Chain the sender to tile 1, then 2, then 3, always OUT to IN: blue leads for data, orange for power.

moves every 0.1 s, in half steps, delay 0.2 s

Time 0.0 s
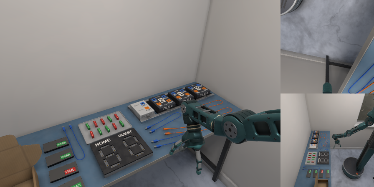C533 R561689403500600500473500596148t500416653i573542653m427542653e580606364

hold
R500500500500500497500
R499500499503500492500
R497500500505500488500
R499500499504500486500
R497498500502500487500
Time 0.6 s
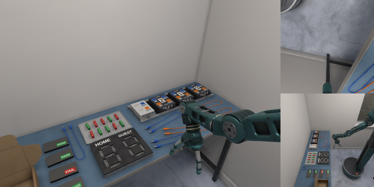C533 R561689403504600501473500596148t500416653i573542653m427542653e579606364

R500500500503500489500
R500500500503500492500
R500500500
hold
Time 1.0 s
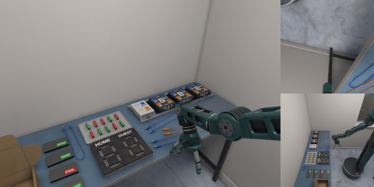C533 R561689403512599504473500596148t500416653i573542653m427542653e576604365

hold
R487494509500500506500t500503500i497498500m503498500
R471484518499500511500t500509500i493496500m507496500
R450470526499500517500t500512500i490494500m510494500
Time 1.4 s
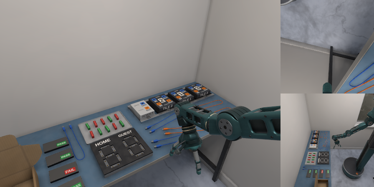C533 R561689403513599504473500596148t500416653i573542653m427542653e576604365

R435458526497498521500t500510500i491495500m510495500
R415444525499496525500t500508500i491495500m509495500
R401436519500496527500t500505500i491495500m509495500
R391438507501496528500t500505500i491495500m509495500
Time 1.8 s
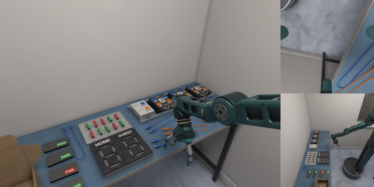C533 R550682408500600503472497596126t500428653i562536653m438536653e572594371

R386444495501494528500t500506500i491495500m509495500
R383450484501494528500t500507500i491495500m509495500
R381454475504492529500t500508500i490494500m510494500
R384464461504492529500t500508500i490494500m510494500
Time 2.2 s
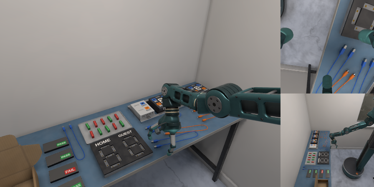C533 R527670409481598504470491595106t500436653i552530653m449530653e566588372

R388472447504492529500t500508500i490494500m510494500
R396478432503490527500t500508500i490494500m510494500
R405484419504488526500t500508500i489494500m511494500
R417490405504486526500t500509500i489494500m511494500
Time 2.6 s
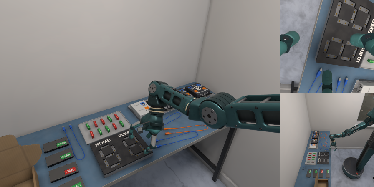C533 R502662400462592505467482593081t500445653i540523653m460523653e560592365

R432496392504486526500t500512500i489494500m511494500
R451500383503484524500t500512500i489494500m511493500
R467504376502484523500t500513500i489493500m511493500
R485506373502482520500t500513499i494497499m505497499
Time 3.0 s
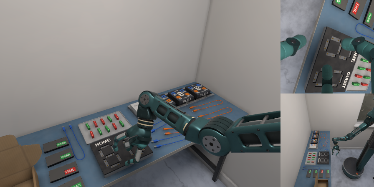C533 R486660380447584503462473589055t500457653i528516653m472516653e558604351

R501510373502480517500t500513499i494497499m505497499
R512512373505476514500t500513500
R521516376505474514500t500509496i485491493m515491493
R526520391505476512500t500501500i499499500m501499500
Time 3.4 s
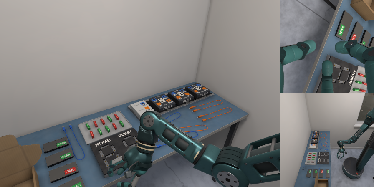C533 R484662354436577496455466583031t500473652i519511652m480511652e565618335

R526526412505478509500t500501500i500500501m500500501
R520528439507480507500t500515495i487492492m513492492
R513528464507484505500t500499501i503502502m497502502
R505518485t500498502
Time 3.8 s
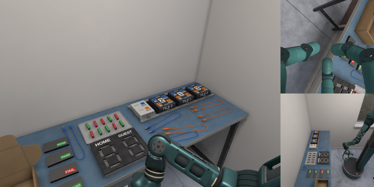C533 R489666332432572489445459573021t500478652i515509651m485509651e575626323

Rt500493504m490506505
R500500500500500500500
hold
hold
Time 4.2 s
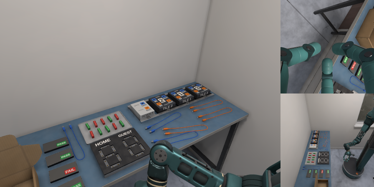C533 R490669329431571487442457569022t500480653i516509652m484509652e578627320

B504500494
R500500500 B511500485
B520500472
B527499461
R500502508 B535498450
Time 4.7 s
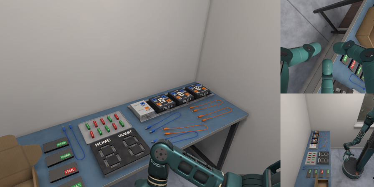C533 R490669332431571489443456570023t500480653i517510653m483510652e578627322

B542498441
R503500506 B548497435
B551497427
B555496422
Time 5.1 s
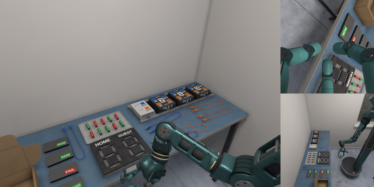C533 R494669361430572498453456577023t500480653i517510653m483510652e580627339

B558496419
B560495416
B559495417
B558495419
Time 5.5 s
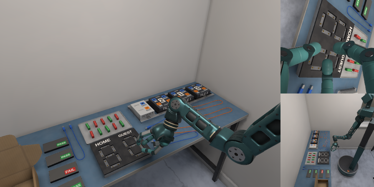C533 R509669407431572513470456585023t500480653i517510653m483510652e588627367

B556496423
B553496427
B548496433
B542497441
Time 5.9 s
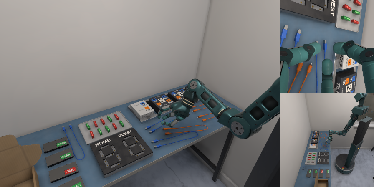C533 R536669451436572528491457590023t500480653i517510653m483510652e603627393

B536498452
B529498461
R496498496 B522499470
R496498496 B513499482
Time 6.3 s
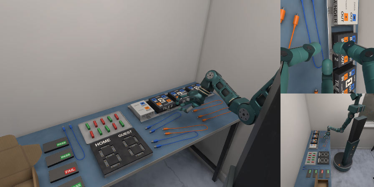C533 R562669479442571539507457590023t500480653i517510653m483510652e618627410

R496498496 B506499494
B504499504
B509499514
R499500499 B517499526
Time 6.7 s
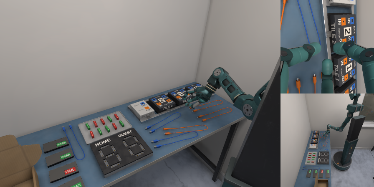C533 R572669488444571542512457589023t500480653i517510653m483510652e624627416

R501502504 B525500539
B531501552
R500502506 B537501563
B542502571
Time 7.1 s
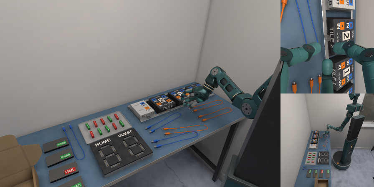C533 R568669489442571540507456590023t500480653i517510653m483510652e625627421

B546503578
R497500500500498500500 B550504585
B553504588
B555505590
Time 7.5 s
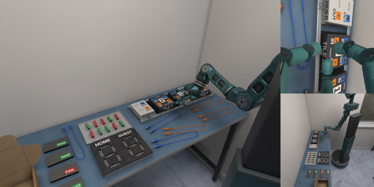C533 R556669492436571529491456590023t500480653i517510653m483510652e624627435

B555505591
B555506590
B554505586
B552505581
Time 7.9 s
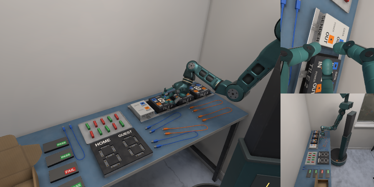C533 R538669493431571512470456585023t500480653i517510653m483510652e618627453

B549505575
B545504570
B540504560
R501500499 B535503551
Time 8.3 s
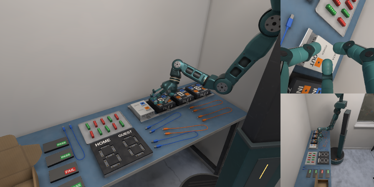C533 R521669489430571495450456575023t500480653i517510653m483510652e608627469

B529503543
B522502531
R501498499 B515502521
B508502510
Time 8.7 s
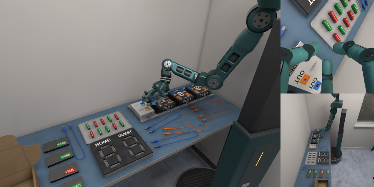C533 R511669485432571484439457566023t500480653i517510653m483510652e599627479

R503498500500502500500
hold
hold
hold
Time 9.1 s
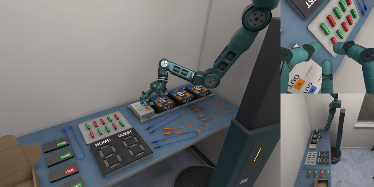C533 R508669485433572482437457564023t500480653i517510653m483510652e597627482

hold
hold
hold
hold
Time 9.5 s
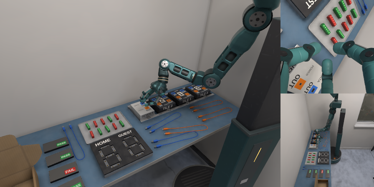C533 R508669484432572482437457564023t500480653i517510653m483510652e597627482

R514506498500502497500 B500500500
R530512497
R551518497499504496500
R570524497499504493500
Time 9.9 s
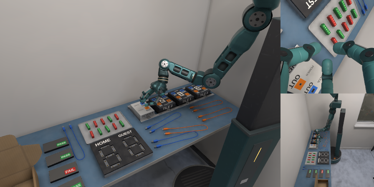C533 R509669484433572482437457565023t500480653i517510653m483510652e598627481

R584536494498502489500
R584550492496502487500
R563562489497500484500
R533564489498498483500
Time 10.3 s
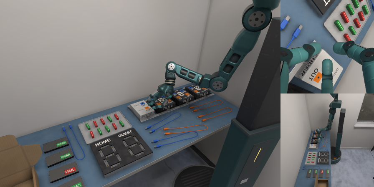C533 R522675483436575483436461566023t500480653i517510653m483510652e608630478

R508552490498496483500
R493536493498498486500
R492518497
hold
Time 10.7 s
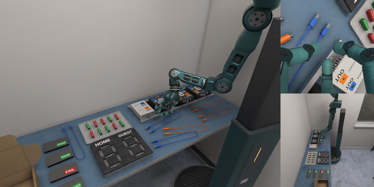C533 R531687481445581481432469566023t500480653i517510653m483510652e611631477

hold
hold
hold
R489510497499494501500
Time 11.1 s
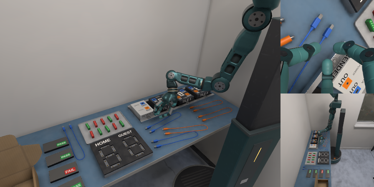C533 R530689481448583481431472566023t500480653i517510653m483510652e608631478

R476520495497488503500
R466530493497480506500
R464536492495472510500
R462538491495468510500
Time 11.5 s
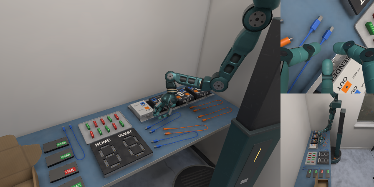C533 R528691480448582478428472564023t500480653i517510653m483510652e606630479

R464540492495470510500
R469542493495478507500
R476544495497486503500
R488540495
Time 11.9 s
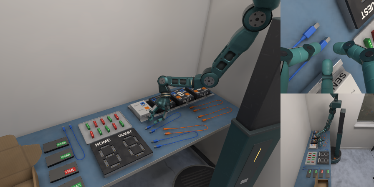C533 R520699478448578464419469549023t500480653i517510653m483510652e593626483

R496536498500498500500
R501532499
R501524501
R503514500
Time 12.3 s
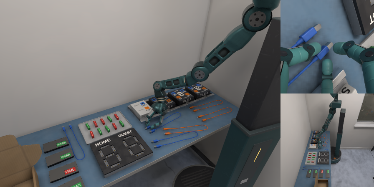C533 R517707476450576460416468544023t500480653i517510653m483510652e582619488

Rt500502501i497498500m502499501
Rt500503501i495497500m504498501
Rt500503501
Rt500503501i495497500m504498501
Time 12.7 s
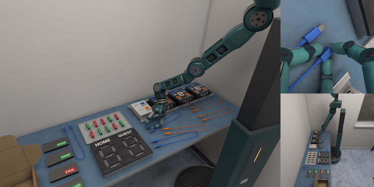C533 R517709476449576459416468544020t500483652i517510653m484509652e576615490

Rt500498501i495497500m499501500
R501508499i495497500
Ri495497499
Rt500502500i496498498m504498499
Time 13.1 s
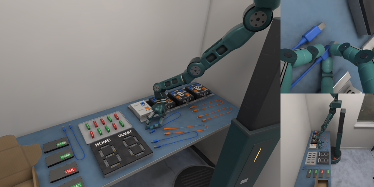C533 R517709477449576459416468544011t500486652i511506653m487508653e576615490

Rt500506498i492495495m509495497
hold
hold
R501504499i490494495m508495496
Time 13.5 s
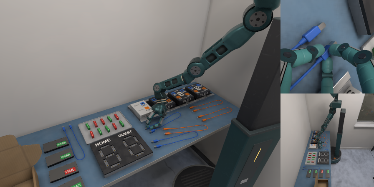C533 R517709477449576459416468544011t500486652i511506653m487508652e577615490

R501500499t500506497i489494494m509495495
R501494499
R501488499t500507497m510494495
R501480499i494496496m510494494
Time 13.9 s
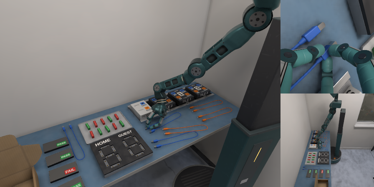C533 R517709477449576459416468544009t500486652i509505653m487507652e578617489

R503474500i499499499m509494495
R503472500t500506497i502501501m507495496
R501472499i503501502m507495496
R500474500m507494496
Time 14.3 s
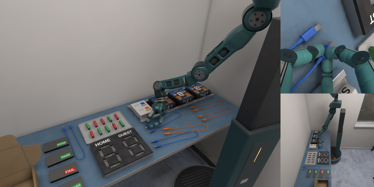C533 R517705477450576460416468544005t500486652i505503650m488507652e583620487

R500480500i501500501m507494496
R500488500i500499500m506494496
Rm506493496
Rm506493496
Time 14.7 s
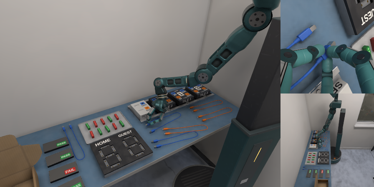C533 R517700477450577460416468544007t500486652i507504651m488507652e587623485

Ri499499500m507493496
Rm507493496
R499496501497508497500i500499500m507493496
R499492501492516494500m507492496
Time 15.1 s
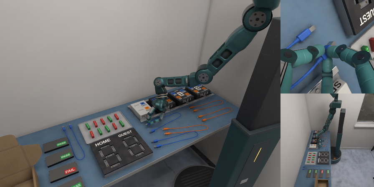C533 R517700477450576460416468544007t500486652i507504652m488507652e588623485

R500488503486526491500t499507497m507492496
R498484504482534486500m507492496
R498478507477544483500m507492495
R495470510471550480500m507492495
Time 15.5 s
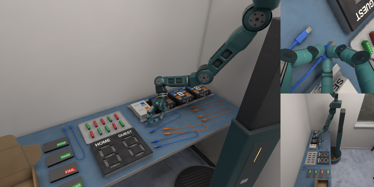C533 R517698477448576462422476557007t500487652i507504652m488507653e589623486

R492464515470552479500m507492495
R488460519468552480500t499506497m507493495
R489458523468552480500m507493496
R489458529467554478500m507493496
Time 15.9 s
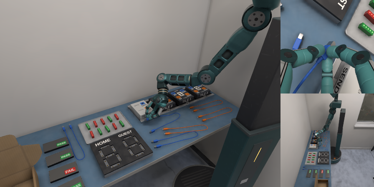C533 R516691480447577465445499583007t500487652i507504652m488507652e592625486

R487456536467552478500m507493496
R485458540467552478500m507492496
R486460547468552480500m507492496
R487466552470552479500m507492496
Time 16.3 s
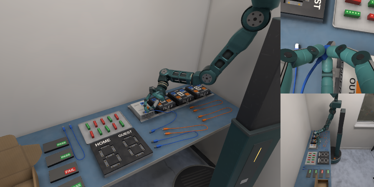C533 R513683486446578468481526595007t500487652i507504652m488507652e595625488

R489470556470552479500m507492495
R490478558470554479500m507492495
R493486558470554479500m507492495
R494492556469554477500m506493496
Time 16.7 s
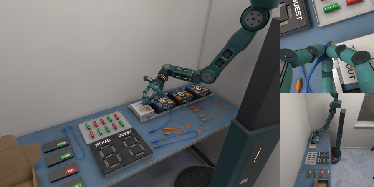C533 R510676497447579470520546587007t500486652i507504652m488507653e597625490

R496498558470552479500t499507497m506493496
R497504556470552479500t499507497m506493496
R497510554470552479500t499507497m507493496
R497514551470552479500t499507497m507492495
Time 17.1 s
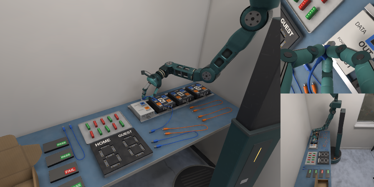C533 R509675509449582472557556560007t500487652i507504652m488507653e598625493

R499518547470552479500t499507497m507492495
R500522545469554477500t499508496i499499499m508491494
R499524541470554479500t499506497i500499499m507492495
R500526535468552480500t499507497i499499500m507492495
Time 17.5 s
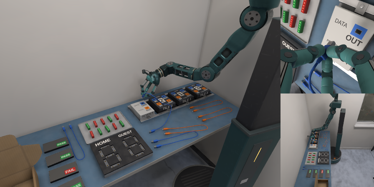C533 R509678519452583472581554522007t500487652i507504652m488507652e598625495

R500528527467552481500t499508496i499498499m508491494
R500530521468552483500t499507497i499499500m508491495
R501528513471546486500t499506497i500499500m506493496
R501522507475538490500m506493496
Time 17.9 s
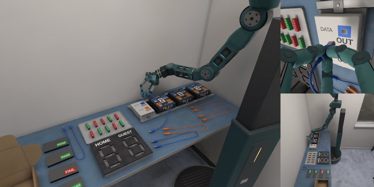C533 R509683526453583470588542478007t500487652i506504651m488507652e597624496

R500516503479530495500m506493496
R499512501485522495500t500505498i495497497
R499506501492512497500
hold
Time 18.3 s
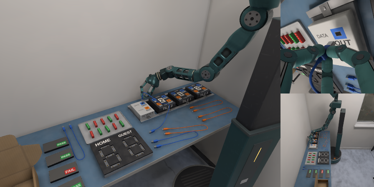C533 R509688527451581468581530450007t500487652i507504652m488507652e597624495

hold
hold
R501510499503500497500
R503520500504500496500
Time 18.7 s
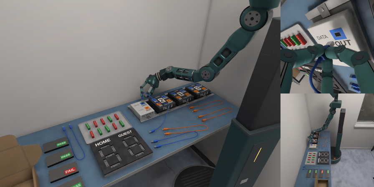C533 R508688527451581468580528447006t500486652i505503651m488507652e597624495

R501524501
R499522501501500499500
R500518500
R500512500
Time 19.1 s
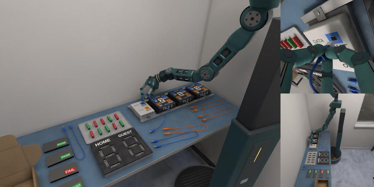C533 R509692528452582470580527447006t500486652i505503651m488507652e596624495

R500508500
R500506500
R500506500
R500506500
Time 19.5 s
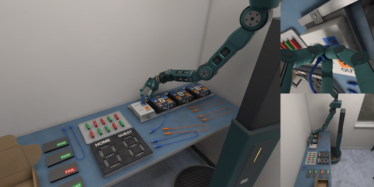C533 R508694528452583470580527447006t500486652i505503650m488507652e595623496

Rt500507497i496498498m509495496
Rt500508496i495497497m510494495
hold
hold
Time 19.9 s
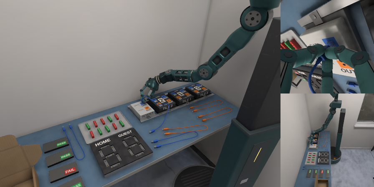C533 R509695528452582470580527447005t500486652i504502650m488507652e595623497

R500504497504500499500
R502506496
R501506499
R500504500
R497504500
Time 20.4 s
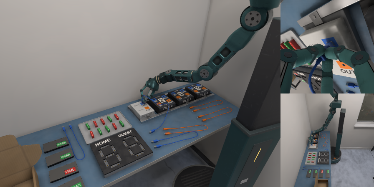C533 R509695528452583471580528448005t500487652i504502650m488507652e595623496

R496504498501500499500
R499504496
R500504494
hold
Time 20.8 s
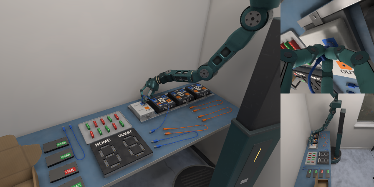C533 R509695528452583472580528448005t500486652i504502650m488507652e595623496

R499506499
hold
R500508497
hold
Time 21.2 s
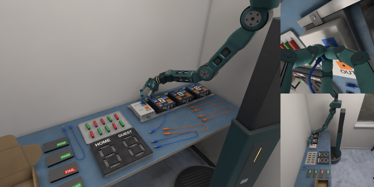C533 R509695528452583472580528448005t500486652i504502650m488507652e595623496

hold
R499506499499500499500t500510496i494497497m513492493
R499506499499500496500t500516492i487493491m520488487
R499508499496498493500t500519489i483491487m524486483
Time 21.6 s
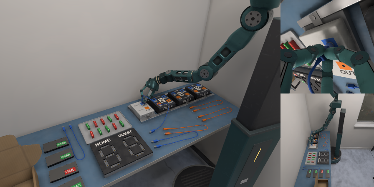C533 R509695528452583472580528448004t500486652i504502650m488507652e595623496

R497508497497494494500m524486483
R499510499497492497500
R499512496499502499500
R497512494500512500500
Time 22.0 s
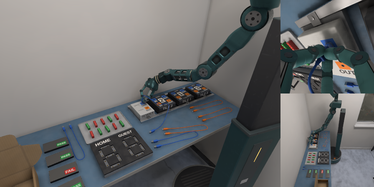C533 R509695528455584470582525449003t500487652i503502649m489507652e593622497

R499512493500504500500i485492489m524486483
R499514496500492500500i483490488m523487484
R497516497499494499500
R497516494499500499500
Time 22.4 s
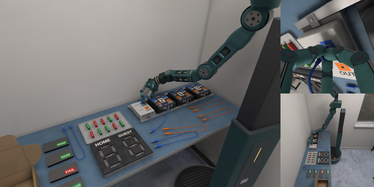C533 R509696528454584471581526447002t500487652i502501648m488507652e594622497

hold
hold
R496502501
hold
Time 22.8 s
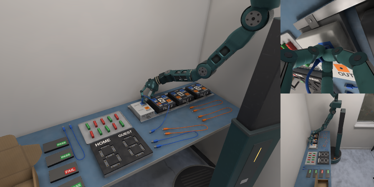C533 R509697529455584470581526448001t500487652i500500647m489507652e593621498

R494502500500500500500
hold
hold
R499500501
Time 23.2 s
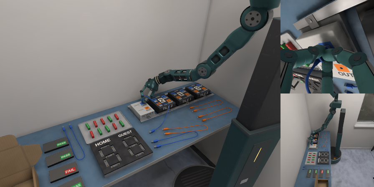C533 R509697529455584470582525448001t500487652i500500648m488507652e593622498

hold
hold
hold
R500500500
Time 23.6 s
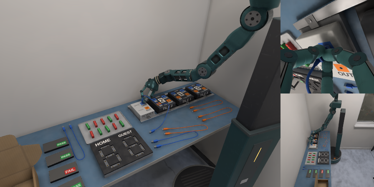C533 R509697529455584470582525448001t500487652i500500648m488507652e593622498

hold
hold
hold
Rt500515492i488493490m520488487
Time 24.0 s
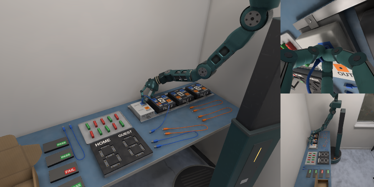C533 R509697529455584470582525448001t500487652i500500648m488507652e593622498

Rt500506497i495497496m509495495
Rt500499500i501500500m499500500
Rt500498500i502501500
Rt500498500m499501500
Rt500498499i503502500m499501499
Rt500496500i505503501m497502500
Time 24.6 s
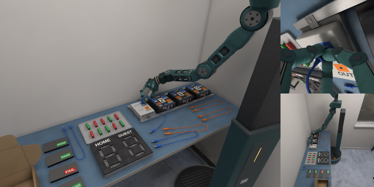C533 R509697529455584470582525448005t500485652i501501648m486508652e593622498

Rt500495500i512507503m495503500
Rt500497501i512507504
Ri510506503m499501500
hold
R497500497502504493500i503502501
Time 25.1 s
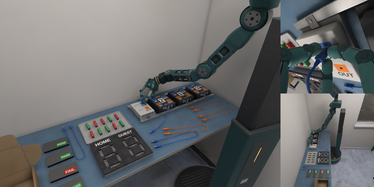C533 R509697529455584470582525448018t500480652i511506650m482510652e593622498

R495498491505508485500i502501501
R492496488508510482500
R492494488510512478500
R492490494511512477500
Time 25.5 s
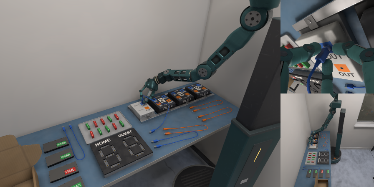C533 R509697528458587472581522446022t500480653i516509652m483510652e593622496

R494490500508508485500
hold
R501502501500500497500
hold
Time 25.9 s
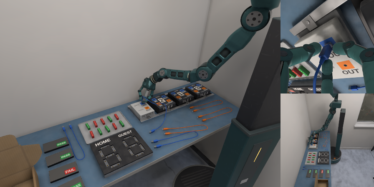C533 R507695527469593481580515442022t500480653i517510652m483510652e591623493

hold
hold
Rt500505500i496498500m503498500
R501504499
R501508499t500506500i496497500m504498500
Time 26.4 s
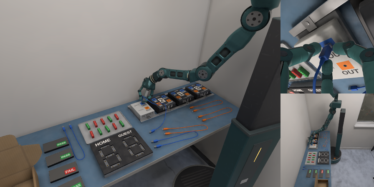C533 R508695527470594481580514442022t500480653i517510652m483510652e591623493

R501510499t500506500i495497500m504498500
R500510500t500501500m504498500
R501512499i495497500m499500500
R501512499t500499499i495497500
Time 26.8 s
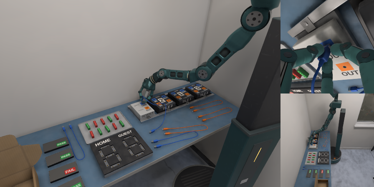C533 R508696527470593481580514442013t500486653i512507653m486508652e591622493

R501510499i495497500
R501510499t500506498i496497498m505497498
R500512497t500523487i477487481m526485482
R497514497t500536474i464479460m540477462
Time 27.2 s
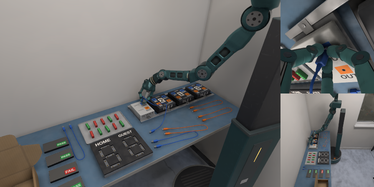C533 R508698527470594482580514442010t500484653i506504652m486508652e590622493

R499516496t500541466i460477448m544475449
R500518494i461478450m543475451
R500522494
R500526494i462478451
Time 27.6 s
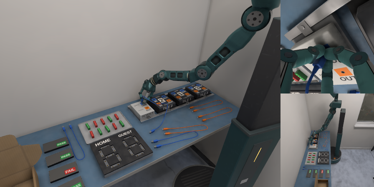C533 R508699528469593482580515442002t500488651i502501649m489506650e590622494

R500528494
R500532494
R500536492
R500540492
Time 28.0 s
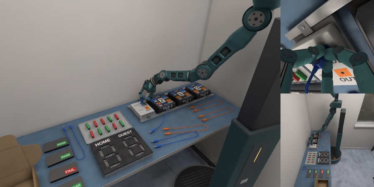C533 R508699528468593482580516442001t500488651i502501649m489506650e589621494

R500544492
R491508505499500499500
hold
hold
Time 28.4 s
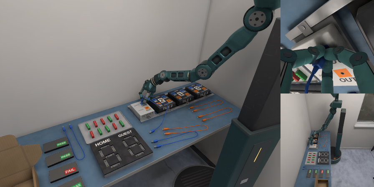C533 R508699528467593483580518442001t500488651i502501649m489506650e589621495

hold
hold
hold
R494504503500500500500
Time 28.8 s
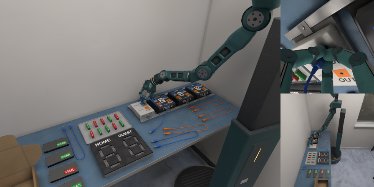C533 R509699528468593482580517443000t500488651i500500648m489506650e590622494

hold
Rt500539469i464479454
hold
Rt500534475i468481462m539477461
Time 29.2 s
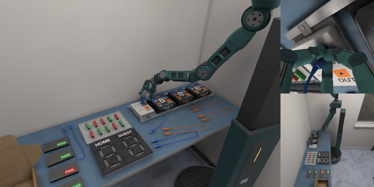C533 R509699528468593482581517444000t500488651i500500648m489506650e591622494

Rt500516491i484491487m520489487
Rt500499500i500500501m501500500
Rt500498500i501501500m499500500
Rt500498500i502501500m499500500
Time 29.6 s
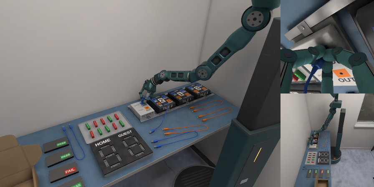C533 R509699528468593482581517444000t500488651i500500648m489506651e590622494

Ri502501499m499500499
Rt500496500i505503500m497502500
Rt500491501i514508503m494503501
Rt500489502i517510504m493504501
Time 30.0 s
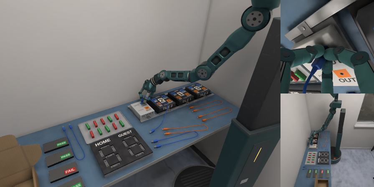C533 R508699528468593482581517443005t500486650i503501648m486508651e590622494

Rt500489503i516509505m493504502
Rt500498501i517510506m498501501
R500502500t500503501i517510507m501499501
R499500499499502499500i519511507
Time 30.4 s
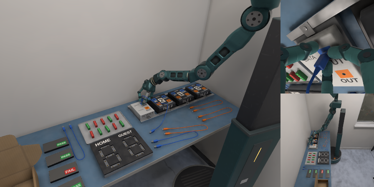C533 R507699528467593482580517443024t500475653i509505647m479512652e590622494

R497498497t500503500i519511507m502499500
R499496499i518511507
R500496497i517510506
R500494497503498497500i515509506
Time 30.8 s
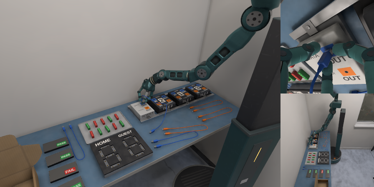C533 R506698528467593482580517442025t500479653i517510650m481511653e590622494

R500494497504492496500
R500492497505488493500
R499492499506484492500i508505503
R497490500509482489500i504503502m501499500
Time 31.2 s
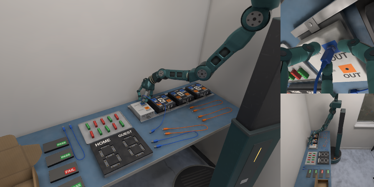C533 R506696528470594483582517445031t500479653i525514654m481511653e590622493

R496488498509480489500i500500501m501499499
R496486498509480489500i492495498
R494486497510480491500i489494496
R494488497512478489500i490494496
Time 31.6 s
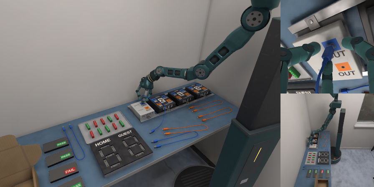C533 R506694527479597485589513457034t500479653i530517657m482510652e588621494

R496492496512476486500
R496496498514474485500
R494498497514474485500t500502500i498499500m500500501
R494498497512474486500t500506500i495497500m503498501
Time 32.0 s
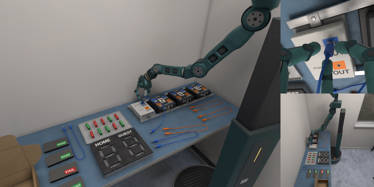C533 R505692527489599491596508473026t500479653i519511653m483510652e584618495

R496500496512476486500
R497500497508482490500t500506500i495497500m504497500
Rt500506500i495497500m505497500
R501502501t500506500i495497500m505497500
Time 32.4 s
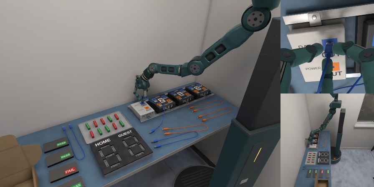C533 R505692526499600499600501491017t500484653i515509653m485509653e579615495

R501508501t500506499i499499499m500500499
R503514500t500506497i492495496m508495496
R501518499t500522486i471483479m529483479
R504520499t500535473i457475458m543475459
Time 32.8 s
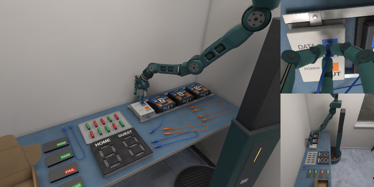C533 R504692526500600500600500493012t500489653i513508653m486508653e577614496

R506524497t500540465i453473445m548472445
R507528496t500533470i455474446
R507534496m548472446
R509538495
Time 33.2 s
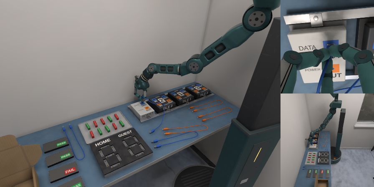C533 R504693527499600500600501493003t500497649i510506652m487508652e576613496

R494504503500500500500t500532471m547473448
hold
hold
R493508504501502501500
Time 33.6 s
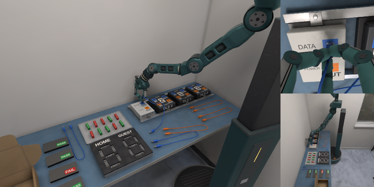C533 R504692526499600500600501494002t500497649i510505652m488507651e576613497

hold
hold
R496504501500500500500
hold
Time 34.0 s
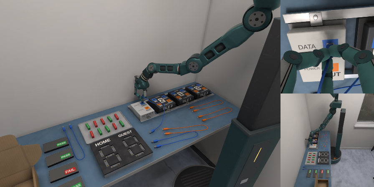C533 R504692527500600499600500494002t500497649i510505652m488507651e576612497

hold
hold
R499500501500500500500
hold
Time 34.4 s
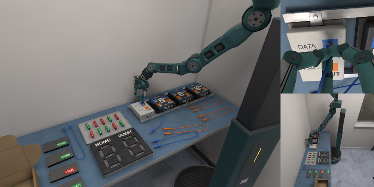C533 R504692527501600499600499495002t500497649i509505652m488507651e576612497

R497502500
hold
hold
R500500500500500500500
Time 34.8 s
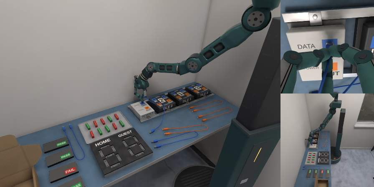C533 R504692527502600499600498496002t500497649i509505652m488507652e575612497

hold
hold
R499502499
Rm546474447
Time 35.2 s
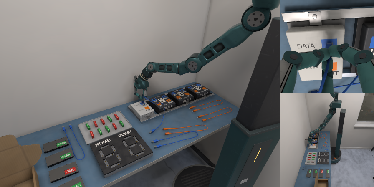C533 R504692527503600499600497496002t500497649i509505652m488507652e575612497

Rt500528476i459477455m542475455
Rt500511491i476486480m526485480
Rt500490502i500500497m503499497
Rt500484504i508505501m494503501
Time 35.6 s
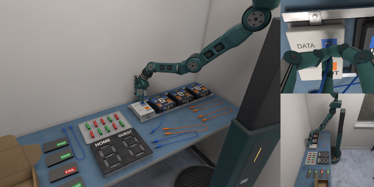C533 R504692527502600499600498496002t500497649i509505652m489507652e575612497

Rt500481505i509505501m493504500
Rt500488503i510506503m493504501
Rt500497501i505503502m495503501
Rt500501500i501500501m498501501
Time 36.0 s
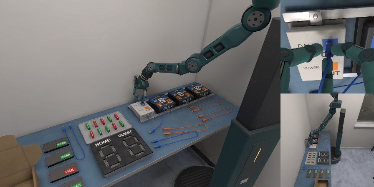C533 R504692527502600499600498496021t500481652i516509652m484509652e576612497

R499500501501502501500i499499500
R499504501503504506500
R500504500503504506500m501499500
R504500499t500501500i499499500
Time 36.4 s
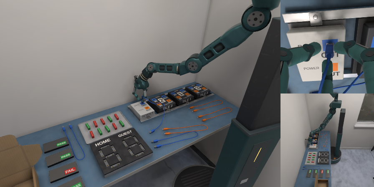C533 R504692527501600499600499495025t500480653i518510653m481511653e576612497

R504496499501502501500t500505500i495497500m505497500
R507498499t500505500m505497500
Rt500505500i495497500m505497500
R503498500t500505500i495497500m506497500
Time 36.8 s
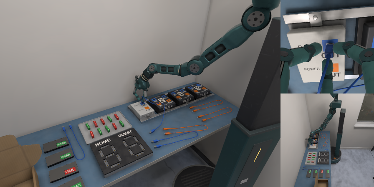C533 R505692527499600500600501493020t500482653i516509653m484510653e578615496

R501502499t500505500i495497500m502499499
R500508500t500505500i499499499
R500514500t500511494i485491491m516491491
R503516500t500527482i466480471m536479472
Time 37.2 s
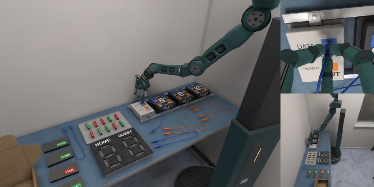C533 R505692526499600500600501493012t500487653i512507654m486508654e579615495

R504520499t500538468i455474450m547473450
R504522499t500539466i455474445m549472444
R506526497t500533471i456475446
R507532496i456475447
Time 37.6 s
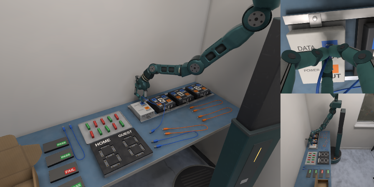C533 R504693527498600501600502493004t500495649i509505652m486508653e578615496

R509536495
R509540495
R510544493
R510550493
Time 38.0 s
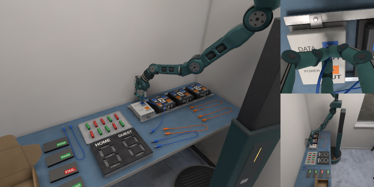C533 R504693527497600501600503493004t500495648i508505651m486508653e577614496

R493506504499500499500
R493506504
hold
hold
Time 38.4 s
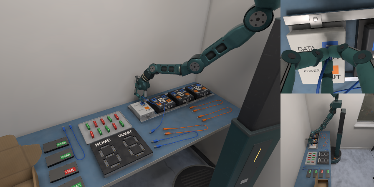C533 R504693527497600500600503494004t500495648i508505651m485508653e577613497

Rt500530473i458476448
hold
R496502501500500500500
hold
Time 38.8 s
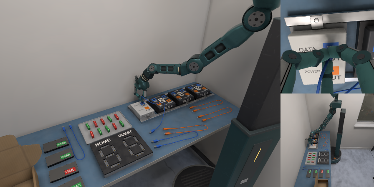C533 R504693528497600500600503494003t500497648i507504651m485509653e577613497

hold
hold
Rm549472447
Rt500526478i461478457m547473453
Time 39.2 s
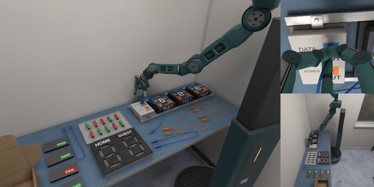C533 R504693528497600500600503495003t500497648i507504651m485509653e577613497

Rt500510492i478488481m530482478
Rt500490502i502501498m506496496
Rt500483505i510506502m498501500
R496504501t500482505i512507502m498501499
Rt500489504i511507503
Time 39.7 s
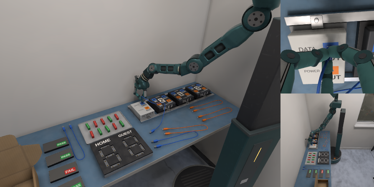C533 R504693528497600500600503495007t500493648i509505650m484509653e577613497

Rt500497501i505503501
Ri501500500
R501498499t500501500i498499500
R504498496501502499500
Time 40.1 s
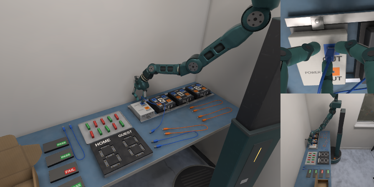C533 R503694528497600500600503494027t500479653i520511653m481511652e577613497

R506496495
R509494495500502497500
R509494495
R509496495500500497500
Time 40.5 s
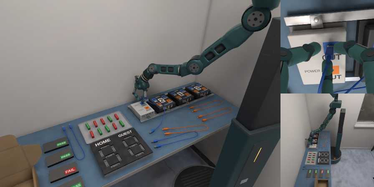C533 R504693527498600501600502493025t500480653i518510653m482510652e578614496

R507498496
hold
hold
hold
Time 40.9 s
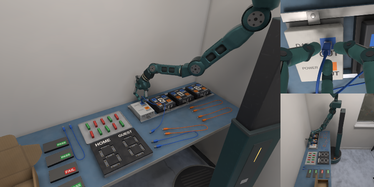C533 R506692526499600501600501493025t500480653i518510653m482510652e579616495

R500498500499500499500
R501494499499498499500t500501500i499499500
R503492500t500505500i495497500m504498501
hold
Rt500505500i495497500m504498500
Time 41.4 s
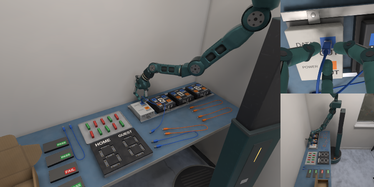C533 R506691526500600500600500494024t500480653i517510653m482510652e579616495

Rt500505500i495497500m505497500
Rt500505500i495497500m505497500
Rt500506500i495497500m505497500
Rt500506499i494497499m505497499
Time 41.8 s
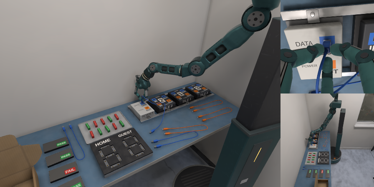C533 R506691526500600500600500494012t500486653i512507653m487508653e580616495

Rt500501499i499499499m505497499
Rm505497500
Rt500512494i486492491m513493492
Rt500528482i467481472m531482472
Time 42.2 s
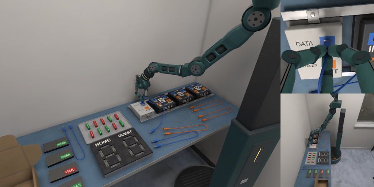C533 R506691526500600500600500494004t500489653i509505653m491505653e580616495

Rt500538470i456475452m541476452
Rt500534474i458476457m538478458
Rt500537469i456475449m541477451
R497504497t500540465i454473441m543475444
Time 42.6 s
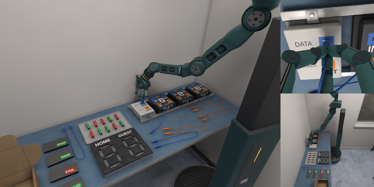C533 R506691526500600500600500494001t500491652i509505653m493504652e580616495

R497508497
R499514496
R499518496i454473442
R499522496497500500500
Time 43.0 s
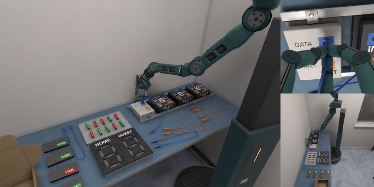C533 R506691527500600501600500494001t500491652i508505653m493504652e579616495

R499526496
R500528494
hold
R500526494
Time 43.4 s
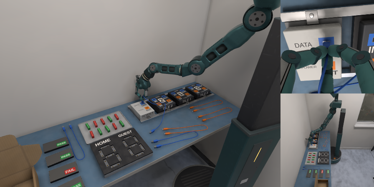C533 R506691527500600501600500493001t500491652i509505653m493504652e579615495

hold
hold
R499512496
R499500499500500500500m543475445
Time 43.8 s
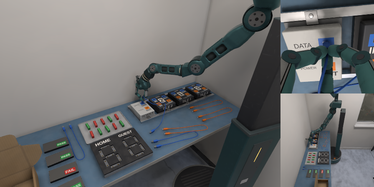C533 R506692527500600501600500493001t500491652i508505653m493504652e579615495

R500496500t500535471i457475451m539477454
Rt500518487i475486478m522487479
Rt500496498i500500496m498501497
Rt500488501i509505500m489506501
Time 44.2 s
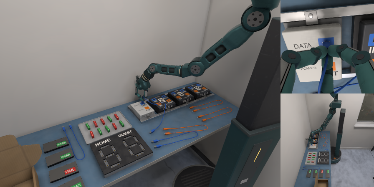C533 R506692527501600501600499493001t500491652i508505653m493504652e580616495

Rt500487502i511506500m488507501
Rm487507502
R500500500t500497501i504503501m495503501
Rt500501500m499500500
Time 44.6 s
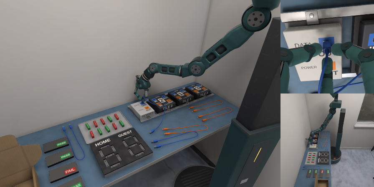C533 R506692527500600501600500493021t500480652i516509652m484509652e580616495

R500490500
R501472499
R501450499
R503430494
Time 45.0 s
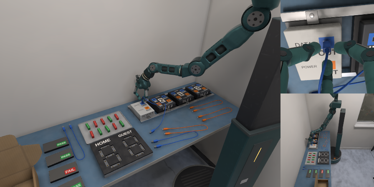C533 R506690527500600501600500493025t500480653i518511653m482511652e580616495

R514420479497492506500
R532418458494478514500
R554438441490466522500
R572462430489458526500
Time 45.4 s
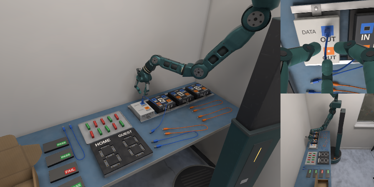C533 R508676524497600500600503497025t500480653i518511653m482511652e584619492

R578488425487456528500
R576502423486454529500
R571516420486454532500
R562530420486454532500
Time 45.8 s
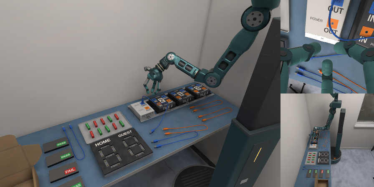C533 R521669509480597489595522524025t500480653i518511653m482511652e601628485

R548546419487454530500
R533560420487454530500
R516568429489460526500
R503568441490470519500
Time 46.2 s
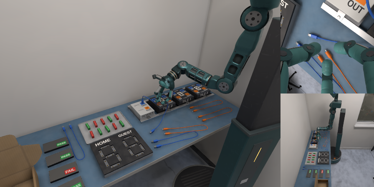C533 R533675493465590472575544549025t500480653i518510653m482511652e616632477

R494558454494482511500
R489546467497492506500
R491530481
hold
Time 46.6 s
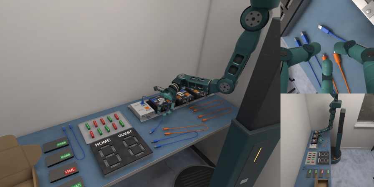C533 R533688481461583460559556559025t500480653i518510653m482511652e617632476

hold
hold
R499502499
R491512490499500501500
R478524479497500503500
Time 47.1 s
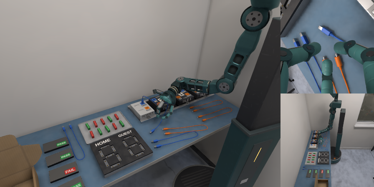C533 R532690479461583460558556559025t500480653i518510653m482511652e616632476

R466540468494502508500
R460552461489502512500
R465556464490502509500
R476550476494502505500
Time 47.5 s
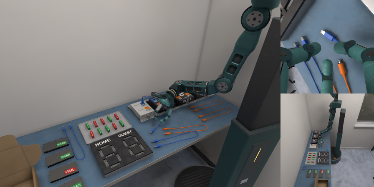C533 R528695475459581458557559557025t500480653i518511653m482511652e613631478

R489544488
R497538494
R500530500
R500524500
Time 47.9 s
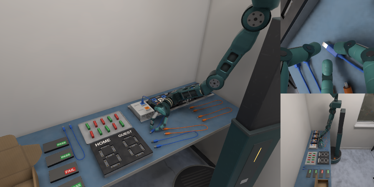C533 R523706469455577454555564554025t500480653i518510653m482511652e602629482

R501514501
Rt500503500i499499501m501500501
Rt500505500i498499501m502499501
Rt500505500i498499501
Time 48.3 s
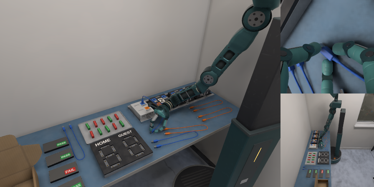C533 R522709470454576454554565554022t500480653i516509651m483510651e595626486

Rt500505500i498499501m502499502
Rt500505500i502501501m497502502
Rt500505500
Rt500505500
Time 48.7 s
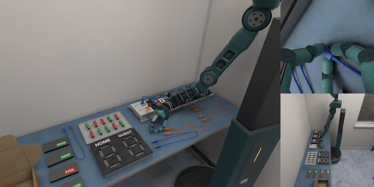C533 R523709470454576454554565554014t500485653i513508651m486508651e595626486

Rt500502499i498499500m501499500
Rt500505497i494497498m506497498
hold
Rt500506497i494497498m506497498
R503504497i493496497m507497497
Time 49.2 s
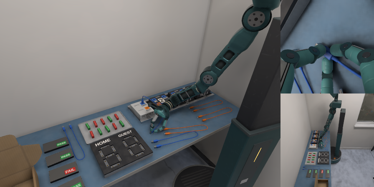C533 R523710470454576454554565554010t500488653i512507651m487507651e595626486

R503498497t500507496i492496496m508496496
R503492497
R503486497
R501480499t500503499i491495495m509495496
R500474500t500501500
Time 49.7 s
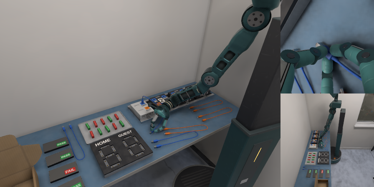C533 R523709470455577455555564554007t500492650i512507651m487507651e598627485

R500472500i490496495m510496495
R500472500i490496495m510496495
R500474500i490496495m510496495
R500478500i490496495m510496495
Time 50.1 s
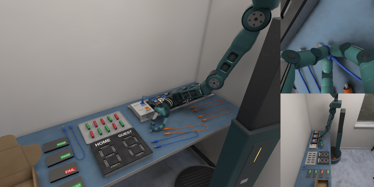C533 R523704469455577455555564554007t500493650i512507651m488507651e604629481

R500488500i490497495m510497495
Ri489497495m510497495
Ri489497495m511497495
R500500500i489497495m511497495
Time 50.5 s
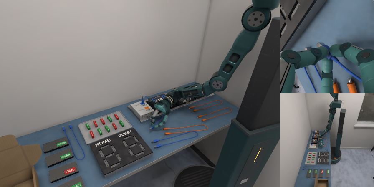C533 R523700469455577455555564554007t500493650i512507651m488507651e607630480

R501496501i489497495m511497495
R504484507t500500501i489498495m511497495
R506468516503500497500i489498495m511498495
R512448532507502493500i489498495m511498495
R520436544512504486500i489498495m511498495
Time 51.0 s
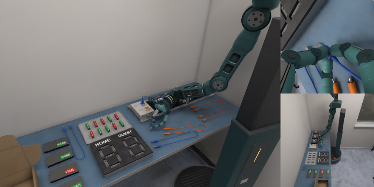C533 R523699470455577454555564554007t500493651i512507651m488507651e608630479

R526430562520506477500i489498495m512498495
R531430577527508467500i488498495m512498495
R535440590533510462500t500499500i488498495m512498495
R537452595536510459500i488498494m512498494
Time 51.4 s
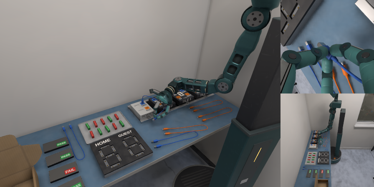C533 R527687479461584462561554558007t500493651i512507651m488507651e615632477

R540464601535510458500i488498494m512498494
R541474603535510458500i489498494m511498494
R543484604535508458500i489499495m511498495
R543492604538508458500i489499495m511498495
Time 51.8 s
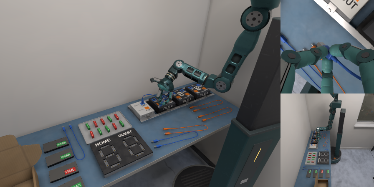C533 R535677498484598486576521562007t500492651i512507651m488507651e612631479

R541500606538508458500i489499495m511498495
R540506604536508457500i489499495m511498495
R540510604535508458500i489499495m511498495
R541516606536508459500i489499495m511498495
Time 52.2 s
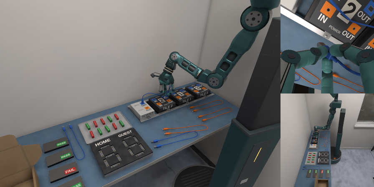C533 R545675521512599512581483557007t500492651i512507651m488507651e604629485

R543526604535508461500i489499495m511498495
R541532603532508463500i489499495m511498495
R538538593524504473500i489499495m511498495
R530542578516502482500i489499495m511498495
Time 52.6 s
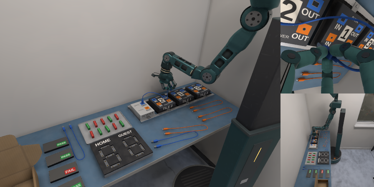C533 R554678542541586532574449543007t500492651i512507651m488507651e597625492

R520542552i489499495m511498495
R511538530503498497500i489499495m511498495
R505524512i489499495m511498495
Ri489499495m511498495
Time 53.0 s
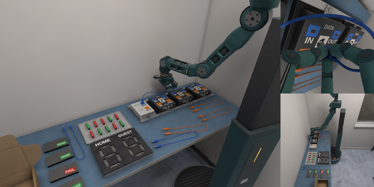C533 R561685559554574540567434533007t500492651i512507651m488507651e592621499

Ri489499495m511498495
Ri489499495m511498495
R500502500i489499495m511498495
R500510500i489499495m511498495
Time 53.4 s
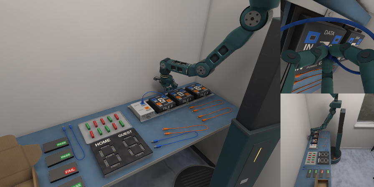C533 R562688560553574541567433533007t500492651i512507651m488507651e591620500

R501518499i489499495m511498495
R500522497499500501500i489499495m511498495
R499522499i489499495m511498495
R500516500i489499495m511498495
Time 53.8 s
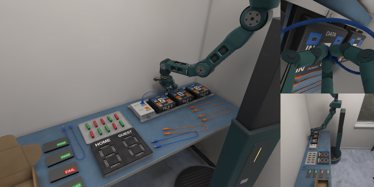C533 R562690560553574541567433533007t500492651i512507651m488507651e591620500

R500510500i489499495m511498495
R500506500i489499495m511498495
R500506500i489499495m511498495
R500506500i489499495m512498494
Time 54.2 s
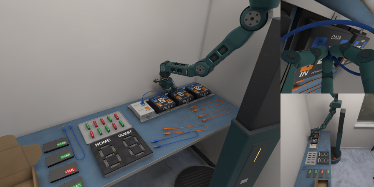C533 R562694560553575541567434534007t500492651i512507651m488507651e590620501

R500506500i489499495m511498495
Ri489499495m511498495
Ri489499495m511498495
Ri489499495m511498495
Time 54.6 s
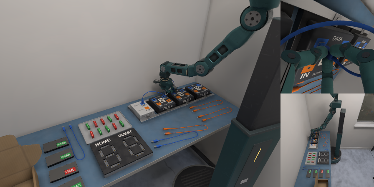C533 R562695560553575541567434534007t500492651i512507651m488507651e590619501

Ri489499495m511498495
R501502501499500501500t500501499i486497493m515496492
R504502502494500505500t500507496i480494489m520493488
R504502502491500511500t500508496i478493488m522493487
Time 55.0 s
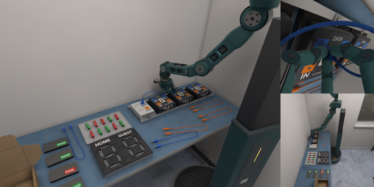C533 R562695560553575541567434534007t500492651i512507651m488507651e590619501

R504502502491498508500i478493487m522493487
R503506500496494504500i478493487m522493487
R501508501500502500500t500505498i478493487m523493487
R501510501500512500500i477494487m522493487
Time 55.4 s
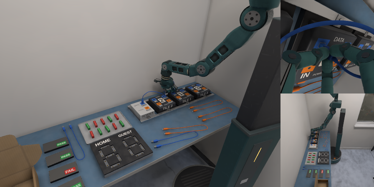C533 R562695560549579538570439537005t500494650i511506651m488507651e592620501

R499508501500506500500t500504498i477494487m523493487
R501510499500494500500i477494487m522494487
Ri478494487m522494487
R503510500499500501500i477494487m522494487
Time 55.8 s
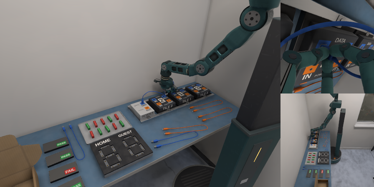C533 R562696560549579537571439535005t500494650i511506651m488507651e591619502

Rt500503498i478495487m522494487
Ri478495488m522494488
R504510502499500499500t500502499i478495488m522495488
Ri478495487m522495487
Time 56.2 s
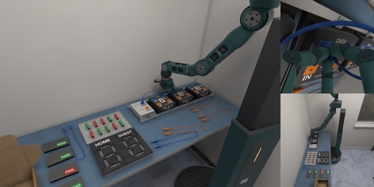C533 R562696560549579537571439536004t500495650i511506650m488507650e591619502

Ri478495487m522495487
Ri478495487m522495487
R500502503i478496488m522495488
Rt500501500i478496488m523495488
R500502503i478496488m523495488
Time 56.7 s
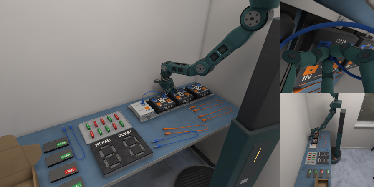C533 R562696560549579537570439536005t500494650i511506650m488507650e591619502

Ri477496487m523495487
Ri477496487m523495487
R500500500i477496488m523495487
Ri477496488m523495487
Ri477496487m523495486
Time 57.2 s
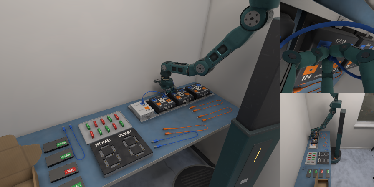C533 R562696560549579537570439536005t500494650i511506650m488507650e591619502

Ri477496486m523495486
R500500500i477496487m523495487
Ri477496487m523495487
Ri477496487m523495487
Ri477496487m523495487
Ri481495489m520495489
Rt500501500i491499496m509498496
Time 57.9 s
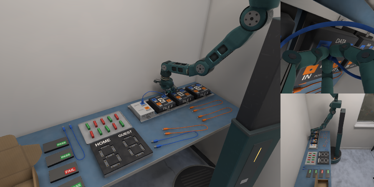C533 R562696560549579537570439536005t500494650i511506650m488507650e591619502

Rt500499500i501500500m499500500
hold
Rt500498500i501501500m499501500
Rt500497500i501501499m499501499
Rt500495500i503502499m497502499
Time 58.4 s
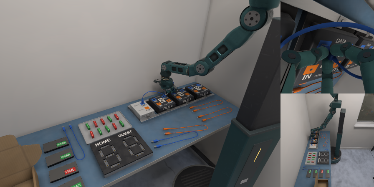C533 R561696560549579537570439537009t500492650i513508651m486508651e591619502

Ri503502500
hold
Rt500494501i501501501m498501501
Rt500494502m499500502
R503500500495500507500t500494501i501500501m500500502
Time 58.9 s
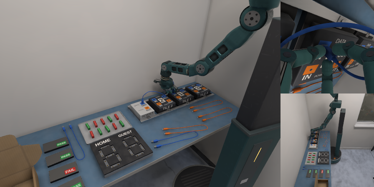C533 R562696560549579537570439536016t500488650i516509651m483510650e591619502

R507498502489500515500t500496501
R511496503486500521500i501500501
R508492503486500521500
R506488503485500522500
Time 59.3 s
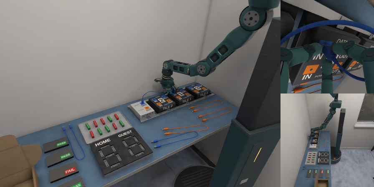C533 R562696560544584533574446539022t500481652i517510652m483510652e593620502

R506488503485500522500
R506488503486500521500
R506488503485500519500
R506488503483500520500
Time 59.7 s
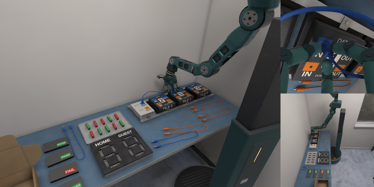C533 R563694561530592524581462544022t500480652i517510652m483510652e599622503

R507488505485500522500
R507490505485500522500t500504500i496498500m504498500
R507494505483500523500
R506498503485500522500t500504500i496498500
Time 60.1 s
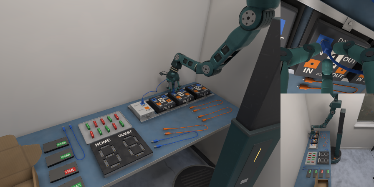C533 R564692561516598514586479547022t500480652i517510652m483510652e603622505

Rt500504500i496498500m504498500
Rt500504500i496498500m504498500
R500504500t500504500i496498500m504498500
R500510500t500504500i496498500m504498500
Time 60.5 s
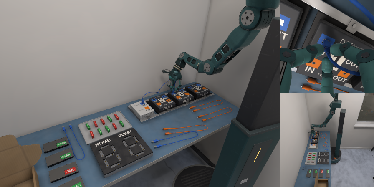C533 R564691561504600505587494549012t500486652i512507652m488507652e606622508

R500512500t500504500i501500500m504498500
R502514496t500501500i499500500m501500500
R502518496t500506497i492495496m507496496
R502522496m507496496
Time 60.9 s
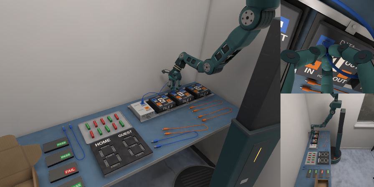C533 R564692562504600506587493549005t500489653i510506652m491505653e605621509

R503524494
R502522496m507496496
Rt500505498i491495496m509495496
Rt500506497i490494495m510494495
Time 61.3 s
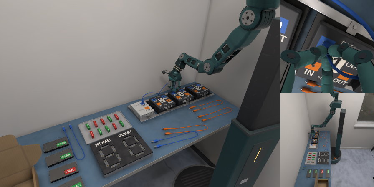C533 R564693561504600506587493549004t500491651i509505652m491505652e605621509

Rt500507497i489493494m511494494
Rt500507496i488493493m512493493
R502514496t500508496i486492493m513493492
R501506499500500500500t500509496i485492492m514492492
R501500499t500507496i487492492m513493492
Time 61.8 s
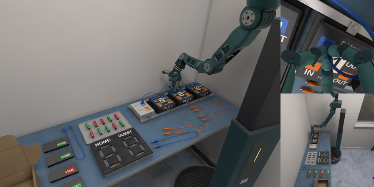C533 R564693561504600506587493549003t500492651i509505652m491505652e605621509

R501500499t500501499i494497496m506497496
R501500499500500500500t500493500i503502499m497502499
Rt500490501i507504500m493504500
Rt500490502i507504501m492505501
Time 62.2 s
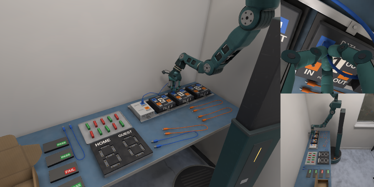C533 R564693561504600507587493549003t500491651i509505652m491505652e606622508

Rt500494501i507504501m494503501
Rt500499501i505503501
hold
R500492500501498501500t500501500
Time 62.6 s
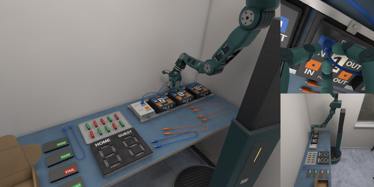C533 R564693561504600507587493549021t500481653i516509652m484509652e606622508

R500476500501496501500
R499454496506490503500
R496432490511482503500i499500500
R492424470514472504500
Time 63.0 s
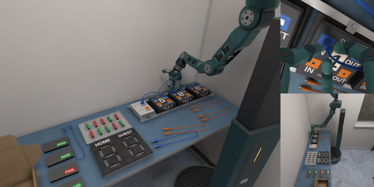C533 R564690561503600508586493550022t500482653i518510653m484509652e606622507

R485426441517462507500i498499500
R479444411517454507500
R479466390517452507500
R481484380515452505500
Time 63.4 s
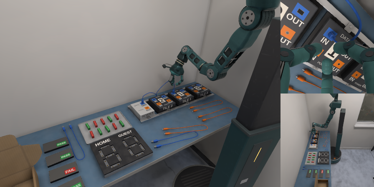C533 R562675553496598519574490567021t500482653i517510653m484509652e609626499

R485496376512452505500
R488500379512452505500
R492504378511452506500
R494504379510450505500
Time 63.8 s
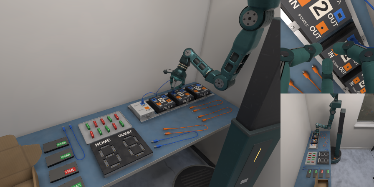C533 R558671529485595526548484586020t500482653i516509653m484509652e615631483

R498506381510448505500
R499508385508446503500
R500514390507444502500
R501520397507442502500
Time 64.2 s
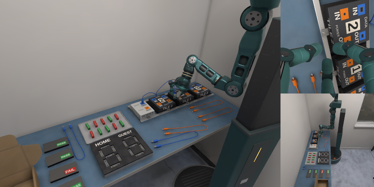C533 R557672505472592526515477596020t500482653i516509653m484509652e625632470

R501530405507440502500
R499540415508440500500
R494548427510440499500
R492550443511442501500
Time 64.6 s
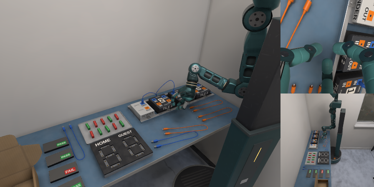C533 R557677484462591518476471593020t500482653i516509653m484509652e635631466

R489546461511448501500
R490536477510458499500
R491526487507468499500
R493516493506480500500
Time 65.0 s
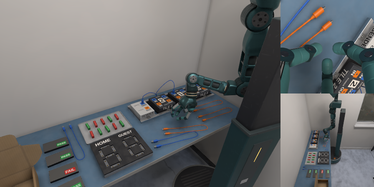C533 R555687473456589510443464574020t500482653i516509653m484509652e636631469

hold
hold
R499500501500500500500
hold
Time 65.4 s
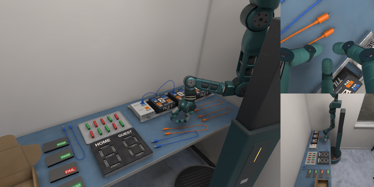C533 R554689471455589507434462565020t500482653i516509653m484509652e634632470

hold
R491510502497502497500
R483520505493504493500
R471532507488506487500
R467540508484508482500
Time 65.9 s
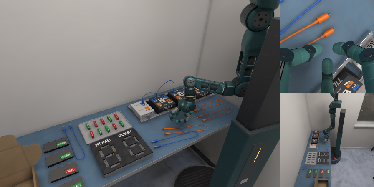C533 R553690471456589507434462565020t500482653i516509653m484509652e633632470

R466544510481510479500
R470544508483510481500
R476544506487508485500
R483542505490506492500
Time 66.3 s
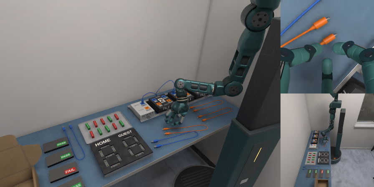C533 R548698473467594500434477572020t500482653i516509653m484509652e619632472

R491534502
R497526500500500500500
R500518500
R500512500
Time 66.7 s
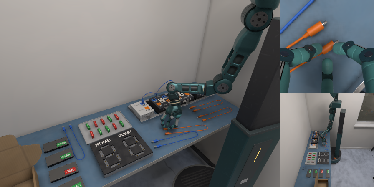C533 R544707474473596494436487576020t500482653i516509653m484509652e610631475

hold
hold
R500506500
R497506500
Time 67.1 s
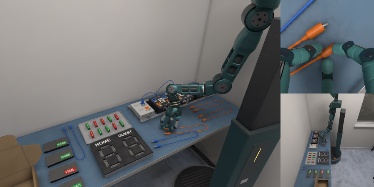C533 R543709473472596494436486576020t500482653i516509652m484509652e609631475

R494506500
R493506498
R493506498
R493504498t500503500i502501501m502499500
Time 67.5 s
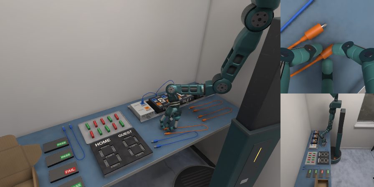C533 R543709473472596494436486576019t500482653i515509651m484509652e608631475

Rt500505500m504498500
R497502500t500505500
R497500500t500505500m504498500
Rt500508496i490494495m510494495
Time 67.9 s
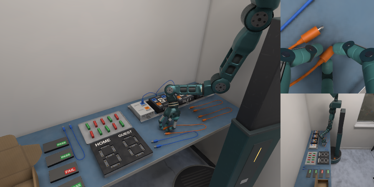C533 R541709473473596495436486576018t500484653i517510652m485509652e607630475

R494500500t500522486i471483480m528484479
Rt500530478i463479468m537479466
R497498500t500528480i467481473m536480468
R500496500
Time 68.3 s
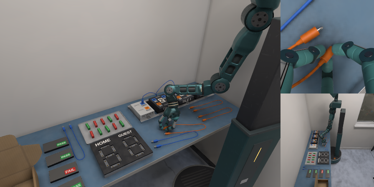C533 R541709473473596495436486576011t500489652i513508650m487507652e606630475

R500494500i469482474
R500490500
R500484500
R500480500
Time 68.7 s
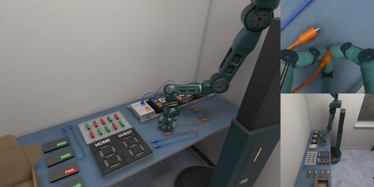C533 R540708473473596495436486576009t500490651i512507650m488507651e606630475

R500474500
R500468500
R500462500
R500460500
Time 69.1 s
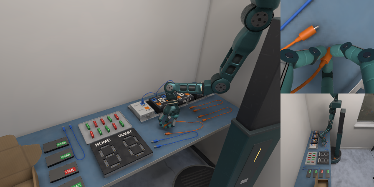C533 R540705473473596495436486576009t500490651i512507650m488507651e607630475

R501462499
R500470500
R500482500
hold
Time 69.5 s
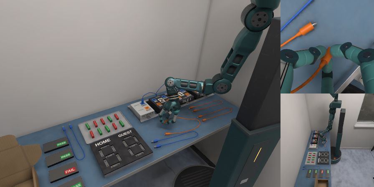C533 R540697473473596495436486576009t500490651i512507650m488507651e608631474

hold
hold
R499496501496508498500i469483475
R499492501493518498500
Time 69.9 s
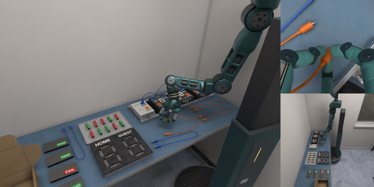C533 R540694473473596495436486576009t500490651i512507650m488507651e609631474

R496486504490530495500i469483474
R494480508486540494500i468483474m535479468
R488470514481550490500i468483475m535479468
R484464518478556490500i468483475m535479468
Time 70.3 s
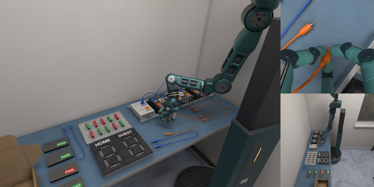C533 R540692473475597494448492585009t500490651i512507650m488507651e609631475

R479458524475558490500i468484475m535479468
R474456531475560490500t499528480i467482472m536478465
R470456538477560489500t499528480i467483472m536478465
R465458545477560489500t499528480i467483472m536478465
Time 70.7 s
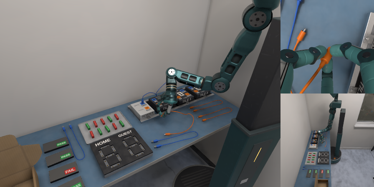C533 R536685477478597487485510598009t500490651i512507650m488507651e608631477

R463466552477560489500t499531476i463480466m539477459
R463474558478560490500t499528480i466483472m536478466
R466484561478560490500t499528480i466483472
R467492562477560489500t499528480i467483472
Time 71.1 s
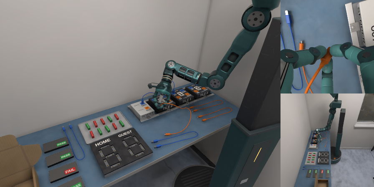C533 R529677487479596480528525593008t500490651i512507650m488507651e604629481

R468504561477560489500t499531476i463481466m539476459
R467512559477560489500t499528480i466483472m536478465
R472520555478560488500t499531476i463481466m539476459
R475524552478560488500t499534472i460479460m542475453
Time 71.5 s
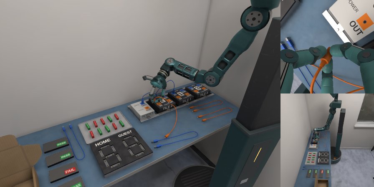C533 R522676499477594473565535567008t500490651i512507650m488507651e601628487

R479532548478560488500t499535470i459478456m543474449
R481534541477560489500t499535470i459478456
R486538532475558490500t499535471i459478457
R490538525475556490500t500535470i459476454m543475452
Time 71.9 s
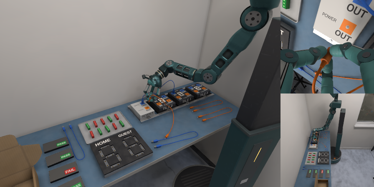C533 R517681509473591468589536527008t500490650i512507650m488507651e599626491

R495534515476552492500
R498528510481544493500
R498520504485532495500
R499514501489524497500t500532475i462478462m540477459
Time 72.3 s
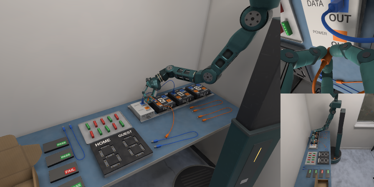C533 R514688514466587464594531485008t500491650i512507650m488507651e599626491

Rt500527481i467481470m536479468
Rt500526482i468482472m534480470
R500498500500500500500
R500500500
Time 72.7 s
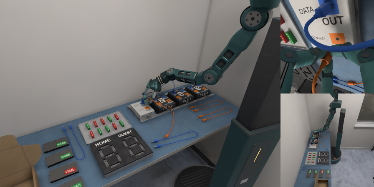C533 R514691514463585463591527470008t500490650i512507650m488507651e601627490

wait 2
R500500500
R500504500500500497500
R499508499502500493500
R497510500502500493500
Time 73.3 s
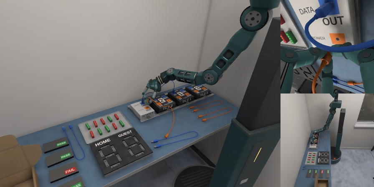C533 R514691514463585463592527470008t500490650i512507650m488507651e600627490

R497512500502500493500
R500512500
R500512500502500496500
R501512499
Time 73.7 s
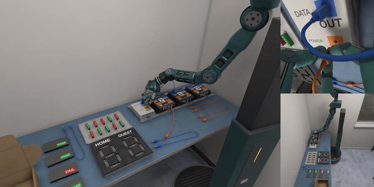C533 R514693514467587464593523470008t500490650i512507650m488507651e599626491

R500512500500500497500
R500512500
R499512499501500499500
R499512499503500497500
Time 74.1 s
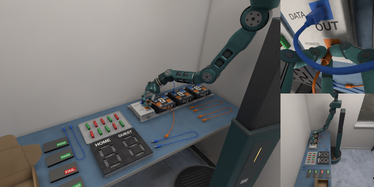C533 R514696514469588464593521470008t500490650i512507650m488507651e598625491

R502514496504500496500t500528480i466480469m536479467
R502518496504500496500t500531476i463479464m539477461
R502520496504500496500t500534472i460477458m542476455
R503522497503500494500t500536470i459476455m543475452
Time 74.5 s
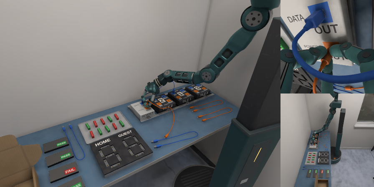C533 R514697514470589466593521471008t500490650i511507650m488507651e596625492

R504526496503500494500
R503528494503500494500
R505530493505498493500
R497502500500500500500
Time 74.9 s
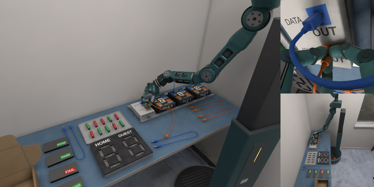C533 R514699514471590469594520471006t500491650i510506649m488507651e596625492

hold
hold
hold
hold
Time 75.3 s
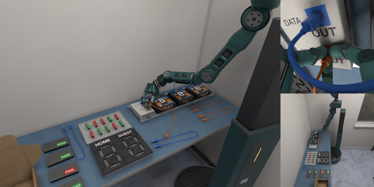C533 R514699514472591469594519471006t500491650i510506649m488507651e596625491

hold
R499502501500500500500
hold
hold
hold
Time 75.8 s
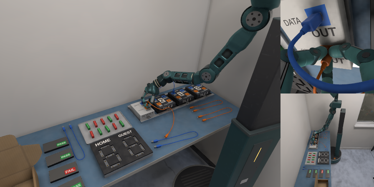C533 R514699514472591469594519471006t500491650i510506649m488507651e596625491

Ri461477457m544475451
Rt500531476i464479464m540477459
Rt500514490i480488485m524486482
Rt500494501i501501501m501499499
Rt500488503i508505504m493504502
Rt500487503i510506504m493504501
Rt500490502i511507504m493504501
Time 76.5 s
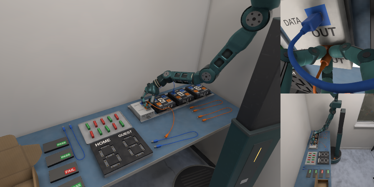C533 R514699514472591469594520471010t500488650i511506649m487508651e596625491

Rt500497501i512507505m497502501
Ri513508505
R500502500501498499500i514508506
R501498499504494496500i515509506
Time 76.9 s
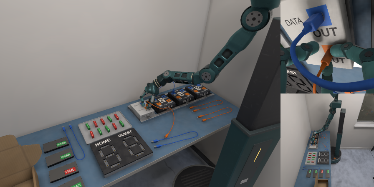C533 R513698514471591469594520471024t500477653i513507649m480512653e596625491

R501494499507492493500i515509506m500500499
R501494499507492493500i514508505
R503492497509492495500i512507504m501500499
R503492497510492493500
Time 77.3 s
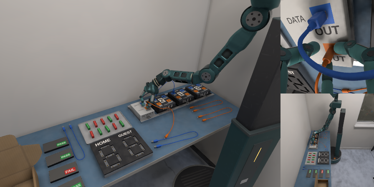C533 R513697514475592471595518475028t500478653i519511652m480511653e595625491

R503490497510492491500i507504502
R501488499510492491500i503502501
R499486499510492493500i497498499
R500486497510490493500i492495497
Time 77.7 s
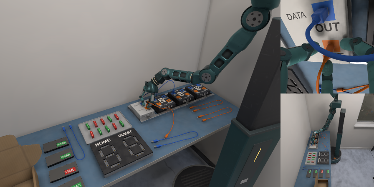C533 R514695514481595477597515482035t500478653i529516656m481511652e595625490

R500488497512490492500i491495497
R500486497512490492500i493496498m500500501
R500488497512490492500t500504499m501499500
R499490496513488491500t500506499i495497499m504498500
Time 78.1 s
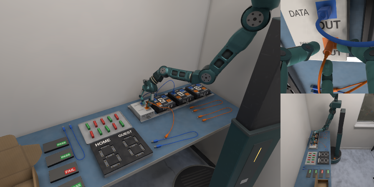C533 R514693514487598483599511489029t500478653i521512653m481511652e594625489

R499494496516486488500t500506500i495497500m504498500
R497496497513490491500t500505500m504498500
R499498499t500505500i496498500m504498500
R500502500t500505500i495497500m504498500
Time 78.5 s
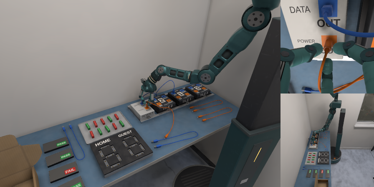C533 R514691513495600493600505499019t500483653i516509653m485509652e593625487

R501506499t500505500i495497500m504498500
R503510500t500505500i495497500m504498500
R501512499t500503500i495497500m504498500
R501512499t500499500i495497500m504498500
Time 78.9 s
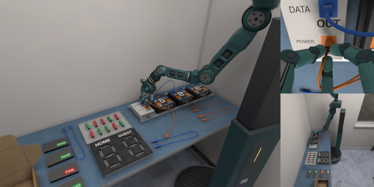C533 R514691513496600494600504499008t500489653i511506653m489506652e592624487

R501510499i499500500m502499500
R501512499499498499500t500508496i492495495m508496495
hold
Rt500508497
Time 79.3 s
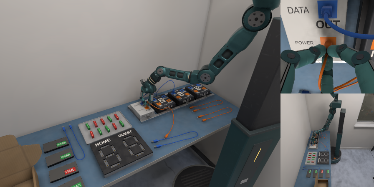C533 R514693513496600494600504499004t500489653i508505653m490506653e592624487

Rt500508497i492496496m509495495
Rt500509496i491495495
R501504499i490494495m511494494
R500498500500500500500t500510495i490494494
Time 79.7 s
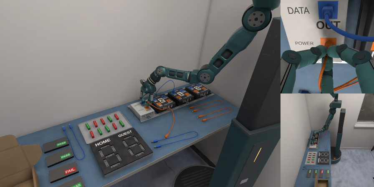C533 R514693514496600494600504500003t500491653i507504652m491505652e591624488

Rt500506496i494496496m508495495
R500498500t500498499i502501499m500500498
R500498500t500492500i508504501m495503500
Rt500491500i509505501m493504500
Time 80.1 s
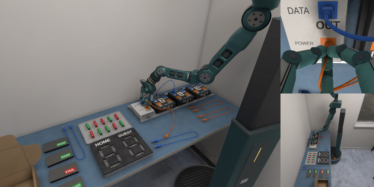C533 R514693514496600494600504500002t500491652i507504652m491505652e592624487

Ri508505502m493504501
Ri504502500m496502500
Ri501501500m499501500
R500498500
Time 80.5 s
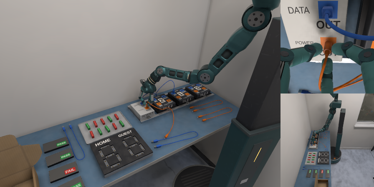C533 R514692514496600494600504500020t500482652i516509653m484509652e592624488

R500484500
R501466501
R503444500
R506426495499498501500
R520416474498486504500m500500501
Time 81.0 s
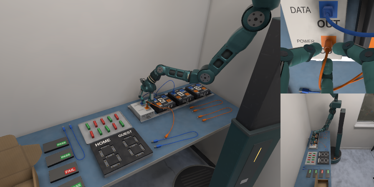C533 R514689514496600494600504500020t500481652i516509652m484509652e592624487

R537418451498474504500
R552440429498460507500
R560466417498450510500
R564488410497446511500
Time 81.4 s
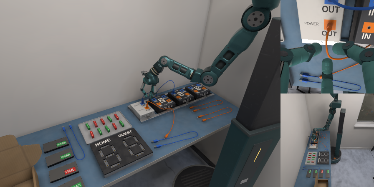C533 R518673509494600493599507509021t500481652i516509652m484509653e597627485

R566498409497446511500
R563508408497446511500
R561518410497446511500
R556532409495448510500
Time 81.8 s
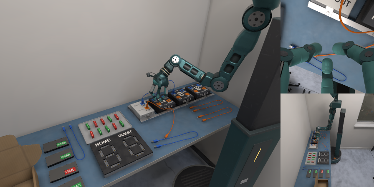C533 R530668492489599489589514543021t500481652i516509652m484509653e610631478

R551546413495450510500
R538556426495458510500
R526560442497470508500
R513554461498484504500
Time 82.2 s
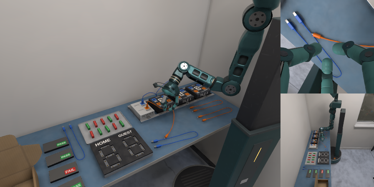C533 R542674473487598483566521572021t500481652i516509652m484509653e622632472

R505544476
R501526489
hold
R500502500
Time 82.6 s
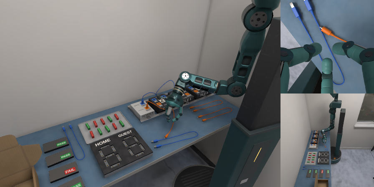C533 R545685464486597480554524580021t500481652i516509652m484509653e626632470

hold
R500502500
R497514497
R493532493499498501500
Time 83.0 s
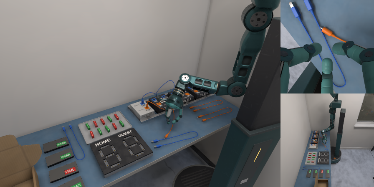C533 R546687463486597480555525580021t500481652i516509652m484509653e626632470

R489558485496496501500
R487574482496494501500
R489576485497496503500
R492564491
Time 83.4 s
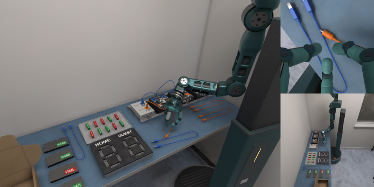C533 R544693462486597478553526580021t500481652i516509652m484509653e625632471

R496546496499498501500
R499530499
R500518500500500500500
R500512500
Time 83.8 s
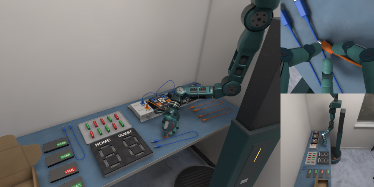C533 R543706459486596476551528581021t500481652i516509652m484509653e620632472

hold
hold
R500504497
R499504496
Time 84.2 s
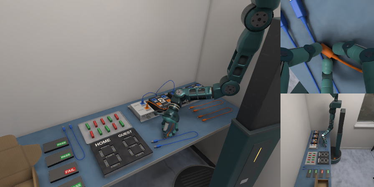C533 R542709459485596476551528581020t500482652i516509652m484509653e618632472

R497504494t500500501
R496504493
R496504493
R497504494i498499500m503498499
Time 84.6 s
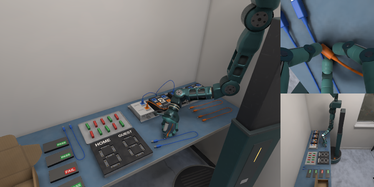C533 R542709459485596476551528581020t500482652i516509652m484509653e618632472

R499502496i496498500m505497499
R499502496
Ri496498500m504497500
R499500496t500506497i493496496m507496496
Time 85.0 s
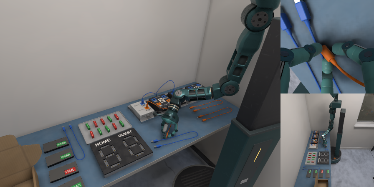C533 R541709457485596476551528581018t500482653i515509652m486508653e618632472

Rt500523487i473485480m527484480
R499500496t500536475i460477459m541477458
R499500499t500538470i456475449m544475448
R500498500t500533474
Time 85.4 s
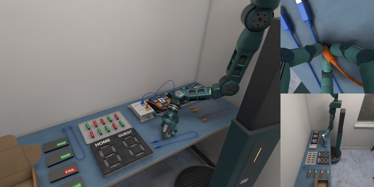C533 R541709457485596476551528581011t500485651i512507652m489507652e617632472

R500496500t500532475
R501492501t500530477m544475448
R500486500t500529478m544475448
R500480500
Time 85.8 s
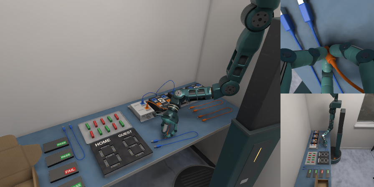C533 R541708457486596476551528581006t500491647i511506651m489506651e618632472

R500474500
R500468500
R500462500t500529479i456476449m544476447
R500458500i456476449m544476447
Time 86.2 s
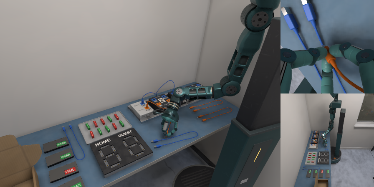C533 R541705457486596476551528581006t500491647i511506651m489506651e619632472

R500462500i456476449m544476447
R500468500i456476449m545476447
R500482500t500528480i456477449m545476447
R500492500i455477449m545476447
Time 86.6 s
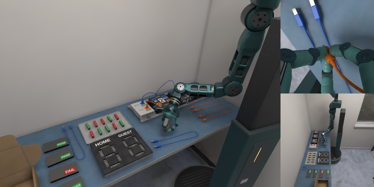C533 R541697457486596476551528581006t500491648i511506651m489506651e621632471

Ri455477448m545477446
Ri455477448m545477446
R500498503i455477448m545477446
R501486510i455477448m545477446
R505470520501504499500t500528481i455477448m545477445
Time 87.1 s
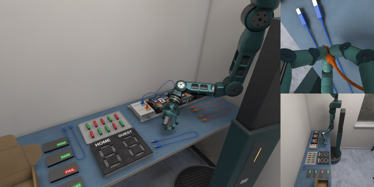C533 R541694457486596476551528581006t500491648i511506651m489506651e622632471

R512454537502512493500t500527481i455477448m545477445
R520444555502520487500i455477447m545477444
R524444575501534480500i455477447m545477444
R528450588503548473500t500527481i455477447m545477444
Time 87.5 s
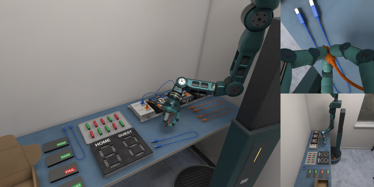C533 R542689461486596477555526580006t500491648i511506651m489506651e623632471

R530458596504556469500t500527482i455477447m545477444
R532468601506556468500i455477447m546477444
R533478602506556465500i455477446m546477443
R531486604506556465500t500526482i454477446m546477443
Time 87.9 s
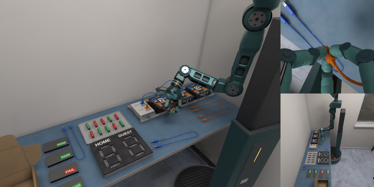C533 R548678478496598482579514560006t500491648i511506651m489506651e623632471

R531492604505558466500i454478446m546477443
R531498606506556468500i454478445m546477442
R531504606507556466500i454478445m546477442
R533508605507556466500t500526483i454478445m546477442
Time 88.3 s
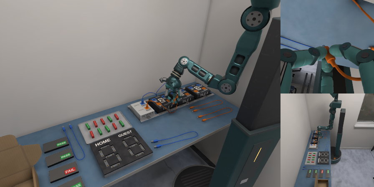C533 R555675499512598483597492524006t500490648i511506651m489506651e617632476

R533512605506556468500i454478445m546477442
R533518605506556468500i454478445m546477442
R531526606506554468500t500525483i454478444m546477441
R531532606506552468500i454478444m546477441
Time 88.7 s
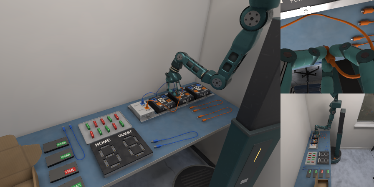C533 R562676520527594478594470484006t500490648i511506651m489506651e609630485

R530540596505540476500t500525484i454478445m546477441
R527546584505528485500i454478444m546477441
R520548558503514492500i454478444m546477441
R511542533i454478444m546477440
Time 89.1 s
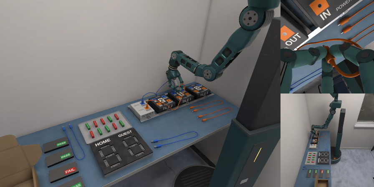C533 R568682541536588469574452453006t500490649i511506651m490506651e602624499

R505526514t500524484i454478443m546477440
R501510504503500500500i454478444m546477440
Rt500524485i454478443m546478440
Ri454478443m546478440
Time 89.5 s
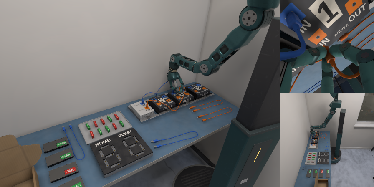C533 R571691549538586467569450448006t500490649i511506651m490506651e599621506

Ri454478443m546478440
R500504497503500503500i454478443m546478441
R500510497507500505500i454478443m546478441
R502512496508500506500t500523485i453478442m546478441
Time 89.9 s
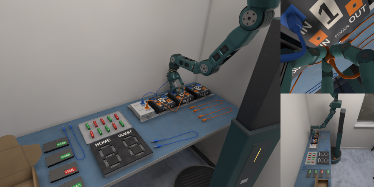C533 R571691549538587468569451447006t500490649i511506651m490506651e599621505

R500510497508500506500t500523486i453478443m546478441
R500510497i453478443m546478441
R500512500504500502500i453478442m546478441
R500512500i453478442m546478440
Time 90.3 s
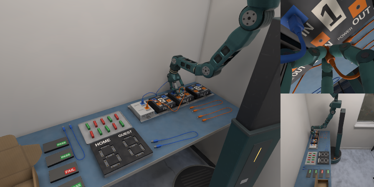C533 R571693549534590472571456445007t500490649i511506651m490506651e602623502

R500514500501500501500i453478442m546478440
R500512500t500522486i453478442m546478440
R501512499501500501500i453478442m546478441
R501512499503500503500t500522487i453479443m546479441
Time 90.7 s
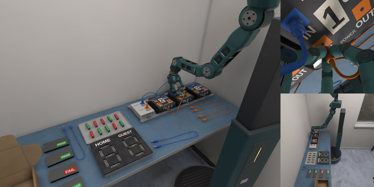C533 R571695549533591474571458444007t500490649i511506651m490506651e602624501

R503514497504500504500i453479444m546479442
R503514497i454479444m546479442
R503518497503500503500i454479445m546479443
R503520497503500503500t500521487i454479445m546479443
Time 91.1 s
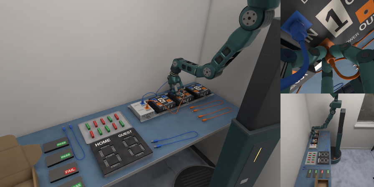C533 R571697549532592476572460443006t500490649i511506650m490506651e603624500

R503522497501500504500i454480447m546479443
R503522494501500504500t500521488i454480447m546479443
R503526494503500503500t500532473i457475452m542475451
R497502503500500500500
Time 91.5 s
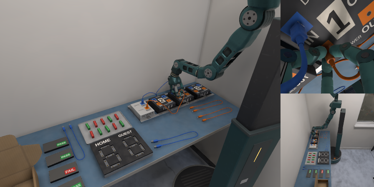C533 R571698549529593478573463442006t500490649i511506650m490506650e604625499

hold
hold
Rt500530476
hold
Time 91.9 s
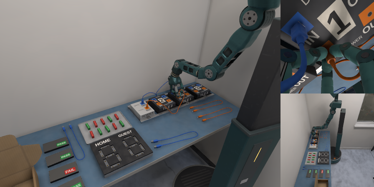C533 R571699549529593478573464442006t500492647i511507650m489506650e604625499

hold
Rt500529477i458476454m542476454
Rt500515491i475486483m524486483
Rt500499500i499500500m501500500
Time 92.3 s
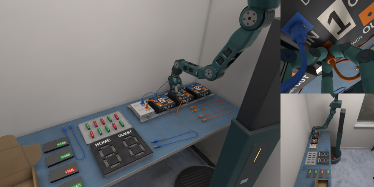C533 R571699549528593478573464442006t500492647i511507651m490506650e604625499

Ri501500500m499500500
Rt500499500
Rt500499499i501500499m500500499
Rt500497500i501501499m499501499
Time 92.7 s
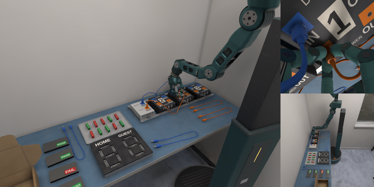C533 R571698549528593478573464442010t500490648i513508652m488507652e604625499

Rt500490502i505503500m494504500
Rt500490504i507504501m492505501
Rt500488505i505503501m493504501
Rt500487506m497502501
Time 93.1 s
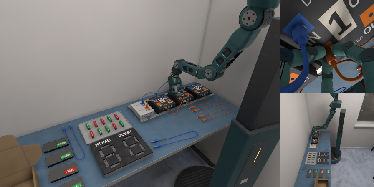C533 R571699549528593478573464442015t500487648i515509651m486508651e605625499

R497492503t500486506
R494476505t500484506
R490452504t500485504
R487428501500498500500t500495501i500500501
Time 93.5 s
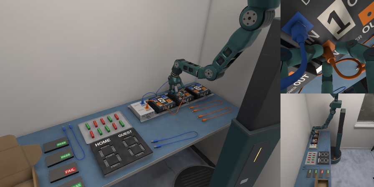C533 R571698549528593478573464442027t500482650i520512652m479512652e605625499

R484412479501486501500t500505499
R481406452503468506500t500508498
R481422431507452510500
R484448428508442512500i499499500
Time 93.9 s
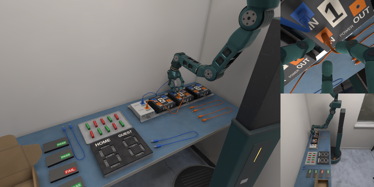C533 R568684549528594480575465444035t500470654i520512653m479512652e605626497

R488470427508436512500t500502499i498499499m501499499
R490480429508434512500t500513495i484491492m515491493
R491486430506436513500t500503500i498499500m502499500
R491490430506436513500t500509496i488493494m511493495
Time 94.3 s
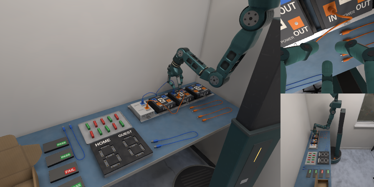C533 R565672535525597496594475475030t500476652i519511653m480512652e610630486

R491492430508436515500t500519490i477487484m523487484
R490494429509436513500t500497502i505503503m496502503
R491496430509436513500i512507506m490506506
R491498430508436515500i512507506
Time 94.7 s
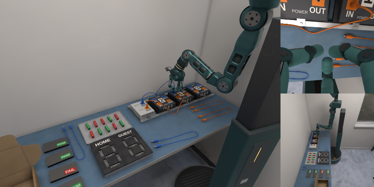C533 R563670521514598512597484519001t500488648i506503646m493504647e618632476

R491500430506436513500
R491502430506436513500
R489504431509436513500
R489506431509436513500
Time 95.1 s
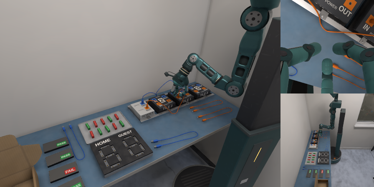C533 R560669507497598521580490559022t500480652i517510652m483510652e627632469

R488506433508436515500
R488508433506436513500
R486512434509436513500
R485514435509436513500
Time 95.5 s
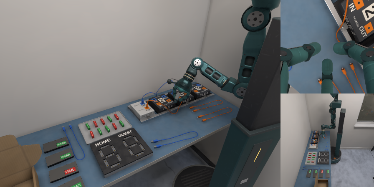C533 R558670493478595522546491588024t500480653i517510652m483510652e634631465

R483516437508436515500
R482518438506436513500
R481522439508436512500
R476524444509436513500
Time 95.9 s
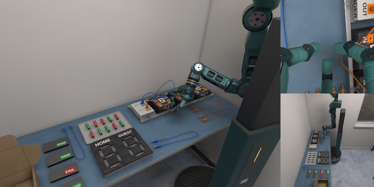C533 R554672479460591513504487599024t500480653i517510652m483510652e638631465

R473530443508436515500
R468538440508436515500
R464546439508444512500
R461550441505458509500
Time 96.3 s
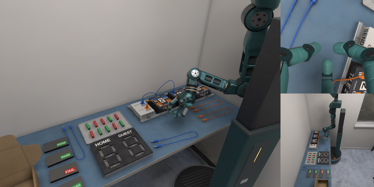C533 R549678467449586498462479590024t500480653i517510652m483510652e636631468

R463548453504474504500
R469540469
R480526483
hold
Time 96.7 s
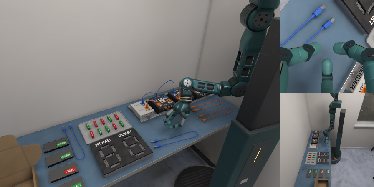C533 R542687454446583486438472573024t500480653i517510652m483510652e628632471

R500502500499500501500
hold
hold
R497500500
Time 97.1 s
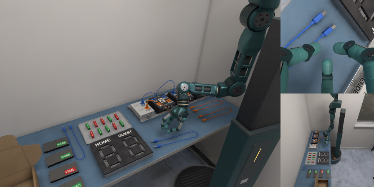C533 R539691452446583485437472572024t500480653i517510652m483510652e625632471

R486510496499500501500
R472522490498498504500
R457540485498498510500
R449552482496498514500
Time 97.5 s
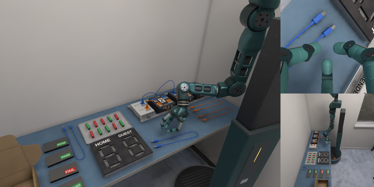C533 R538691452446583485437472572024t500480653i517510652m483510652e624632471

R454554485495498512500
R468548491498498507500
R485542495500498503500
R496536498
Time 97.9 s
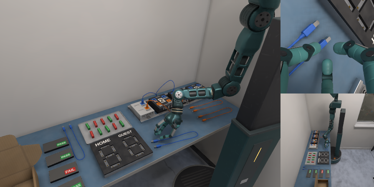C533 R529701449440578482438469572024t500480653i517510652m483510652e616632471

R500530500
R501522501
R500514500
Rt500501501i498499500m502499500
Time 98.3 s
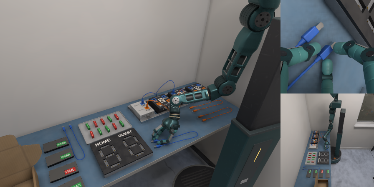C533 R527709448439577481438468572023t500480653i517510652m483510652e611631471

Rt500503501i496498500m504498500
R500510503
Rt500503501i496498500m503498500
Rt500498501i496498500m499501500
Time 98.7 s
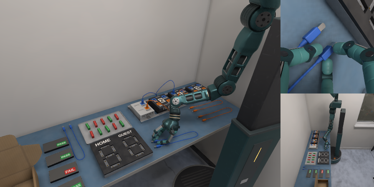C533 R527709448438576481438468571018t500484652i516509652m485509652e611631471

Ri496498500
Ri496498500
Ri496498500m499501501
Rt500499501i498499499m501500500
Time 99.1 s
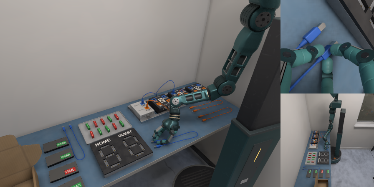C533 R527709448439576481438468571013t500486651i512507652m486508652e611631471

Rt500503499i494497496m505497498
Rt500504498i493496495m506497497
R501504501i493496496
R501498501t500503499
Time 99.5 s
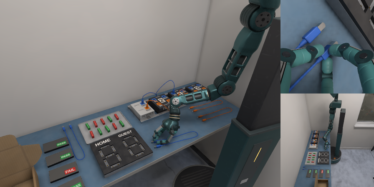C533 R527709448438576481438468571011t500486651i511506652m486508652e611631471

R501492501
R501486501
R500480500i498499500
R500474500t500504499i500500501m505497498
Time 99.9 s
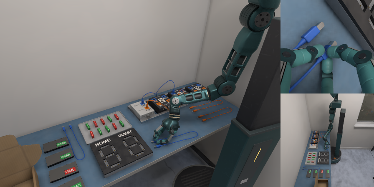C533 R527708448439577481438468572008t500486651i506504650m487508651e611631471

R501472499t500504498i501501501m505496498
R500472500
R500476500
R499478501t500503499i501501501m503497498
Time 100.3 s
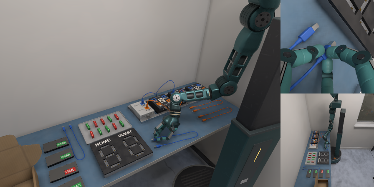C533 R527703448439577481438468572007t500486652i506504650m487507652e613632471

R500488500t500502499i502501501m502497498
Rm502497498
Ri499500499m502497499
Rm502497499
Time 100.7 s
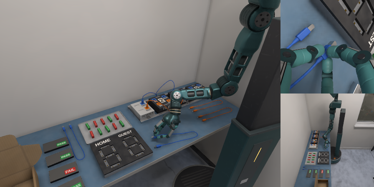C533 R527700448439577481438468572009t500486652i507504651m487508651e615632471

R500496500
R501482507497502500500
R502466517496506498500
R503450533488516495500
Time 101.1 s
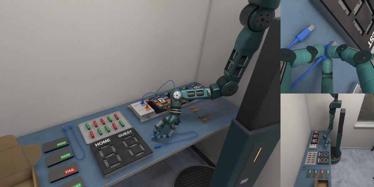C533 R527699448439577481438468572008t500486651i507504650m487508652e615632471

R503442543479528492500
R502442550471540489500m503497498
R501450552465548485500t500503499i498499499m504496498
R501458558463552482500t500504498i497498498m505496497
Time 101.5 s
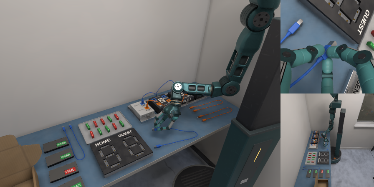C533 R527689455440577481448479583008t500486651i507504650m487508652e617632472

R501464558461552481500t500505498m505495497
R503470560460552482500t500503499i501500501m502497499
R502474562461552484500i501500501m503496498
R504480564461552484500t500504498i499500500m504495497
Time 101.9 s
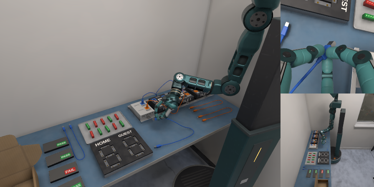C533 R528680467443580482480509598007t500486651i506503649m487507651e619632472

R501482564461552484500t500502499i502501501m502497499
R502488565463552482500m502497499
R502490565463552482500m502497499
R504494567463552482500i499500500m502497499
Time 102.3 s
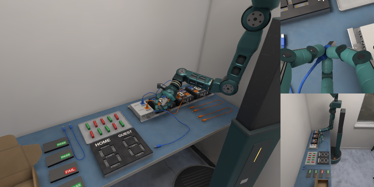C533 R528676480446581479519536591008t500486652i507504650m487508652e619632474

R504496567461554484500m503497498
R504498567463554482500m503497498
R504500567461552481500m503497498
R502502568463552482500m502497499
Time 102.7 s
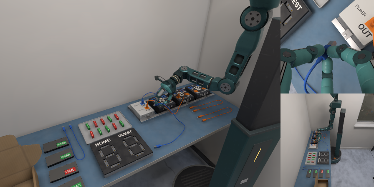C533 R529675493448582476554553565008t500486652i507504651m487508652e619632475

R504506567461552484500i501500500m502497499
R504508567463552482500t500503499m502497499
R504508567463552482500i499500499m503497498
R504510567463554482500m503497498
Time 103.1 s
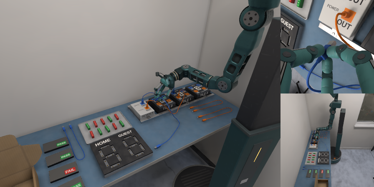C533 R530676507449581472578557524008t500486652i507504651m487508652e617632478

R505514565461554481500t500502499m503497498
R503516570461552481500t500503498i498499499m503497498
R503522572463550482500t500504498m504496498
R503530575470542487500i497498498m505495497
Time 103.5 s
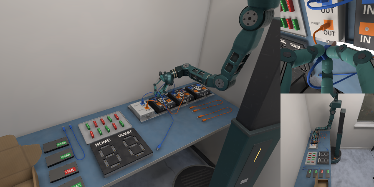C533 R530678521449580469586547478008t500486652i507504650m487508652e615631482

R503538570478532490500t500505498m506495497
R504542553488520492500t500506497i496498498m506494496
R503540533m506494496
R502524514m506494496
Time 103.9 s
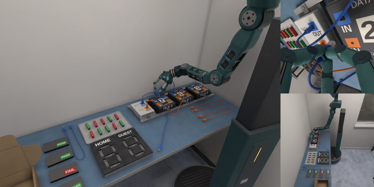C533 R531685535447578467579532447006t500486651i505503649m487507651e611629491

Rt500503499i499500500m505497498
hold
hold
Rt500504498
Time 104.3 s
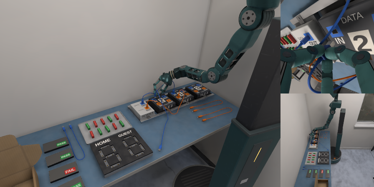C533 R531689538447578467578530446006t500486651i504503649m487507652e609627495

R499502501
R496504504500500497500
R491508508499500496500
R490512509500500494500
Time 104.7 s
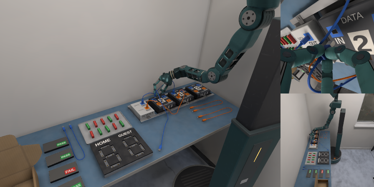C533 R531689538447579467579530446006t500486652i505503649m487507652e609627495

R493516507500498494500
R497514506
R500514503
R501512501
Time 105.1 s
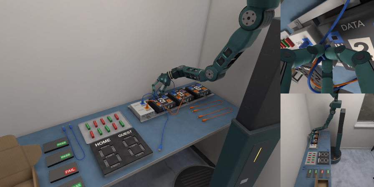C533 R529692540451580467580527447006t500486652i505503649m487507652e606626498

R500508500
R500506500
R500506500
R500506500
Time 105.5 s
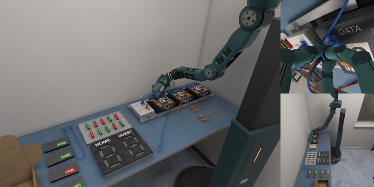C533 R529694540451580467580527447006t500486652i505503649m487507652e605625499

R500506500
Rt500505498i498499499m506497497
Ri497498499m507496497
Rt500506498i496498498m508496496
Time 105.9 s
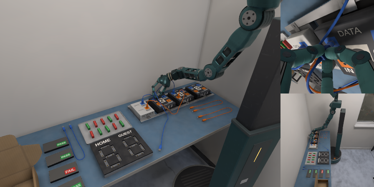C533 R529694540450580467580527447006t500486651i504503649m487507652e605625500

hold
Rt500509496i494496496m511494494
R499504499497502500500t500515493i487492491m518490489
R500506500496502501500t500518490i483490487m522487485
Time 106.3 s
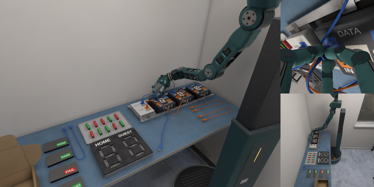C533 R529694541450580467580527447005t500487652i504502649m487507652e605625500

R500508500496498501500
R499508499497494500500i483490487
R497508494499502501500
R499510493500512500500
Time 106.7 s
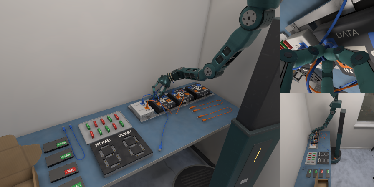C533 R530695541450579465580527446003t500488651i503502648m488507651e604624501

R497512494500506500500
R496510496500494500500
R496510496
R496512496499500499500
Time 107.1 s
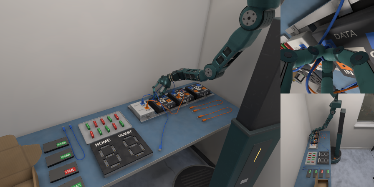C533 R530696541449579467578527444002t500487651i502501648m488507651e605625500

hold
hold
hold
R497502500
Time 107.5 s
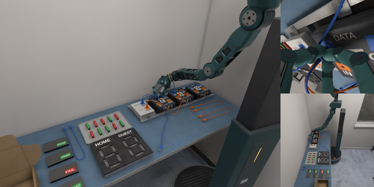C533 R530696541449579466579527445001t500487651i501501647m488507651e604624502

hold
R497502500500500500500
hold
R500500500
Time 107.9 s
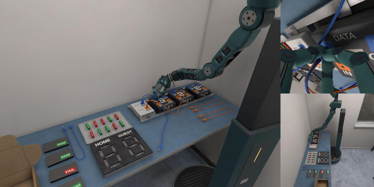C533 R530696542449579466579527445001t500488651i500500647m488507651e604624502

hold
hold
hold
hold
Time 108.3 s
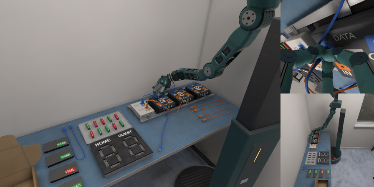C533 R530696542449579466579527445001t500487651i500500647m488507651e604624502

Rt500515491i489494491m520489487
Rt500507496i500500499m510494494
Rt500497500i512507504m499501500
Rt500493501i517510505m495503501
Rt500493501i517510506m494503501
Rt500494501i509505503m495503501
Rt500498500m498501501
hold
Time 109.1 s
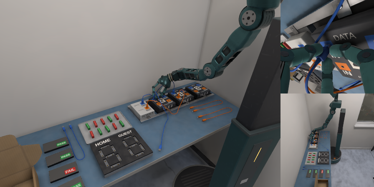C533 R530696542449579466579527445018t500482652i514508651m484509652e604624502

R497500497503498494500t500501500
R493498493509494489500
R491496490515490484500
R491492490516490482500
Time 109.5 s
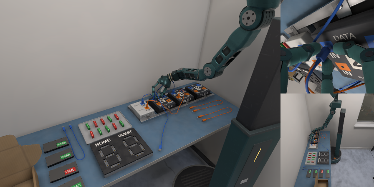C533 R530696542450580467579526445023t500480652i517510652m482510653e604624502

R493488493516490482500
R495488494516490482500
R494488497516490482500
R494488497516490482500
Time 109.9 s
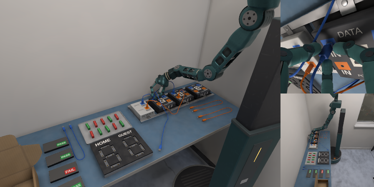C533 R529695540462589473586522453023t500480652i517510652m482510653e603625498

R494488497516488482500
R493488495515488481500
R492486497518490481500t500501500i499499500m502499500
R493490495519490480500t500505500i496498500m505497500
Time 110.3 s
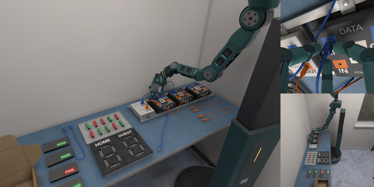C533 R528693539476595482591516462023t500480652i517510652m482510653e601625496

R495496494521488478500
R494498497515490484500t500505500i496497500m505497500
Rt500505500i495497500m505497499
R500504500500498497500t500505500m505497499
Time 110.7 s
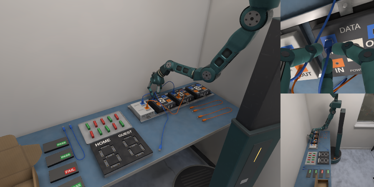C533 R527691539491599494596507471016t500484652i514508653m486508653e598625494

R501508499t500505500i495497500m505497500
R501510499500500500500t500505500i501500500m504498500
R501514499t500499500m504498500
R503520497t500504498i495497498m504498498
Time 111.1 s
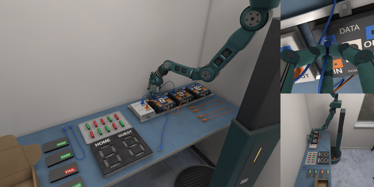C533 R527691539494600496596504474006t500489653i511506653m491505652e597624494

R504522496t500507496i490494495m508495495
R506524497
R506528497t500507497i491495496
Rm507496496
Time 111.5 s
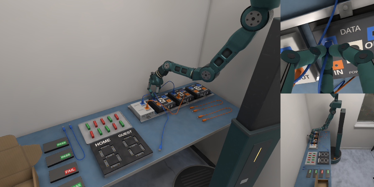C533 R527692539493600497596506474004t500489653i510506652m493504653e597624494

R503524497
Rt500507497i490494495m508495495
R503520497
Rt500509496i488493494m510494494
Rt500510495i487493493m511493493
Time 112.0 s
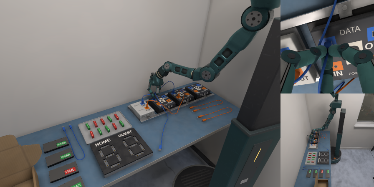C533 R527693539493600497596506474002t500490652i510506652m493504652e597624494

R501514499t500511495i486492492m512493492
R501504499500500500500i485491492m513492492
R500500500t500508496i488493494m510494494
Rt500499498i497499497m500500497
Rt500491500i506503499m492505500
Rt500490500i508505500m489506500
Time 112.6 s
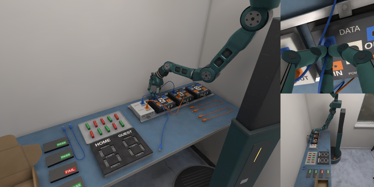C533 R527693539494600498596505474002t500490652i509505653m493504652e597625493

Rt500490501i510506501m489506502
Rt500495500i505503501m494504501
Rt500499500
hold
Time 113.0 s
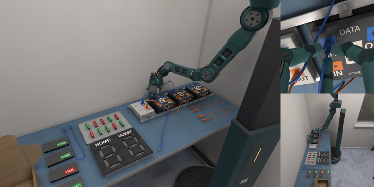C533 R527693539493600497596506474020t500481652i516509652m484509652e597625493

R501488499501496501500
R503472500503488503500
R503454497507476505500m501500500
R502442493511466506500
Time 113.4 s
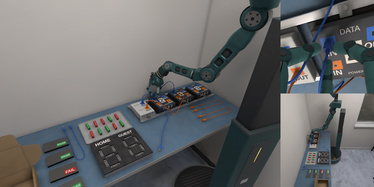C533 R527691539493600498597506476024t500480652i518510652m482510652e598625493

R502436482515456508500
R502436469518446508500
R504446451518440508500
R505460437518438508500
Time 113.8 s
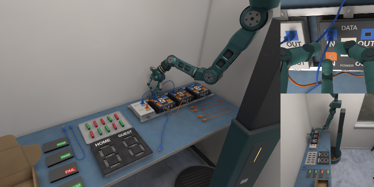C533 R528680536488599504599512502024t500480652i518510652m482510652e601627491

R510474427518438508500
R514484423518440508500
R517492420518440508500
R518494419517438509500
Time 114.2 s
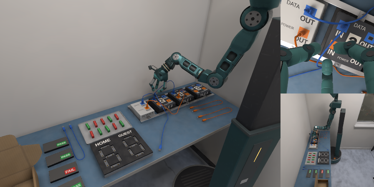C533 R529672524479597511588514546024t500480652i518510652m483510652e606629485

R520498417517438509500
R520500417517440509500
R520502415517440509500
R521504416517440509500
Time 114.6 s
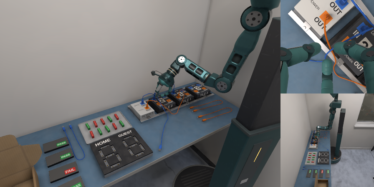C533 R532670507467594511559511580024t500480652i518510652m483510652e614631478

R523508418517438509500
R521512419515438511500
R520514420515438511500
R520516423515440511500
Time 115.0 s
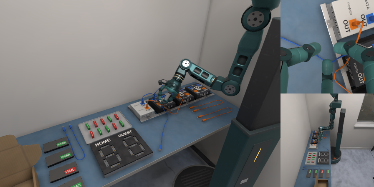C533 R537671489457590506519502598024t500480652i518510652m483510652e621632472

R518516427516440512500
R515518430516438512500
R512524433515438511500
R510528437515438511500
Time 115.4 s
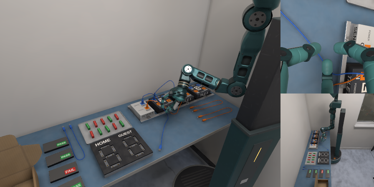C533 R540674473448586496477490597024t500480652i518510652m483510652e627632470

R510532442515438511500
R508532447516438512500
R503532452516438512500
R501532456516438512500
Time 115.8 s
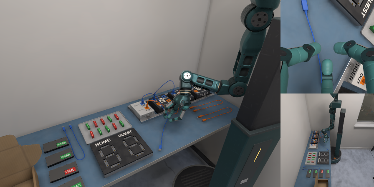C533 R543680460447583482439477576024t500480652i518510652m483510652e628632470

R499532463516438512500
R497530467516438512500
R494524473515444511500
R495520480514450509500
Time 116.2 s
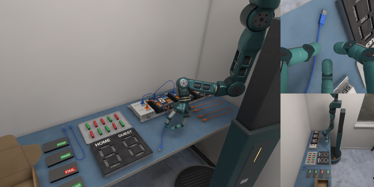C533 R543687451450581469416463540024t500480652i518510652m483510652e624632471

R496514487511462506500
R496510493508472503500
R497506497506484503500
R499502499
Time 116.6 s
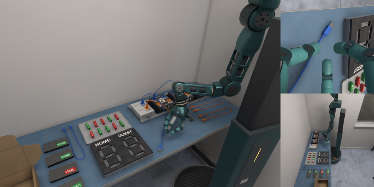C533 R542691447457581461411456508024t500480652i518510652m483510652e618632471

R500500500500498500500
hold
hold
R490508492497498497500
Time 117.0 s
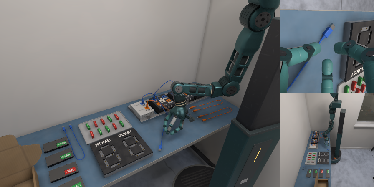C533 R542691447458581460411455502024t500480652i518510652m483510652e617632471

R481516485493494495500
R470524479489486491500
R467530476485482486500
R464532475484480485500
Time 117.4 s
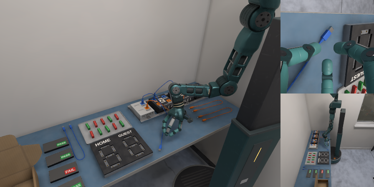C533 R540694445461581456410457501024t500480652i518510652m483510652e613632471

R467534478484480485500
R473536482486484488500
R481538485492490494500
R492538491497496497500
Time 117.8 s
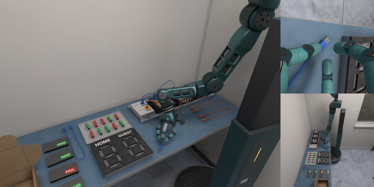C533 R533700439477578442406466492024t500480652i518510652m483510652e595627471

R500536497
R503530500
R501524499
R500514500
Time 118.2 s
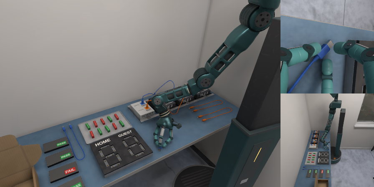C533 R532708438480577440406468490024t500480652i518510652m483510652e582622471

Rt500500501i498499500m502499500
Rt500502501i496498500m503498500
hold
Rt500502502i496498500m503498501
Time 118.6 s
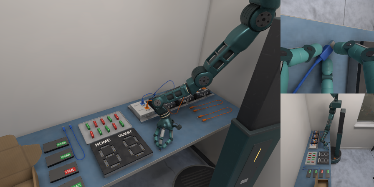C533 R532709438480577439406468490020t500483651i517510652m484509652e579619471

Rt500496502i496498500m498501501
Rt500496501i496498500
Ri496497500
Ri496497500
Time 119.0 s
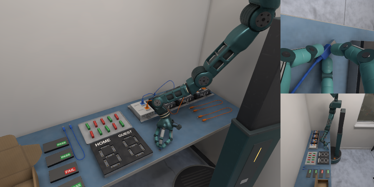C533 R532709438480577439406468490014t500485652i513507653m486508652e579620471

Ri496497500
Ri495497500
Ri499500500m499501501
Rt500500501i495497497m503498499
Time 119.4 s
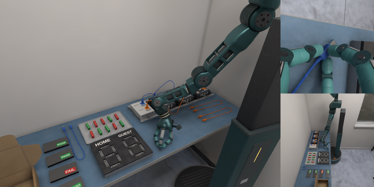C533 R532709438480577439406468490012t500484651i509505653m486508652e579619471

Rt500503499i493496495m506496497
R500504500
R500500500
R500494500
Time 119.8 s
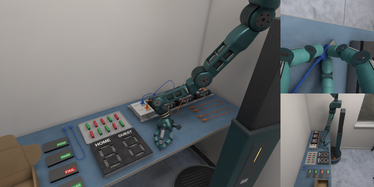C533 R532709438480577439406468490011t500484651i508505652m486508652e579619471

R500488500
R500480500t500504498m506496497
R503474500t500503499i500500501m505497498
R503472500i501501501m505496498
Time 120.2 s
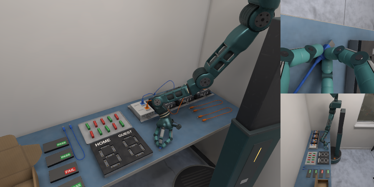C533 R531708438480577440406468490007t500484651i503502649m487508651e581621471

R500472500m505496498
R500474500m504496497
R500478500m504496497
Rt500504498m504496497
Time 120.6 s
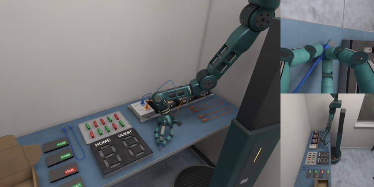C533 R532702438480577440406468490007t500484651i504502650m487507652e586623471

R500496500m503496498
Rm503496498
Rm503495498
Rm504495497
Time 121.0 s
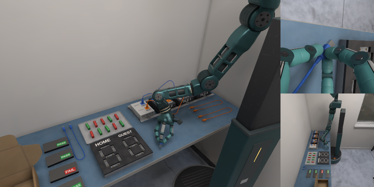C533 R532700438480577440406468490007t500484651i504502650m487507651e588624471

R498492510504496507500m504495497
R496484520509492513500m504495497
R497470535516490523500i501500501m503495498
R496460549520488531500i501500501m503495498
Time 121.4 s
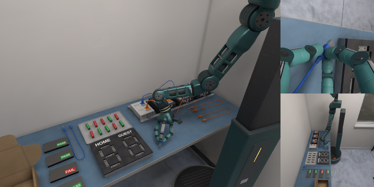C533 R531699439479578441407465488007t500484651i504502650m487507651e588625471

R500448572526486535500i501500501m503495498
R505442589531484537500t500505498i499499499m504494497
R516444601534486534500i494497496m506494497
R524450607534490529500t500506497m506493496
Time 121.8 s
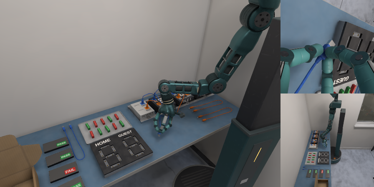C533 R530690451466580451418449473008t500484651i505503651m487507651e599629472

R532456611533492522500i496498498m506493496
R537462612533492516500i499499499m506492495
R544472611533494510500m506492496
R548478613534496505500i499500500m506492496
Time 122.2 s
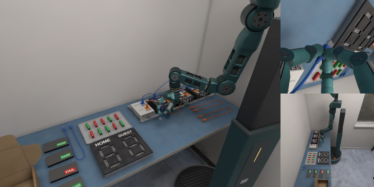C533 R535680474454582466431443455005t500484651i502501649m487507651e613631473

R552484615534496502500m506492496
R554488613533498497500m506492495
R556494613533498495500t500506497i500499500m506492495
R558500612534498493500m506492495
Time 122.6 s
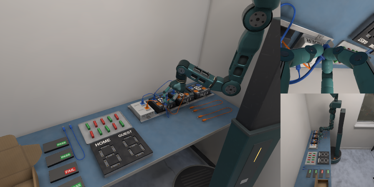C533 R545675497452586484435453440005t500484651i502501650m487507651e620632472

R558504612534498493500m506492495
R559506611534498490500i501500500m506491495
R558510609533498489500t499507497m506491496
R558514609535498488500m506492496
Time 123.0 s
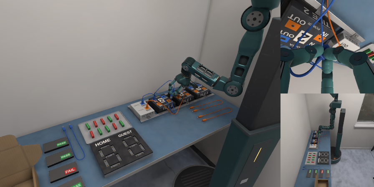C533 R557675520456590503434470431005t500484651i502501650m487507651e624632471

R559518611536498489500m506492496
R559520611537496488500m506492495
R559526608536494486500i500500501m506491496
R558530604538492485500m506491496
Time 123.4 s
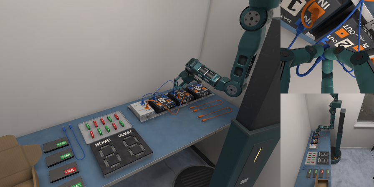C533 R569677543462589524434492425006t500485651i503502650m487507651e625632470

R553536589536490486500m506492496
R544538573530488489500m507492495
R531536550525488491500m507492495
R518530532519488494500m507492495
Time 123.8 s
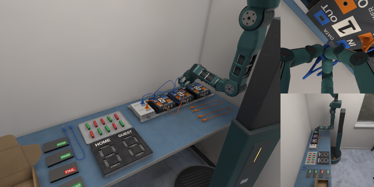C533 R581683564468585543440517422006t500485651i504502651m487507651e625632470

R506520513m506492495
R503508506t500504498i501500500m504494497
R500502500i501500500m504495497
Ri501500500m504494497
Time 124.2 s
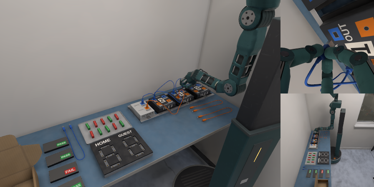C533 R584688570468581549446527420006t500485651i504502651m487507651e624632470

R499502499500498500500m504494497
R500502500m504495497
R501510501503500500500t500502499i502501501m501497499
R501518501504500502500m501497499
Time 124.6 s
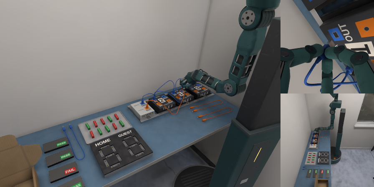C533 R584688570468581549446527420007t500484651i504502651m487507651e624632470

R500522500504500502500i499499499m502497499
R500522500504500502500m502497499
R500516500m502497499
R500510500m502497499
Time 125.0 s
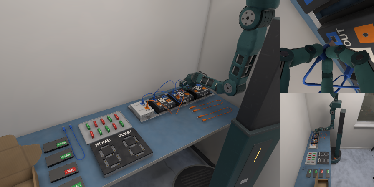C533 R584692570467579551446529421008t500484651i505503651m487508651e624632471

R500506500m502497499
R500506500m502497499
R500506500m502497499
R501506499m502497499
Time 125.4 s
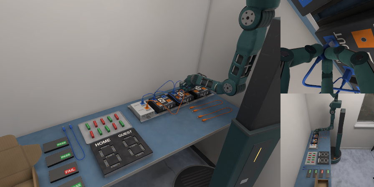C533 R584694570467579552446529421007t500484651i504502650m487508651e624632471

Rt500502500m502497499
Rm502497499
R500502500t500502499i499499500m503496498
Rt500502499i500500501m502497499
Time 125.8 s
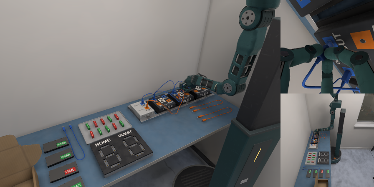C533 R584695570467579552446529421007t500484651i504502650m486508652e624632471

Rt500503498i499499499m504496498
R499502501497500497500t500506498i495497497m507493496
Rt500509496i491495494m510491494
R500504503496496498500t500508497i494496496m509492495
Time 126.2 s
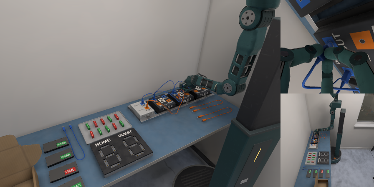C533 R584695570467579552446529421006t500484651i503502650m487508651e624632471

R500504503497494500500t500509496i492495495m511491493
R499506501500502500500t500511494i490494493m514489491
R497508500500512500500t500513493i488493491m516488489
R497510503500506500500t500514492i487492489m518487487
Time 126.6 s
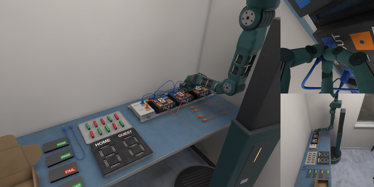C533 R584695570467580550448529419004t500485651i501501649m487507651e623632472

R498510504500494500500t500516491i485491488m520486486
R500510506m519486486
R498510504500500500500i486492489m519486486
Rm519486486
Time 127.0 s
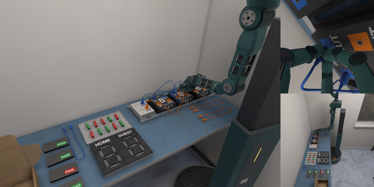C533 R585696569468580550447529420002t500485650i500500648m488507651e623632472

Rm519486486
Rm519486487
Ri487492490m519486486
R500502503m519485486
Rm519485486
Rm519485486
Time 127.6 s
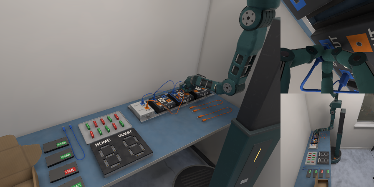C533 R585697569468580551446529421002t500485650i500500648m488507650e623632472

Rm519485486
R500500500m519485486
Rm519485486
Ri488493490m519485486
Ri488493491m519485486
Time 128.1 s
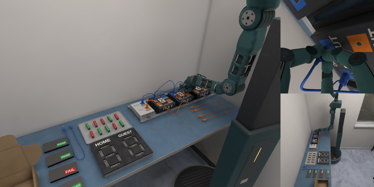C533 R585696569468580551446529421003t500485650i500500648m488507651e623632472

Ri489493492m518486487
Rt500508496i494497496m509493494
Rt500499500i501500500m501500500
Rm499500500
Rt500498500i502501500m499501500
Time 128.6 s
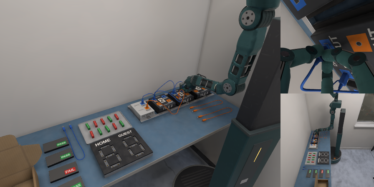C533 R585696569468580551446529421003t500485651i500500648m488507651e623632472

Ri502501500m499501499
Rt500497500i504502501m498501500
Rt500497500m497502500
hold
Ri508505502
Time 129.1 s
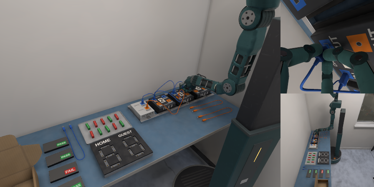C533 R585696569468580551446529421008t500482651i502501648m485508651e623632472

Rt500500501i513507503m499501501
R498498504494500497500t500499501i513507503m499501501
R497496508488500492500t500499501
R495492510481500490500t500499501i505503502
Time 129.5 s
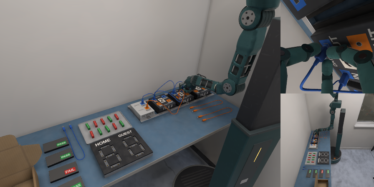C533 R585696569468580551446529421017t500480651i509505650m483510651e623632472

R494492508479500489500
R495490507478500488500
R494488505478500488500m499500501
R495486507479500489500
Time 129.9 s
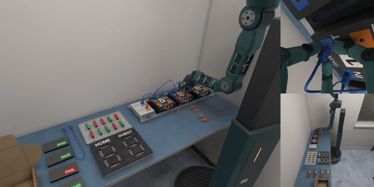C533 R584695570474587541448523418025t500479652i518510653m482510652e621632476

R497488506481500488500
R497488506479500486500
R495488507478500488500
R497490508475498487500t500505500i495497500m505497500
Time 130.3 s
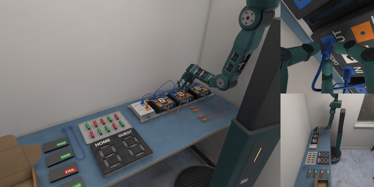C533 R584693571482594528449516415026t500478653i518511653m481511653e617631483

R497494508471500483500
R497494508474500486500t500505500i495497500m505497500
R496496504485500492500t500505500i494497500m505497500
R500502500t500505500i495497500m505497500
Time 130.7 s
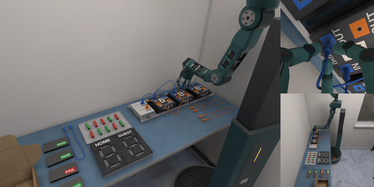C533 R583692572491599511451506413020t500482653i515509653m484509653e612628493

R500506500t500505500i494497500m505497500
R500508500t500501500i499499499m506497499
R501512499t500507497i490494495m509495495
R501516499t500508496m510494494
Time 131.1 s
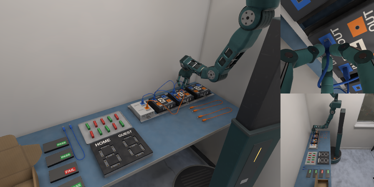C533 R583691573495600505451502413010t500487653i511506654m489507654e609627497

R501518499499500499500m509495495
R502522496
R503524494
R503526494
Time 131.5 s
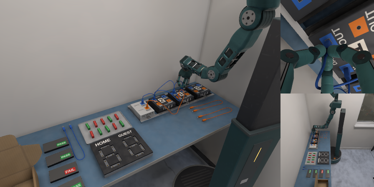C533 R582692573495600505451502413004t500489652i508505652m491505652e609627498

hold
R503526494
hold
hold
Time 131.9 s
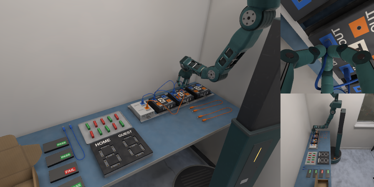C533 R582692573495600506451503413004t500489652i508505652m491505652e609626498

hold
R503520497
R503524497
R502528496
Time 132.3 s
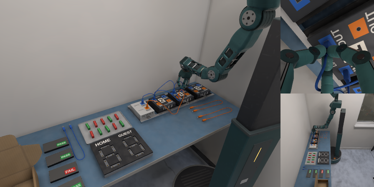C533 R583693572495600506451502413004t500489652i508505652m491505652e609627497

R503532494
R503534494
R503538494
R503542494
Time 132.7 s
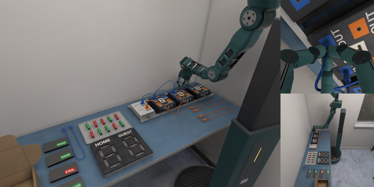C533 R583693572494600507451503413004t500489652i508505652m491505652e609627497

R505546493
R505550493
R505554493
R505558493
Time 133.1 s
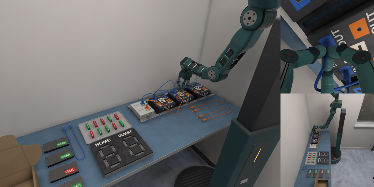C533 R583693572494600507451504413003t500489651i508504652m491505651e609627497

R497508511499500499500
hold
R495510512
Ri492495496m508495496
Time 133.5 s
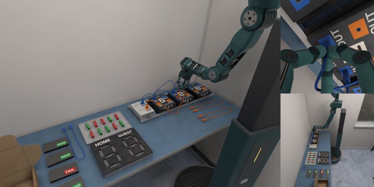C533 R583693573494600507452504413003t500489651i507504652m491505652e609627497

Rt500506497i490494495m509495495
R498502504500500500500t500507497m510494494
Rt500508497i488493494m511494494
Rt500508496i488493493m512493493
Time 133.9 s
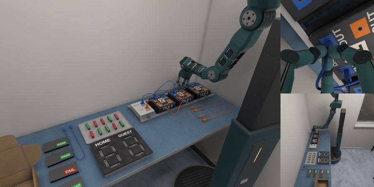C533 R582693573495600507452504413003t500490651i508505652m492505652e609627497

Rt500509495i486492492m513492492
Rt500510495i485492491m514492491
R500500500500500500500t500511494i484491490m515491490
Ri483490489m516491489
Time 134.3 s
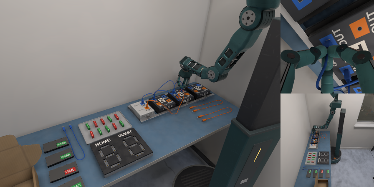C533 R582693573495600506452503412002t500490652i508505652m492505652e609627497

Rt500512493m517490488
Rt500513493i482489488m518489488
R500500500500500500500t500514492i481489486m519489486
Ri480488486m520488486
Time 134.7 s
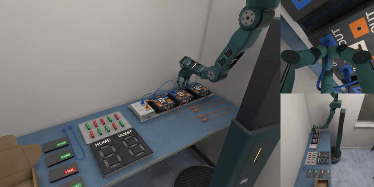C533 R582693573495600506452503412002t500491652i508504652m492505652e609627497

Rt500515491i479488485m521488485
Rt500516491i478487484m522487484
hold
Rt500510494i484491489m516491489
Rt500499498i498499496m503498496
Rt500491501i507504500m494504500
Rt500490501i509505501m492505500
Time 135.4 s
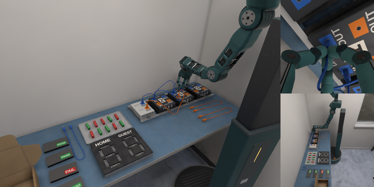C533 R582693573495600505452503412002t500491651i508504652m492505652e609627497

Rt500491502i509505502m491505502
Rt500497501i505503501m495503501
Ri501501500m499501500
R500498500t500501500
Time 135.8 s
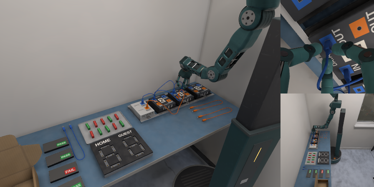C533 R582693573495600506452503412020t500481652i516509652m484509652e609627497

R500490503503506506500
R500478503504514510500
R501464501502524514500
R503452497499536520500
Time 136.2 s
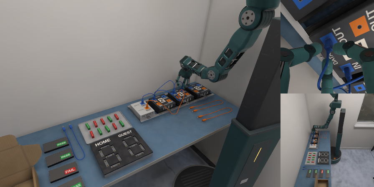C533 R582691573493600507450502414021t500481653i516509652m484509652e609627497

R505448493499548528500
R506450489498554531500
R508454485498558534500
R510460481497558535500
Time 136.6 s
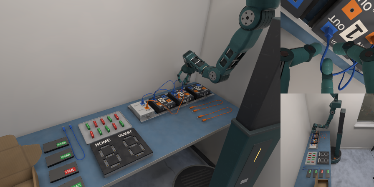C533 R583682572480597511428493431021t500481653i516509652m484509652e611628496

R511468474495558534500
R512478468494558532500
R513486464494560532500
R515492460493560534500
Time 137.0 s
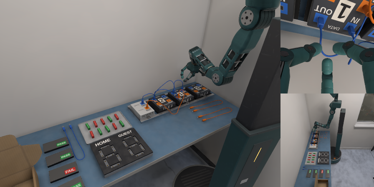C533 R584674568463591521411472466021t500481653i516509652m484509652e615629491

R515496457491560532500
R514498455491560532500
R514500455491560532500
R515502457490560531500
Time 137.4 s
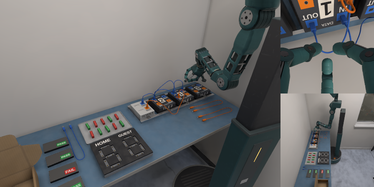C533 R587672560455582534414450506021t500481653i516509652m484509652e619631483

R515502457489560529500
R515504457487560528500
R514506458486562529500
R514508458484562528500
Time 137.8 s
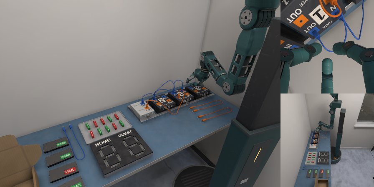C533 R590672551456576548437436543021t500481653i516509652m484509652e624632472

R514510458483560526500
R515514460479560524500
R513518464475560523500
R512520465472558523500
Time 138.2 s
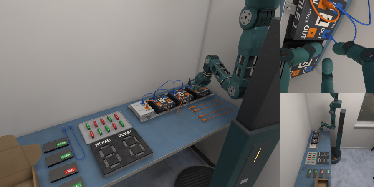C533 R593673543465574557475434570021t500481653i516509652m484509652e627632461

R512522465471558521500
R512524468469558520500
R510524472466556519500
R508524474465556518500
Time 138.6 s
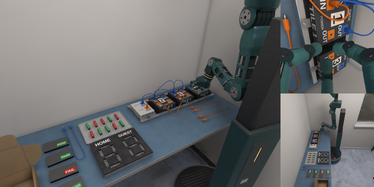C533 R596678536477581554517449584021t500481653i516509652m484509652e628631456

R508526476465556518500
R507528478464556517500
R504524483464556519500
R502520490465554518500
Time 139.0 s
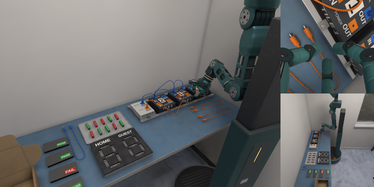C533 R598683530485590540555474579021t500481653i516509652m484509652e627631455

R502516496468548515500
R501512499472540514500
R500510500480532510500
R500506500485522508500
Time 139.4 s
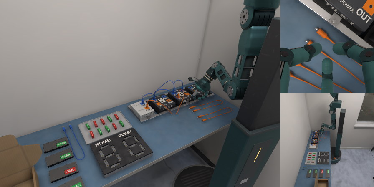C533 R598687527486596523582499557021t500481653i516509652m484509652e625631458

R500502500493512504500
hold
hold
R498512504496500501500
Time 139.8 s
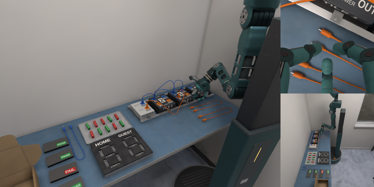C533 R598688527484597516589507545021t500481653i516509652m484509652e624632460

R495526510490500504500
R494538514481500506500
R495542515474500507500
R495544515471500510500
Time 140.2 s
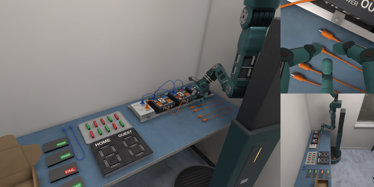C533 R598692528482598512589511544021t500481653i516509652m484509652e624632462

R494546514471500510500
R495546510480500507500
R495544507487500504500
R497536503
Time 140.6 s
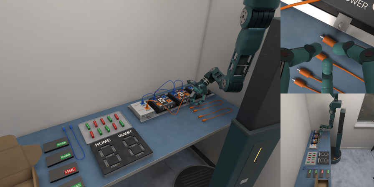C533 R596701530476597492588525540021t500481653i516509652m484509652e624632477

R499526501
R503518497
R503512497
hold
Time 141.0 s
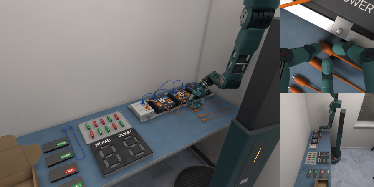C533 R596708531475596488588527540021t500481653i516509652m484509652e624631484

hold
R499506499
R494506497
R492504497
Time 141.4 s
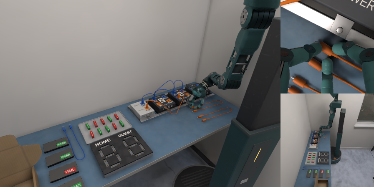C533 R596709531475596489588528539020t500481653i516509652m484509652e624631484

R492504497
R492504497
R492504497t500501501m502499501
R492504497t500503501m504498501
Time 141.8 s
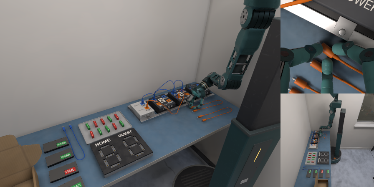C533 R595709530475596489588527539019t500483652i516509652m484509652e624631483

Rt500499500m504498500
R494504497m505497499
R494504497t500497500m505497499
R493504498t500505498i494497497m508496496
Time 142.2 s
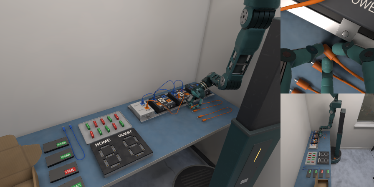C533 R594709530475596489588527539016t500484652i516509652m487508653e624631483

R493502498t500507498i493496497
R494500500t500508497i492495496m507495495
R494498500i492495496m508495495
R497494500i490494495m510494494
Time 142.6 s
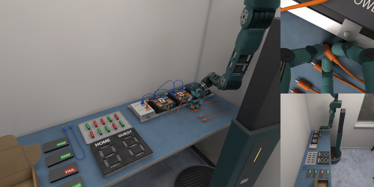C533 R593709529475596489588527539012t500486651i515509651m489506652e624631482

R499490501t500503499i489493494m512493493
R500484500t500504498i488493493
R500480500t500505498i486492493m513493492
R500474500i485491492m514492492
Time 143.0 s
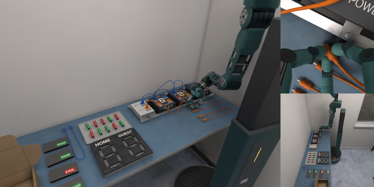C533 R593708529475596489588527539011t500488650i515508651m489506652e624632482

R500468500t500506497i484491491m515492491
R499462499t500507496i483490490m516492490
R500460500t500508496i482490489m517491489
R500462500i481489488m518491488
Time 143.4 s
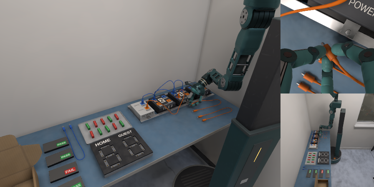C533 R593702529475596489588527540010t500489650i514508651m490506652e624632480

R500470500t500509496i480489488m519490488
R500482500t500510495i479488487m520490487
Rt500511494i478488486m521490486
Ri477487485m522489485
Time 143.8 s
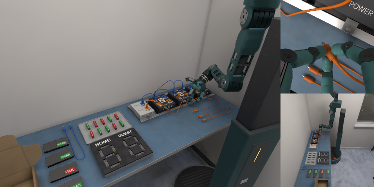C533 R593695529475596489588527539009t500489650i514508651m490506651e624632478

Rt500512493i476487484m523489484
R500498500i475486483m524489483
R500482503500500497500t500513492i474486482m525488482
R498464507500502492500t500514492i474486482m526488482
R496448514503508479500t500515491i473485480m526488481
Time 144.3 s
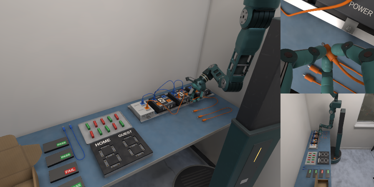C533 R593694529475596489588527539009t500489650i514508651m490506651e624632478

R493440522507516466500i472485479m527487480
R491436535510522454500t500516490i471484478m528487479
R488438549508524447500t500517490i470484478m529487478
R485456567510526442500t501517489i470484477m530486477
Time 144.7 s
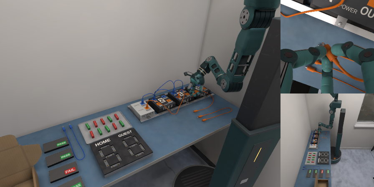C533 R593683533492599493594510533009t500490650i514508651m490506651e623632477

R483480577510526442500t501518488i469483475m531486476
R483510580510526442500t501519488i468483475m531486475
R485532576510526442500t501519487i467482473m532485474
R487550560510522451500t501520487i466482473m533485473
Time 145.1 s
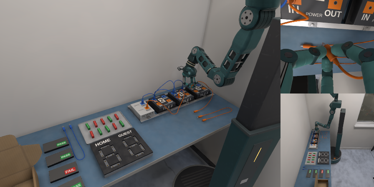C533 R591676547531595498594469515008t500490650i514508651m490506651e616630489

R491558543508518461500t501520486i466482471m534485472
R496558525505510476500t501521485i465481470m534484471
R499548514t501522485i464481469m535484470
R503528506501500499500t501522485i464481469m536484469
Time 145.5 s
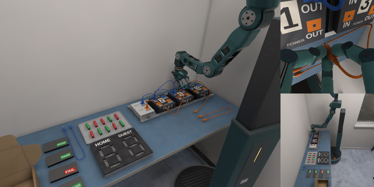C533 R589686558560580495580440499008t500490650i514508651m490506651e604623504

R503510500t501523484i463480467m536484468
Rt501522485i464481469m535484470
Rt501522485i464481469m535484470
R500502500t501521485i464481468m535485470
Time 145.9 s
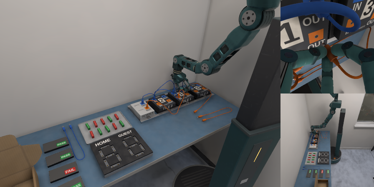C533 R589690559562578496578438498008t500490650i514508650m491505651e601621507

R500506500500500497500t501521485i463481468m535485470
R500510500497500494500t501521485i463481468m535485470
R497512500496500493500t501521486i463481468m535485470
R497512500497500494500t501521486i463481468m535485470
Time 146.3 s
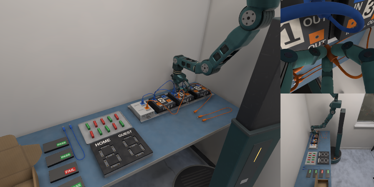C533 R589691559563578496578437498008t500490650i514508650m490506651e601621507

R500512500499500496500t501521486i463481468m535485470
R500512500499500499500t501521486i463481468m536485470
R500512500499500499500t501521486i463481467m536485470
R500512500t501521486i463481467m536485470
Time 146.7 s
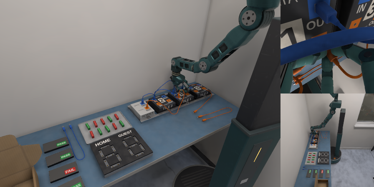C533 R589694559566575494575434500008t500490650i514508650m490506651e599619509

R500510500t501521486i463481467m536485470
R500510500t501521486i463481467m536485470
R500512500500500503500t501521486i463481467m536485470
R500512500500500506500t501520486i462481467m536485470
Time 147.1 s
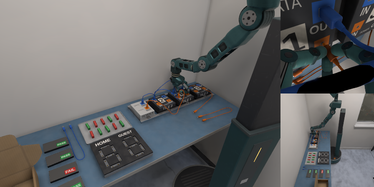C533 R589696559566575494575433500008t500490650i514508650m490505651e598617511

R501514499501500507500t500524482i464479469m536479466
R504516499501500507500t500516488
R506520497500500508500t500517487i462478464m539478460
R504520496500500508500t500519485i459477457m542476453
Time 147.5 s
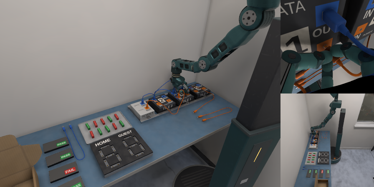C533 R588698559564577495577436499000t500501643i512507650m491505651e598618511

R506520495500500508500t500520483i458476453m543475449
R507522493498500507500
R507520493498500507500t500513489m544475448
R507524493498500507500t500498505
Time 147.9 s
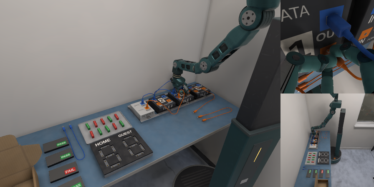C533 R588700559559580495580440499009t500515633i512507650m491505651e600619510

R507530493t500494508
R507532493i457475453m543475449
R498504504500500500500t500497504
Rt500498503
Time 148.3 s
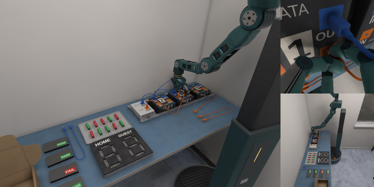C533 R588700559557582496582443499012t500519631i512507650m491505651e601619510

R500504506i457475452
Rm543475448
hold
R498504504
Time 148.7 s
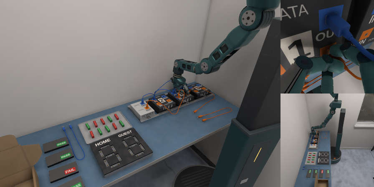C533 R588700559558581495581442499011t500518632i512507651m491505651e601620509

hold
R500502503500500500500
hold
hold
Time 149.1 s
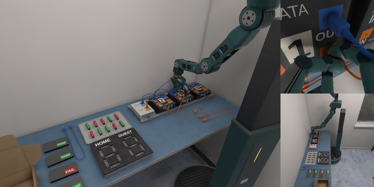C533 R588700559558582495582442499012t500519631i512507651m491505651e601620509

hold
hold
R498502504t500492507i464479465m536479462
Rt500478515i483490489m515491488
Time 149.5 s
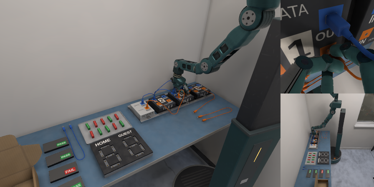C533 R588700559558581495581442499011t500518632i512507651m491505651e601620509

Rt500464521i502501501m495503500
Rt500468516i506504502m491505501
Rt500472511i508504502m491505501
Rt500477507m493504501
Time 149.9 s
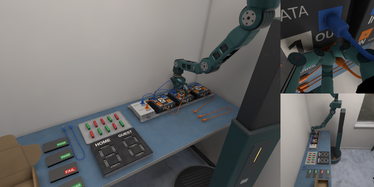C533 R588699560558582495582442499002t500500644i512507651m488507651e601620509

Rt500479505i502501501m497502501
Rt500482504m500500501
Rt500480506i499499500m501499500
Rt500480508
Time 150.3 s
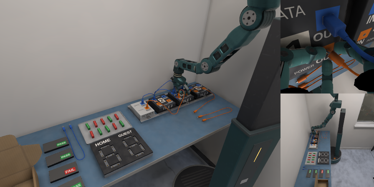C533 R589699560557582495582442499020t500489646i519511653m481511653e601620509

Rt500479509
R499506499t500479509
R499504499t500478509
R496502498t500477509
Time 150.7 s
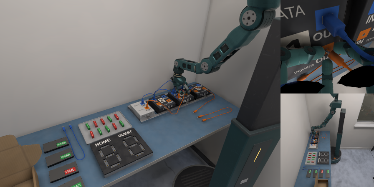C533 R588699560558582496582442498020t500486646i518510653m482510652e601620509

R496498498t500477509
R497492497t500478509
R500486497t500479508
R504478499499500501500
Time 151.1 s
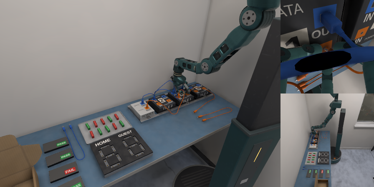C533 R588697560558582496582442498023t500481650i518510653m482510652e601620509

R513470499500500508500t500486504
R523462498499498517500t500493502
R527464497500498527500t500508498
R524472500500498533500t500515496
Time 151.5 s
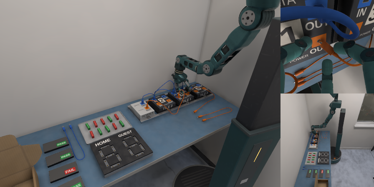C533 R590692560554584496584446499035t500463657i518510653m482510652e604622506

R523478498502500536500t500515496
R520480501502500536500t500509497
R518482500501498537500
R520482501501498537500
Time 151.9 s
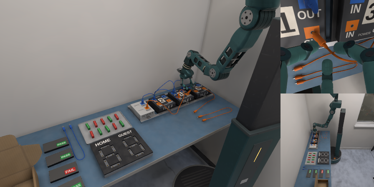C533 R594686560533594497594467499026t500477654i518510653m482510652e613626500

R521482500502498536500
R521482500502500536500
R520482498501498537500
R518484500501498537500
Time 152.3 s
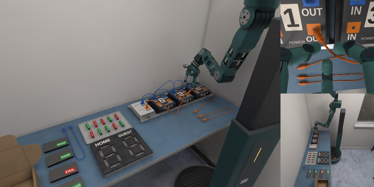C533 R597682560508600499600492500024t500479653i518510653m482510652e620628496

R518484500503498533500
R517486501500500527500
R514484501500500518500
R511484501501500513500
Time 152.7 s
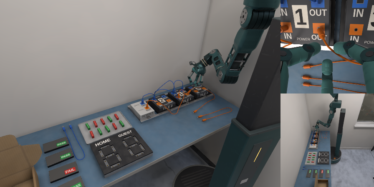C533 R600679560483599500599517502024t500479653i518510653m482510652e624629495

R506488500
hold
hold
hold
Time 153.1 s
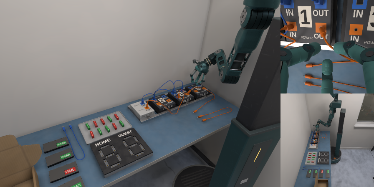C533 R602676560475597500597525502024t500479653i518510653m482510652e627629495

R499510499499500501500
R496518496500502506500
R493526495499506511500
R493532495501508516500
R490540495500510521500
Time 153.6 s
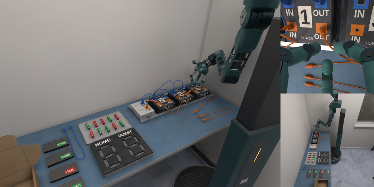C533 R602678560474596500596526501024t500479653i518510653m482510652e627629495

R486546496501512526500
R485546498500512521500
R485540498501508516500
R484532501
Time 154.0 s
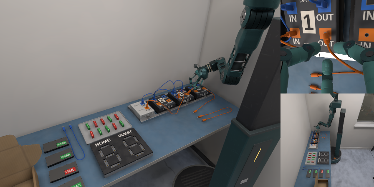C533 R599685559460592502592540495024t500479653i518510653m482510652e628629493

R486528502
R487522501
R490518501
R493514501
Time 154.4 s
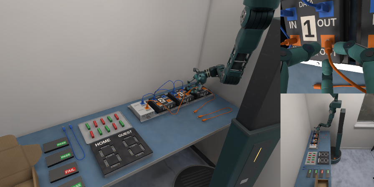C533 R596692559454589504588546491024t500479653i518510653m482510652e628629493

R496510501
hold
hold
Rt500503500i497498500m502499500
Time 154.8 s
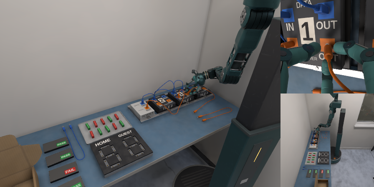C533 R594696559454589504588546492024t500479653i518510653m482510652e627629495

Rt500505500i495497500m504498500
Rt500505500m504498500
Rt500505500i495497499m504497500
Rt500505500i495497499m504497500
Rt500505500i495497500m505497500
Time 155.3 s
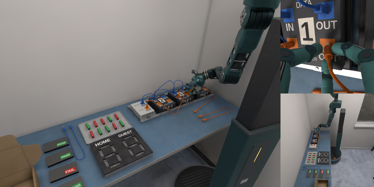C533 R594696559454589504588546492017t500484653i514508653m485509653e627629495

Rt500505500i499500500m500500499
Rt500508495i489494493m512493493
Rt500524484i469482474m531482475
Rt500536470i457475452m544475453
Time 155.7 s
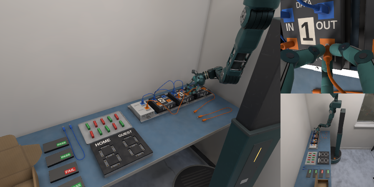C533 R594696559454589504588546492011t500488653i512507654m487508654e627629495

Rt500538467i456474447m545474447
Rt500537468m545474448
R500500500
Rt500536469i456475448
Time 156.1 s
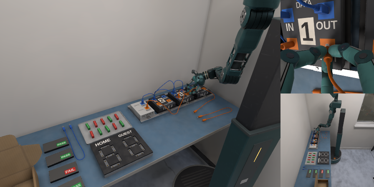C533 R594696559454589504588546492006t500490651i510506651m488507652e627629495

hold
hold
R496498501498500491500
R493496501494500481500
R489496502492500470500
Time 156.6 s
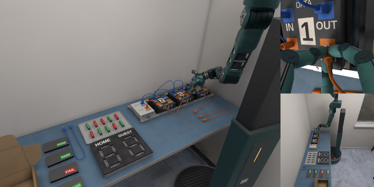C533 R594696559454589504588546492006t500491651i510506651m488507651e627629495

R489496502490500466500
R487496504491500463500
R488498505491500463500
R488498505489500464500
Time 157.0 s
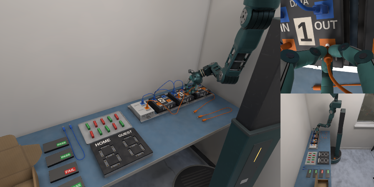C533 R593695559471596499595529490006t500491651i510506651m488507651e625629494

R487498504489500464500
R487498504492500467500
R489500502494500473500
R494504503497500484500
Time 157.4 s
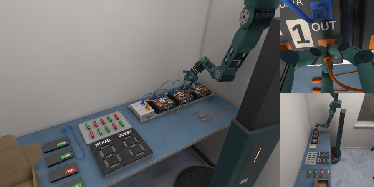C533 R591695560497600492599502489006t500491651i510506651m488507651e620628498

R500506500
R501508499
R500510497
R500514497t500535470i456476448m545475448
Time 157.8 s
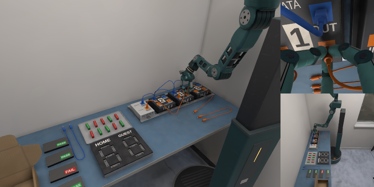C533 R590696560510599489599489489006t500491650i510506651m488507651e617626501

R502516496i456476448m545475448
R502518496t500535471i456476448m546475448
R502522496i456476448m546475448
R502522496i456476448m546475448
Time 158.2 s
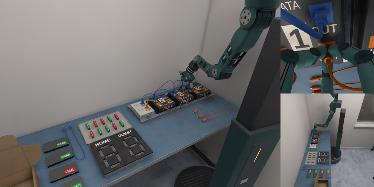C533 R590697560510599489599489489006t500491650i510506651m488507651e617626502

R502520496i456476448m546475448
Rt500536469i457475449m545474449
R502520496
hold
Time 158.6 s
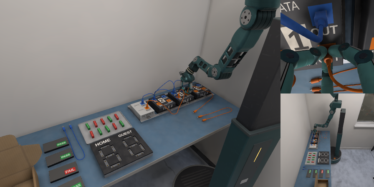C533 R590698560509599490599489489006t500491650i510506651m488507651e617626502

hold
R500508497
R500498500500500500500t500528479i463479465m538478465
R500496500t500511494i485491491m515491491
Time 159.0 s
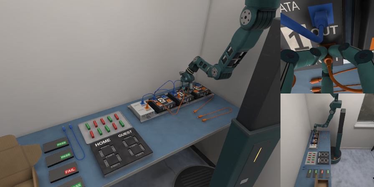C533 R590698560509599490599489489006t500491650i510506651m488507651e617626502

Rt500499500i499500500m500500501
Ri501500500m499500500
Rt500499499i501500499m499501499
Rt500499499i501500499m499501499
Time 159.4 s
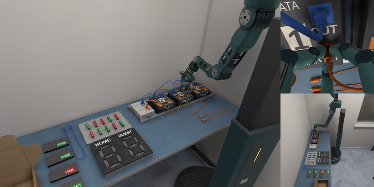C533 R590697560510599490599489489010t500489651i511506652m487508653e617627501

Rt500496499i504502499m497502499
Rt500493501i505503500m496502500
Rt500493502
Ri503502501
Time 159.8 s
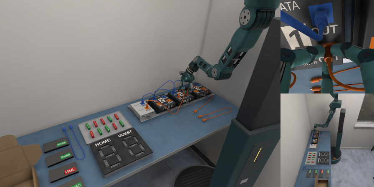C533 R590697560509599490599489489015t500486650i514508651m484509652e617626501

R500498500m500500501
R499484501501500501500
R499466501501498501500
R499442501504494502500
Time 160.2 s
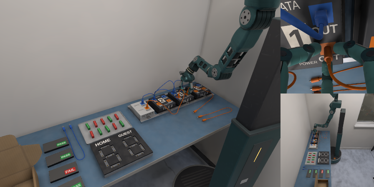C533 R590697560509599490599489489024t500480652i517510652m482510652e617626501

R497424497508488503500
R496406490514478506500
R494396478518472508500
R494396460521466508500
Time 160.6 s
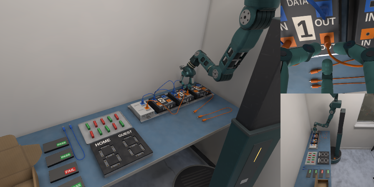C533 R589684560508600495600492494024t500480652i517510652m482510653e617627499

R492410437521462508500t500501501i498499501m502499500
R495438413518460508500t500506498i492496497m509495496
R497468395517458507500t500501500i499499500m501499500
R499498388514456506500
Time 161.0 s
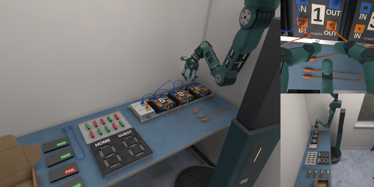C533 R588664552501599511598497518022t500481652i517510653m483510653e619630490

R500520392514454506500t500498501
R502534415512456505500
R502540442511462503500
R501536472508470503500
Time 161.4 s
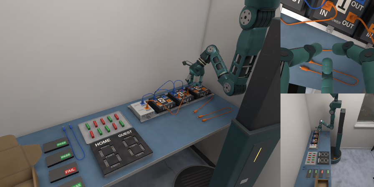C533 R588664530491597521588498547020t500482652i516509652m484509653e624632470

R501528489507478502500
R500516497504488502500
hold
hold
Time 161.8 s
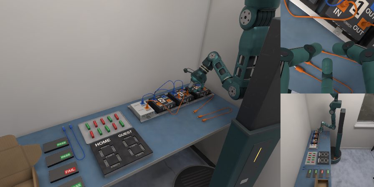C533 R588671524485596525577496563020t500482652i516509652m484509653e627631460

hold
B496500495
B485500481
B472501463
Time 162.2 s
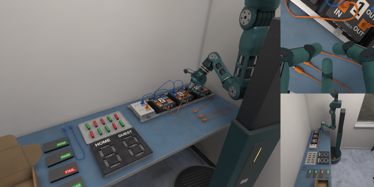C533 R588671524484595525577496564020t500482652i516509652m484509653e627631459

R505496493 B465502452
B467501455
B477501471
hold
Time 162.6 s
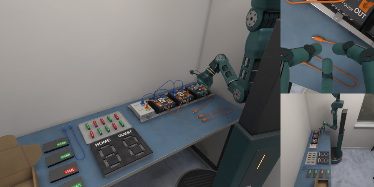C533 R599671518487596526583496555020t500482652i516509652m484509653e630631451

R494506514499500499500
hold
hold
hold
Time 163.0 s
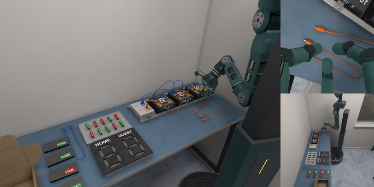C533 R602671515488595527585496552020t500482652i516509652m484509653e632631445

hold
hold
hold
R497502506
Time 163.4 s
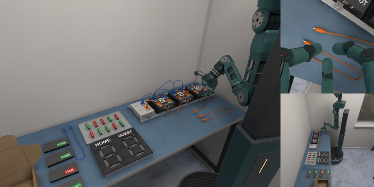C533 R603671515488595527585496553020t500482652i516509652m484509653e632631446

hold
R501502499
R503512497499500501500
R503528497493500504500
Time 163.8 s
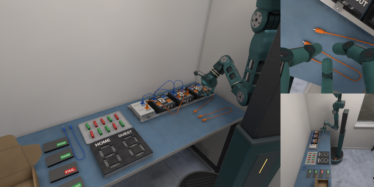C533 R602671516488596527585496552020t500482652i516509652m484509653e632631445

R501548501486500505500
R503564506481500506500
R501560507484500506500
R500548503490500504500
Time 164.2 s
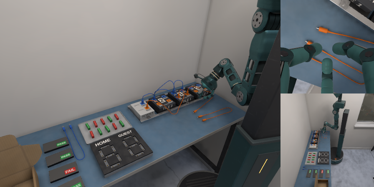C533 R603678515486597520585501553020t500482652i516509652m484509653e632632447

R499526499
R500510497
hold
hold
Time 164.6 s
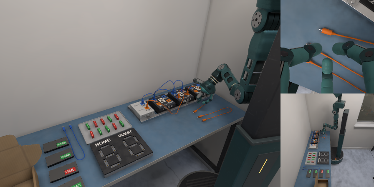C533 R602687515483598514585507552020t500482652i516509652m484509653e631632451

R498508504494496500500
R497518508489490502500
R492538515481484503500
R489556521477482504500
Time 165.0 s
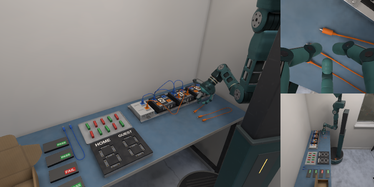C533 R602688516483598512584508554020t500482652i516509652m484509653e631632451

R488568522474480504500
R489566521474480504500
R492554515477482502500
R495538507480486502500
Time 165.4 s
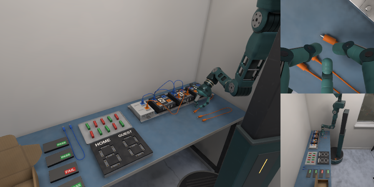C533 R600699519480598494576520562020t500482652i516509652m484509653e630632467

R499526501489490502500
R501522499496496501500
R500518497
R500512497
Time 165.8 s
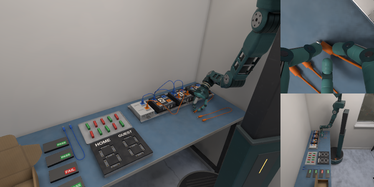C533 R599707520480596481570528566020t500482652i516509652m484509653e628628483

R500506500
R500504500
R499504499
R496502496
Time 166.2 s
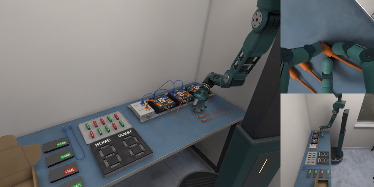C533 R599709520479596481570528566020t500482652i516509652m484509653e628628485

R495502494
R493504493t500499501
R493504493
R493502493i498499500m503498500
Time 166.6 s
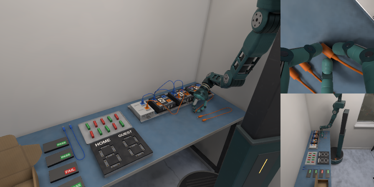C533 R598709520480596481570528566020t500482652i516509652m484509653e628628484

Ri496498500m505497500
R497500497
R497500497i496498500m505497500
Rt500508496i491495495m510494494
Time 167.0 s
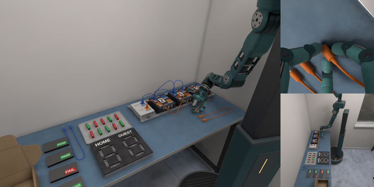C533 R597709519480596481570528566017t500481653i514508652m487508653e628628483

R497500497t500525486i471483478m529483477
R497500497t500537473i458476457m542476455
R497498497501500499500t500538470i456474448m544475447
R500496500503500497500t500535472i456475449m543475448
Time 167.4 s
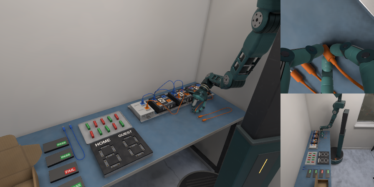C533 R597709518480596481570528566010t500486650i512507651m490506652e628628483

R501494501503500497500t500532475
R500492500504500496500t500529479i456475448
R497486500506500495500t500528480i455475448m543476448
R499480499507500493500
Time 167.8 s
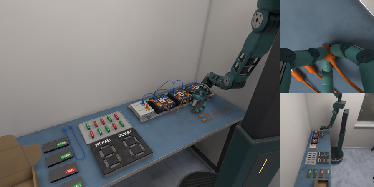C533 R597708518481597482570526566006t500491647i512507651m491505651e628629481

R500474497508500490500
R499466499511500488500i455475447m544476447
R499462499515500487500t500528480i455475447m544476447
R499460499515500487500i455475447m544477447
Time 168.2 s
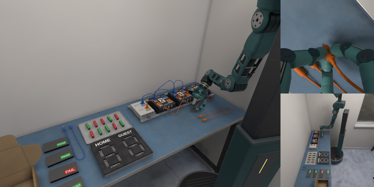C533 R597703518487598487572518567006t500491647i512507651m491505651e628630476

R499462499512500486500t500528481i455475447m544477447
R499468499511500488500i455476447m544477447
R500482500i455476446m544477447
Ri455476446m544477447
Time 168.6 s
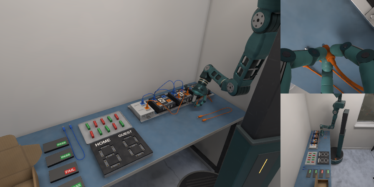C533 R597695518496600497573505569006t500491647i512507651m491505651e628631469

Ri455476446m544477446
Rt500527481i454476446m544477446
Ri454476445m545478446
R497498500503500500500t500527482i454476445m545478446
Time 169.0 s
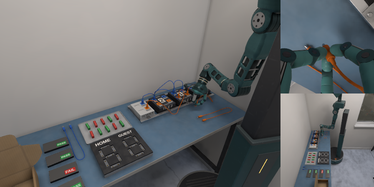C533 R597694518498600499573502569006t500491647i512507651m491505651e628632467

R492488500509496498500i454476445m545478446
R483478502516490497500i454476444m545478445
R466460504521484497500i454476444m545478445
R449446509526480496500t500526482i454476444m545478445
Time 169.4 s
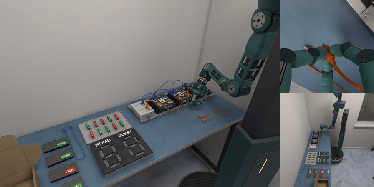C533 R596693518499600503571499570006t500490648i512507651m491505651e628632466

R423438516529476496500i454476444m545478445
R403438520529472496500t500526483i454476444m545478445
R387448518524470494500i454476444m545478445
R379462515520466493500i454476443m545478444
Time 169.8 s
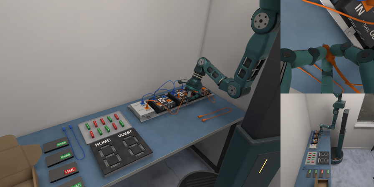C533 R584682521500598521560483578006t500490648i512507651m491505651e627632465

R375484513516464491500i454476443m545478444
R375504510515462489500i454476443m545478444
R379526506515460487500t500525484i454477443m545478444
R388542501515458484500i454477443m545478444
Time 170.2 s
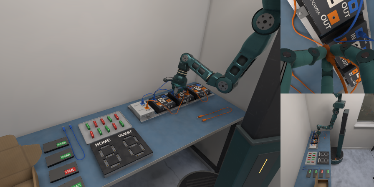C533 R559675524499594535538468587006t500490648i512507651m491505651e615629473

R411552500515458484500i454477443m545478444
R439554498512462484500i454477442m545479443
R469546501509470486500i454477442m545479443
R487532501506478489500t501525484i454477443m545479443
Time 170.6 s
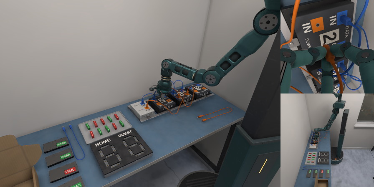C533 R538684525498590544508456589006t500490648i512507651m491505651e597622479

R497518500503488494500t500532474i457475451m542476449
hold
R501502499500500500500
hold
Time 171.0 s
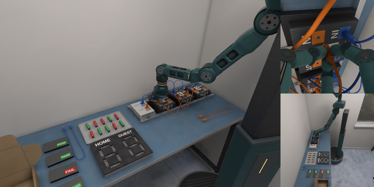C533 R535690525498588548493452588006t500490648i512507651m491505651e591619480

R500500500
hold
R501502501499500499500
R501508501497500497500
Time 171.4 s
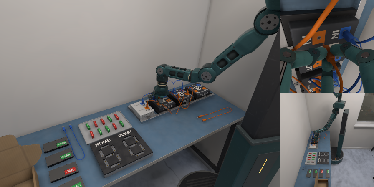C533 R535690525498588548493452587006t500491647i512507651m491505651e591619480

R501510501494500497500
R501512501
R501512501
R503512500499500499500
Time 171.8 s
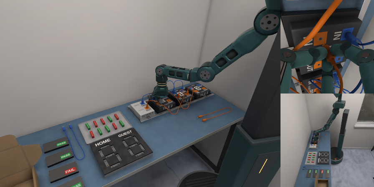C533 R535692525500589546492454589006t500491647i512507651m491505651e589618481

R501510499
R500510500499500499500
R500512500
R500512500497500500500
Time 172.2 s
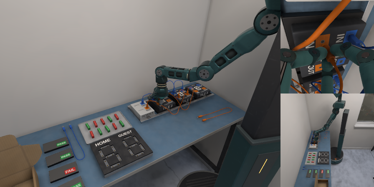C533 R535694525501589545492455589006t500491647i512507651m491505651e588617482

R500512500
R503512500494500500500
R501514499494500500500
R501516499494500500500
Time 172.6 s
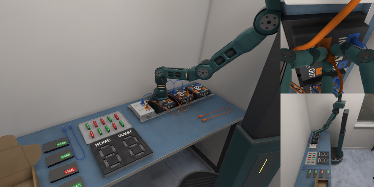C533 R535696525501590544492456590006t500491647i512507651m491505651e587615484

R503520497494500500500
R503522497493500498500t500530477
R503524497493500498500
R503522497493500498500
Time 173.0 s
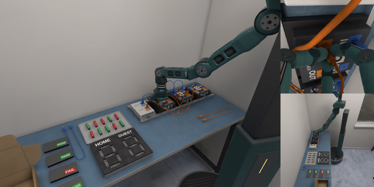C533 R535698525500591541492459591005t500492646i512507651m490505651e585613485

R506526497494500500500
R506528500494500500500t500526479
R496504504499500499500t500521482m542476450
R500502506
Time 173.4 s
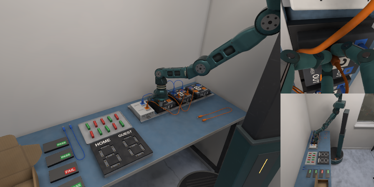C533 R535699524500592538493462592001t500499643i513508651m491505651e583611487

hold
hold
hold
hold
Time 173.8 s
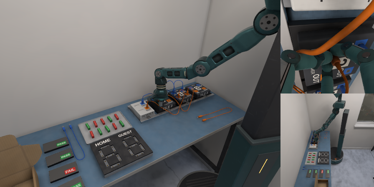C533 R535699524501593538492463592000t500500643i513507651m491505651e584612487

R500502503
hold
hold
hold
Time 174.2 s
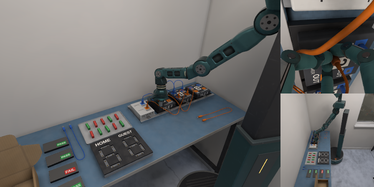C533 R535699524501593538492462592001t500500643i513507651m491505651e584612487

Rt500520484m543475450
Rt500515488i460477459m540477458
Rt500499500i476486482m522487482
Rt500482508i500500498m498501498
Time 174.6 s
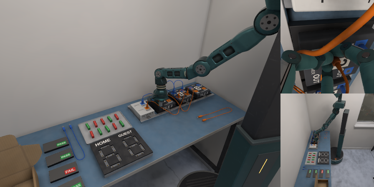C533 R535699524501593538492462592001t500501642i512507651m490506651e584612487

Rt500476510i508504502m490506502
Rt500474510i509505502m489506502
R501502504t500482506i508505502m490506502
Rt500483507i504502501m496503501
R502508496t500483507i500500501m499500500
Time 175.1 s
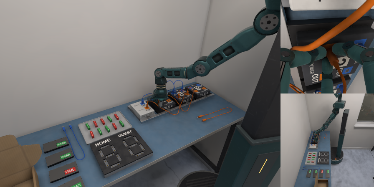C533 R535699524501592538492462592018t500488648i517510652m483510652e584612487

R502498493t500481507i499499500m502499500
R505484493499502501500t500480508
R506462492500506506500t500481506
R507438493502512509500t500486504
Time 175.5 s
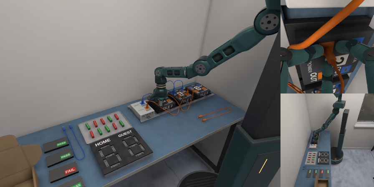C533 R535698525501593538493462592027t500483650i521512653m479512653e584612487

R511412503505518512500t500500499
R522394518506524516500t500510497
R538394536509530519500t500512497
R554408551509532519500t500507498i499500500m501500500
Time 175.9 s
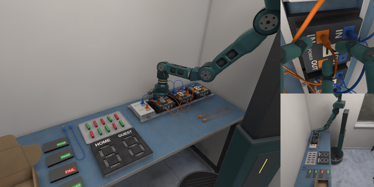C533 R536686524498592539501461592037t500465656i520512653m480511653e592619482

R573430560509532516500t500504499
R587448567509532516500t500511496i487492494m513492494
R599466565508532515500t500504500i498499500m502499500
R604480562506532513500t500509496i488493494m511493494
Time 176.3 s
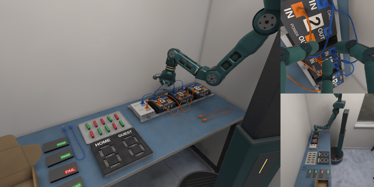C533 R546667533495589545526458587029t500476653i520511653m481511653e602624482

R607490559506530513500t500497502i505503503m495503503
R607496557506530513500
R609500552505530512500
R611506551505530512500i503502501
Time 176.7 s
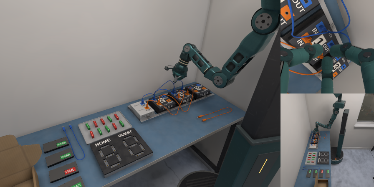C533 R567662547496587549548458577011t500484650i511506649m489506649e613627481

R611512548504532513500
R611518545505534514500
R600526539505534514500
R583532533505532514500
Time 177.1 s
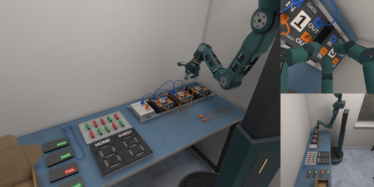C533 R589663558499585552567462563024t500480653i518510653m483510653e623629480

R558534520503528516500
R535530512502522514500
R515522505502514509500
hold
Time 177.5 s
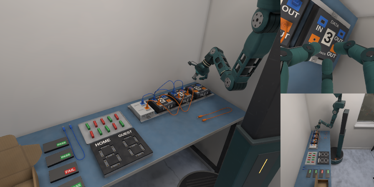C533 R607669564501584554584469545024t500480653i518510652m483510653e628630477

R500502500
hold
hold
hold
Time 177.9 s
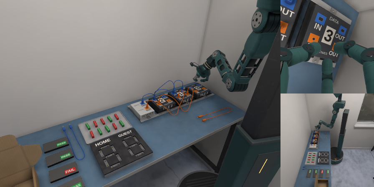C533 R609672565502584555587472540024t500480653i518510652m483510653e629630476

B499500501
B495500506
B487500515
B477499527
B468499541
R498496491 B460498553
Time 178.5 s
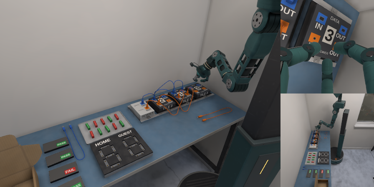C533 R608672564501584555587472540024t500480653i518510652m483510653e629630474

B452497562
B444495570
B439494574
B434494578
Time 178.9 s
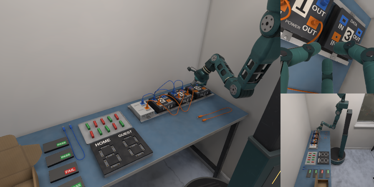C533 R598672544495584555582472550024t500480653i518510652m483510653e629630458

B430493579
R503498497 B426492581
B425492582
B425492579
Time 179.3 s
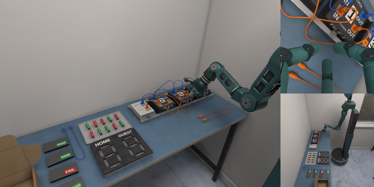C533 R584672509484584552570472566024t500480653i518510652m483510653e633630431

B426493576
B428493573
B432494570
B437494565
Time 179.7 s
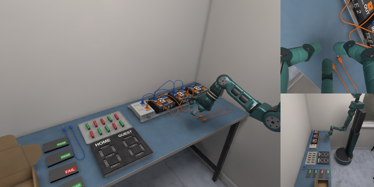C533 R578672465472583547553472580024t500479653i518510652m483510653e644630401

B442495558
R498502504 B448496551
B456496543
B464497535
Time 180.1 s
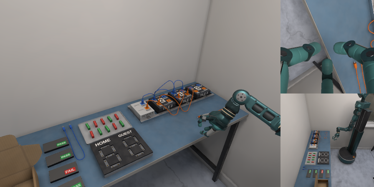C533 R582672428463583541536472589024t500479653i518510652m483510653e659630378

R498502504 B472497525
B481498512
R497502506 B491498503
B501498500
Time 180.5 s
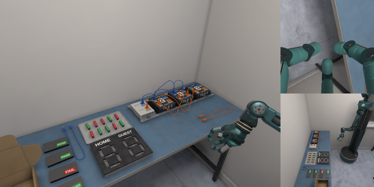C533 R588672407458583536524472593024t500479653i518510652m483510653e670630367

B510498508
B519499522
B529500537
R496502498 B537501549
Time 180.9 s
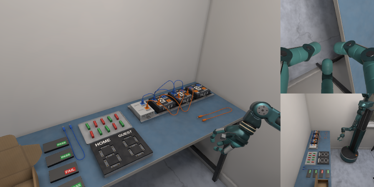C533 R589671407458583536525472593024t500479653i518510652m483510653e671630366

B545502556
B552503562
R496502498 B559504568
B564505572
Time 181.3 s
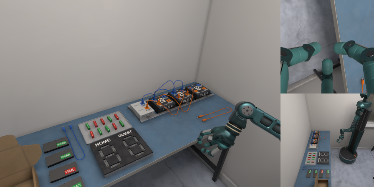C533 R572672403455583532517472595024t500479653i518510652m483510653e657630369

B569506576
B572507577
R499500499500498500500 B574508577
B575508575
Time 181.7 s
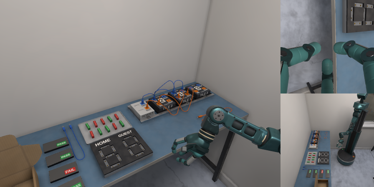C533 R540672389450583524500472596024t500479653i518510652m483510653e630630371

R500500497500500500500 B575508572
R500500497 B573507568
B571507563
B567506558
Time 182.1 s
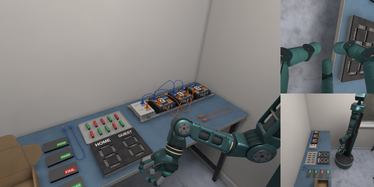C533 R507672364446584512478472594024t500479653i518510652m483510653e598630366

B562505554
B555505547
R504498502 B548504542
B541504534
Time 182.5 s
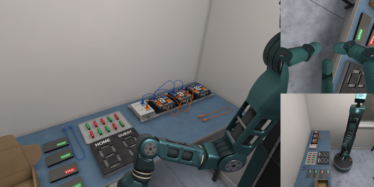C533 R481672337445584503462472588024t500479653i518510652m483510653e571630356

B533503526
B524502516
R503498503 B515502506
hold
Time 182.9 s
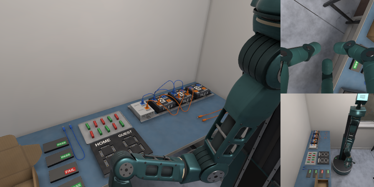C533 R467672318445584496451472583024t500479653i518510652m483510653e555630347

B504502494
B508502487
B515502477
B522501462
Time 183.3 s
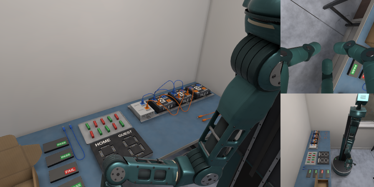C533 R464672316445584496451472583024t500479653i518510652m483510653e551630346

R490504498 B528500449
B534499436
R496500504 B539498427
R500500506500502500500 B543497420
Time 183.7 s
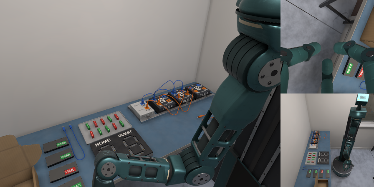C533 R454672321445583499456472585024t500479653i518510652m483510653e542630346

B547496414
B551495410
B554495407
B556494406
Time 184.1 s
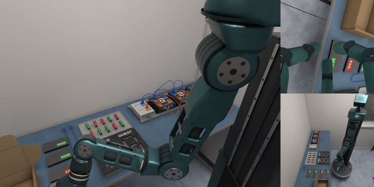C533 R434672343446583510474472592024t500479653i518510652m483510653e525630350

B557494405
B558493405
B557493408
B556493411
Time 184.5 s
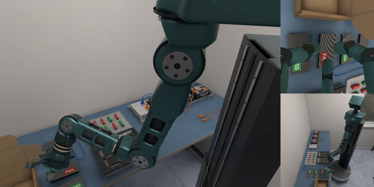C533 R413672376450583523497472596024t500479653i518510652m483510653e504630361

B555494417
B552494422
B549495429
B544495435
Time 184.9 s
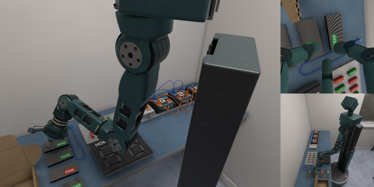C533 R402672415457584535521472594024t500479653i518510652m483510653e485630377

B540496443
R503498497 B535496451
B530497461
B524497469
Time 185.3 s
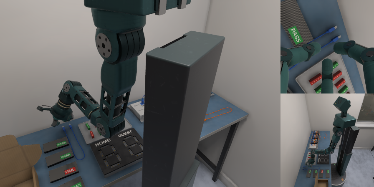C533 R399672447465584542540472587024t500479653i518510652m483510653e474630393

B517497478
R500498497 B510498486
R500498494500498500500 B504498495
hold
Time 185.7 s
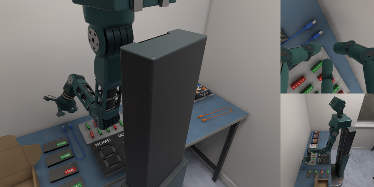C533 R400672464470584546549472583024t500479653i518510652m483510653e468630402

hold
hold
hold
hold
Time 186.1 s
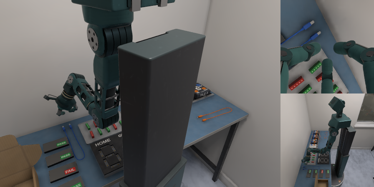C533 R400672464469584546548472583024t500479653i518510652m483510653e468630403

hold
hold
hold
R498510491 B500500500
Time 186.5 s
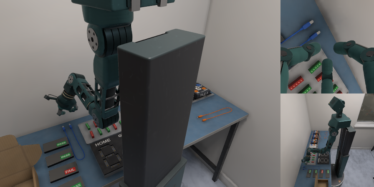C533 R400672465470584546549472583024t500479653i518510652m483510653e468630403

R497524484
R493542474500498500500
R493552468501496501500
R492560464501494501500
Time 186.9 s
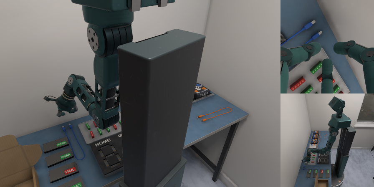C533 R399674463470584546549472583024t500479653i518510652m483510653e468630402

R492558470501496501500
R490550480
R490536492
R493520498
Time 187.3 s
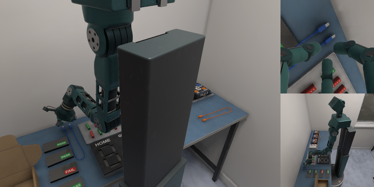C533 R398685457468583545546472584024t500479653i518510652m483510653e470631398

hold
hold
hold
hold
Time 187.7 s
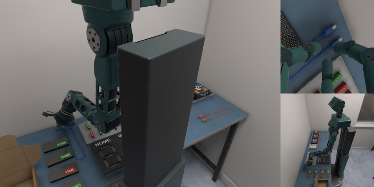C533 R396690456468583546546472584024t500479653i518510652m483510653e470631398

R492510512501500501500
R482524525504502504500
R471540537510504508500
R467552544512506508500
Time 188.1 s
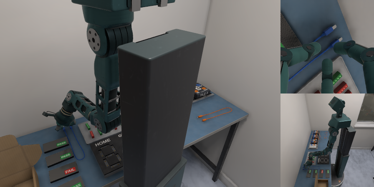C533 R396691456467583546546472584024t500479653i518510652m483510653e470631399

R471556540511506506500
R479550527507504505500
R491542514
R497534506
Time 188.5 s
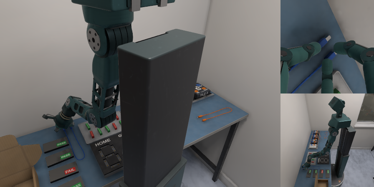C533 R390701465465578553551468580024t500479653i518510652m483510653e464629405

R500530500
R500524500
R500514500
Rt500502501i498499500m503498500
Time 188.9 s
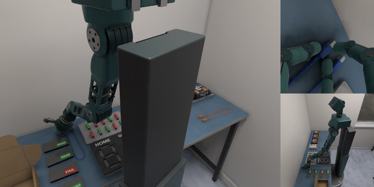C533 R388708466465577554552468579024t500479653i518510652m483510653e459628409

Rt500504501i496498500m504498500
Rm504498500
Rt500504501i496497500m504498500
Rt500498500i496497500m499500500
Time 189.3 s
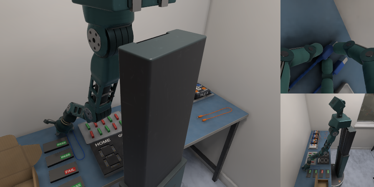C533 R388709466464576554552468579018t500484652i516509652m485509652e459627409

R503508500t500498500i496497500
Ri495497500
Ri495497500
Rt500499501i498499499m501500500
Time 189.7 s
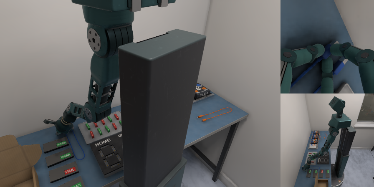C533 R388709466464576554552468579012t500486652i512507653m486508652e459627409

Rt500503499i494497496m505497498
Rt500504498i493496495m507496497
R503504500
R504498499
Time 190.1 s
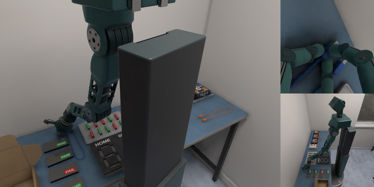C533 R388709466464576554552468579011t500486652i510506653m487508652e459627409

R501492499
R501486499t500505498m506496496
R500480500t500504498i498499499m505497497
R500474500i501500501m505496497
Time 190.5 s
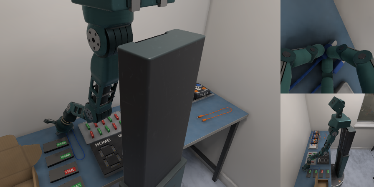C533 R388708466465577554552468579007t500486651i506504650m487507652e459628409

R500472500m505496497
R500472500m505496497
R500474500m505496497
R500480500m505496497
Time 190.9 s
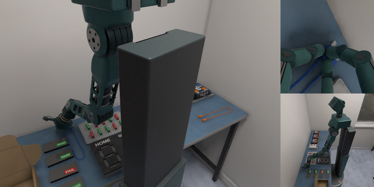C533 R388703466465577554552468579007t500486651i506504650m488507651e461628407

R501488499m504495497
Rm504495497
Rm504495497
Rm504495497
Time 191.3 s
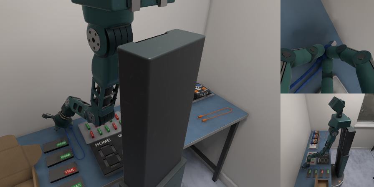C533 R389700466465577554552468579007t500486651i506504651m488507651e463629406

R499498501m504495497
R500486500497500503500m504494497
R501470499491502505500t500504498m504494497
R504452499483502508500i501500500m504494497
R504436499480502510500t500505498m504494497
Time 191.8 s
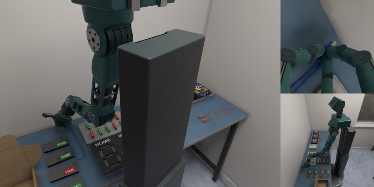C533 R389698466464577553552470580007t500486651i506504651m488507651e463629405

R506416497474502513500m505494497
R507404493472504514500t499506498i499499500m506493497
R507394493471504515500t499506497i498498499m507492496
R509392492472502514500t499507497i497498499m507492495
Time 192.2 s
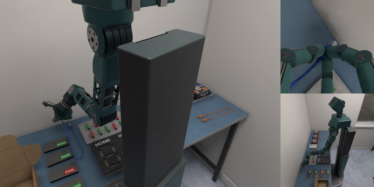C533 R389683465459582540555487582008t500486651i507504651m487507651e465629406

R509388492474500516500i498498499m507492495
R510388491475500514500t499507497m507492495
R510390491475500514500i499499499m507492495
R509388489477500513500t499507496m507491495
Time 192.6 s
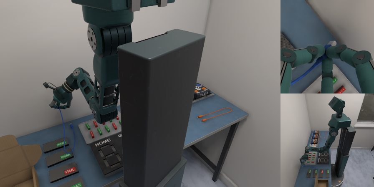C533 R391661463450583525556509582007t500486651i506504651m488507651e466629409

R511388488477500513500t499507496m507491495
R511388485478498512500m506491495
R509390483480498510500t499506497i500499500m506492495
R508388482480496510500t499506497m506491495
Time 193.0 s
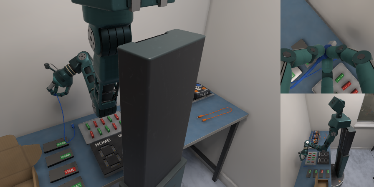C533 R393638460443581512555527579007t500487651i506504650m488507651e465627415

R510388481481496509500t499507497m507491495
R510390478483494508500t499507497m507491495
R508392474481492506500t499507497m507491495
R509392468483490505500t499507497m507491495
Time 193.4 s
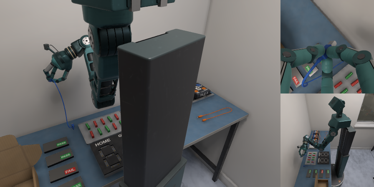C533 R395615456438578500551541576007t500487651i507504651m488507651e462622425

R506394459483490502500t499507497m507491495
R501400450483488502500t499507497m507491495
R495410435483486502500t499507496m506491495
R489422422483484499500t499507496m506491495
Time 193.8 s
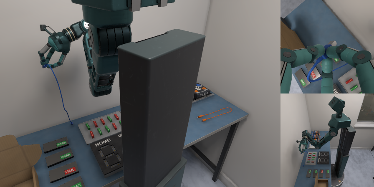C533 R397593448436576486545551574007t500487651i507504651m488507651e458615436

R481438410482482498500t499507496m506491495
R477454402482480498500t499506497m506491495
R473470398482480498500t499506497m506491495
R470478395480480496500i501500500m505493496
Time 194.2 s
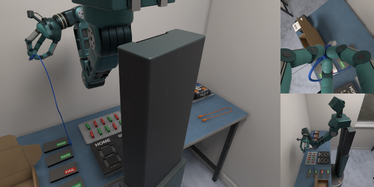C533 R394578431439574470537559572007t500487651i507504651m488507651e449608441

R469488396481480493500t499504498i501500501m504494497
R467494398481480493500m505494497
R468498405481480493500m505494497
R472502415481482493500m505494497
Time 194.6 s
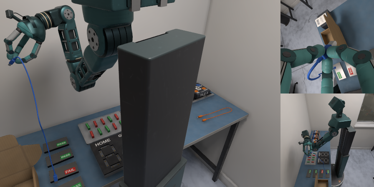C533 R389574410448571453529567568008t500486651i507504651m487507651e440607435

R477504429483484493500m505494497
R482504444486486494500m505494497
R488502457489490497500m505494497
R490502468492494497500m505494497
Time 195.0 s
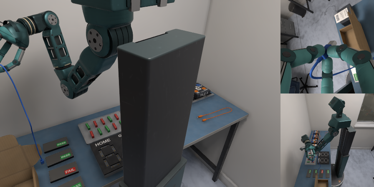C533 R384574392458567438525574563008t500486651i508504652m487507651e433609425

R495502483496496498500m505494497
R497500494m505494497
Rm505494497
Rm505494497
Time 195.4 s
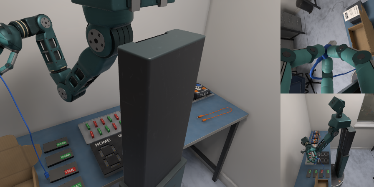C533 R382575386463565433523576561008t500486651i508504652m487507651e432610420

Rm505494497
Rm505494497
Rm505494497
Rm505494496
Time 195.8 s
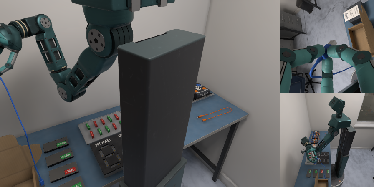C533 R382575387462564433523576561008t500486651i508504652m487507652e432610420

Rm505494496
Rm505494497
Rm505494497 B499500499
Rm505494497 B496500494
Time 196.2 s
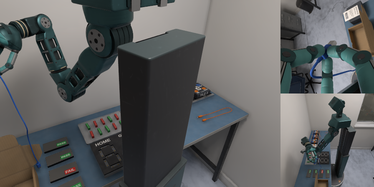C533 R382575387462564433523576561008t500486651i508504652m488507651e432610420

Rm505494497 B491500486
Rm505494497 B485500477
Rm505494497 B480501470
R506498497i500500499m505494497 B476501463
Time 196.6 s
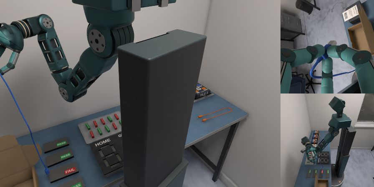C533 R383575388461565434525576560008t500486651i508504652m487507651e433610420

R504498499m505494497 B471501456
Rm505494497 B467502451
Rt500502500i501500501m502496499 B463502444
Rm502496498 B459502439
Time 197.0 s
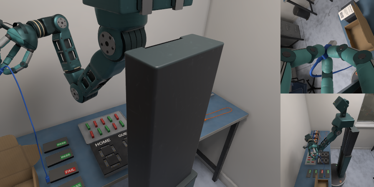C533 R393575392454564439531576557008t500486651i508505651m487507651e445610419

Ri498499499m503497498 B455503434
R503498497500502500500m503497498 B452503428
Rm503497498 B449504424
R501500499t500503498m503497498 B446504421
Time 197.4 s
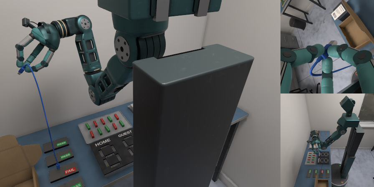C533 R409575398444564448541576550009t500486652i508505651m487507652e464610415

Ri501500500m502497498 B444505417
Rm502497499 B442505416
Ri499500500m503496498 B441505414
Rm503497499 B441505414
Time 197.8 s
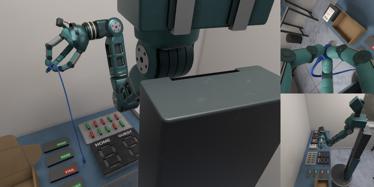C533 R432575400433564463552576539008t500486651i507504650m487507651e488610404

Rt500502499m503497498 B440505412
Ri501500500m502496498 B439505411
Rm503496498 B440505412
Rm502496498 B441506412
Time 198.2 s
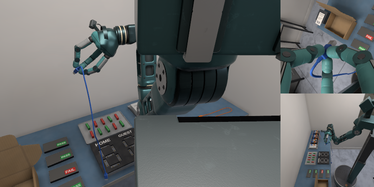C533 R455575396426564481560576525008t500486651i507504651m487508652e511610386

Ri499499500m503497499 B442505414
Rm503497499 B443505418
Rt500503499i498499499m503497498 B446505422
Rt500502499i501500500m502496498 B448505424
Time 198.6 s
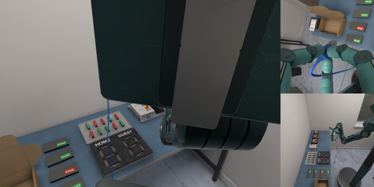C533 R477574386423564500564576509009t500486651i507504651m487507652e529610362

Rm502496498 B451504430
Rt500503499m502496498 B454504435
Ri499499500m503497499 B457504438
Rm503497499 B461503444
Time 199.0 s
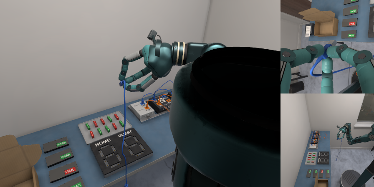C533 R493574373425564517565576495009t500486651i507504651m487507652e539610339

Rm503497499 B465503452
Rt500502499i501500500m502496498 B470502459
R498500504m502496498 B474502465
Rm502496498 B479502473
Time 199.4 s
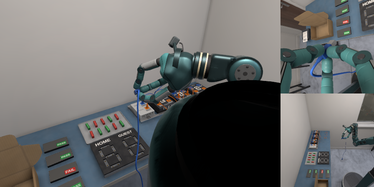C533 R504574361429564529563576485008t500486652i507504651m487507652e544610319

Ri499499499m503497498 B484501479
R500502503500498500500m503497498 B489501487
Rt500503499m502497499 B494501493
Rm502497499 B499501497
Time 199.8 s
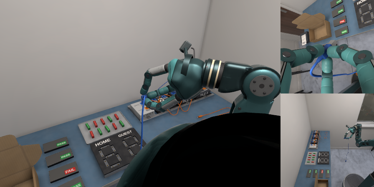C533 R508574355432564534562576480008t500486652i507504651m487507652e544610308

Ri501500501m502497499 B505501498
Ri499500500m503497498 B511501497
Rm503497498 B517501495
R503500503m503497498 B522501493
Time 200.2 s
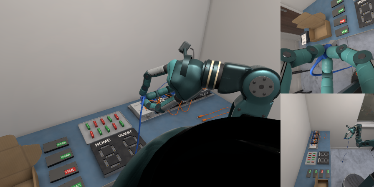C533 R507574355431564534562576481008t500486652i507504651m487508652e544610307

Ri501500500m502496498 B528501492
Rm502496498 B533500490
Rm502496498 B539500489
Ri499499500m503497499 B544500489
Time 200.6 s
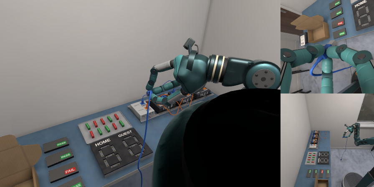C533 R512574363431564533562576481008t500486652i507504651m487508652e548610314

Rm503497499 B549499491
Rm503497499 B554499490
Rm503497498 B558499491
Ri501500500m502496498 B562498493
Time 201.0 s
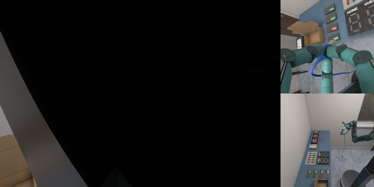C533 R525574377431564534562576481008t500486652i507504651m487508652e560610328

Rm502496498 B565498494
Rm502496498 B568498496
Ri499500499m503497498 B571498498
Rm503497498 B574498498
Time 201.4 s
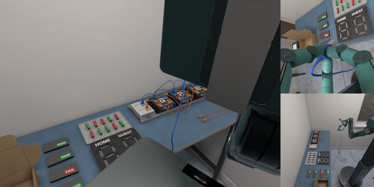C533 R542574397432564534562576480008t500486652i507504651m487508652e576610346

Rm503497499 B576498499
Ri501500501m502497499 B577498501
Rm502496498 B578499502
Ri499500500m503497498 B579499503
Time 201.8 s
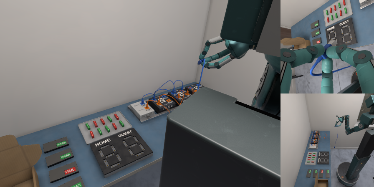C533 R563574420432564535562576479008t500486652i507504650m487508652e596610369

Rm503497498 B579499503
Rm503497498 B579499502
Ri501500500m502497498 B578499503
Rm502496498 B577499503
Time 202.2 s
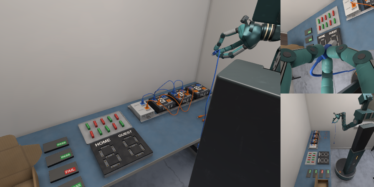C533 R584574445432564535561576479008t500486652i507504651m487507652e617610393

Rm502496499 B574500502
Ri499499500m503497499 B572500502
Rm503497499 B570500501
Rm503497498 B567500500
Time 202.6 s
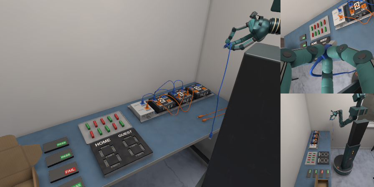C533 R604575469432564534561576480009t500486652i507504651m487508652e637610418

Ri501500500m502496498 B565500501
Rm502496498 B561500500
Rm502496498 B556500500
Ri499499499m503497498 B551500500
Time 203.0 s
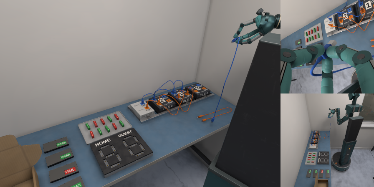C533 R621575489432564534562576480008t500486652i507504651m487508652e655610439

Rm503497498 B547500500
Rm503497499 B542500500
Rm503497499 B537500500
Rm503497499 B531500500
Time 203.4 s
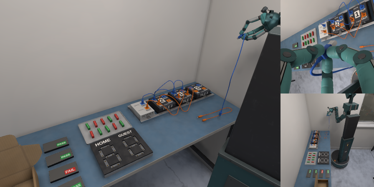C533 R635575505432564534562576480008t500486652i507504650m487508652e669610456

Rm503497498 B526500500
Rm503497498 B520500500
Rm503497498 B514500500
Rm503497498 B508500500
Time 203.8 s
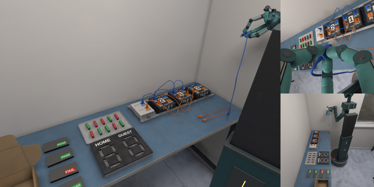C533 R643575515432564534561576480008t500486652i507504650m487507652e678610466

Rm503497498
Rm503497498 B502500504
Rm503497498 B503500511
Ri501500501m502497499 B505500520
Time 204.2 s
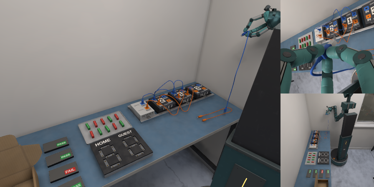C533 R644575517431564534562576480008t500486652i506504650m487507652e681610469

Rm502497499 B507500528
Ri499500500m503497498 B509500535
Rm503497498 B511500542
R499500501m503497498 B513500549
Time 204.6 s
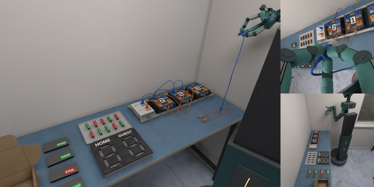C533 R639574518430564530563576484008t500486652i507504651m487508652e678610472

R497500500i501500500m502497498 B514500556
Rm502497498 B516500562
Rm502497498 B517501568
Ri499499500m503497499 B518501574
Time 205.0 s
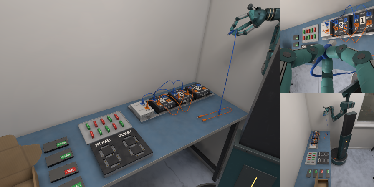C533 R626574522426564520564576493008t500486652i507504651m487508652e672610481

R499500501m503497499 B519501579
Rm503497499 B520501581
Ri500501500m503496498 B522501585
Rm502496498 B522502589
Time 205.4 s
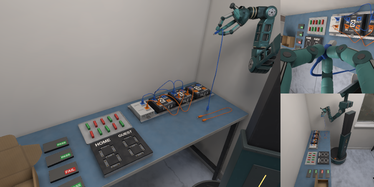C533 R606575523424564504565576506008t500486652i507504651m487508652e660610492

Rm502496498 B523502591
Ri499500499m503497498 B523502593
Rm503497498 B523502592
R499500499m503497498 B523502593
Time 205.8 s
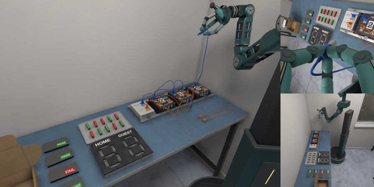C533 R583574519425564486561576521008t500486652i507504651m487508652e643610502

Ri500500501m502497499 B523502591
Rm502497499 B523502590
Rm502497499 B522502588
Rm503496498 B521502585
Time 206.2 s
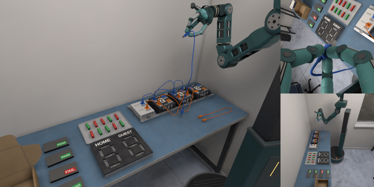C533 R561574509431564467554576536008t500486652i507504651m487508652e624610508

Rm503496498 B521502581
Rm503496498 B520502576
Ri500500499m502497498 B519502572
Rm502497498 B517502566
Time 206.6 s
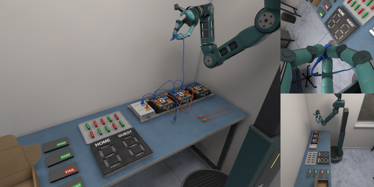C533 R544575495441564452544576548008t500486652i507504651m487508652e604610508

Rm502497499 B515501560
Rm502497499 B514501553
R503498500i499499500m503497499 B512501548
Rm503497498 B511501541
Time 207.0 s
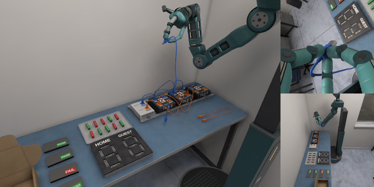C533 R532575481451564441534576555008t500486652i507504650m487508652e589610505

R501500501 B509501535
Ri501500500m503497498 B507501527
Rm502497498 B505501520
Rm502497499 B503501512
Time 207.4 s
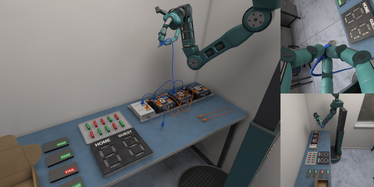C533 R527575472458564436528576559008t500486652i506504651m487508652e579610502

R503498500i499500500m503497499
Rm503497499
Rm503497498
hold
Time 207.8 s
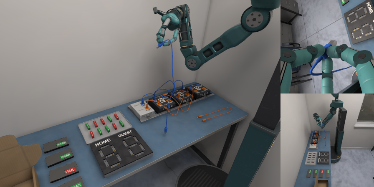C533 R525575469460564435526576560008t500486652i507504651m487508652e577610501

Rm503497498
R499500501m502497498
Rm502497499
Rm502497499
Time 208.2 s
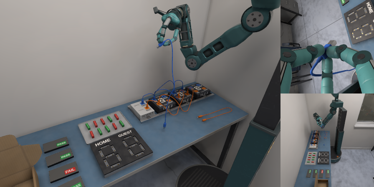C533 R526574469460564435526576559008t500486652i507504651m487508652e577610501

Rm503497499
Ri500501500m503496498
Rm503497498 B500500500
Rm503497498
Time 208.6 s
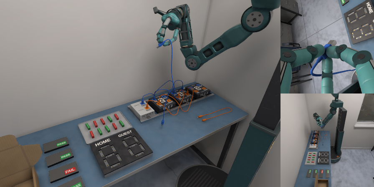C533 R526574470460564435526576559008t500486652i507504651m487508652e577610501

Ri499500499m503497498
hold
Ri501500500m502497498
Rm502497499
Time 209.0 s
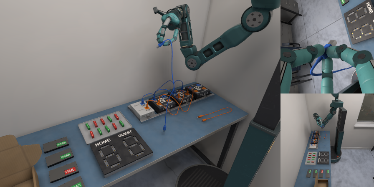C533 R526574470460564435526576559008t500486652i507504650m487508652e577610501

Ri499500500m503497499
Rm503497499
Rm503497498
hold
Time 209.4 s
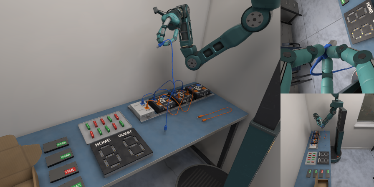C533 R526574470460564435526576559008t500486652i507504650m487508652e577610501

Ri501500500m503497498
Rm502497498
Rm502497498
Ri499500500m503497498
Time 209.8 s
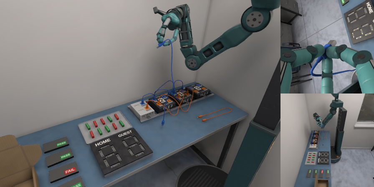C533 R526574470460564435526576559008t500486652i507504650m487508652e577610501

hold
hold
Ri500500501m503497499
Rm503497499
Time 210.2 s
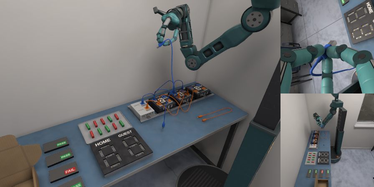C533 R526574470460564435526576559008t500486652i507504651m487508652e577610501

Rm503497499
Rt500502499i500500499m503497498
Rm503497498
Rm503497498
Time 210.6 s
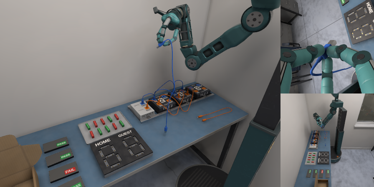C533 R526574470460564435526576559008t500486652i507504651m487508652e577610501

hold
hold
hold
hold
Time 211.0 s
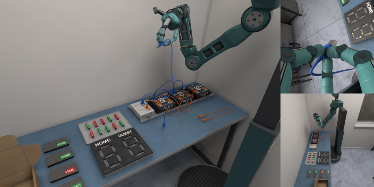C533 R526574470460564435526576559008t500486652i507504650m487507652e577610501

hold
hold
hold
hold
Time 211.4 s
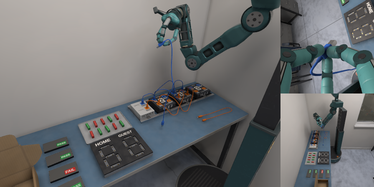C533 R526574470460564435526576559008t500486652i507504650m487507652e577610501

hold
hold
hold
hold
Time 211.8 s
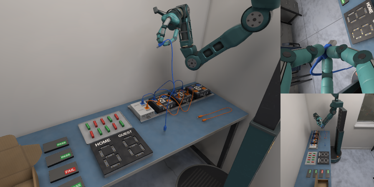C533 R526574470460564435526576559008t500486652i507504650m487507652e577610501

hold
hold
hold
hold
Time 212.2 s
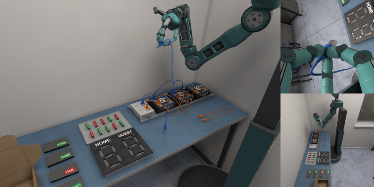C533 R526574470460564435526576559008t500486652i507504650m487507652e577610501

hold
hold
R503512500499504499500
R506528503496508496500
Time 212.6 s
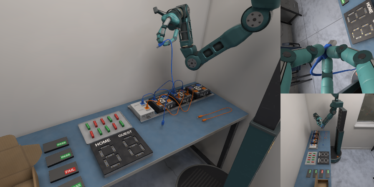C533 R526574470460564435526576559008t500486652i507504650m487507652e577610501

R512544508495512491500i499499500m502497499
R519554512492514488500m502497499
R530566519492518485500m502497499
R538574525491522484500i501500500m502497498
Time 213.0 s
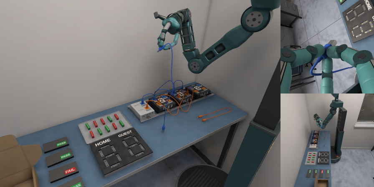C533 R527581471458564436533576556008t500486652i507504651m487508652e581614499

R547576531491524484500m502497498
R551572535491524484500i500500499m503497498
R549568539492522483500m502497499
R549568542492522483500t500503498i499499499m503497498
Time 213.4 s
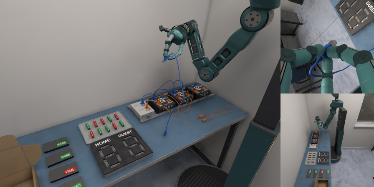C533 R535596476455565438549576544008t500486652i507504651m487508652e596624493

R547570544492522483500m503497498
R544570546492524483500i498499500m504496498
R541568549492524483500t500504498i497498499m505496497
R537566553494522484500t500505498m505495497
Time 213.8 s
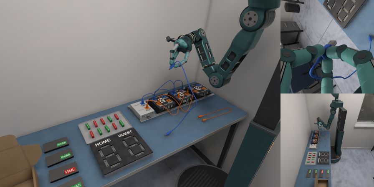C533 R545610485453566442563571530008t500486651i506504650m487508652e610629486

R531566558494522484500i496498498m506494497
R525566564494524484500t500506497m507494496
R519564569494524484500i496498498m507494496
R513562572495524486500m506494496
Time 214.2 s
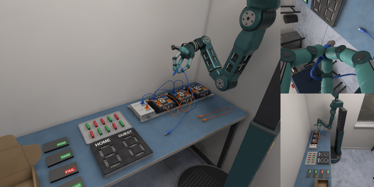C533 R552624496451568446574565515006t500486651i505503650m487507652e617631481

R505558574495524486500m506494496
R499556576495524486500i498499498m506493496
R494552580496524487500m506493496
R490550582495524488500m506493496
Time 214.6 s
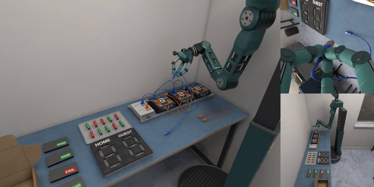C533 R554636511450571451582557499005t500486651i504502649m488507652e618631482

R487550581495524488500i498499499m506493496
R486552580495524488500m506493496
R485554576496524487500m506493496
R486558572496524487500i499499500m506493496
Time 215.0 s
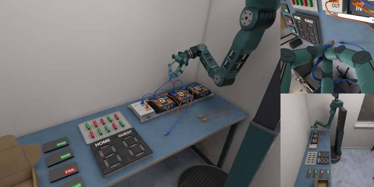C533 R552647528448573456585550483005t500486651i504502649m488507652e617629488

R487564566496524487500m506493496
R487570560494524487500m506493496
R489578550494524487500m506493495
R492584539495524486500t499506497m506493495
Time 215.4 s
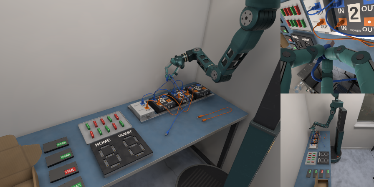C533 R549660543448576461585541467005t500486651i504502649m488507652e614627496

R496582525496520487500t499506497m506492495
R498572515496516490500m506492496
R500562508498514491500m506492496
R500552503499510493500t499507497m506492496
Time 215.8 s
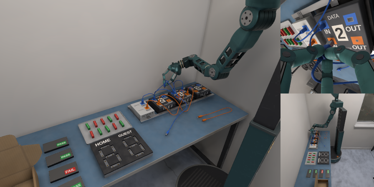C533 R547676550450579465582532453005t500486651i504502649m488507651e612625500

R500540500499508496500t499507497m506492496
R500530500499506496500t499504498i503501501m504494497
R500518500m504494497
Rm504494497
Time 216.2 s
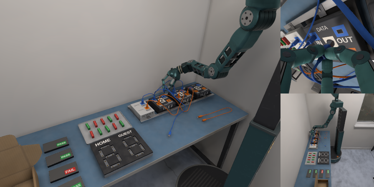C533 R548687551451581467580527446005t500486651i504502649m488507651e611625501

R500500500i498499499m505495497
Rt500502499i500500501m502497499
Rm502497499
R501508501501500501500i501500501m502497499
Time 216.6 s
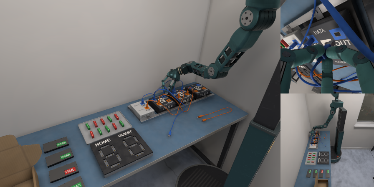C533 R547688551451581468580526446007t500486651i506503650m488507651e611624501

R503518503503500503500m503497498
R503522503m503497498
R501520501m503497498
R500516500m502497498
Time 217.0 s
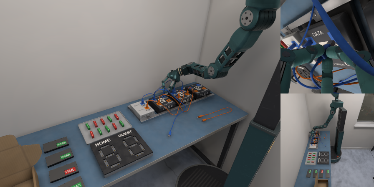C533 R548690551450581469580528446007t500486651i506504651m487507652e611624502

R500510500
R500506500
R500506500
R500506500
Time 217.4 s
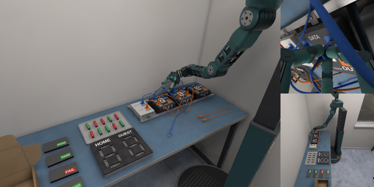C533 R548693551450581469579528446008t500486651i506504651m487507651e611623504

R500504500
R500504500
Rt500502500i499500499
R499502499t500503499i498499498m505497498
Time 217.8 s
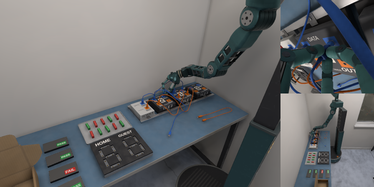C533 R548694552450581469580528446008t500486651i506504651m487507651e610623504

Rt500504499i497499498
R499502499503498500500t500506497i495497497m508495496
R497502494512498492500t500512494i489494493m515491492
R495500491522498486500t500517491i483490488m522488486
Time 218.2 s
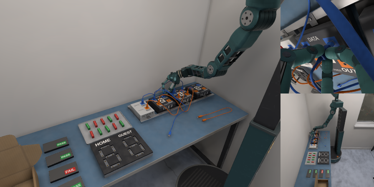C533 R548694552450581469580528446006t500486652i505503649m487507651e610623504

R495500491519496488500i484491488
R496502496509494495500i484491488
R497506497501502499500t500516491
R497508497499512501500
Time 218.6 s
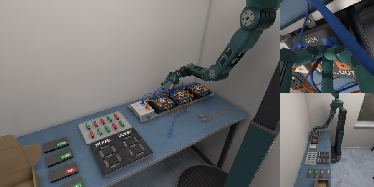C533 R548694551457587478583529452003t500487651i503502649m488507651e611626498

R497512497499506501500
R497512497500492500500
R496512498499492499500
R496512496499500499500
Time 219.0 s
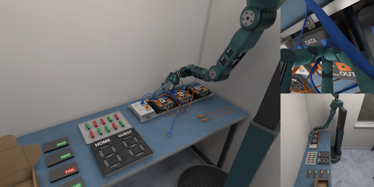C533 R548695551456587479581529449003t500487651i502501648m489507651e611626497

R496512496
hold
hold
R497500500500500500500
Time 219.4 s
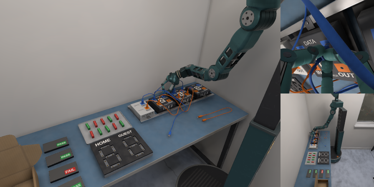C533 R548695551456587479582529450002t500487651i502501648m489507651e611626498

hold
hold
Ri486492490
R500500500
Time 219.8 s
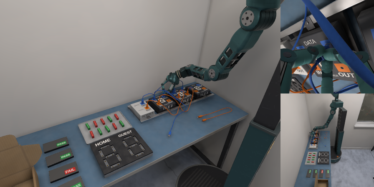C533 R548695551456587479582529450002t500487651i502501648m489507651e611626498

hold
hold
hold
hold
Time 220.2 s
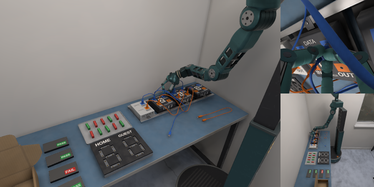C533 R548695551456587479582529450002t500487651i502501648m489507651e611626498

R500500500
hold
hold
Ri487492490m521487486
Rt500510495i492495494m513492492
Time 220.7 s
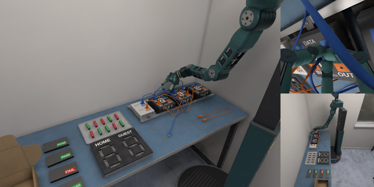C533 R548695552456587479582529450002t500487651i502501648m489507651e611626498

Rt500502499i499499499m502498499
Rt500499500i501500500m499500500
Rt500499500i502501500m499501500
Rt500498499i502501500m499501499
Rt500498499i503502500m498501499
Rt500496500i503502501m497502500
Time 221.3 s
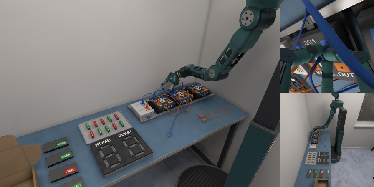C533 R548695551456587479582529450006t500485652i503502648m487508651e611626498

Rt500497500
Rt500499501i506503502
Rt500499501i509505503m499500501
R499500499502500496500i510506503
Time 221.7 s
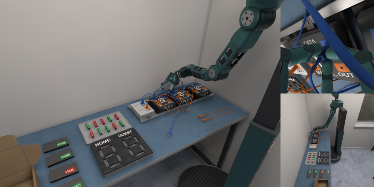C533 R548695551456587479582529450013t500481651i506503649m484509651e611626498

R496498496505500490500m499501501
R490496492508500485500t500499500i505503501
R490494492508500482500
R492490494510500481500
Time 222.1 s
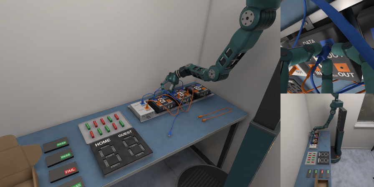C533 R548695551460590480583526451021t500481652i516509652m483510652e611626497

R494488497510500481500
R494488497511500482500
R494488497511500482500
R496488496510500481500
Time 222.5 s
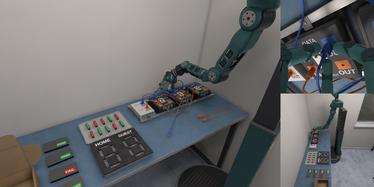C533 R546693550473595487586518452023t500480652i517510652m483510652e609627494

R494490497511500479500t500504500i497498500m503498500
R492494497513500475500
R493496498511500479500t500504500i497498500m503498500
Rt500504500i496498500m504498500
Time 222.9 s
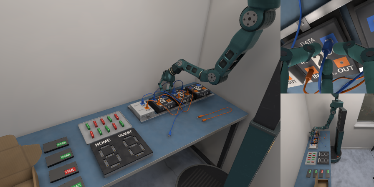C533 R546691550486599494588510453021t500482652i516509652m484509652e607627491

R500502500t500504500
R500506500t500504500i496498500m504498500
R501508499t500504500i496498500m504498500
R501510499t500504500i496498500m504498500
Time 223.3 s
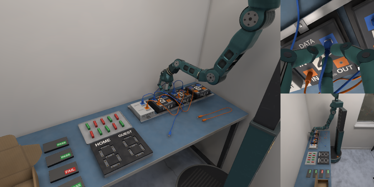C533 R545691550493600498588505454011t500487652i513507652m488507652e605627491

R501514499t500505497i493496496m507496496
R503516497t500506497i493496496m508495496
R503520497i493496496
R503522497
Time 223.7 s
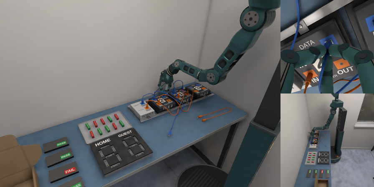C533 R545692550492600498588506454006t500489652i510506652m490506652e605627491

R504524496
R506528495
R506528495
hold
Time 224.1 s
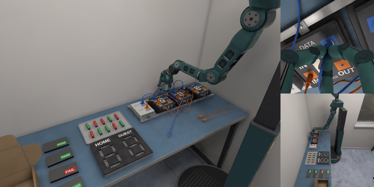C533 R545693550492600499588507454006t500489652i510506651m490506652e605627491

hold
R507528496
R509530495
R510532493
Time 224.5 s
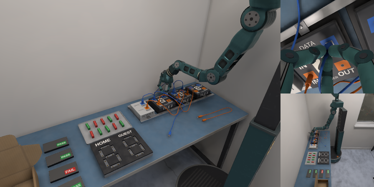C533 R545693550491600499588507454006t500489652i510506651m490506652e605627491

R507530493
R507532493
R508534490
R508536490
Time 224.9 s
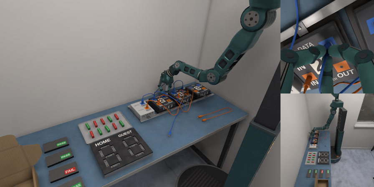C533 R545694550491600499588507454006t500489652i510506651m490506652e605627491

hold
hold
R503516494499500499500
R500500497500498500500
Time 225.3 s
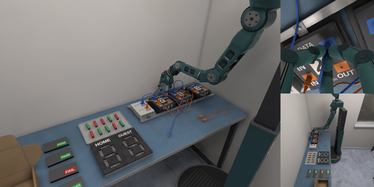C533 R545694550491600500588508453007t500488652i510506651m489506652e605627491

R499498499t500503499i497498499m504498498
Rt500496500i503502500m497502500
Rt500491501i508505501m493504501
Rt500491501i509505501m492505501
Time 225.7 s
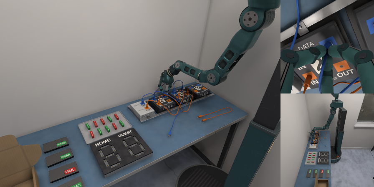C533 R545693550491600499589508454006t500489652i509505652m490506652e606628490

Rm492505501
Rt500498500i503502500m494503500
hold
R500498500m497502500
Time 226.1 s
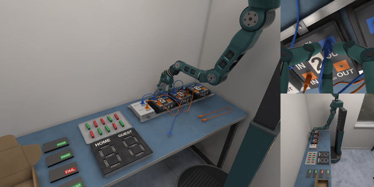C533 R545693550491600499589508454024t500480653i518510652m483510653e606628490

R503486500501492504500m498501500
R504474499501482507500m499500500
R506464500501470510500
R503456503502462511500m501499500
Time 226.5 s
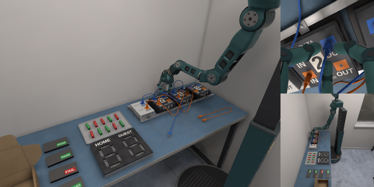C533 R546692550489599500590510458026t500480653i518510652m480512652e606628490

R496450504508450515500m502499500
R488448505509442516500m502499500
R484452506512438516500m502499500
R480458505513438518500
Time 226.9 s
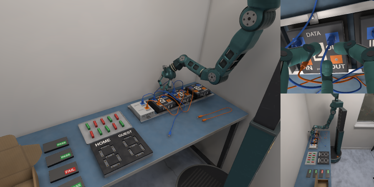C533 R545682550480598499597519487026t500480653i518510652m481511652e608627492

R475464499515438519500
R468468494513440521500
R465474488513440521500
R464480484514440522500
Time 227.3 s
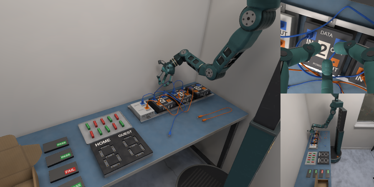C533 R540674550469595497590530531025t500480653i518510652m482510652e606625499

R460490474516440521500
R455498462516440521500
R453504454514440522500
R453506451514440522500
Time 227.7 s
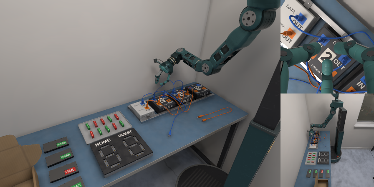C533 R532670546458590491564537568025t500480653i518510652m482510652e602621505

R455506447516440523500
R455506444514440525500
R456506440514442525500
R461506436516442523500
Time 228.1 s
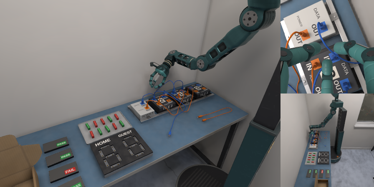C533 R523671535449584481523535591025t500480653i518510652m482510652e594616509

R468508435516440523500
R474508432516440523500
R479506432514442525500
R485506430514442525500
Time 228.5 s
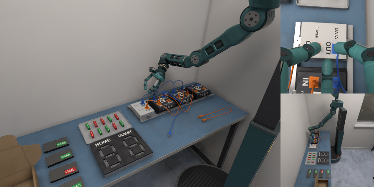C533 R515673521446578467479525594025t500480653i518510652m482510652e585610511

R494504433514440525500
R502506434514440522500
R509508438514440522500
R514512441512438522500
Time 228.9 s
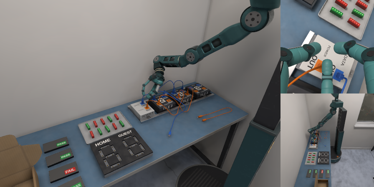C533 R513674507450573453439509579025t500480653i518510652m482510652e577605509

R523514445510438520500
R525514448509438519500
R529518452510438518500
R532518458509436516500
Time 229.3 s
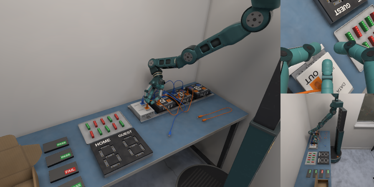C533 R517676495463570440411492545025t500480653i518510652m482510652e571603505

R538522458508436515500
R537524461508436515500
R539528465509436513500
R537526469509436513500
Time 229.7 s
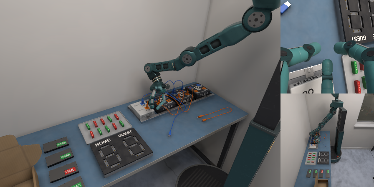C533 R525680486484571431402480502025t500480653i518510652m482510652e567604499

R536526471508436512500
R535526474509436510500
R531522478511436509500
R527520479511438512500
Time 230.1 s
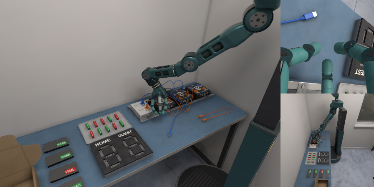C533 R533686480508575434414472458025t500480653i518510652m482510652e568608490

R519514483509444510500
R516512485508454509500
R509506492507466507500
R506506495505476506500
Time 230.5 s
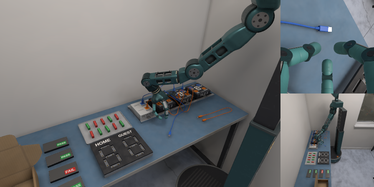C533 R538690476528580448441471424025t500480653i518510652m482510652e571614480

R503502497504486504500
hold
hold
hold
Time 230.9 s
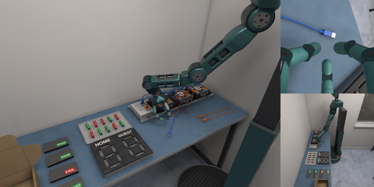C533 R540691475533583455455472415025t500480653i518510652m482510652e574617476

R503504497496510498500
R506506495490520498500
R510514491486532499500
R516520485485540498500
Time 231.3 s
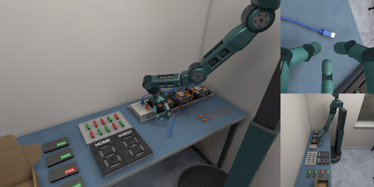C533 R540691475531582452451471418025t500480653i518510652m482510652e575617476

R522528477485546498500
R524530476487548498500
R525532474493550498500
R525532477497550497500
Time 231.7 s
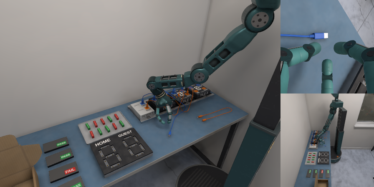C533 R543696471516576437430464439025t500480653i518510652m482510652e579619480

R524530479500550494500
R518526484502548493500
R510518491503542494500
R504516496503534497500
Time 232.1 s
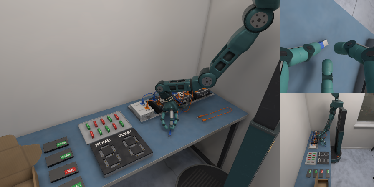C533 R547702466495575434412466468025t500480653i518510652m482510652e590625479

R501520499501520499500
R501528499
R499528501
R500524500
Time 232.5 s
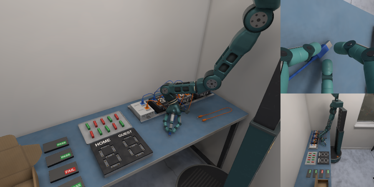C533 R548706465484576437406468486025t500480653i518510652m482510652e597627478

R500514500
R499510501503500500500t500502500i498499500m502499500
Rt500503501i496498501m503498501
Ri496498500
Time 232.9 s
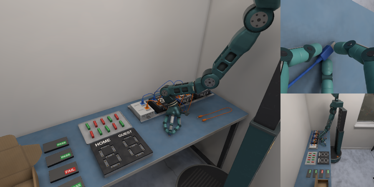C533 R548709465484576437406468485023t500482652i518510652m483510652e594626479

Rt500500501i496498500m500500501
Rt500497501i495497500m498501501
Rm498501500
Ri495497500
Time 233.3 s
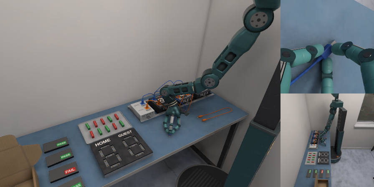C533 R548709466484576437406468485016t500485652i514508652m485508652e594626479

Ri495497500
Ri495497500
Ri495497500
Rt500499500i497498498m501500500
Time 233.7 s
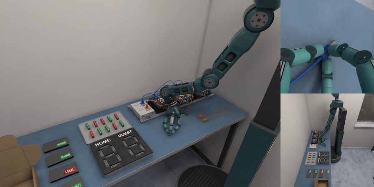C533 R548709465484576437406468485012t500485651i509505653m485509652e594626479

Rt500503499i493496495m505497498
Ri492496495
R499504499m505497498
R500498500501500501500t500503499
R501494499500500503500
R501486499500500503500
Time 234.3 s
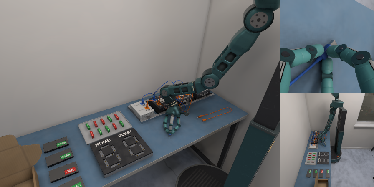C533 R548709465484576437406468485010t500485651i507504652m486508651e594626479

R500480500500500506500t500504498m506496497
R500476500498500507500t500503499i501501501m504497498
R500472500498500507500t500504499i501501501m505497498
R500472500498500507500t500504498m505496497
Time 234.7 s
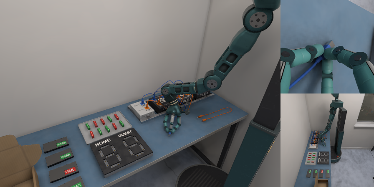C533 R548706465481575437408465485006t500485651i502501650m486508651e597628478

R500474500m505496497
R501480499498500504500i500500499m505496497
R500488500m505496497
Rm504495498
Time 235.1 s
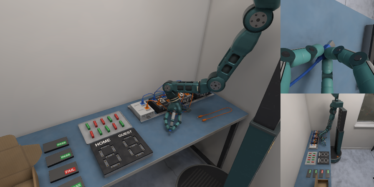C533 R548701465478574436409461486006t500485651i503502651m486508651e602629476

Rt500503499i501501501m503496498
Ri502501502m502497499
Rt500502499i499500500m503497498
R500496506504498507500m503497498
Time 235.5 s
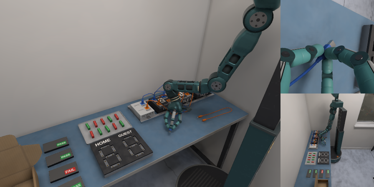C533 R548700465478574436409460486007t500485651i504502650m486508651e603629476

R498488513509496516500m503497499
R499476523517494525500t500503499m502497499
R501462534522492531500i501500500m502497499
R507444550529490536500i499500499m503497498
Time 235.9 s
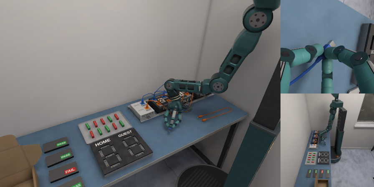C533 R547698467473574439413454483007t500484651i504502650m486508652e605630475

R512428564535488536500m503497498
R520422576539490532500i498499499m504496498
R525422585540492526500t500504498i497499499m504496497
R533430591537492518500t500505498m505495497
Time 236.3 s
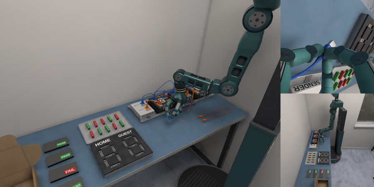C533 R549686479459578453428441465007t500485652i503502650m486508652e617632471

R540438596536494510500t500506498i497498499m506494497
R547452600537496505500t500506497i496498498m506494496
R550462603537498502500t500507497m507493496
R555476606536498498500m507493496
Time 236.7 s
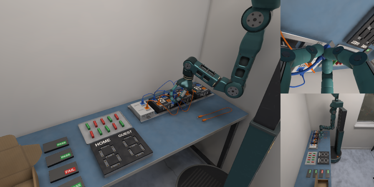C533 R556672498451583472437444446005t500485652i502501650m486508651e624632467

R557486608534500493500m507493496
R558492609533500489500m507493496
R557496608533500489500m507493496
R558502609533500489500m507493496
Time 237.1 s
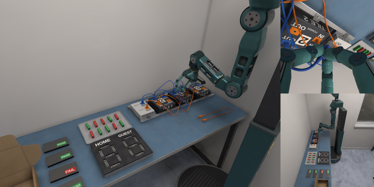C533 R567667520453588492437460434005t500485652i502501650m487508651e625632466

R558508609533500489500m507493496
R558514609532500488500m507493496
R559522608532498485500m507493496
R560528605532498485500m507493496
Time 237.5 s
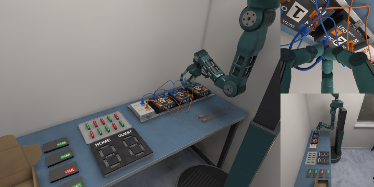C533 R579668543460591512435481427005t500485652i502501650m487508651e623632468

R560534602535496485500m507493496
R559546598536494486500m507493495
R558556591535492485500m507493495
R553560576532490488500m507493495
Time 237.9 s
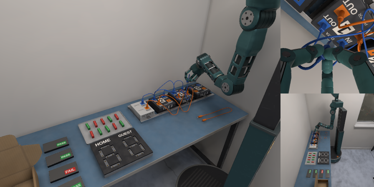C533 R591674564468589531436504423005t500485652i502501650m487508651e622632471

R542558559529488490500i498498498m506493496
R528552537523488493500m506493496
R516540521517488495500m506493496
R508522509511492498500t500506498i499500500m505494497
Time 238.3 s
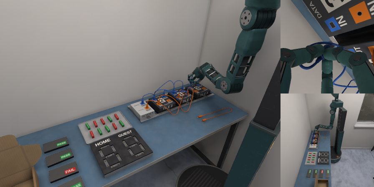C533 R601685579472584547443525422005t500485652i502501649m487508651e622632474

R503508503t500504498i501501501m504494498
Rm504494498
Rm504494497
Rm504494497
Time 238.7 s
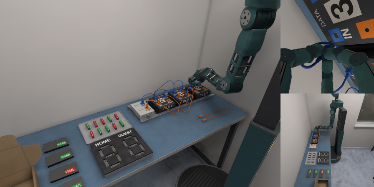C533 R603689581471581551448531421005t500485652i502501650m486508652e622632474

R500502500m504494497
R500510500502504496500m504494497
R501516501505508493500m504494497
R501520501505506493500m504494497
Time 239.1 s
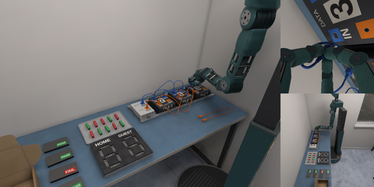C533 R603689581471581551447531421006t500485652i503502650m486508652e622632474

R501518501502504496500m504494497
R501514501m504494497
R500510500m504494497
R500508500m504494497
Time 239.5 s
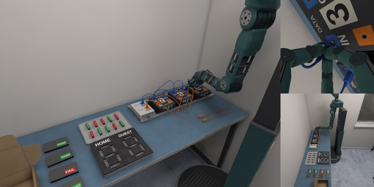C533 R603693581477581554446535424006t500485652i503502650m486508651e622632475

R500506500m504494497
R500506500m504494497
Rt500502499m502497499
R500506500500500500500t500503499m502497499
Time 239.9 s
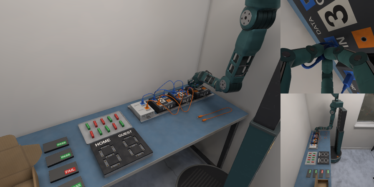C533 R603694581477581554445535424006t500485652i503502650m486508651e621632476

Ri499499499m503496498
Rt500505498i498499498m505495497
R500500500t500502499i499500500m503498499
Rt500503499i499499500m504498499
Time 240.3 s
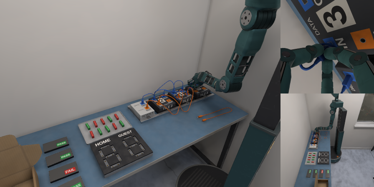C533 R603695581477581554445535424006t500485652i503501650m486508651e621632476

R501502499501496501500t500507497i495497497m508495496
R501504499504492504500i494496496m510494495
R503506500503490503500t500509496i493496495m511494494
R501506501501490501500t500511495i491495494m513492493
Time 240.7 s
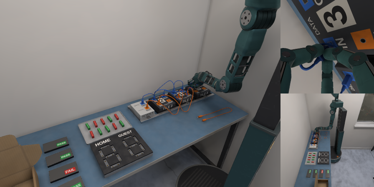C533 R603695581475580554447535423005t500485652i501501649m486508651e621632476

R499506501500502500500t500512494i489494492m515491491
R497508500500512500500t500514492i487492490m518490489
R497510503500506500500t500516492i485491489m520489488
R500510503500494500500t500517491i483490487m522488486
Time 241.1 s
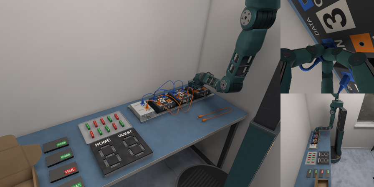C533 R604695581473579555448536423003t500486651i501500649m487507651e622632476

R498510504i484491487
R498508504500500500500t500516491
Ri487492489
Rt500498502i507504506m498501503
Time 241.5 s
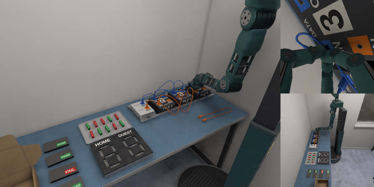C533 R603697581472579555448536422002t500488651i497498647m490506650e622632476

Rt500501502m500500503
Rm501499502
Rt500505500m505497500
R500498503500502500500t500499499i511506501m499500499
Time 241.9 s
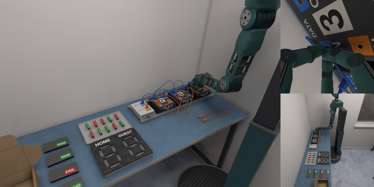C533 R603697581473579555448536423002t500486653i501500650m488507653e622632476

R499492501497508500500t500495499i512507501m496502499
R497484500494518503500
R497482497490528507500
R497482500485536511500
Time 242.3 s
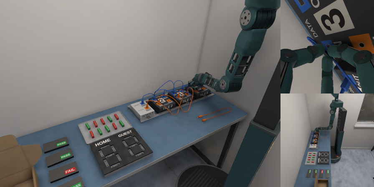C533 R603696581475580555445535424011t500485652i511506652m488507652e621632476

R496482501481542512500
R493482501479544513500
R493482498479546513500
R493482498478546512500
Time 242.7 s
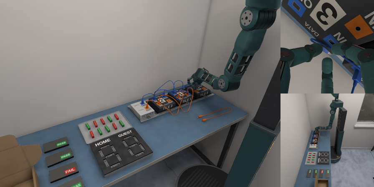C533 R603693581483584552424523439018t500483652i514508653m485509652e620631479

R492482497477546513500
R490482498477546513500
R490484498477546513500
R489484497477546513500
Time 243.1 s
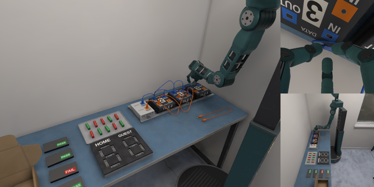C533 R601689580490590543407507464018t500483652i515508653m485509652e616630487

R488486495477546513500
R486488496477546513500
R485492495478542512500
R485496495481536509500
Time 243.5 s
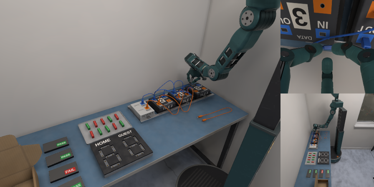C533 R599686579494595531400495496018t500483652i515508653m485509652e611626498

R483500493487526506500
R485504495490516504500
hold
R497500500499502501500
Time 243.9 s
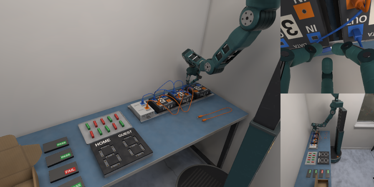C533 R596686578494598521403490520018t500483652i515508653m485509652e607621508

R500500500
hold
R501504499
R501512499
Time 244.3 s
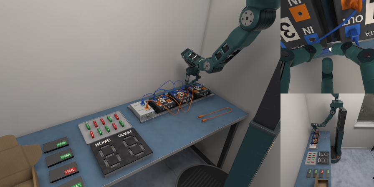C533 R595686578494598520403490522018t500483652i515508653m485509652e606620509

R500522497
R499532499
R500538500
R500538500
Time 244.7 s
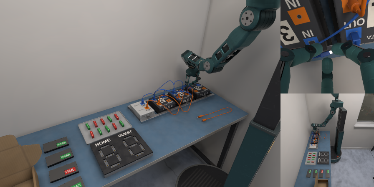C533 R595689577494598520403490522018t500483652i515508653m485509652e606620509

R500534500
R500524500
R500516500
hold
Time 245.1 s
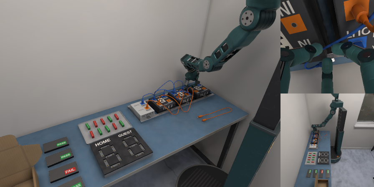C533 R595697577494598520403490522018t500483652i515508653m485509652e605618511

hold
Rt500501500i498499500m501499500
Rt500505500i495497500m504497500
hold
Rt500505500i495497499m505497500
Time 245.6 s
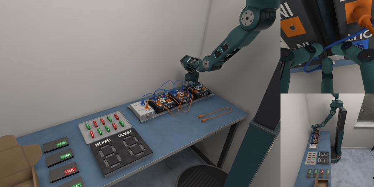C533 R595698577494598520403490522017t500483652i514508653m485509652e605618512

Rt500505500i494497499m505497500
Rt500505500m505497500
Rt500505500i495497500m505497500
Rt500506499i494497499m505497499
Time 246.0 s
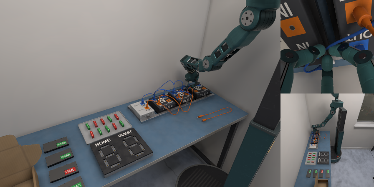C533 R595698577494598520403490522006t500488653i510506653m490506653e605618512

Rt500507499i494496499m505497499
Rt500507499i492496498m506497499
Rt500508499
Rt500508496i490494495m508496496
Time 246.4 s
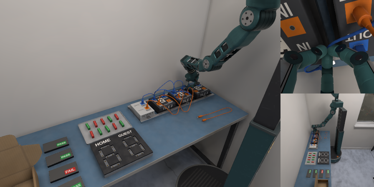C533 R595698577494598520403490522000t500491654i508505655m494504653e605618512

R500502500t500515492i482490489m516491490
Rt500520488i475485483m523487484
Rt500521488i475485482m523487483
R500496500
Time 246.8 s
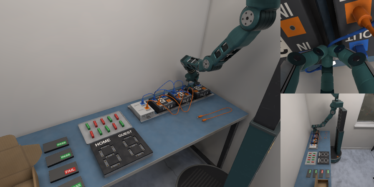C533 R595698577494598520403490522000t500493654i507504655m495503654e605618512

R500488500503498500500
R500478500506498500500
R501470499506496500500
R503456500510496502500
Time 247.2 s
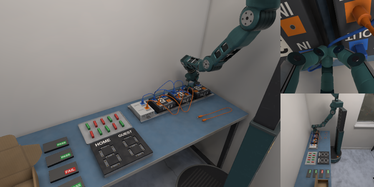C533 R595697577494598521403489522000t500493654i506503655m495503654e605618511

R503444500511496503500
R503432500514494504500
R504424499514494504500
R509420495515494505500
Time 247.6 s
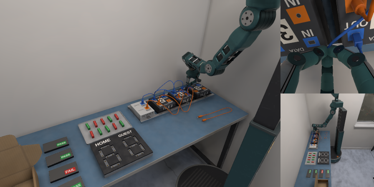C533 R595688578492596527403487518000t500493654i506503655m495503654e608622505

R515418492515494505500
R521422484514496504500
R527426476513496502500
R536438465513498502500
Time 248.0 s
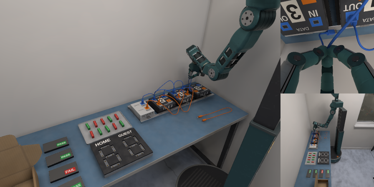C533 R597672577488592536402482512000t500493654i506503655m495503654e611626498

R542450454510498502500
R548464443507498502500
R551476438506500500500
R552488435
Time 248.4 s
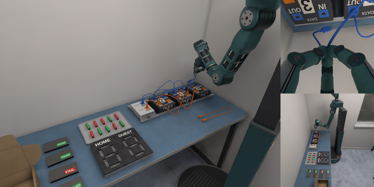C533 R604659570485589544403480509000t500493654i506503655m495503654e616629489

R550496433500502500500
R549502435499504501500
R549506435497506500500
R547508436494508500500
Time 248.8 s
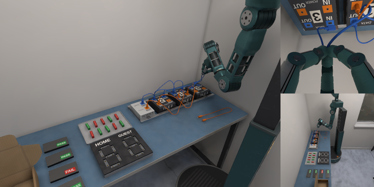C533 R614656557485588546403479508000t500493654i506503655m495503654e621632476

R541508441493508498500
R534508448493506498500
R526508457494506500500
R522508467494504500500
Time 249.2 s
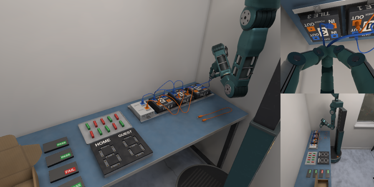C533 R624657544487589544403479514000t500493654i506503655m495503654e624632463

R517506474494504500500
R509502483
R505500493
hold
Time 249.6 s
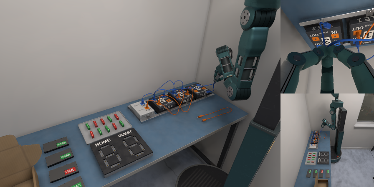C533 R629658537488591541404480518000t500493654i506503655m495503654e624632457

hold
hold
hold
hold
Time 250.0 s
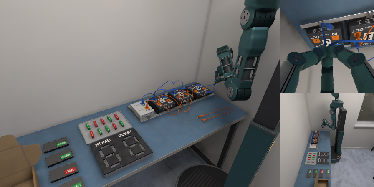C533 R629659536489591540404480518000t500493654i506503655m495503654e624631456

hold
R503502500504508504500
R506506503505514509500
R508512503506522516500
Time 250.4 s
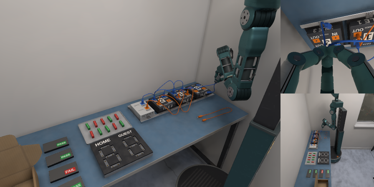C533 R629659536489591540404480518000t500493654i506503655m495503654e624631457

R510514505507530520500
R511518506510536523500
R512520508510540526500
R512522508508542527500
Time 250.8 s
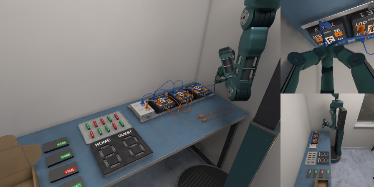C533 R631660537486588546410469531000t500493654i506503655m495503654e623631455

R512524508508542527500
R512526508507540526500
R514528509504540526500
R514530509503542527500
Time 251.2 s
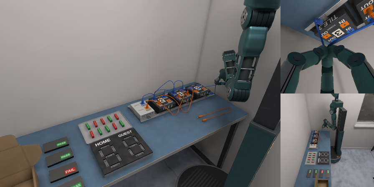C533 R633665539485581556430451552000t500493654i506503655m495503654e622631454

R511534509500542527500
R505540506499538525500
R500546503496534522500
R489550497494524514500
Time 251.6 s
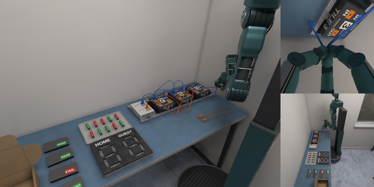C533 R635671541487578562458439568000t500493654i506503655m495503654e620631455

R476550492491512505500
R468546486490500495500
R463542482489492491500
R460538482489488488500
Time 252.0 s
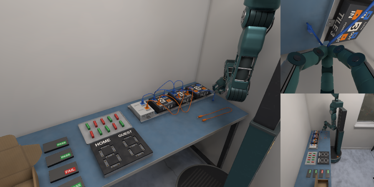C533 R634681540490579561477439576000t500494654i506503655m495503654e620631455

R460536482488484487500
R459536481487482485500
R456534481487482485500
R456532481485482484500
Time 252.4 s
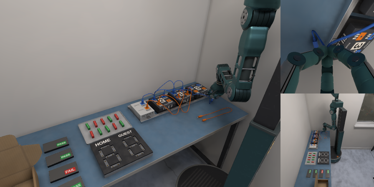C533 R626689537493584554467447578000t500494654i506503655m495503654e623631453

R456530481487482482500
R453528478488482484500
R452524476489482485500
R450522475489482485500
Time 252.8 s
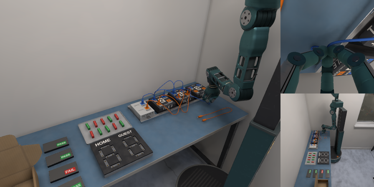C533 R617696532497589545452459578000t500494654i506503655m495503654e626631456

R452520473492482485500
R453516475495484488500
R459512478496486490500
R468510483496490493500
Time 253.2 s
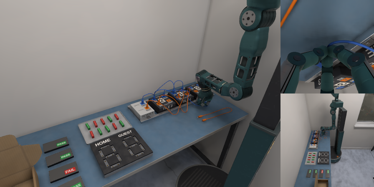C533 R607701527502592539438471573000t500494654i506503655m495503654e627632461

R478508488499492496500t500519489
R488504492t500512492i484491488m515491489
Rt500497497i499500495m500500496
Rt500488498i510506497m489506498
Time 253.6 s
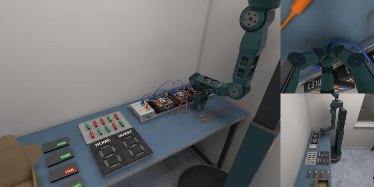C533 R600703523505592538431476568000t500494654i506503655m495503654e627632464

Rt500486499i512507498m488507499
Rt500488500i512507500
Rt500495500i506504501
Ri502501501
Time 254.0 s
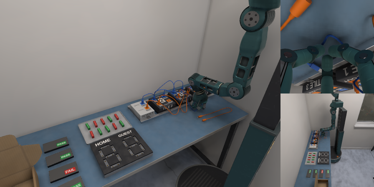C533 R600704522504592538431476568012t500484652i512507651m488507652e627632464

R500498500t500501500
R501488501501496501500
R504476502504488502500
R507466502507474499500
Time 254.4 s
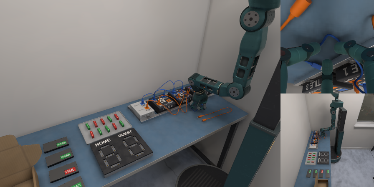C533 R600704523504592538431476568025t500479652i518510653m482510652e627632464

R507464502506460492500
R511462506504448483500
R515462508501442475500
R519464510497442467500
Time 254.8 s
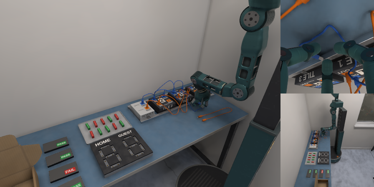C533 R601697523499591541420474554025t500480652i518510653m482510652e630632460

R521468511495442461500
R525474513491446457500
R526476514490448456500
R528482513488452451500
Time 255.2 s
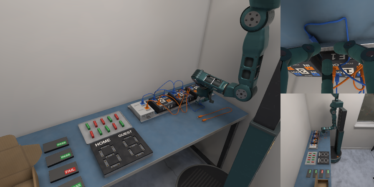C533 R604690525502592540402494517024t500480652i518510653m482510652e633631458

R528490513488452451500
R529500514487454450500
R529506514487456450500
R522512512488460454500
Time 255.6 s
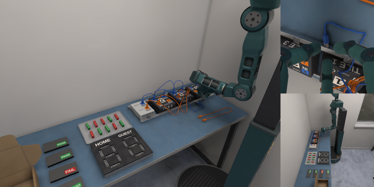C533 R611686528519591536406527481024t500480652i518510653m482510652e632631460

R517516509489466461500
R511518506492474473500
R508516503494482481500
R504510502496490490500
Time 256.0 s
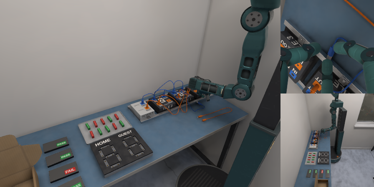C533 R616688530538585536428551453024t500480652i518510653m482510652e631632461

hold
hold
hold
R501500499501508507500
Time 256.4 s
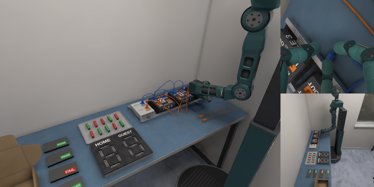C533 R617690531542583537437556446024t500480652i518510653m482510652e631632462

R501500499504516513500
R500498500505524520500
R500498500506532527500
R501498501507540534500
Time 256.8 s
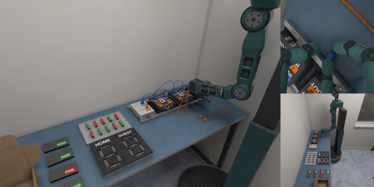C533 R617690531540585535430553451024t500480652i518510653m482510652e631632462

R503496500509548537500
R503496500509550540500
R503496500509550540500
R503498500509552540500
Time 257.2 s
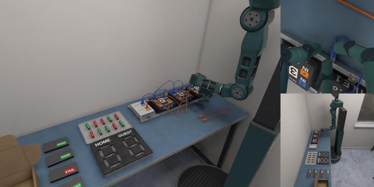C533 R617690531528591530409535478024t500480652i518510653m482510652e629632461

R501498499509552540500
R501496499509552540500
R503496497508550539500
R503498497508552539500
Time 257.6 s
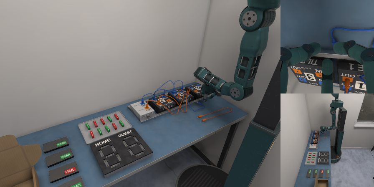C533 R617690530511595529401507515024t500480652i518510653m482510652e628632460

R503498497508552539500
R501498499508552539500
R501498499505552539500
R500498497504554537500
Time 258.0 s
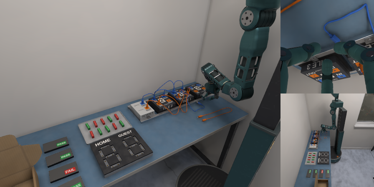C533 R617689530496594534415479549024t500480652i518510653m482510652e627632458

R502498496504554537500
R500500497502554536500
R501500499501554537500
R500500497498554537500
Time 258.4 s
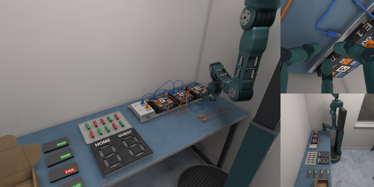C533 R617689530485590540448458575024t500480652i518510653m482510652e625631455

R502500496498554537500
R500500494497554535500
R500502492497554535500
R499502493498548531500
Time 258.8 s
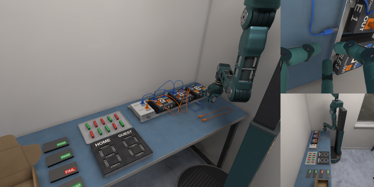C533 R617688529479586547492451587024t500480652i518510653m482510652e622631452

R500506494499542525500
R499512496502528517500
R499514496502518509500
R499510496
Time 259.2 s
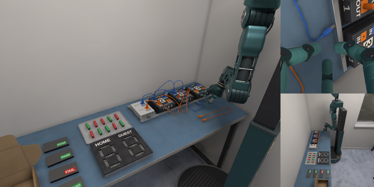C533 R617689528478582552531455584024t500480652i518510653m482510652e619630449

R500504497501502501500
hold
hold
R495508512497498503500t500497500i502501500m498501500
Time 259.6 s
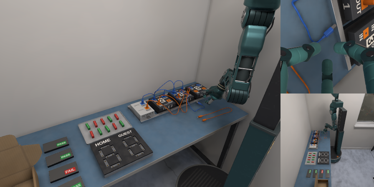C533 R617691528479581555536455581024t500480652i518510653m482510652e617630447

R492516524497496506500
R490524536494492514500m498501500
R489530542492488518500
R488534546490486522500
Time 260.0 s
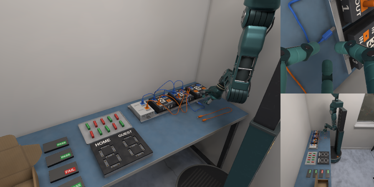C533 R616693531475581553536457583028t500477652i519511653m481511652e618630450

R488538540490486522500
R490538533493492517500
R492538524497496508500
R495536512
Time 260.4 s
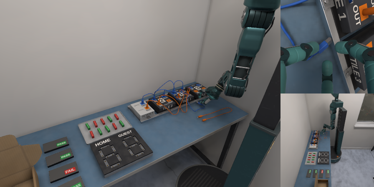C533 R613700539459579545534468588029t500477652i520511653m480511652e623632466

R498534504
R500528500
R500524500
R500514500
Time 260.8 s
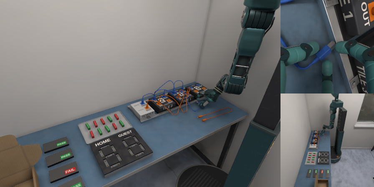C533 R612708541456579544534469589029t500477652i520511653m480511652e625632473

R503510500499500499500t500500501i497498500m502499500
R501510501t500502502i495497500m503498501
R501510501
Rt500502502i495497500m503498501
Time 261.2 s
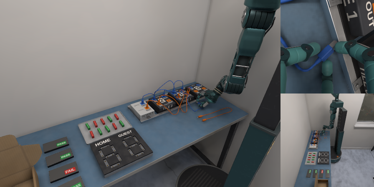C533 R612709541456578543533469589026t500479651i519511653m482511652e625632474

Rt500503501i495497500m504498500
Rt500498501i495497500m501500500
Ri495497500m499500500
Ri495497500
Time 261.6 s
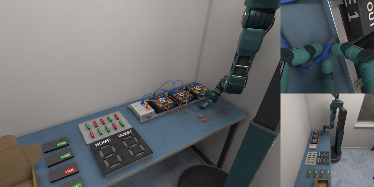C533 R612709541456579543533470589016t500483652i513507653m485509653e625632474

Rt500499501i498499499m501499500
Rt500503500i495497497m505497498
Rt500506498i491495494m509494496
Rt500506498m509494495
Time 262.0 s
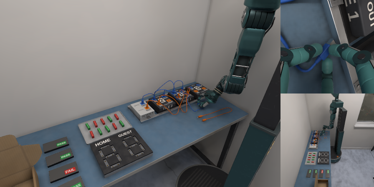C533 R612709541456579543533470589014t500483651i510506653m485509652e625632474

Ri491495494
R503502503
R503498503m507495496
R504494502i495497497
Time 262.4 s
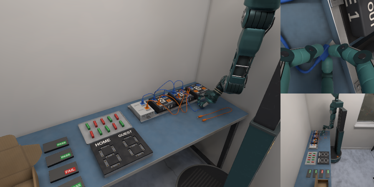C533 R612709541456579543533470589011t500484651i509505652m487507651e625632475

R504486499t500507497i498498499m506495497
R503478497t500506497i502500501m504496497
R502474496t500505497i504502502m503496498
R500472497m503496498
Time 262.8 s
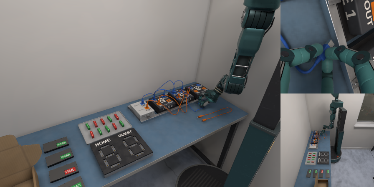C533 R612707541456579543533470589007t500483652i504502649m488507651e625632474

R501472499t500505498i503500502m503495498
R500476500i501499501m503495498
R501480501i500499500m503495498
Rt500503499i498499499m501497499
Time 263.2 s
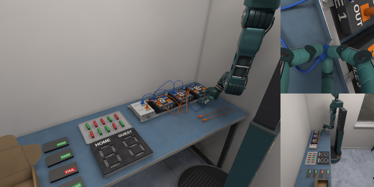C533 R613702541457579543533469589010t500484651i508504651m487507651e624632471

R500496500i499499499m501497499
Ri498499499m501497499
Rm502497499
R500500500501500499500i498499499m502496499
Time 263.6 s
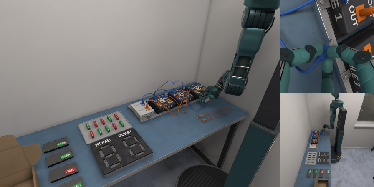C533 R613700541457579543533469589010t500483652i507504651m487508651e624632471

R500496500503498492500t500504498m503496498
R500494500507496481500t500505497i497498498m504495497
R499490501512492468500t500506497i496498498m506494497
R499488501515490460500t500507497i496497497m506493496
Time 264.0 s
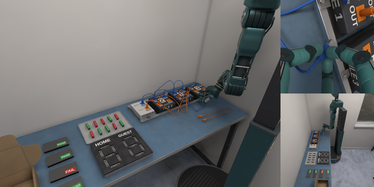C533 R613699541459580544531467589009t500484652i506503650m487508652e624632470

R500482503518484451500i497498498m505493497
R501480504520478450500m505493497
R501476507518468454500i499499500m505493497
R504474507515458463500m505493497
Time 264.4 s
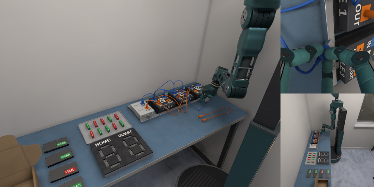C533 R613696541480584551510451586006t500484651i504502649m487507651e623632463

R504474507508448476500m505493497
R505474509502442490500m505493496
R508474512497440500500t500508496i498498498m506492495
R508476512496438504500i499499499m506492495
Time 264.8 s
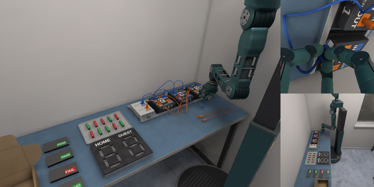C533 R614691543482583553472444578006t500484651i503502649m487507652e624632460

R506474513497438506500i498498498m507491495
R505474514501438507500t500507497i501499501m505492497
R505472514510440505500m504492497
R505470514518442502500i501499501m504492497
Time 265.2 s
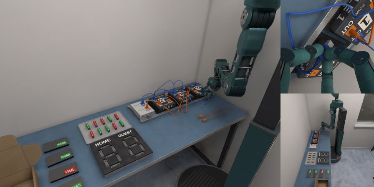C533 R615686545460583538443445561006t500484651i503502649m488507651e623632467

R502468517524442503500i501499500m505492496
R500470521525444504500t500508496i500499499m505492496
R500472527522444507500i500499499m505492496
R498474534517442509500m505492496
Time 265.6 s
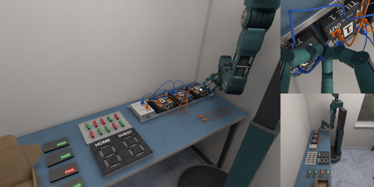C533 R615680548443578528426437525007t500484651i504502650m487507651e624632472

R498478540508440512500i500499500m505492496
R493484544501440510500i500498500m505492496
R490486546498438504500i500499500m505492496
R485488549500438497500i500498499m505492496
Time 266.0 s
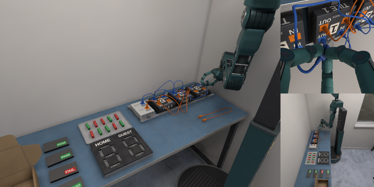C533 R614674555430571509429431489007t500484651i504503649m488507651e626631482

R482492549509444486500t500509495i498497498m507491495
R481496547520452477500t500510495i497497498m508490495
R481498539533464471500i496496498m508489494
R481500533544472468500t499510495i497497498m508489494
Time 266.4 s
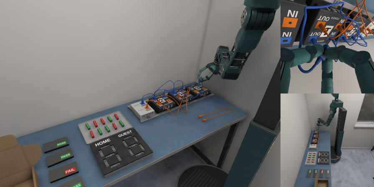C533 R611673564436574482436435458006t500485651i504502649m488507651e628626501

R482506525550478469500i498497499m508489494
R483510523552482472500i498497499m508489494
R485516522555484475500i498497499m508489494
R485520522556486476500t499511495i499497499m508489494
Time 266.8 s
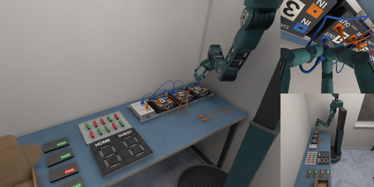C533 R608674571457590496437466430006t500485651i503502649m488507651e623627498

R485530522558488480500i499497499m508489494
R485540522556488487500t499511494i499498498m508488493
R486548521548490497500t500509496i493496495m513493493
R489552518538494506500
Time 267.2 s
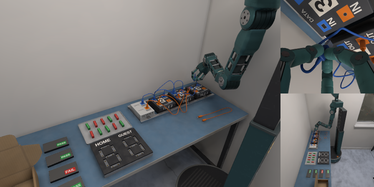C533 R605679577470591529442507419005t500485651i503502649m488507651e621631482

R491546514525498510500
R494536508515500511500
R497518506t500508497i496498498m510494495
Rt500506497i498499499m508495496
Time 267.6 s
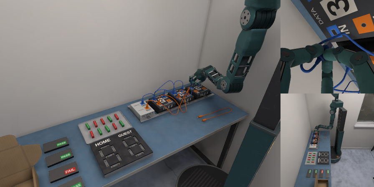C533 R603688580466581548445524420004t500484652i502501648m488507651e622632475

R501498501501500501500
R500500500t500507497
R500500500
R500502500499500499500
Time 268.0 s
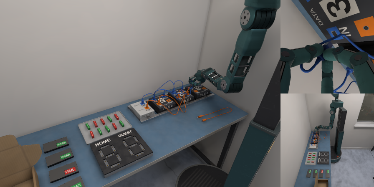C533 R603689581463579549444524420005t500484652i502501648m488507651e622632475

R500506503493498493500
R501514504491496487500
R501518504491498487500
R501520501493498490500
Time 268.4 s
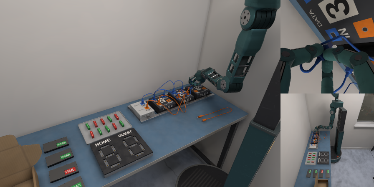C533 R603690581466581547446524419005t500484652i502501648m488507651e622632476

R499514501
R500510500499500499500
R500508500
R501506499
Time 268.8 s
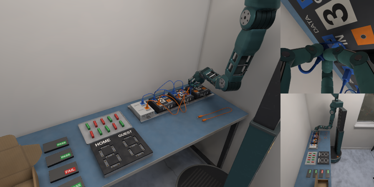C533 R603694582470585544448524418005t500484652i502501648m488507651e621632479

R500506500
R500506500
R500506500t500508496i497498498m510494495
Rt500509496i496497498m512493494
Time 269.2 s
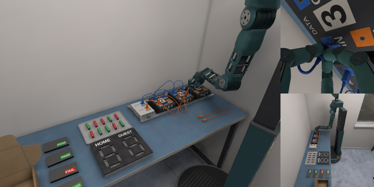C533 R603695582470585544448524418005t500484652i501501648m488507651e621631479

Rt500510495i494497496m513493493
hold
R500504500499500499500
R497504500496500493500i495497497
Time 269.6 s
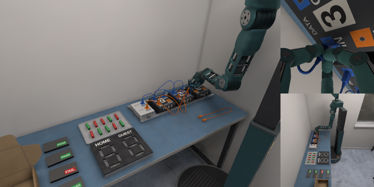C533 R603695581470585544448524418004t500484652i501501648m488507651e621631479

R496504501495500488500
R497506503496496490500
R499508501499494496500
R500510500499504499500
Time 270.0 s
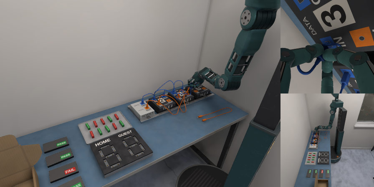C533 R603695581474587542449525418004t500484652i501501648m488507651e621631480

R499512499499512501500
R500514500499504501500
R500514500499494499500
R501514501499494499500
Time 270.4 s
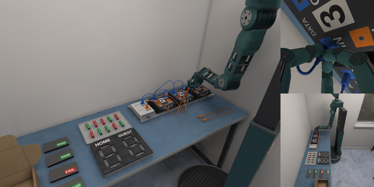C533 R603695581476587543447525419003t500484652i500500647m488507651e621631481

R500512503500500500500
hold
hold
hold
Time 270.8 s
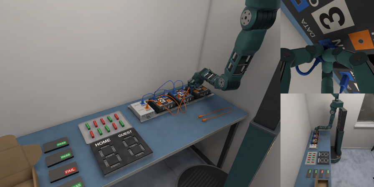C533 R603696581475587543449526418003t500485652i500500647m488507651e621631481

R500502503500500500500
hold
hold
hold
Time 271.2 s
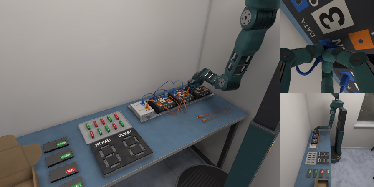C533 R603696581475587543449526418003t500485652i500500647m488507651e621631480

R500500500
hold
hold
hold
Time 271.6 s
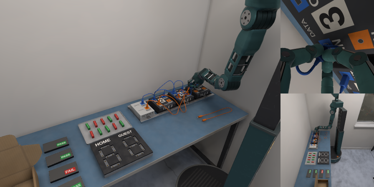C533 R603696581475587543449526418003t500484652i500500647m488507651e621631480

R500500500
hold
hold
hold
hold
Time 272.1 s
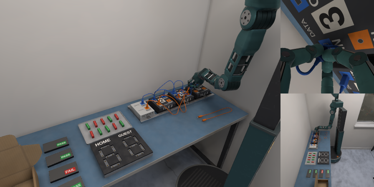C533 R603696581475587543449526418003t500484652i500500647m488507651e621631480

Rt500507497i500500499m509495495
Rt500500499i510506503m501499499
Rt500496501i517510505m495503501
Rt500495501i517510505m494503501
Rt500496501m494504501
Ri507504502m497502501
Rt500499500
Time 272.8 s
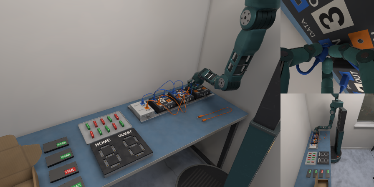C533 R603696581475587543449526418017t500481652i512507651m485509652e621631480

Ri505503502
R500500503493500495500i505503502
R497498506485502492500i506503502
R495496507482502489500
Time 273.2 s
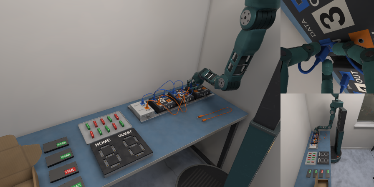C533 R603696581475587543449526418024t500479653i516509652m481511653e621631480

R494496505482500489500
R497492506482500489500
R497488506483500491500
R497486506483500491500
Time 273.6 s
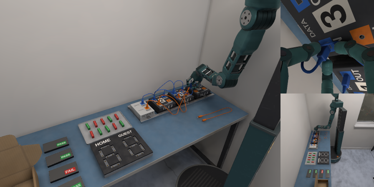C533 R602696582482593532450519415026t500479652i519511653m481511653e619630485

R497486506483500491500i499499500
R497488506485500489500i497498499
R497490506484500488500t500503500i496498499m503498499
R497492508479500486500t500505500i494497499m505497499
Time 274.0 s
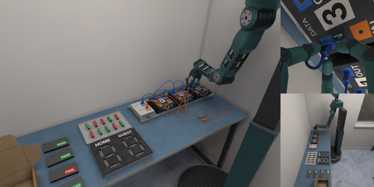C533 R602693583488597521451513414028t500479652i521512653m481511653e617629492

R497492508477500486500t500505500
R497496506483500491500t500505500i496497500m504498500
Rt500505500i496498500m504498500
R500504497t500505500i496498500m504498500
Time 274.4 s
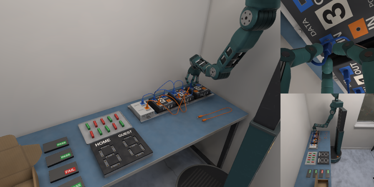C533 R602691584498600507452505412017t500484652i515509652m486508652e614625500

R500506497t500505500i496497500m504498500
R500510497t500501500i496498500m499500500
R501514499i496498500
R501518499i495497500
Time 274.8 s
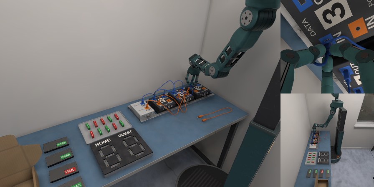C533 R602692584498600507452505412009t500488653i511506653m488507653e613624502

R502520496t500507497i493496496m508495496
R502522496
R503524494
R503528494
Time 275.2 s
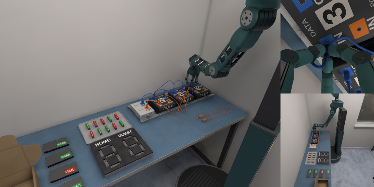C533 R602693584498600507452505412008t500488653i509505653m487507652e613624503

R502530493
hold
Rt500509496i493496496m510494497
R505528493i492495496m511494496
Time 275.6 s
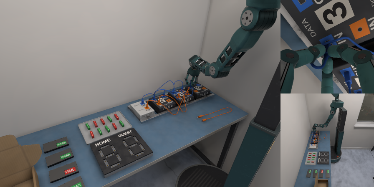C533 R601693584498600508452506412008t500487653i508505652m487508651e613624503

Rt500510495i491495495m512493495
Rt500512494i491495494m514492493
Ri492495495m516491492
Rt500513494i491495494m517490491
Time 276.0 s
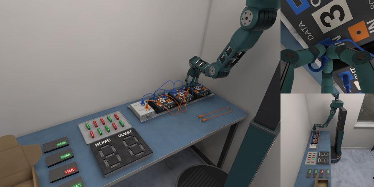C533 R602695584498600507452505412007t500488653i506503650m486508653e613624503

Ri490494494m518490491
R500512497t500514493i489494493m519489490
R503512497t500515492i488493492m520489489
R504510496t500516492i487493492m521488488
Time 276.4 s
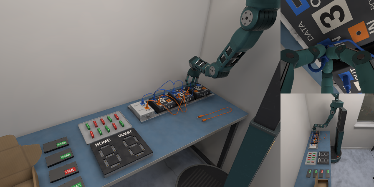C533 R602695583498600507452505412006t500488653i505503650m486508653e613624503

R504512496t500517491i486492491m522488487
R503514494t500518491i486492490m523487486
R503516494t500518490i485491489m524486485
R503520494t500519489i484491488
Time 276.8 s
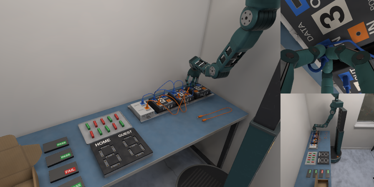C533 R602695583498600507452505412006t500488653i505503649m486508653e613624502

R503522494t500520489i483490488m525485484
R503524494i483490487m526485483
R503526494t500521488i482490487m527484482
R502528496t500522487i482490486m528484480
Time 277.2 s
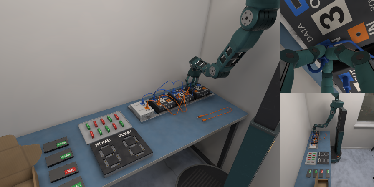C533 R603696583498600508452506412005t500488652i503502649m486508653e613624502

R502528496m529483480
Rt500523486i482490486m530483479
Rt500524486i482490486m531482478
Rt500525485i481489485m531482477
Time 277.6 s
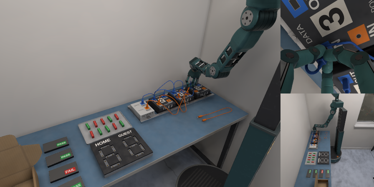C533 R603697583498600508452506412003t500488652i501501647m486508652e613624502

Rt500526484i480489484m532481476
R499514499i480488483m533481475
R500508500t500527483i479488482m534481474
R500502500t500526484i480488483m533481475
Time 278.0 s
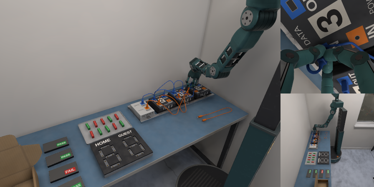C533 R603698583498600507452505412003t500488652i501501647m486508652e613624502

R500502500500500500500t500517490i489494492m524486485
R500502500500500500500t500501498i506503502m507496496
Rt500493500i515509505m498501500
R500504500t500492500i517510506m497502500
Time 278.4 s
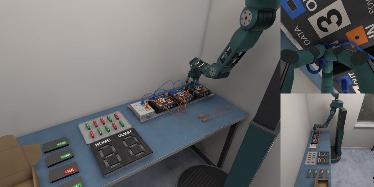C533 R603698582498600507452505412003t500488652i501501647m486508653e614625501

Rt500493501m497502500
Rt500494501i505503502
hold
R500496500500502500500
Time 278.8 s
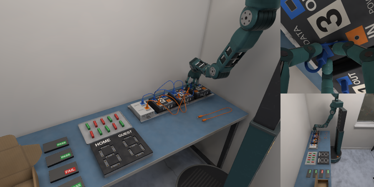C533 R603698582498600507452505412022t500481652i517510653m483510653e613625502

R501484499501510504500m501500500
R500470497502520509500
R502458496502530514500
R500450497503540519500t500501500
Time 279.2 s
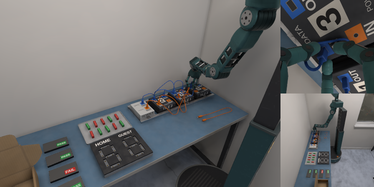C533 R603696582497600508448505415024t500478653i517510653m483510653e614625501

R500444497504548526500t500502500
R499444496504554529500t500503500
R499446493504558531500
R498450491504560531500i498499499m501499499
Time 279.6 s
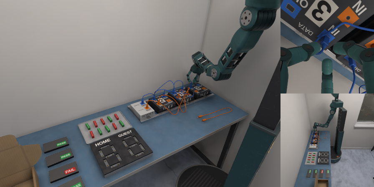C533 R603685582484598513425497434023t500479653i517510653m483510653e615626499

R496454490504558531500t500501500i499499500m501500500
R494460487504558531500
R493466480504558531500
R493472471504558531500
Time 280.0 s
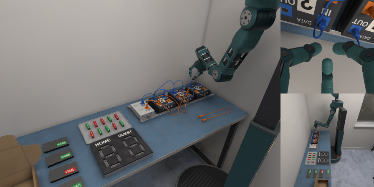C533 R602675580471592526407480469021t500481653i516509652m484509652e617627496

R495480464501558531500
R495488459500558533500
R495496453498558531500
R497502449498560531500
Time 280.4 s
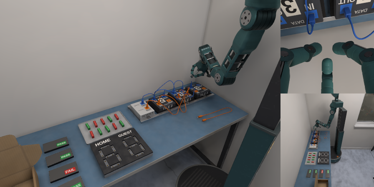C533 R600669574465584541409459507021t500481653i516509653m484509652e618629490

R497504449497560530500
R497504449497560530500
R497504449497560530500
R497504449494560529500
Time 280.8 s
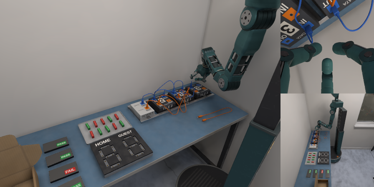C533 R600669564469578555431442543021t500481653i516509653m484509652e620631480

R498504450494560529500
R500504452493560528500
R500504452491560529500
R501504453489560529500
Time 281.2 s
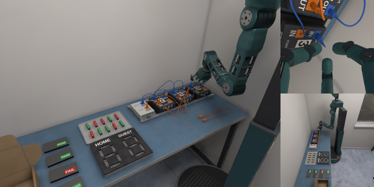C533 R600670554479574564468433567021t500481653i516509653m484509652e623632469

R504504453487560528500
R504502456483558526500
R505504458480558526500
R505508461477558526500
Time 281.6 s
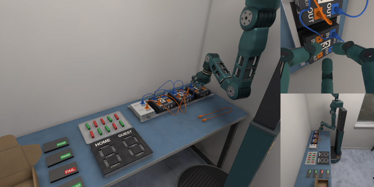C533 R600671544492576564512437577021t500481653i516509653m484509652e625632461

R505510461473556524500
R506512462470556524500
R510518464469554522500
R515524463466554522500
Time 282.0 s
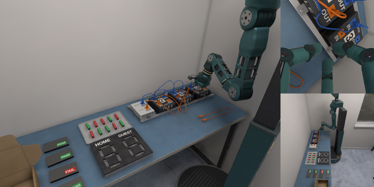C533 R602672536501586551552456573021t500481653i516509653m484509652e626632457

R516528461463552522500
R518532460463550522500
R519534456462550523500
R521532452463550525500
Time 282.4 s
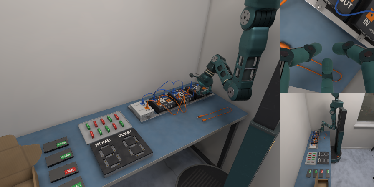C533 R605678527502596528582483555020t500481653i516509653m484509652e625631456

R523528447467550527500
R523524445473550527500
R519518443482548525500
R510514445488540519500
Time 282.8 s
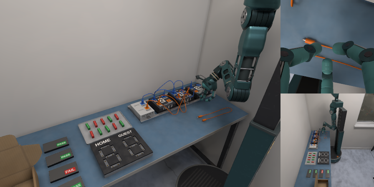C533 R609684517489599505597509523020t500481653i516509653m484509652e621631453

R502510455494530514500
R497508470495522510500
R498504486
hold
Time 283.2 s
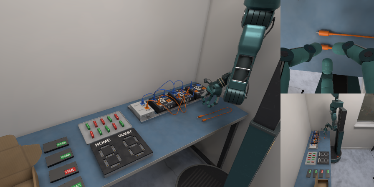C533 R610686506477597501597523496020t500481653i516509653m484509652e613629446

hold
hold
R501504504493498498500
R502508511483498496500
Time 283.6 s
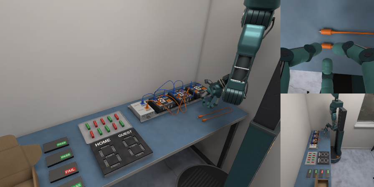C533 R610687505476597501597524493020t500481653i516509653m484509652e612628444

R499510517473496494500
R496508517466496493500
R491508505464494487500
R488510492468492483500
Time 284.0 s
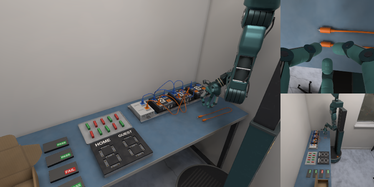C533 R610688507479597488598520492020t500481653i516509653m484509652e616630449

R486524488484484488500
R486538491500474497500
R486544496512470505500
R490544501519468512500
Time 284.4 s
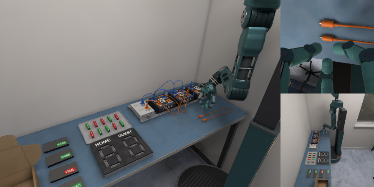C533 R608692506490595470599510498020t500481653i516509653m484509652e622632457

R493540501522470515500
R493536501522472518500
R494530500519472518500
R497526500517472519500
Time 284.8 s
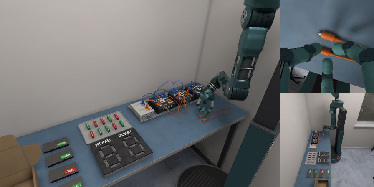C533 R606701506488597480596517521020t500481653i516509653m484509652e622632458

R499518501513474518500
R500512500508478515500
R501512501504488507500
R503518500501496504500
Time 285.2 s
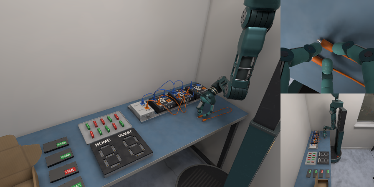C533 R605706506478597487588526541020t500481653i516509653m484509652e622632459

R500518500
R500512500
R500506500
hold
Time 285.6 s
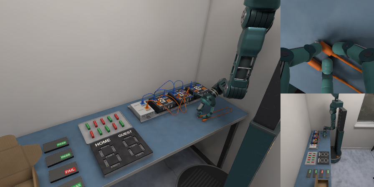C533 R605709506475596487585528544020t500482653i516509653m484509652e622632462

R497504500
R493504498
R492504497
R493504495
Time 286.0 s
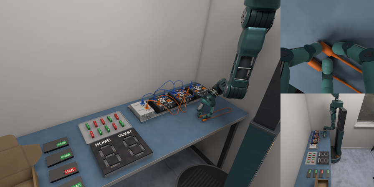C533 R605709506475596487585528544020t500482652i516509653m484509652e622632462

R493504495
R493504495t500501501i497498500m502499500
R493502495t500499501i495497500m504497500
R494502497
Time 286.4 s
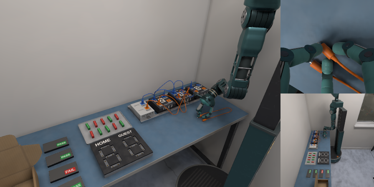C533 R603709505475596487585528544020t500483652i516509653m484509652e622632461

Ri499499499m505497500
R496502498m505497500
Rt500516492i478487486m520489487
R494500497t500531480i461477466m535480467
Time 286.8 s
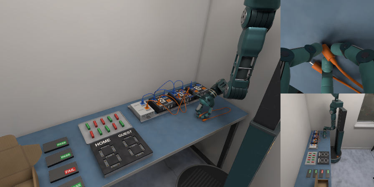C533 R603709505475596487585528544015t500482653i514508653m488507653e622632460

R496498498500500497500t500541467i453473446m543475447
R499498499t500538469i454473447m542476449
R500496500500500497500t500535472m541476451
R500492500502500496500t500532475i454473446
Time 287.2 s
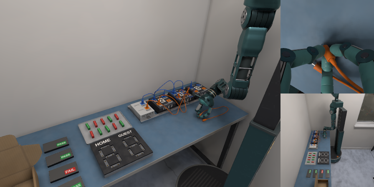C533 R602709504476596487585527544007t500489648i512507652m491505651e622632460

R500484500503500494500t500532476
R500478500502500493500m542477451
R500474500500500492500
R500468500502500490500
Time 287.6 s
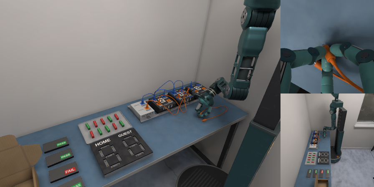C533 R602706504479597488586524545006t500489648i512507652m491505651e622632458

R497462500503500489500
R497458500505500488500m542477450
R499462499503500489500
R499468499502500490500m542477450
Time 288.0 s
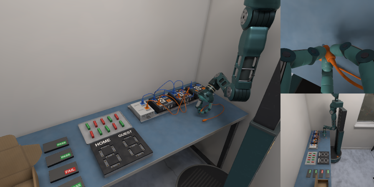C533 R602700504486599490588517545006t500489648i512507652m491505651e623631454

R499482499m542477450
R500494500500500497500i454474445m542478450
Rt501532477m542478450
Ri454474445m542478450
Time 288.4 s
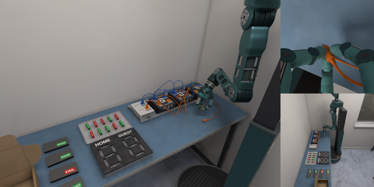C533 R602694504492599492588511545006t500489648i512507652m491505651e624631452

R499498501i454474445m542478450
R491488508504494496500t501532476i454474445m542478450
R482476516508488490500t501532476i454474445m543478450
R469456522515484487500t501532477i454474445m543478450
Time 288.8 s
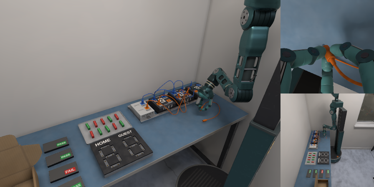C533 R602694504493599492588510545007t500489649i512507652m491505651e624631452

R456440526522480488500t501532477i454474445m543478450
R437424532529476490500t501532477i453474445m543479450
R422420538532472493500i453474444m543479449
R408434548532470493500t501531477i453474444m543479450
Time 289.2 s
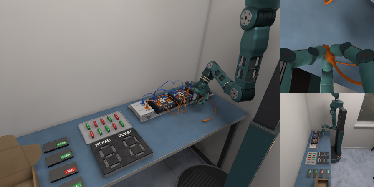C533 R595684509501600504582497557007t500489649i512507652m491505651e627631454

R399456556527466492500t501531477i453474444m543479450
R393486561523464490500t501531477m543479449
R392510562521460487500t501531477i453474443m543479449
R403542560518458481500t501531477i453474443m543479449
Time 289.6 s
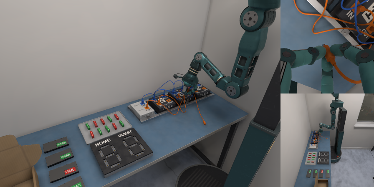C533 R576672520504597525567478571007t500489649i512507652m491505651e625632466

R419562554517458477500t501531478m543479450
R442570544514460477500t501531478m543479450
R464564532512464478500t501531477i453474442m543479449
R483550520509470483500t500534473i455474448m541476451
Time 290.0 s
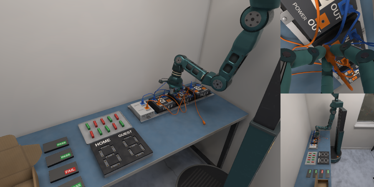C533 R557681532509592539540461583007t500489649i512507652m491505651e610630480

R494534511506478489500
R500518506503488494500
hold
hold
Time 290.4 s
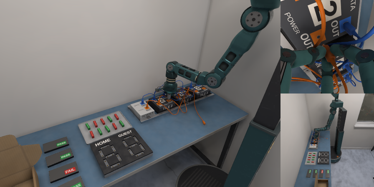C533 R553690536510588547519452586006t500489649i512507652m491505651e603628484

hold
R500502500499500499500
R500506500496500498500
R501510501494500500500
R503512500494500500500
R500512500
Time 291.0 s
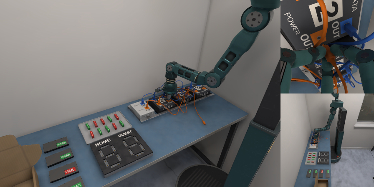C533 R553691537511588546518453586006t500489649i512507652m491505651e602628485

R500512500497500500500
R501512501
R501512501
R500512500
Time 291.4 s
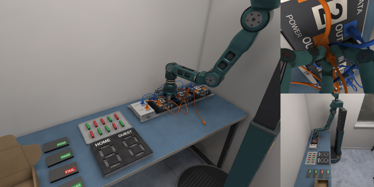C533 R554694537511589543518455588006t500489649i512507652m491505651e601627486

R500512500
R500512500497500500500
R501514501494500500500
R504516502493500501500
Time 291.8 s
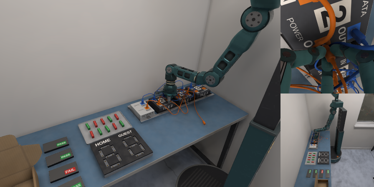C533 R553696537511590543518456588006t500489649i512507652m491505651e601627486

R503518500
R504520499494500500500
R504524499494500500500
R504526499493500501500
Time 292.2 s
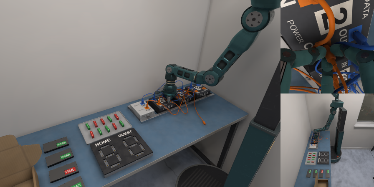C533 R553697537510591540518459589006t500490648i512507652m491505651e600627487

R504524499494500500500
R506528500493500498500
R497502503500500500500
R500502503499500499500
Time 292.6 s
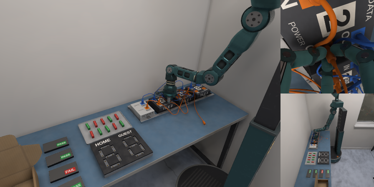C533 R553699536509592538519461590006t500491647i512507652m492505650e600626488

hold
R500502503497500500500
hold
hold
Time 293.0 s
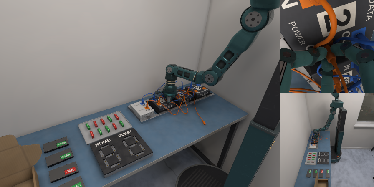C533 R554699536509593537519462591005t500491647i513507652m492505650e600627488

R499502501
hold
hold
hold
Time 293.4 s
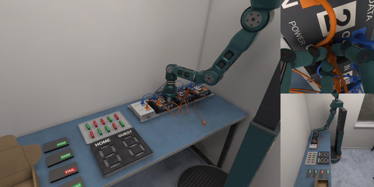C533 R554699536509593536519463591005t500491647i513507652m492505650e600627488

hold
Rt500529479i455474452m538478457
Rt500515491i469482475m524486479
Rt500495502i494497495m500500497
Rt500486505i507504500m488507502
Rt500485505i508505500m487507502
Rt500485505i509505501m487507503
Rt500484506i505503501m495503502
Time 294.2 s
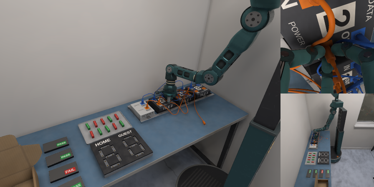C533 R553698537509593536519463591014t500487649i515509651m487508650e600626488

Rt500484506i501501501m499500501
R502498496500498500500t500483506
R502482490500494500500t500482506i499499500
R504466486504484502500t500483505
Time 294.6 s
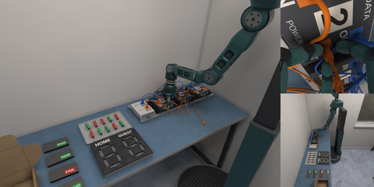C533 R553698537509593537519462591028t500483650i521512653m479512653e600626489

R502450487512472505500
R502440490519460507500t500504499
R502434490525448507500t500510498
R505434493529442506500t500511497
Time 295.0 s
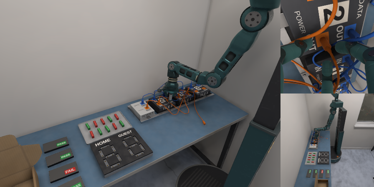C533 R553690535500591542507458590038t500465655i520512652m479512653e604628485

R507434496531440507500
R510436499529440506500t500507499i496498500m505497500
R516438499528438501500t500505498i495497498m506496497
R523442496527438500500t500518492i478487488m522487487
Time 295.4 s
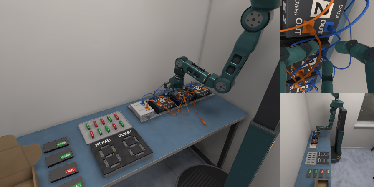C533 R554676534476580555475440576031t500476653i520512652m479512653e613631476

R535448488524436497500t500502500i498499500m502499500
R545458481523436493500t500512495i485491492m515491492
R551470476521436487500t500493504i509505505m491505506
R552480472516436482500t500495503i507504504
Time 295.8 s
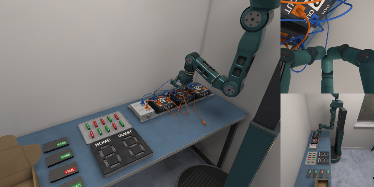C533 R559664533452571552447429547005t500487649i509505648m491505648e622632469

R554488467512438478500
R553494466510438475500
R553502466507438475500
R551506464504436472500
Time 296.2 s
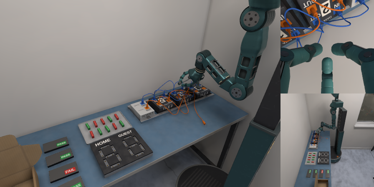C533 R570660526441573535425434510018t500482652i515509652m485509652e629632461

R550512463502438469500
R547516463500440467500
R546520467496440466500
R543522467495440464500
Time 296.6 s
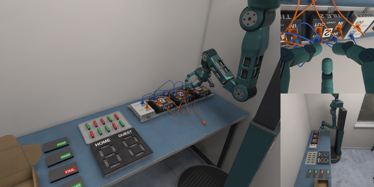C533 R581662518446583512417450473020t500482653i516509653m484509652e631631457

R539526465492442464500
R533526465493446466500
R524522473493452468500
R515518481496462474500
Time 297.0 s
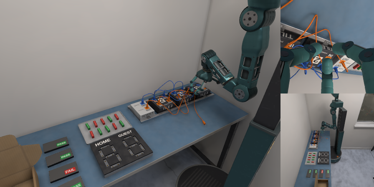C533 R590667511468594490425468442020t500482653i516509653m484509652e631631457

R506514489497472481500
R503510494498482489500
R500504497497490494500
R500500500
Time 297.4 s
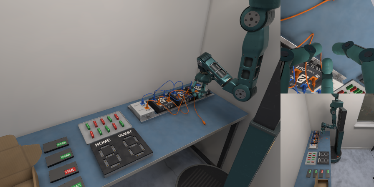C533 R593670507487597482438478425020t500482653i516509653m484509652e632631458

hold
hold
B496500500
B485500500
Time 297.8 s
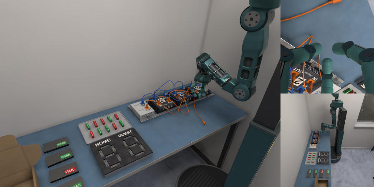C533 R593671507490598480440478423020t500482653i516509653m484509652e632631459

B471500500
B462500501
B465500501
B478500501
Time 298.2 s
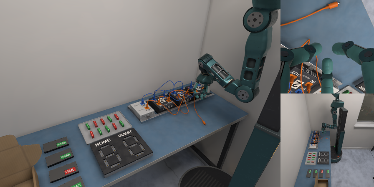C533 R598671503490597480439478424020t500482653i516509653m484509652e635631455

hold
hold
R487506512499500499500
R496502504
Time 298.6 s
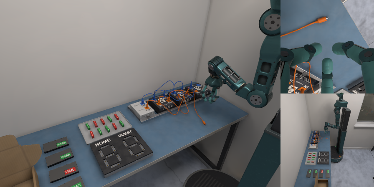C533 R605670495489598481440478423020t500482653i516509653m484509652e643631448

hold
hold
hold
hold
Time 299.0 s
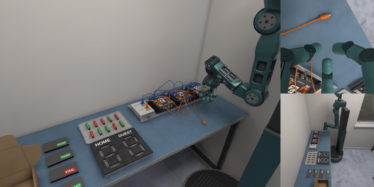C533 R604671496489598481440478423020t500482653i516509653m484509652e642631448

hold
hold
R501510499500500497500
R503522497499500493500
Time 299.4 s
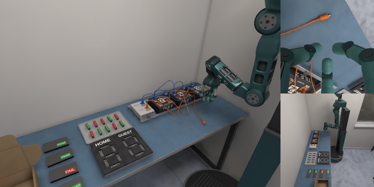C533 R604671496489598481440478423020t500482653i516509653m484509652e642631448

R500536500498500486500
R494544503497500481500
R493548504497500479500
R494548503497500479500
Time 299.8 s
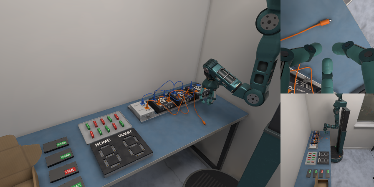C533 R604676496496598480438482424020t500482653i516509653m484509652e642632449

R499542499498500486500
R502532496499500493500
R502518496
hold
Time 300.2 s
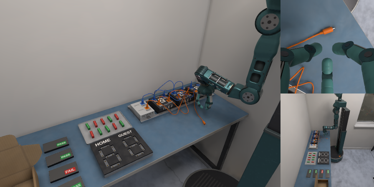C533 R604685496508597477436488424020t500482653i516509653m484509652e638632453

hold
hold
R501514499499504501500
R505528493499508501500
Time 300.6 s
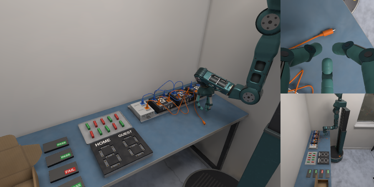C533 R604687496509597478436488424020t500482653i516509653m484509652e638632453

R508540488497516500500
R505548485496522498500
R505552488496526498500
R505554488497526500500
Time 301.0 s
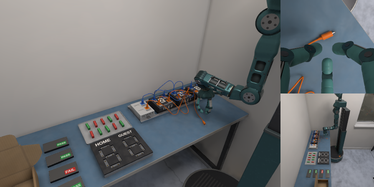C533 R605693494507597475430487429020t500482653i516509653m484509652e639632453

R505550490497518500500
R503546492500510500500
R502536496
R501526499
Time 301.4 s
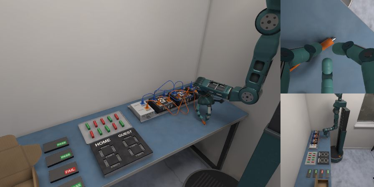C533 R605704492503596472421486441020t500482653i516509653m484509652e638632454

R500518500
R500512500
hold
R500506500
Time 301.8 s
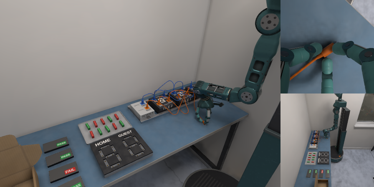C533 R606708491503596473420486442020t500482653i516509652m484509652e637632454

R500506497
R500506494
R502506493
R502506490
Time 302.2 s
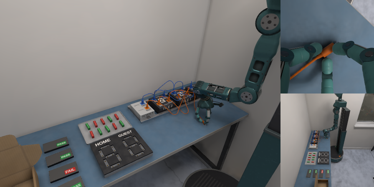C533 R605709491503596473420486442020t500482653i516509652m484509652e637632455

R503506489i501501502
R502506490t500503500i500500502m502499500
R502502493t500506500i502501501m504498500
hold
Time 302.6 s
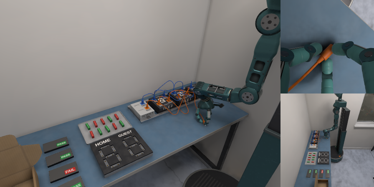C533 R606709489503596473420486442020t500482653i516509652m484509652e637632454

R502500496t500506500m504497500
Rt500508496i487493494m511494494
R500500494t500524484i467481477m530483476
Rt500536470i456475456m543475453
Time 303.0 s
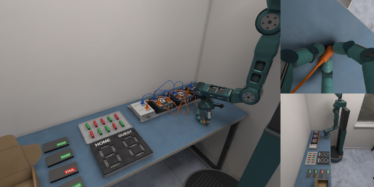C533 R606709489503596473420486442016t500487653i517510653m486508653e638632453

R500498497t500539466i457475453m544475447
R500496500t500538468i459476455m544475449
R500494500t500537468
R500490500
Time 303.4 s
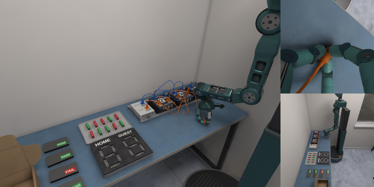C533 R606709488503596473420486442008t500489651i511506650m488507651e639632453

R500484500i459477456
R500480500
R500474500
R500468500
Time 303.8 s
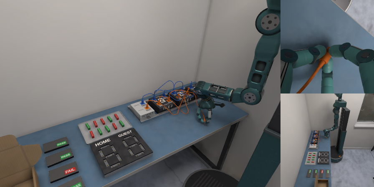C533 R606706488503596473420486442008t500489651i511506650m488507651e639632453

R500462500
R500460500
R500462500
R500470500
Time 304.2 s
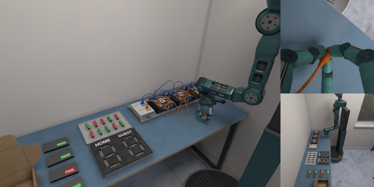C533 R606699488503596473420486442008t500489651i511506650m488507651e640632452

R500482500
hold
hold
hold
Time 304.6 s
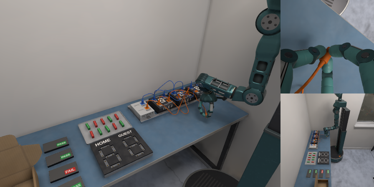C533 R606694488503596473420486442008t500489651i511506650m488507651e641632451

R501486510506498503500
R504472523514498506500
R505454539522498510500
R506440554526498508500t499537469i459477457m543474450
R504430577532500506500
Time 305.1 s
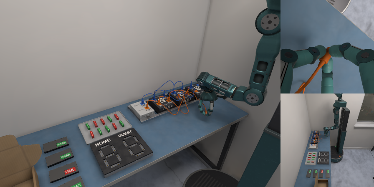C533 R606692490501597477421487440008t500489651i511506650m488507651e642632450

R502430595534502505500
R500442613535502503500t499537468i459478457m543474449
R501460623534502502500
R502478628533504500500t499537468i459478457m543474449
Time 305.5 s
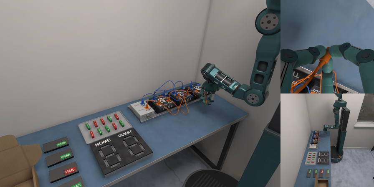C533 R607678505496600498421495438008t500489651i511506650m488507651e641632450

R505492628531504499500t499537468i459478457m543474449
R506508629531504499500t499537469i459478457m543474449
R507522628531504499500t499537469i459478458m543474449
R509538624530502500500t499537469i459478458m543474449
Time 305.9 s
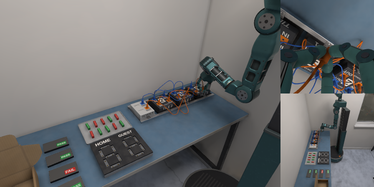C533 R607673532495598520420508440008t500489651i511506650m488507651e634632457

R509550618530500500500t499537469i459478458m543473449
R510558598528500501500t499537469i459478458m543473449
R506562575527498503500t499537469i459478458m543473449
R505558547522496504500t499537469i460478458m543473449
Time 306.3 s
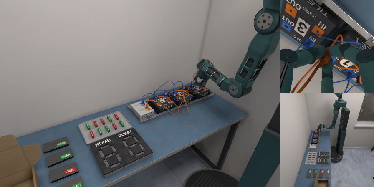C533 R609679558496592539419520445008t500489651i511506650m488507651e628631467

R501548526518496505500t499537468i460478458m543473448
R501528510t499537468i460478458m543473448
Rt499537468i460478458m543473448
Rt499537469i460478459m543473448
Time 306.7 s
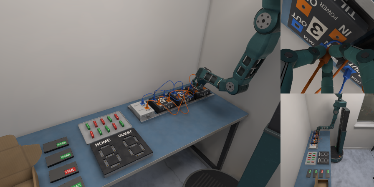C533 R610690570493584553420527447008t500489651i511506650m488507651e627631471

R499502499t499537469i460478459m543473448
Rt499537469i460478459m543473448
R500506500t499537468i460478459m543473447
R500510500t499537468i460478459m543473447
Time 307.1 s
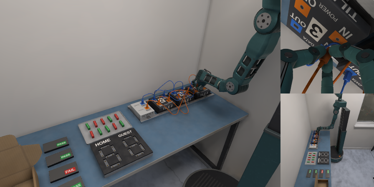C533 R610691570492584554420527447008t500489651i511506650m488507651e627631472

R500512500t499537468i460478459m543473447
R499512499t499537469i460478460m543473447
R499512499t499537469i460479460m543473447
R500512500t499537469i460479460m543473447
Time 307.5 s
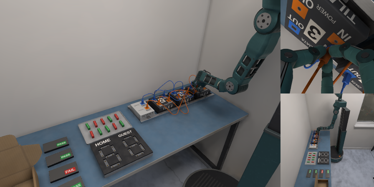C533 R610693570492584554420527447008t500489651i511506650m488507651e627631472

R500512500t499537469i460479460m543473447
R500512500t499537468i460479460m543473446
R500512500t499537468i460479460m543473446
R500512500499500499500t499537468i460479460m543473446
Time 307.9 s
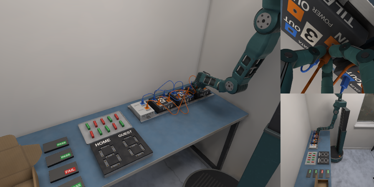C533 R610695570492584554420527447008t500489651i511506650m488507651e627630473

R500512500496500498500t498537469i460479461m543473448
R500514500493500498500t498537469i460479461m542473449
R500516500492500500500t498537469i461479461m542473448
R501518499492500500500t498537468i461479461m543473447
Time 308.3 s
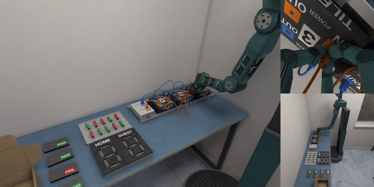C533 R610697570493584553420527447008t500489651i510506650m488507651e626630474

R501522499492500500500t500537469i459476453m543475451
R500524497490500498500
R500524497
R501522501494500500500i465480458
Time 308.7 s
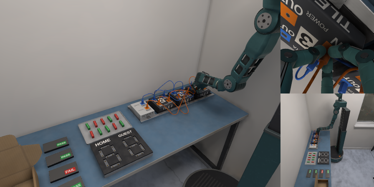C533 R610699570493587549420525445006t500488651i507504649m488507651e625630476

R501526501493500498500
R500532500493500498500
R498504507500500500500
R498504504497500500500
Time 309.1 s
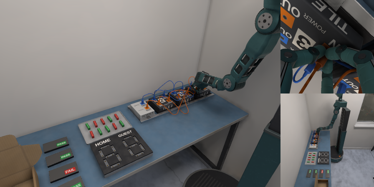C533 R610699570493588547420523445005t500488651i505503647m487507651e625629478

hold
hold
hold
hold
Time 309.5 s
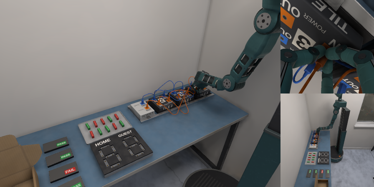C533 R610699570493589546420523445005t500488651i505503647m487507651e625629477

R500502503
hold
hold
hold
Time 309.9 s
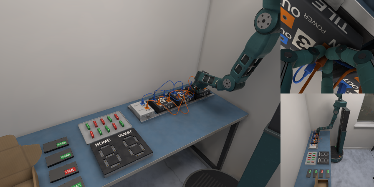C533 R610699570493589546420523445005t500488651i505503648m487507651e625629477

hold
Rt500533474i468482466m541476459
Rt500516489i485491487m524486482
Rt500496500i507504502m501499499
Rt500489502i515508505m493504502
Rt500488502i517510506m492504502
Rt500489502i518510506m492505502
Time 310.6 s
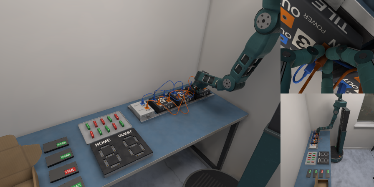C533 R610699570493589546420523445008t500486651i506504647m486508651e625629477

Rt500497501i518510507m496502501
Rt500501500i519511507m499500500
R500506494i520512507m501499500
R500502494i521512508
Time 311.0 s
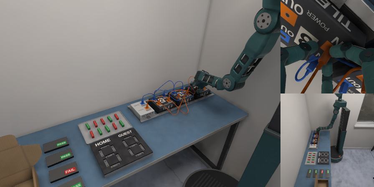C533 R610698571493588547420523445025t500475653i512507648m479512653e625629478

R502500493t500501500i522512507
R502500493497500500500i521512507
R502500493496500498500
R503498494496500498500i518510505
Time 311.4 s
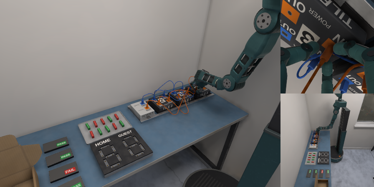C533 R610697571493588546420523445028t500477653i518510651m480512653e625629477

R502496496496500498500
R503496497494500500500
R501494499490500498500i510506503
R503492500487500498500i507504502
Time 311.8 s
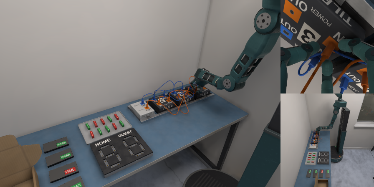C533 R610695570494589545420522444034t500477653i526515654m480511653e625629477

R501490501485500498500i503502501
R500488503485500498500i498499500
R497486503485500498500i490494497
R499488501485500498500i488493497
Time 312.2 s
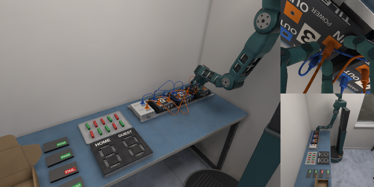C533 R610693570495593536421518442039t500477653i533519657m480511653e624629479

R498486504483500499500i490494497
R498492504479500497500i494497498
R498496504476500497500t500503500i495497499m503498500
R500500506473500497500t500505500i494497499m505497500
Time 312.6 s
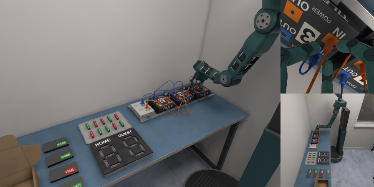C533 R610691571496597525421512440030t500477653i522512654m480511653e623627484

R500500506473500497500t500505500
R500498503482500498500t500505500i495497500m505497500
R500500500t500505500i496497500m505497500
R500504500t500505500i496498500m505497500
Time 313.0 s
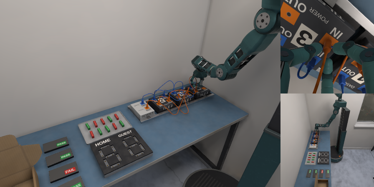C533 R609691571498600507421503439020t500482653i516509652m484509653e620623494

R499508499t500505500i495497500m505497500
R500510497t500505500i495497500m506497500
R501512499t500505500i495497500m506497500
R501514499t500500499i495497500m501499499
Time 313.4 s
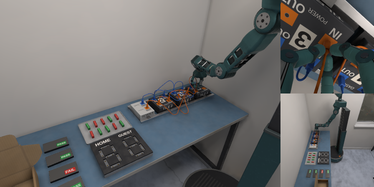C533 R609692571499600506421503439008t500488653i511507653m490506653e619621496

R500516497t500502499i499499499m503498498
R502520496t500508496i492495495m511494494
R502522496
hold
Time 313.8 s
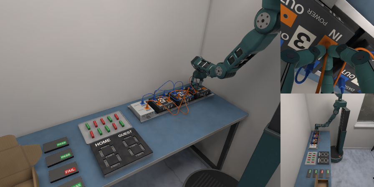C533 R610693571499600507421503439004t500489653i508505653m491505653e619621496

hold
hold
R501508499
R500500500t500507497m510494495
R500498500499500499500t500501498i499500498m504498497
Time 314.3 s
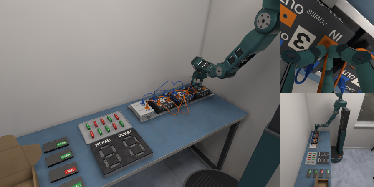C533 R610693571498600507421503439003t500490653i508505652m491505653e619621496

Rt500490500i510506501m493504499
Rt500483500i517510501m485509499
Rt500483500i517510501m484509499
Rt500490500i511506500m488507500
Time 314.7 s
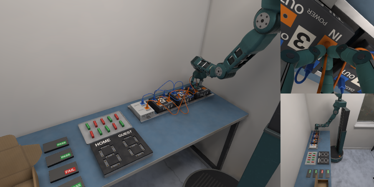C533 R609693571499600506421503439005t500488652i508505651m491505653e619622496

Ri505503500
Rm498501501
R500498500
R500486500
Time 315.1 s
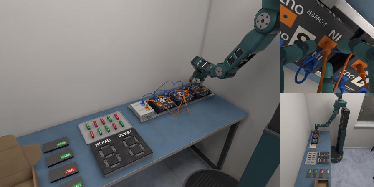C533 R610693571499600507421503439040t500472652i524514652m476514652e619621496

R499472499
R500452497
R500434497
R500416497
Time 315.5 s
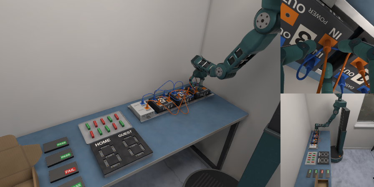C533 R610690571499600507421503439041t500471653i525514652m475514653e619622495

R500406494
R502400493
R505400488
R510404478
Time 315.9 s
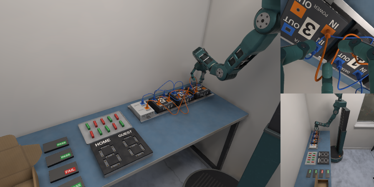C533 R610674570499600507421503439041t500471653i525514652m475514653e620623494

R516414464
R529436442
R537462424
R541486412
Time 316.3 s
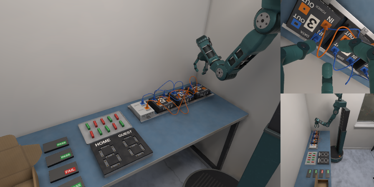C533 R611654566499600507421503439041t500471653i525514652m475514653e620623494

R541506412
R537524424
R527536443
R516540467
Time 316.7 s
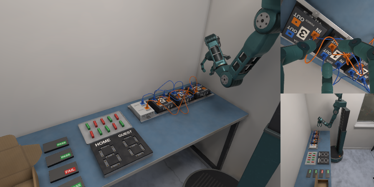C533 R619650549499600507421503439041t500471653i525514652m475514653e625628481

R507536483
R502522496
hold
hold
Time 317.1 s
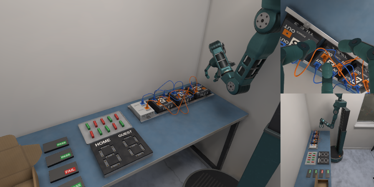C533 R624657541499600507421503439041t500471653i525514652m475514653e629631471

hold
hold
hold
hold
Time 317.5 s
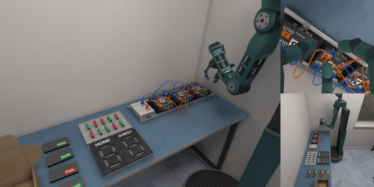C533 R624658541499600507421503439041t500471653i525514652m475514653e629631470

hold
hold
hold
hold
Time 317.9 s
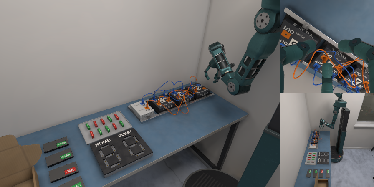C533 R623658541499600507421503439041t500471653i525514652m475514653e629631470

done
